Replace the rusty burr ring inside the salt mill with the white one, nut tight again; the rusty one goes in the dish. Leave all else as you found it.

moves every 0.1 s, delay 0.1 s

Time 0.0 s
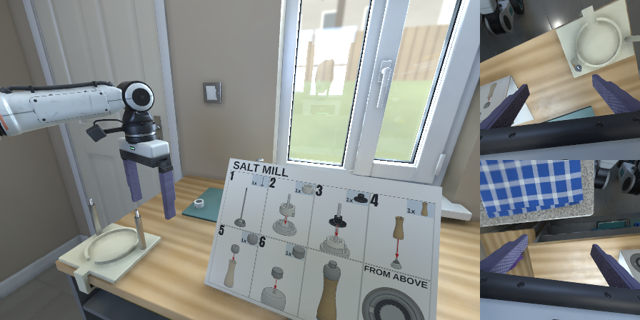C519 R621558250500600500417500556128e615507177 L445570362500600500417500556128e398512305 E534519

hold
R500498500 L500498500
R500492500e500492500 L500492500e500492500
R500484500e500484500 L500484500e500484500
R500478500e500479500 L500478500e500479500
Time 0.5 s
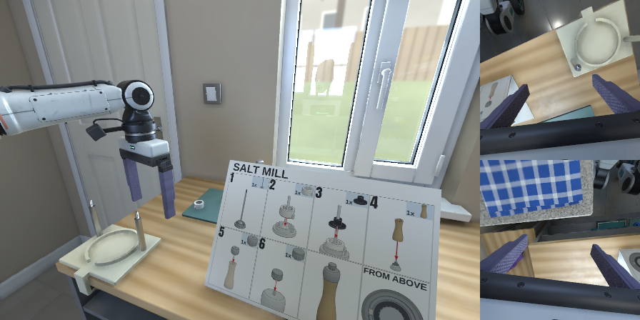C519 R622558250500600500417500556128e615508177 L445570363500600500417500556128e398513305 E534519

R500475500e499478501 L500475500e501477500
R500477500e499479501 L500477500e501478500
R500480500e500480500 L500480500e500480500
R500480500e500480500 L500480500e500480500
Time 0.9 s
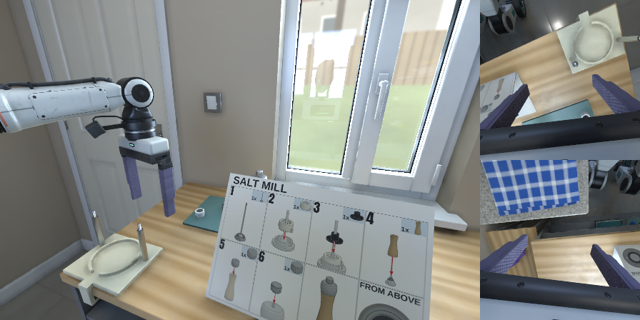C519 R621556250500600500417500556128e614508177 L445568363500600500417500556128e398513305 E534519

R500481500e500480500 L500481500e500480500
R500481500e500480500 L500481500e500481500
R500480500e500480500 L500480500e500481500
R500481500e500481500 L500481500e500481500
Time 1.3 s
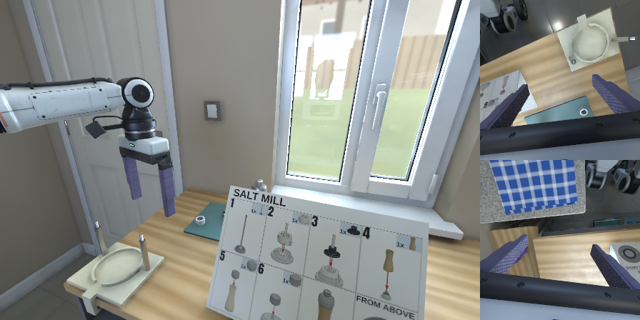C519 R621556250500600500417500556128e614508177 L445568363500600500417500556128e398513305 E534519

R500484500e501482500 L500484500e499482500
R500489500e501485499 L500489500e498485500
hold
hold
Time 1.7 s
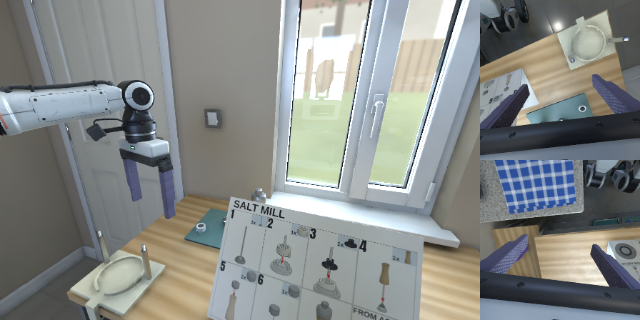C519 R621558250500600500417500556128e615507177 L445570363500600500417500556128e398512305 E534519

hold
hold
hold
L502499499501500498500
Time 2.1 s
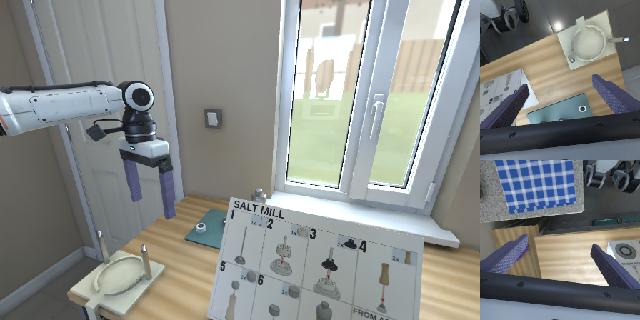C519 R621558250500600500417500556128e615507177 L445570362500600500417500556128e398512305 E534519

L504498498502499496500
L507496496504498492500
L510493495506497489500
L513490494508497487500
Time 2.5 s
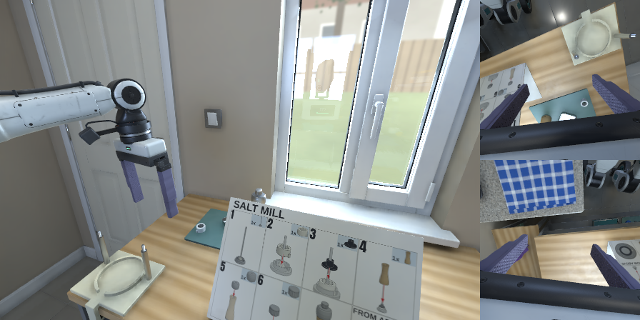C519 R621558250500600500417500556128e615507177 L448568361511599507416506554128e391519302 E534519

L514488494508498485500
L515486495508498485500
L516484497507498485500
L518483498506499484500
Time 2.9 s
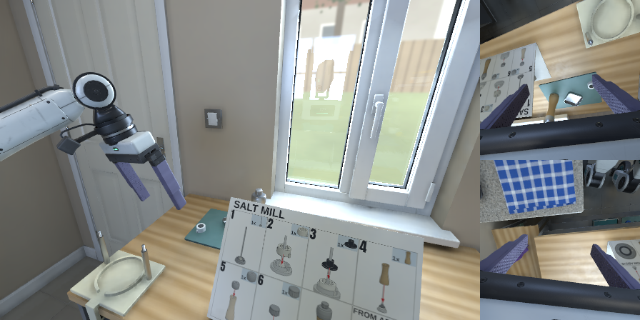C519 R621558250500600500417500556128e615507177 L456561359536591521417521552128e386539302 E534519

L520484500506500484500
L523486504505502484500
L526488507503504484500
L529490509502506483500
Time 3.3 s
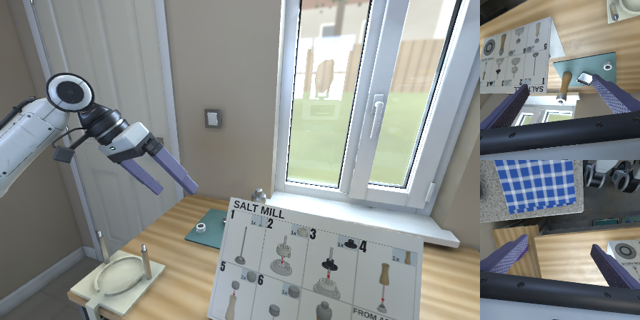C519 R621558250500600500417500556128e615507177 L467555361558577525427537557128e388553305 E534519

L531491510501507483500
L531490511501507484500
L532489511501507484500
L535487509500508484500
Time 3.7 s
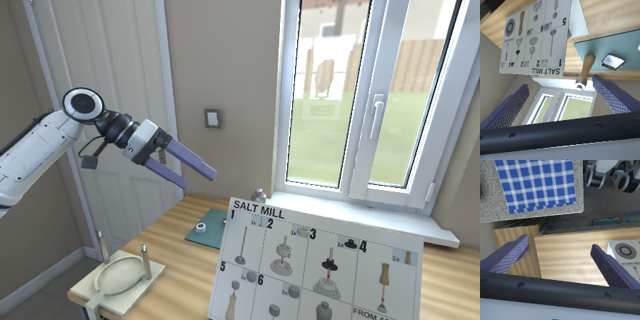C519 R621558250500600500417500556128e615507177 L479551365576563519442550564128e390555307 E534519

L538484506500507486500
L541483499e527512524
L543484492500499501500
L543486487500496509500
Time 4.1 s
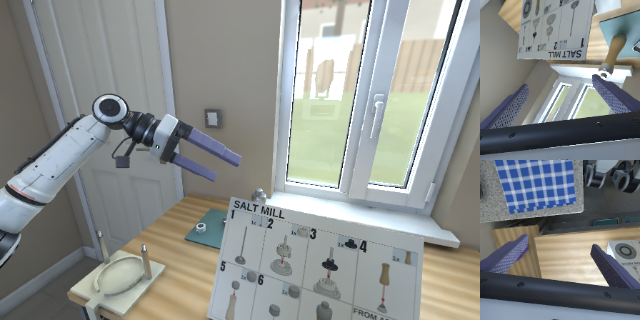C519 R621558250500600500417500556128e615507177 L497544365583554514452556567128e401558316 E534519

L542488486501494513500
L542493489501494515500
L542499494500495516500
L541505500499496516500
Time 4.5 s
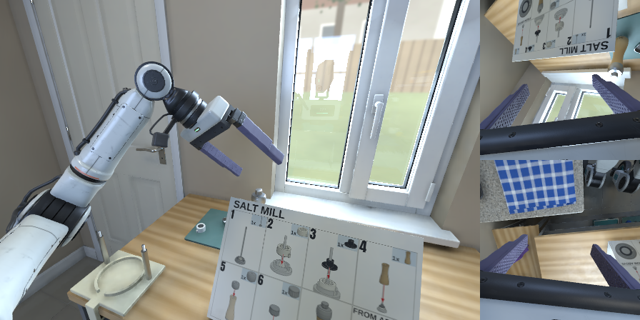C519 R621558250500600500417500556128e615507177 L518542360564574521433541562128e425550330 E534519

L540509504499496516500
L537509506499497516500
L534508506499498514500e546474501
L525507505499498510500e531479498
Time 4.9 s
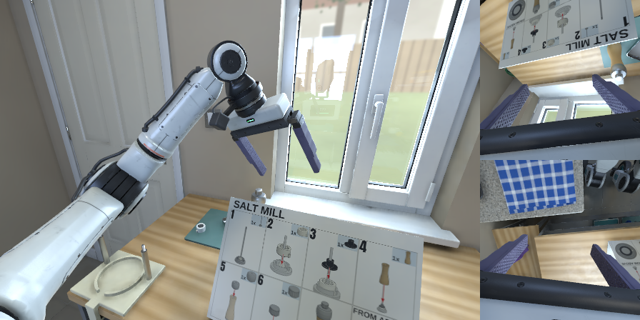C519 R621558250500600500417500556128e614507177 L534546362544587521422525558128e449539333 E534519

L515504504500499506500e520484498
L506502502500500503500
L502500501
hold
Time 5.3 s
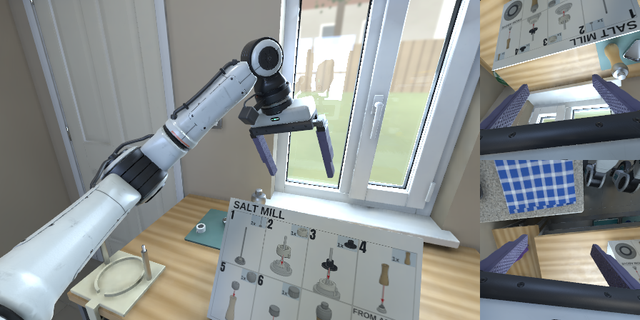C519 R621558250500600500417500556128e615507177 L536547363540589521421522557128e455535333 E534519

hold
hold
B500500504
B500500512
B500500523
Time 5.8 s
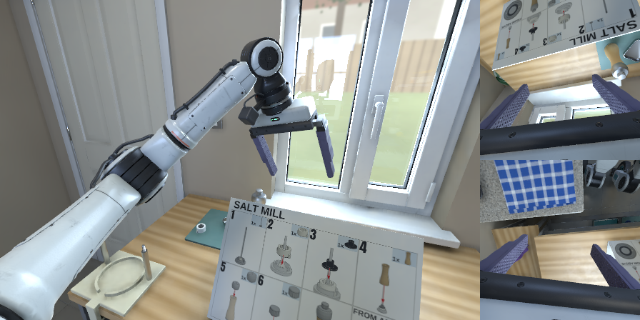C519 R621558250500600500417500556128e615507178 L536547363540589521421522557128e454535332 E534519

R499500501 L499501501 B500500533
B500500542
R500500501 L499500500 B500500550
R500500501 L499500500500499500500 B500500558
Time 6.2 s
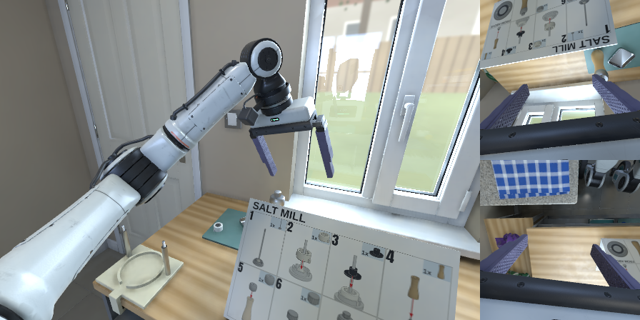C519 R621558250500600500417500556128e615507177 L536547363540589521421522557128e454535333 E534519

L499500500 B500500565
L499500500 B500500570
B500500574
L499500500 B500500576
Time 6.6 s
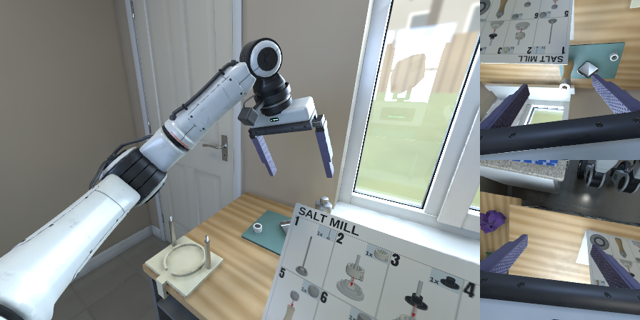C519 R621558250500600500417500556128e615507177 L536547363540589521420522556128e454535333 E534519

B500500578
B500500578
B500500576
B500500573
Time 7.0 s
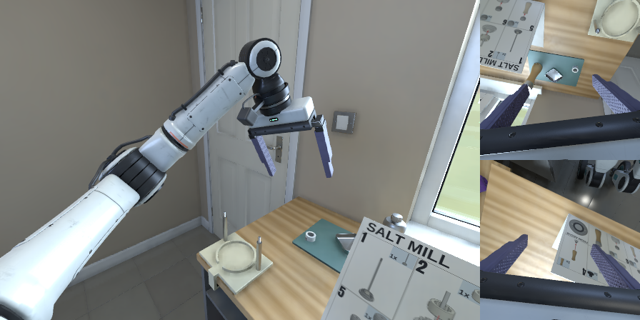C519 R621558250500600500417500556128e615507177 L536547363540589521421522556128e454536333 E534519

R500500500 B500500569
B500500564
B500500558
L501500500 B500500550
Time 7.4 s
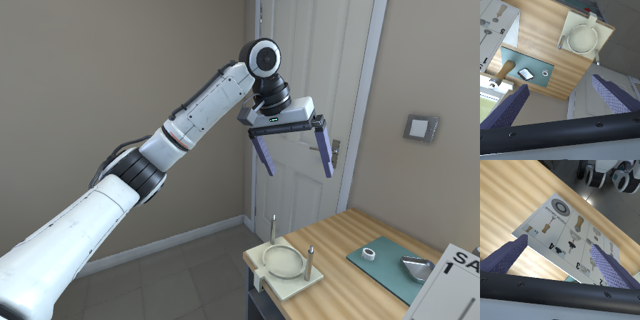C519 R621558250500600500417500556128e615507180 L536547363540589521421522556128e451536332 E534519

B500500541
R500500499 B500500532
L501499499 B500500523
B500500512
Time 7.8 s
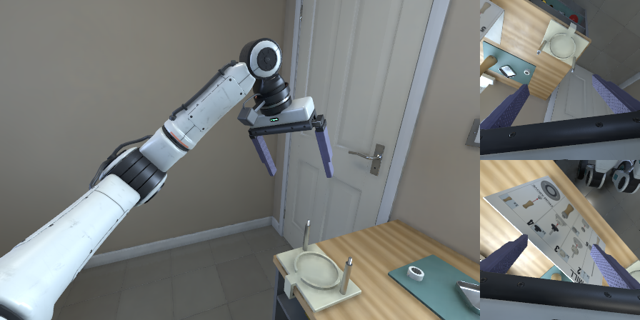C519 R621558250500600500417500556128e615507177 L536547363540589521421522556128e454535333 E534519

R501500499 L501500499 B503500504
B515500500
L501501501500501500500 B531500500
B543500500
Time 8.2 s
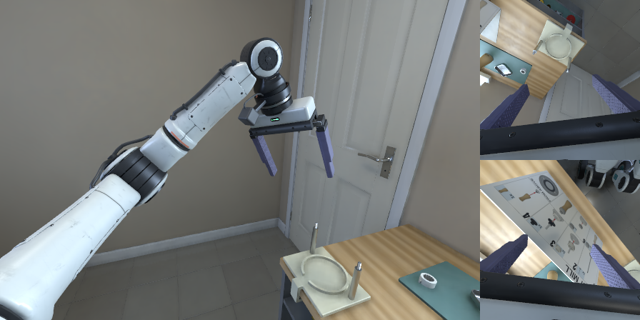C519 R622558250500600501417500556128e615508177 L536546363541589522421522557128e455536333 E534519

B546500501
B541500501
B528500501
B511500499
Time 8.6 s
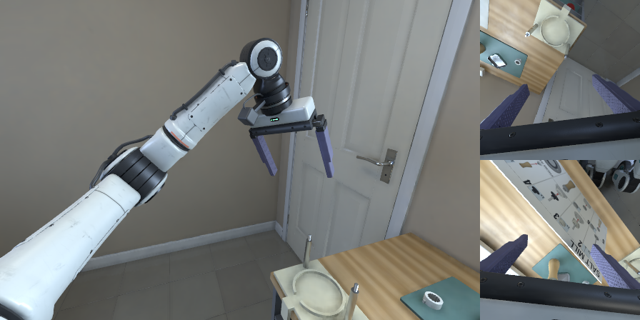C519 R621558250500600500417500556128e615507177 L536547363540589521421522557128e455535333 E534519

B500500493
B497500483
B499500471
R501501500 L503501501 B500500459
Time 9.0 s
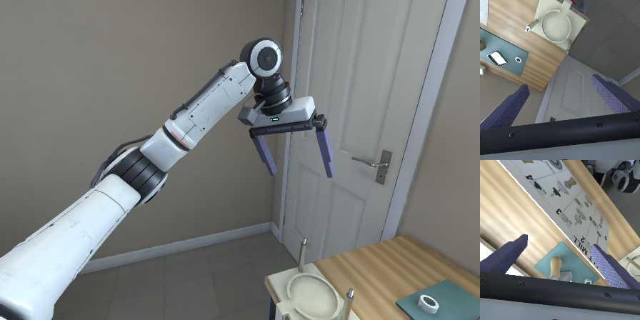C519 R622558250500600500417500556128e614507175 L536546363541589521421522557128e456536333 E534519

R501500499 B501500449
B501500441
R500500499 L500500499 B500500434
B500500429
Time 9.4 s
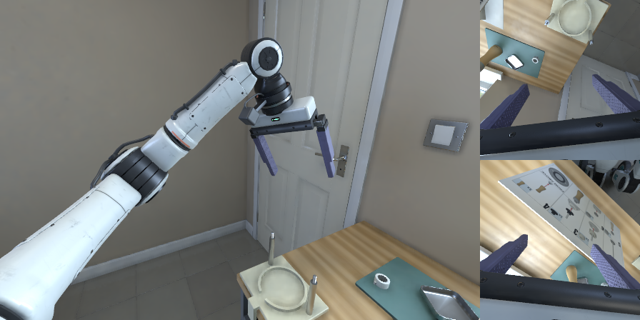C519 R622558249500600500417500556128e614508173 L537547363540589521421522557128e458535333 E534519

R500500499 L501500499 B500500426
B500500425
B500500427
B500500430
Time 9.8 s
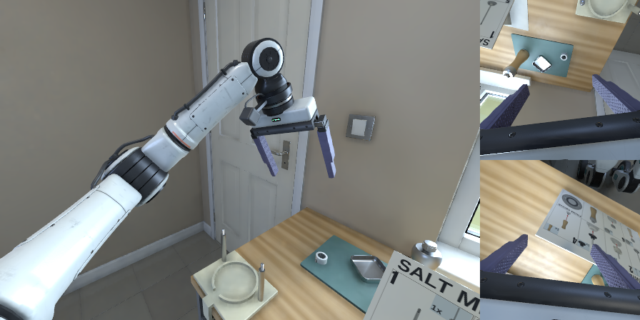C519 R622558249500600500417500556128e615508176 L537547363540589521421522557128e455535333 E534519

B500500435
B500500443
L499500500 B500500452
B500500462
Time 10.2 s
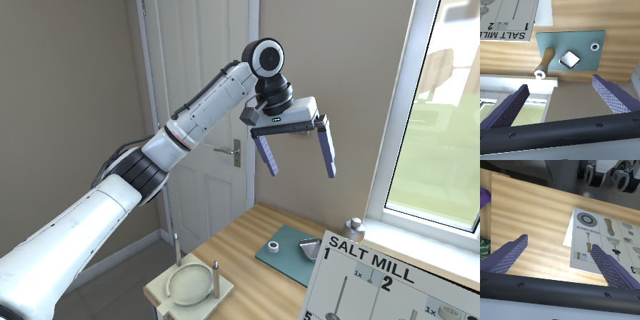C519 R621558249500600500417500556128e614508174 L537547363540589521421522557128e457535333 E534519

R500500501 L499500501 B500500473
L499500501 B500500485
R499500502 L498500501
hold
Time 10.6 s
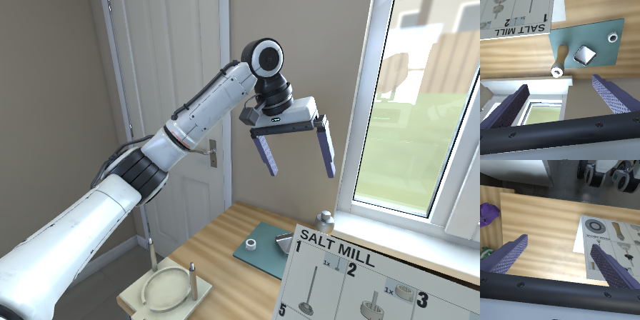C519 R622558250500600500417500556128e615508177 L537547363540589521421522557128e454535333 E534519

hold
hold
hold
E493504
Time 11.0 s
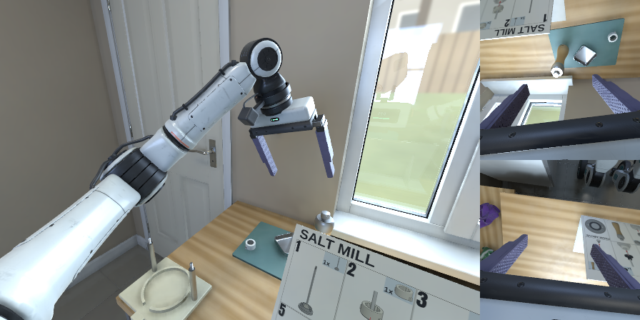C519 R621558250500600500417500556128e615507177 L536547363540589521421522557128e454536333 E534519

E471516
E438533
E408549
E391558
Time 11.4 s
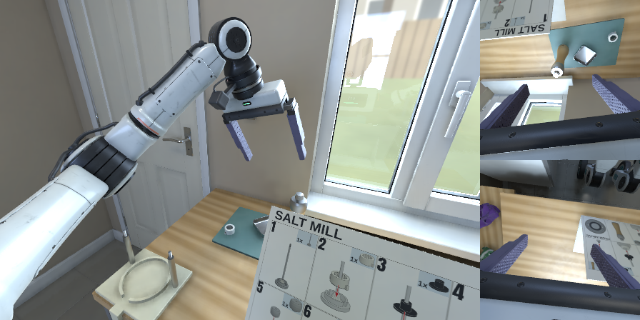C528 R610555283500600500405500531128e624504211 L497543369533589531408522533128e427532316 E518528

E393557
E414546
E448528
hold
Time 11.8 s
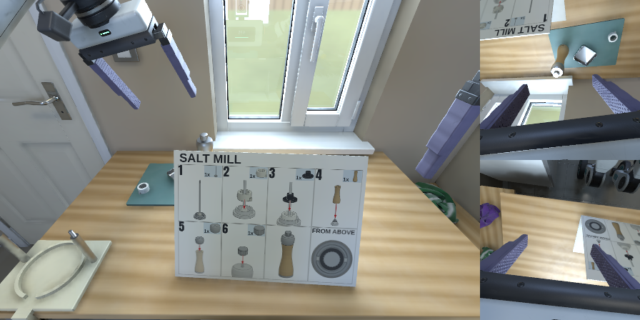C539 R584551319500600500400500496128e622500256 L449539360520589541403522499128e401528287 E498539

hold
hold
hold
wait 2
L500502499501502499460
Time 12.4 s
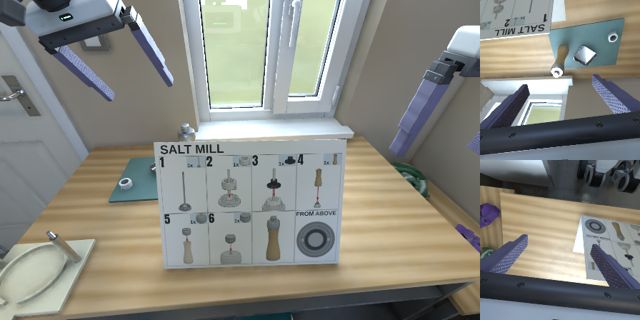C539 R583551320500600500400500494128e622500258 L446539359519589541403522498128e400528285 E497539

L499504497502504497460
L498508496502507494460
L498511494504510492500
L498513492505513491500
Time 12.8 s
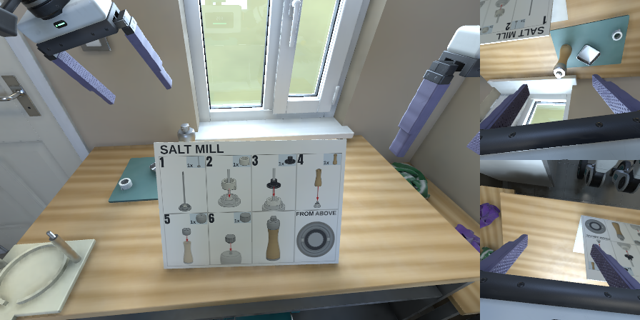C539 R583551320500600500400500494128e622500258 L446542358528586542404528507119e394534282 E497539

L498514490505514490460
L498515490505514489460
L497515490505514489476
L497514490505514490500
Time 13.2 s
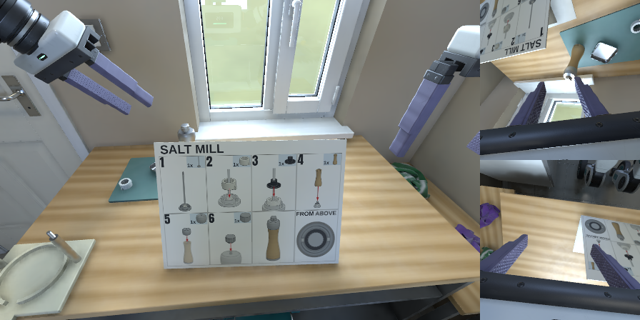C539 R583551320500600500400500494128e622500258 L445548354550576541413541529045e385546273 E497539

L498513490505514490500
L497514490505514490500
L496514490505514489500
L497514489505515489500
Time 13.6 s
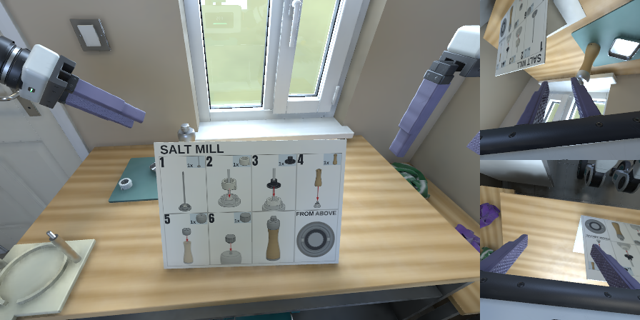C539 R583551320500600500400500494128e622500258 L444554349569564534429550550045e381555266 E497539

L497514489505515490500
L496514489505514490500
L496514488506514490500
L497513488506514490500
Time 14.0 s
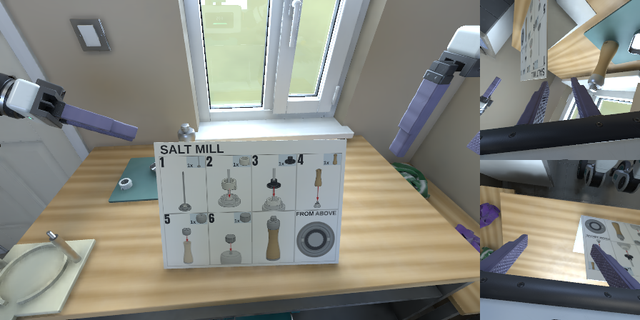C539 R583551320500600500400500494128e622500258 L442560344584549521451555568045e381563263 E497539

L498512488505514490500
L502511490505514490500
L507508491505514490500
L513505493505513491500
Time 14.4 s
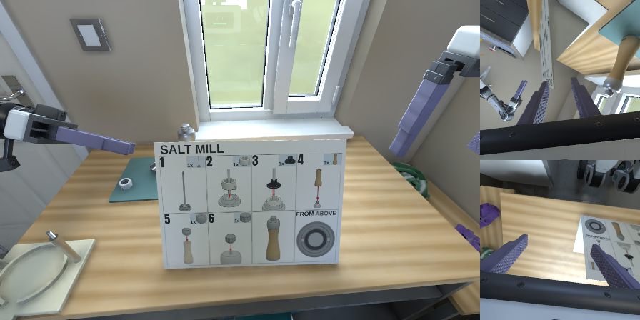C539 R583551320500600500400500494128e622500258 L442565339594533506476554581045e386568266 E497539

L515503495504512492500
L512501497503509494500
L507500498502505497500
L503500499501502499500
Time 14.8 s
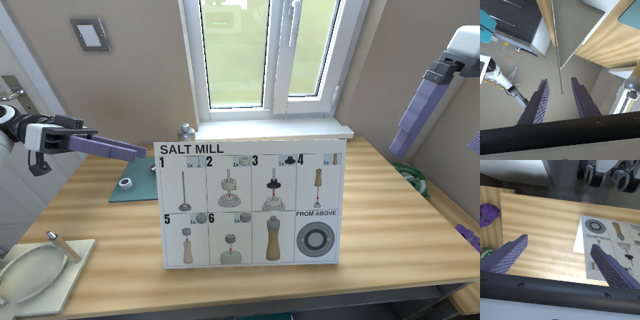C539 R583551320500600500400500494128e622500258 L448566337597522491496550586045e392570271 E497539

hold
L500501500
hold
hold
hold
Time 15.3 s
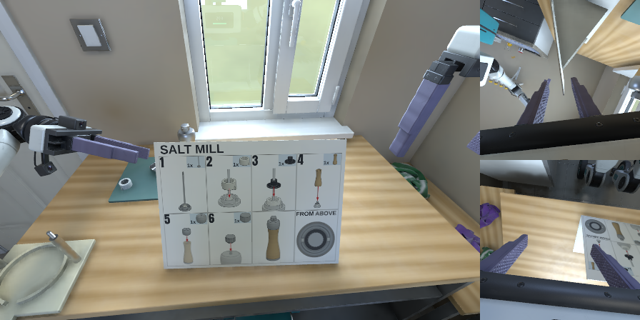C539 R583551320500600500400500494128e622500258 L448566337597522491496550587045e392570271 E497539

L505501500
L510502499500500500485
L518504498
L525506498e502507497
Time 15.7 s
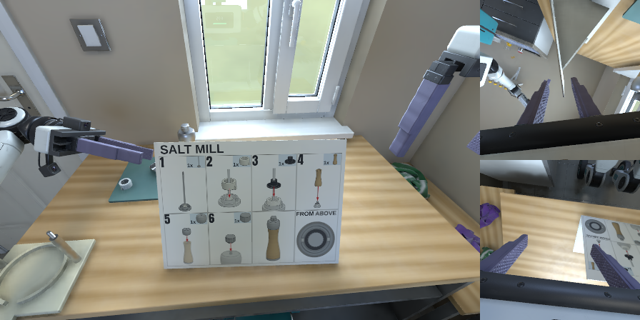C539 R583551320500600500400500494128e622500258 L454568337597522491496550587039e393572271 E497539

L528507498
L526506497
L520504498
L512502499
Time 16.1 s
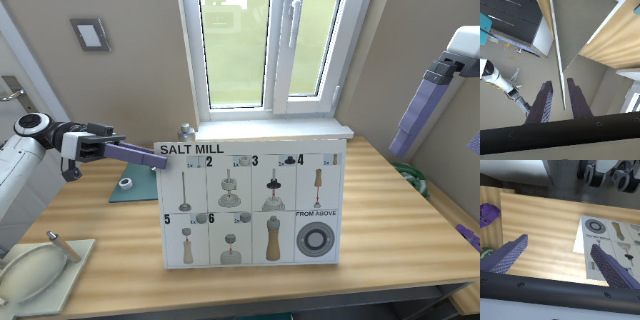C539 R583551320500600500400500494128e622500258 L464570336597522491496550587030e394576270 E497539

L506501499
hold
hold
L499500500500500500470
hold
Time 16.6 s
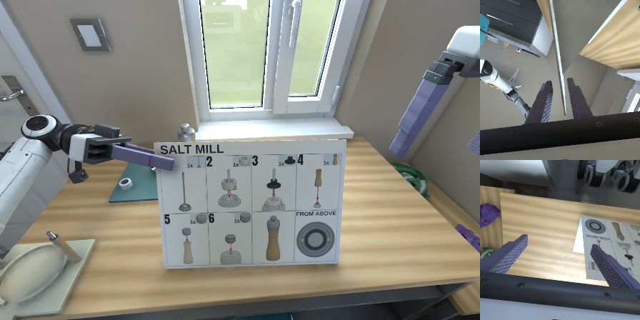C539 R583551320500600500400500494128e622500258 L465570336597522491496550587030e395576270 E497539

hold
hold
hold
hold
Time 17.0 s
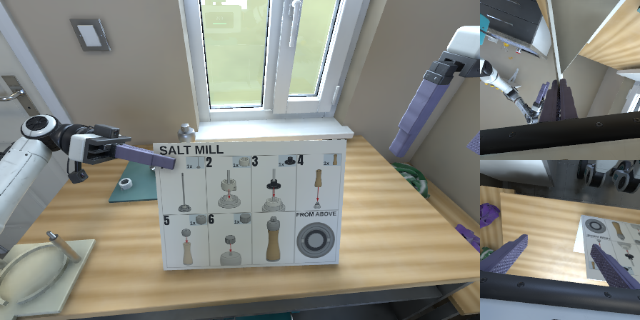C539 R583551320500600500400500494128e622500258 L465570336597523491496550587003e395576269 E497539

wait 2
L506499501
L514499501
L526499502
L536500503
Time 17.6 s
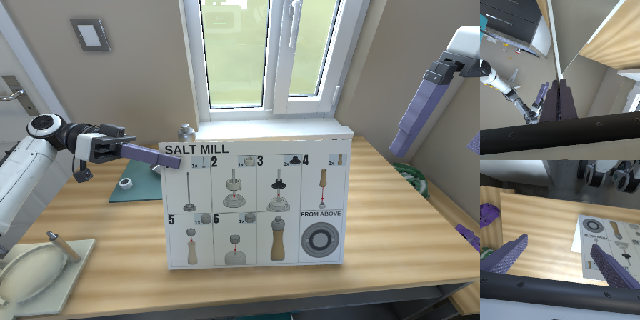C539 R583551320500600500400500494128e622500258 L471570336597523491496550587003e397577271 E497539

L542500503
L544500503
L545500503
L546500503e520501512
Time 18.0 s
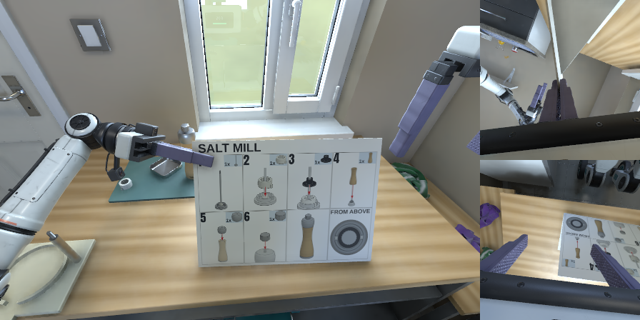C539 R583551320500600500400500494128e622500258 L493570338597523491496550587003e406580275 E497539

L546499503
L545499504
L545500504
L545500504
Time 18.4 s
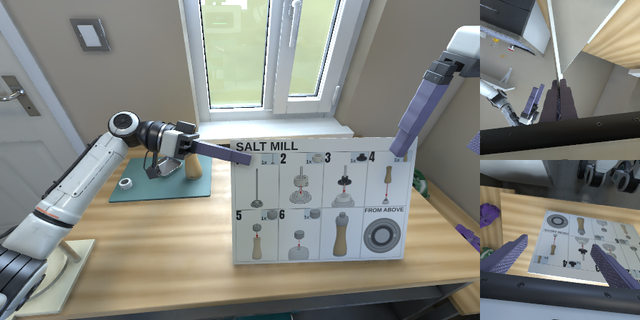C539 R583551320500600500400500494128e622500258 L513570340597523491496550587003e416580281 E497539

L546500503
L545499503
L545499503
L545500503
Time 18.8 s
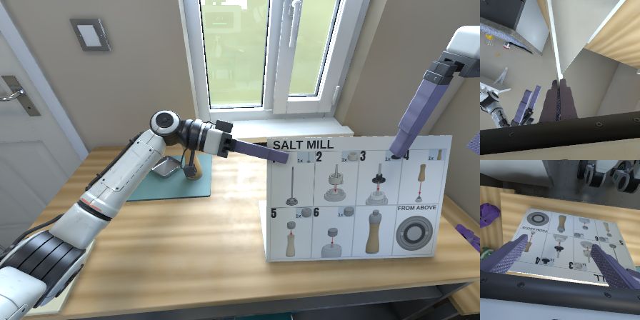C539 R583551320500600500400500494128e622500258 L531570341597523491496550587003e430578286 E497539

L543500503e528491509
L538500503
L527499502
L516499501
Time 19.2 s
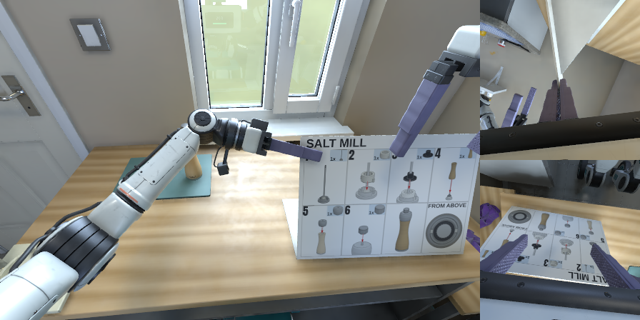C539 R583551320500600500400500494128e622500258 L548570343597522491496550587003e441574289 E497539

L507499501
hold
L500500500
hold
L500500500500500500532
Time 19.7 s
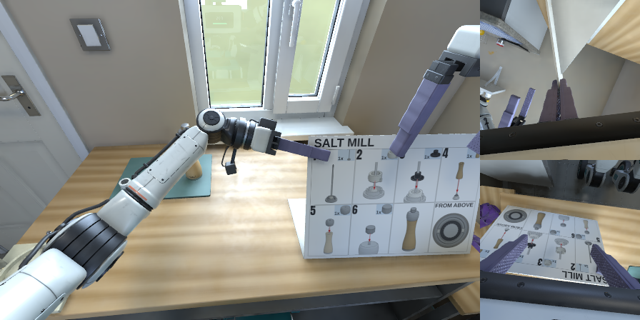C539 R583550320500600500400500494128e622500258 L550570343597523491497550587003e443574289 E497539

hold
hold
hold
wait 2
L499500500
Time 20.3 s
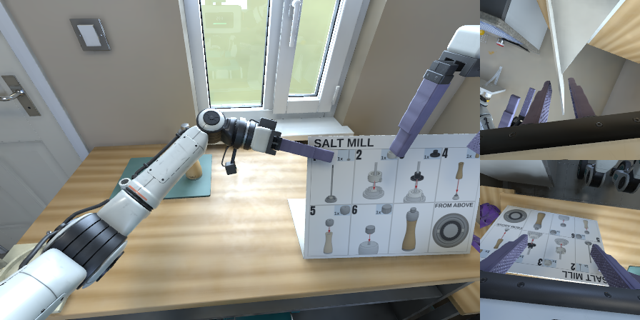C539 R583551320500600500400500494128e622500258 L550570343597523491497550587035e443574289 E497539

L494499501
L487497502
L476495502
L468493502500500500509
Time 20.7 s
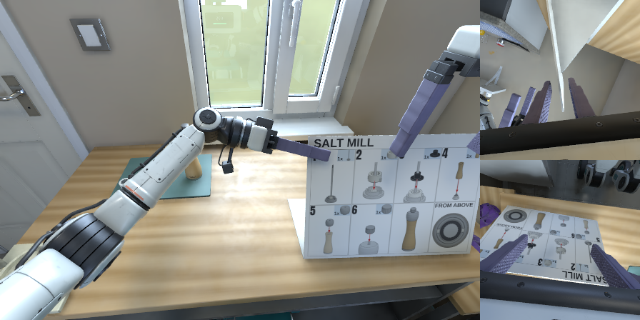C539 R583551320500600500400500494128e622500258 L545569343597523491496550587035e439574289 E497539

L465492501499499501500
L466493500498498503500
L468495497496494507500
L470496495494491511500e464491497
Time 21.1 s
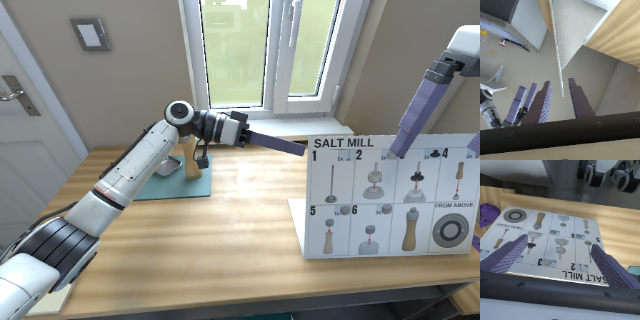C539 R583551320500600500400500494128e622500258 L529566343596528496489552584044e426575287 E497539

L471496494493491513500
L470496493492490513500
L469497492492490513500
L469496492493490513500
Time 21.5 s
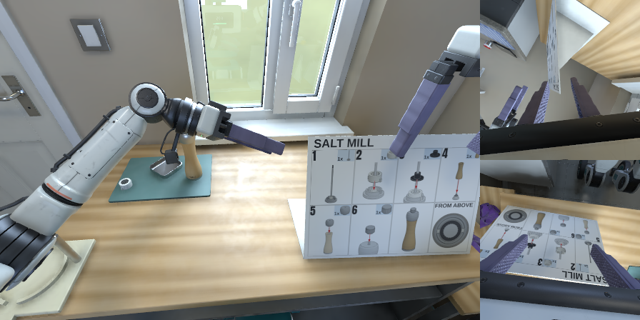C539 R583551320500600500400500494128e622500258 L517564340590544505468557576044e412568286 E497539

L469497492493491513500
L469497492493491513500
L469496492493490513500
L469496491492490514500
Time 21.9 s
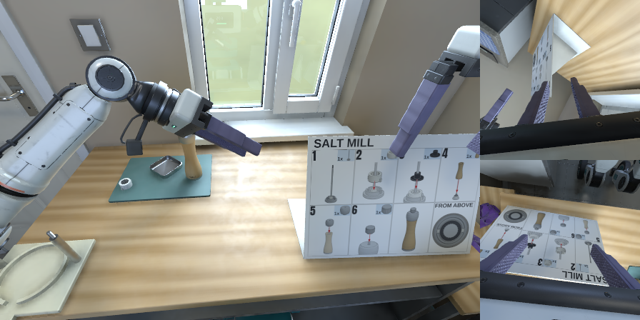C539 R583551320500600500400500494128e622500258 L501563336576564513443555561044e403559284 E497539

L469496491492490514500
L468495491493490513500
L468496490493490513500
L468496490493491513500
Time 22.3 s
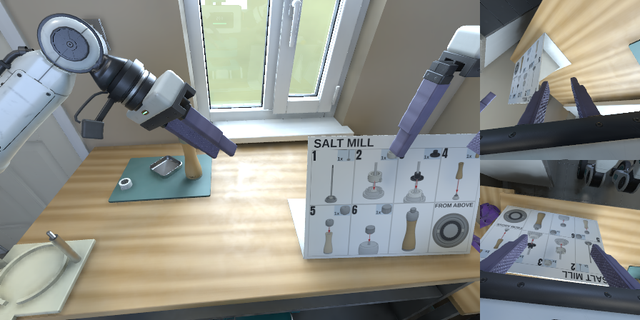C539 R583551320500600500400500494128e622500258 L489561333561577516426549546044e398550284 E497539

L468495491493491513500
L468495490492490513500
L468495490492490514500e494474498
L467495490493490514500e491468494
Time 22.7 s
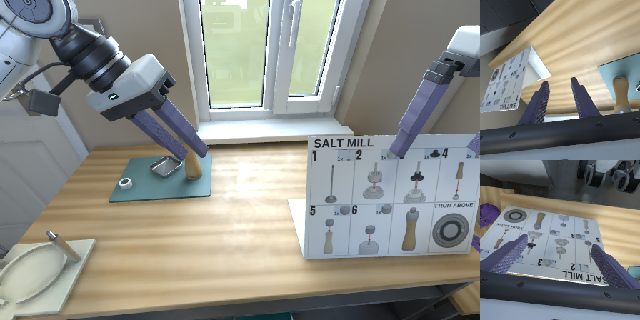C539 R583551320500600500400500494128e622500258 L475559328542589515412537529044e395540283 E497539

L467494490493490513500e491466492
L467494489493490513500e493465491
L467494489493490513500e495468491
L468493489493490513500e497470491
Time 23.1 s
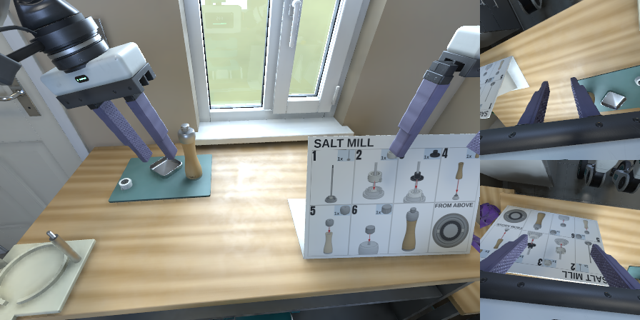C539 R583550320500600500400500494128e622499258 L460556323521597510403520511044e391525279 E497539

L470494489493490512500e499473492
L473495491494491511500e500478493
L481496494496494508500e501484495
L489497496497497505500e501490497
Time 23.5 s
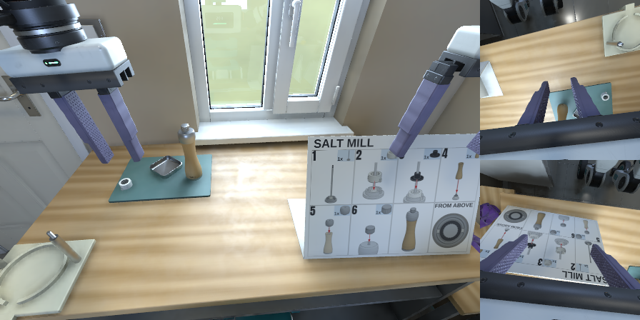C539 R583551320500600500400500494128e622500258 L447554319502600501400502495044e391516275 E497539

L495498498
hold
hold
R493502501501499500460e501504503 L500500500
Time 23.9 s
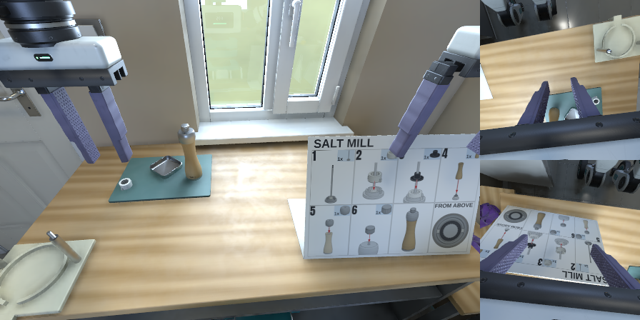C539 R583551320500600500400500494128e622500258 L445553318500600500400500494044e391515275 E497539

R485504502503498501460e501507506
R473507505505497502460
R461509506507496503500
R453511507509495503460
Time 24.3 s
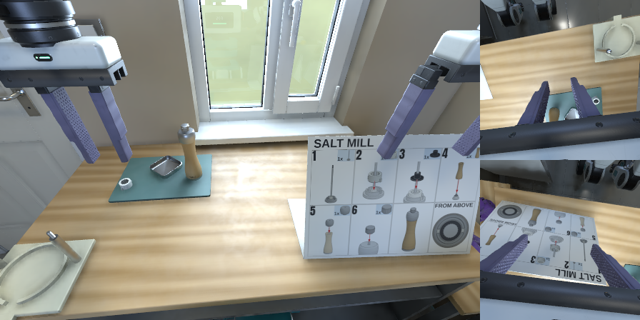C539 R571554322498600507401498490105e621501261 L445553318500600500400500494044e391515275 E497539

R449512508510495503479e489492510
R448513509510495504500e486490512
R447513508509494504500e484491514
R447512508509494504500e482492516 L500501500
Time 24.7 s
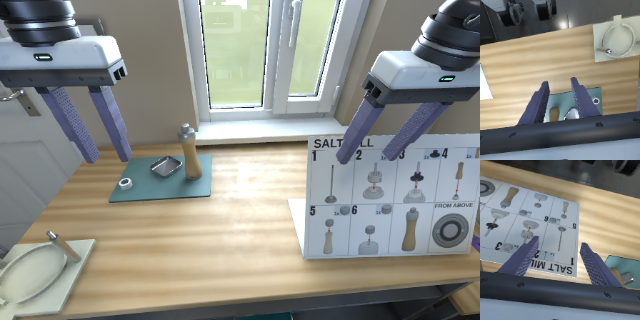C539 R551559325493598519402497482084e614497267 L445553318500600500400500494044e391515275 E497539

R447512509510494504500e479492517
R447512508510494504500e477491517
R447512508510494504500e474492518
R448512511510494504500e471493519
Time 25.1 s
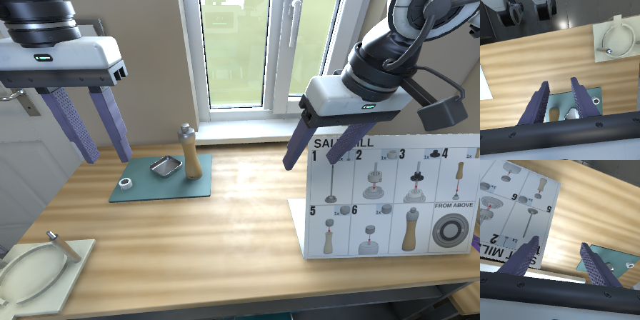C539 R525565329485593534404495472084e603493275 L445553318500600500400500494044e391515275 E497539

R449513514510494504500e468495519
R450514519511494505500e467498520
R452515523511494505500
R456515528511494504500
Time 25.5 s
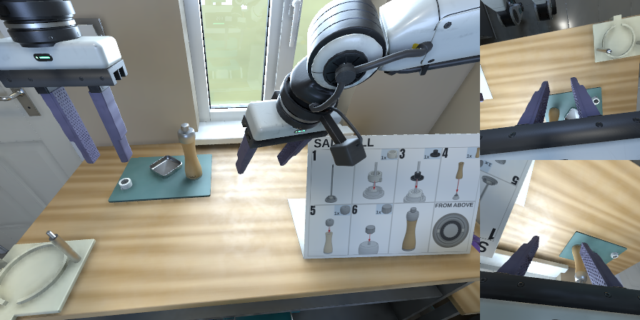C539 R506570335478587544407495464084e588492284 L445553318500600500400500494044e391515275 E497539

R459516533511494504500
R461517536510494504500
R463517538510494504500
R464516539511494504500e470520517
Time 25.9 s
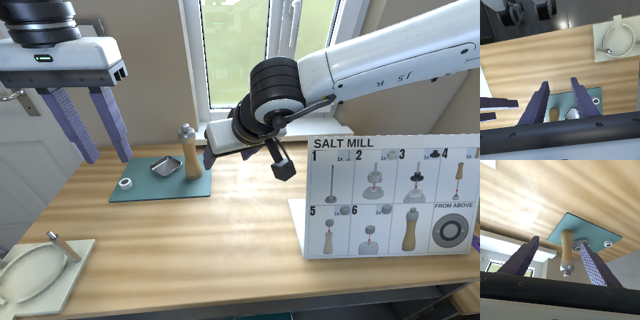C539 R487578349469578554411496455084e574499294 L445553318500600500400500494044e391515275 E497539

R465516539511494503500
R467515536510495503500
R471513533509495503500
R479509524507496503500
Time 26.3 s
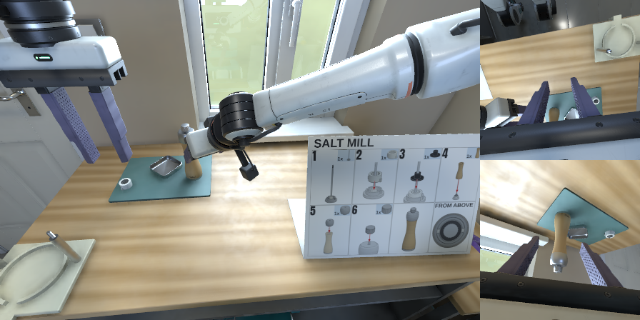C539 R472585364461569561415498447084e562509300 L445553318500600500400500494044e391515275 E497539

R488505515505498502500
R495502508
hold
R500499502
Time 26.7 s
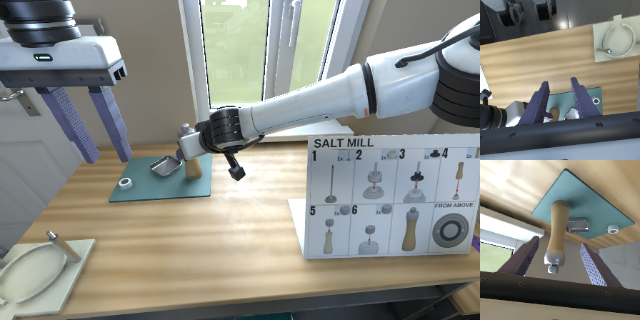C539 R467587370457564564417500445084e559513301 L445553318500600500400500494044e391515275 E497539

hold
R500500501
R499503503
R497507508
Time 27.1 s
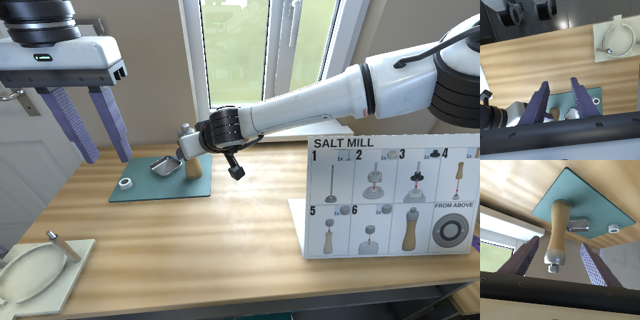C539 R467588371457564564417500445084e558513301 L445553318500600500400500494044e391515275 E497539

R493513515
R489518521501500500483
R488521523
R487522523
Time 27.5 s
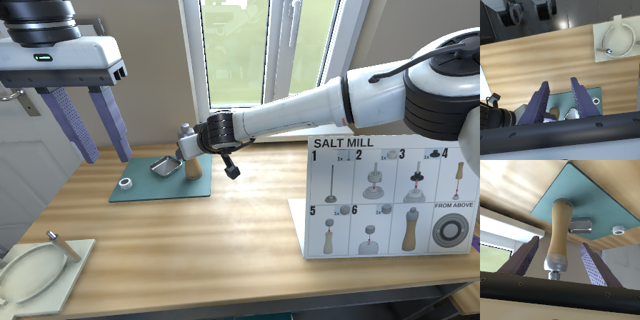C539 R463594378458564564417500445084e551521303 L445553318500600500400500494044e391515275 E497539

R486520522
R487518520e480530500
R491514514e486528501
R495510509e491517499
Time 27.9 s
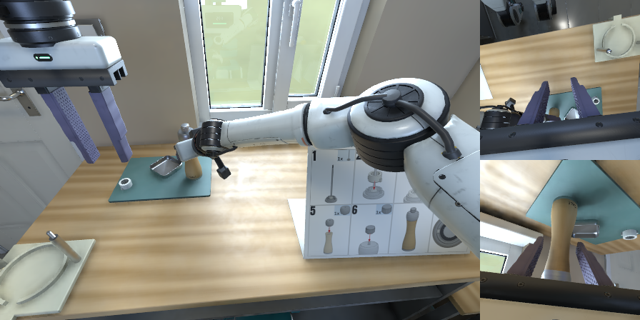C539 R457602387458564564417500445067e543533303 L445553318500600500400500494044e391515275 E497539

R497504505
hold
hold
R500500500500500500460
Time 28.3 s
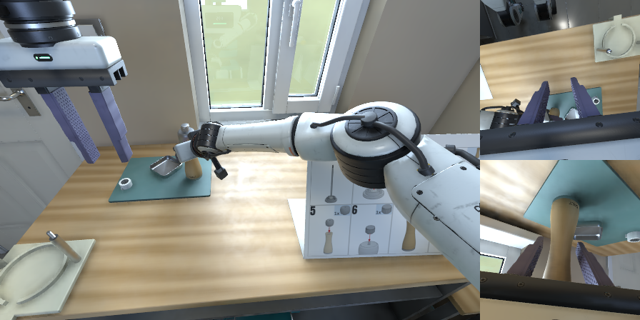C539 R456604388458564564417500445067e541535302 L445553318500600500400500494044e391515275 E497539

R501500500500500500460
R500500500500500500460
hold
R500500500500500500460
R501500500500500500490
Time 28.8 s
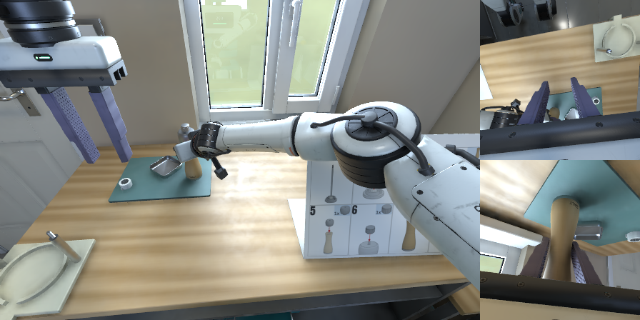C539 R456604388457564564417500445039e541535302 L445553318500600500400500494044e391515275 E497539

R501500500500501500490
R501500500500501500490
hold
hold
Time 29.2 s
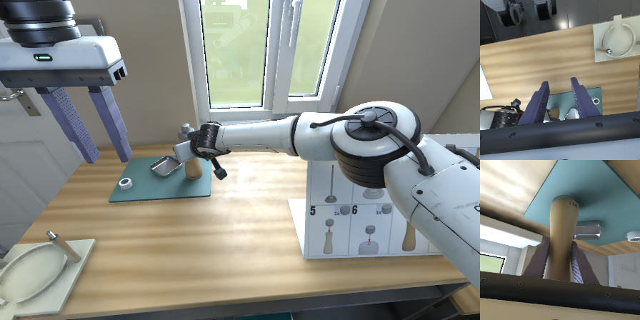C539 R456604388458563565416500445038e541535302 L445553318500600500400500494044e391515275 E497539

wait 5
R501495500 L502501502500502500500
R501490498499499499500 L505502504500505500500e504494501
R503487492500497500500 L510504507500509500500e507490502
R506489482501495501500 L513505509500513500500e510490504
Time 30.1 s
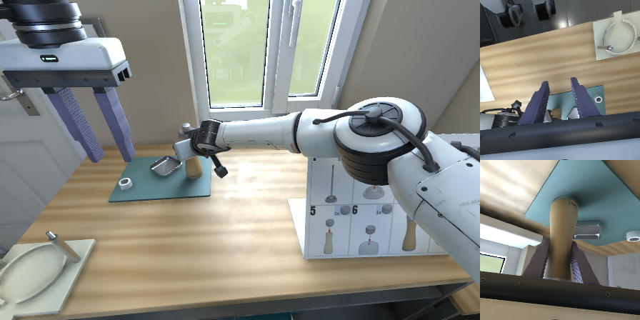C539 R457601387457564563417500444038e544532303 L448554320500600500400500502044e393513276 E497539

R512493468500493500500 L516506511500516500500e513492507
R516496458499490500500 L517506512501518500500e515496510
R517498453499489500500 L517507513501518500500e514501511
R518499451500488500500 L517508513500518500500
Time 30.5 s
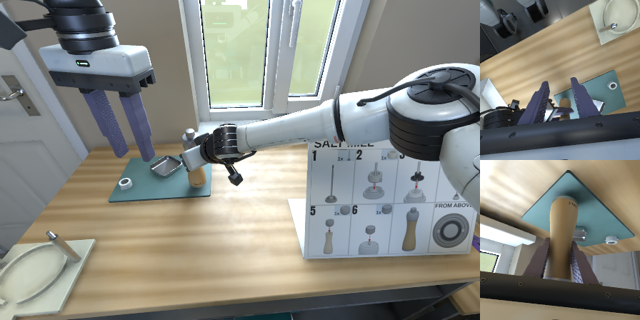C539 R465600367448564556427500431038e560524304 L456558326500600499405500531044e399511280 E497539

R517498451500488500500 L517508513500518500500
R517499453499489500500 L517507513501518500500
R514500461499490500500 L518507513501518500500
R510503471500492500500 L518507513501518500500
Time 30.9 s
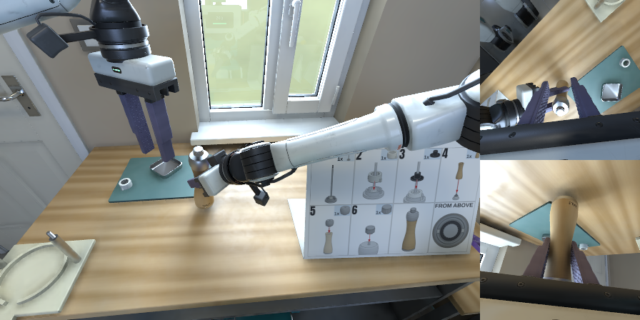C539 R471600350440565548438500422038e577523302 L462561332500600500416500554044e407513285 E497539

R505508483500496500500 L517507513500518500500
R502511493 L517507513500518499500
R500511498 L517507513501518499500
R500509500 L516507513501518500500
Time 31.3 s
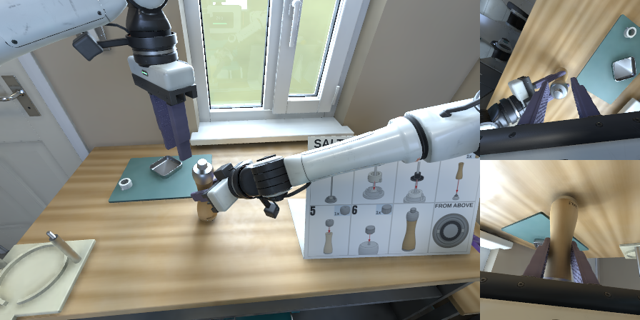C539 R473605346439565545441500420038e580527302 L470564337500600499434501575044e415515290 E497539

R500505499 L515506512501516500500e519500507
L514506510500514500500
L510505508500511500500
L507503506501507500500
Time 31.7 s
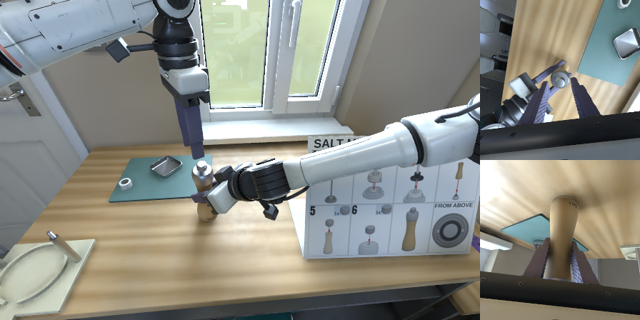C539 R473606346439564546441500420038e580528302 L476566342500600499452501588044e422516293 E497539

hold
hold
hold
hold
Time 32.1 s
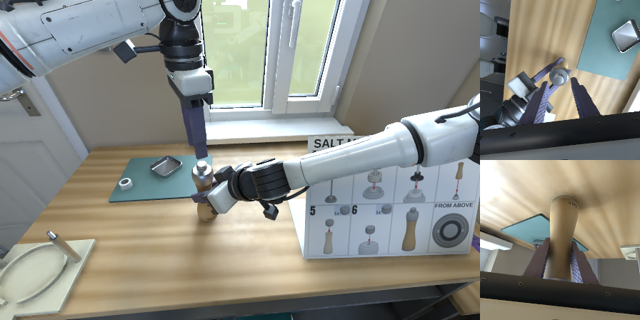C539 R473606346439564546441500420038e580528302 L477567343500600500454500589044e423516293 E497539

L501507500
L502514499500500500492
L502522499
L502525500
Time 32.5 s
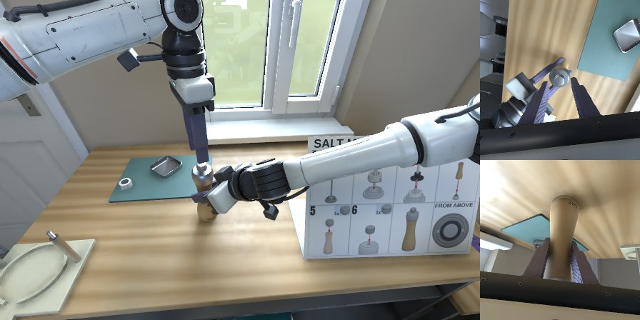C539 R473606346439564546441501420038e580528302 L477574343500600500454500589044e422519293 E497539

L501523500
L500517500500503499500
L500509500500520499500e497503500
L500502500500538500500
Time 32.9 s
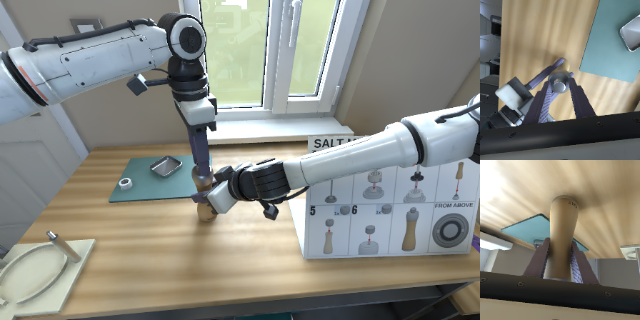C539 R473606346439564546441500420038e580528302 L477580343501600500466500594036e421523294 E497539

L500499500500545500500
L500500500500546500500
L500500500500546500500e500501500
L500500500500546500500
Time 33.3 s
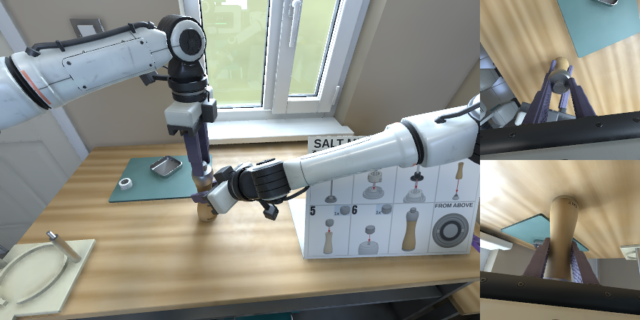C539 R473606346439564546441500420038e580528302 L477580343500600500543500590036e421524294 E497539

L500500500500546500500
L500500500500546500500e500501500
L500500500500547500500
L500500500500547500500
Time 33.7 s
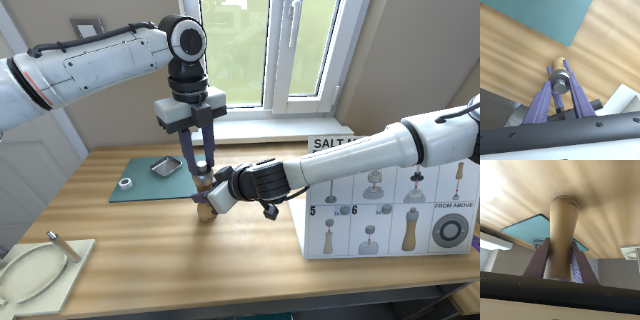C539 R473606346439564546441500420038e580528302 L477580343500600500588500548036e421525294 E497539

L500501500500546500500
L500500500500546500500e500500500
L500500500500546500500
L500500500500543500500
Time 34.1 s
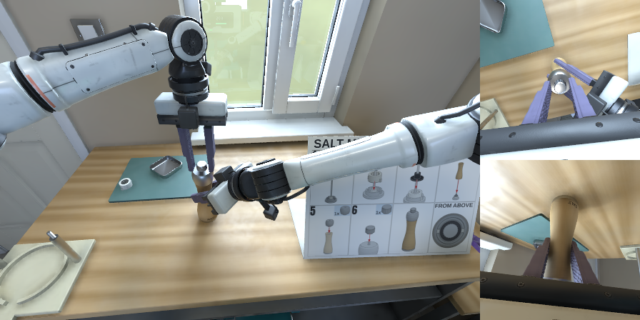C539 R473606346439564546441501420038e580528302 L477580343500600500596500471036e421526295 E497539

L500500500500527500500
hold
hold
hold
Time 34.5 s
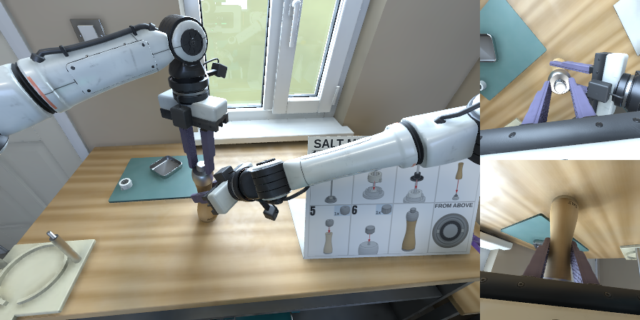C539 R473606346439564546441500420038e580528302 L477580343499600500590500456036e421526295 E497539

L500500500500500500480
hold
hold
hold
hold
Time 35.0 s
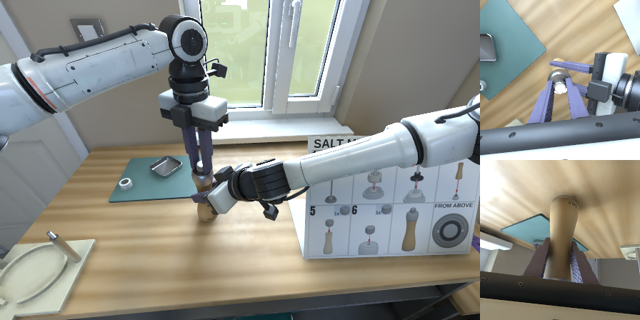C539 R473606346439564546441500420038e580528302 L477580342499600500590500456024e421526295 E497539

hold
L500500501500488500500
L500500501500468500500e500496499
L500500500500454500500
L500500500500450500500
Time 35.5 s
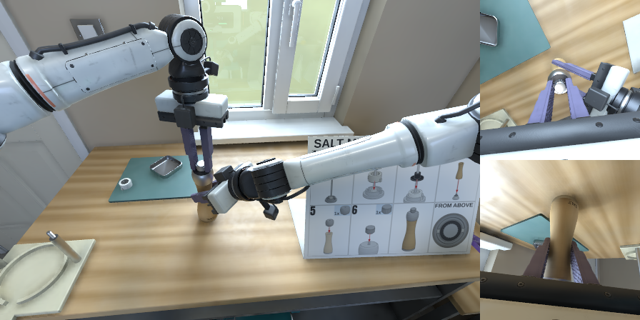C539 R473605346438564546441500420038e580528302 L477580343500600500600500497024e421525295 E497539

L500500500500450500500e500497500
L500500500500450500500
L500500500500450500500
L500500500499449501500e501498499
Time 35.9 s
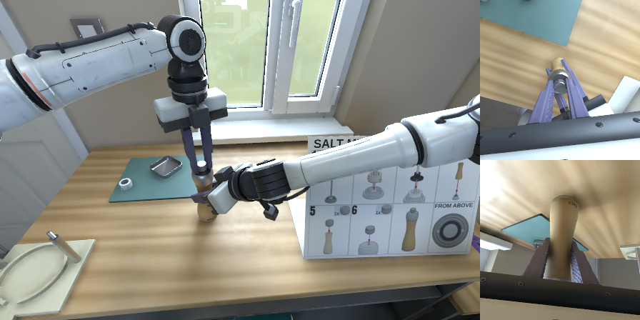C539 R473606346438564546441500420038e580528302 L477580343501600500574499567024e421525294 E497539

L500500500499449501500
L500500499499450500500e500495499
R501503499 L500500499500450500500
L500500499499450500500
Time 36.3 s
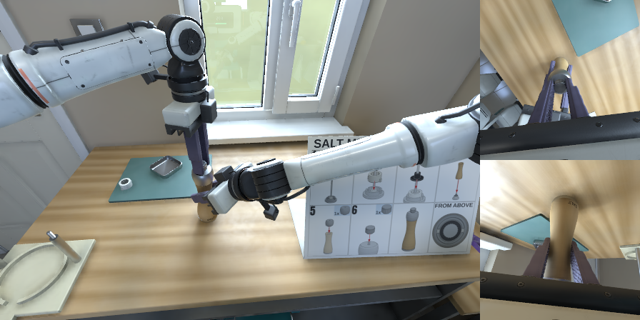C539 R473606346438564546441500420038e580528302 L477580343500600501496499600024e420523294 E497539

L501500500499450500500
L501500500499449500500e503495500
L501500499499449500500
L500500499499450499500
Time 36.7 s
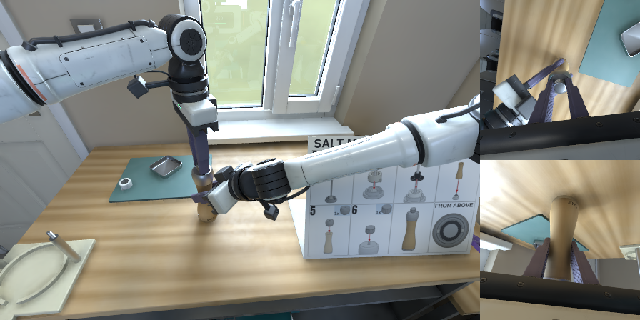C539 R473606346438564546441500420038e580528302 L477580343500600501434499575024e421522294 E497539

L500500500499450499500
L501500500499450499500e500497499
L501500500500450500500
L501500500500450500500
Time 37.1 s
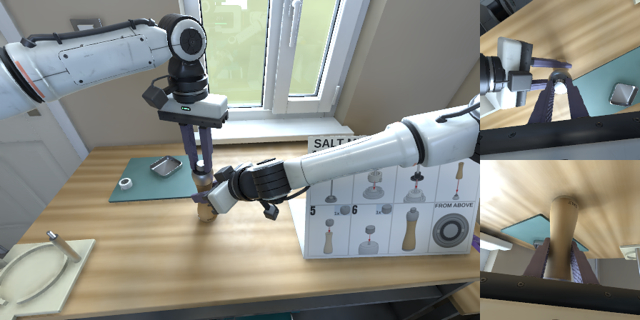C539 R473606346438564546441500420038e580528302 L477580343500600501400500498024e421521294 E497539

L500500500500449499500e499495499
L500500500500449499500
L500500500500450500500
L500500500499450500500e502495499
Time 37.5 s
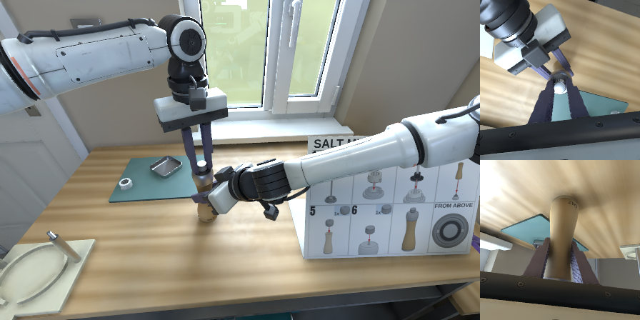C539 R473606346438564546441500420038e580528302 L477580343500600501423501436024e421519293 E497539

L500500500499450500490
L500500500500450500500
L500500500500450500500e501494499
L500500500500449500500
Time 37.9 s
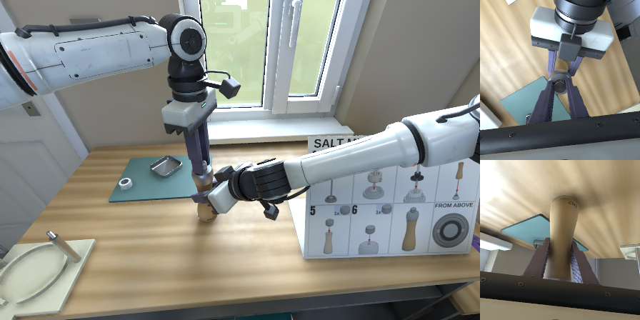C539 R473606346438564545441500420038e580528302 L477580343500600501500501400023e421517292 E497539

L500500500499461500510
L500500499499482500509
hold
hold
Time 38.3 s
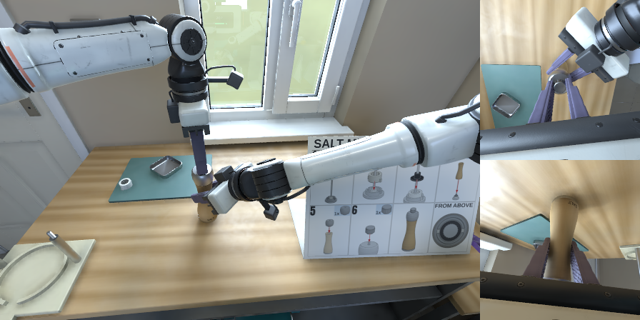C539 R473606346439564545441500420038e580528302 L477580342500600500525500403032e421516292 E497539

hold
hold
L500500500500512500500
L500500500500534500500
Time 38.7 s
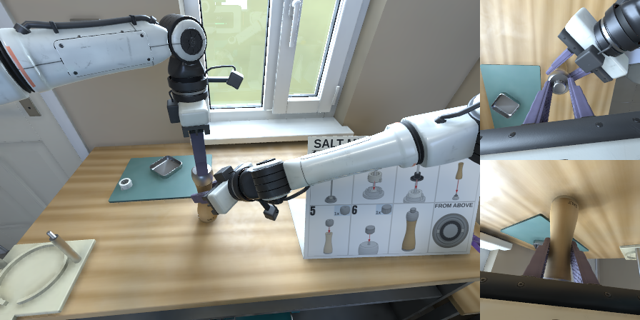C539 R473606346439564546441500420038e580528302 L477580342500600500518500402032e421516292 E497539

L500500501500549500500e500503501
L500501501500553500500
L500500500500553500500
L500500500500553500500e500503501
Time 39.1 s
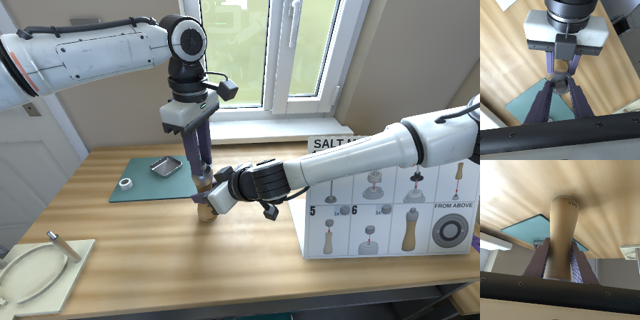C539 R473606346439564546441500420038e580528302 L477580343500600500444500417032e421519293 E497539

L500500500500554500500
L500500500500554500500
L500501500500553500500
L500500500500553500500e501502501
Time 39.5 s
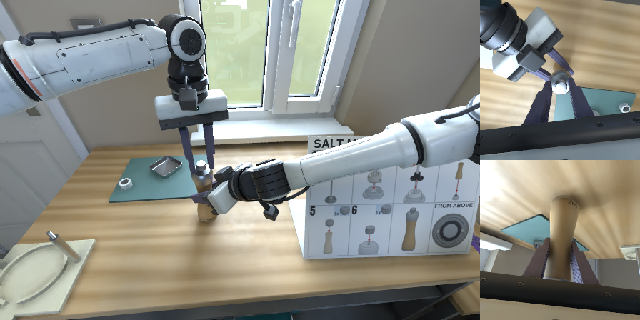C539 R473606346439564546441500420038e580528302 L477580343500600500401501485032e421521293 E497539

L500500500500553500500
L500500500500554500500
L500501500500554500500e501502501
L500500501500553500500
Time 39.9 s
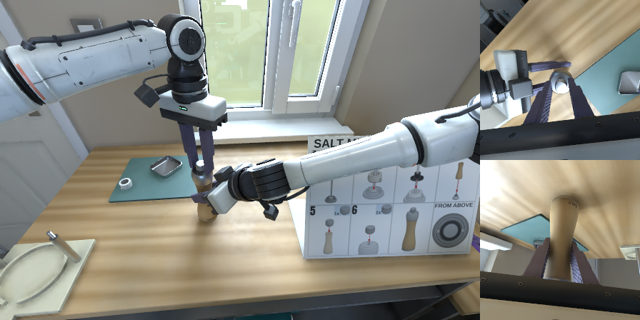C539 R473606346439564546441500420038e580528302 L477580343501600500429501570032e421522294 E497539

L500499500500553500500
L500500500500554500500
L500501500500554500500e500501500
L500501500500553500500
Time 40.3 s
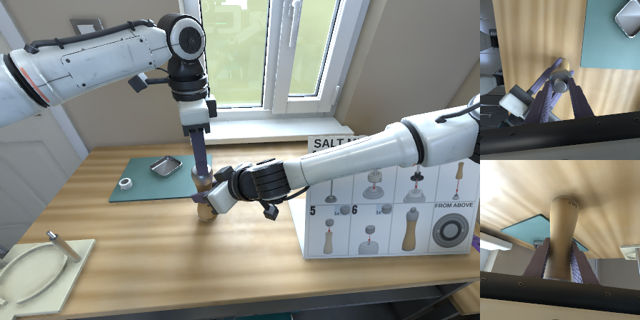C539 R473606346439564546441500420038e580528302 L477580343500600499503501600032e421523294 E497539

L500499500501553500500
L500500500501553500500
L500500500500553500500e500501500
L500501500500554500500
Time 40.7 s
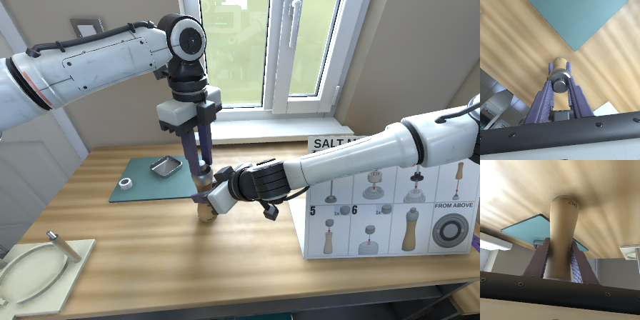C539 R473606346439564546441500420038e580528302 L477580342500600500568500573032e421525294 E497539

L501500501500554500500
L500500500500553500500e500501500
L500500500500553500500
L500500500500554500500
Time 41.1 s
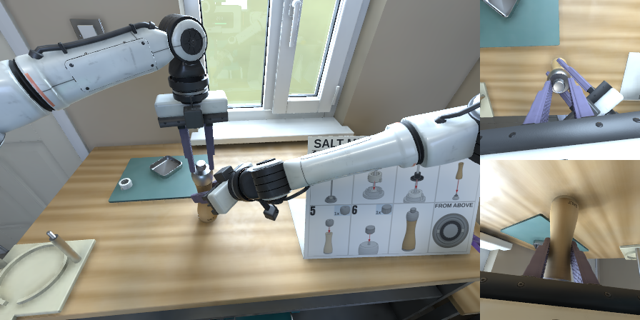C539 R473606346439564546441500420038e580528302 L477580343500600500599500490032e421525295 E497539

L500500500500541500500
L500500500500519500500
hold
hold
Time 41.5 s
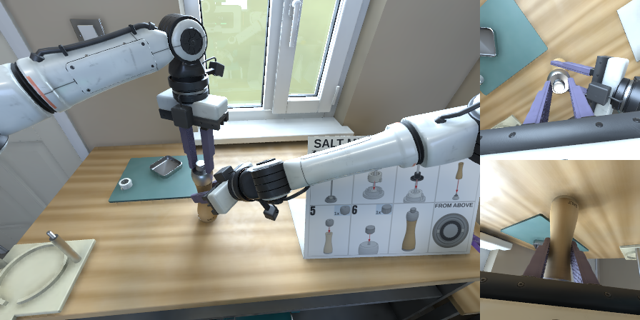C539 R473606346439564546441500420038e580528302 L477580342500600500593500463032e421526295 E497539

L500500501
L499500501500500500487
hold
hold
hold
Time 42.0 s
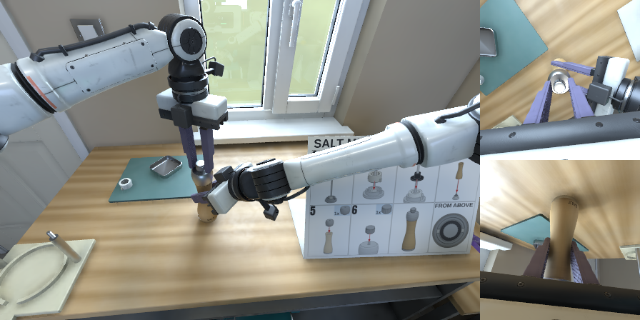C539 R473606346439564546441500420038e580528302 L477580343500600500593500463026e421526295 E497539

hold
hold
L500500500500496500493e499496499
L500500500500478500504e499496499
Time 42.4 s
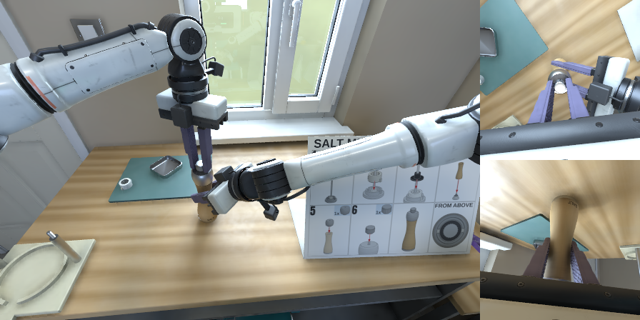C539 R473606346438564546441500420038e580528302 L477580343500600500594500465024e421526295 E497539

L500500500500458500500
L500500500500449500500
L500500500500447500500e499498499
L500500500500447500500
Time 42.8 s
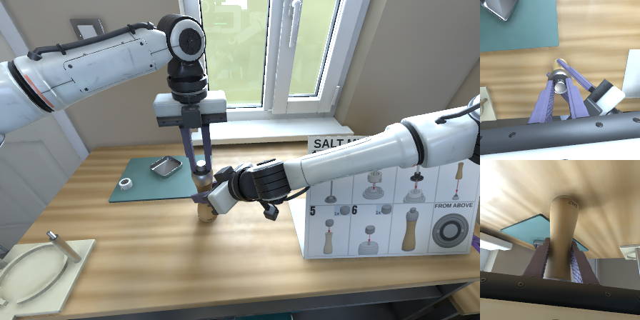C539 R473606346438564546441500420038e580528302 L477580343500600500589500545024e421525294 E497539

L500500500499447500500e500497499
L500500500499447500500
L500500500499447501500
L500500500499447501500e500495498
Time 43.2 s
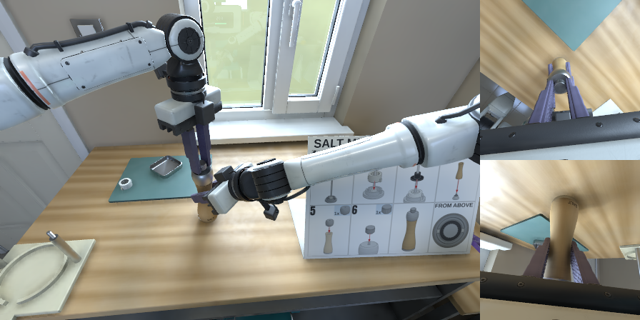C539 R473606346438564545441500420038e580528302 L477580343500600500529500596024e421524294 E497539

L500500499499447500500
L500500499499448500500
L500500500499448501500
L500500500499447501500e502495499
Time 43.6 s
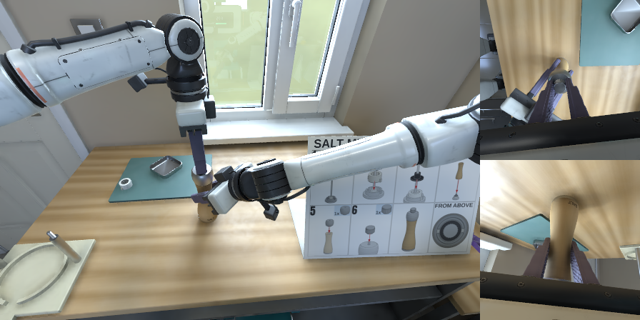C539 R473606346438564545441500419038e580528302 L477580343500600501460500592024e421523294 E497539

L500500500499447500500
L500500499500447500500
L500500499500447500500e500496499
L500500500499447499500
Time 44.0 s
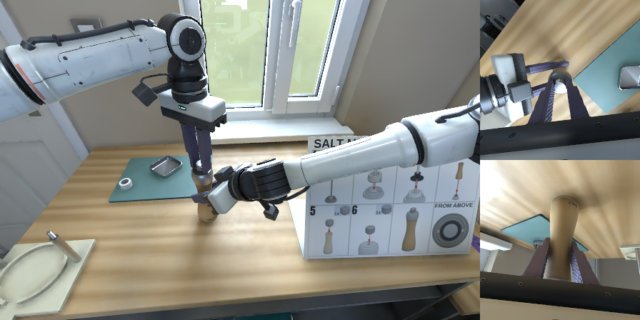C539 R473606346438564546441500420038e580528302 L477579343500600501406499533024e421521293 E497539

L500500500499447499500
L500500500499447500500e501495499
L501500500500448500500
L500500500500448500500
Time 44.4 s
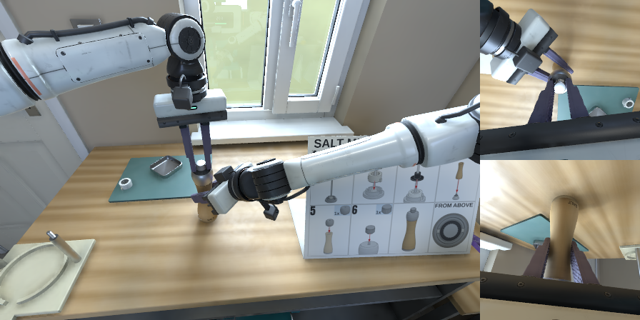C539 R473606346438564546441500420038e580528302 L477580343500600500416500446024e421519293 E497539

L500500500500447500500e501495499
L500500500500447500500
L500500500500447500500
L500500500499447500500e502494499
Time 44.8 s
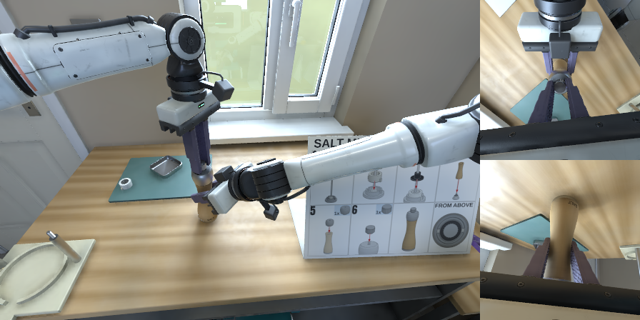C539 R473606346438564545441500420038e580528302 L477579343500600501482501402024e421518293 E497539

L500500500499451500510
L500500500499470501509
L500500499499490500500
hold
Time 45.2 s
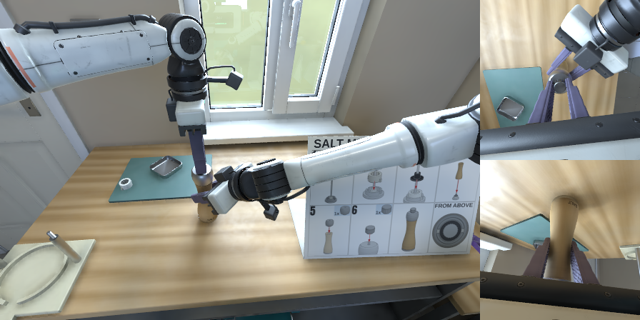C539 R473606346438564545441500420038e580528302 L477580343500600500519500402033e421516292 E497539

L500500500500500500500
hold
L500500500500504500500
L500500500500523500500
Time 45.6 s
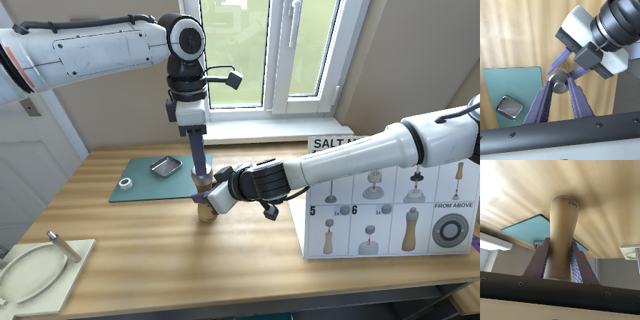C539 R473606346439564546441500420038e580528302 L477579343500600500511500401033e421516292 E497539

L500500500500543500500e500503501
L500501500500552500500
L500500500500553500500
L500500500500553500500e500503501
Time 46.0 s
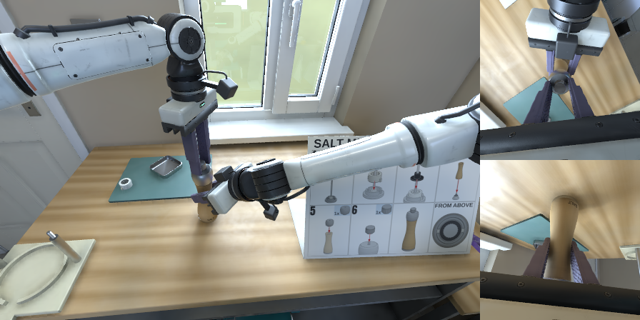C539 R473606346439564546441500420038e580528302 L477579343500600500446500416033e421519293 E497539

L500500501500554500500
L500500500500554500500
L500501500500553500500e500504501
L500500500500553500500
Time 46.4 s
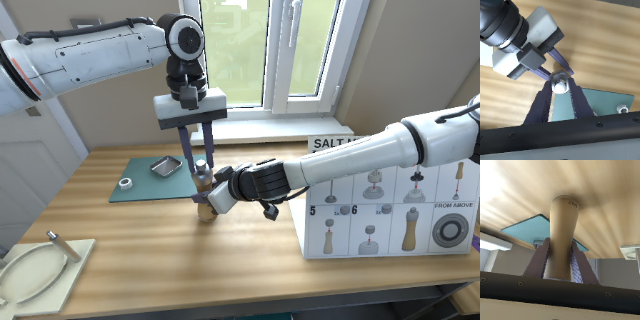C539 R473606346439564546441500420038e580528302 L477580343501600500402501482033e421520293 E497539

L500500500500554501500
L500501500500554501500e502502501
L500500500500553500500
L500499500500553500500
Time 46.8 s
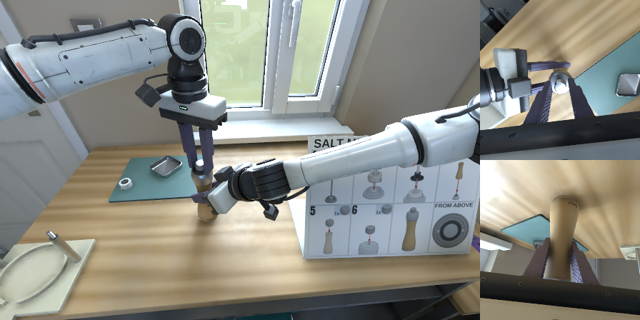C539 R473606346439564546441500420038e580528302 L477579343500600500426500568033e421522294 E497539

L500500500500554500500e501502501
L501501500500554500500
L500500500500553500500
L500500500500553500500
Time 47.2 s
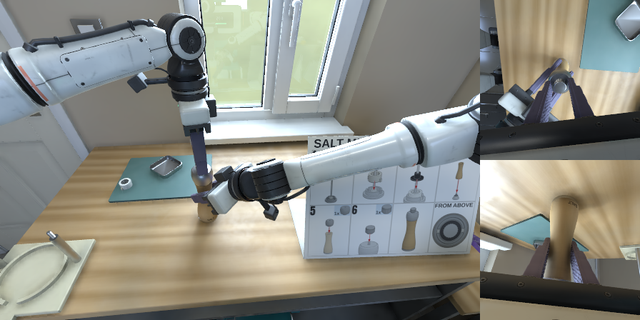C539 R473606346439564546441500420038e580528302 L477579343500600500490500599033e421523294 E497539

L500500501500553500500e500501500
L500500500500554500500
L500500500500554500500
L500501500500553500500e500501500
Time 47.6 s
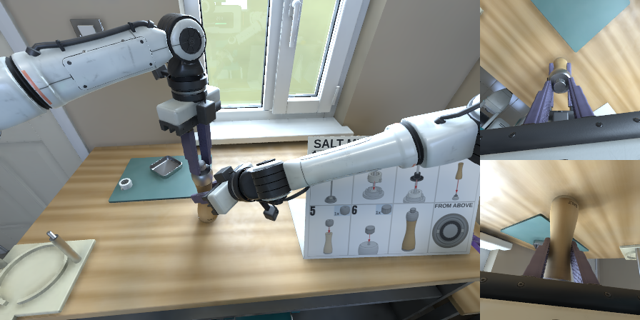C539 R473606346439564546441500420038e580528302 L477580343500600500573500568033e421525294 E497539

L500500500500553500500
L500500500500553500500
L500501500500553500500
L500500500500554500500e500499500
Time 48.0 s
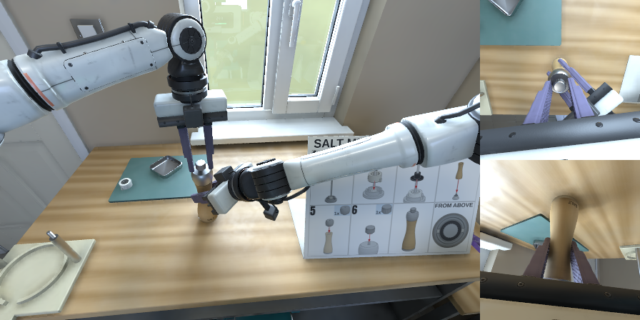C539 R473606346439564546441500420038e580528302 L477580343499600500600500504033e421526295 E497539

L500499501500550500500
L500500501500531500500
L500501500
hold
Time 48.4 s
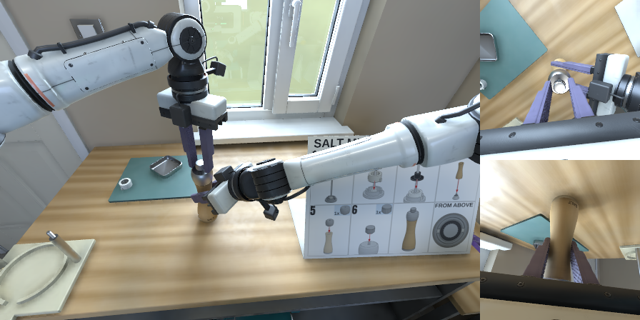C539 R473606346439564546441500420038e580528302 L477579343499600500590501456033e421526295 E497539

hold
L500500500500500500487
hold
hold
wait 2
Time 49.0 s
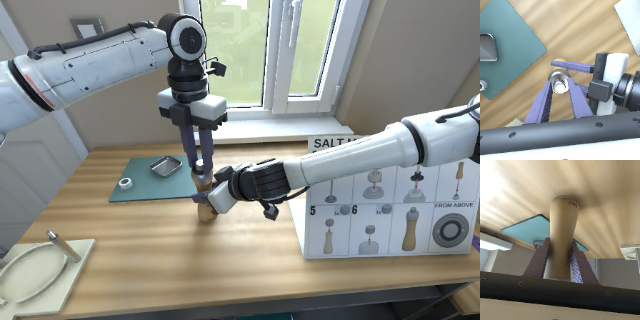C539 R473606346438564546441500420038e580528302 L477579343499600500590501456024e421526295 E497539

L500500500500500500493
L500500500500488500500
L501500500500466500500
L500500500500452500500e499497499
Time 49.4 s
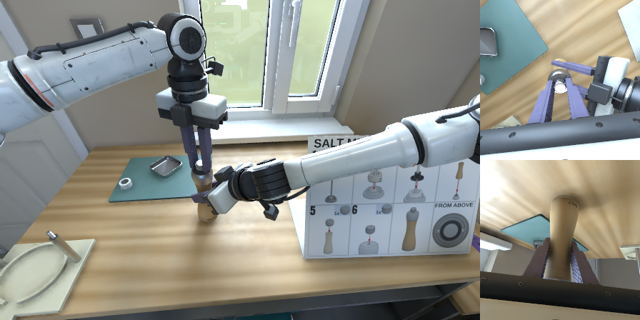C539 R473606346438564546441500420038e580528302 L477579343499600500598501480024e421526295 E497539

L500500500500448500500
L500500500500447500500
L500500500500447500500e501497500
L500500500500447500500
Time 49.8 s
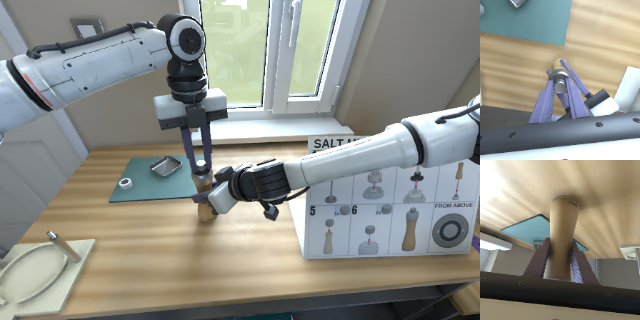C539 R473606346438564545441500420038e580528302 L477579343500600500576500565024e421525294 E497539

L500500500499447500500
L500500500499447500500e500496499
L500500500500447500500
L500500500500448501500
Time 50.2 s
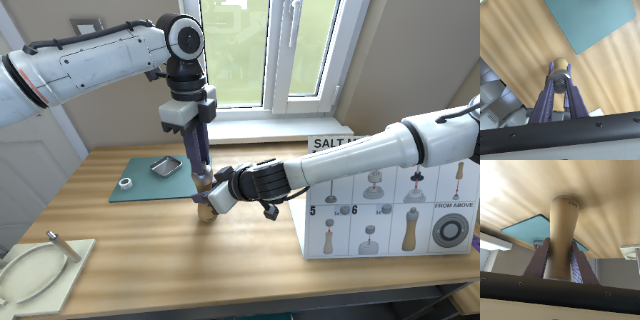C539 R473606346438564546441500419038e580528302 L477580343501600501506499600024e420524294 E497539

L500500500499448501500
L500500500499447500500e502496500
L500500499499447500500
L500500499499447500500
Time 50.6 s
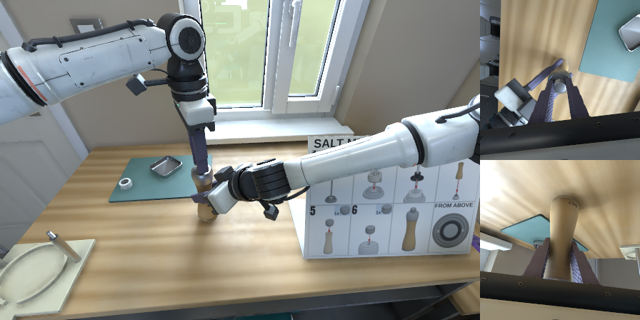C539 R473606346439564546441500420038e580528302 L477579343500600500432500573024e421522294 E497539

L501500500500447500500e501494499
L501500500500447500500
L500500500500447500500
L500500500500448499500
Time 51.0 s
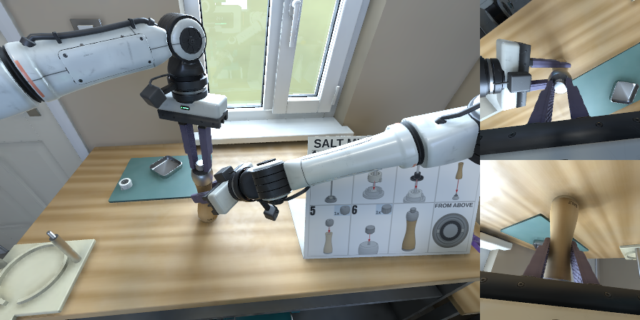C539 R473606346438564545441500420038e580528302 L477579343500600500400500500024e421521294 E497539

L500500500500448499500e499495499
L500500500500447500500
L501500500500447500500
L500500500500447500500e501495499
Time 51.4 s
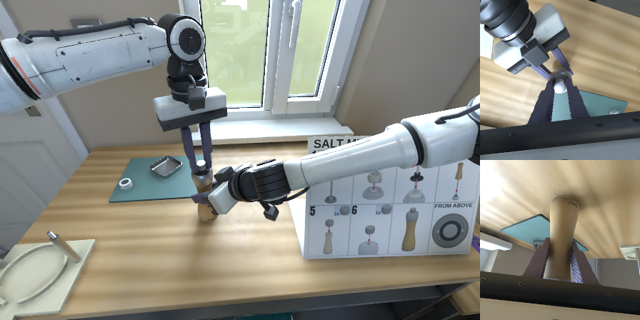C539 R473606346438564545441500420038e580528302 L477580343500600501431500428024e421519293 E497539

L500500500500447500500
L500500500500447500500
L500500500500447500500e502494499
L500500500500459500510
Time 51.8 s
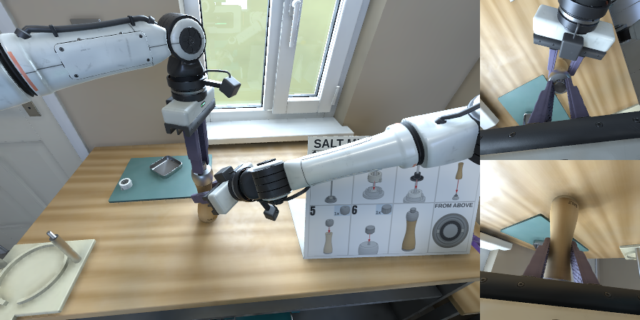C539 R473606346438564545441500420038e580528302 L477579343500600501495501400024e421517293 E497539

L500500500500481500509
hold
hold
hold
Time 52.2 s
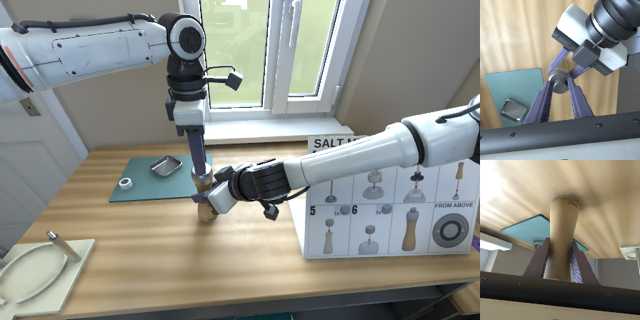C539 R473606346439564546441500420038e580528302 L477579343500600501512501401033e421516292 E497539

hold
L500500500499512500500
L500500500499534500500
L500501500500549500500e499504501
L500500500500553500500
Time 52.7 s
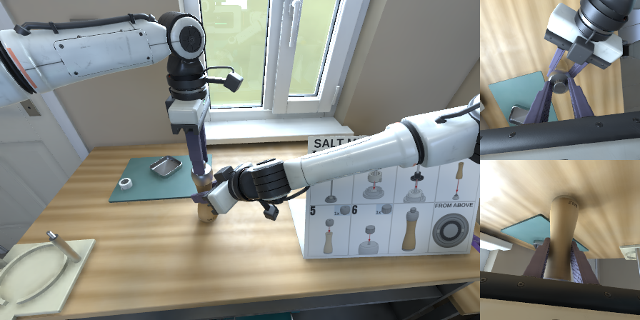C539 R473606346439564546441500420038e580528302 L477579343500600500478500403033e421518293 E497539

L500500500500554500500
L500501500500554500500e500503501
L500500500500553500500
L500499500500553500500
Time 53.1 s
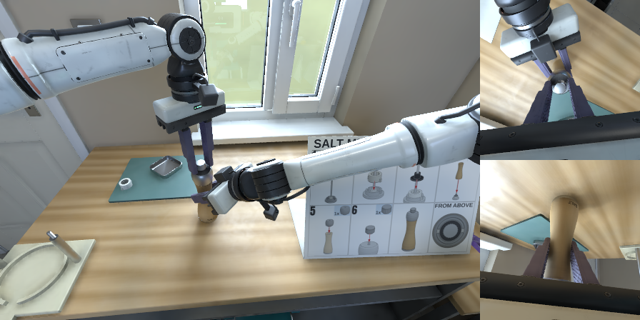C539 R473606346439564546441500420038e580528302 L477579343500600500409500459033e421520293 E497539

L500500500500553500500
L500501501500553500500e500502500
L500501500500554500500
L500500500500554500500
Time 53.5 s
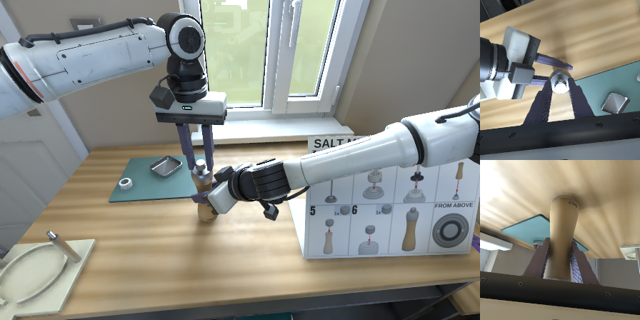C539 R473606346439564546441500420038e580528302 L477579343500600500408500539033e421521294 E497539

L500500500500553500500
L500500501500553500500e500501500
L500500500500554500500
L500500500500554500500
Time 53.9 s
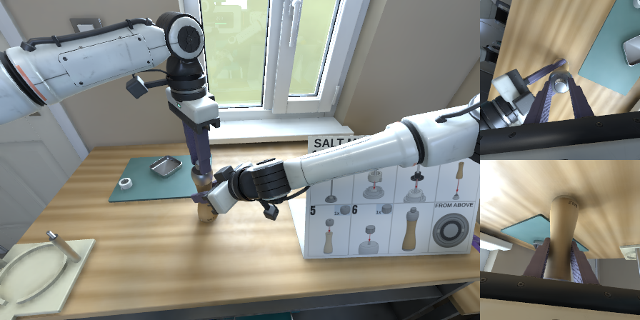C539 R473606346439564546441500420038e580528302 L477579343500600500466500594033e421523294 E497539

L500501500500553500500e501502501
L500500500500553500500
L500499500500553500500
L500500500500553500500e500502500
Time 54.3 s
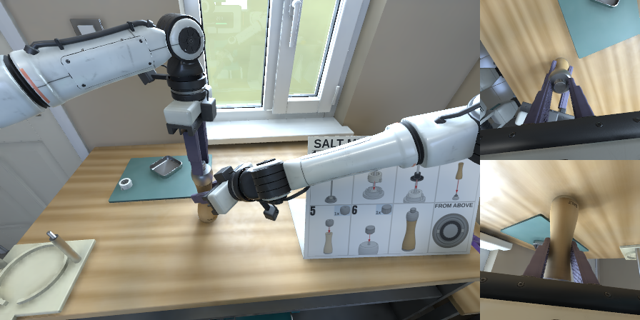C539 R473606346439564546441500420038e580528302 L477579343500600499546501589033e421525294 E497539

L500501500500554500500
L500500500500554500500
L500500501500553500500e499501499
L500500501500553499500
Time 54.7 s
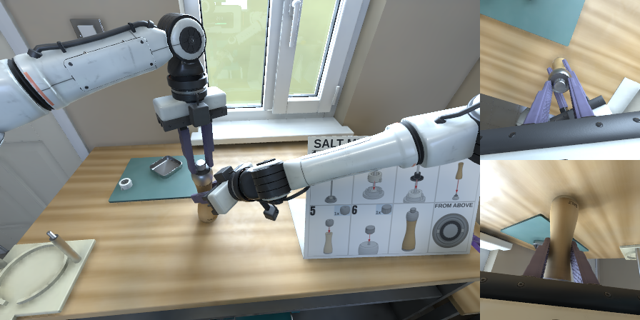C539 R473606346439564546441500420038e580528302 L477579343500600499593501536033e421525295 E497539

L500500500500554499500
L500501500500554500500e500500500
L501500500500541500500
L501499500500519500500
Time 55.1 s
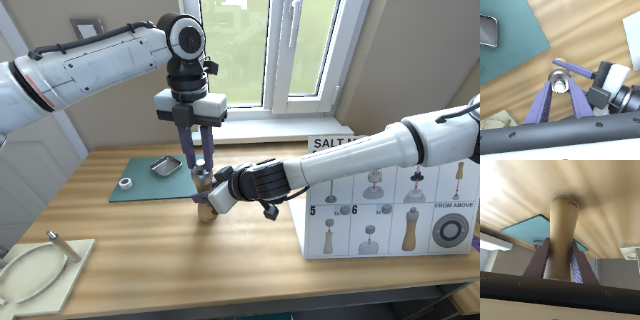C539 R473606346439564546441500420038e580528302 L477579343500600500589500454033e421525295 E497539

hold
hold
L500500500500500500487
hold
hold
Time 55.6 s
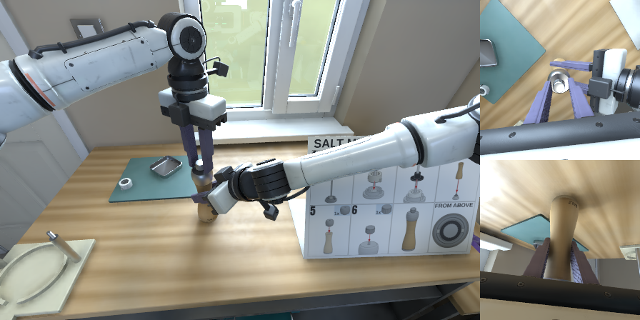C539 R473606346439564546441500420038e580528302 L477579343500600500587500450033e421526295 E497539

hold
hold
L500500500500500500492
L500500500500496500500
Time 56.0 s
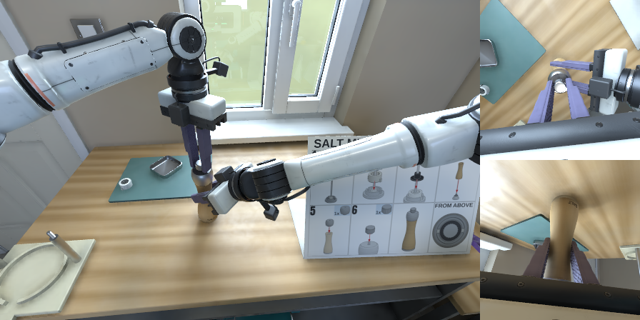C539 R473606346438564546441500420038e580528302 L477579343500600500587500451024e421526295 E497539

L500500500500477500500
L500500500500457500504
L500500500500449500500e499496499
L500500500500448500500
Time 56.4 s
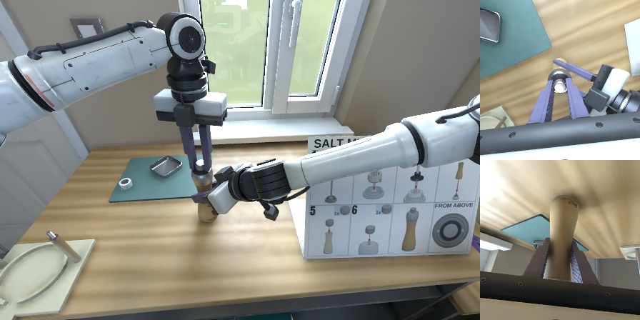C539 R473606346438564546441500420038e580528302 L477579343500600500599500512024e421525294 E497539

L500500500500447501500
L500500500500447501500
L500500500500447500500e502497501
L500500500500447500500
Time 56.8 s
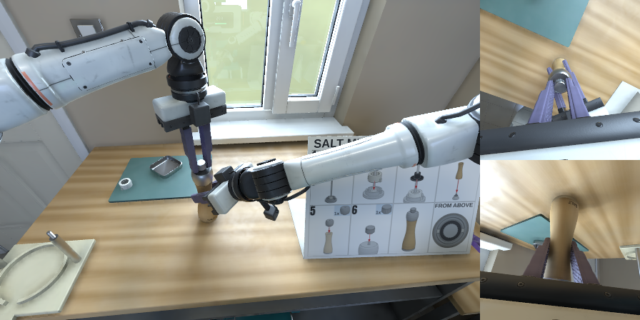C539 R473606346438564545441500420038e580528302 L477579343500600500559500581024e421524294 E497539

L500500500499447500500
L500500500499448500500e500496499
L500500500499448500500
L500500499499447501500
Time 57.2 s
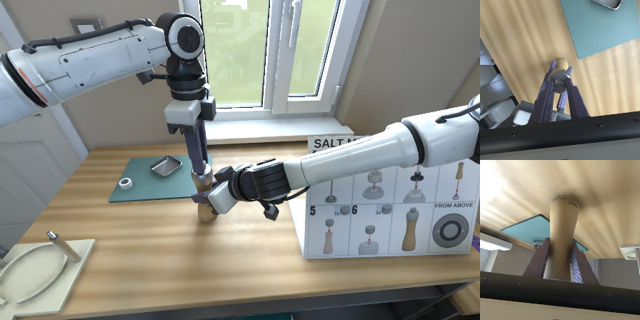C539 R473606346438564545441500420038e580528302 L477579343501600500493500600024e421523294 E497539

L500500500499447501500e501497499
L500500500500447500500
L500500500500447500500
L500501500500447500500e502495500
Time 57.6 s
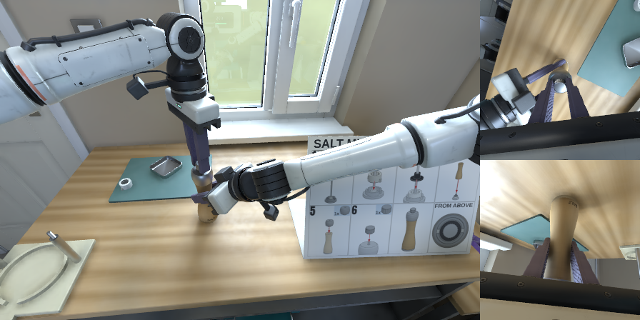C539 R473606346439564546441500420038e580528302 L477579343500600501422500563024e421523294 E497539

L501501500499447500500
L500500500500447500500
L500501499500448500500e499496499
L500501500500448500500
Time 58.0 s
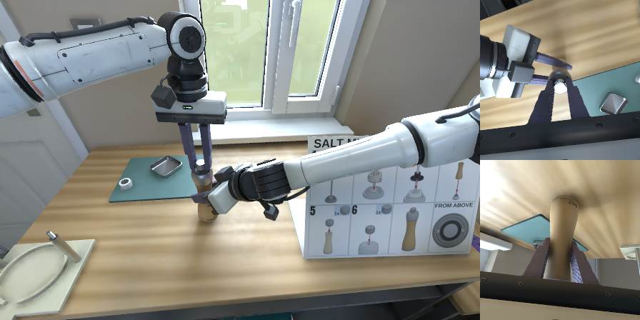C539 R473606346438564546441500420038e580528302 L477579343500600501403500478024e421520293 E497539

L500501500500447500500
L500501500500447500500e501495499
L500501500500447500500
L500501500500447500500
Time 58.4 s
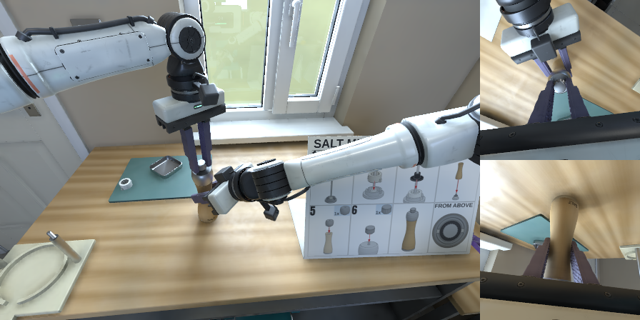C539 R473606346438564546441500420038e580528302 L477579343500600501441500419024e421518293 E497539

L500501500500447500500e501495499
L500500500500451500510
L500500500499470500508
L500501500499490500500
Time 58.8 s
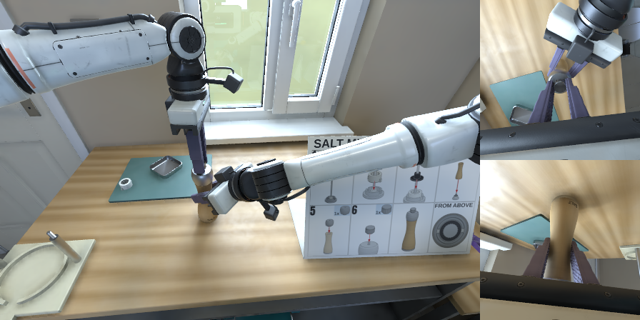C539 R473606346438564545441500420038e580528302 L477579343500600500505500400034e421517293 E497539

hold
L500500500500504500500
L500499500500522500500
L500500500500541500500e499502500
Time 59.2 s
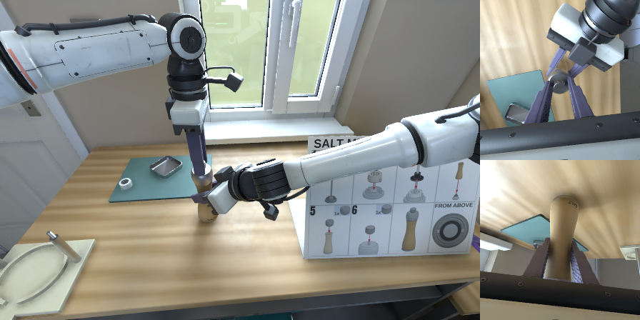C539 R473606346439564545441500420038e580528302 L477579343500600500482500402032e421518293 E497539

L500500501500550500500
L500500501500551500500
L501500500500551500500e500503501
L500500500500552500500
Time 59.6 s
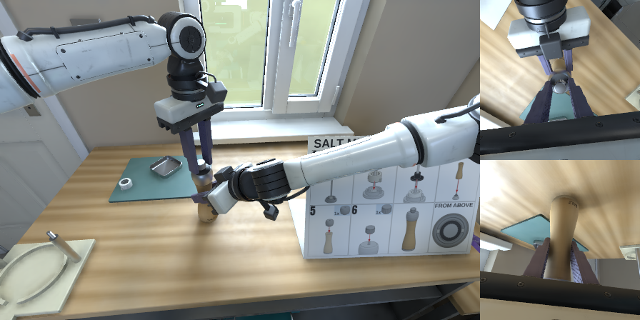C539 R473606346439565545441500420038e580528302 L477579343500600500424500436032e421519293 E497539

L500500500500552500500
L500501500500551500500e500503501
L500500500500551500500
L500500500500551500500
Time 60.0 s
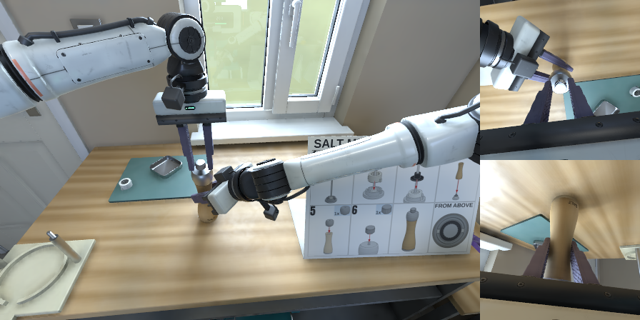C539 R473606346439564545441500420038e580528302 L477579343500600501400500509032e421521293 E497539

L500500500499551500500
L500500500500551500500e501501501
L500500500500551500500
L500500500500551500500
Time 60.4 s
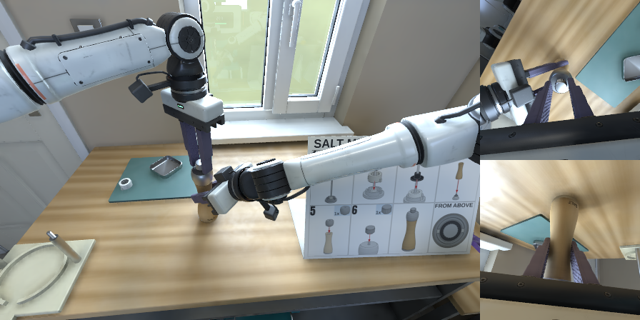C539 R473606346439564546441500420038e580528302 L477579343500600500444500583032e421522294 E497539

L500501500500551500500
L500501500500551500500e500501500
L500500501500552500500
L500499501500552500500
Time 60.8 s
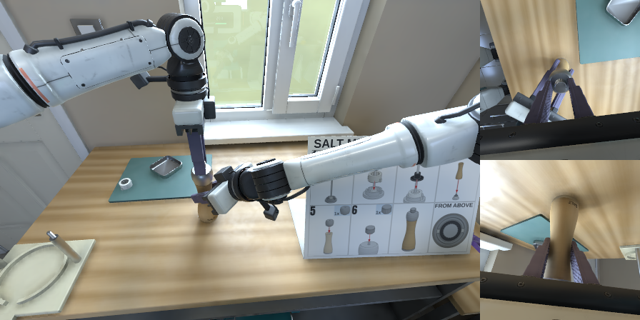C539 R473606346439564546441500420038e580528302 L477579343500600499520501598032e421524294 E497539

L500500500500551500500e500501500
L500500500500551500500
L500500500500551500500
L500501500500551499500
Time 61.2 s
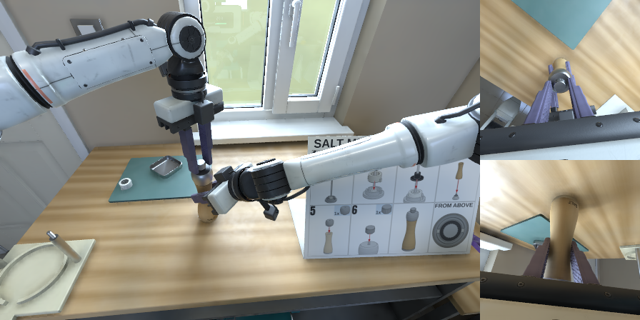C539 R473606346439564546441500420038e580528302 L477579343500600499583500555032e421525294 E497539

L500500500500551499500e499500500
L500500500500551500500
L500500500501551500500
L500501500500548500500
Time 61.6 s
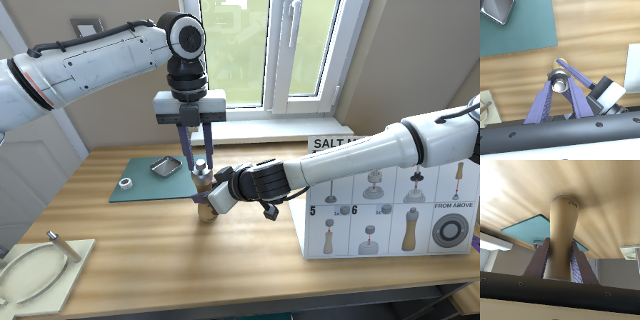C539 R473606346439564546441500420038e580528302 L477579343500600500598500481032e421526295 E497539

L500500500500530500500
hold
L500500501500501500500
hold
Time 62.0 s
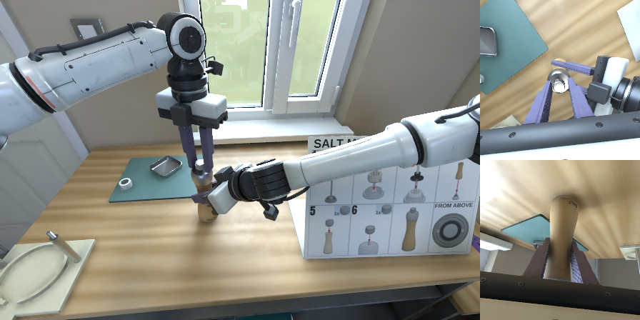C539 R473606346439564546441500420038e580528302 L477579343500600500593500464032e421526295 E497539

hold
L500500500500500500487
hold
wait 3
L501500500500500500492
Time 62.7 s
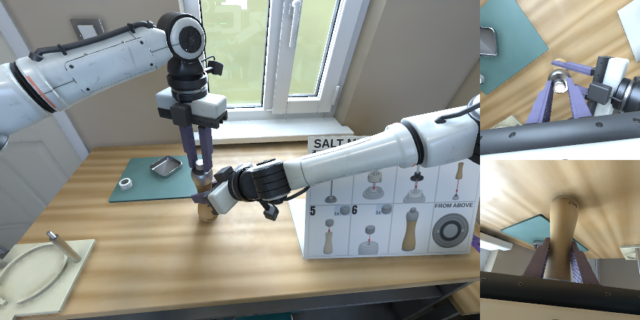C539 R473606346438564546441500420038e580528302 L477579343500600500593500464024e421526295 E497539

L501500500500496500500e500495499
L501500500500477500500
L500500500500458500500
L500500500500449500500
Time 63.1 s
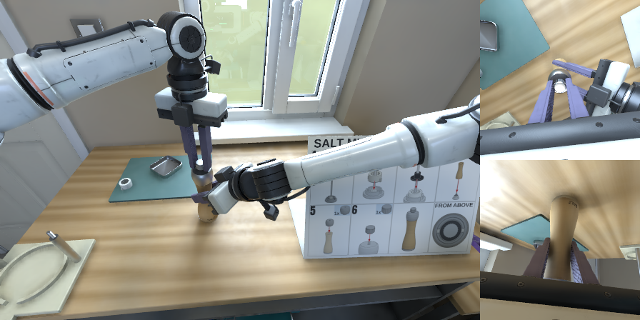C539 R473606346438564546441500420038e580528302 L477579343500600500599500487023e421525295 E497539

L500500500500447500500e499497499
L500500500500447500500
L500500500500447500500
L500500500499447500500
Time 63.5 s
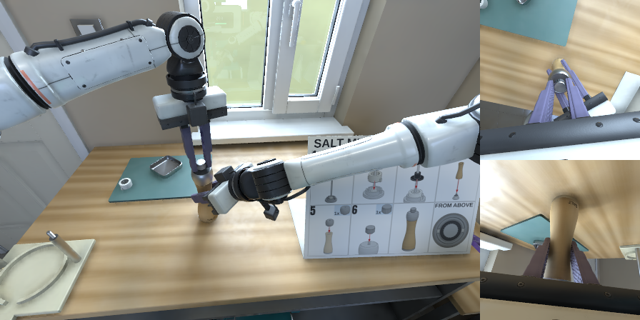C539 R473606346438564545441500420038e580528302 L477579343500600501571499571023e421525294 E497539

L500500499499448500500e501496500
L500500499499448500500
L500500500499447500500
L500500500499447500500e502496500
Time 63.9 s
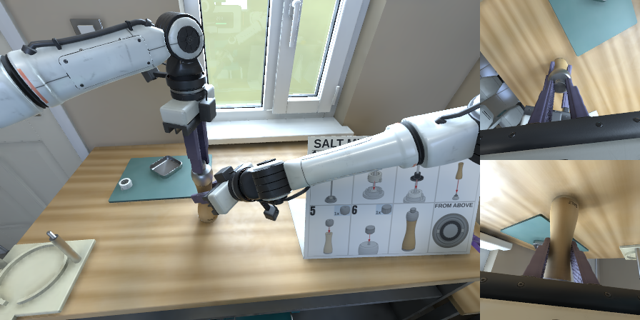C539 R473606346438564545441500420038e580528302 L477579343501600501508499600023e420524294 E497539

L500500499499447501500
L500500499499447500500
L500500500499447500500e502496500
L500500500499447500500
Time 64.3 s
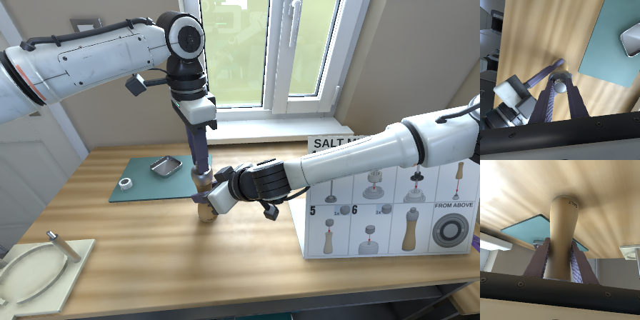C539 R473606346438564545441500420038e580528302 L477579343500600501433500574023e421522294 E497539

L501500499499447500500
L501500499500448500500e500496499
L500500500500448500500
L500500500500447499500
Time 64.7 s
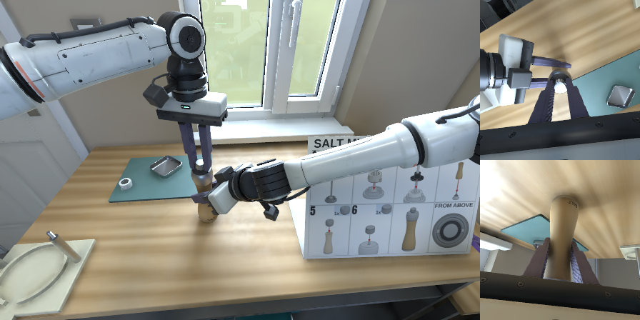C539 R473606346438564546441500420038e580528302 L477579343500600501400500503023e421520293 E497539

L500500500500447499500e500495499
L500500500499447500500
L501500500499447500500
L500500500500447500500e500495499
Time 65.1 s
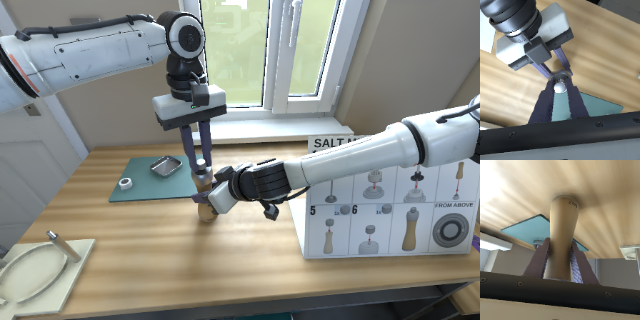C539 R473606346438564546441500420038e580528302 L477579343500600500429500429023e421519293 E497539

L500500500501448500500
L500500500500448500500
L500500500500451500500e501495499
L501498500500469500500
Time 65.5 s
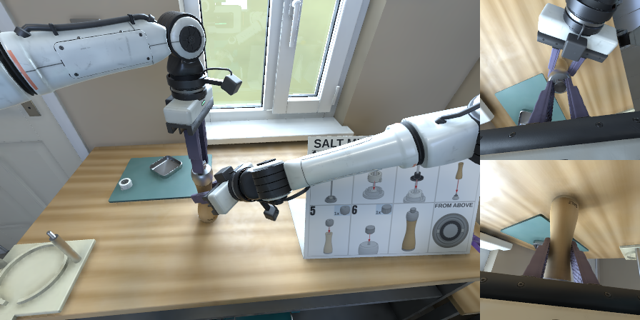C539 R473606346439564546441500420038e580528302 L477579343500600500502500400023e422517293 E497539

L501496500
L500497500
hold
L500499500
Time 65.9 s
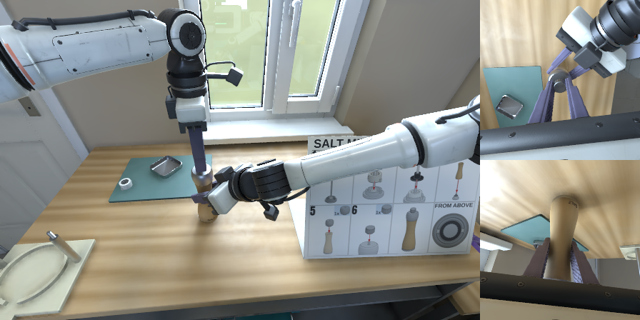C539 R473606346438564546441500420038e580528302 L477578343500600500519500402023e422516292 E497539

hold
L500499500
L500493500
L500486500
L497481498500501500500
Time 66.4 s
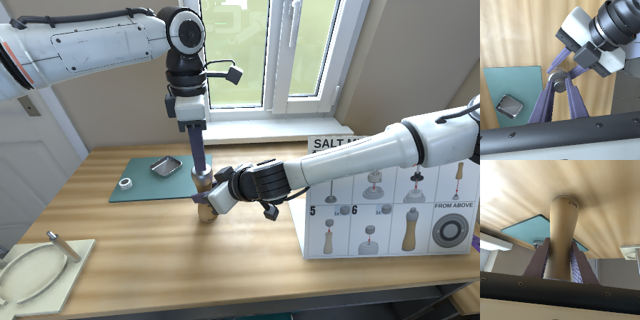C539 R473606346439565545441500420038e580528302 L477575343500600500519500402023e422515292 E497539

L492480494500503500500
L482488485500506500500
L472499477500510500500e464497486
L469512474500515500500
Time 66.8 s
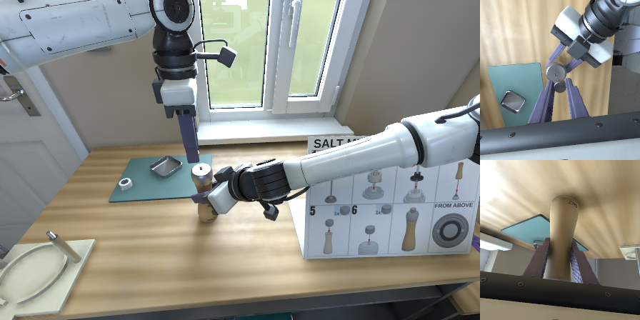C539 R473606346438564545441500420038e580528302 L471569338500600501512501401023e412512288 E497539

L471522475499517500500
L475530479498518500500
L478535482499519500500
L481538484500519500500
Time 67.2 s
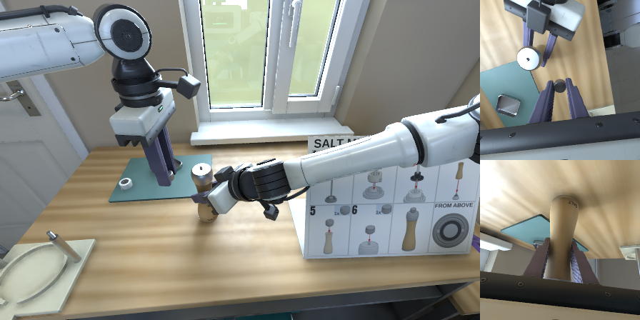C539 R473606346439565545441500420038e580528302 L459580328500600500485501401023e397519282 E497539

L483539485499518501500e481516490
L484540487499518501500
L486540488500519500500
L486541488500519500500
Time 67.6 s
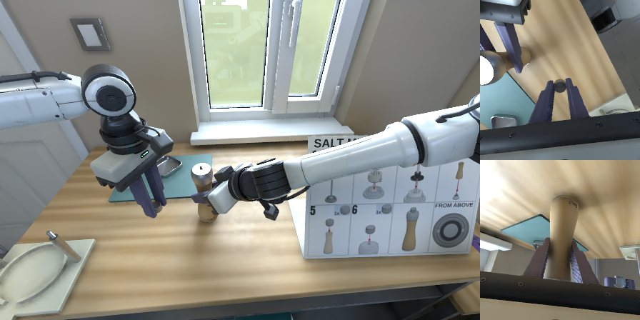C539 R473606346439564545441500420038e580528302 L452598321500600500458500409023e389527278 E497539

L487541489500518500500
L488538490500517500500
L490533492500514500500e493512494
L494527495500508500500e498508498
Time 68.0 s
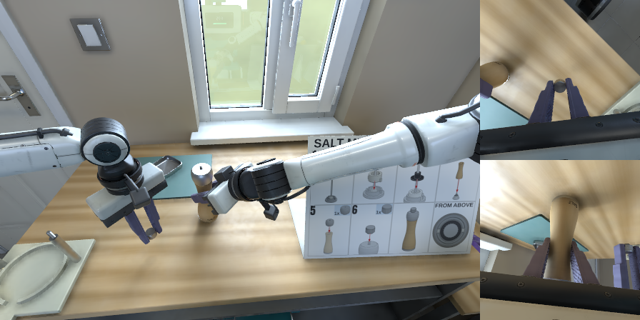C539 R473606346439565545441500420038e580528302 L446617316500600500433500426023e385535274 E497539

L497523498500503500500
L499519499
L500514500
L500508500500500500500
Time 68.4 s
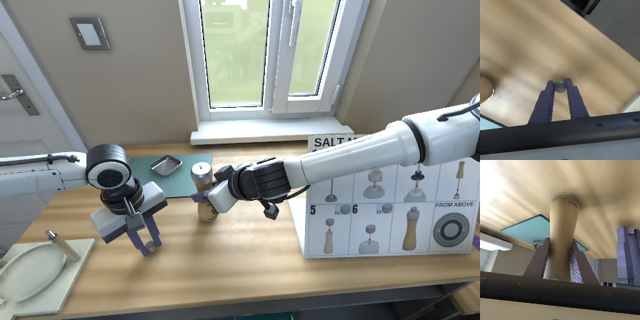C539 R473605346439565545441500420038e580527302 L445624315500600500431500428023e385538274 E497539

hold
hold
L500501500500500500516
hold
hold
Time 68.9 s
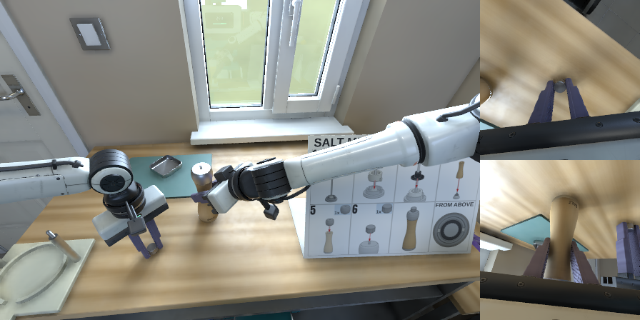C539 R473605346439564546441500420038e580528302 L445625315500600500431500428023e385538274 E497539

hold
hold
hold
R501499500 L500496500
R500493500 L500490500
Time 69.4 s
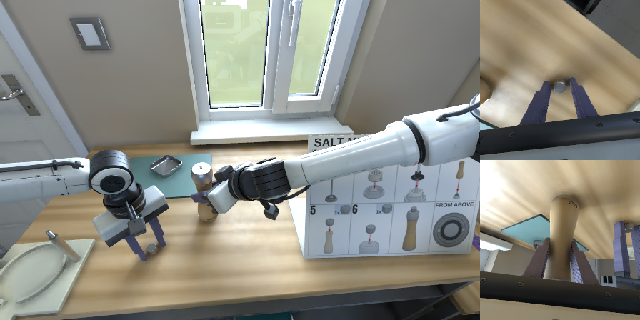C539 R473605346439565545441500420038e580527302 L445626315500600500431500428039e385538274 E497539

R500484501 L501483501500500500496
R500475501 L504477503501501500500
R500467500 L507478505503505501500
R499458500 L510486508507510502500
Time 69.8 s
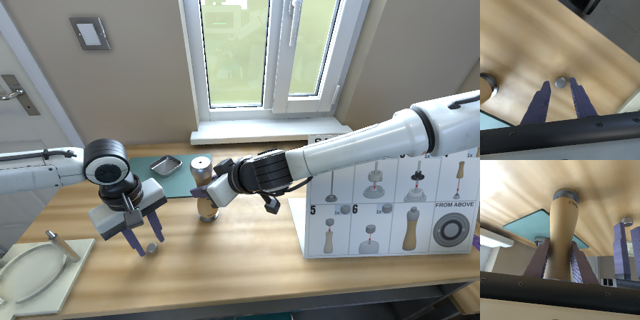C539 R473595346439565546441500420038e580518300 L447616317500600503428502430035e385534274 E497539

R499451500e493449484 L512493510509514503500
R500449500e491445479 L514495512510515503500
R500448500e493452476 L516496512511515503500
R500448501e503470480 L517496512511515503500
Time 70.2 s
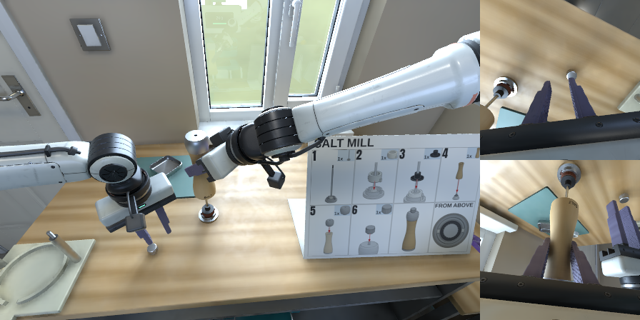C539 R473574346439565546440500420038e577497292 L453614322497598518415507448035e388533277 E497539

R500449500e510484486 L517496512510515503500
R501452500e512491490 L517496513510515503500
R508461503500501500500e513495492 L518496513511515503500
R518474508500503500500e516497492 L518495512511515503500
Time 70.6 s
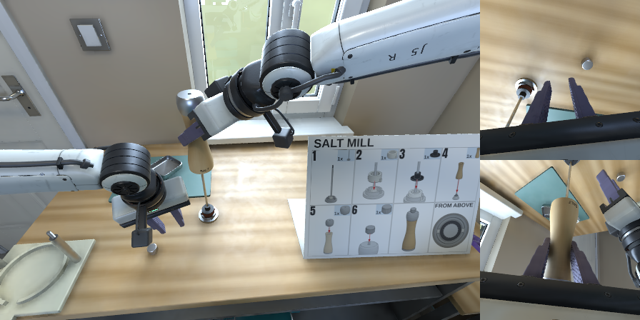C539 R473555346439565546440500420038e582492286 L459613327498595532406509468035e392532281 E497539

R530486513500505501500e521500491 L518495512510515503500
R542494518500508501500e526502490 L517495512510515503500
R548499520500509500500e527504489 L518495512511516503500
R550500520500509499500e526506489 L518495512511515503500
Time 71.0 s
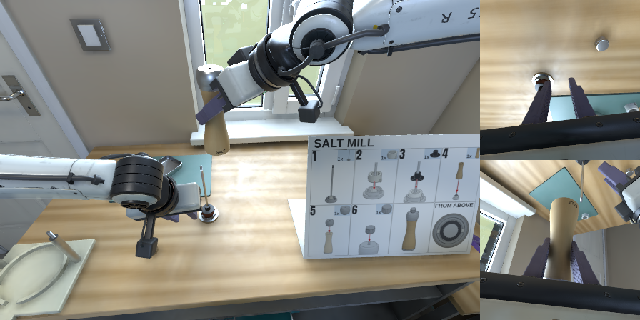C539 R491549354444564552432500427038e593493282 L468610333504587549400506496035e395532283 E497539

R548500519500509500500e524507489 L517496511510514503500
R544501518500509500500e521506490 L517495510509514503500
R535500515500507500500e515505492 L514496508507511502500
R523500510500504499500 L509498506505507501500
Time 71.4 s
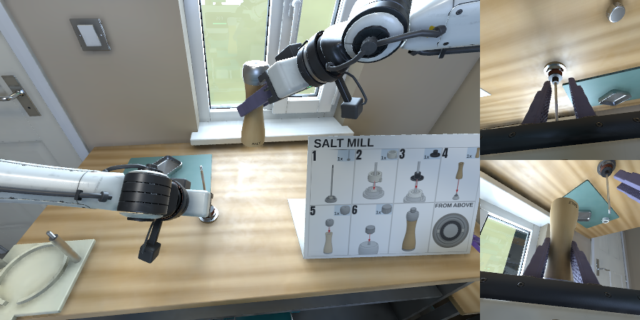C539 R510550362451565558423500436038e603495278 L475608337511580559401501516035e397532284 E497539

R512499505500502499500 L504499503503504500500
R505499502 L501499501
R501499500500501500500
R500500500
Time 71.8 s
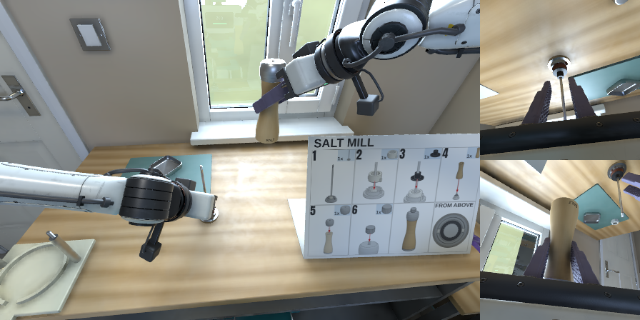C539 R514549363453565559422500438038e604496277 L477608338513579560402500520035e397532284 E497539

hold
L500502501
L501506505
L501512509500500501500
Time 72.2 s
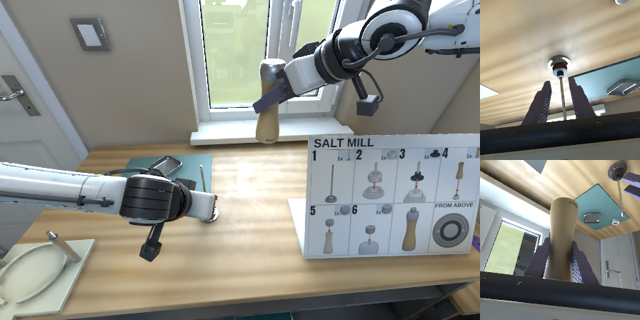C539 R514549363453565560422500438038e604496277 L477608339513579560402501520035e398533285 E497539

L501517513e507508505
L502517514e507506505
L502513511
L501507506
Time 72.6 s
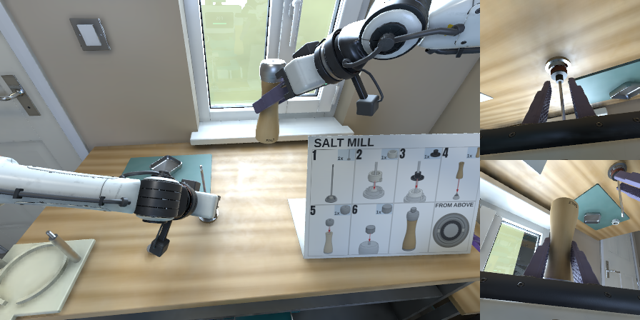C539 R514549363453565560422500438038e604496277 L477615344512579560402500520035e401536287 E497539

L500503502
hold
hold
L500500500500500500475
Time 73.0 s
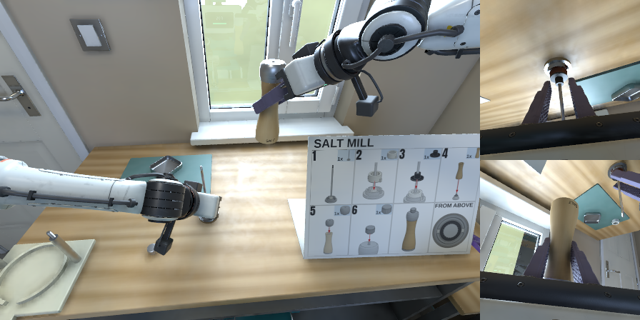C539 R514550363453565559422500438038e604496277 L477617345512579560402500520035e401537287 E497539

hold
hold
hold
hold
L500499500501500500494
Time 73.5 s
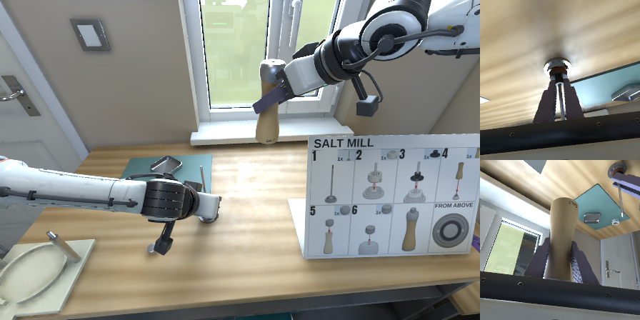C539 R514550363453565559422500438038e604496277 L477617345512579560402500520014e401537287 E497539

hold
L500500500500500500504
hold
hold
hold
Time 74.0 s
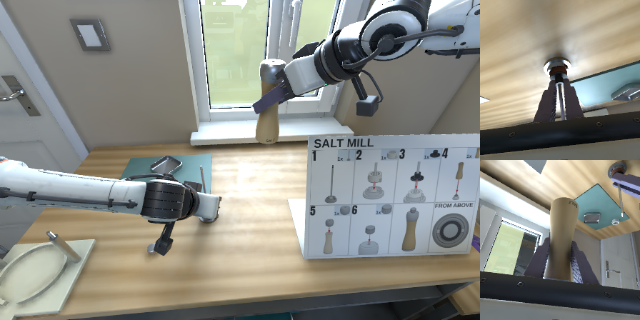C539 R514550363453565559422500438038e604496277 L477617345512579561402500520014e401537287 E497539

hold
L500494500
L500486500
L500473500
L500462500e497476496
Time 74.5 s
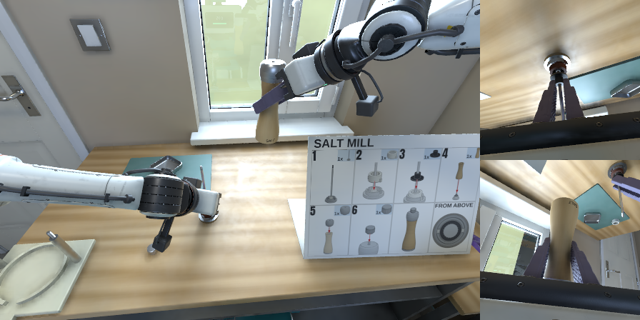C539 R514550363453565559422500438038e604496277 L477610345512579561402500520014e400533286 E497539

L500455500e495472494
L500451500e496472493
L500450500e496473492
L500450500e499474492
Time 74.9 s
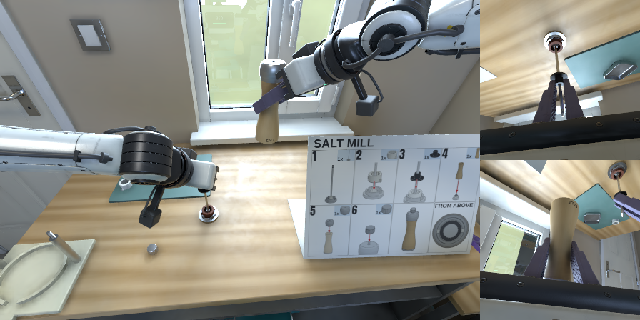C539 R514550363453565559422500438038e604496277 L477586345512579561402500520014e399521283 E497539

L500451500e499477492
L500453499e500478492
L502462494e501481493
L505474488e502485495
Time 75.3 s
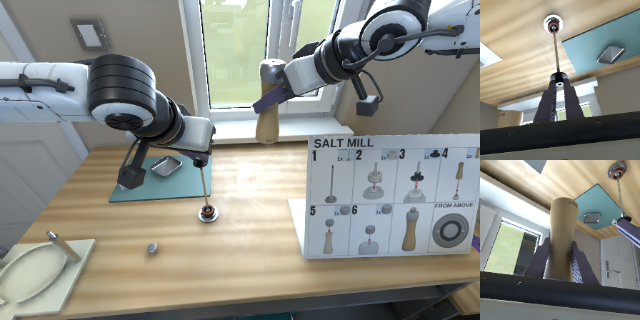C539 R514550363453565559422500438038e604496277 L478569344512579561402500520014e398511280 E497539

L510488478
L513502471
L512518475
L509532483
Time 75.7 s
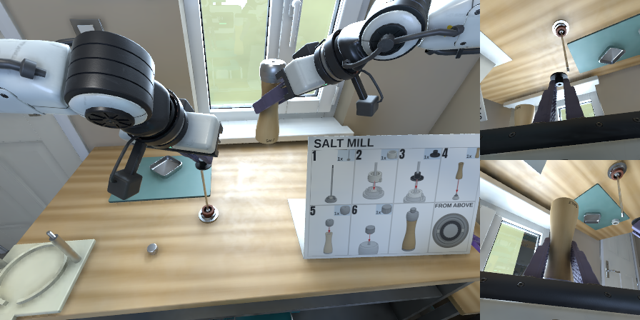C539 R514550363453565560422500438038e604496277 L483569334512578561402499520014e401509281 E497539

L506543489e506516511
L504548492e507520512
L504550494e508524513
L504550494e510528513
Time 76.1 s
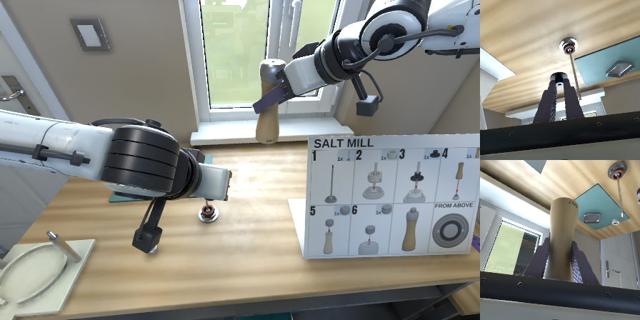C539 R514550363453565560422500438038e604496277 L485593329512579561402499520014e404518286 E497539

L505550493e510529512
L504549493e509530510
L503544495e508528508
L503537496e506525506
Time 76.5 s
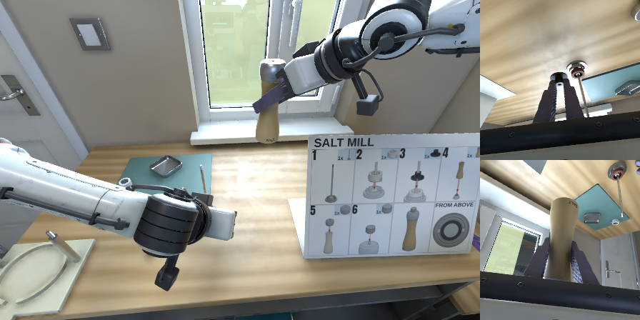C539 R514549363453565559422500438038e604496277 L487611327512579561402500520014e409531291 E497539

L502529497e506520504
L501523498e504515503
L500517499
L499513500
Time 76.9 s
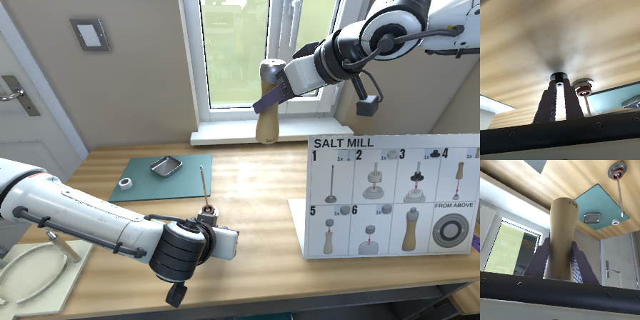C539 R514550363453565559422500438038e604496277 L487622326512579561402500520014e411539292 E497539

L499507500
L500502500
hold
hold
R500499500 L500500500500500500518
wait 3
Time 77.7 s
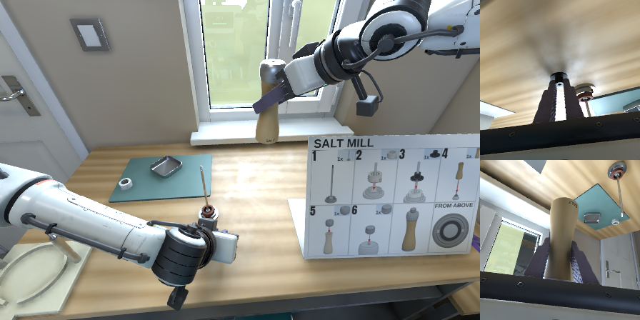C539 R514550363453565559422500438038e604496277 L487624326512579561402500520014e411540292 E497539

hold
hold
L500498500
L500493500
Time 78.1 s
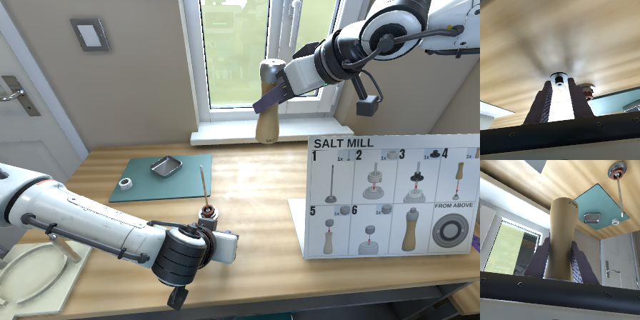C539 R514550363453565559422500438038e604496277 L487624326512579561402500520032e411540292 E497539

L499486501500500500521
L498480502
L493479507e492481496
L486484515e484484492
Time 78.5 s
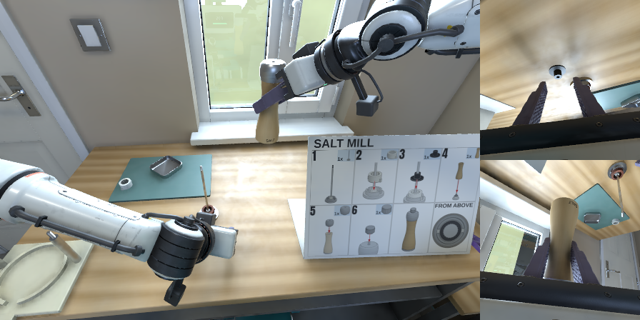C539 R514550363453565560422500438038e604496277 L486617328512579561402500520053e408535291 E497539

L481489521e482488490
L480491522
L483493519
L489497512
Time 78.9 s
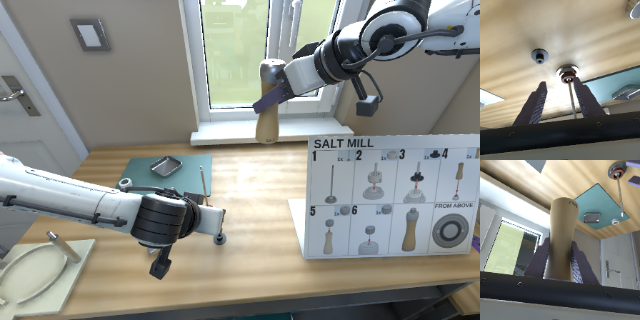C539 R514550363453565560422500438038e604496277 L478612336512579560402500520053e401530286 E497539

L494498507
hold
hold
hold
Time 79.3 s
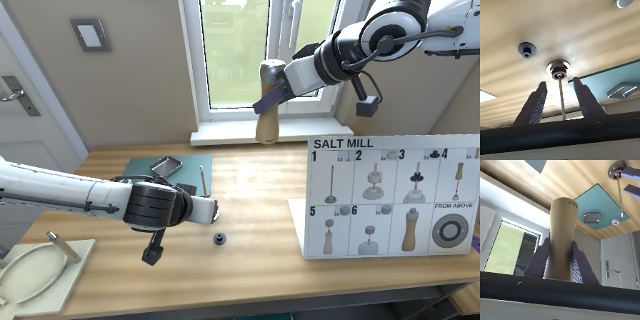C539 R514550363453565559422500438038e604496277 L476612339512579561402500520053e399530286 E497539

L501504503
L501508506
L502514511
L503518514
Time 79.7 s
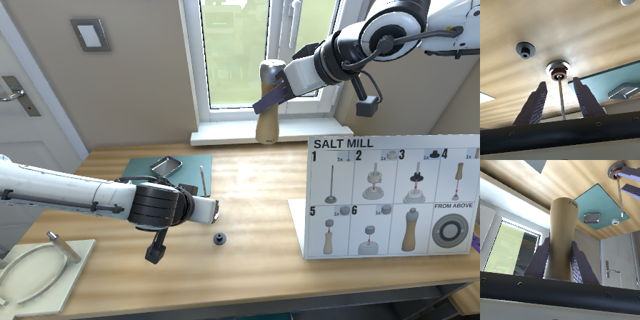C539 R514550363453565559422500438038e604496277 L477616342512579560402500520053e401532287 E497539

L503516512
L502511507
L501505503
L500501501
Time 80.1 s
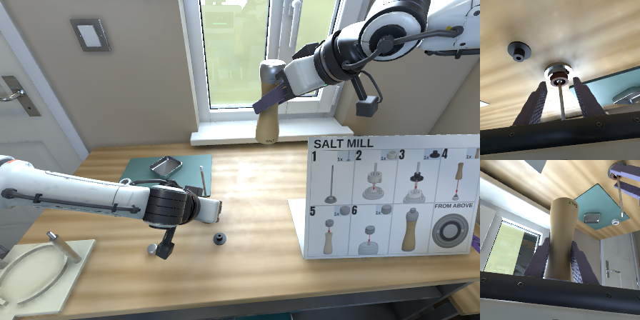C539 R514550363453565559422500438038e604496277 L477620345512579560402500520053e403536288 E497539

hold
L500499500500500500476
hold
hold
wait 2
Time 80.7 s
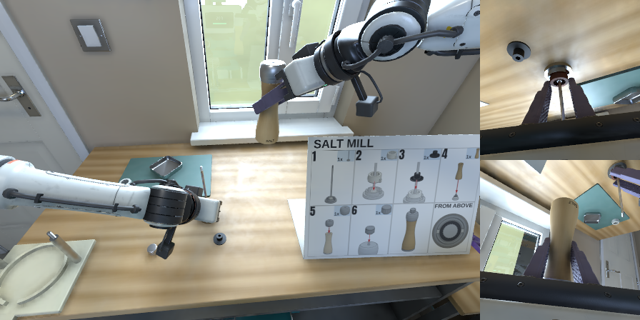C539 R514550363453565559422500438038e604496277 L477620345512579560402500520035e403536288 E497539

hold
hold
L500500500500500500490
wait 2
L500494500e501493500
L500485500e497488498
L500472500e495481496
L500460500e494474494
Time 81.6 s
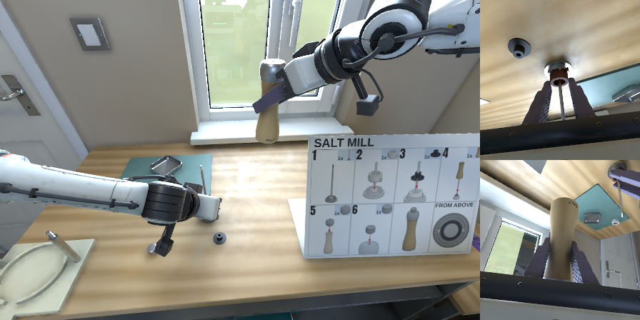C539 R514549363453565559422500438038e604496277 L477613345512579560402500520035e402530287 E497539

L500452500e494471492
L500449500500500500500e494469490
L500447500
L500447500
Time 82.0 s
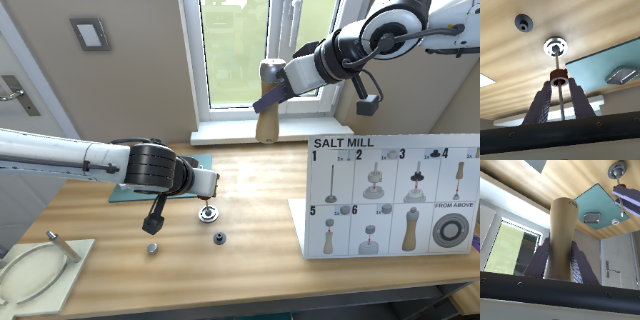C539 R514549363453565559422500438038e604496277 L477591345512579561402500520035e400517283 E497539

L500448500
L500451501e499476489
L498459503e499480490
L494470507
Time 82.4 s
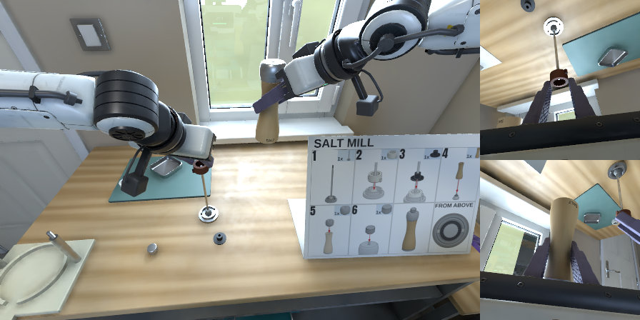C539 R514550363453565559422500438038e604496277 L477572345512579560402500520035e399508278 E497539

L486485517
L477499526
L471507532
L467511536
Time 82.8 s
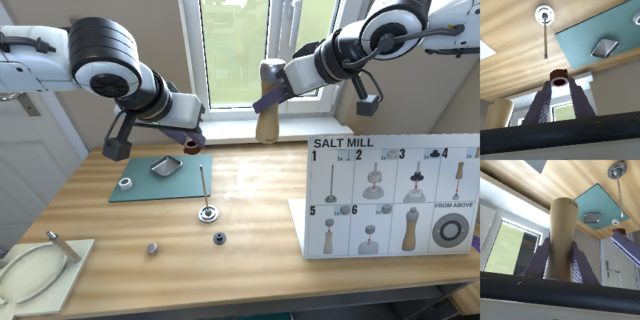C539 R514549363453565559422500438038e604496277 L470567354512579560402500520035e395510277 E497539

L466515537e492513499
L467519536
L470524533
L471529531
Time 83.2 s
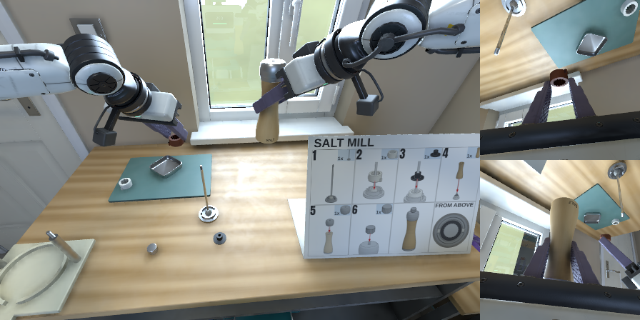C539 R514549363453565560422500438038e604496277 L453576372512579560402500520035e392517277 E497539

L473534529
L476537527e503520508
L477538526e505518508
L477538526
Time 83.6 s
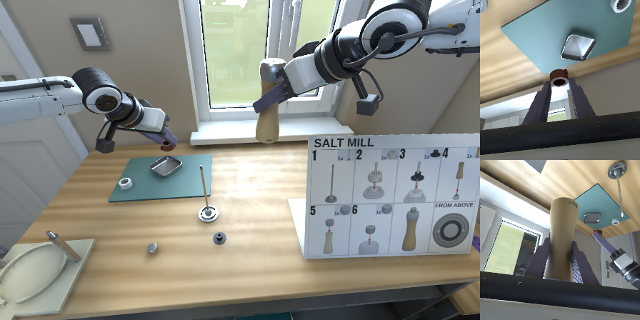C539 R514549363453565560422500438038e604496277 L443590383512579560402500520035e394527281 E497539

L479536524
L482531521
L487522516
L492513510
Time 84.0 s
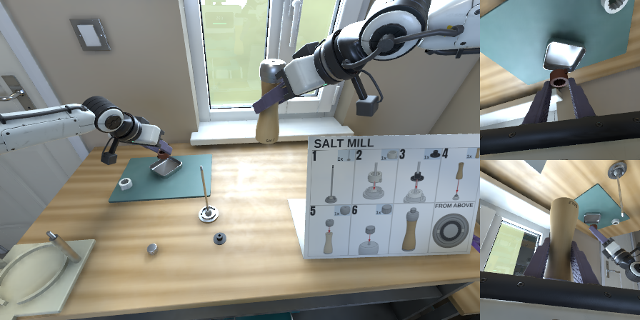C539 R514550363453565559422500438038e604496277 L434605392512579560402500520035e397536284 E497539

L498506504
hold
L500499500
hold
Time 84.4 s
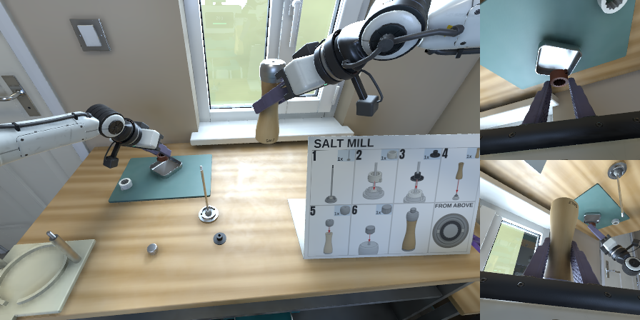C539 R514550363453565559422500438038e604496277 L432608394512579560402500520035e398537285 E497539

L500500500
L501505500
L501512501
L501518502
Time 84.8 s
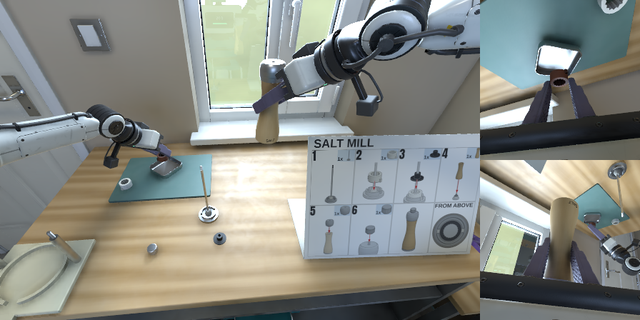C539 R514550363453565559422500438038e604496277 L432609394512579560402500520035e399539285 E497539

L501522501
L501519500
L500514500e503505501
L500507500e503500502
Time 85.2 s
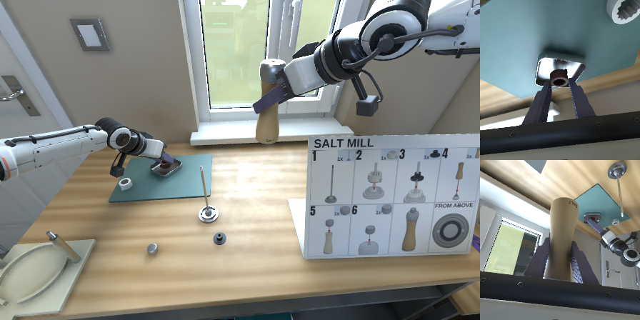C539 R514550363453565559422500438038e604496277 L433618395512579560402500520035e401543286 E497539

L500502500
hold
hold
L500500499500500500512
hold
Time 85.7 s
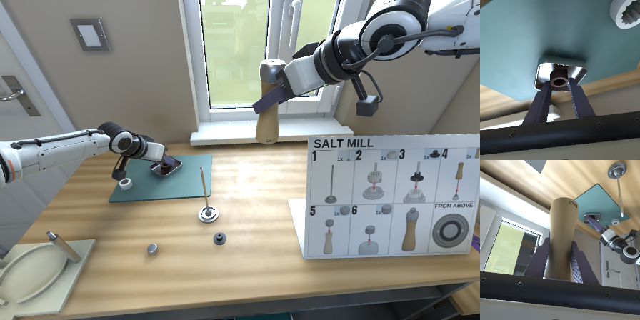C539 R514550363453565559422500438038e604496277 L433619395512579561402500520035e401543287 E497539

hold
hold
L500499500
L500493500
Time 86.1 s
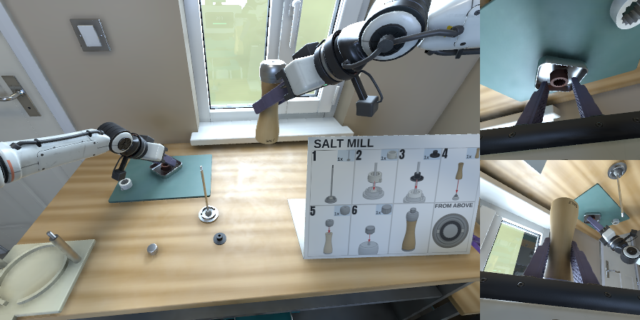C539 R514550363453565559422500438038e604496277 L433619395512579561402500520047e401543287 E497539

L499486500500500500507
L497480497500499500500
L494478493500497499500
L487485486499491499500
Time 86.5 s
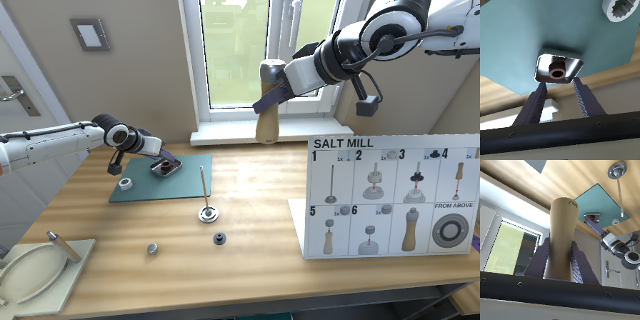C539 R514550363453565559422500438038e604496277 L431611393511579561402500518054e397539285 E497539

L479494479500486500500
L475500473500483500500
L472502470500481500500e482491485
L471503470500481500500e484491485
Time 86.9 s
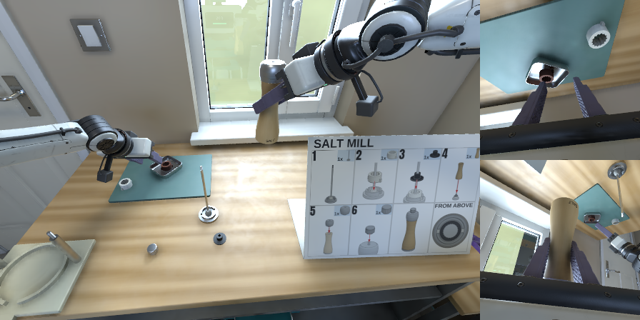C539 R514550363453565559422500438038e604496277 L421610382496578562400500493054e389534278 E497539

L472502470499481500500e485495485
L473502470499482500500e487499487
L476502473499484500500
L482502481499488500500
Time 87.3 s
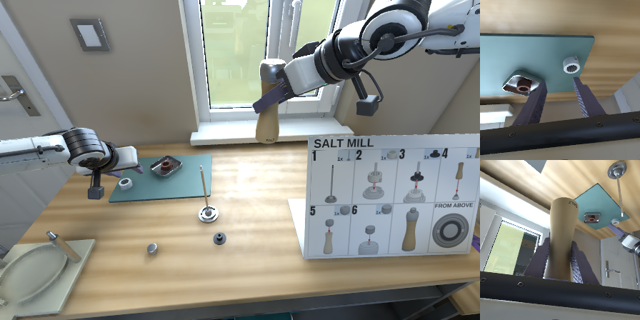C539 R514550363453565559422500438038e604496277 L409611369480579558406500467054e383532271 E497539

L490501489500493500500
L496501494500496500500
hold
L500500500
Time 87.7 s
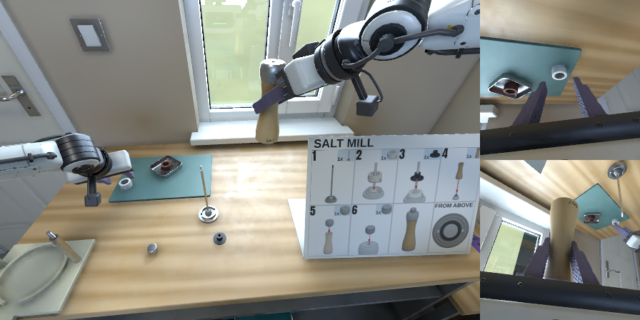C539 R514550363453565559422500438038e604496277 L406611366475579557409500460054e382533270 E497539

hold
L500501501
L499504503
L497509506
L495515511500501500500
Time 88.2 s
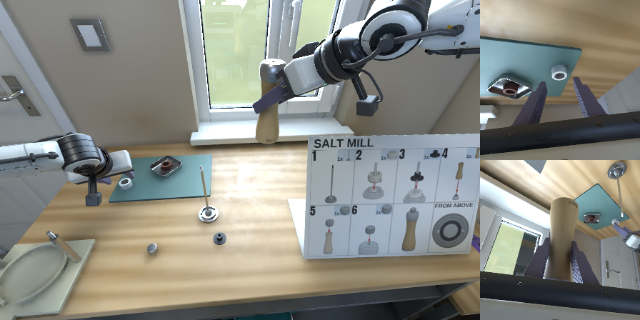C539 R514550363453565559422500438038e604496277 L406612367475579556409500460054e382534271 E497539

L494519514
L495516512
L496510509
L498505504
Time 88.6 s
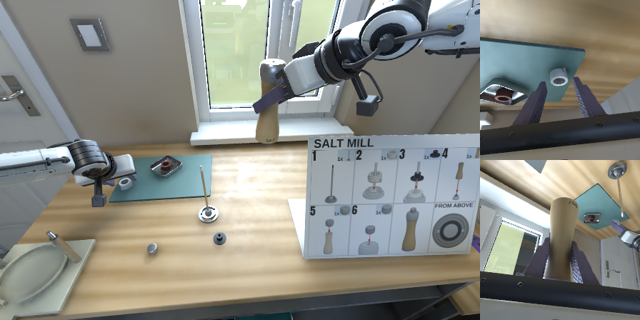C539 R514550363453565559422500438038e604496277 L403620373476579556408500460054e385537274 E497539

hold
hold
L500500500500500501475
hold
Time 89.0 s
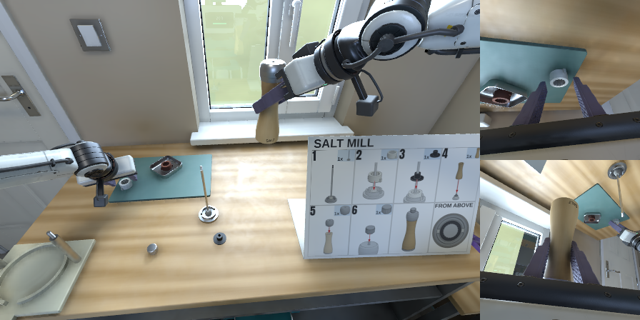C539 R514550363453565559422500438038e604496277 L403620373476579557408500460054e385538275 E497539

L500500500
hold
hold
hold
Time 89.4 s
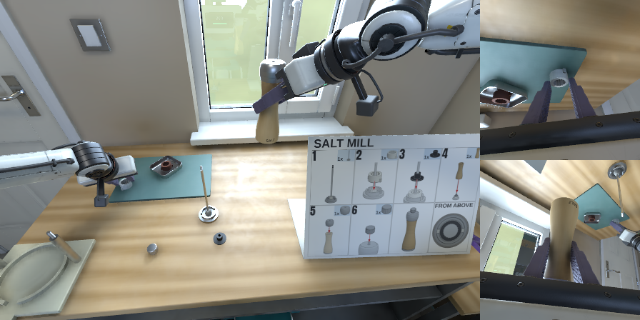C539 R514550363453565559422500438038e604496277 L403620373475579557408499460035e385538275 E497539

hold
L500500500500500499491
hold
hold
L500493500
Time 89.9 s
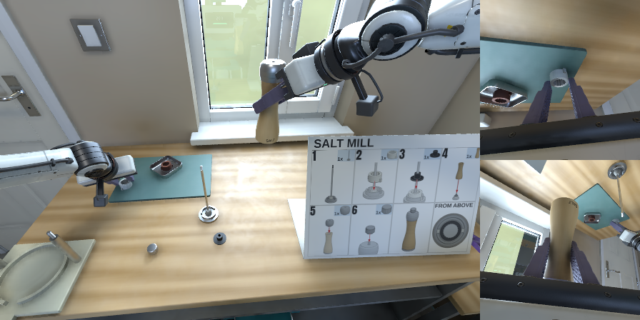C539 R514550363453565559422500438038e604496277 L403620373476579557408500460035e385538274 E497539

Re500500500 L501485500e499490499
L505474498500502500500e497484496
L513467495499505500500
L526466491499509500500
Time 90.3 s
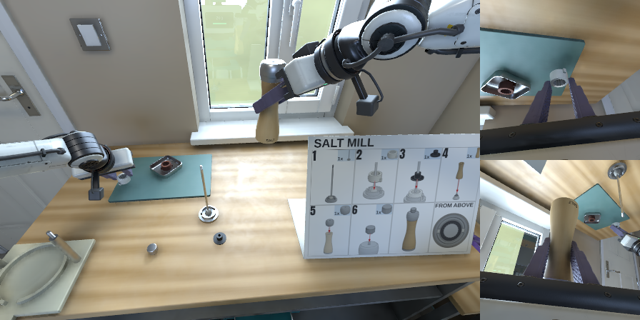C539 R514549363453565559422500438038e604496277 L406610372478579557407500464035e384532272 E497539

L538468487500513500500
L543470484500515501500
L545471484500516500500e498486495
L545471484500516499500e500483496
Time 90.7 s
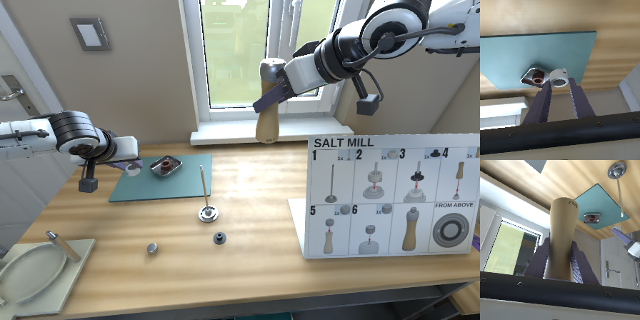C539 R514549363453565560422500438038e604496277 L424596365490579561401500485035e382526269 E497539

L544470484500516500500
L545471484500516500500
L545471484499516500500
L545470483499516500500
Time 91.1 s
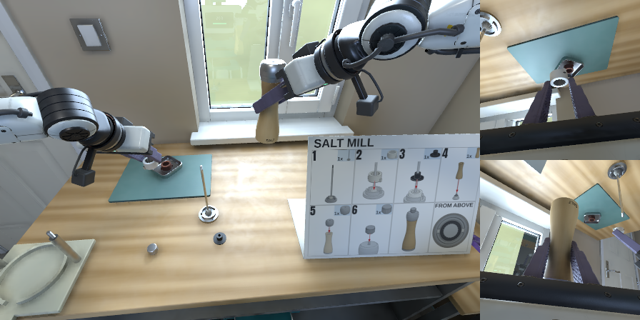C539 R514550363453565559422500438038e604496277 L444583358505579561400499509035e383520269 E497539

L545470483500516499500e508485503
L544470483500516499500e509484503
L544472483500515500500e510486505
L543480484500512500500e514488509
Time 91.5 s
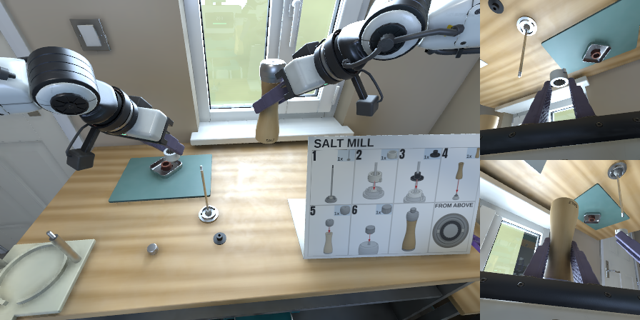C539 R514550363453565559422500438038e604496277 L464570351520579558406499533035e387513271 E497539

L540488484500508500500
L529496488500504499500
L518500493
L508501497
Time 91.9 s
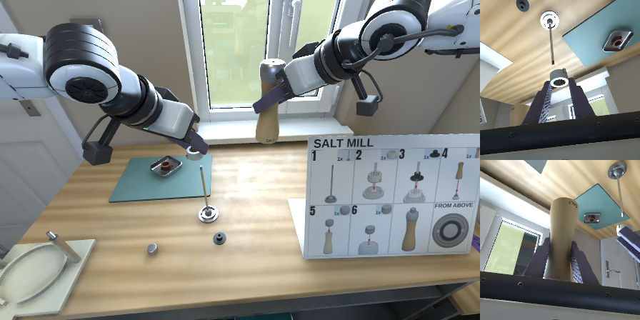C539 R514550363453565559422500438038e604496277 L478567345525579556408500540035e393511275 E497539

L502500499
hold
hold
L500507500
L500515500
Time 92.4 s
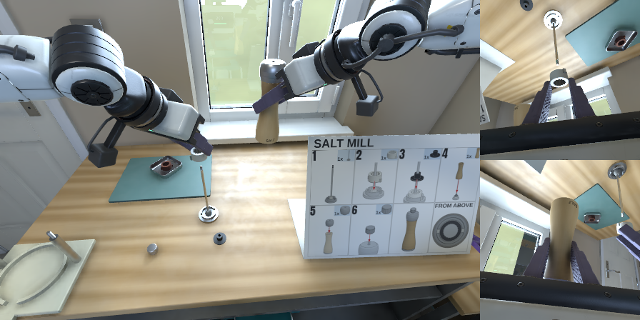C539 R514550363453565559422500438038e604496277 L478568345525579556408500540035e393511276 E497539

L500527500
L500538500e501513506
L500547500
L500550500
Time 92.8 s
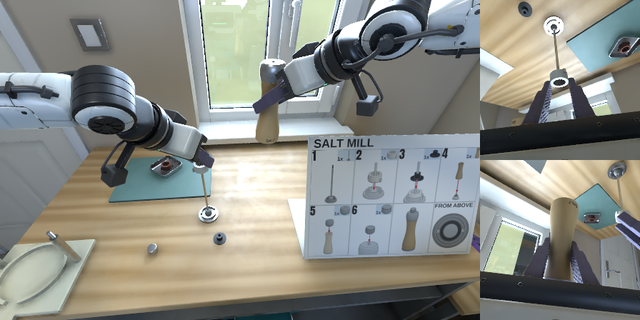C539 R514550363453565559422500438038e604496277 L478581345525579556408500540035e393517278 E497539

L500551499
L500551499e505524509
L500548499e505524508
L500542500e506525507
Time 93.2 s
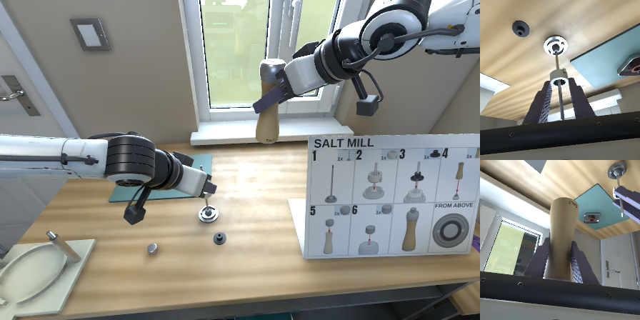C539 R514550363453565560422500438038e604496277 L478607345525579556408500540035e395529282 E497539

L499531500
L500518499
L500507500
L500502500500499501500
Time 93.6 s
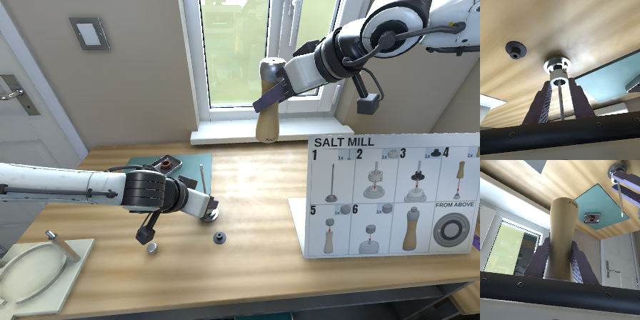C539 R514549363453565559422500438038e604496277 L478616345525579556408500540035e396535283 E497539

hold
L500499500500500500500
hold
hold
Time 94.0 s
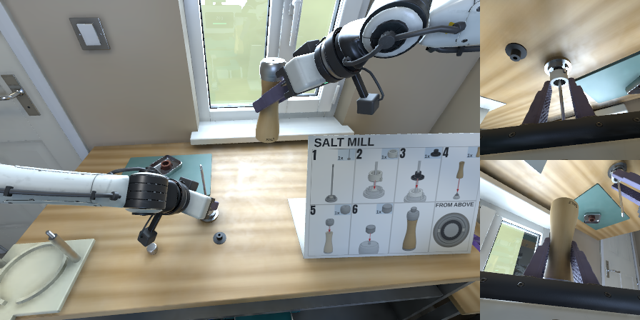C539 R514549363453565559422500438038e604496277 L478616345524579556408500540035e396534284 E497539

L499502500
L499504500
L499506500
L500506499
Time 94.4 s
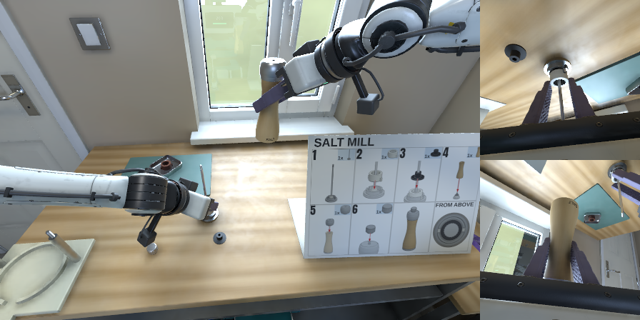C539 R514549363453565559422500438038e604496277 L478617345524579556408500540035e396536284 E497539

L501506499
L500505500
L500503500
hold
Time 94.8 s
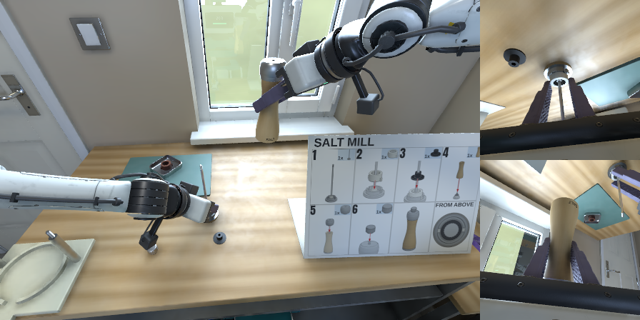C539 R514549363453565559422500438038e604496277 L478619345524579556408500540035e396537284 E497539

hold
L500500500500500500514
hold
hold
hold
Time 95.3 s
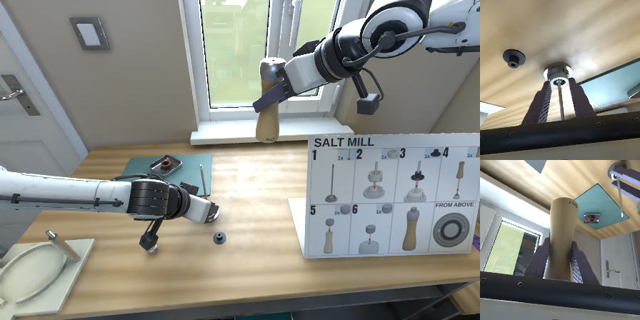C539 R514549363453565559422500438038e604496277 L478620345524579556408500540049e396537284 E497539

L500499499
L498495496
L496489492
L495481485
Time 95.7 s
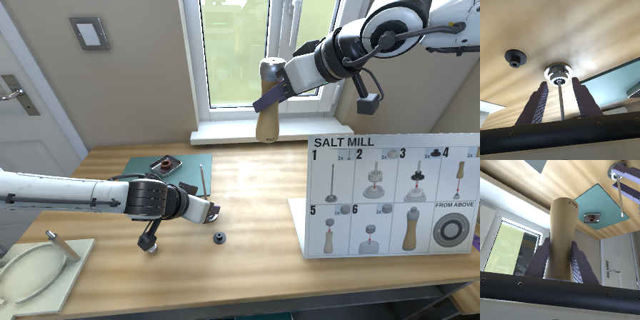C539 R514549363453565559422500438038e604496277 L477617343524579556408500539049e395536283 E497539

L496477478500500500487e489484491
L503485472500496500500
L512497467500491500500
L519506465500488500500
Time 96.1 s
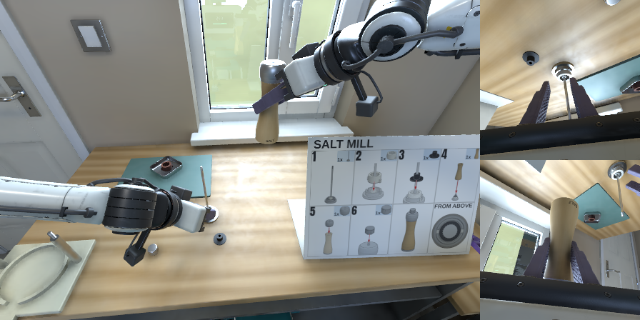C539 R514550363453565560422500438038e604496277 L478612331521579558406500533036e394535282 E497539

L521508467500488500500e534514522
L516507475500491500500
L509505484500495500500
L504502493500498500500
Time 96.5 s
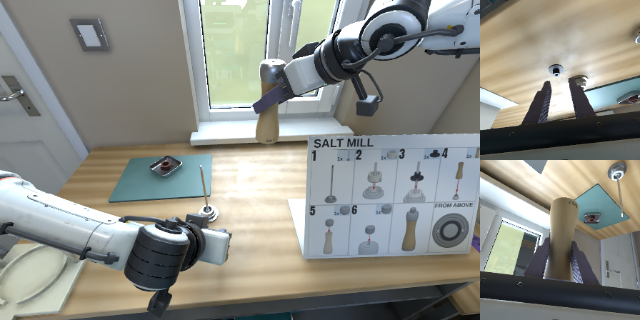C539 R514550363453565559422500438038e604496277 L485615320512579561402500520036e406540289 E497539

hold
L500500500
hold
L500501500
L501504503
L502509507
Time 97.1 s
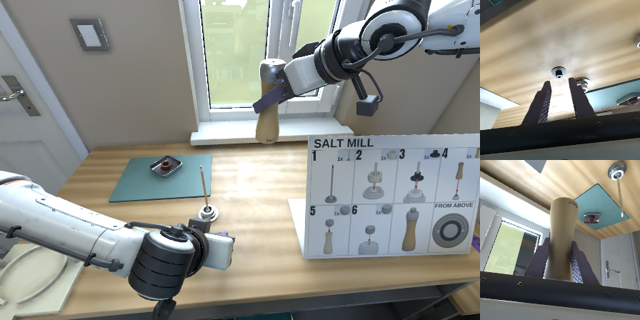C539 R514550363453565559422500438038e604496277 L486615320512579561402500520036e406540290 E497539

L503515511
L503518513
L502516511
L502511508e504501502
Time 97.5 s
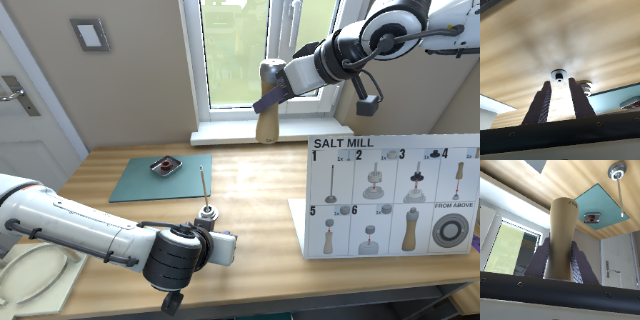C539 R514550363453565559422500438038e604496277 L487622325512579560402500520036e408545290 E497539

L501505504e502500501
hold
hold
L500500500500500500474
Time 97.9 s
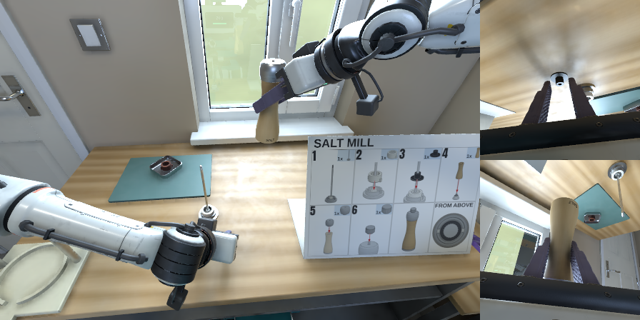C539 R514549363453565560422500438038e604496277 L487624326512579561402500520036e409545291 E497539

hold
hold
hold
hold
hold
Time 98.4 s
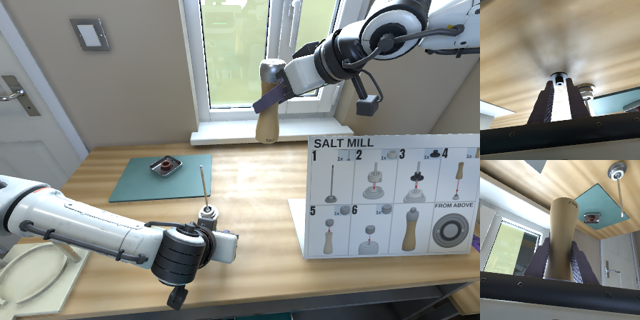C539 R514550363453565559422500438038e604496277 L487624326512579560402500520014e409545291 E497539

hold
L500500500500500500495
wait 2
L500494500
L500487500
L499476501
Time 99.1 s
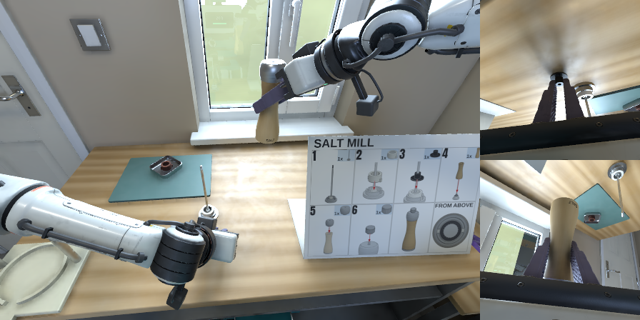C539 R514550363453565559422500438038e604496277 L487620326512579560402500520014e408543290 E497539

L499466501e496476499
L498458503
L497453506
L495452507
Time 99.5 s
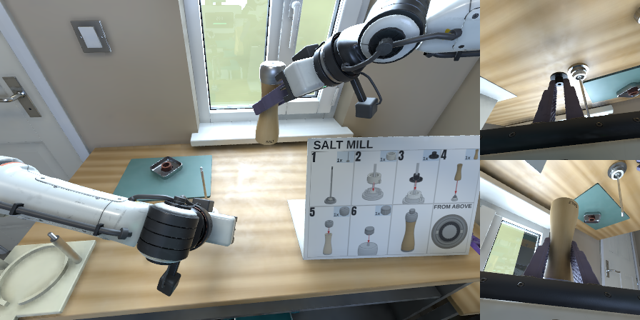C539 R514551363453565559422500438038e604496277 L486604328512579561402500520014e405533289 E497539

L495452506e492470491
L496453506e493470490
L496453507e494474490
L496455507e496478491
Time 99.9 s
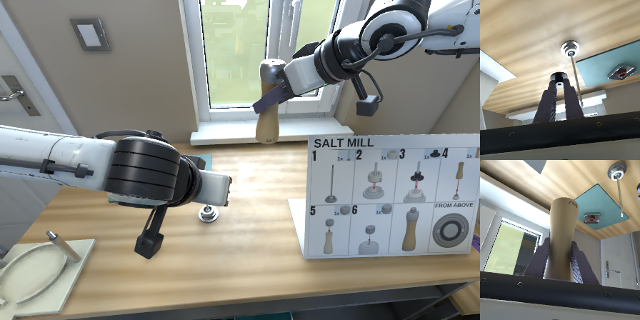C539 R514549363453565559422500438038e604496277 L484582331512579560402500520014e401519285 E497539

L496461507e497482492
L495473510e497489494
L494484516e497495496
L491495523
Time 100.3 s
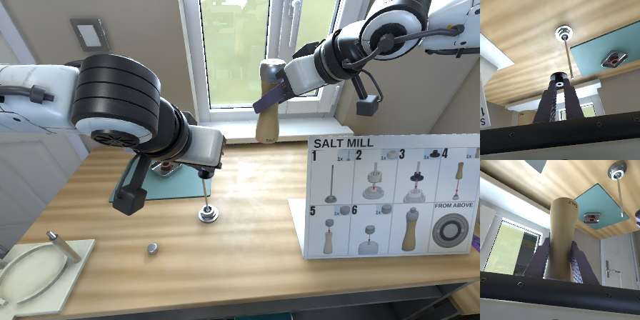C539 R514550363453565560422500438038e604496277 L482569335512579560402500520014e400514282 E497539

L488502527
L489503522500500500500
L493502514
L497501507
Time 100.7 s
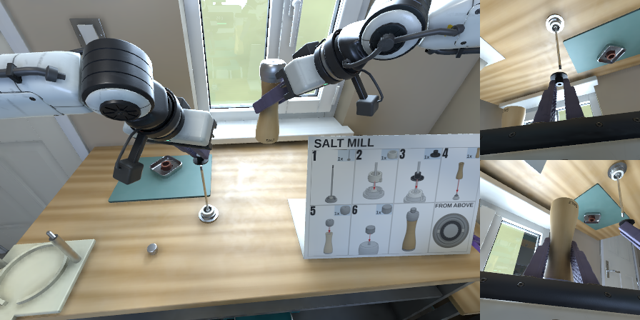C539 R514549363453565559422500438038e604496277 L478570345512579560402500520014e398517281 E497539

hold
hold
hold
L500504499
L501509499
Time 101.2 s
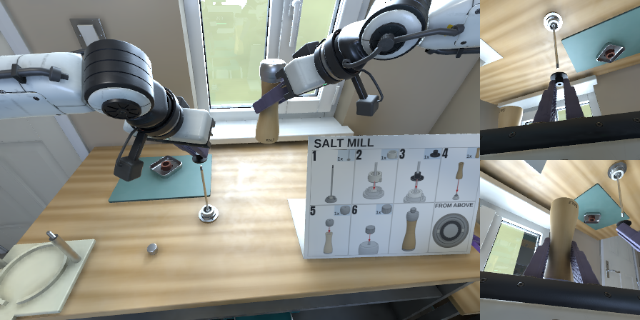C539 R514549363453565559422500438038e604496277 L477570345512579560402500520014e398517281 E497539

L501512499
L500512499
L499513500
L500515500
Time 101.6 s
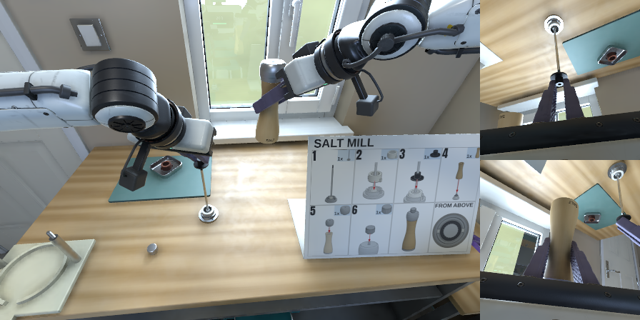C539 R514549363453565559422500438038e604496277 L477575345512579560402500520014e397520282 E497539

L500523500e500507502
L500532499
L500542499
L500549500
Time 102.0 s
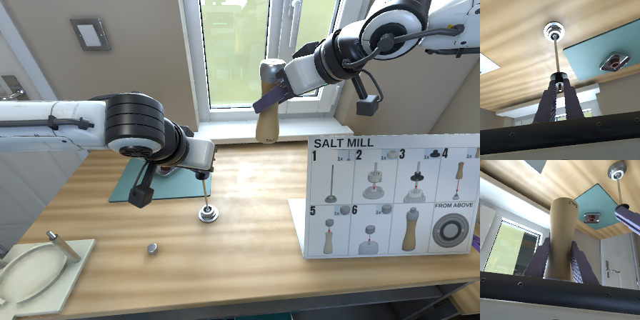C539 R514549363453565559422500438038e604496277 L477590345512579560402500520014e398526284 E497539

L500551500
L500548500e505524505
L500538499
L500528499
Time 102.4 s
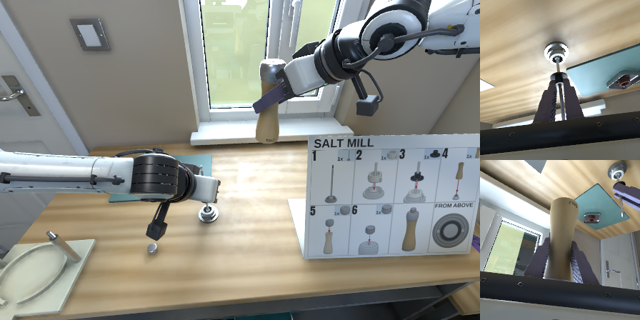C539 R514550363453565560422500438038e604496277 L477609345512579560402500520014e399538286 E497539

L500520500
L500513500
L500506499
hold
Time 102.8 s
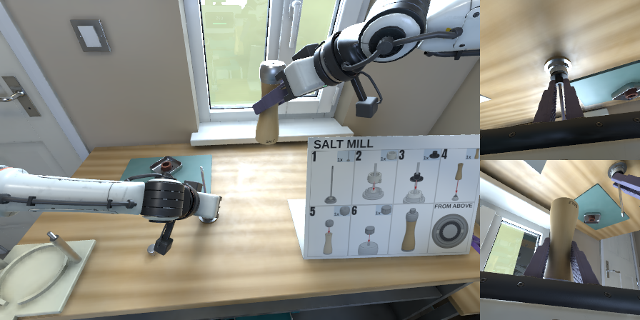C539 R514550363453565559422500438038e604496277 L478617345512579560402500520014e400542286 E497539

hold
L499501500500500500518
hold
hold
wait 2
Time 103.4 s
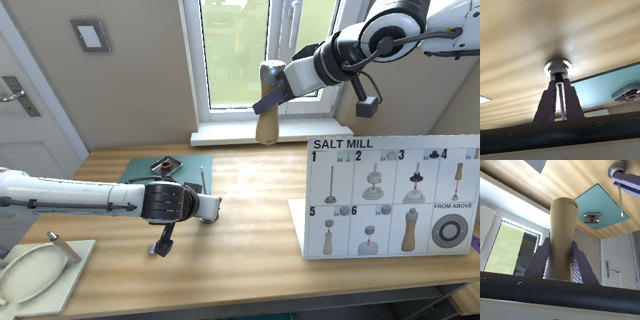C539 R514550363453565559422500438038e604496277 L477618345512579560402500520032e400542286 E497539

hold
L501498500
R495500498500499500500 L500495497
R488500495500498500500 L498490492
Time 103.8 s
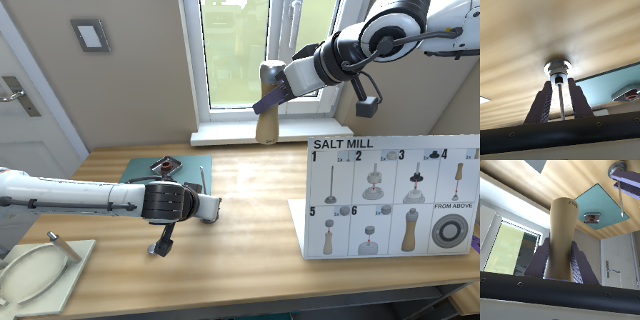C539 R513550363452565559422500437038e604496277 L477617344512579560402500520032e399542286 E497539

R478501490500496500500 L496482486
R468501487500494500500e493499504 L494477481499500500512e490484494
R461502484500492500500e481496509 L491483482497496500500
R456503482500492500500 L488492485494492499500
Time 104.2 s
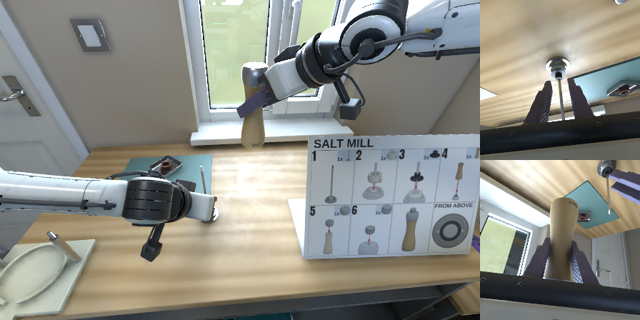C539 R500551358448565555428500431038e597494280 L475608337511580559402500518044e396536284 E497539

R454502481500492501500 L486497488492489498500
R455502481500492501500 L485501489491487497500
R460501483500492500500e476497509 L485503489490486497500
R466502485500493500500e478497507 L484505489490485497500
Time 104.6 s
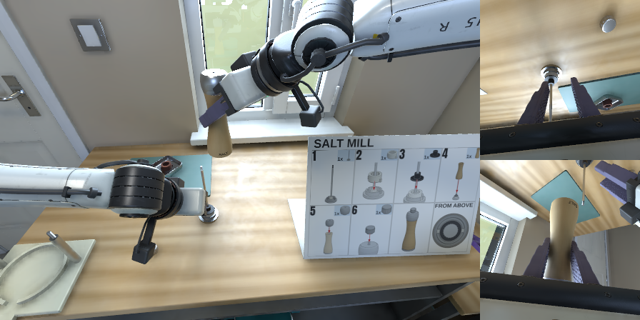C539 R480552349441565548437500423038e586492285 L468608332504587550400506498044e394535282 E497539

R476501489500495501500 L483505490490485497500
R486500494501497501500 L484505489490486497500
R494499498 L484504489490486498500
R498500499 L484504489490486498500
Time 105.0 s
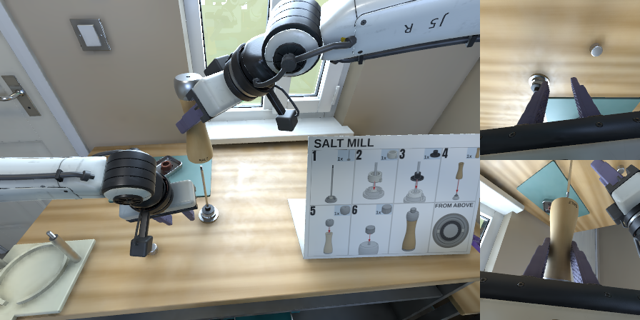C539 R473552346438564545441500419038e582492286 L461610327499593536404508475044e391535280 E497539

L484505489490486497500
L484505489490486497500
Re500500500 L485504488490486497500e494498494
L485504488490486497500
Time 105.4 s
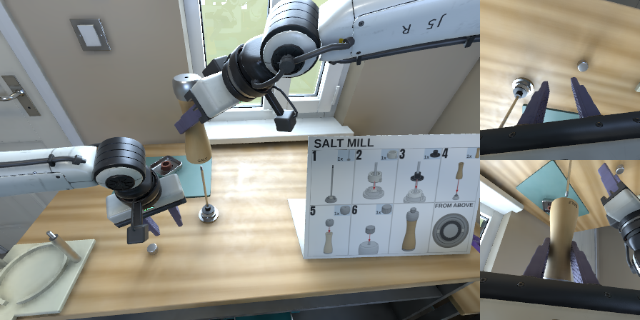C539 R473552346438564545441500419038e582492287 L454612322497598521412507453044e388536277 E497539

L485503489490486497500
L485503489491486498500
L486504490491487498500
L489503491492489498500
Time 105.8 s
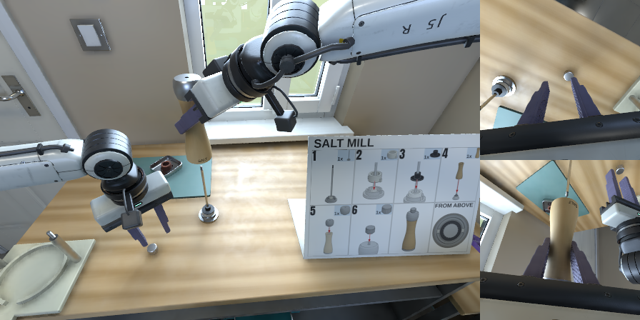C539 R473552346438564545441500419038e582492287 L447614317499600504425502433044e385537274 E497539

L491502493494492498500
L495501496497495499500
hold
L499500500499499500500
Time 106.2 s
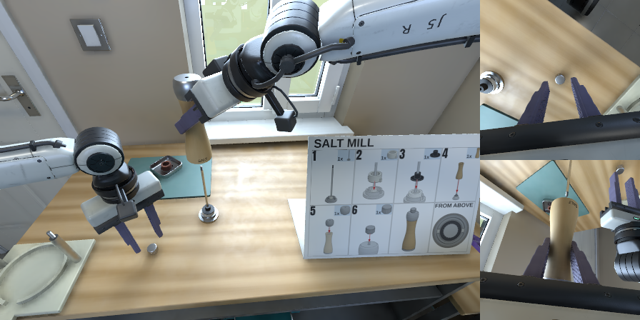C539 R473552346438564545441500419038e582492287 L445614315500600500430500429044e384537273 E497539

hold
hold
R500506499
R500515499
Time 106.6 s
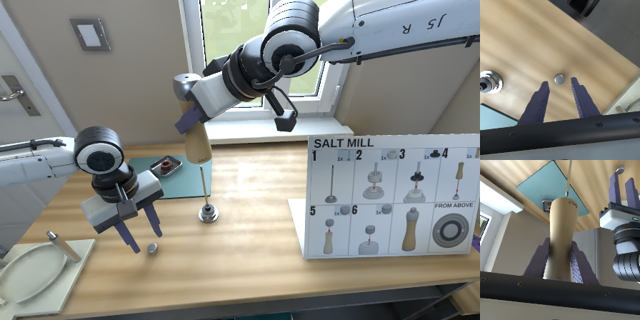C539 R473553346438564545441500419038e581492287 L445614315500600499430500428044e384537273 E497539

R499528500
R499540500
R500548499
R500551499
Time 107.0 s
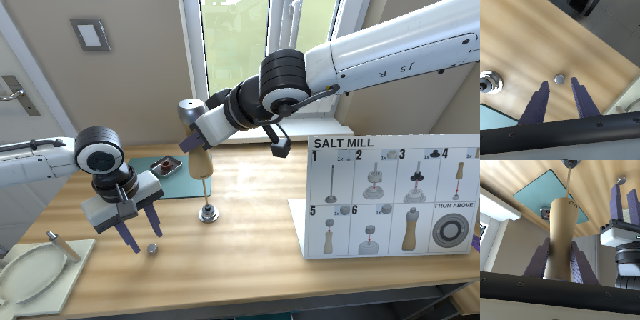C539 R473573346438564545441500419038e578496291 L445614315500600500430500428044e384537273 E497539

R500550499
R501545500
R501536500500500500500
R500528500
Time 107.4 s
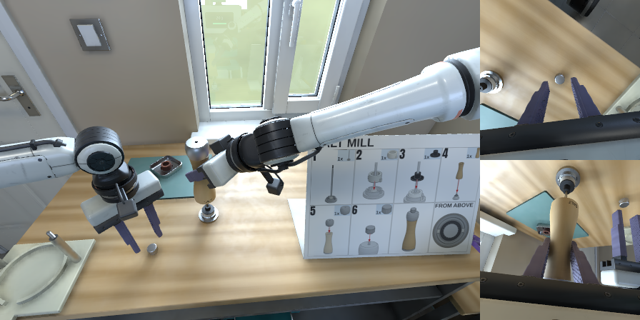C539 R473590346438565545441500419038e579513299 L445614315500600500430500428044e384537273 E497539

R500524500
R500524500
R500522500
R500519500
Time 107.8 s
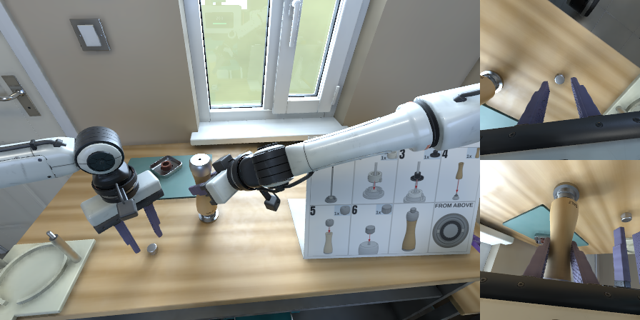C539 R473602346439565545441500419038e580523301 L445614315500600500430500428044e384537273 E497539

R500515500
R501510500
R500505500
hold
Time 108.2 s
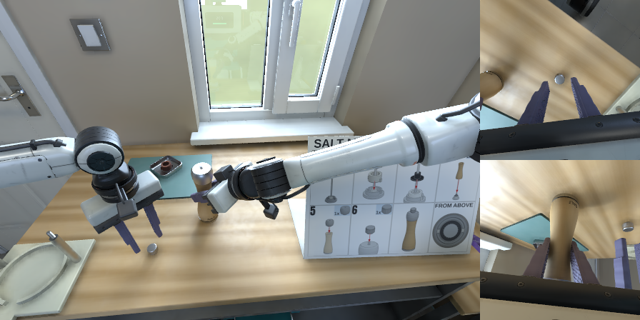C539 R473606346439565545441500419038e580528302 L445614315500600500430500428044e384537273 E497539

R500500499
hold
L501501500
L500505500
L500511500
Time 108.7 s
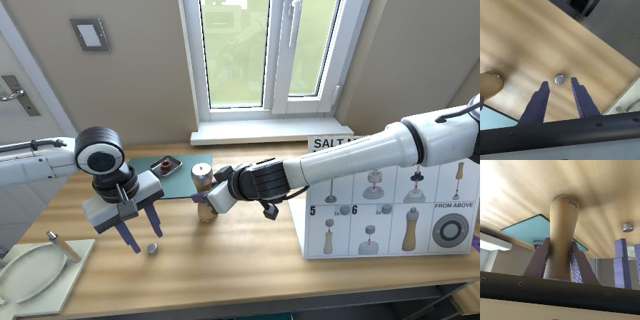C539 R473606346439565545441500419038e580528302 L445615315500600500430500428044e384538273 E497539

L500518500501500500500
L500523500
L500520500
L500514500
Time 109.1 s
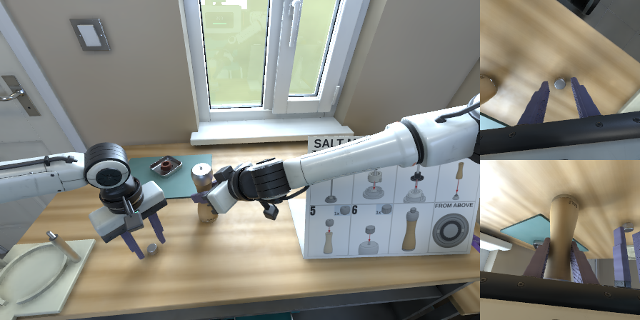C539 R473606346439565545441500419038e580528302 L445624315500600500430500428044e384542273 E497539

L500507500
L500502500
hold
L500500500500500500474
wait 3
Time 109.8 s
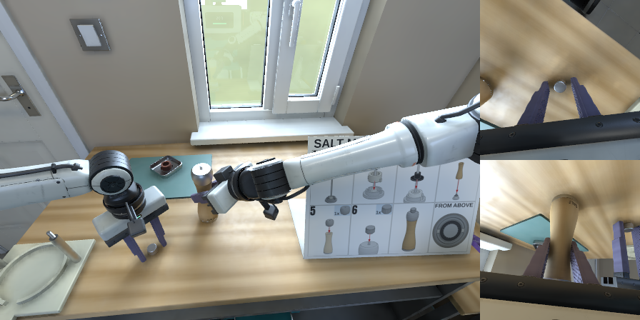C539 R473606346439565545441500419038e580528302 L445626315500600500430500428043e384543273 E497539

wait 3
L500499500500500500492
hold
hold
L500500500
L500499500
L500494500
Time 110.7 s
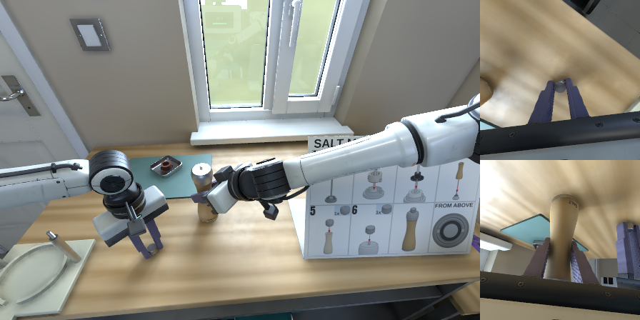C539 R473606346439565545441500419038e580528302 L445626315500600500430500428023e384543273 E497539

L501486500e499490500
L502474501500498500500
L504464503500495500500
L509460507500489501500
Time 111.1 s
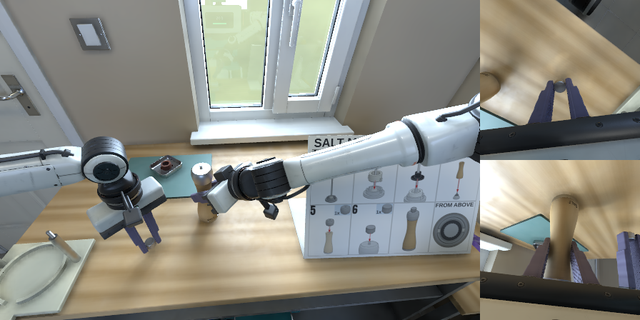C539 R473605346439565545441500419038e580528302 L446612316500600501435501424023e384537273 E497539

L514461510499484501500
L516462511499482500500
L516462511500482500500
L516462512500482500500e516479511
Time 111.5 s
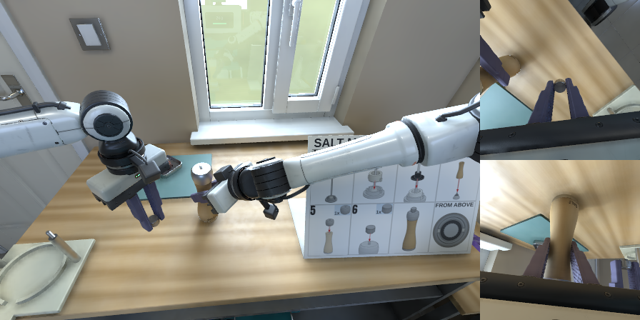C539 R473605346439565545441500419038e580528302 L452597321500600500455500411023e390530279 E497539

L517462512500482500500
L517462511501482500500
L516462511501482500500
L516462512500482500500
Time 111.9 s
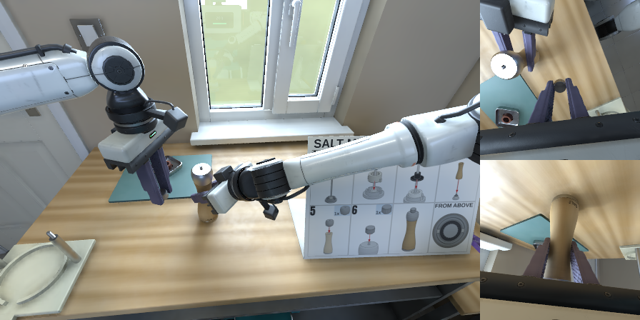C539 R473606346439565545441500419038e580528302 L461578327500600500485500401023e398522283 E497539

L517464513500482500500
L519472517500482500500
L521481522501482500500
L524491526501486500500
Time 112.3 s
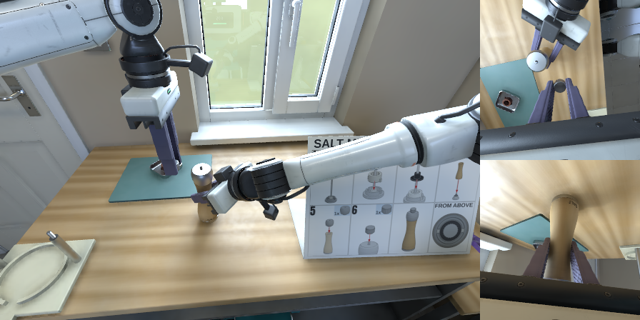C539 R473606346439565545441500419038e580528302 L469567335500600499512499401023e411515288 E497539

L525497527501491500500e535494511
L520500521501495500500
L514501513
L506501506
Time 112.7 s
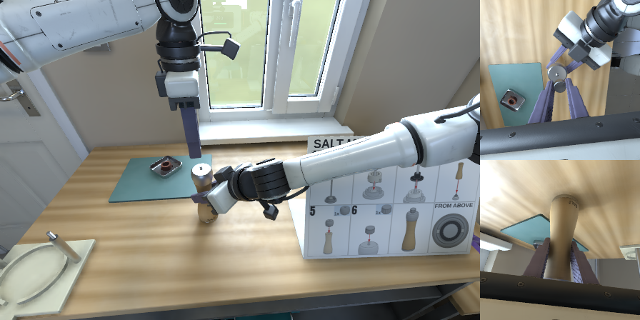C539 R473606346439565545441500419038e580528302 L477567342500600500519500402023e423514292 E497539

hold
hold
L500500499
hold
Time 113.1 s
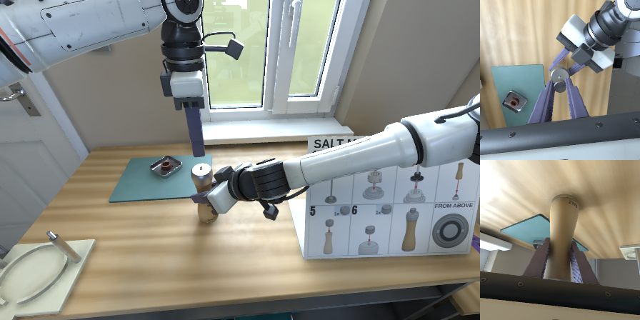C539 R473606346439565545441500419038e580528302 L477567343500600500518500402023e424514292 E497539

L500504500
L500509500
L499515500
L499518500
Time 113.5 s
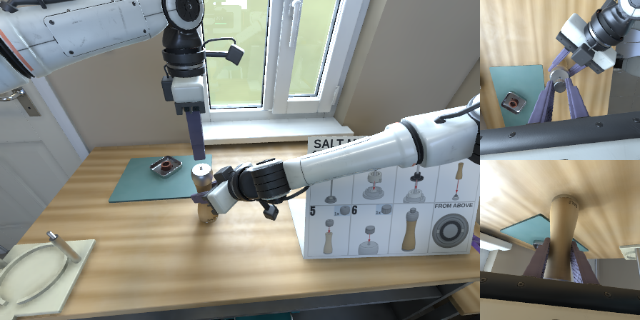C539 R473606346439565545441500419038e580528302 L477572343500600500518500402023e423516293 E497539

L499515499
L500511499
L500508500
L500507500
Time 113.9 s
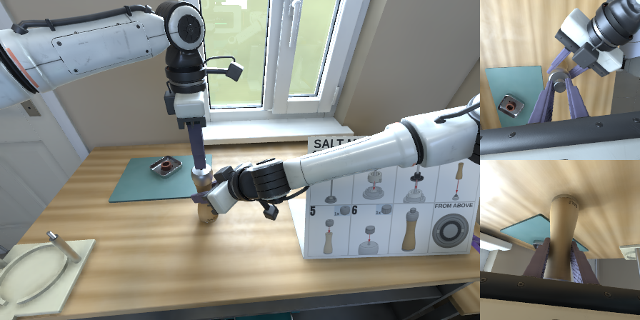C539 R473606346439565545441500419038e580528302 L477577343500600500518500402023e421519293 E497539

L500506500
L500505500
L500503500
hold
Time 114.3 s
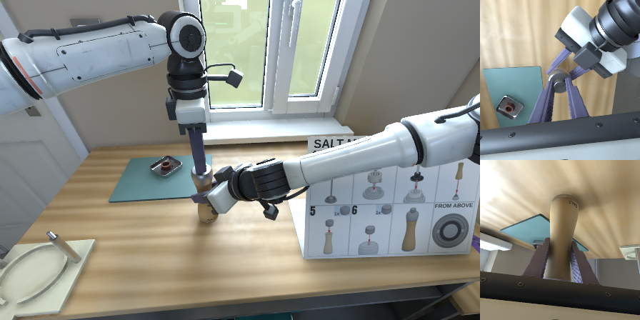C539 R473606346439565545441500419038e580528302 L477579343500600500518500402023e421520293 E497539

hold
L500500500500521500500
L500500500500543500500e500501500
L500500499499550500500
L500500499499550500500
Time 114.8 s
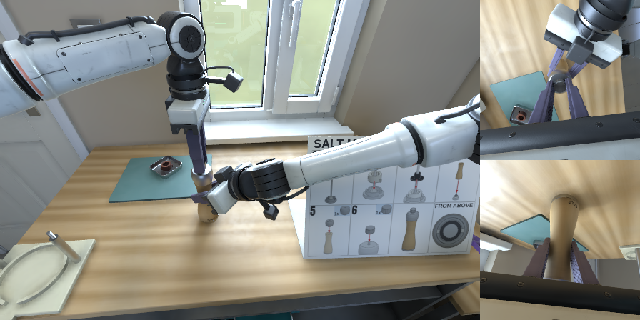C539 R473606346439565545441500419038e580528302 L477579343500600500468500405023e421520293 E497539

L500500500499550500500
L500500500500550500500e500500500
L500500499500550500500
L500500500499551500500
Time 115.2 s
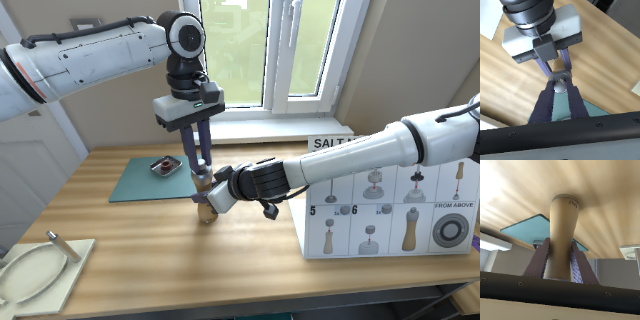C539 R473606346439565545441500419038e580528302 L477579343500600500411500455023e421522294 E497539

L500500500499551500500
L500500499500550500500e499502500
L500500499500550500500
L500500500499550500500
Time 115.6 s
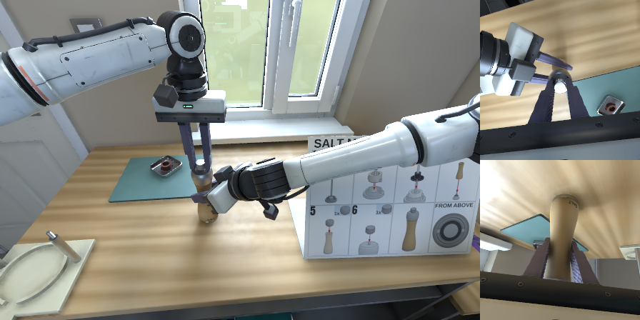C539 R473606346439565545441500419038e580528302 L477579343500600500405500530023e421523294 E497539

L500500500499550500500e499502499
L500500500500551500500
L500500500500551500500
L501500500500550500500
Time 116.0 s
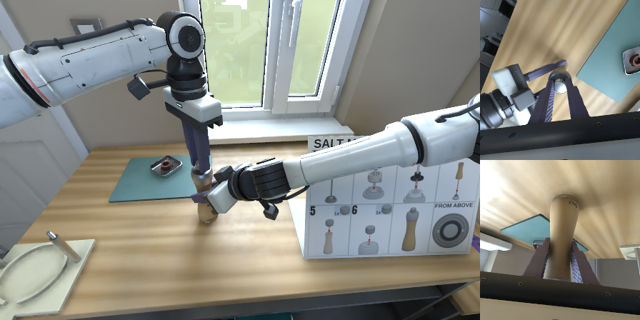C539 R473606346439565545441500419038e580528302 L477579343500600500445500584023e421525294 E497539

L501500499500550500500e500500500
L500500499500550500500
L500501500499550500500
L500500500499551500500
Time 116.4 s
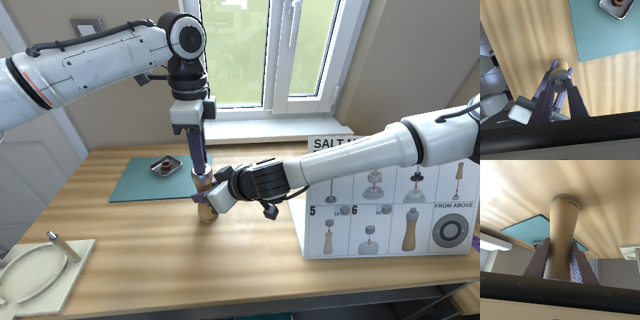C539 R473606346439565545441500419038e580528302 L477579343500600500518500598023e421526295 E497539

L500500499500551500500e498500499
L500500499500550500500
L500500500499550500500
L500500500499551500500
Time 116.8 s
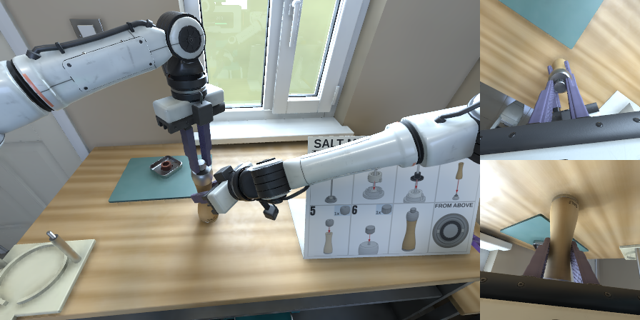C539 R473606346439565545441500419038e580528302 L477579343500600500582500557023e421526295 E497539

L500500500500551500500e500500500
L500501499500550500500
L500501499499550499500
L500501500499547500510e499500499
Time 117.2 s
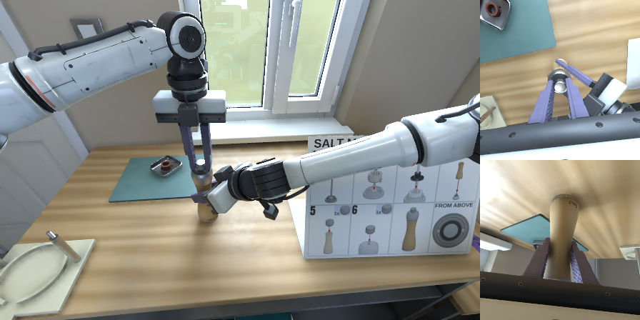C539 R473606346439565545441500419038e580528302 L477579343500600501599500483023e421527295 E497539

L500501500500529500509
L500501499500510500500
L500500500
L500499500500496500500
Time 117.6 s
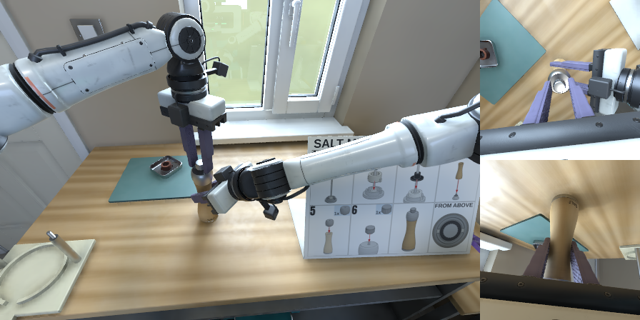C539 R473606346439565545441500419038e580528302 L477579343500600500586500449032e421527295 E497539

L500500500500478500500
L500500500500459500500
L500500500500450500500
L500500500500449500500e499497499
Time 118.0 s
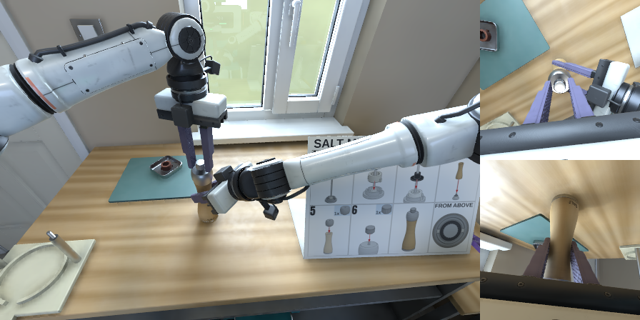C539 R473606346439565545441500419038e580528302 L477579343500600500600500500032e421527295 E497539

L500500500500449500500
L500499500500449500500
L500500500500449500500
L500500500500448500500e499497499
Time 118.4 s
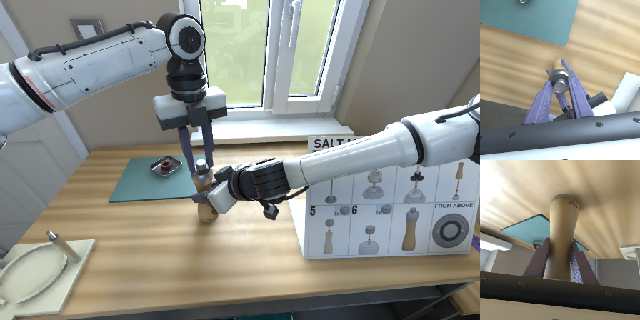C539 R473606346439565545441500419038e580528302 L477579343500600500578500563032e421527295 E497539

L500500500500448500500
L500499500500449500500
L500500500500449500500e501495500
L500500500500449500500
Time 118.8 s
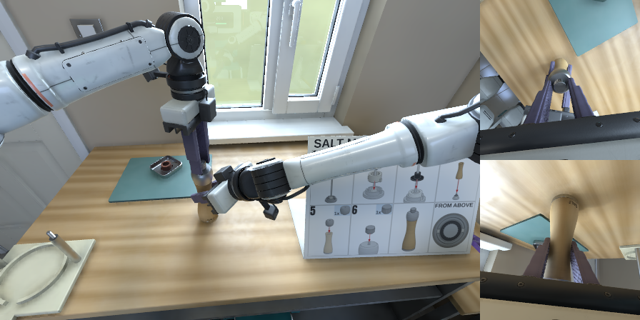C539 R473606346439565545441500419038e580528302 L477579343500600500510500600032e421525294 E497539

L500500500500449500500
L500500500500449500500
L500500500500449500500
L500500500500449500500e501496500
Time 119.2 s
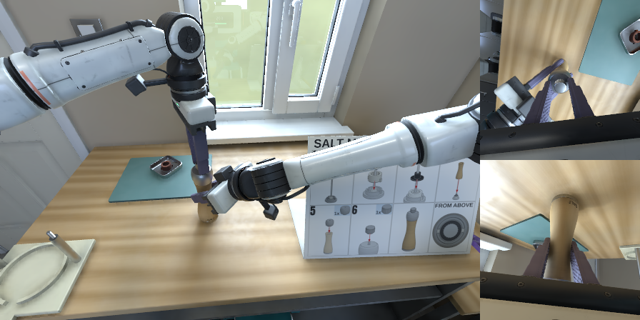C539 R473606346439565545441500419038e580528302 L477579343500600501429500570032e421525294 E497539

L500500500499449500500
L500499500500449500500
L500500499500449500500e499496499
L500500499500449500500
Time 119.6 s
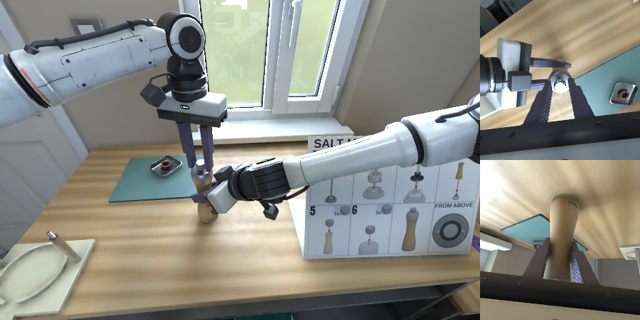C539 R473606346439565545441500419038e580528302 L477579343500600500400500509032e421523294 E497539

L500500500500449500500
L500500500500449500500
L500500500500448500500e500495499
L500500500500449500500
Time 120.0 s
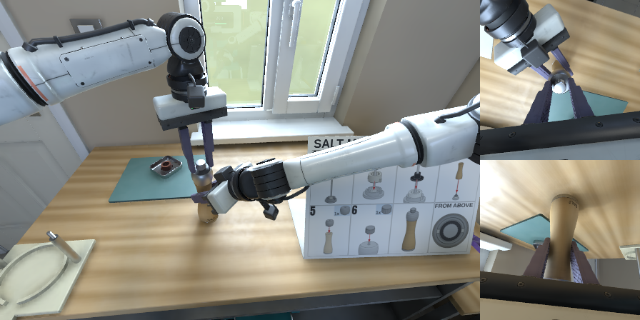C539 R473606346439565545441500419038e580528302 L477579343500600500423500436032e421522294 E497539

L500500500500449500500
L500500500500449500500e500496499
L500500500500449500500
L500499500500452500500
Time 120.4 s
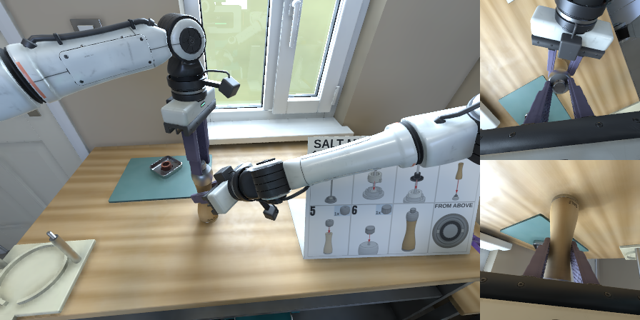C539 R473606346439565545441500419038e580528302 L477579343500600500501500400032e421520293 E497539

L500500500500470500500
hold
hold
hold
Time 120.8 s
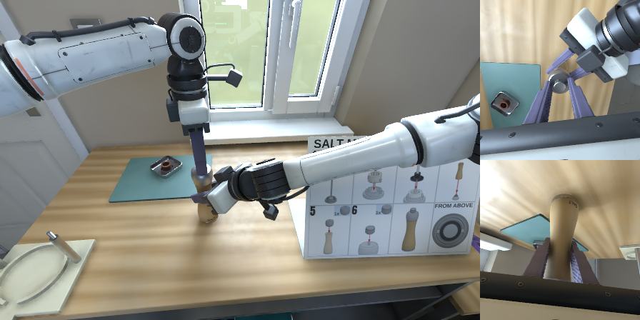C539 R473606346439565545441500419038e580528302 L477579343500600500527500404032e421520293 E497539

L500500500500500500487
hold
hold
hold
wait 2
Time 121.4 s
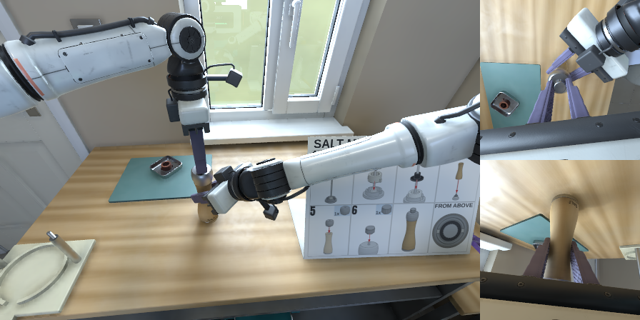C539 R473606346439565545441500419038e580528302 L477579343500600500527500404024e421520293 E497539

L500500500500512500500
L500500500500533500493e499500499
L500500499500547500500
L500500499500551500500
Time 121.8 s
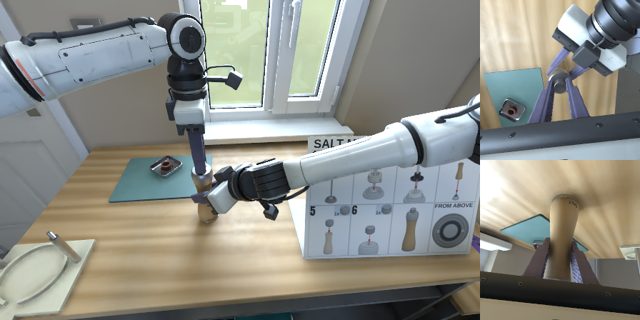C539 R473606346439565545441500419038e580528302 L477579343500600500494500400024e421521293 E497539

L500500500500551499504
L500500500500551499500e499501500
L500500500500551500500
L500500500500551500500
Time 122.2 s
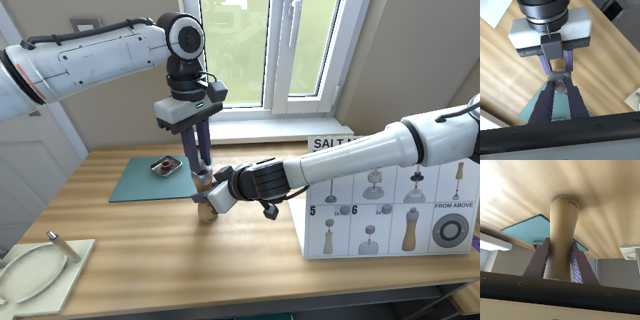C539 R473606346439565545441500419038e580528302 L477579343500600500425500433024e421522294 E497539

L500500500500551500500
L500500500500551500500e500500500
L500500500500551500500
L500500500500551500500
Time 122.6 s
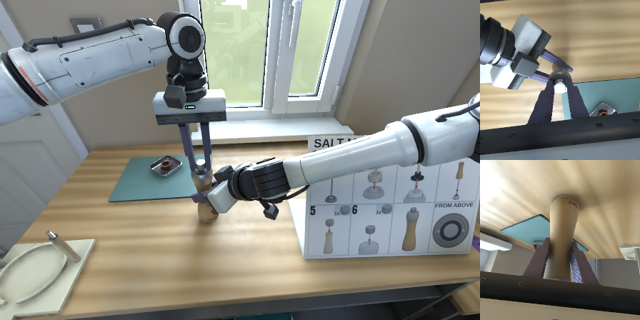C539 R473606346439565545441500419038e580528302 L477579343500600500400500506024e421523294 E497539

L500500500500551500500
L501500500500552500500e500502500
L501500500500552500500
L500500500500551499500
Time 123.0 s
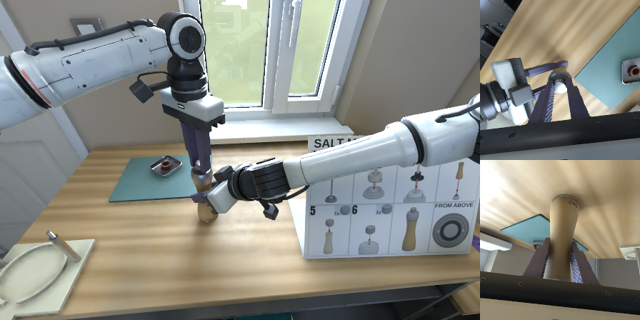C539 R473606346439565545441500419038e580528302 L477579343500600500442499581024e421524294 E497539

L500500499499551500500e500500500
L500500499499551500500
L500500500500551500500
L500500500500551500500
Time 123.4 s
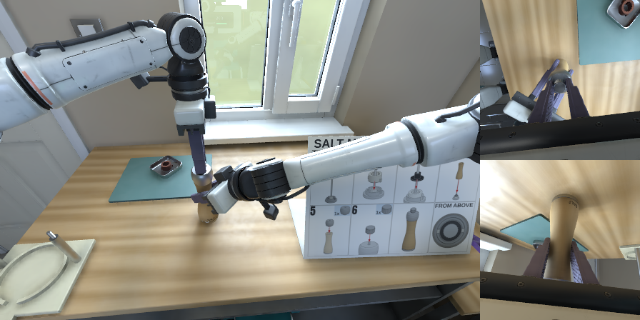C539 R473606346439565545441500419038e580528302 L477579343500600500506500600024e421526294 E497539

L500500500500551500500e500501500
L500500500500551500500
L500500499500551500500
L500500499500552500500e499502500
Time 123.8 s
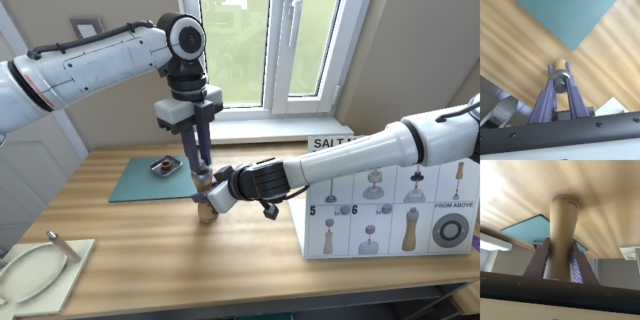C539 R473606346439565545441500419038e580528302 L477579343500600501581500558024e421526294 E497539

L500500500499552500500
L500500500499551500500
L500500500500551500500e500499500
L500500499500551500500
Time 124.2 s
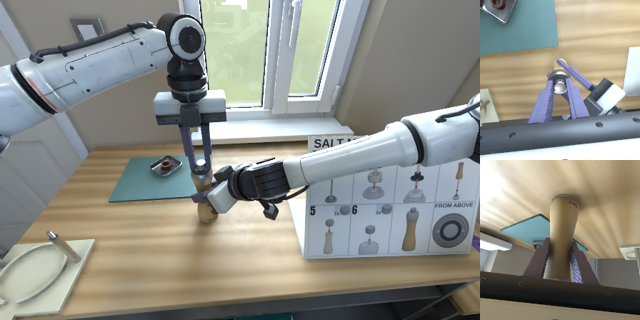C539 R473606346439565545441500419038e580528302 L477579343500600500599500483024e421527295 E497539

L500500499500539500510
L500500500499519500508
hold
hold
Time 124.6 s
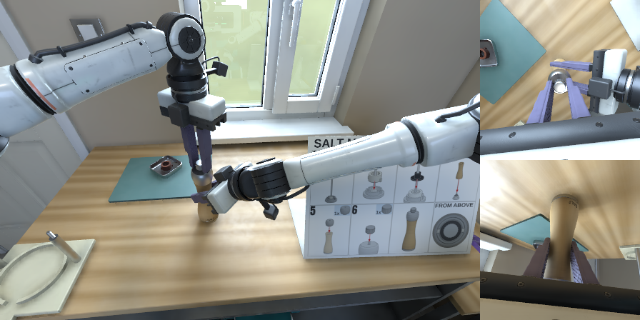C539 R473606346439565545441500419038e580528302 L477579343500600500586500449034e421527295 E497539

L500500500500488500500
L500500500501467500500
L500500500501453500500e498497499
L500500500500449500500
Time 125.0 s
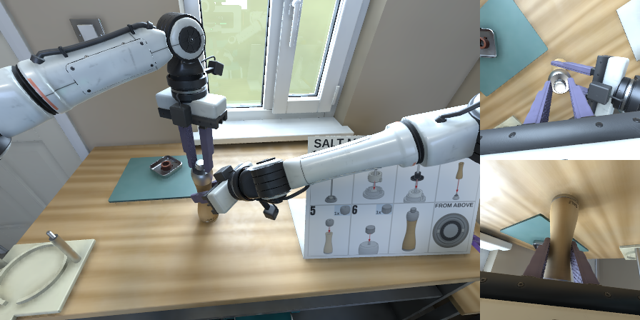C539 R473606346439565545441500419038e580528302 L477579343500600500599500490032e421527295 E497539

L500499500500448500500
L500500500500449500500e500497500
L500500500500449500500
L500500500500449500500
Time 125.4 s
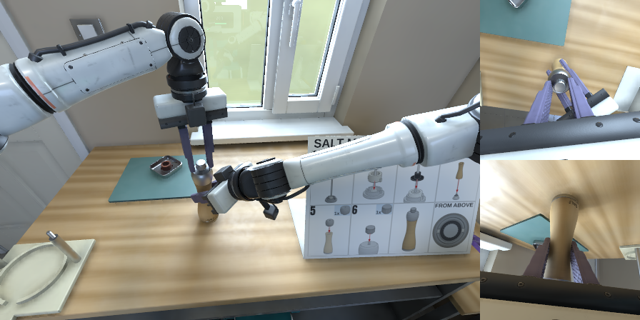C539 R473606346439565545441500419038e580528302 L477580343500600500583500555032e421526295 E497539

L500500500500449500500e499499499
L500500500500449500500
L500500500500449500500
L500500499500449500500e499496499
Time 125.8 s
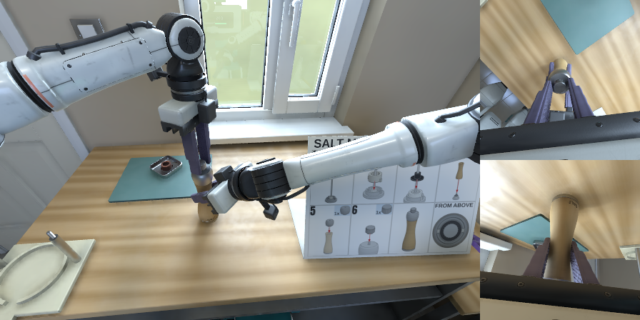C539 R473606346439565545441500419038e580528302 L477579343500600500520500598032e421526294 E497539

L500500499500449500500
L500499500500448500500
L500500500499448500500
L500500500499449500500e502495500
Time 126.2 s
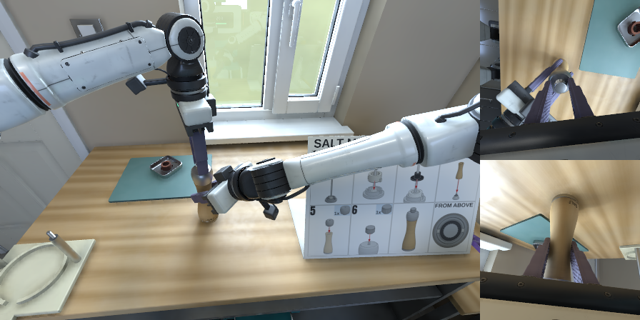C539 R473606346439565545441500419038e580528302 L477579343500600500436500577032e421525294 E497539

L500500500500449500500
L500500500500449500500
L500500500500449500500
L500500500500449500500e501496500
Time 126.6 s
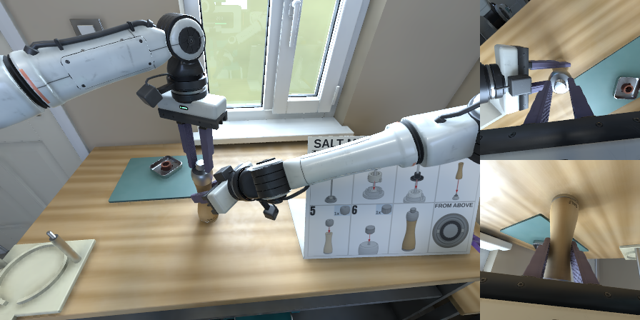C539 R473606346439565545441500419038e580528302 L477580343500600500402500519032e421524294 E497539

L500500500500449500500
L500499500500449500500
L500500500500449500500e500496499
L500500500500449500500
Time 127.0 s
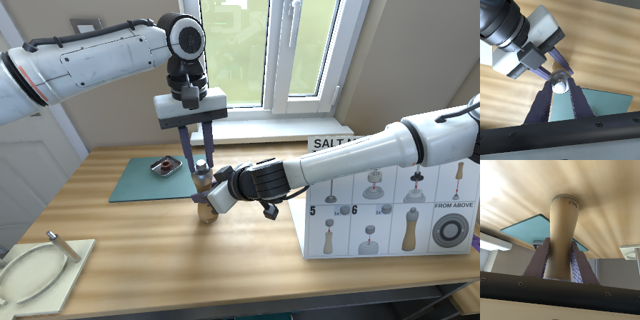C539 R473606346439565545441500419038e580528302 L477579343500600500423500436032e421522294 E497539

L500500499500449500500
L500500500500449500500
L500500500500449500500e500494499
L500500500500449500500
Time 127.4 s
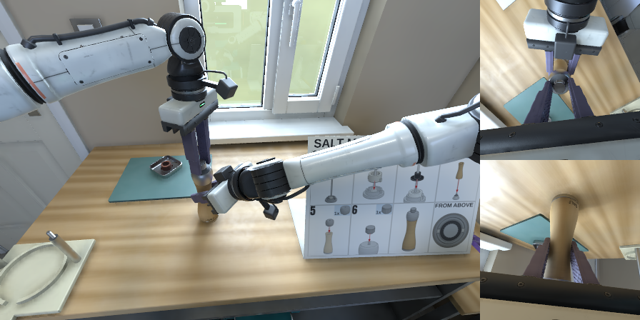C539 R473606346439565545441500419038e580528302 L477580343500600500491500400032e421521293 E497539

L500499500500460500500
L500500500500481500500
hold
hold
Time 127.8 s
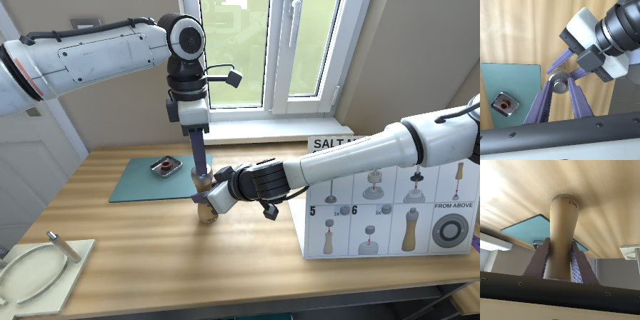C539 R473606346439565545441500419038e580528302 L477580343500600500527500404032e421520293 E497539

hold
L500500500500500500487
hold
hold
hold
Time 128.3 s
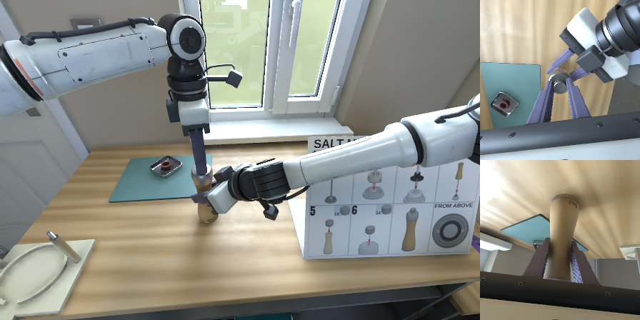C539 R473606346439565545441500419038e580528302 L477580343500600500527500404024e421520293 E497539

hold
hold
L500500500500512500493
L500500500500533500504
L500500500500547500500e500502500
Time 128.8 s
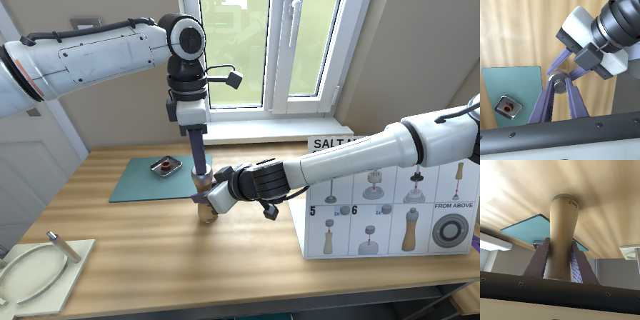C539 R473606346439565545441500419038e580528302 L477580343500600500504500400023e421521294 E497539

L500500500500551500500
L500500499500551500500
L500500500500551499500e498502500
L500500500500551499500
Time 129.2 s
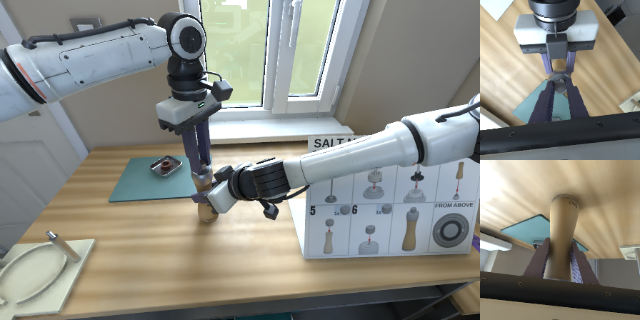C539 R473606346439565545441500419038e580528302 L477579343500600500432500427023e421522294 E497539

L500500500500551500500
L500500500500551500500
L500500500500551500500e500501500
L500500500500551500500
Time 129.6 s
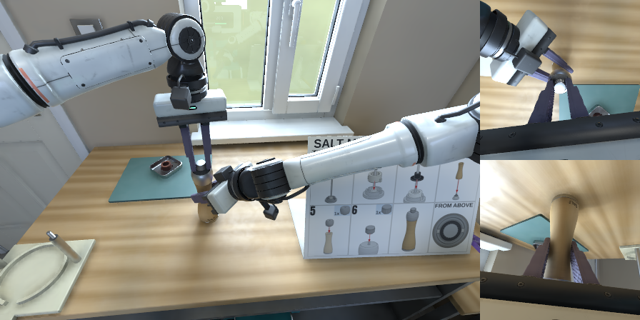C539 R473606346439565545441500419038e580528302 L477579343500600500400500506023e421523294 E497539

L500500500500551500500
L500500500500551500500
L500500499500552500500e499501500
L501500499499552500500
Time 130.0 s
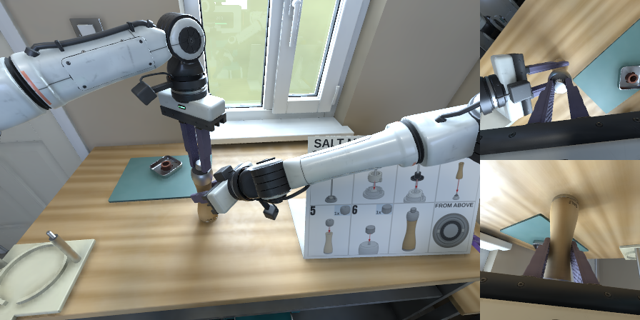C539 R473606346439565545441500419038e580528302 L477580343500600501434499575023e421525294 E497539

L500500500499551500500
L500500500499551500500e501500500
L500500499500551500500
L500500499500551500500
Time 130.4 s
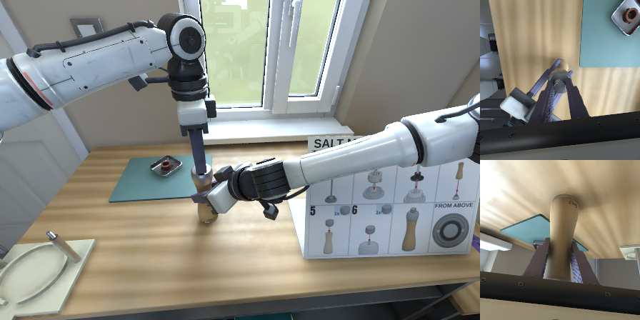C539 R473606346439565545441500419038e580528302 L477579343500600501506499600023e421525294 E497539

L500500500499551500500
L500500500499551500500e502501501
L500500500500551500500
L500500499500552500500
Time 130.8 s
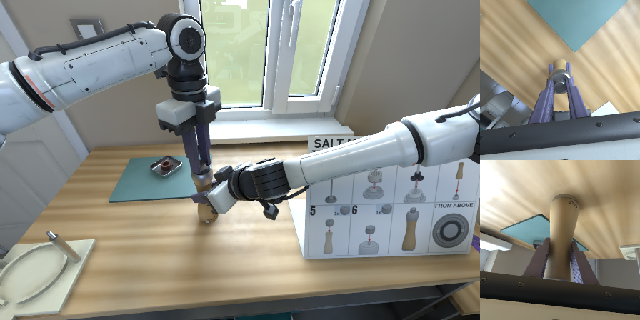C539 R473606346439565545441500419038e580528302 L477580343500600501575500566023e421526295 E497539

L500500500499552500500e501500500
L500500500499551500500
L500500499500551500500
L500500499500551500500
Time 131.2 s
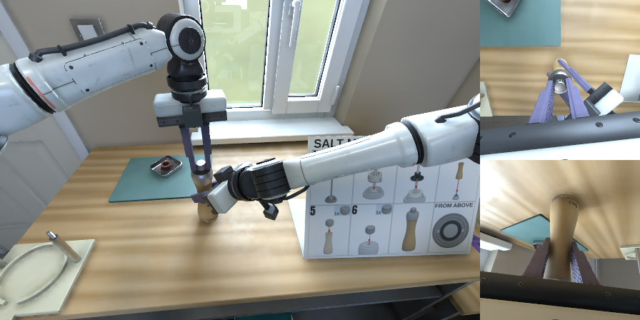C539 R473606346439565545441500419038e580528302 L477580343500600501600500493023e421527295 E497539

L500500500499551500500e501501500
L500500500499539500510
L500500499500519500509
hold
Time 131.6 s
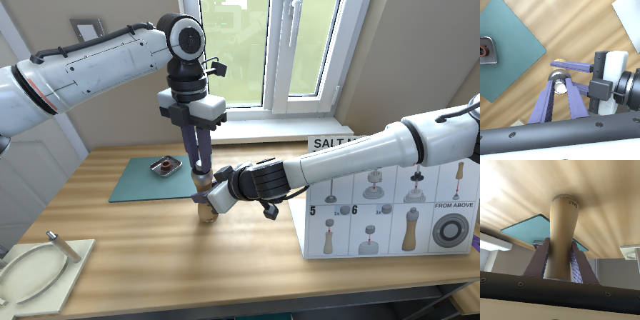C539 R473606346439565545441500419038e580528302 L477580343500600500586500449023e421527295 E497539

hold
hold
hold
L500500500500488500500
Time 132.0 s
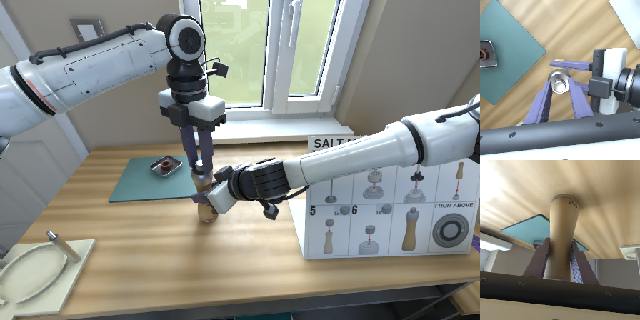C539 R473606346439565545441500419038e580528302 L477580343500600500586500449032e421528295 E497539

L500500500500467500500
L500500500500453500500e499497499
L500500500500449500500
L500499500500449500500
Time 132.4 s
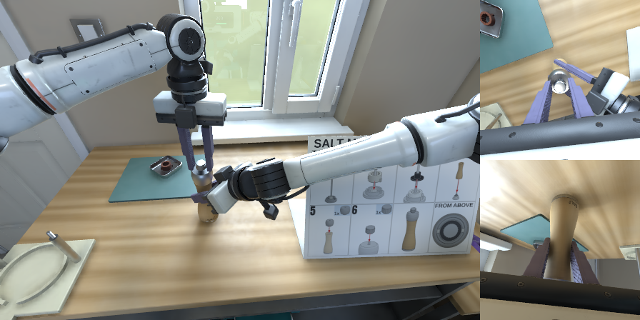C539 R473606346439565545441500419038e580528302 L477580343500600500600500510032e421527295 E497539

L500500500500449500500e500499500
L500500500500449500500
L500500500500449500500e499497499
L500501500500449500500
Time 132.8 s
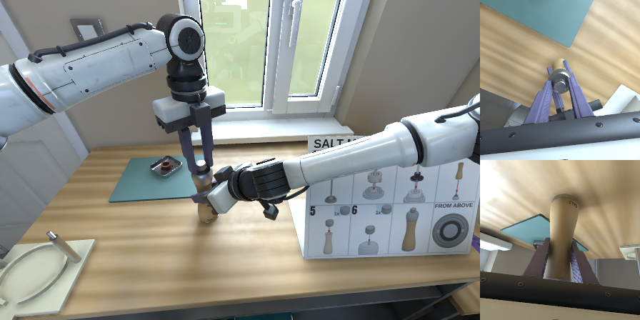C539 R473606346439565545441500419038e580528302 L477580343500600500556500583032e421526294 E497539

L500500500500449500500
L500499500500449500500e501497500
L500500500500449500500
L500500500500449500500
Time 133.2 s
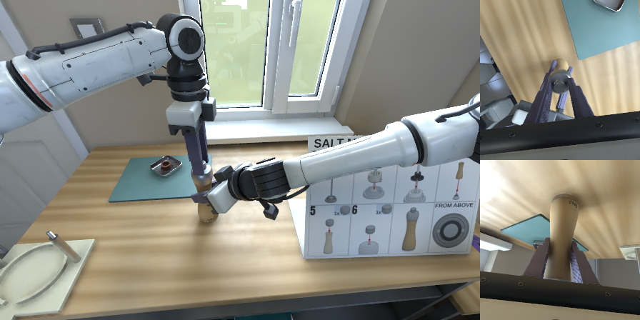C539 R473606346439565545441500419038e580528302 L477579343500600501481499598032e421525294 E497539

L500500500499449500500e500496499
L500500500499448500500
L500500500500448500500
L500500499500449500500
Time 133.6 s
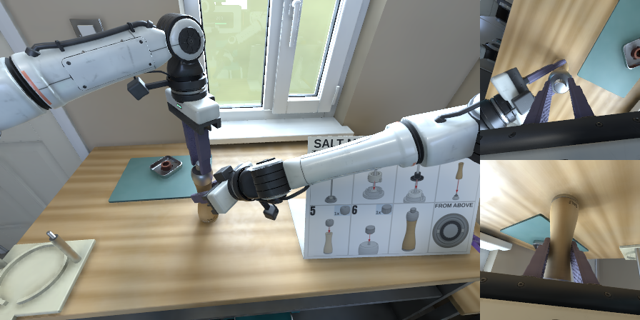C539 R473606346439565545441500419038e580528302 L477580343500600500422500563032e421525294 E497539

L500500500500449500500e501496500
L500500500500449500500
L500499500500449500500
L500499500500449500500
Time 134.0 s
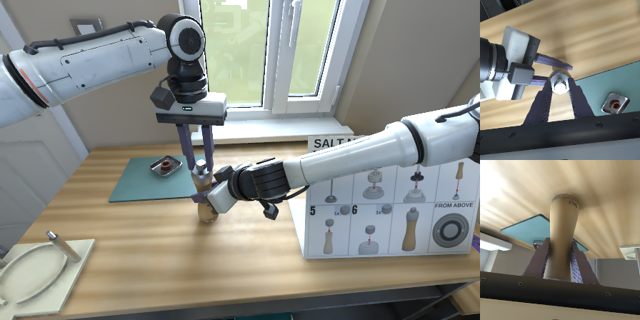C539 R473606346439565545441500419038e580528302 L477580343500600500401500489032e421524294 E497539

L500500500500449500500e500495499
L500500500500449500500
L500500500500449500500
L500500500500449500500
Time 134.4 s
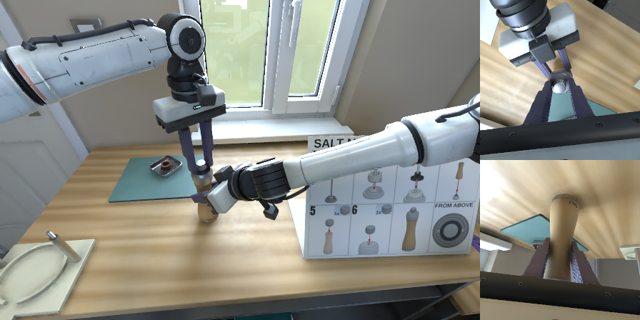C539 R473606346439565545441500419038e580528302 L477580343500600500437500422032e421522294 E497539

L500500500500449500500e500495499
L500500500500449500500
L500500500500449500500
L500500499500460500500
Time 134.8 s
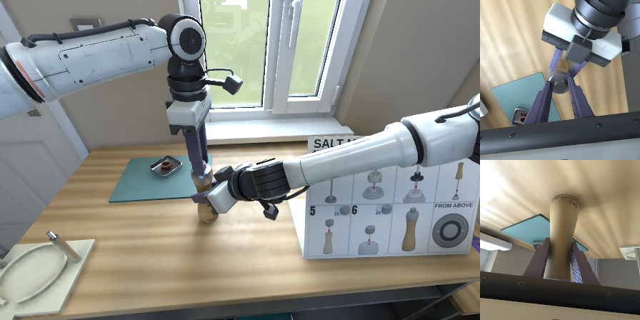C539 R473606346439565545441500419038e580528302 L477580343500600500511500401032e421521294 E497539

L500500499500481500500
hold
L500500500
hold
L500500500500500500487
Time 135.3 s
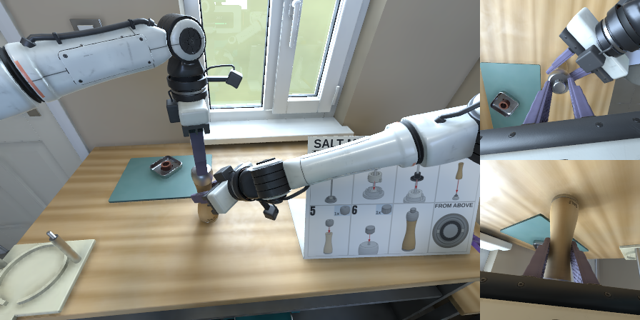C539 R473606346439565545441500419038e580528302 L477580343500600500527500404032e421521293 E497539

hold
hold
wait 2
L500500500500500500493
L500500500500512500500e500498499
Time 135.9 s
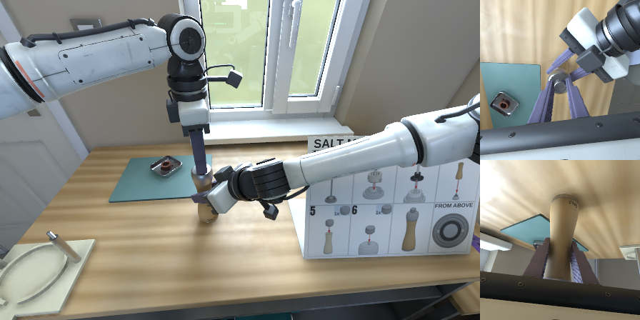C539 R473606346439565545441500419038e580528302 L477580343500600500527500404024e421521294 E497539

L500500500500533500500
L500500500500547500504
L500500500500551500500e500503501
L500500500500551499500
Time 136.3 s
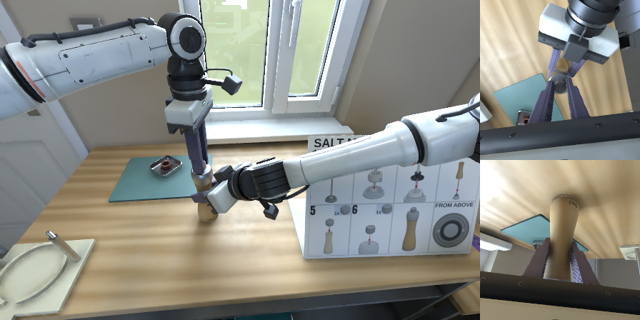C539 R473606346439565545441500419038e580528302 L477580343500600500456500410024e421522294 E497539

L500500500500551499500
L500500500500551500500e500501500
L500500500500551500500
L500500500500551500500
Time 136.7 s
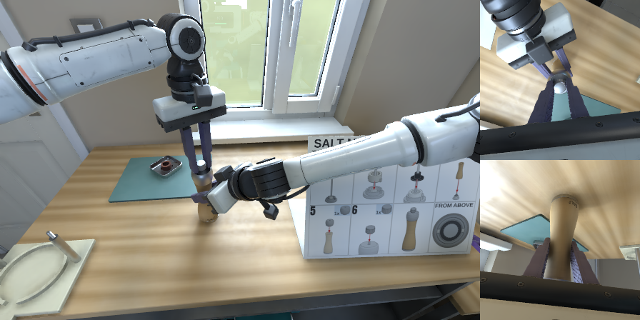C539 R473606346439565545441500419038e580528302 L477580343500600500406500467024e421523294 E497539

L500500500500552500500
L500500500500552500500e500500500
L500500499500551500500
L500500499500551500500
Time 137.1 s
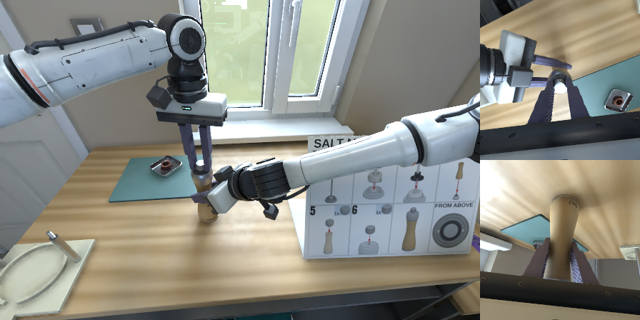C539 R473606346439565545441500419038e580528302 L477580343500600500406500535024e421524294 E497539

L500500500499551500500
L500500500499551500500e502501501
L500500500500551499500
L500500500500552499500
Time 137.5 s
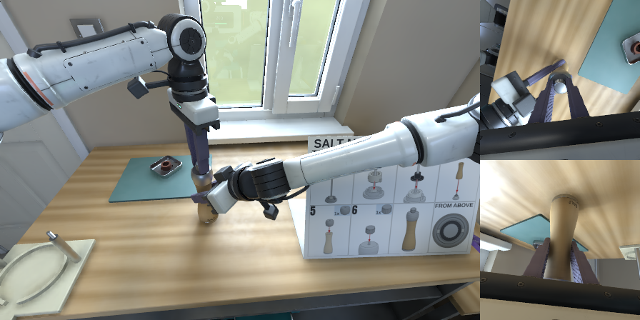C539 R473606346439565545441500419038e580528302 L477580343500600500468500595024e421525294 E497539

L500500500500552500500
L501500500500551500500e501499500
L501500500500551500500
L500500499500551500500
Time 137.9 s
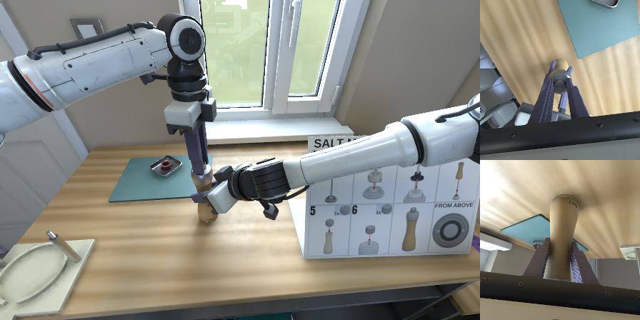C539 R473606346439565545441500419038e580528302 L477580343500600500536500593024e421526294 E497539

L500500499500551500500
L500500500499551500500e501499500
L500500500499551500500
L500500499500552500500
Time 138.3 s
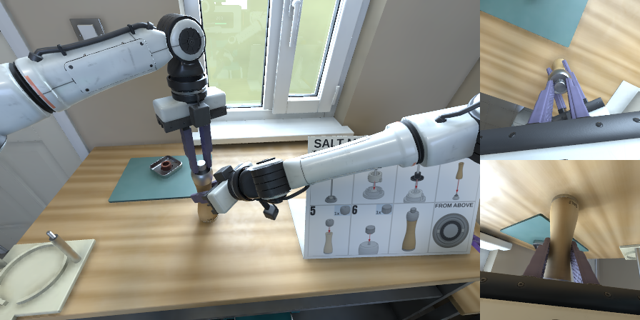C539 R473606346439565545441500419038e580528302 L477580343500600500591500541024e421526295 E497539

L500500499500552500500
L500500500500551500500
L500500500500551500500e500499500
L500500500500539500510
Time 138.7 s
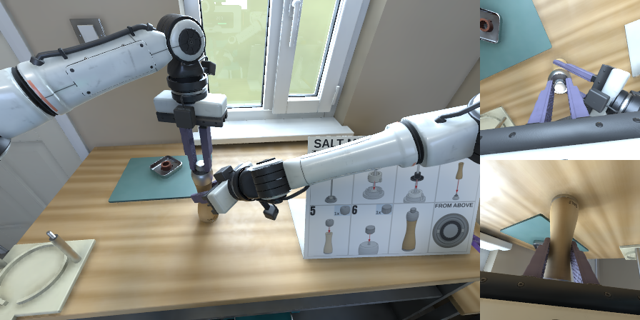C539 R473606346439565545441500419038e580528302 L477580343500600500593500464024e421527295 E497539

L500500500499518500508
L500500500499505500500
hold
hold
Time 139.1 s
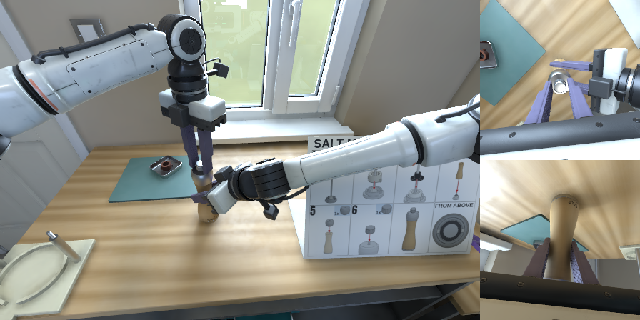C539 R473606346439565545441500419038e580528302 L477580343500600500586500448033e421527295 E497539

hold
L500500500500488500500
L500500500501467500500
L500500500501453500500
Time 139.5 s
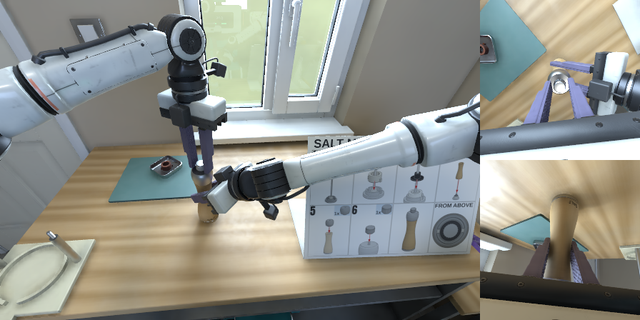C539 R473606346439565545441500419038e580528302 L477580343500600500598500479032e421528295 E497539

L500500500500449500500e499497499
L499500500500449500500
L500500500500449500500
L500500500500449500500e499498499
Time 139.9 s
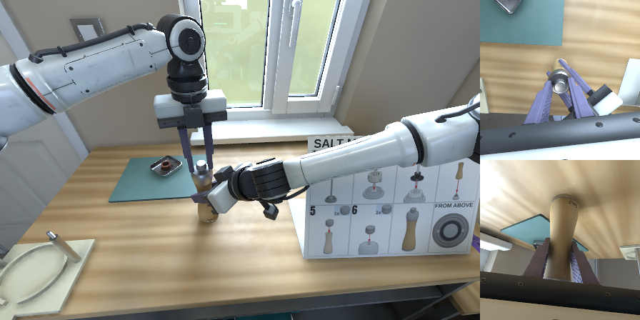C539 R473606346439565545441500419038e580528302 L477580343500600500589500546032e421527295 E497539

L500500500500449500500
L500500500500448500500
L500500500500448500500e499497499
L500500500500449500500
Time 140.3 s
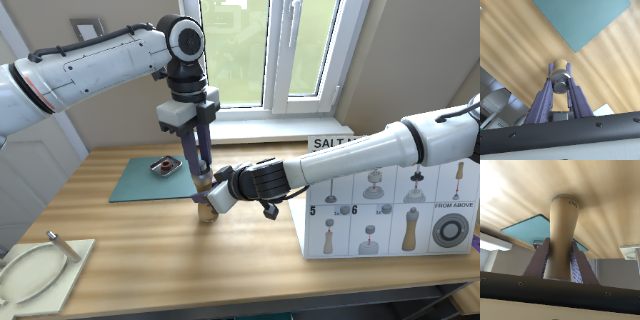C539 R473606346439565545441500419038e580528302 L477580343500600500520500598032e421526294 E497539

L500499500500449500500
L500500500500449500500
L500500500499449500500e502495500
L500500499499449500500
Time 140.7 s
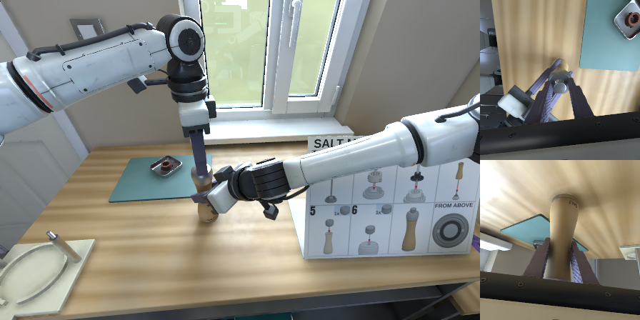C539 R473606346439565545441500419038e580528302 L477580343500600500453500588032e421525294 E497539

L500499500500449500500
L500500500500449500500
L500500500500449500500
L500500500500449500500e499497499
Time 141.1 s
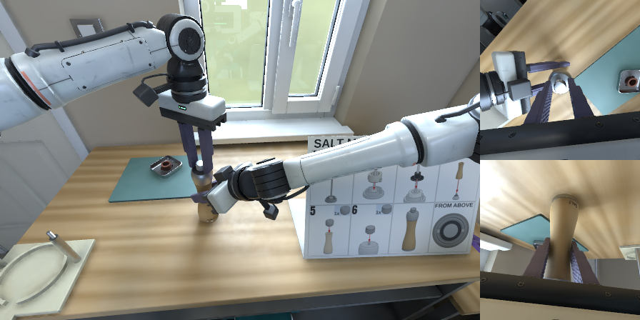C539 R473606346439565545441500419038e580528302 L477580343500600500404500529032e421525294 E497539

L500500500500449500500
L500500499500449500500
L500500499500449500500e500495499
L500500500500448500500
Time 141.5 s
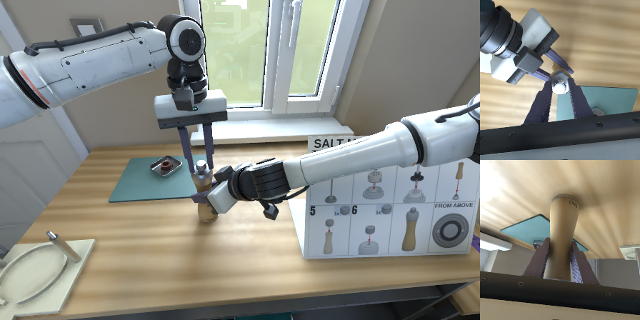C539 R473606346439565545441500419038e580528302 L477580343500600500417500444032e421523294 E497539

L500499501500448500500
L500500500500449500500
L500500500500449500500e500495499
L500500500500461500500
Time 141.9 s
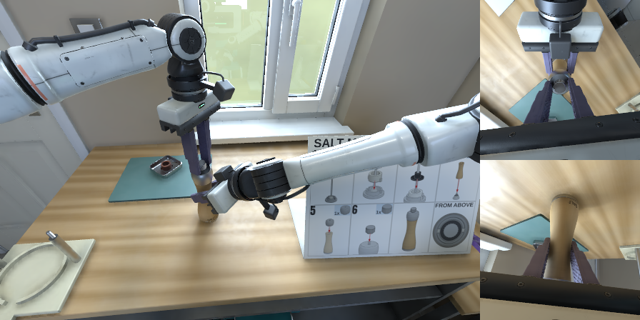C539 R473606346439565545441500419038e580528302 L477580343500600500479500402032e421522294 E497539

L500500500500482500500
hold
hold
hold
L499499500500500500500
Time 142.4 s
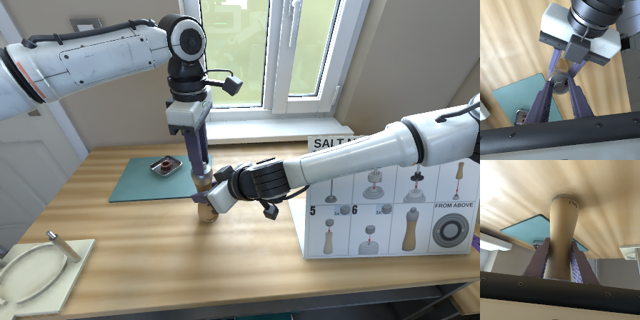C539 R473606346439565545441500419038e580528302 L477580343500600500487500401032e421521294 E497539

L499498500500500500486
hold
hold
hold
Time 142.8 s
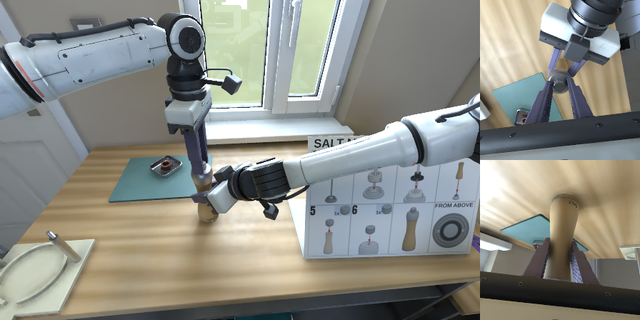C539 R473606346439565545441500419038e580528302 L477579343500600500487500401024e421521293 E497539

hold
hold
L500500500500503500500
L500500500500522500490
L500500500500542500500
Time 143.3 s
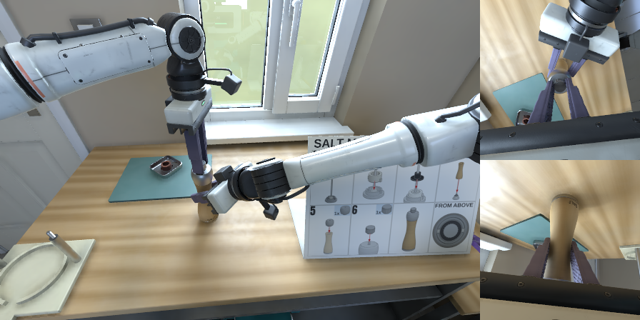C539 R473606346439565545441500419038e580528302 L477579343500600500464500407024e421522294 E497539

L500500499500551500500e499502500
L500500500500552500500
L500500500500552500500
L500500500499552500500e500502500
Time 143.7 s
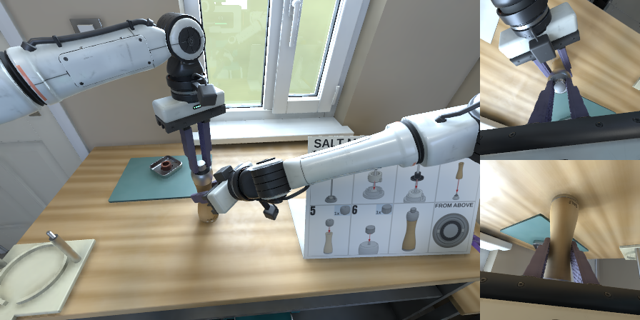C539 R473606346439565545441500419038e580528302 L477579343500600500408500460024e421523294 E497539

L500500499499553500500
L500500499500553500500
L500500500500552500500
L500500500500552500500e500500500
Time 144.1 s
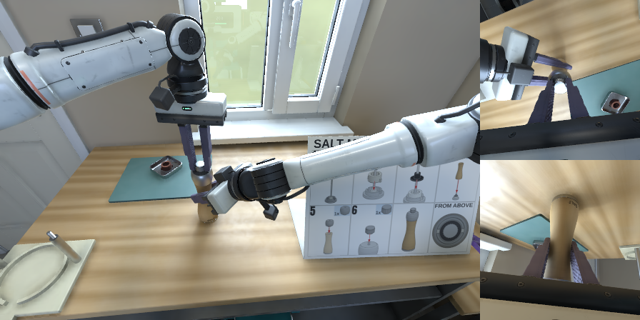C539 R473606346439565545441500419038e580528302 L477580343500600500404500530024e421525294 E497539

L500500500500552500500
L500500500500552500500
L499500500499552500500
L500500500499552500500e501500500
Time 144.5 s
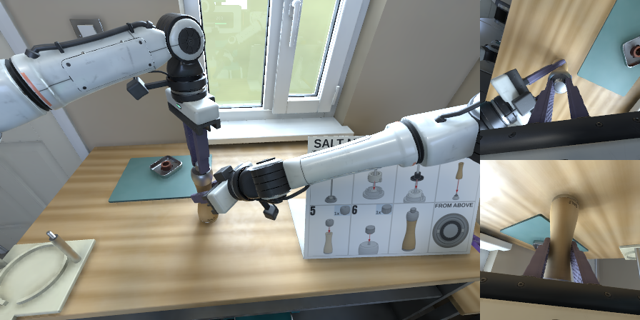C539 R473606346439565545441500419038e580528302 L477580343500600500464500593024e421526294 E497539

L500500500500553500500
L500500499500553500500
L500500499500552500500
L500500500500552500500e500500500
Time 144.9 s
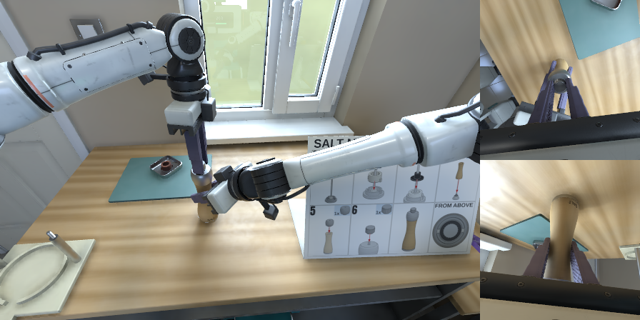C539 R473606346439565545441500419038e580528302 L477580343500600501542500591024e421526294 E497539

L500500500499552500500
L500500500499552500500
L500500500500552500500
L500500500500549500500e500500500
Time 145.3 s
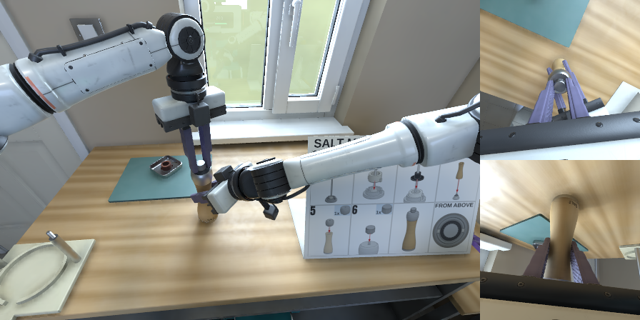C539 R473606346438565545441500419038e580528302 L477579343500600500594500533024e421527295 E497539

L500500499500530500500
L500500499500510500500
L500500500
L500500500499500500500
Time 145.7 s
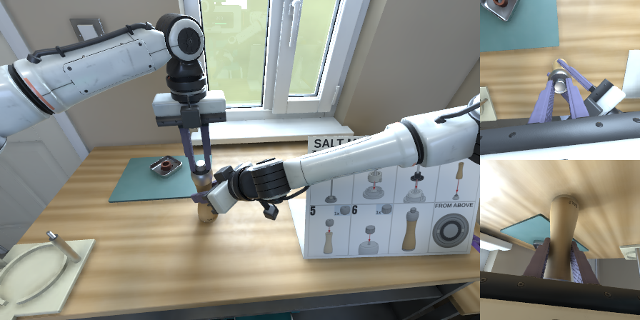C539 R473606346439565545441500420038e580528302 L477580343500600501599500516024e421527295 E497539

hold
hold
L500500500500519500500
L500500500500536500500
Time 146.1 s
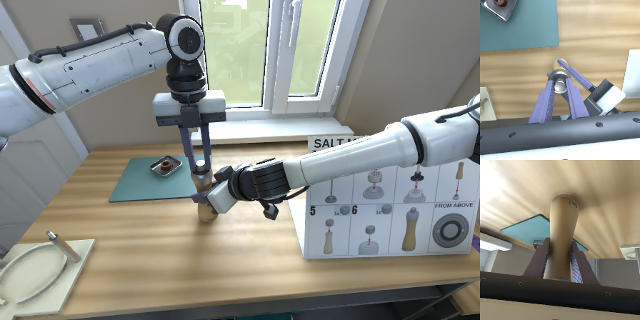C539 R473606346439565545441500419038e580528302 L477580343500600500600500496024e421527295 E497539

L500500500500526500500
hold
hold
hold
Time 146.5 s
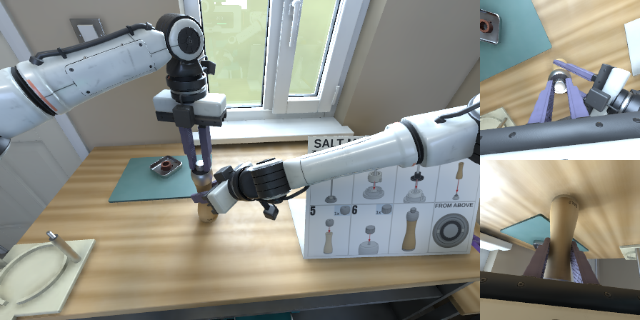C539 R473606346439565545441500419038e580528302 L477580343500600500598500481024e421528295 E497539

L500500500500519500500e499497499
L500500500500536500500
L500500500500526500500
hold
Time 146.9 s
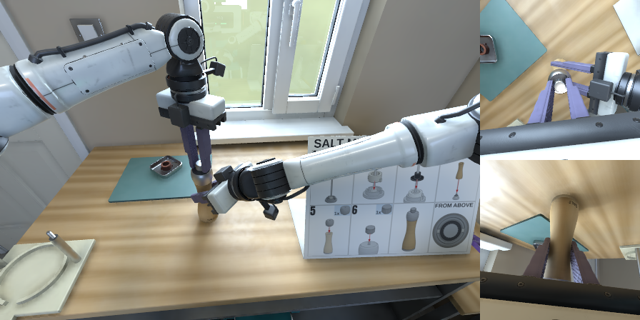C539 R473606346439565545441500419038e580528302 L477580343500600500586500449024e421527295 E497539

hold
hold
L500500499500500500510
L500500499500500500509
hold
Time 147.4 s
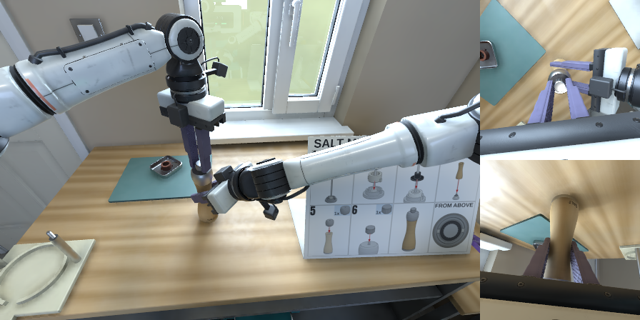C539 R473606346439565545441500419038e580528302 L477580343500600500586500449024e421527295 E497539

hold
hold
hold
L500500500500488500500
L500500500500468500500
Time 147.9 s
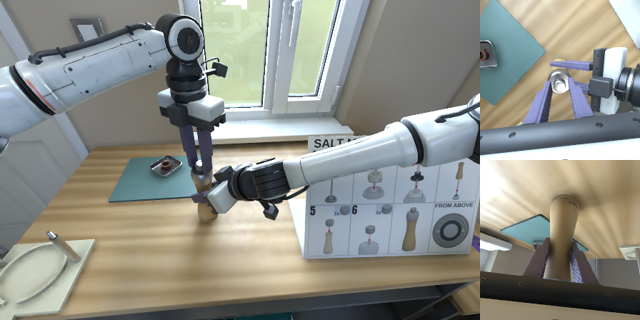C539 R473606346439565545441500419038e580528302 L477580343500600500587500451033e421528295 E497539

L500500500500454500500
L500499500500450500500e499496499
L500499500500450501500
L500500500500450501500
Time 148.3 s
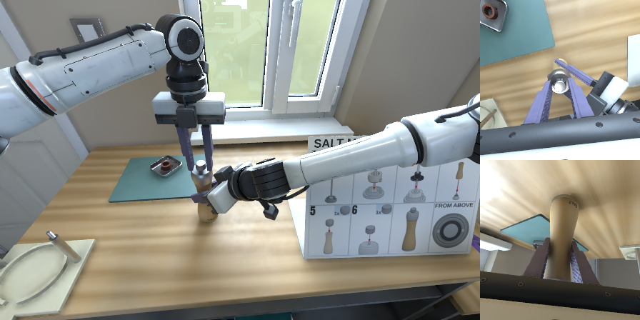C539 R473606346439565545441500419038e580528302 L477579343500600500598500517033e421527294 E497539

L500501500500450500500
L500500500500450500500e499497499
L500500500500449500500
L500499500500449500500
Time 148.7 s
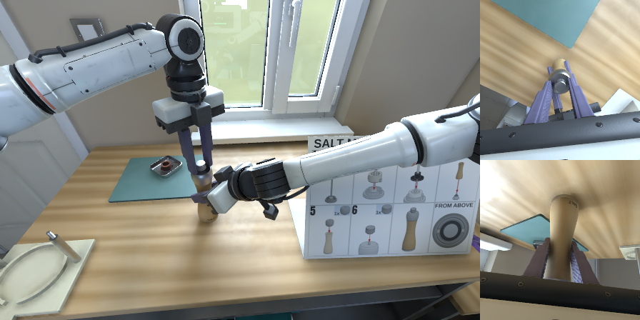C539 R473606346439565545441500419038e580528302 L477580343500600500550500587033e421526294 E497539

L500500499500450500500
L500500500500450500500e499497499
L500500500500450500500
L500499500500449501500
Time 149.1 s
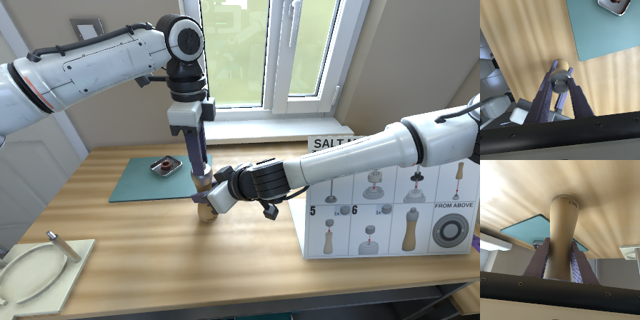C539 R473606346439565545441500419038e580528302 L477580343500600500475500597033e420526294 E497539

L500500499500449500500e502496501
L500500500500450500500
L500499500500450500500
L500500500500450500500
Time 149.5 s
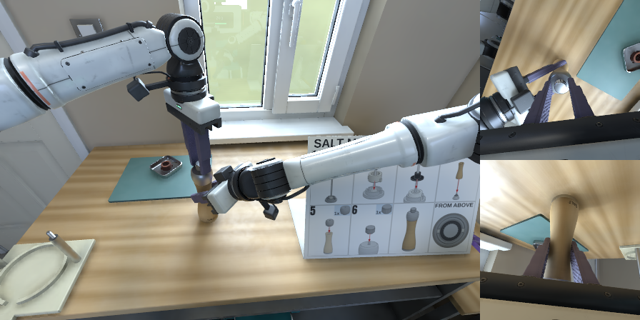C539 R473606346439565545441500419038e580528302 L477579343500600500414500552033e421525294 E497539

L500500500500461500500e499498499
L500500500500482500500
L500500500500496500500
hold
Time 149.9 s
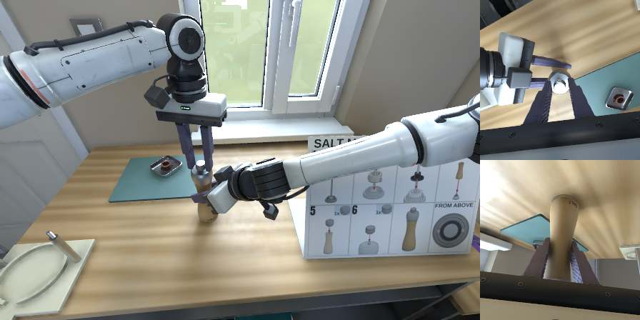C539 R473606346439565545441500419038e580528302 L477580343500600500402500519033e421524294 E497539

L500500499500500500485
hold
hold
hold
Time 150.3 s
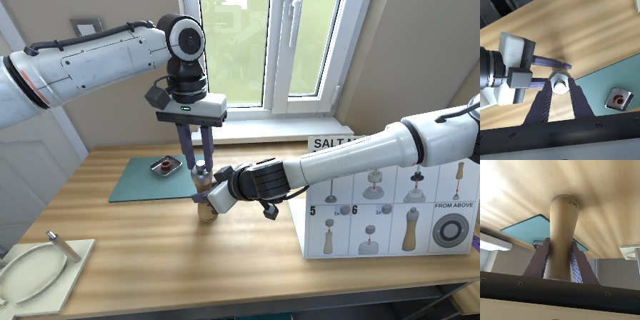C539 R473606346439565545441500419038e580528302 L477580343500600500402500518033e421524294 E497539

hold
hold
L500500500500511500500
L500500500500529500500
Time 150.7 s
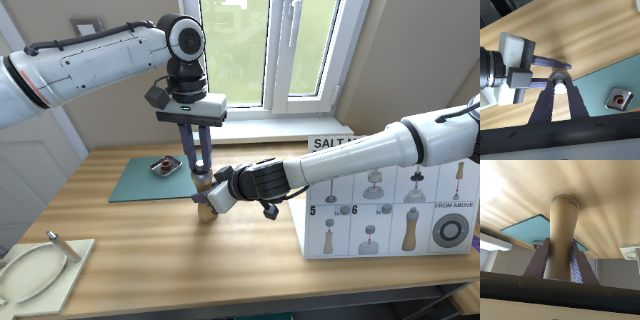C539 R473606346439565545441500419038e580528302 L477580343500600500405500531023e421524294 E497539

L500500500500541500490
L501500500500545500500e500500500
L501500500500545500500
L500500500499545500500
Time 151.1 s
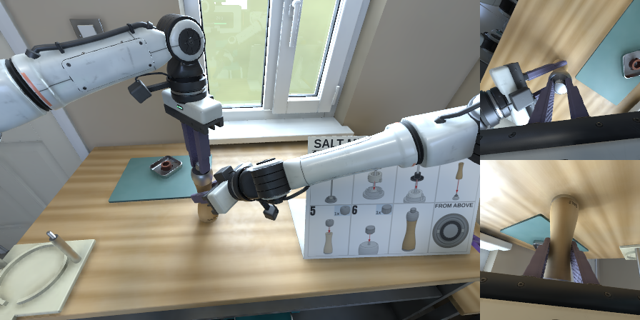C539 R473606346439565545441500419038e580528302 L477580343500600500439499579023e421525294 E497539

L500500499499535500500
L500500499500517500500
hold
hold
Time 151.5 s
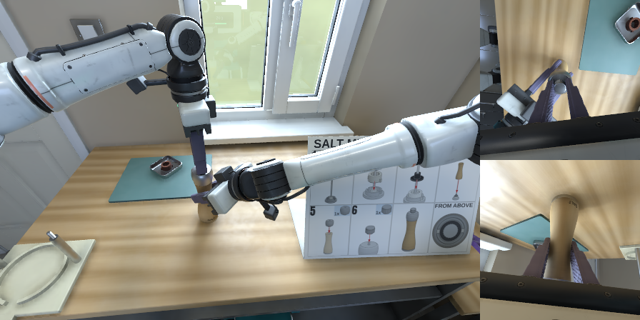C539 R473606346439565545441500419038e580528302 L477580343500600501467499595023e421526294 E497539

L500500500499519500500e500498499
L501500500499539500500
L501500499499545500500
L501500499500545500500
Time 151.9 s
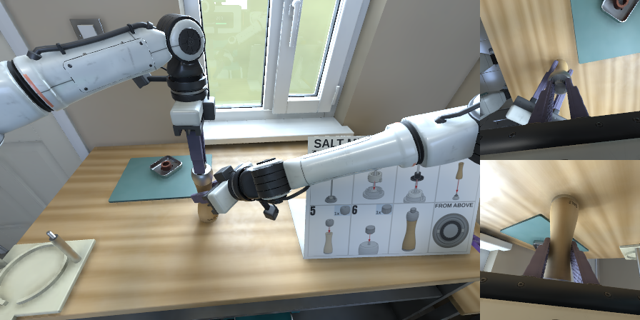C539 R473606346438565545441500420038e580528302 L477580343499600500513500599023e421526294 E497539

L500500499500545499500e500500501
L500500499499542499500
L500500499499526500500
L500500499499509500500
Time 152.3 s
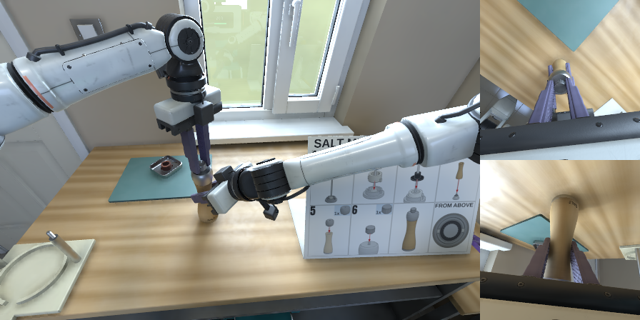C539 R473606346439565545441500420038e580528302 L477580343500600500564500577023e421526294 E497539

hold
hold
L501500499500520500500
L501500499500539500500
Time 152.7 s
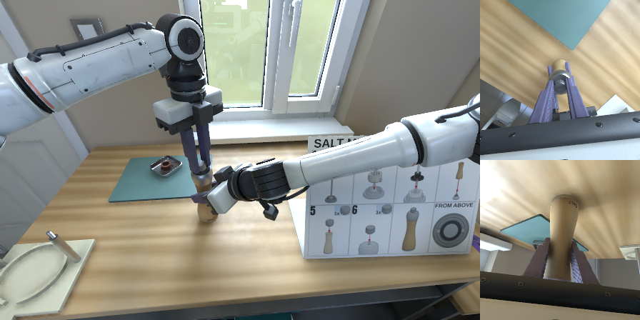C539 R473606346439565546440500420038e580528302 L477580343500600501579500561023e421527294 E497539

L500500499499545500500e499500499
L500500499499546500500
L500500499499547500500
L500500499500544500500
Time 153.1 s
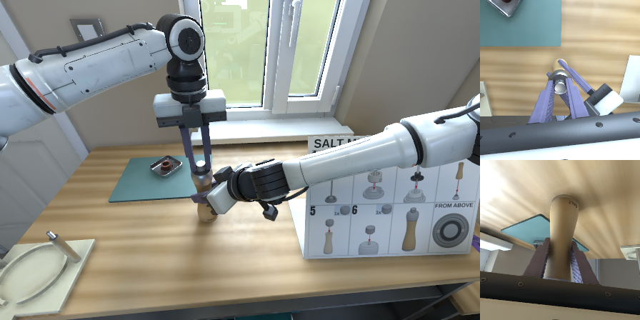C539 R473606346439565546440500420038e580528302 L477580343500600500600500506023e421527295 E497539

L500500499500527500500
L499500500500510500500
hold
hold
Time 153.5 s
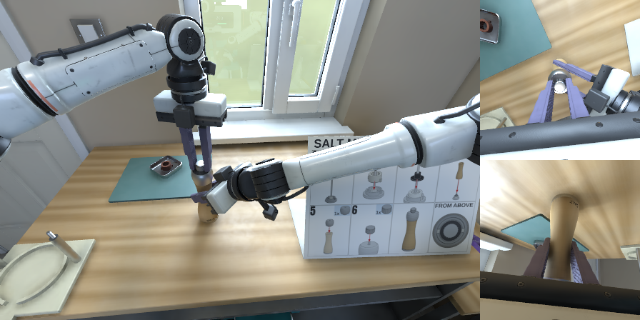C539 R473606346439565546440500420038e580528302 L477580343500600500598500482024e421528295 E497539

L499500500500500500518
hold
hold
hold
hold
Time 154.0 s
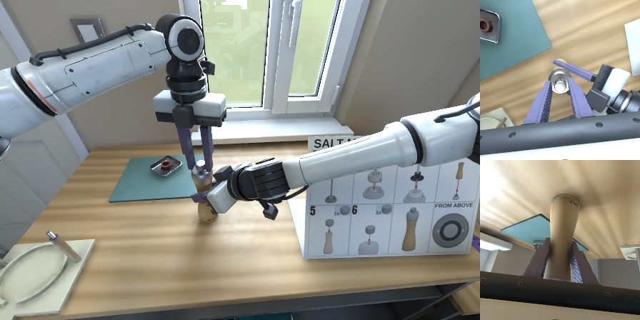C539 R473606346438564545441500419038e580528302 L477580343500600500598500482042e421528295 E497539

hold
L501499500
L501493500
L500485499
L498473498e502483498
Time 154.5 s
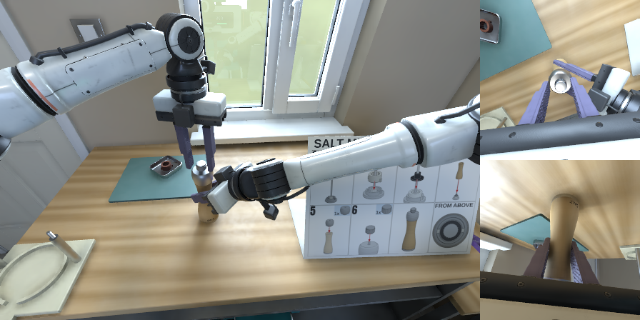C539 R473606346438564545441500419038e580528302 L477578343500600500598500482042e421526295 E497539

R500499500 L495466496e500478496
R500494500 L484470489e486478491
R500488501 L472480482e470478485
R497484505500501500500 L462487476e459483479
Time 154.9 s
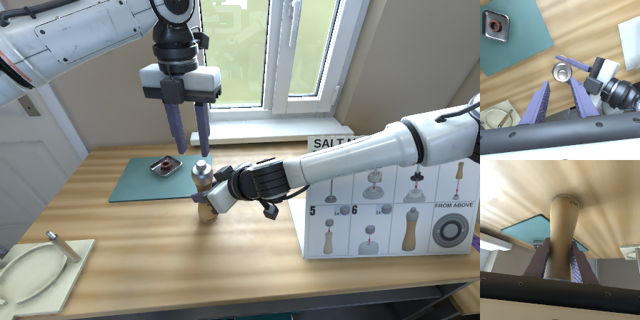C539 R473604346439565545441500419038e579526302 L471565339500600500598500482042e415516290 E497539

R495485512500503500500 L458491472e456493477
R491490524501506500500e480491502 L458494472e458500477
R487495536501509500500 L462495475e465498477
R484498542500510500500 L473496482e476493480
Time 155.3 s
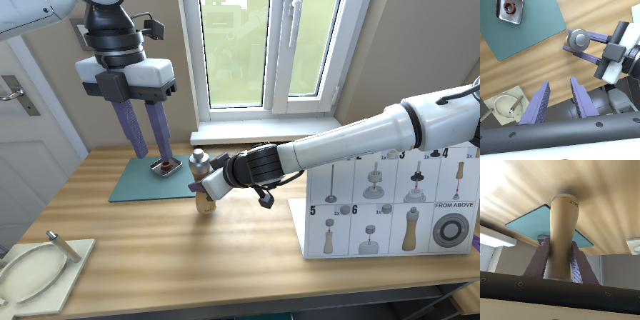C539 R469600356443565550434500425038e571522303 L452561326500600501598500482042e396515279 E497539

R483499545500511500500 L484498489499497500500e487494487
R483498546501511500500 L493499495499480501500e495496494
R484498545501511500500 L497500498499462501500e499495497
R486498542501510500500 L500500500500454500500
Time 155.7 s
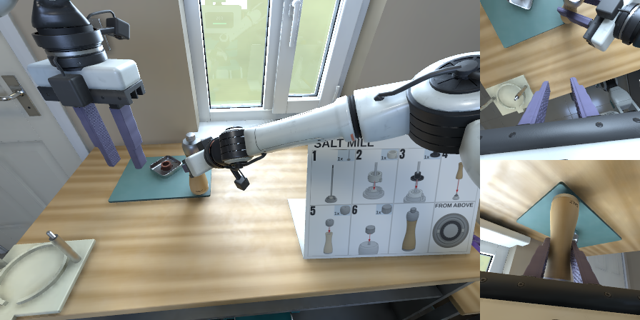C539 R461600376452565559423500437038e553524303 L447561323500600500599500512042e393512275 E497539

R487499536501509500500 L500500500500452500500
R491502525501506500500 L500499500500452500500e501493497
R495506514501504501500 L500499500500453500500
R499508506 L501499499500453500500
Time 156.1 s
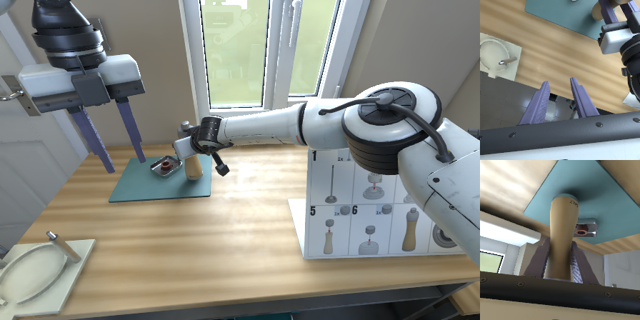C539 R456601387457565563417500444038e541532302 L447560323500600500572500569042e393509274 E497539

R500508501 L501500499500452500500e501492497
R501505500e501506501 L500500499500452500500
Re502504501 L500500500500456500500
L500500500500473500500
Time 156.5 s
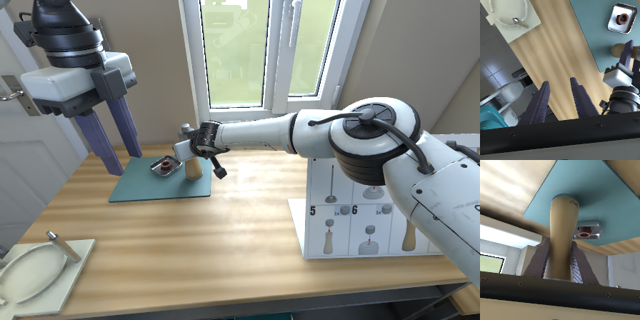C539 R456603388458564564417500445038e541534302 L447560323500600500508500600042e393506273 E497539

hold
L500500500
hold
R500499500500500500500
hold
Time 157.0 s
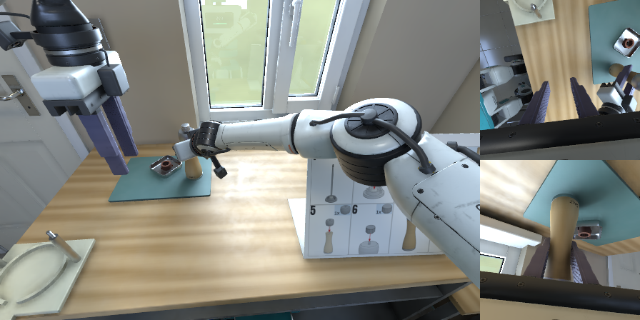C539 R456603388458564564417500445038e541534302 L447560323500600500493500600042e393506273 E497539

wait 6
R500499500500500500529
R500500500
hold
hold
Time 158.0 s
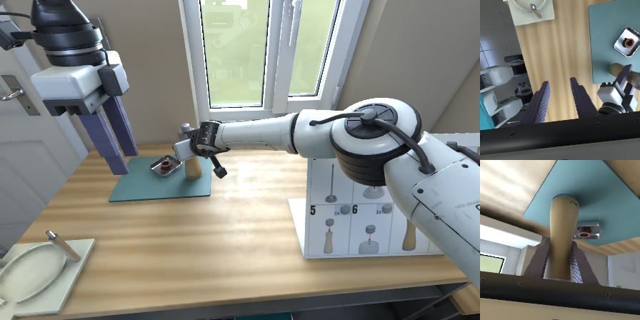C539 R456603388458564564417500445048e541534302 L447560323500600500493500600042e393506273 E497539

hold
hold
hold
R502498497
R504495493499500499500
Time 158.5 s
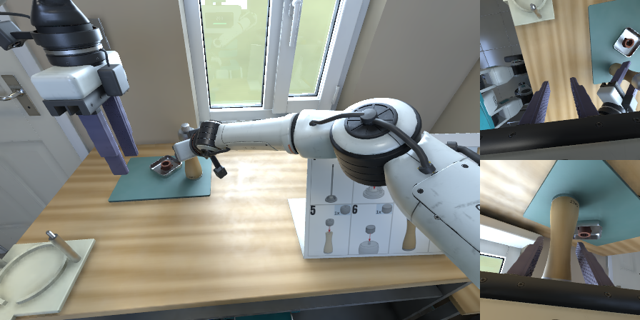C539 R456603388458564564417500445067e541533302 L447560323500600500493500600042e393506273 E497539

R509488486
R515479478
R519472472
R521468468
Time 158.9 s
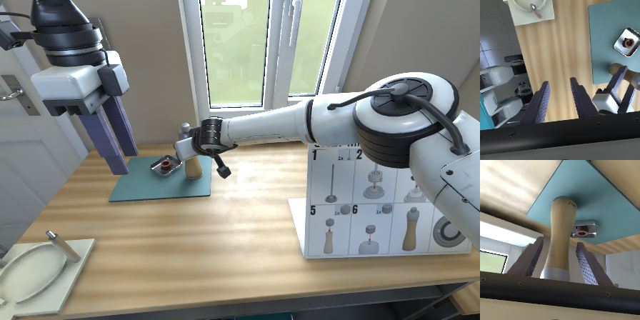C539 R461596381458565564417500445067e551521303 L447560323500600500493500600042e393506273 E497539

R520469468
R519471470
R515477476
R510485485
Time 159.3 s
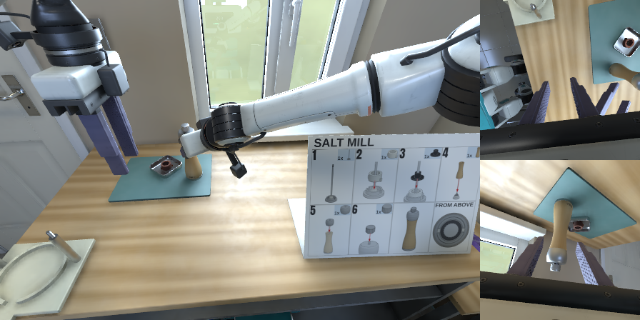C539 R470583367458564564417500445067e564509299 L447560323500600500493500600042e393506273 E497539

R505493492
hold
hold
R501500499 L501500500500499500503
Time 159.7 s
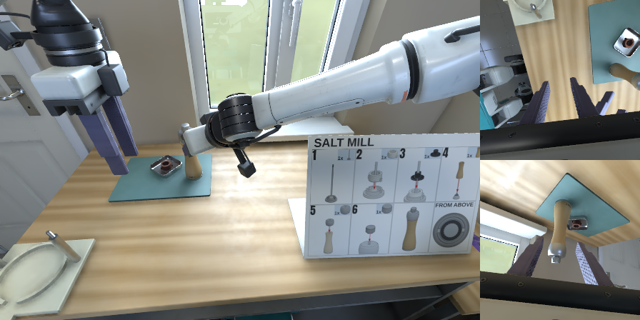C539 R472580364458565564417500445067e566507299 L447560323500600500493500600042e393506273 E497539

R505498496 L504500501499499498500
R511495492499501500500 L510501502498499496500
R522491484497503499500 L520503504498498492500
R531487476496504498500 L529504506497497488500
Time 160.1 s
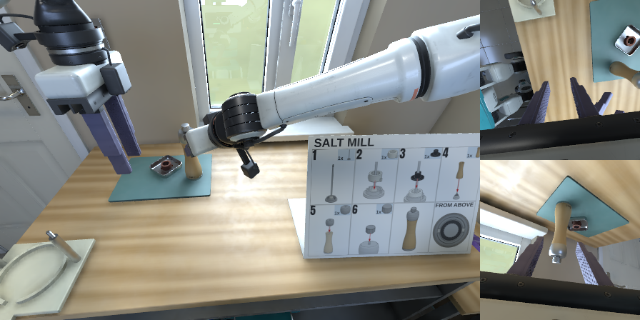C539 R478578360460566563415500447067e571504297 L452561324507600498491503600045e394507275 E497539

R537484472495504498500 L534504507496497485500
R540484470494505498500 L538504508495496484500e506511510
R541484469494505498500 L539504508495496483500e507511510
R542484469494505497500e533482473 L539504508496496483500e506514510
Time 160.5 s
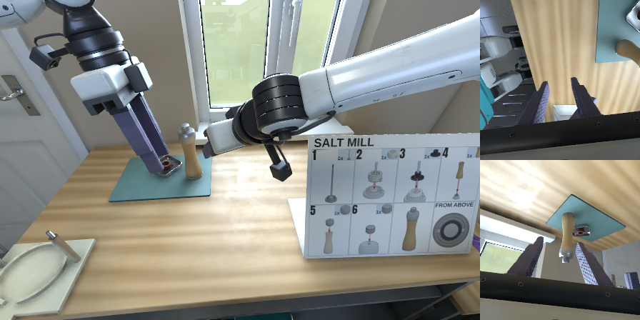C539 R495570347466572561412498453067e586495288 L468563328530595492487512598045e397512279 E497539

R543484471494505497500e533485471 L539504509496496483500e505516510
R544484473494505497500e536490470 L539503509495496483500
R547485475494505497500e537497470 L538503509495495483500
R548486478494505497500e538502469 L538503509496495483500
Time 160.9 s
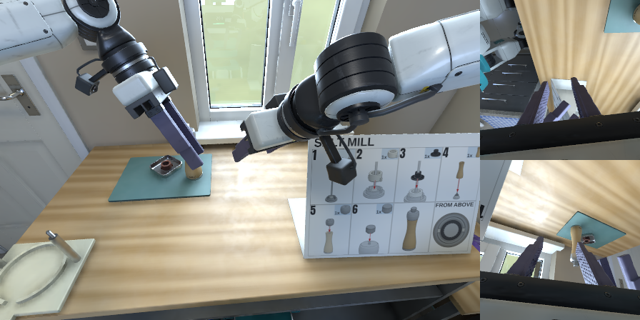C539 R514563335473578557409498459067e602491275 L486564332554583488485523596045e400520284 E497539

R549486482494505498500e537507469 L538502509496496483500
R551486485494506498500e536512469 L538502510496496483500
R552487487494506497500 L538502510496496483500
R552488488494505497500e531526476 L537502509495495483500
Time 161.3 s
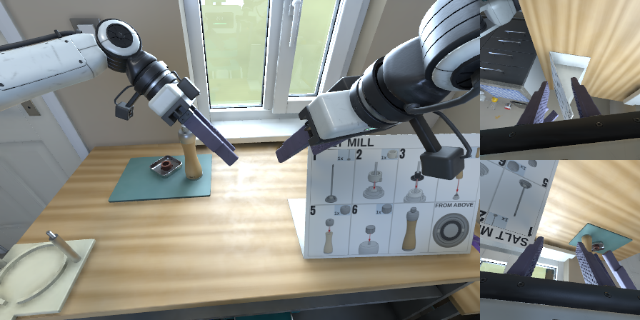C539 R534557329478582553406497466067e618497261 L501565336572568487487532594045e404530288 E497539

R552487488494505497500e529528477 L537501509495495483500
R553487488494505497500 L537501510496496483500
R553487489495505497500e520527480 L537501510496496483500
R552487489495505497500e516526483 L536501510495496484500e518535505
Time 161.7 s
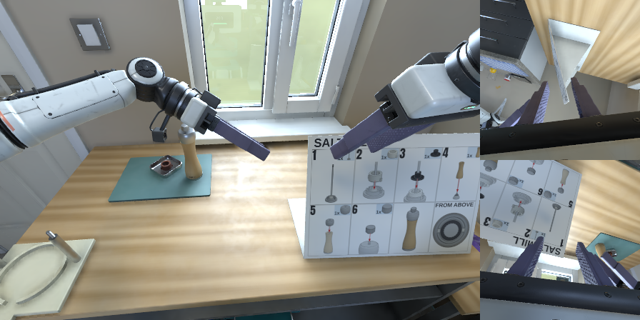C539 R556552324485587548404498473067e630510251 L517566340587547488491542590045e411542292 E497539

R550488490494505497500 L533501509495496485500e520537503
R544489491495505497500 L528501508496496487500e519536500
R532492493496504498500e505512495 L520500506498497490500e514525499
R520495495 L512500504499498494500
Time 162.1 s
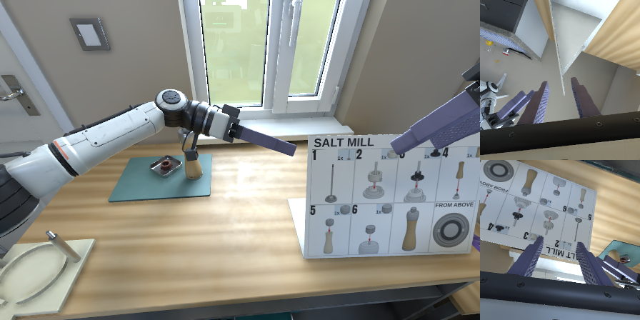C539 R576546320490590543402499479067e634518246 L531566344596527490495549587045e419556293 E497539

R510498498499501499500 L505500503499499497500
R503499500
hold
hold
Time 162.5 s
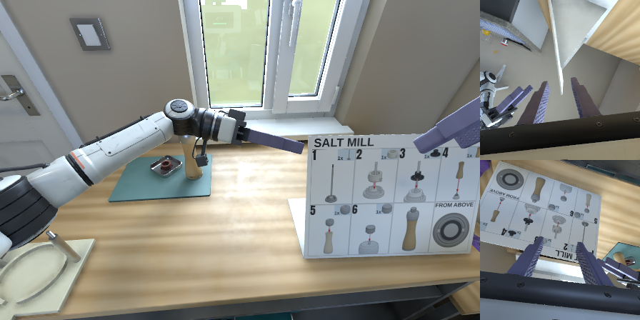C539 R580546319491591541402499481067e635519245 L533566345597522491497550586045e420557293 E497539

L505501499
L511502498501500500485
L519505498
L525506498
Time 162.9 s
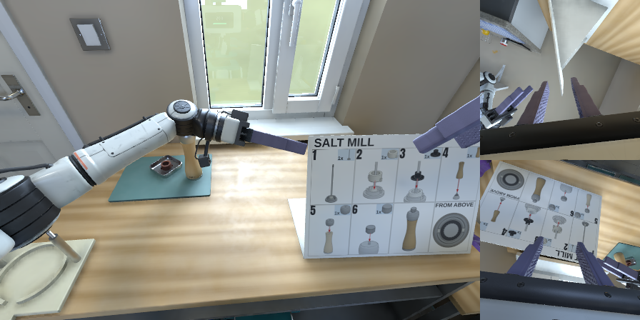C539 R580546319492591541402500481067e635519245 L536567344597522491496550587044e424558293 E497539

L527506497
L526506497
L520505498500499500500
L513503499
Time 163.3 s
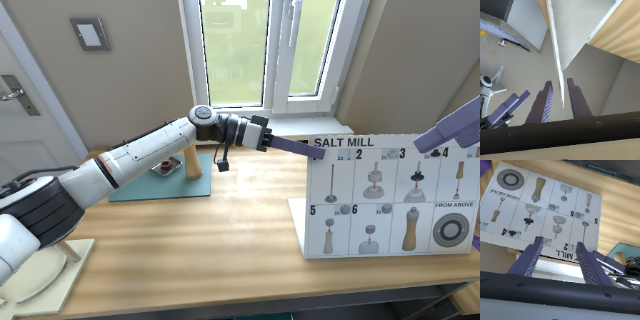C539 R580546319492591541402500481067e635519245 L548569343597522491497550587030e432559294 E497539

hold
L501501500
L500500500500500500470
L500500500
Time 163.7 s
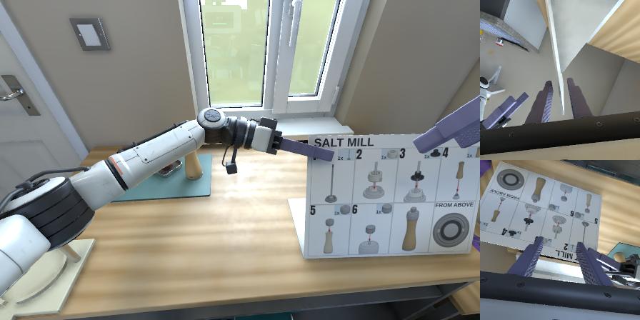C539 R580546319492591541402500481067e635519245 L550570343597522491496550587030e433559294 E497539

hold
hold
hold
hold
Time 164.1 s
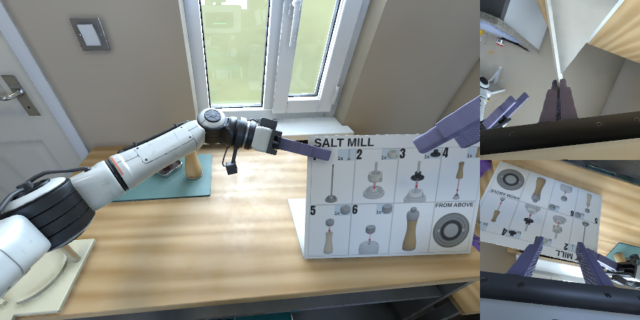C539 R580546319492591541402500481067e635519245 L550570343597522491497550587003e433559294 E497539

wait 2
L494500500e493497500
L486500499e485497499
L474500498
L464500497
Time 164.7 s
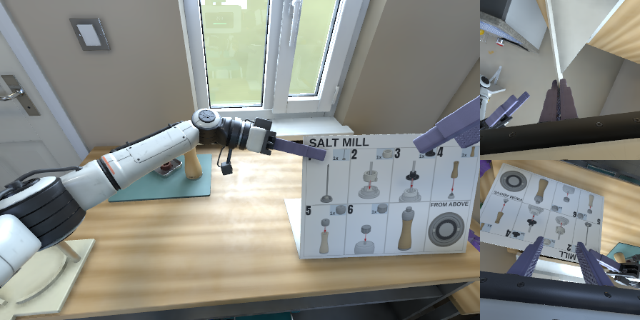C539 R580546319491591541402499481067e634519245 L542570342597522492496550587003e427559294 E497539

L458500497
L455500496e465500489
L454500496
L454500496
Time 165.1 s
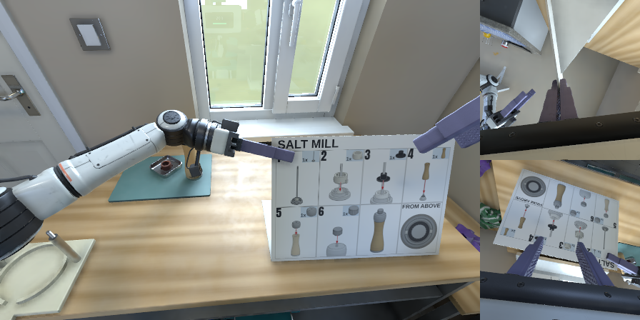C539 R580546319491591541402499481067e635519245 L522570341597522492496550587003e411560288 E497539

L455500496
L455500496e471498485
L454500497e473496485
L454500497
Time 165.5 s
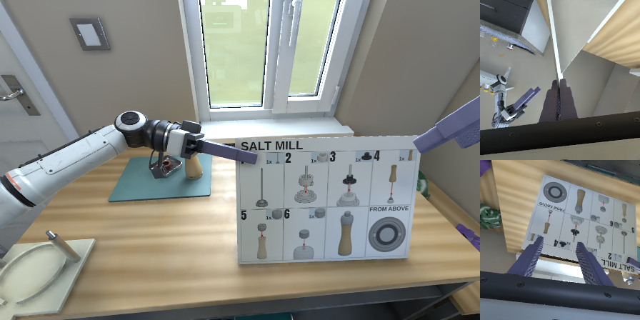C539 R580546319491591541402499481067e635519245 L501570339597522491496550587003e398560281 E497539

L455500496e480505483
L455500496
L454500496
L454500497
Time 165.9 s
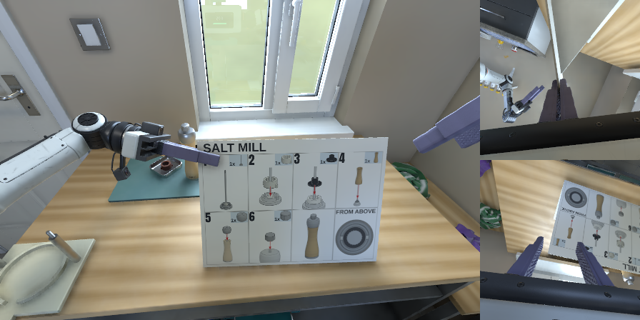C539 R580546319491591541402499481067e635519245 L483570337597522491496550587003e390561274 E497539

L457500497
L462500497
L473500498
L483500499e494495496
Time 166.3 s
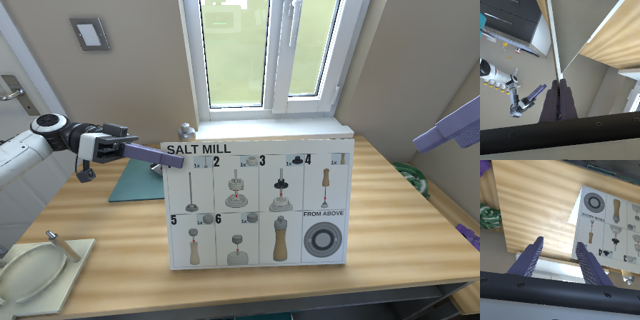C539 R580546319491591541402500481067e635519245 L467570336597522491496550587003e385561268 E497539

L492500500
hold
hold
L500500500500500500532
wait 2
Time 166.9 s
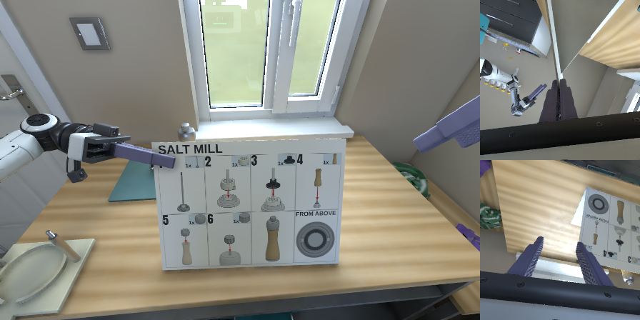C539 R580545319492591541402500481067e635519245 L465570336597522491496550587003e384559268 E497539

hold
hold
hold
L499500500
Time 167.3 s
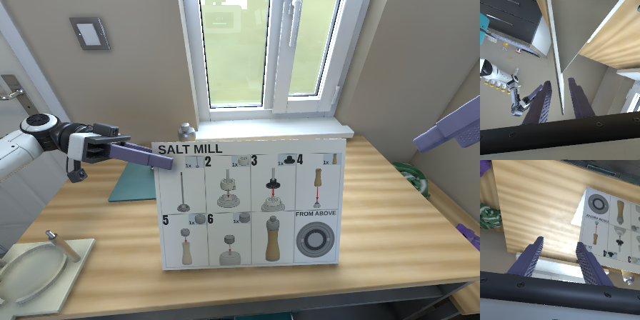C539 R580545319492591541402500481067e635519245 L465570336597522491496550587035e384559268 E497539

L495499500
L488497501
L478494503e500500499
L469492504
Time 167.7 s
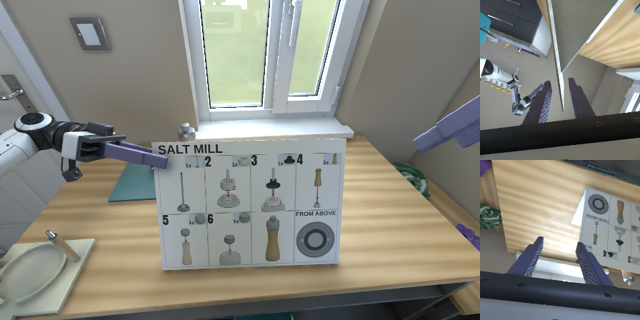C539 R580546319492591541402500481067e635519245 L457568336597522492496550587035e383559268 E497539

L466490504
L468486505
L478481503
L489479498
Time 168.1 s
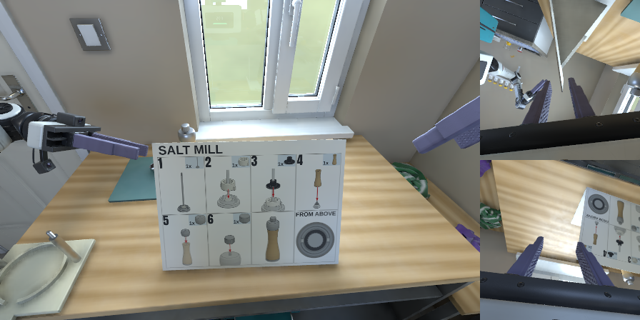C539 R580546319492591541402500481067e635519245 L446562338597522492496550587035e383556269 E497539

L500480488
L507482480
L508487481
L506492487
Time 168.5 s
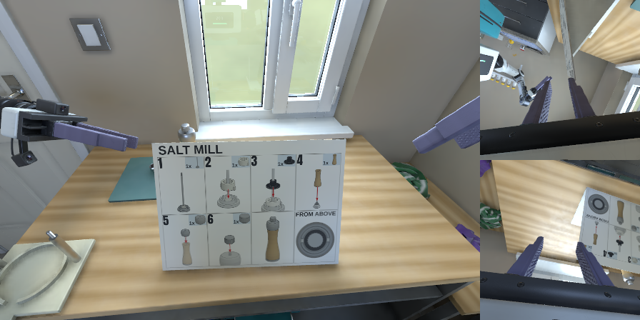C539 R580546319491591541402500481067e635519245 L448555331597523492496550587035e378555263 E497539

L503496494
hold
hold
hold
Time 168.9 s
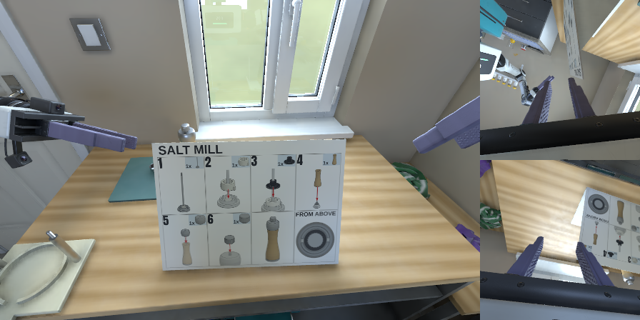C539 R580546319492591541402500481067e635519245 L448554330597522492496550587035e378555262 E497539

hold
hold
hold
hold
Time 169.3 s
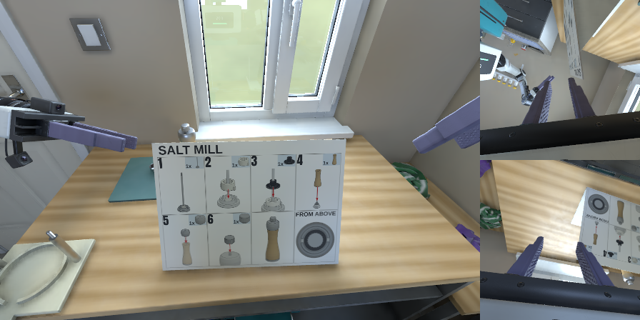C539 R580546319492591541402500481067e635519245 L448554330597522491496550587035e378555262 E497539

hold
hold
hold
hold
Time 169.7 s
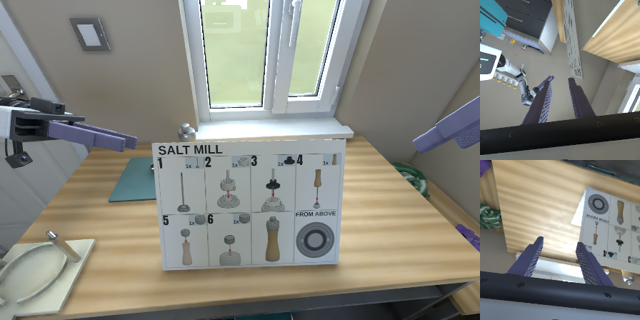C539 R580546319492591541402500481067e635519245 L448554330597522491496550587035e378555262 E497539

done
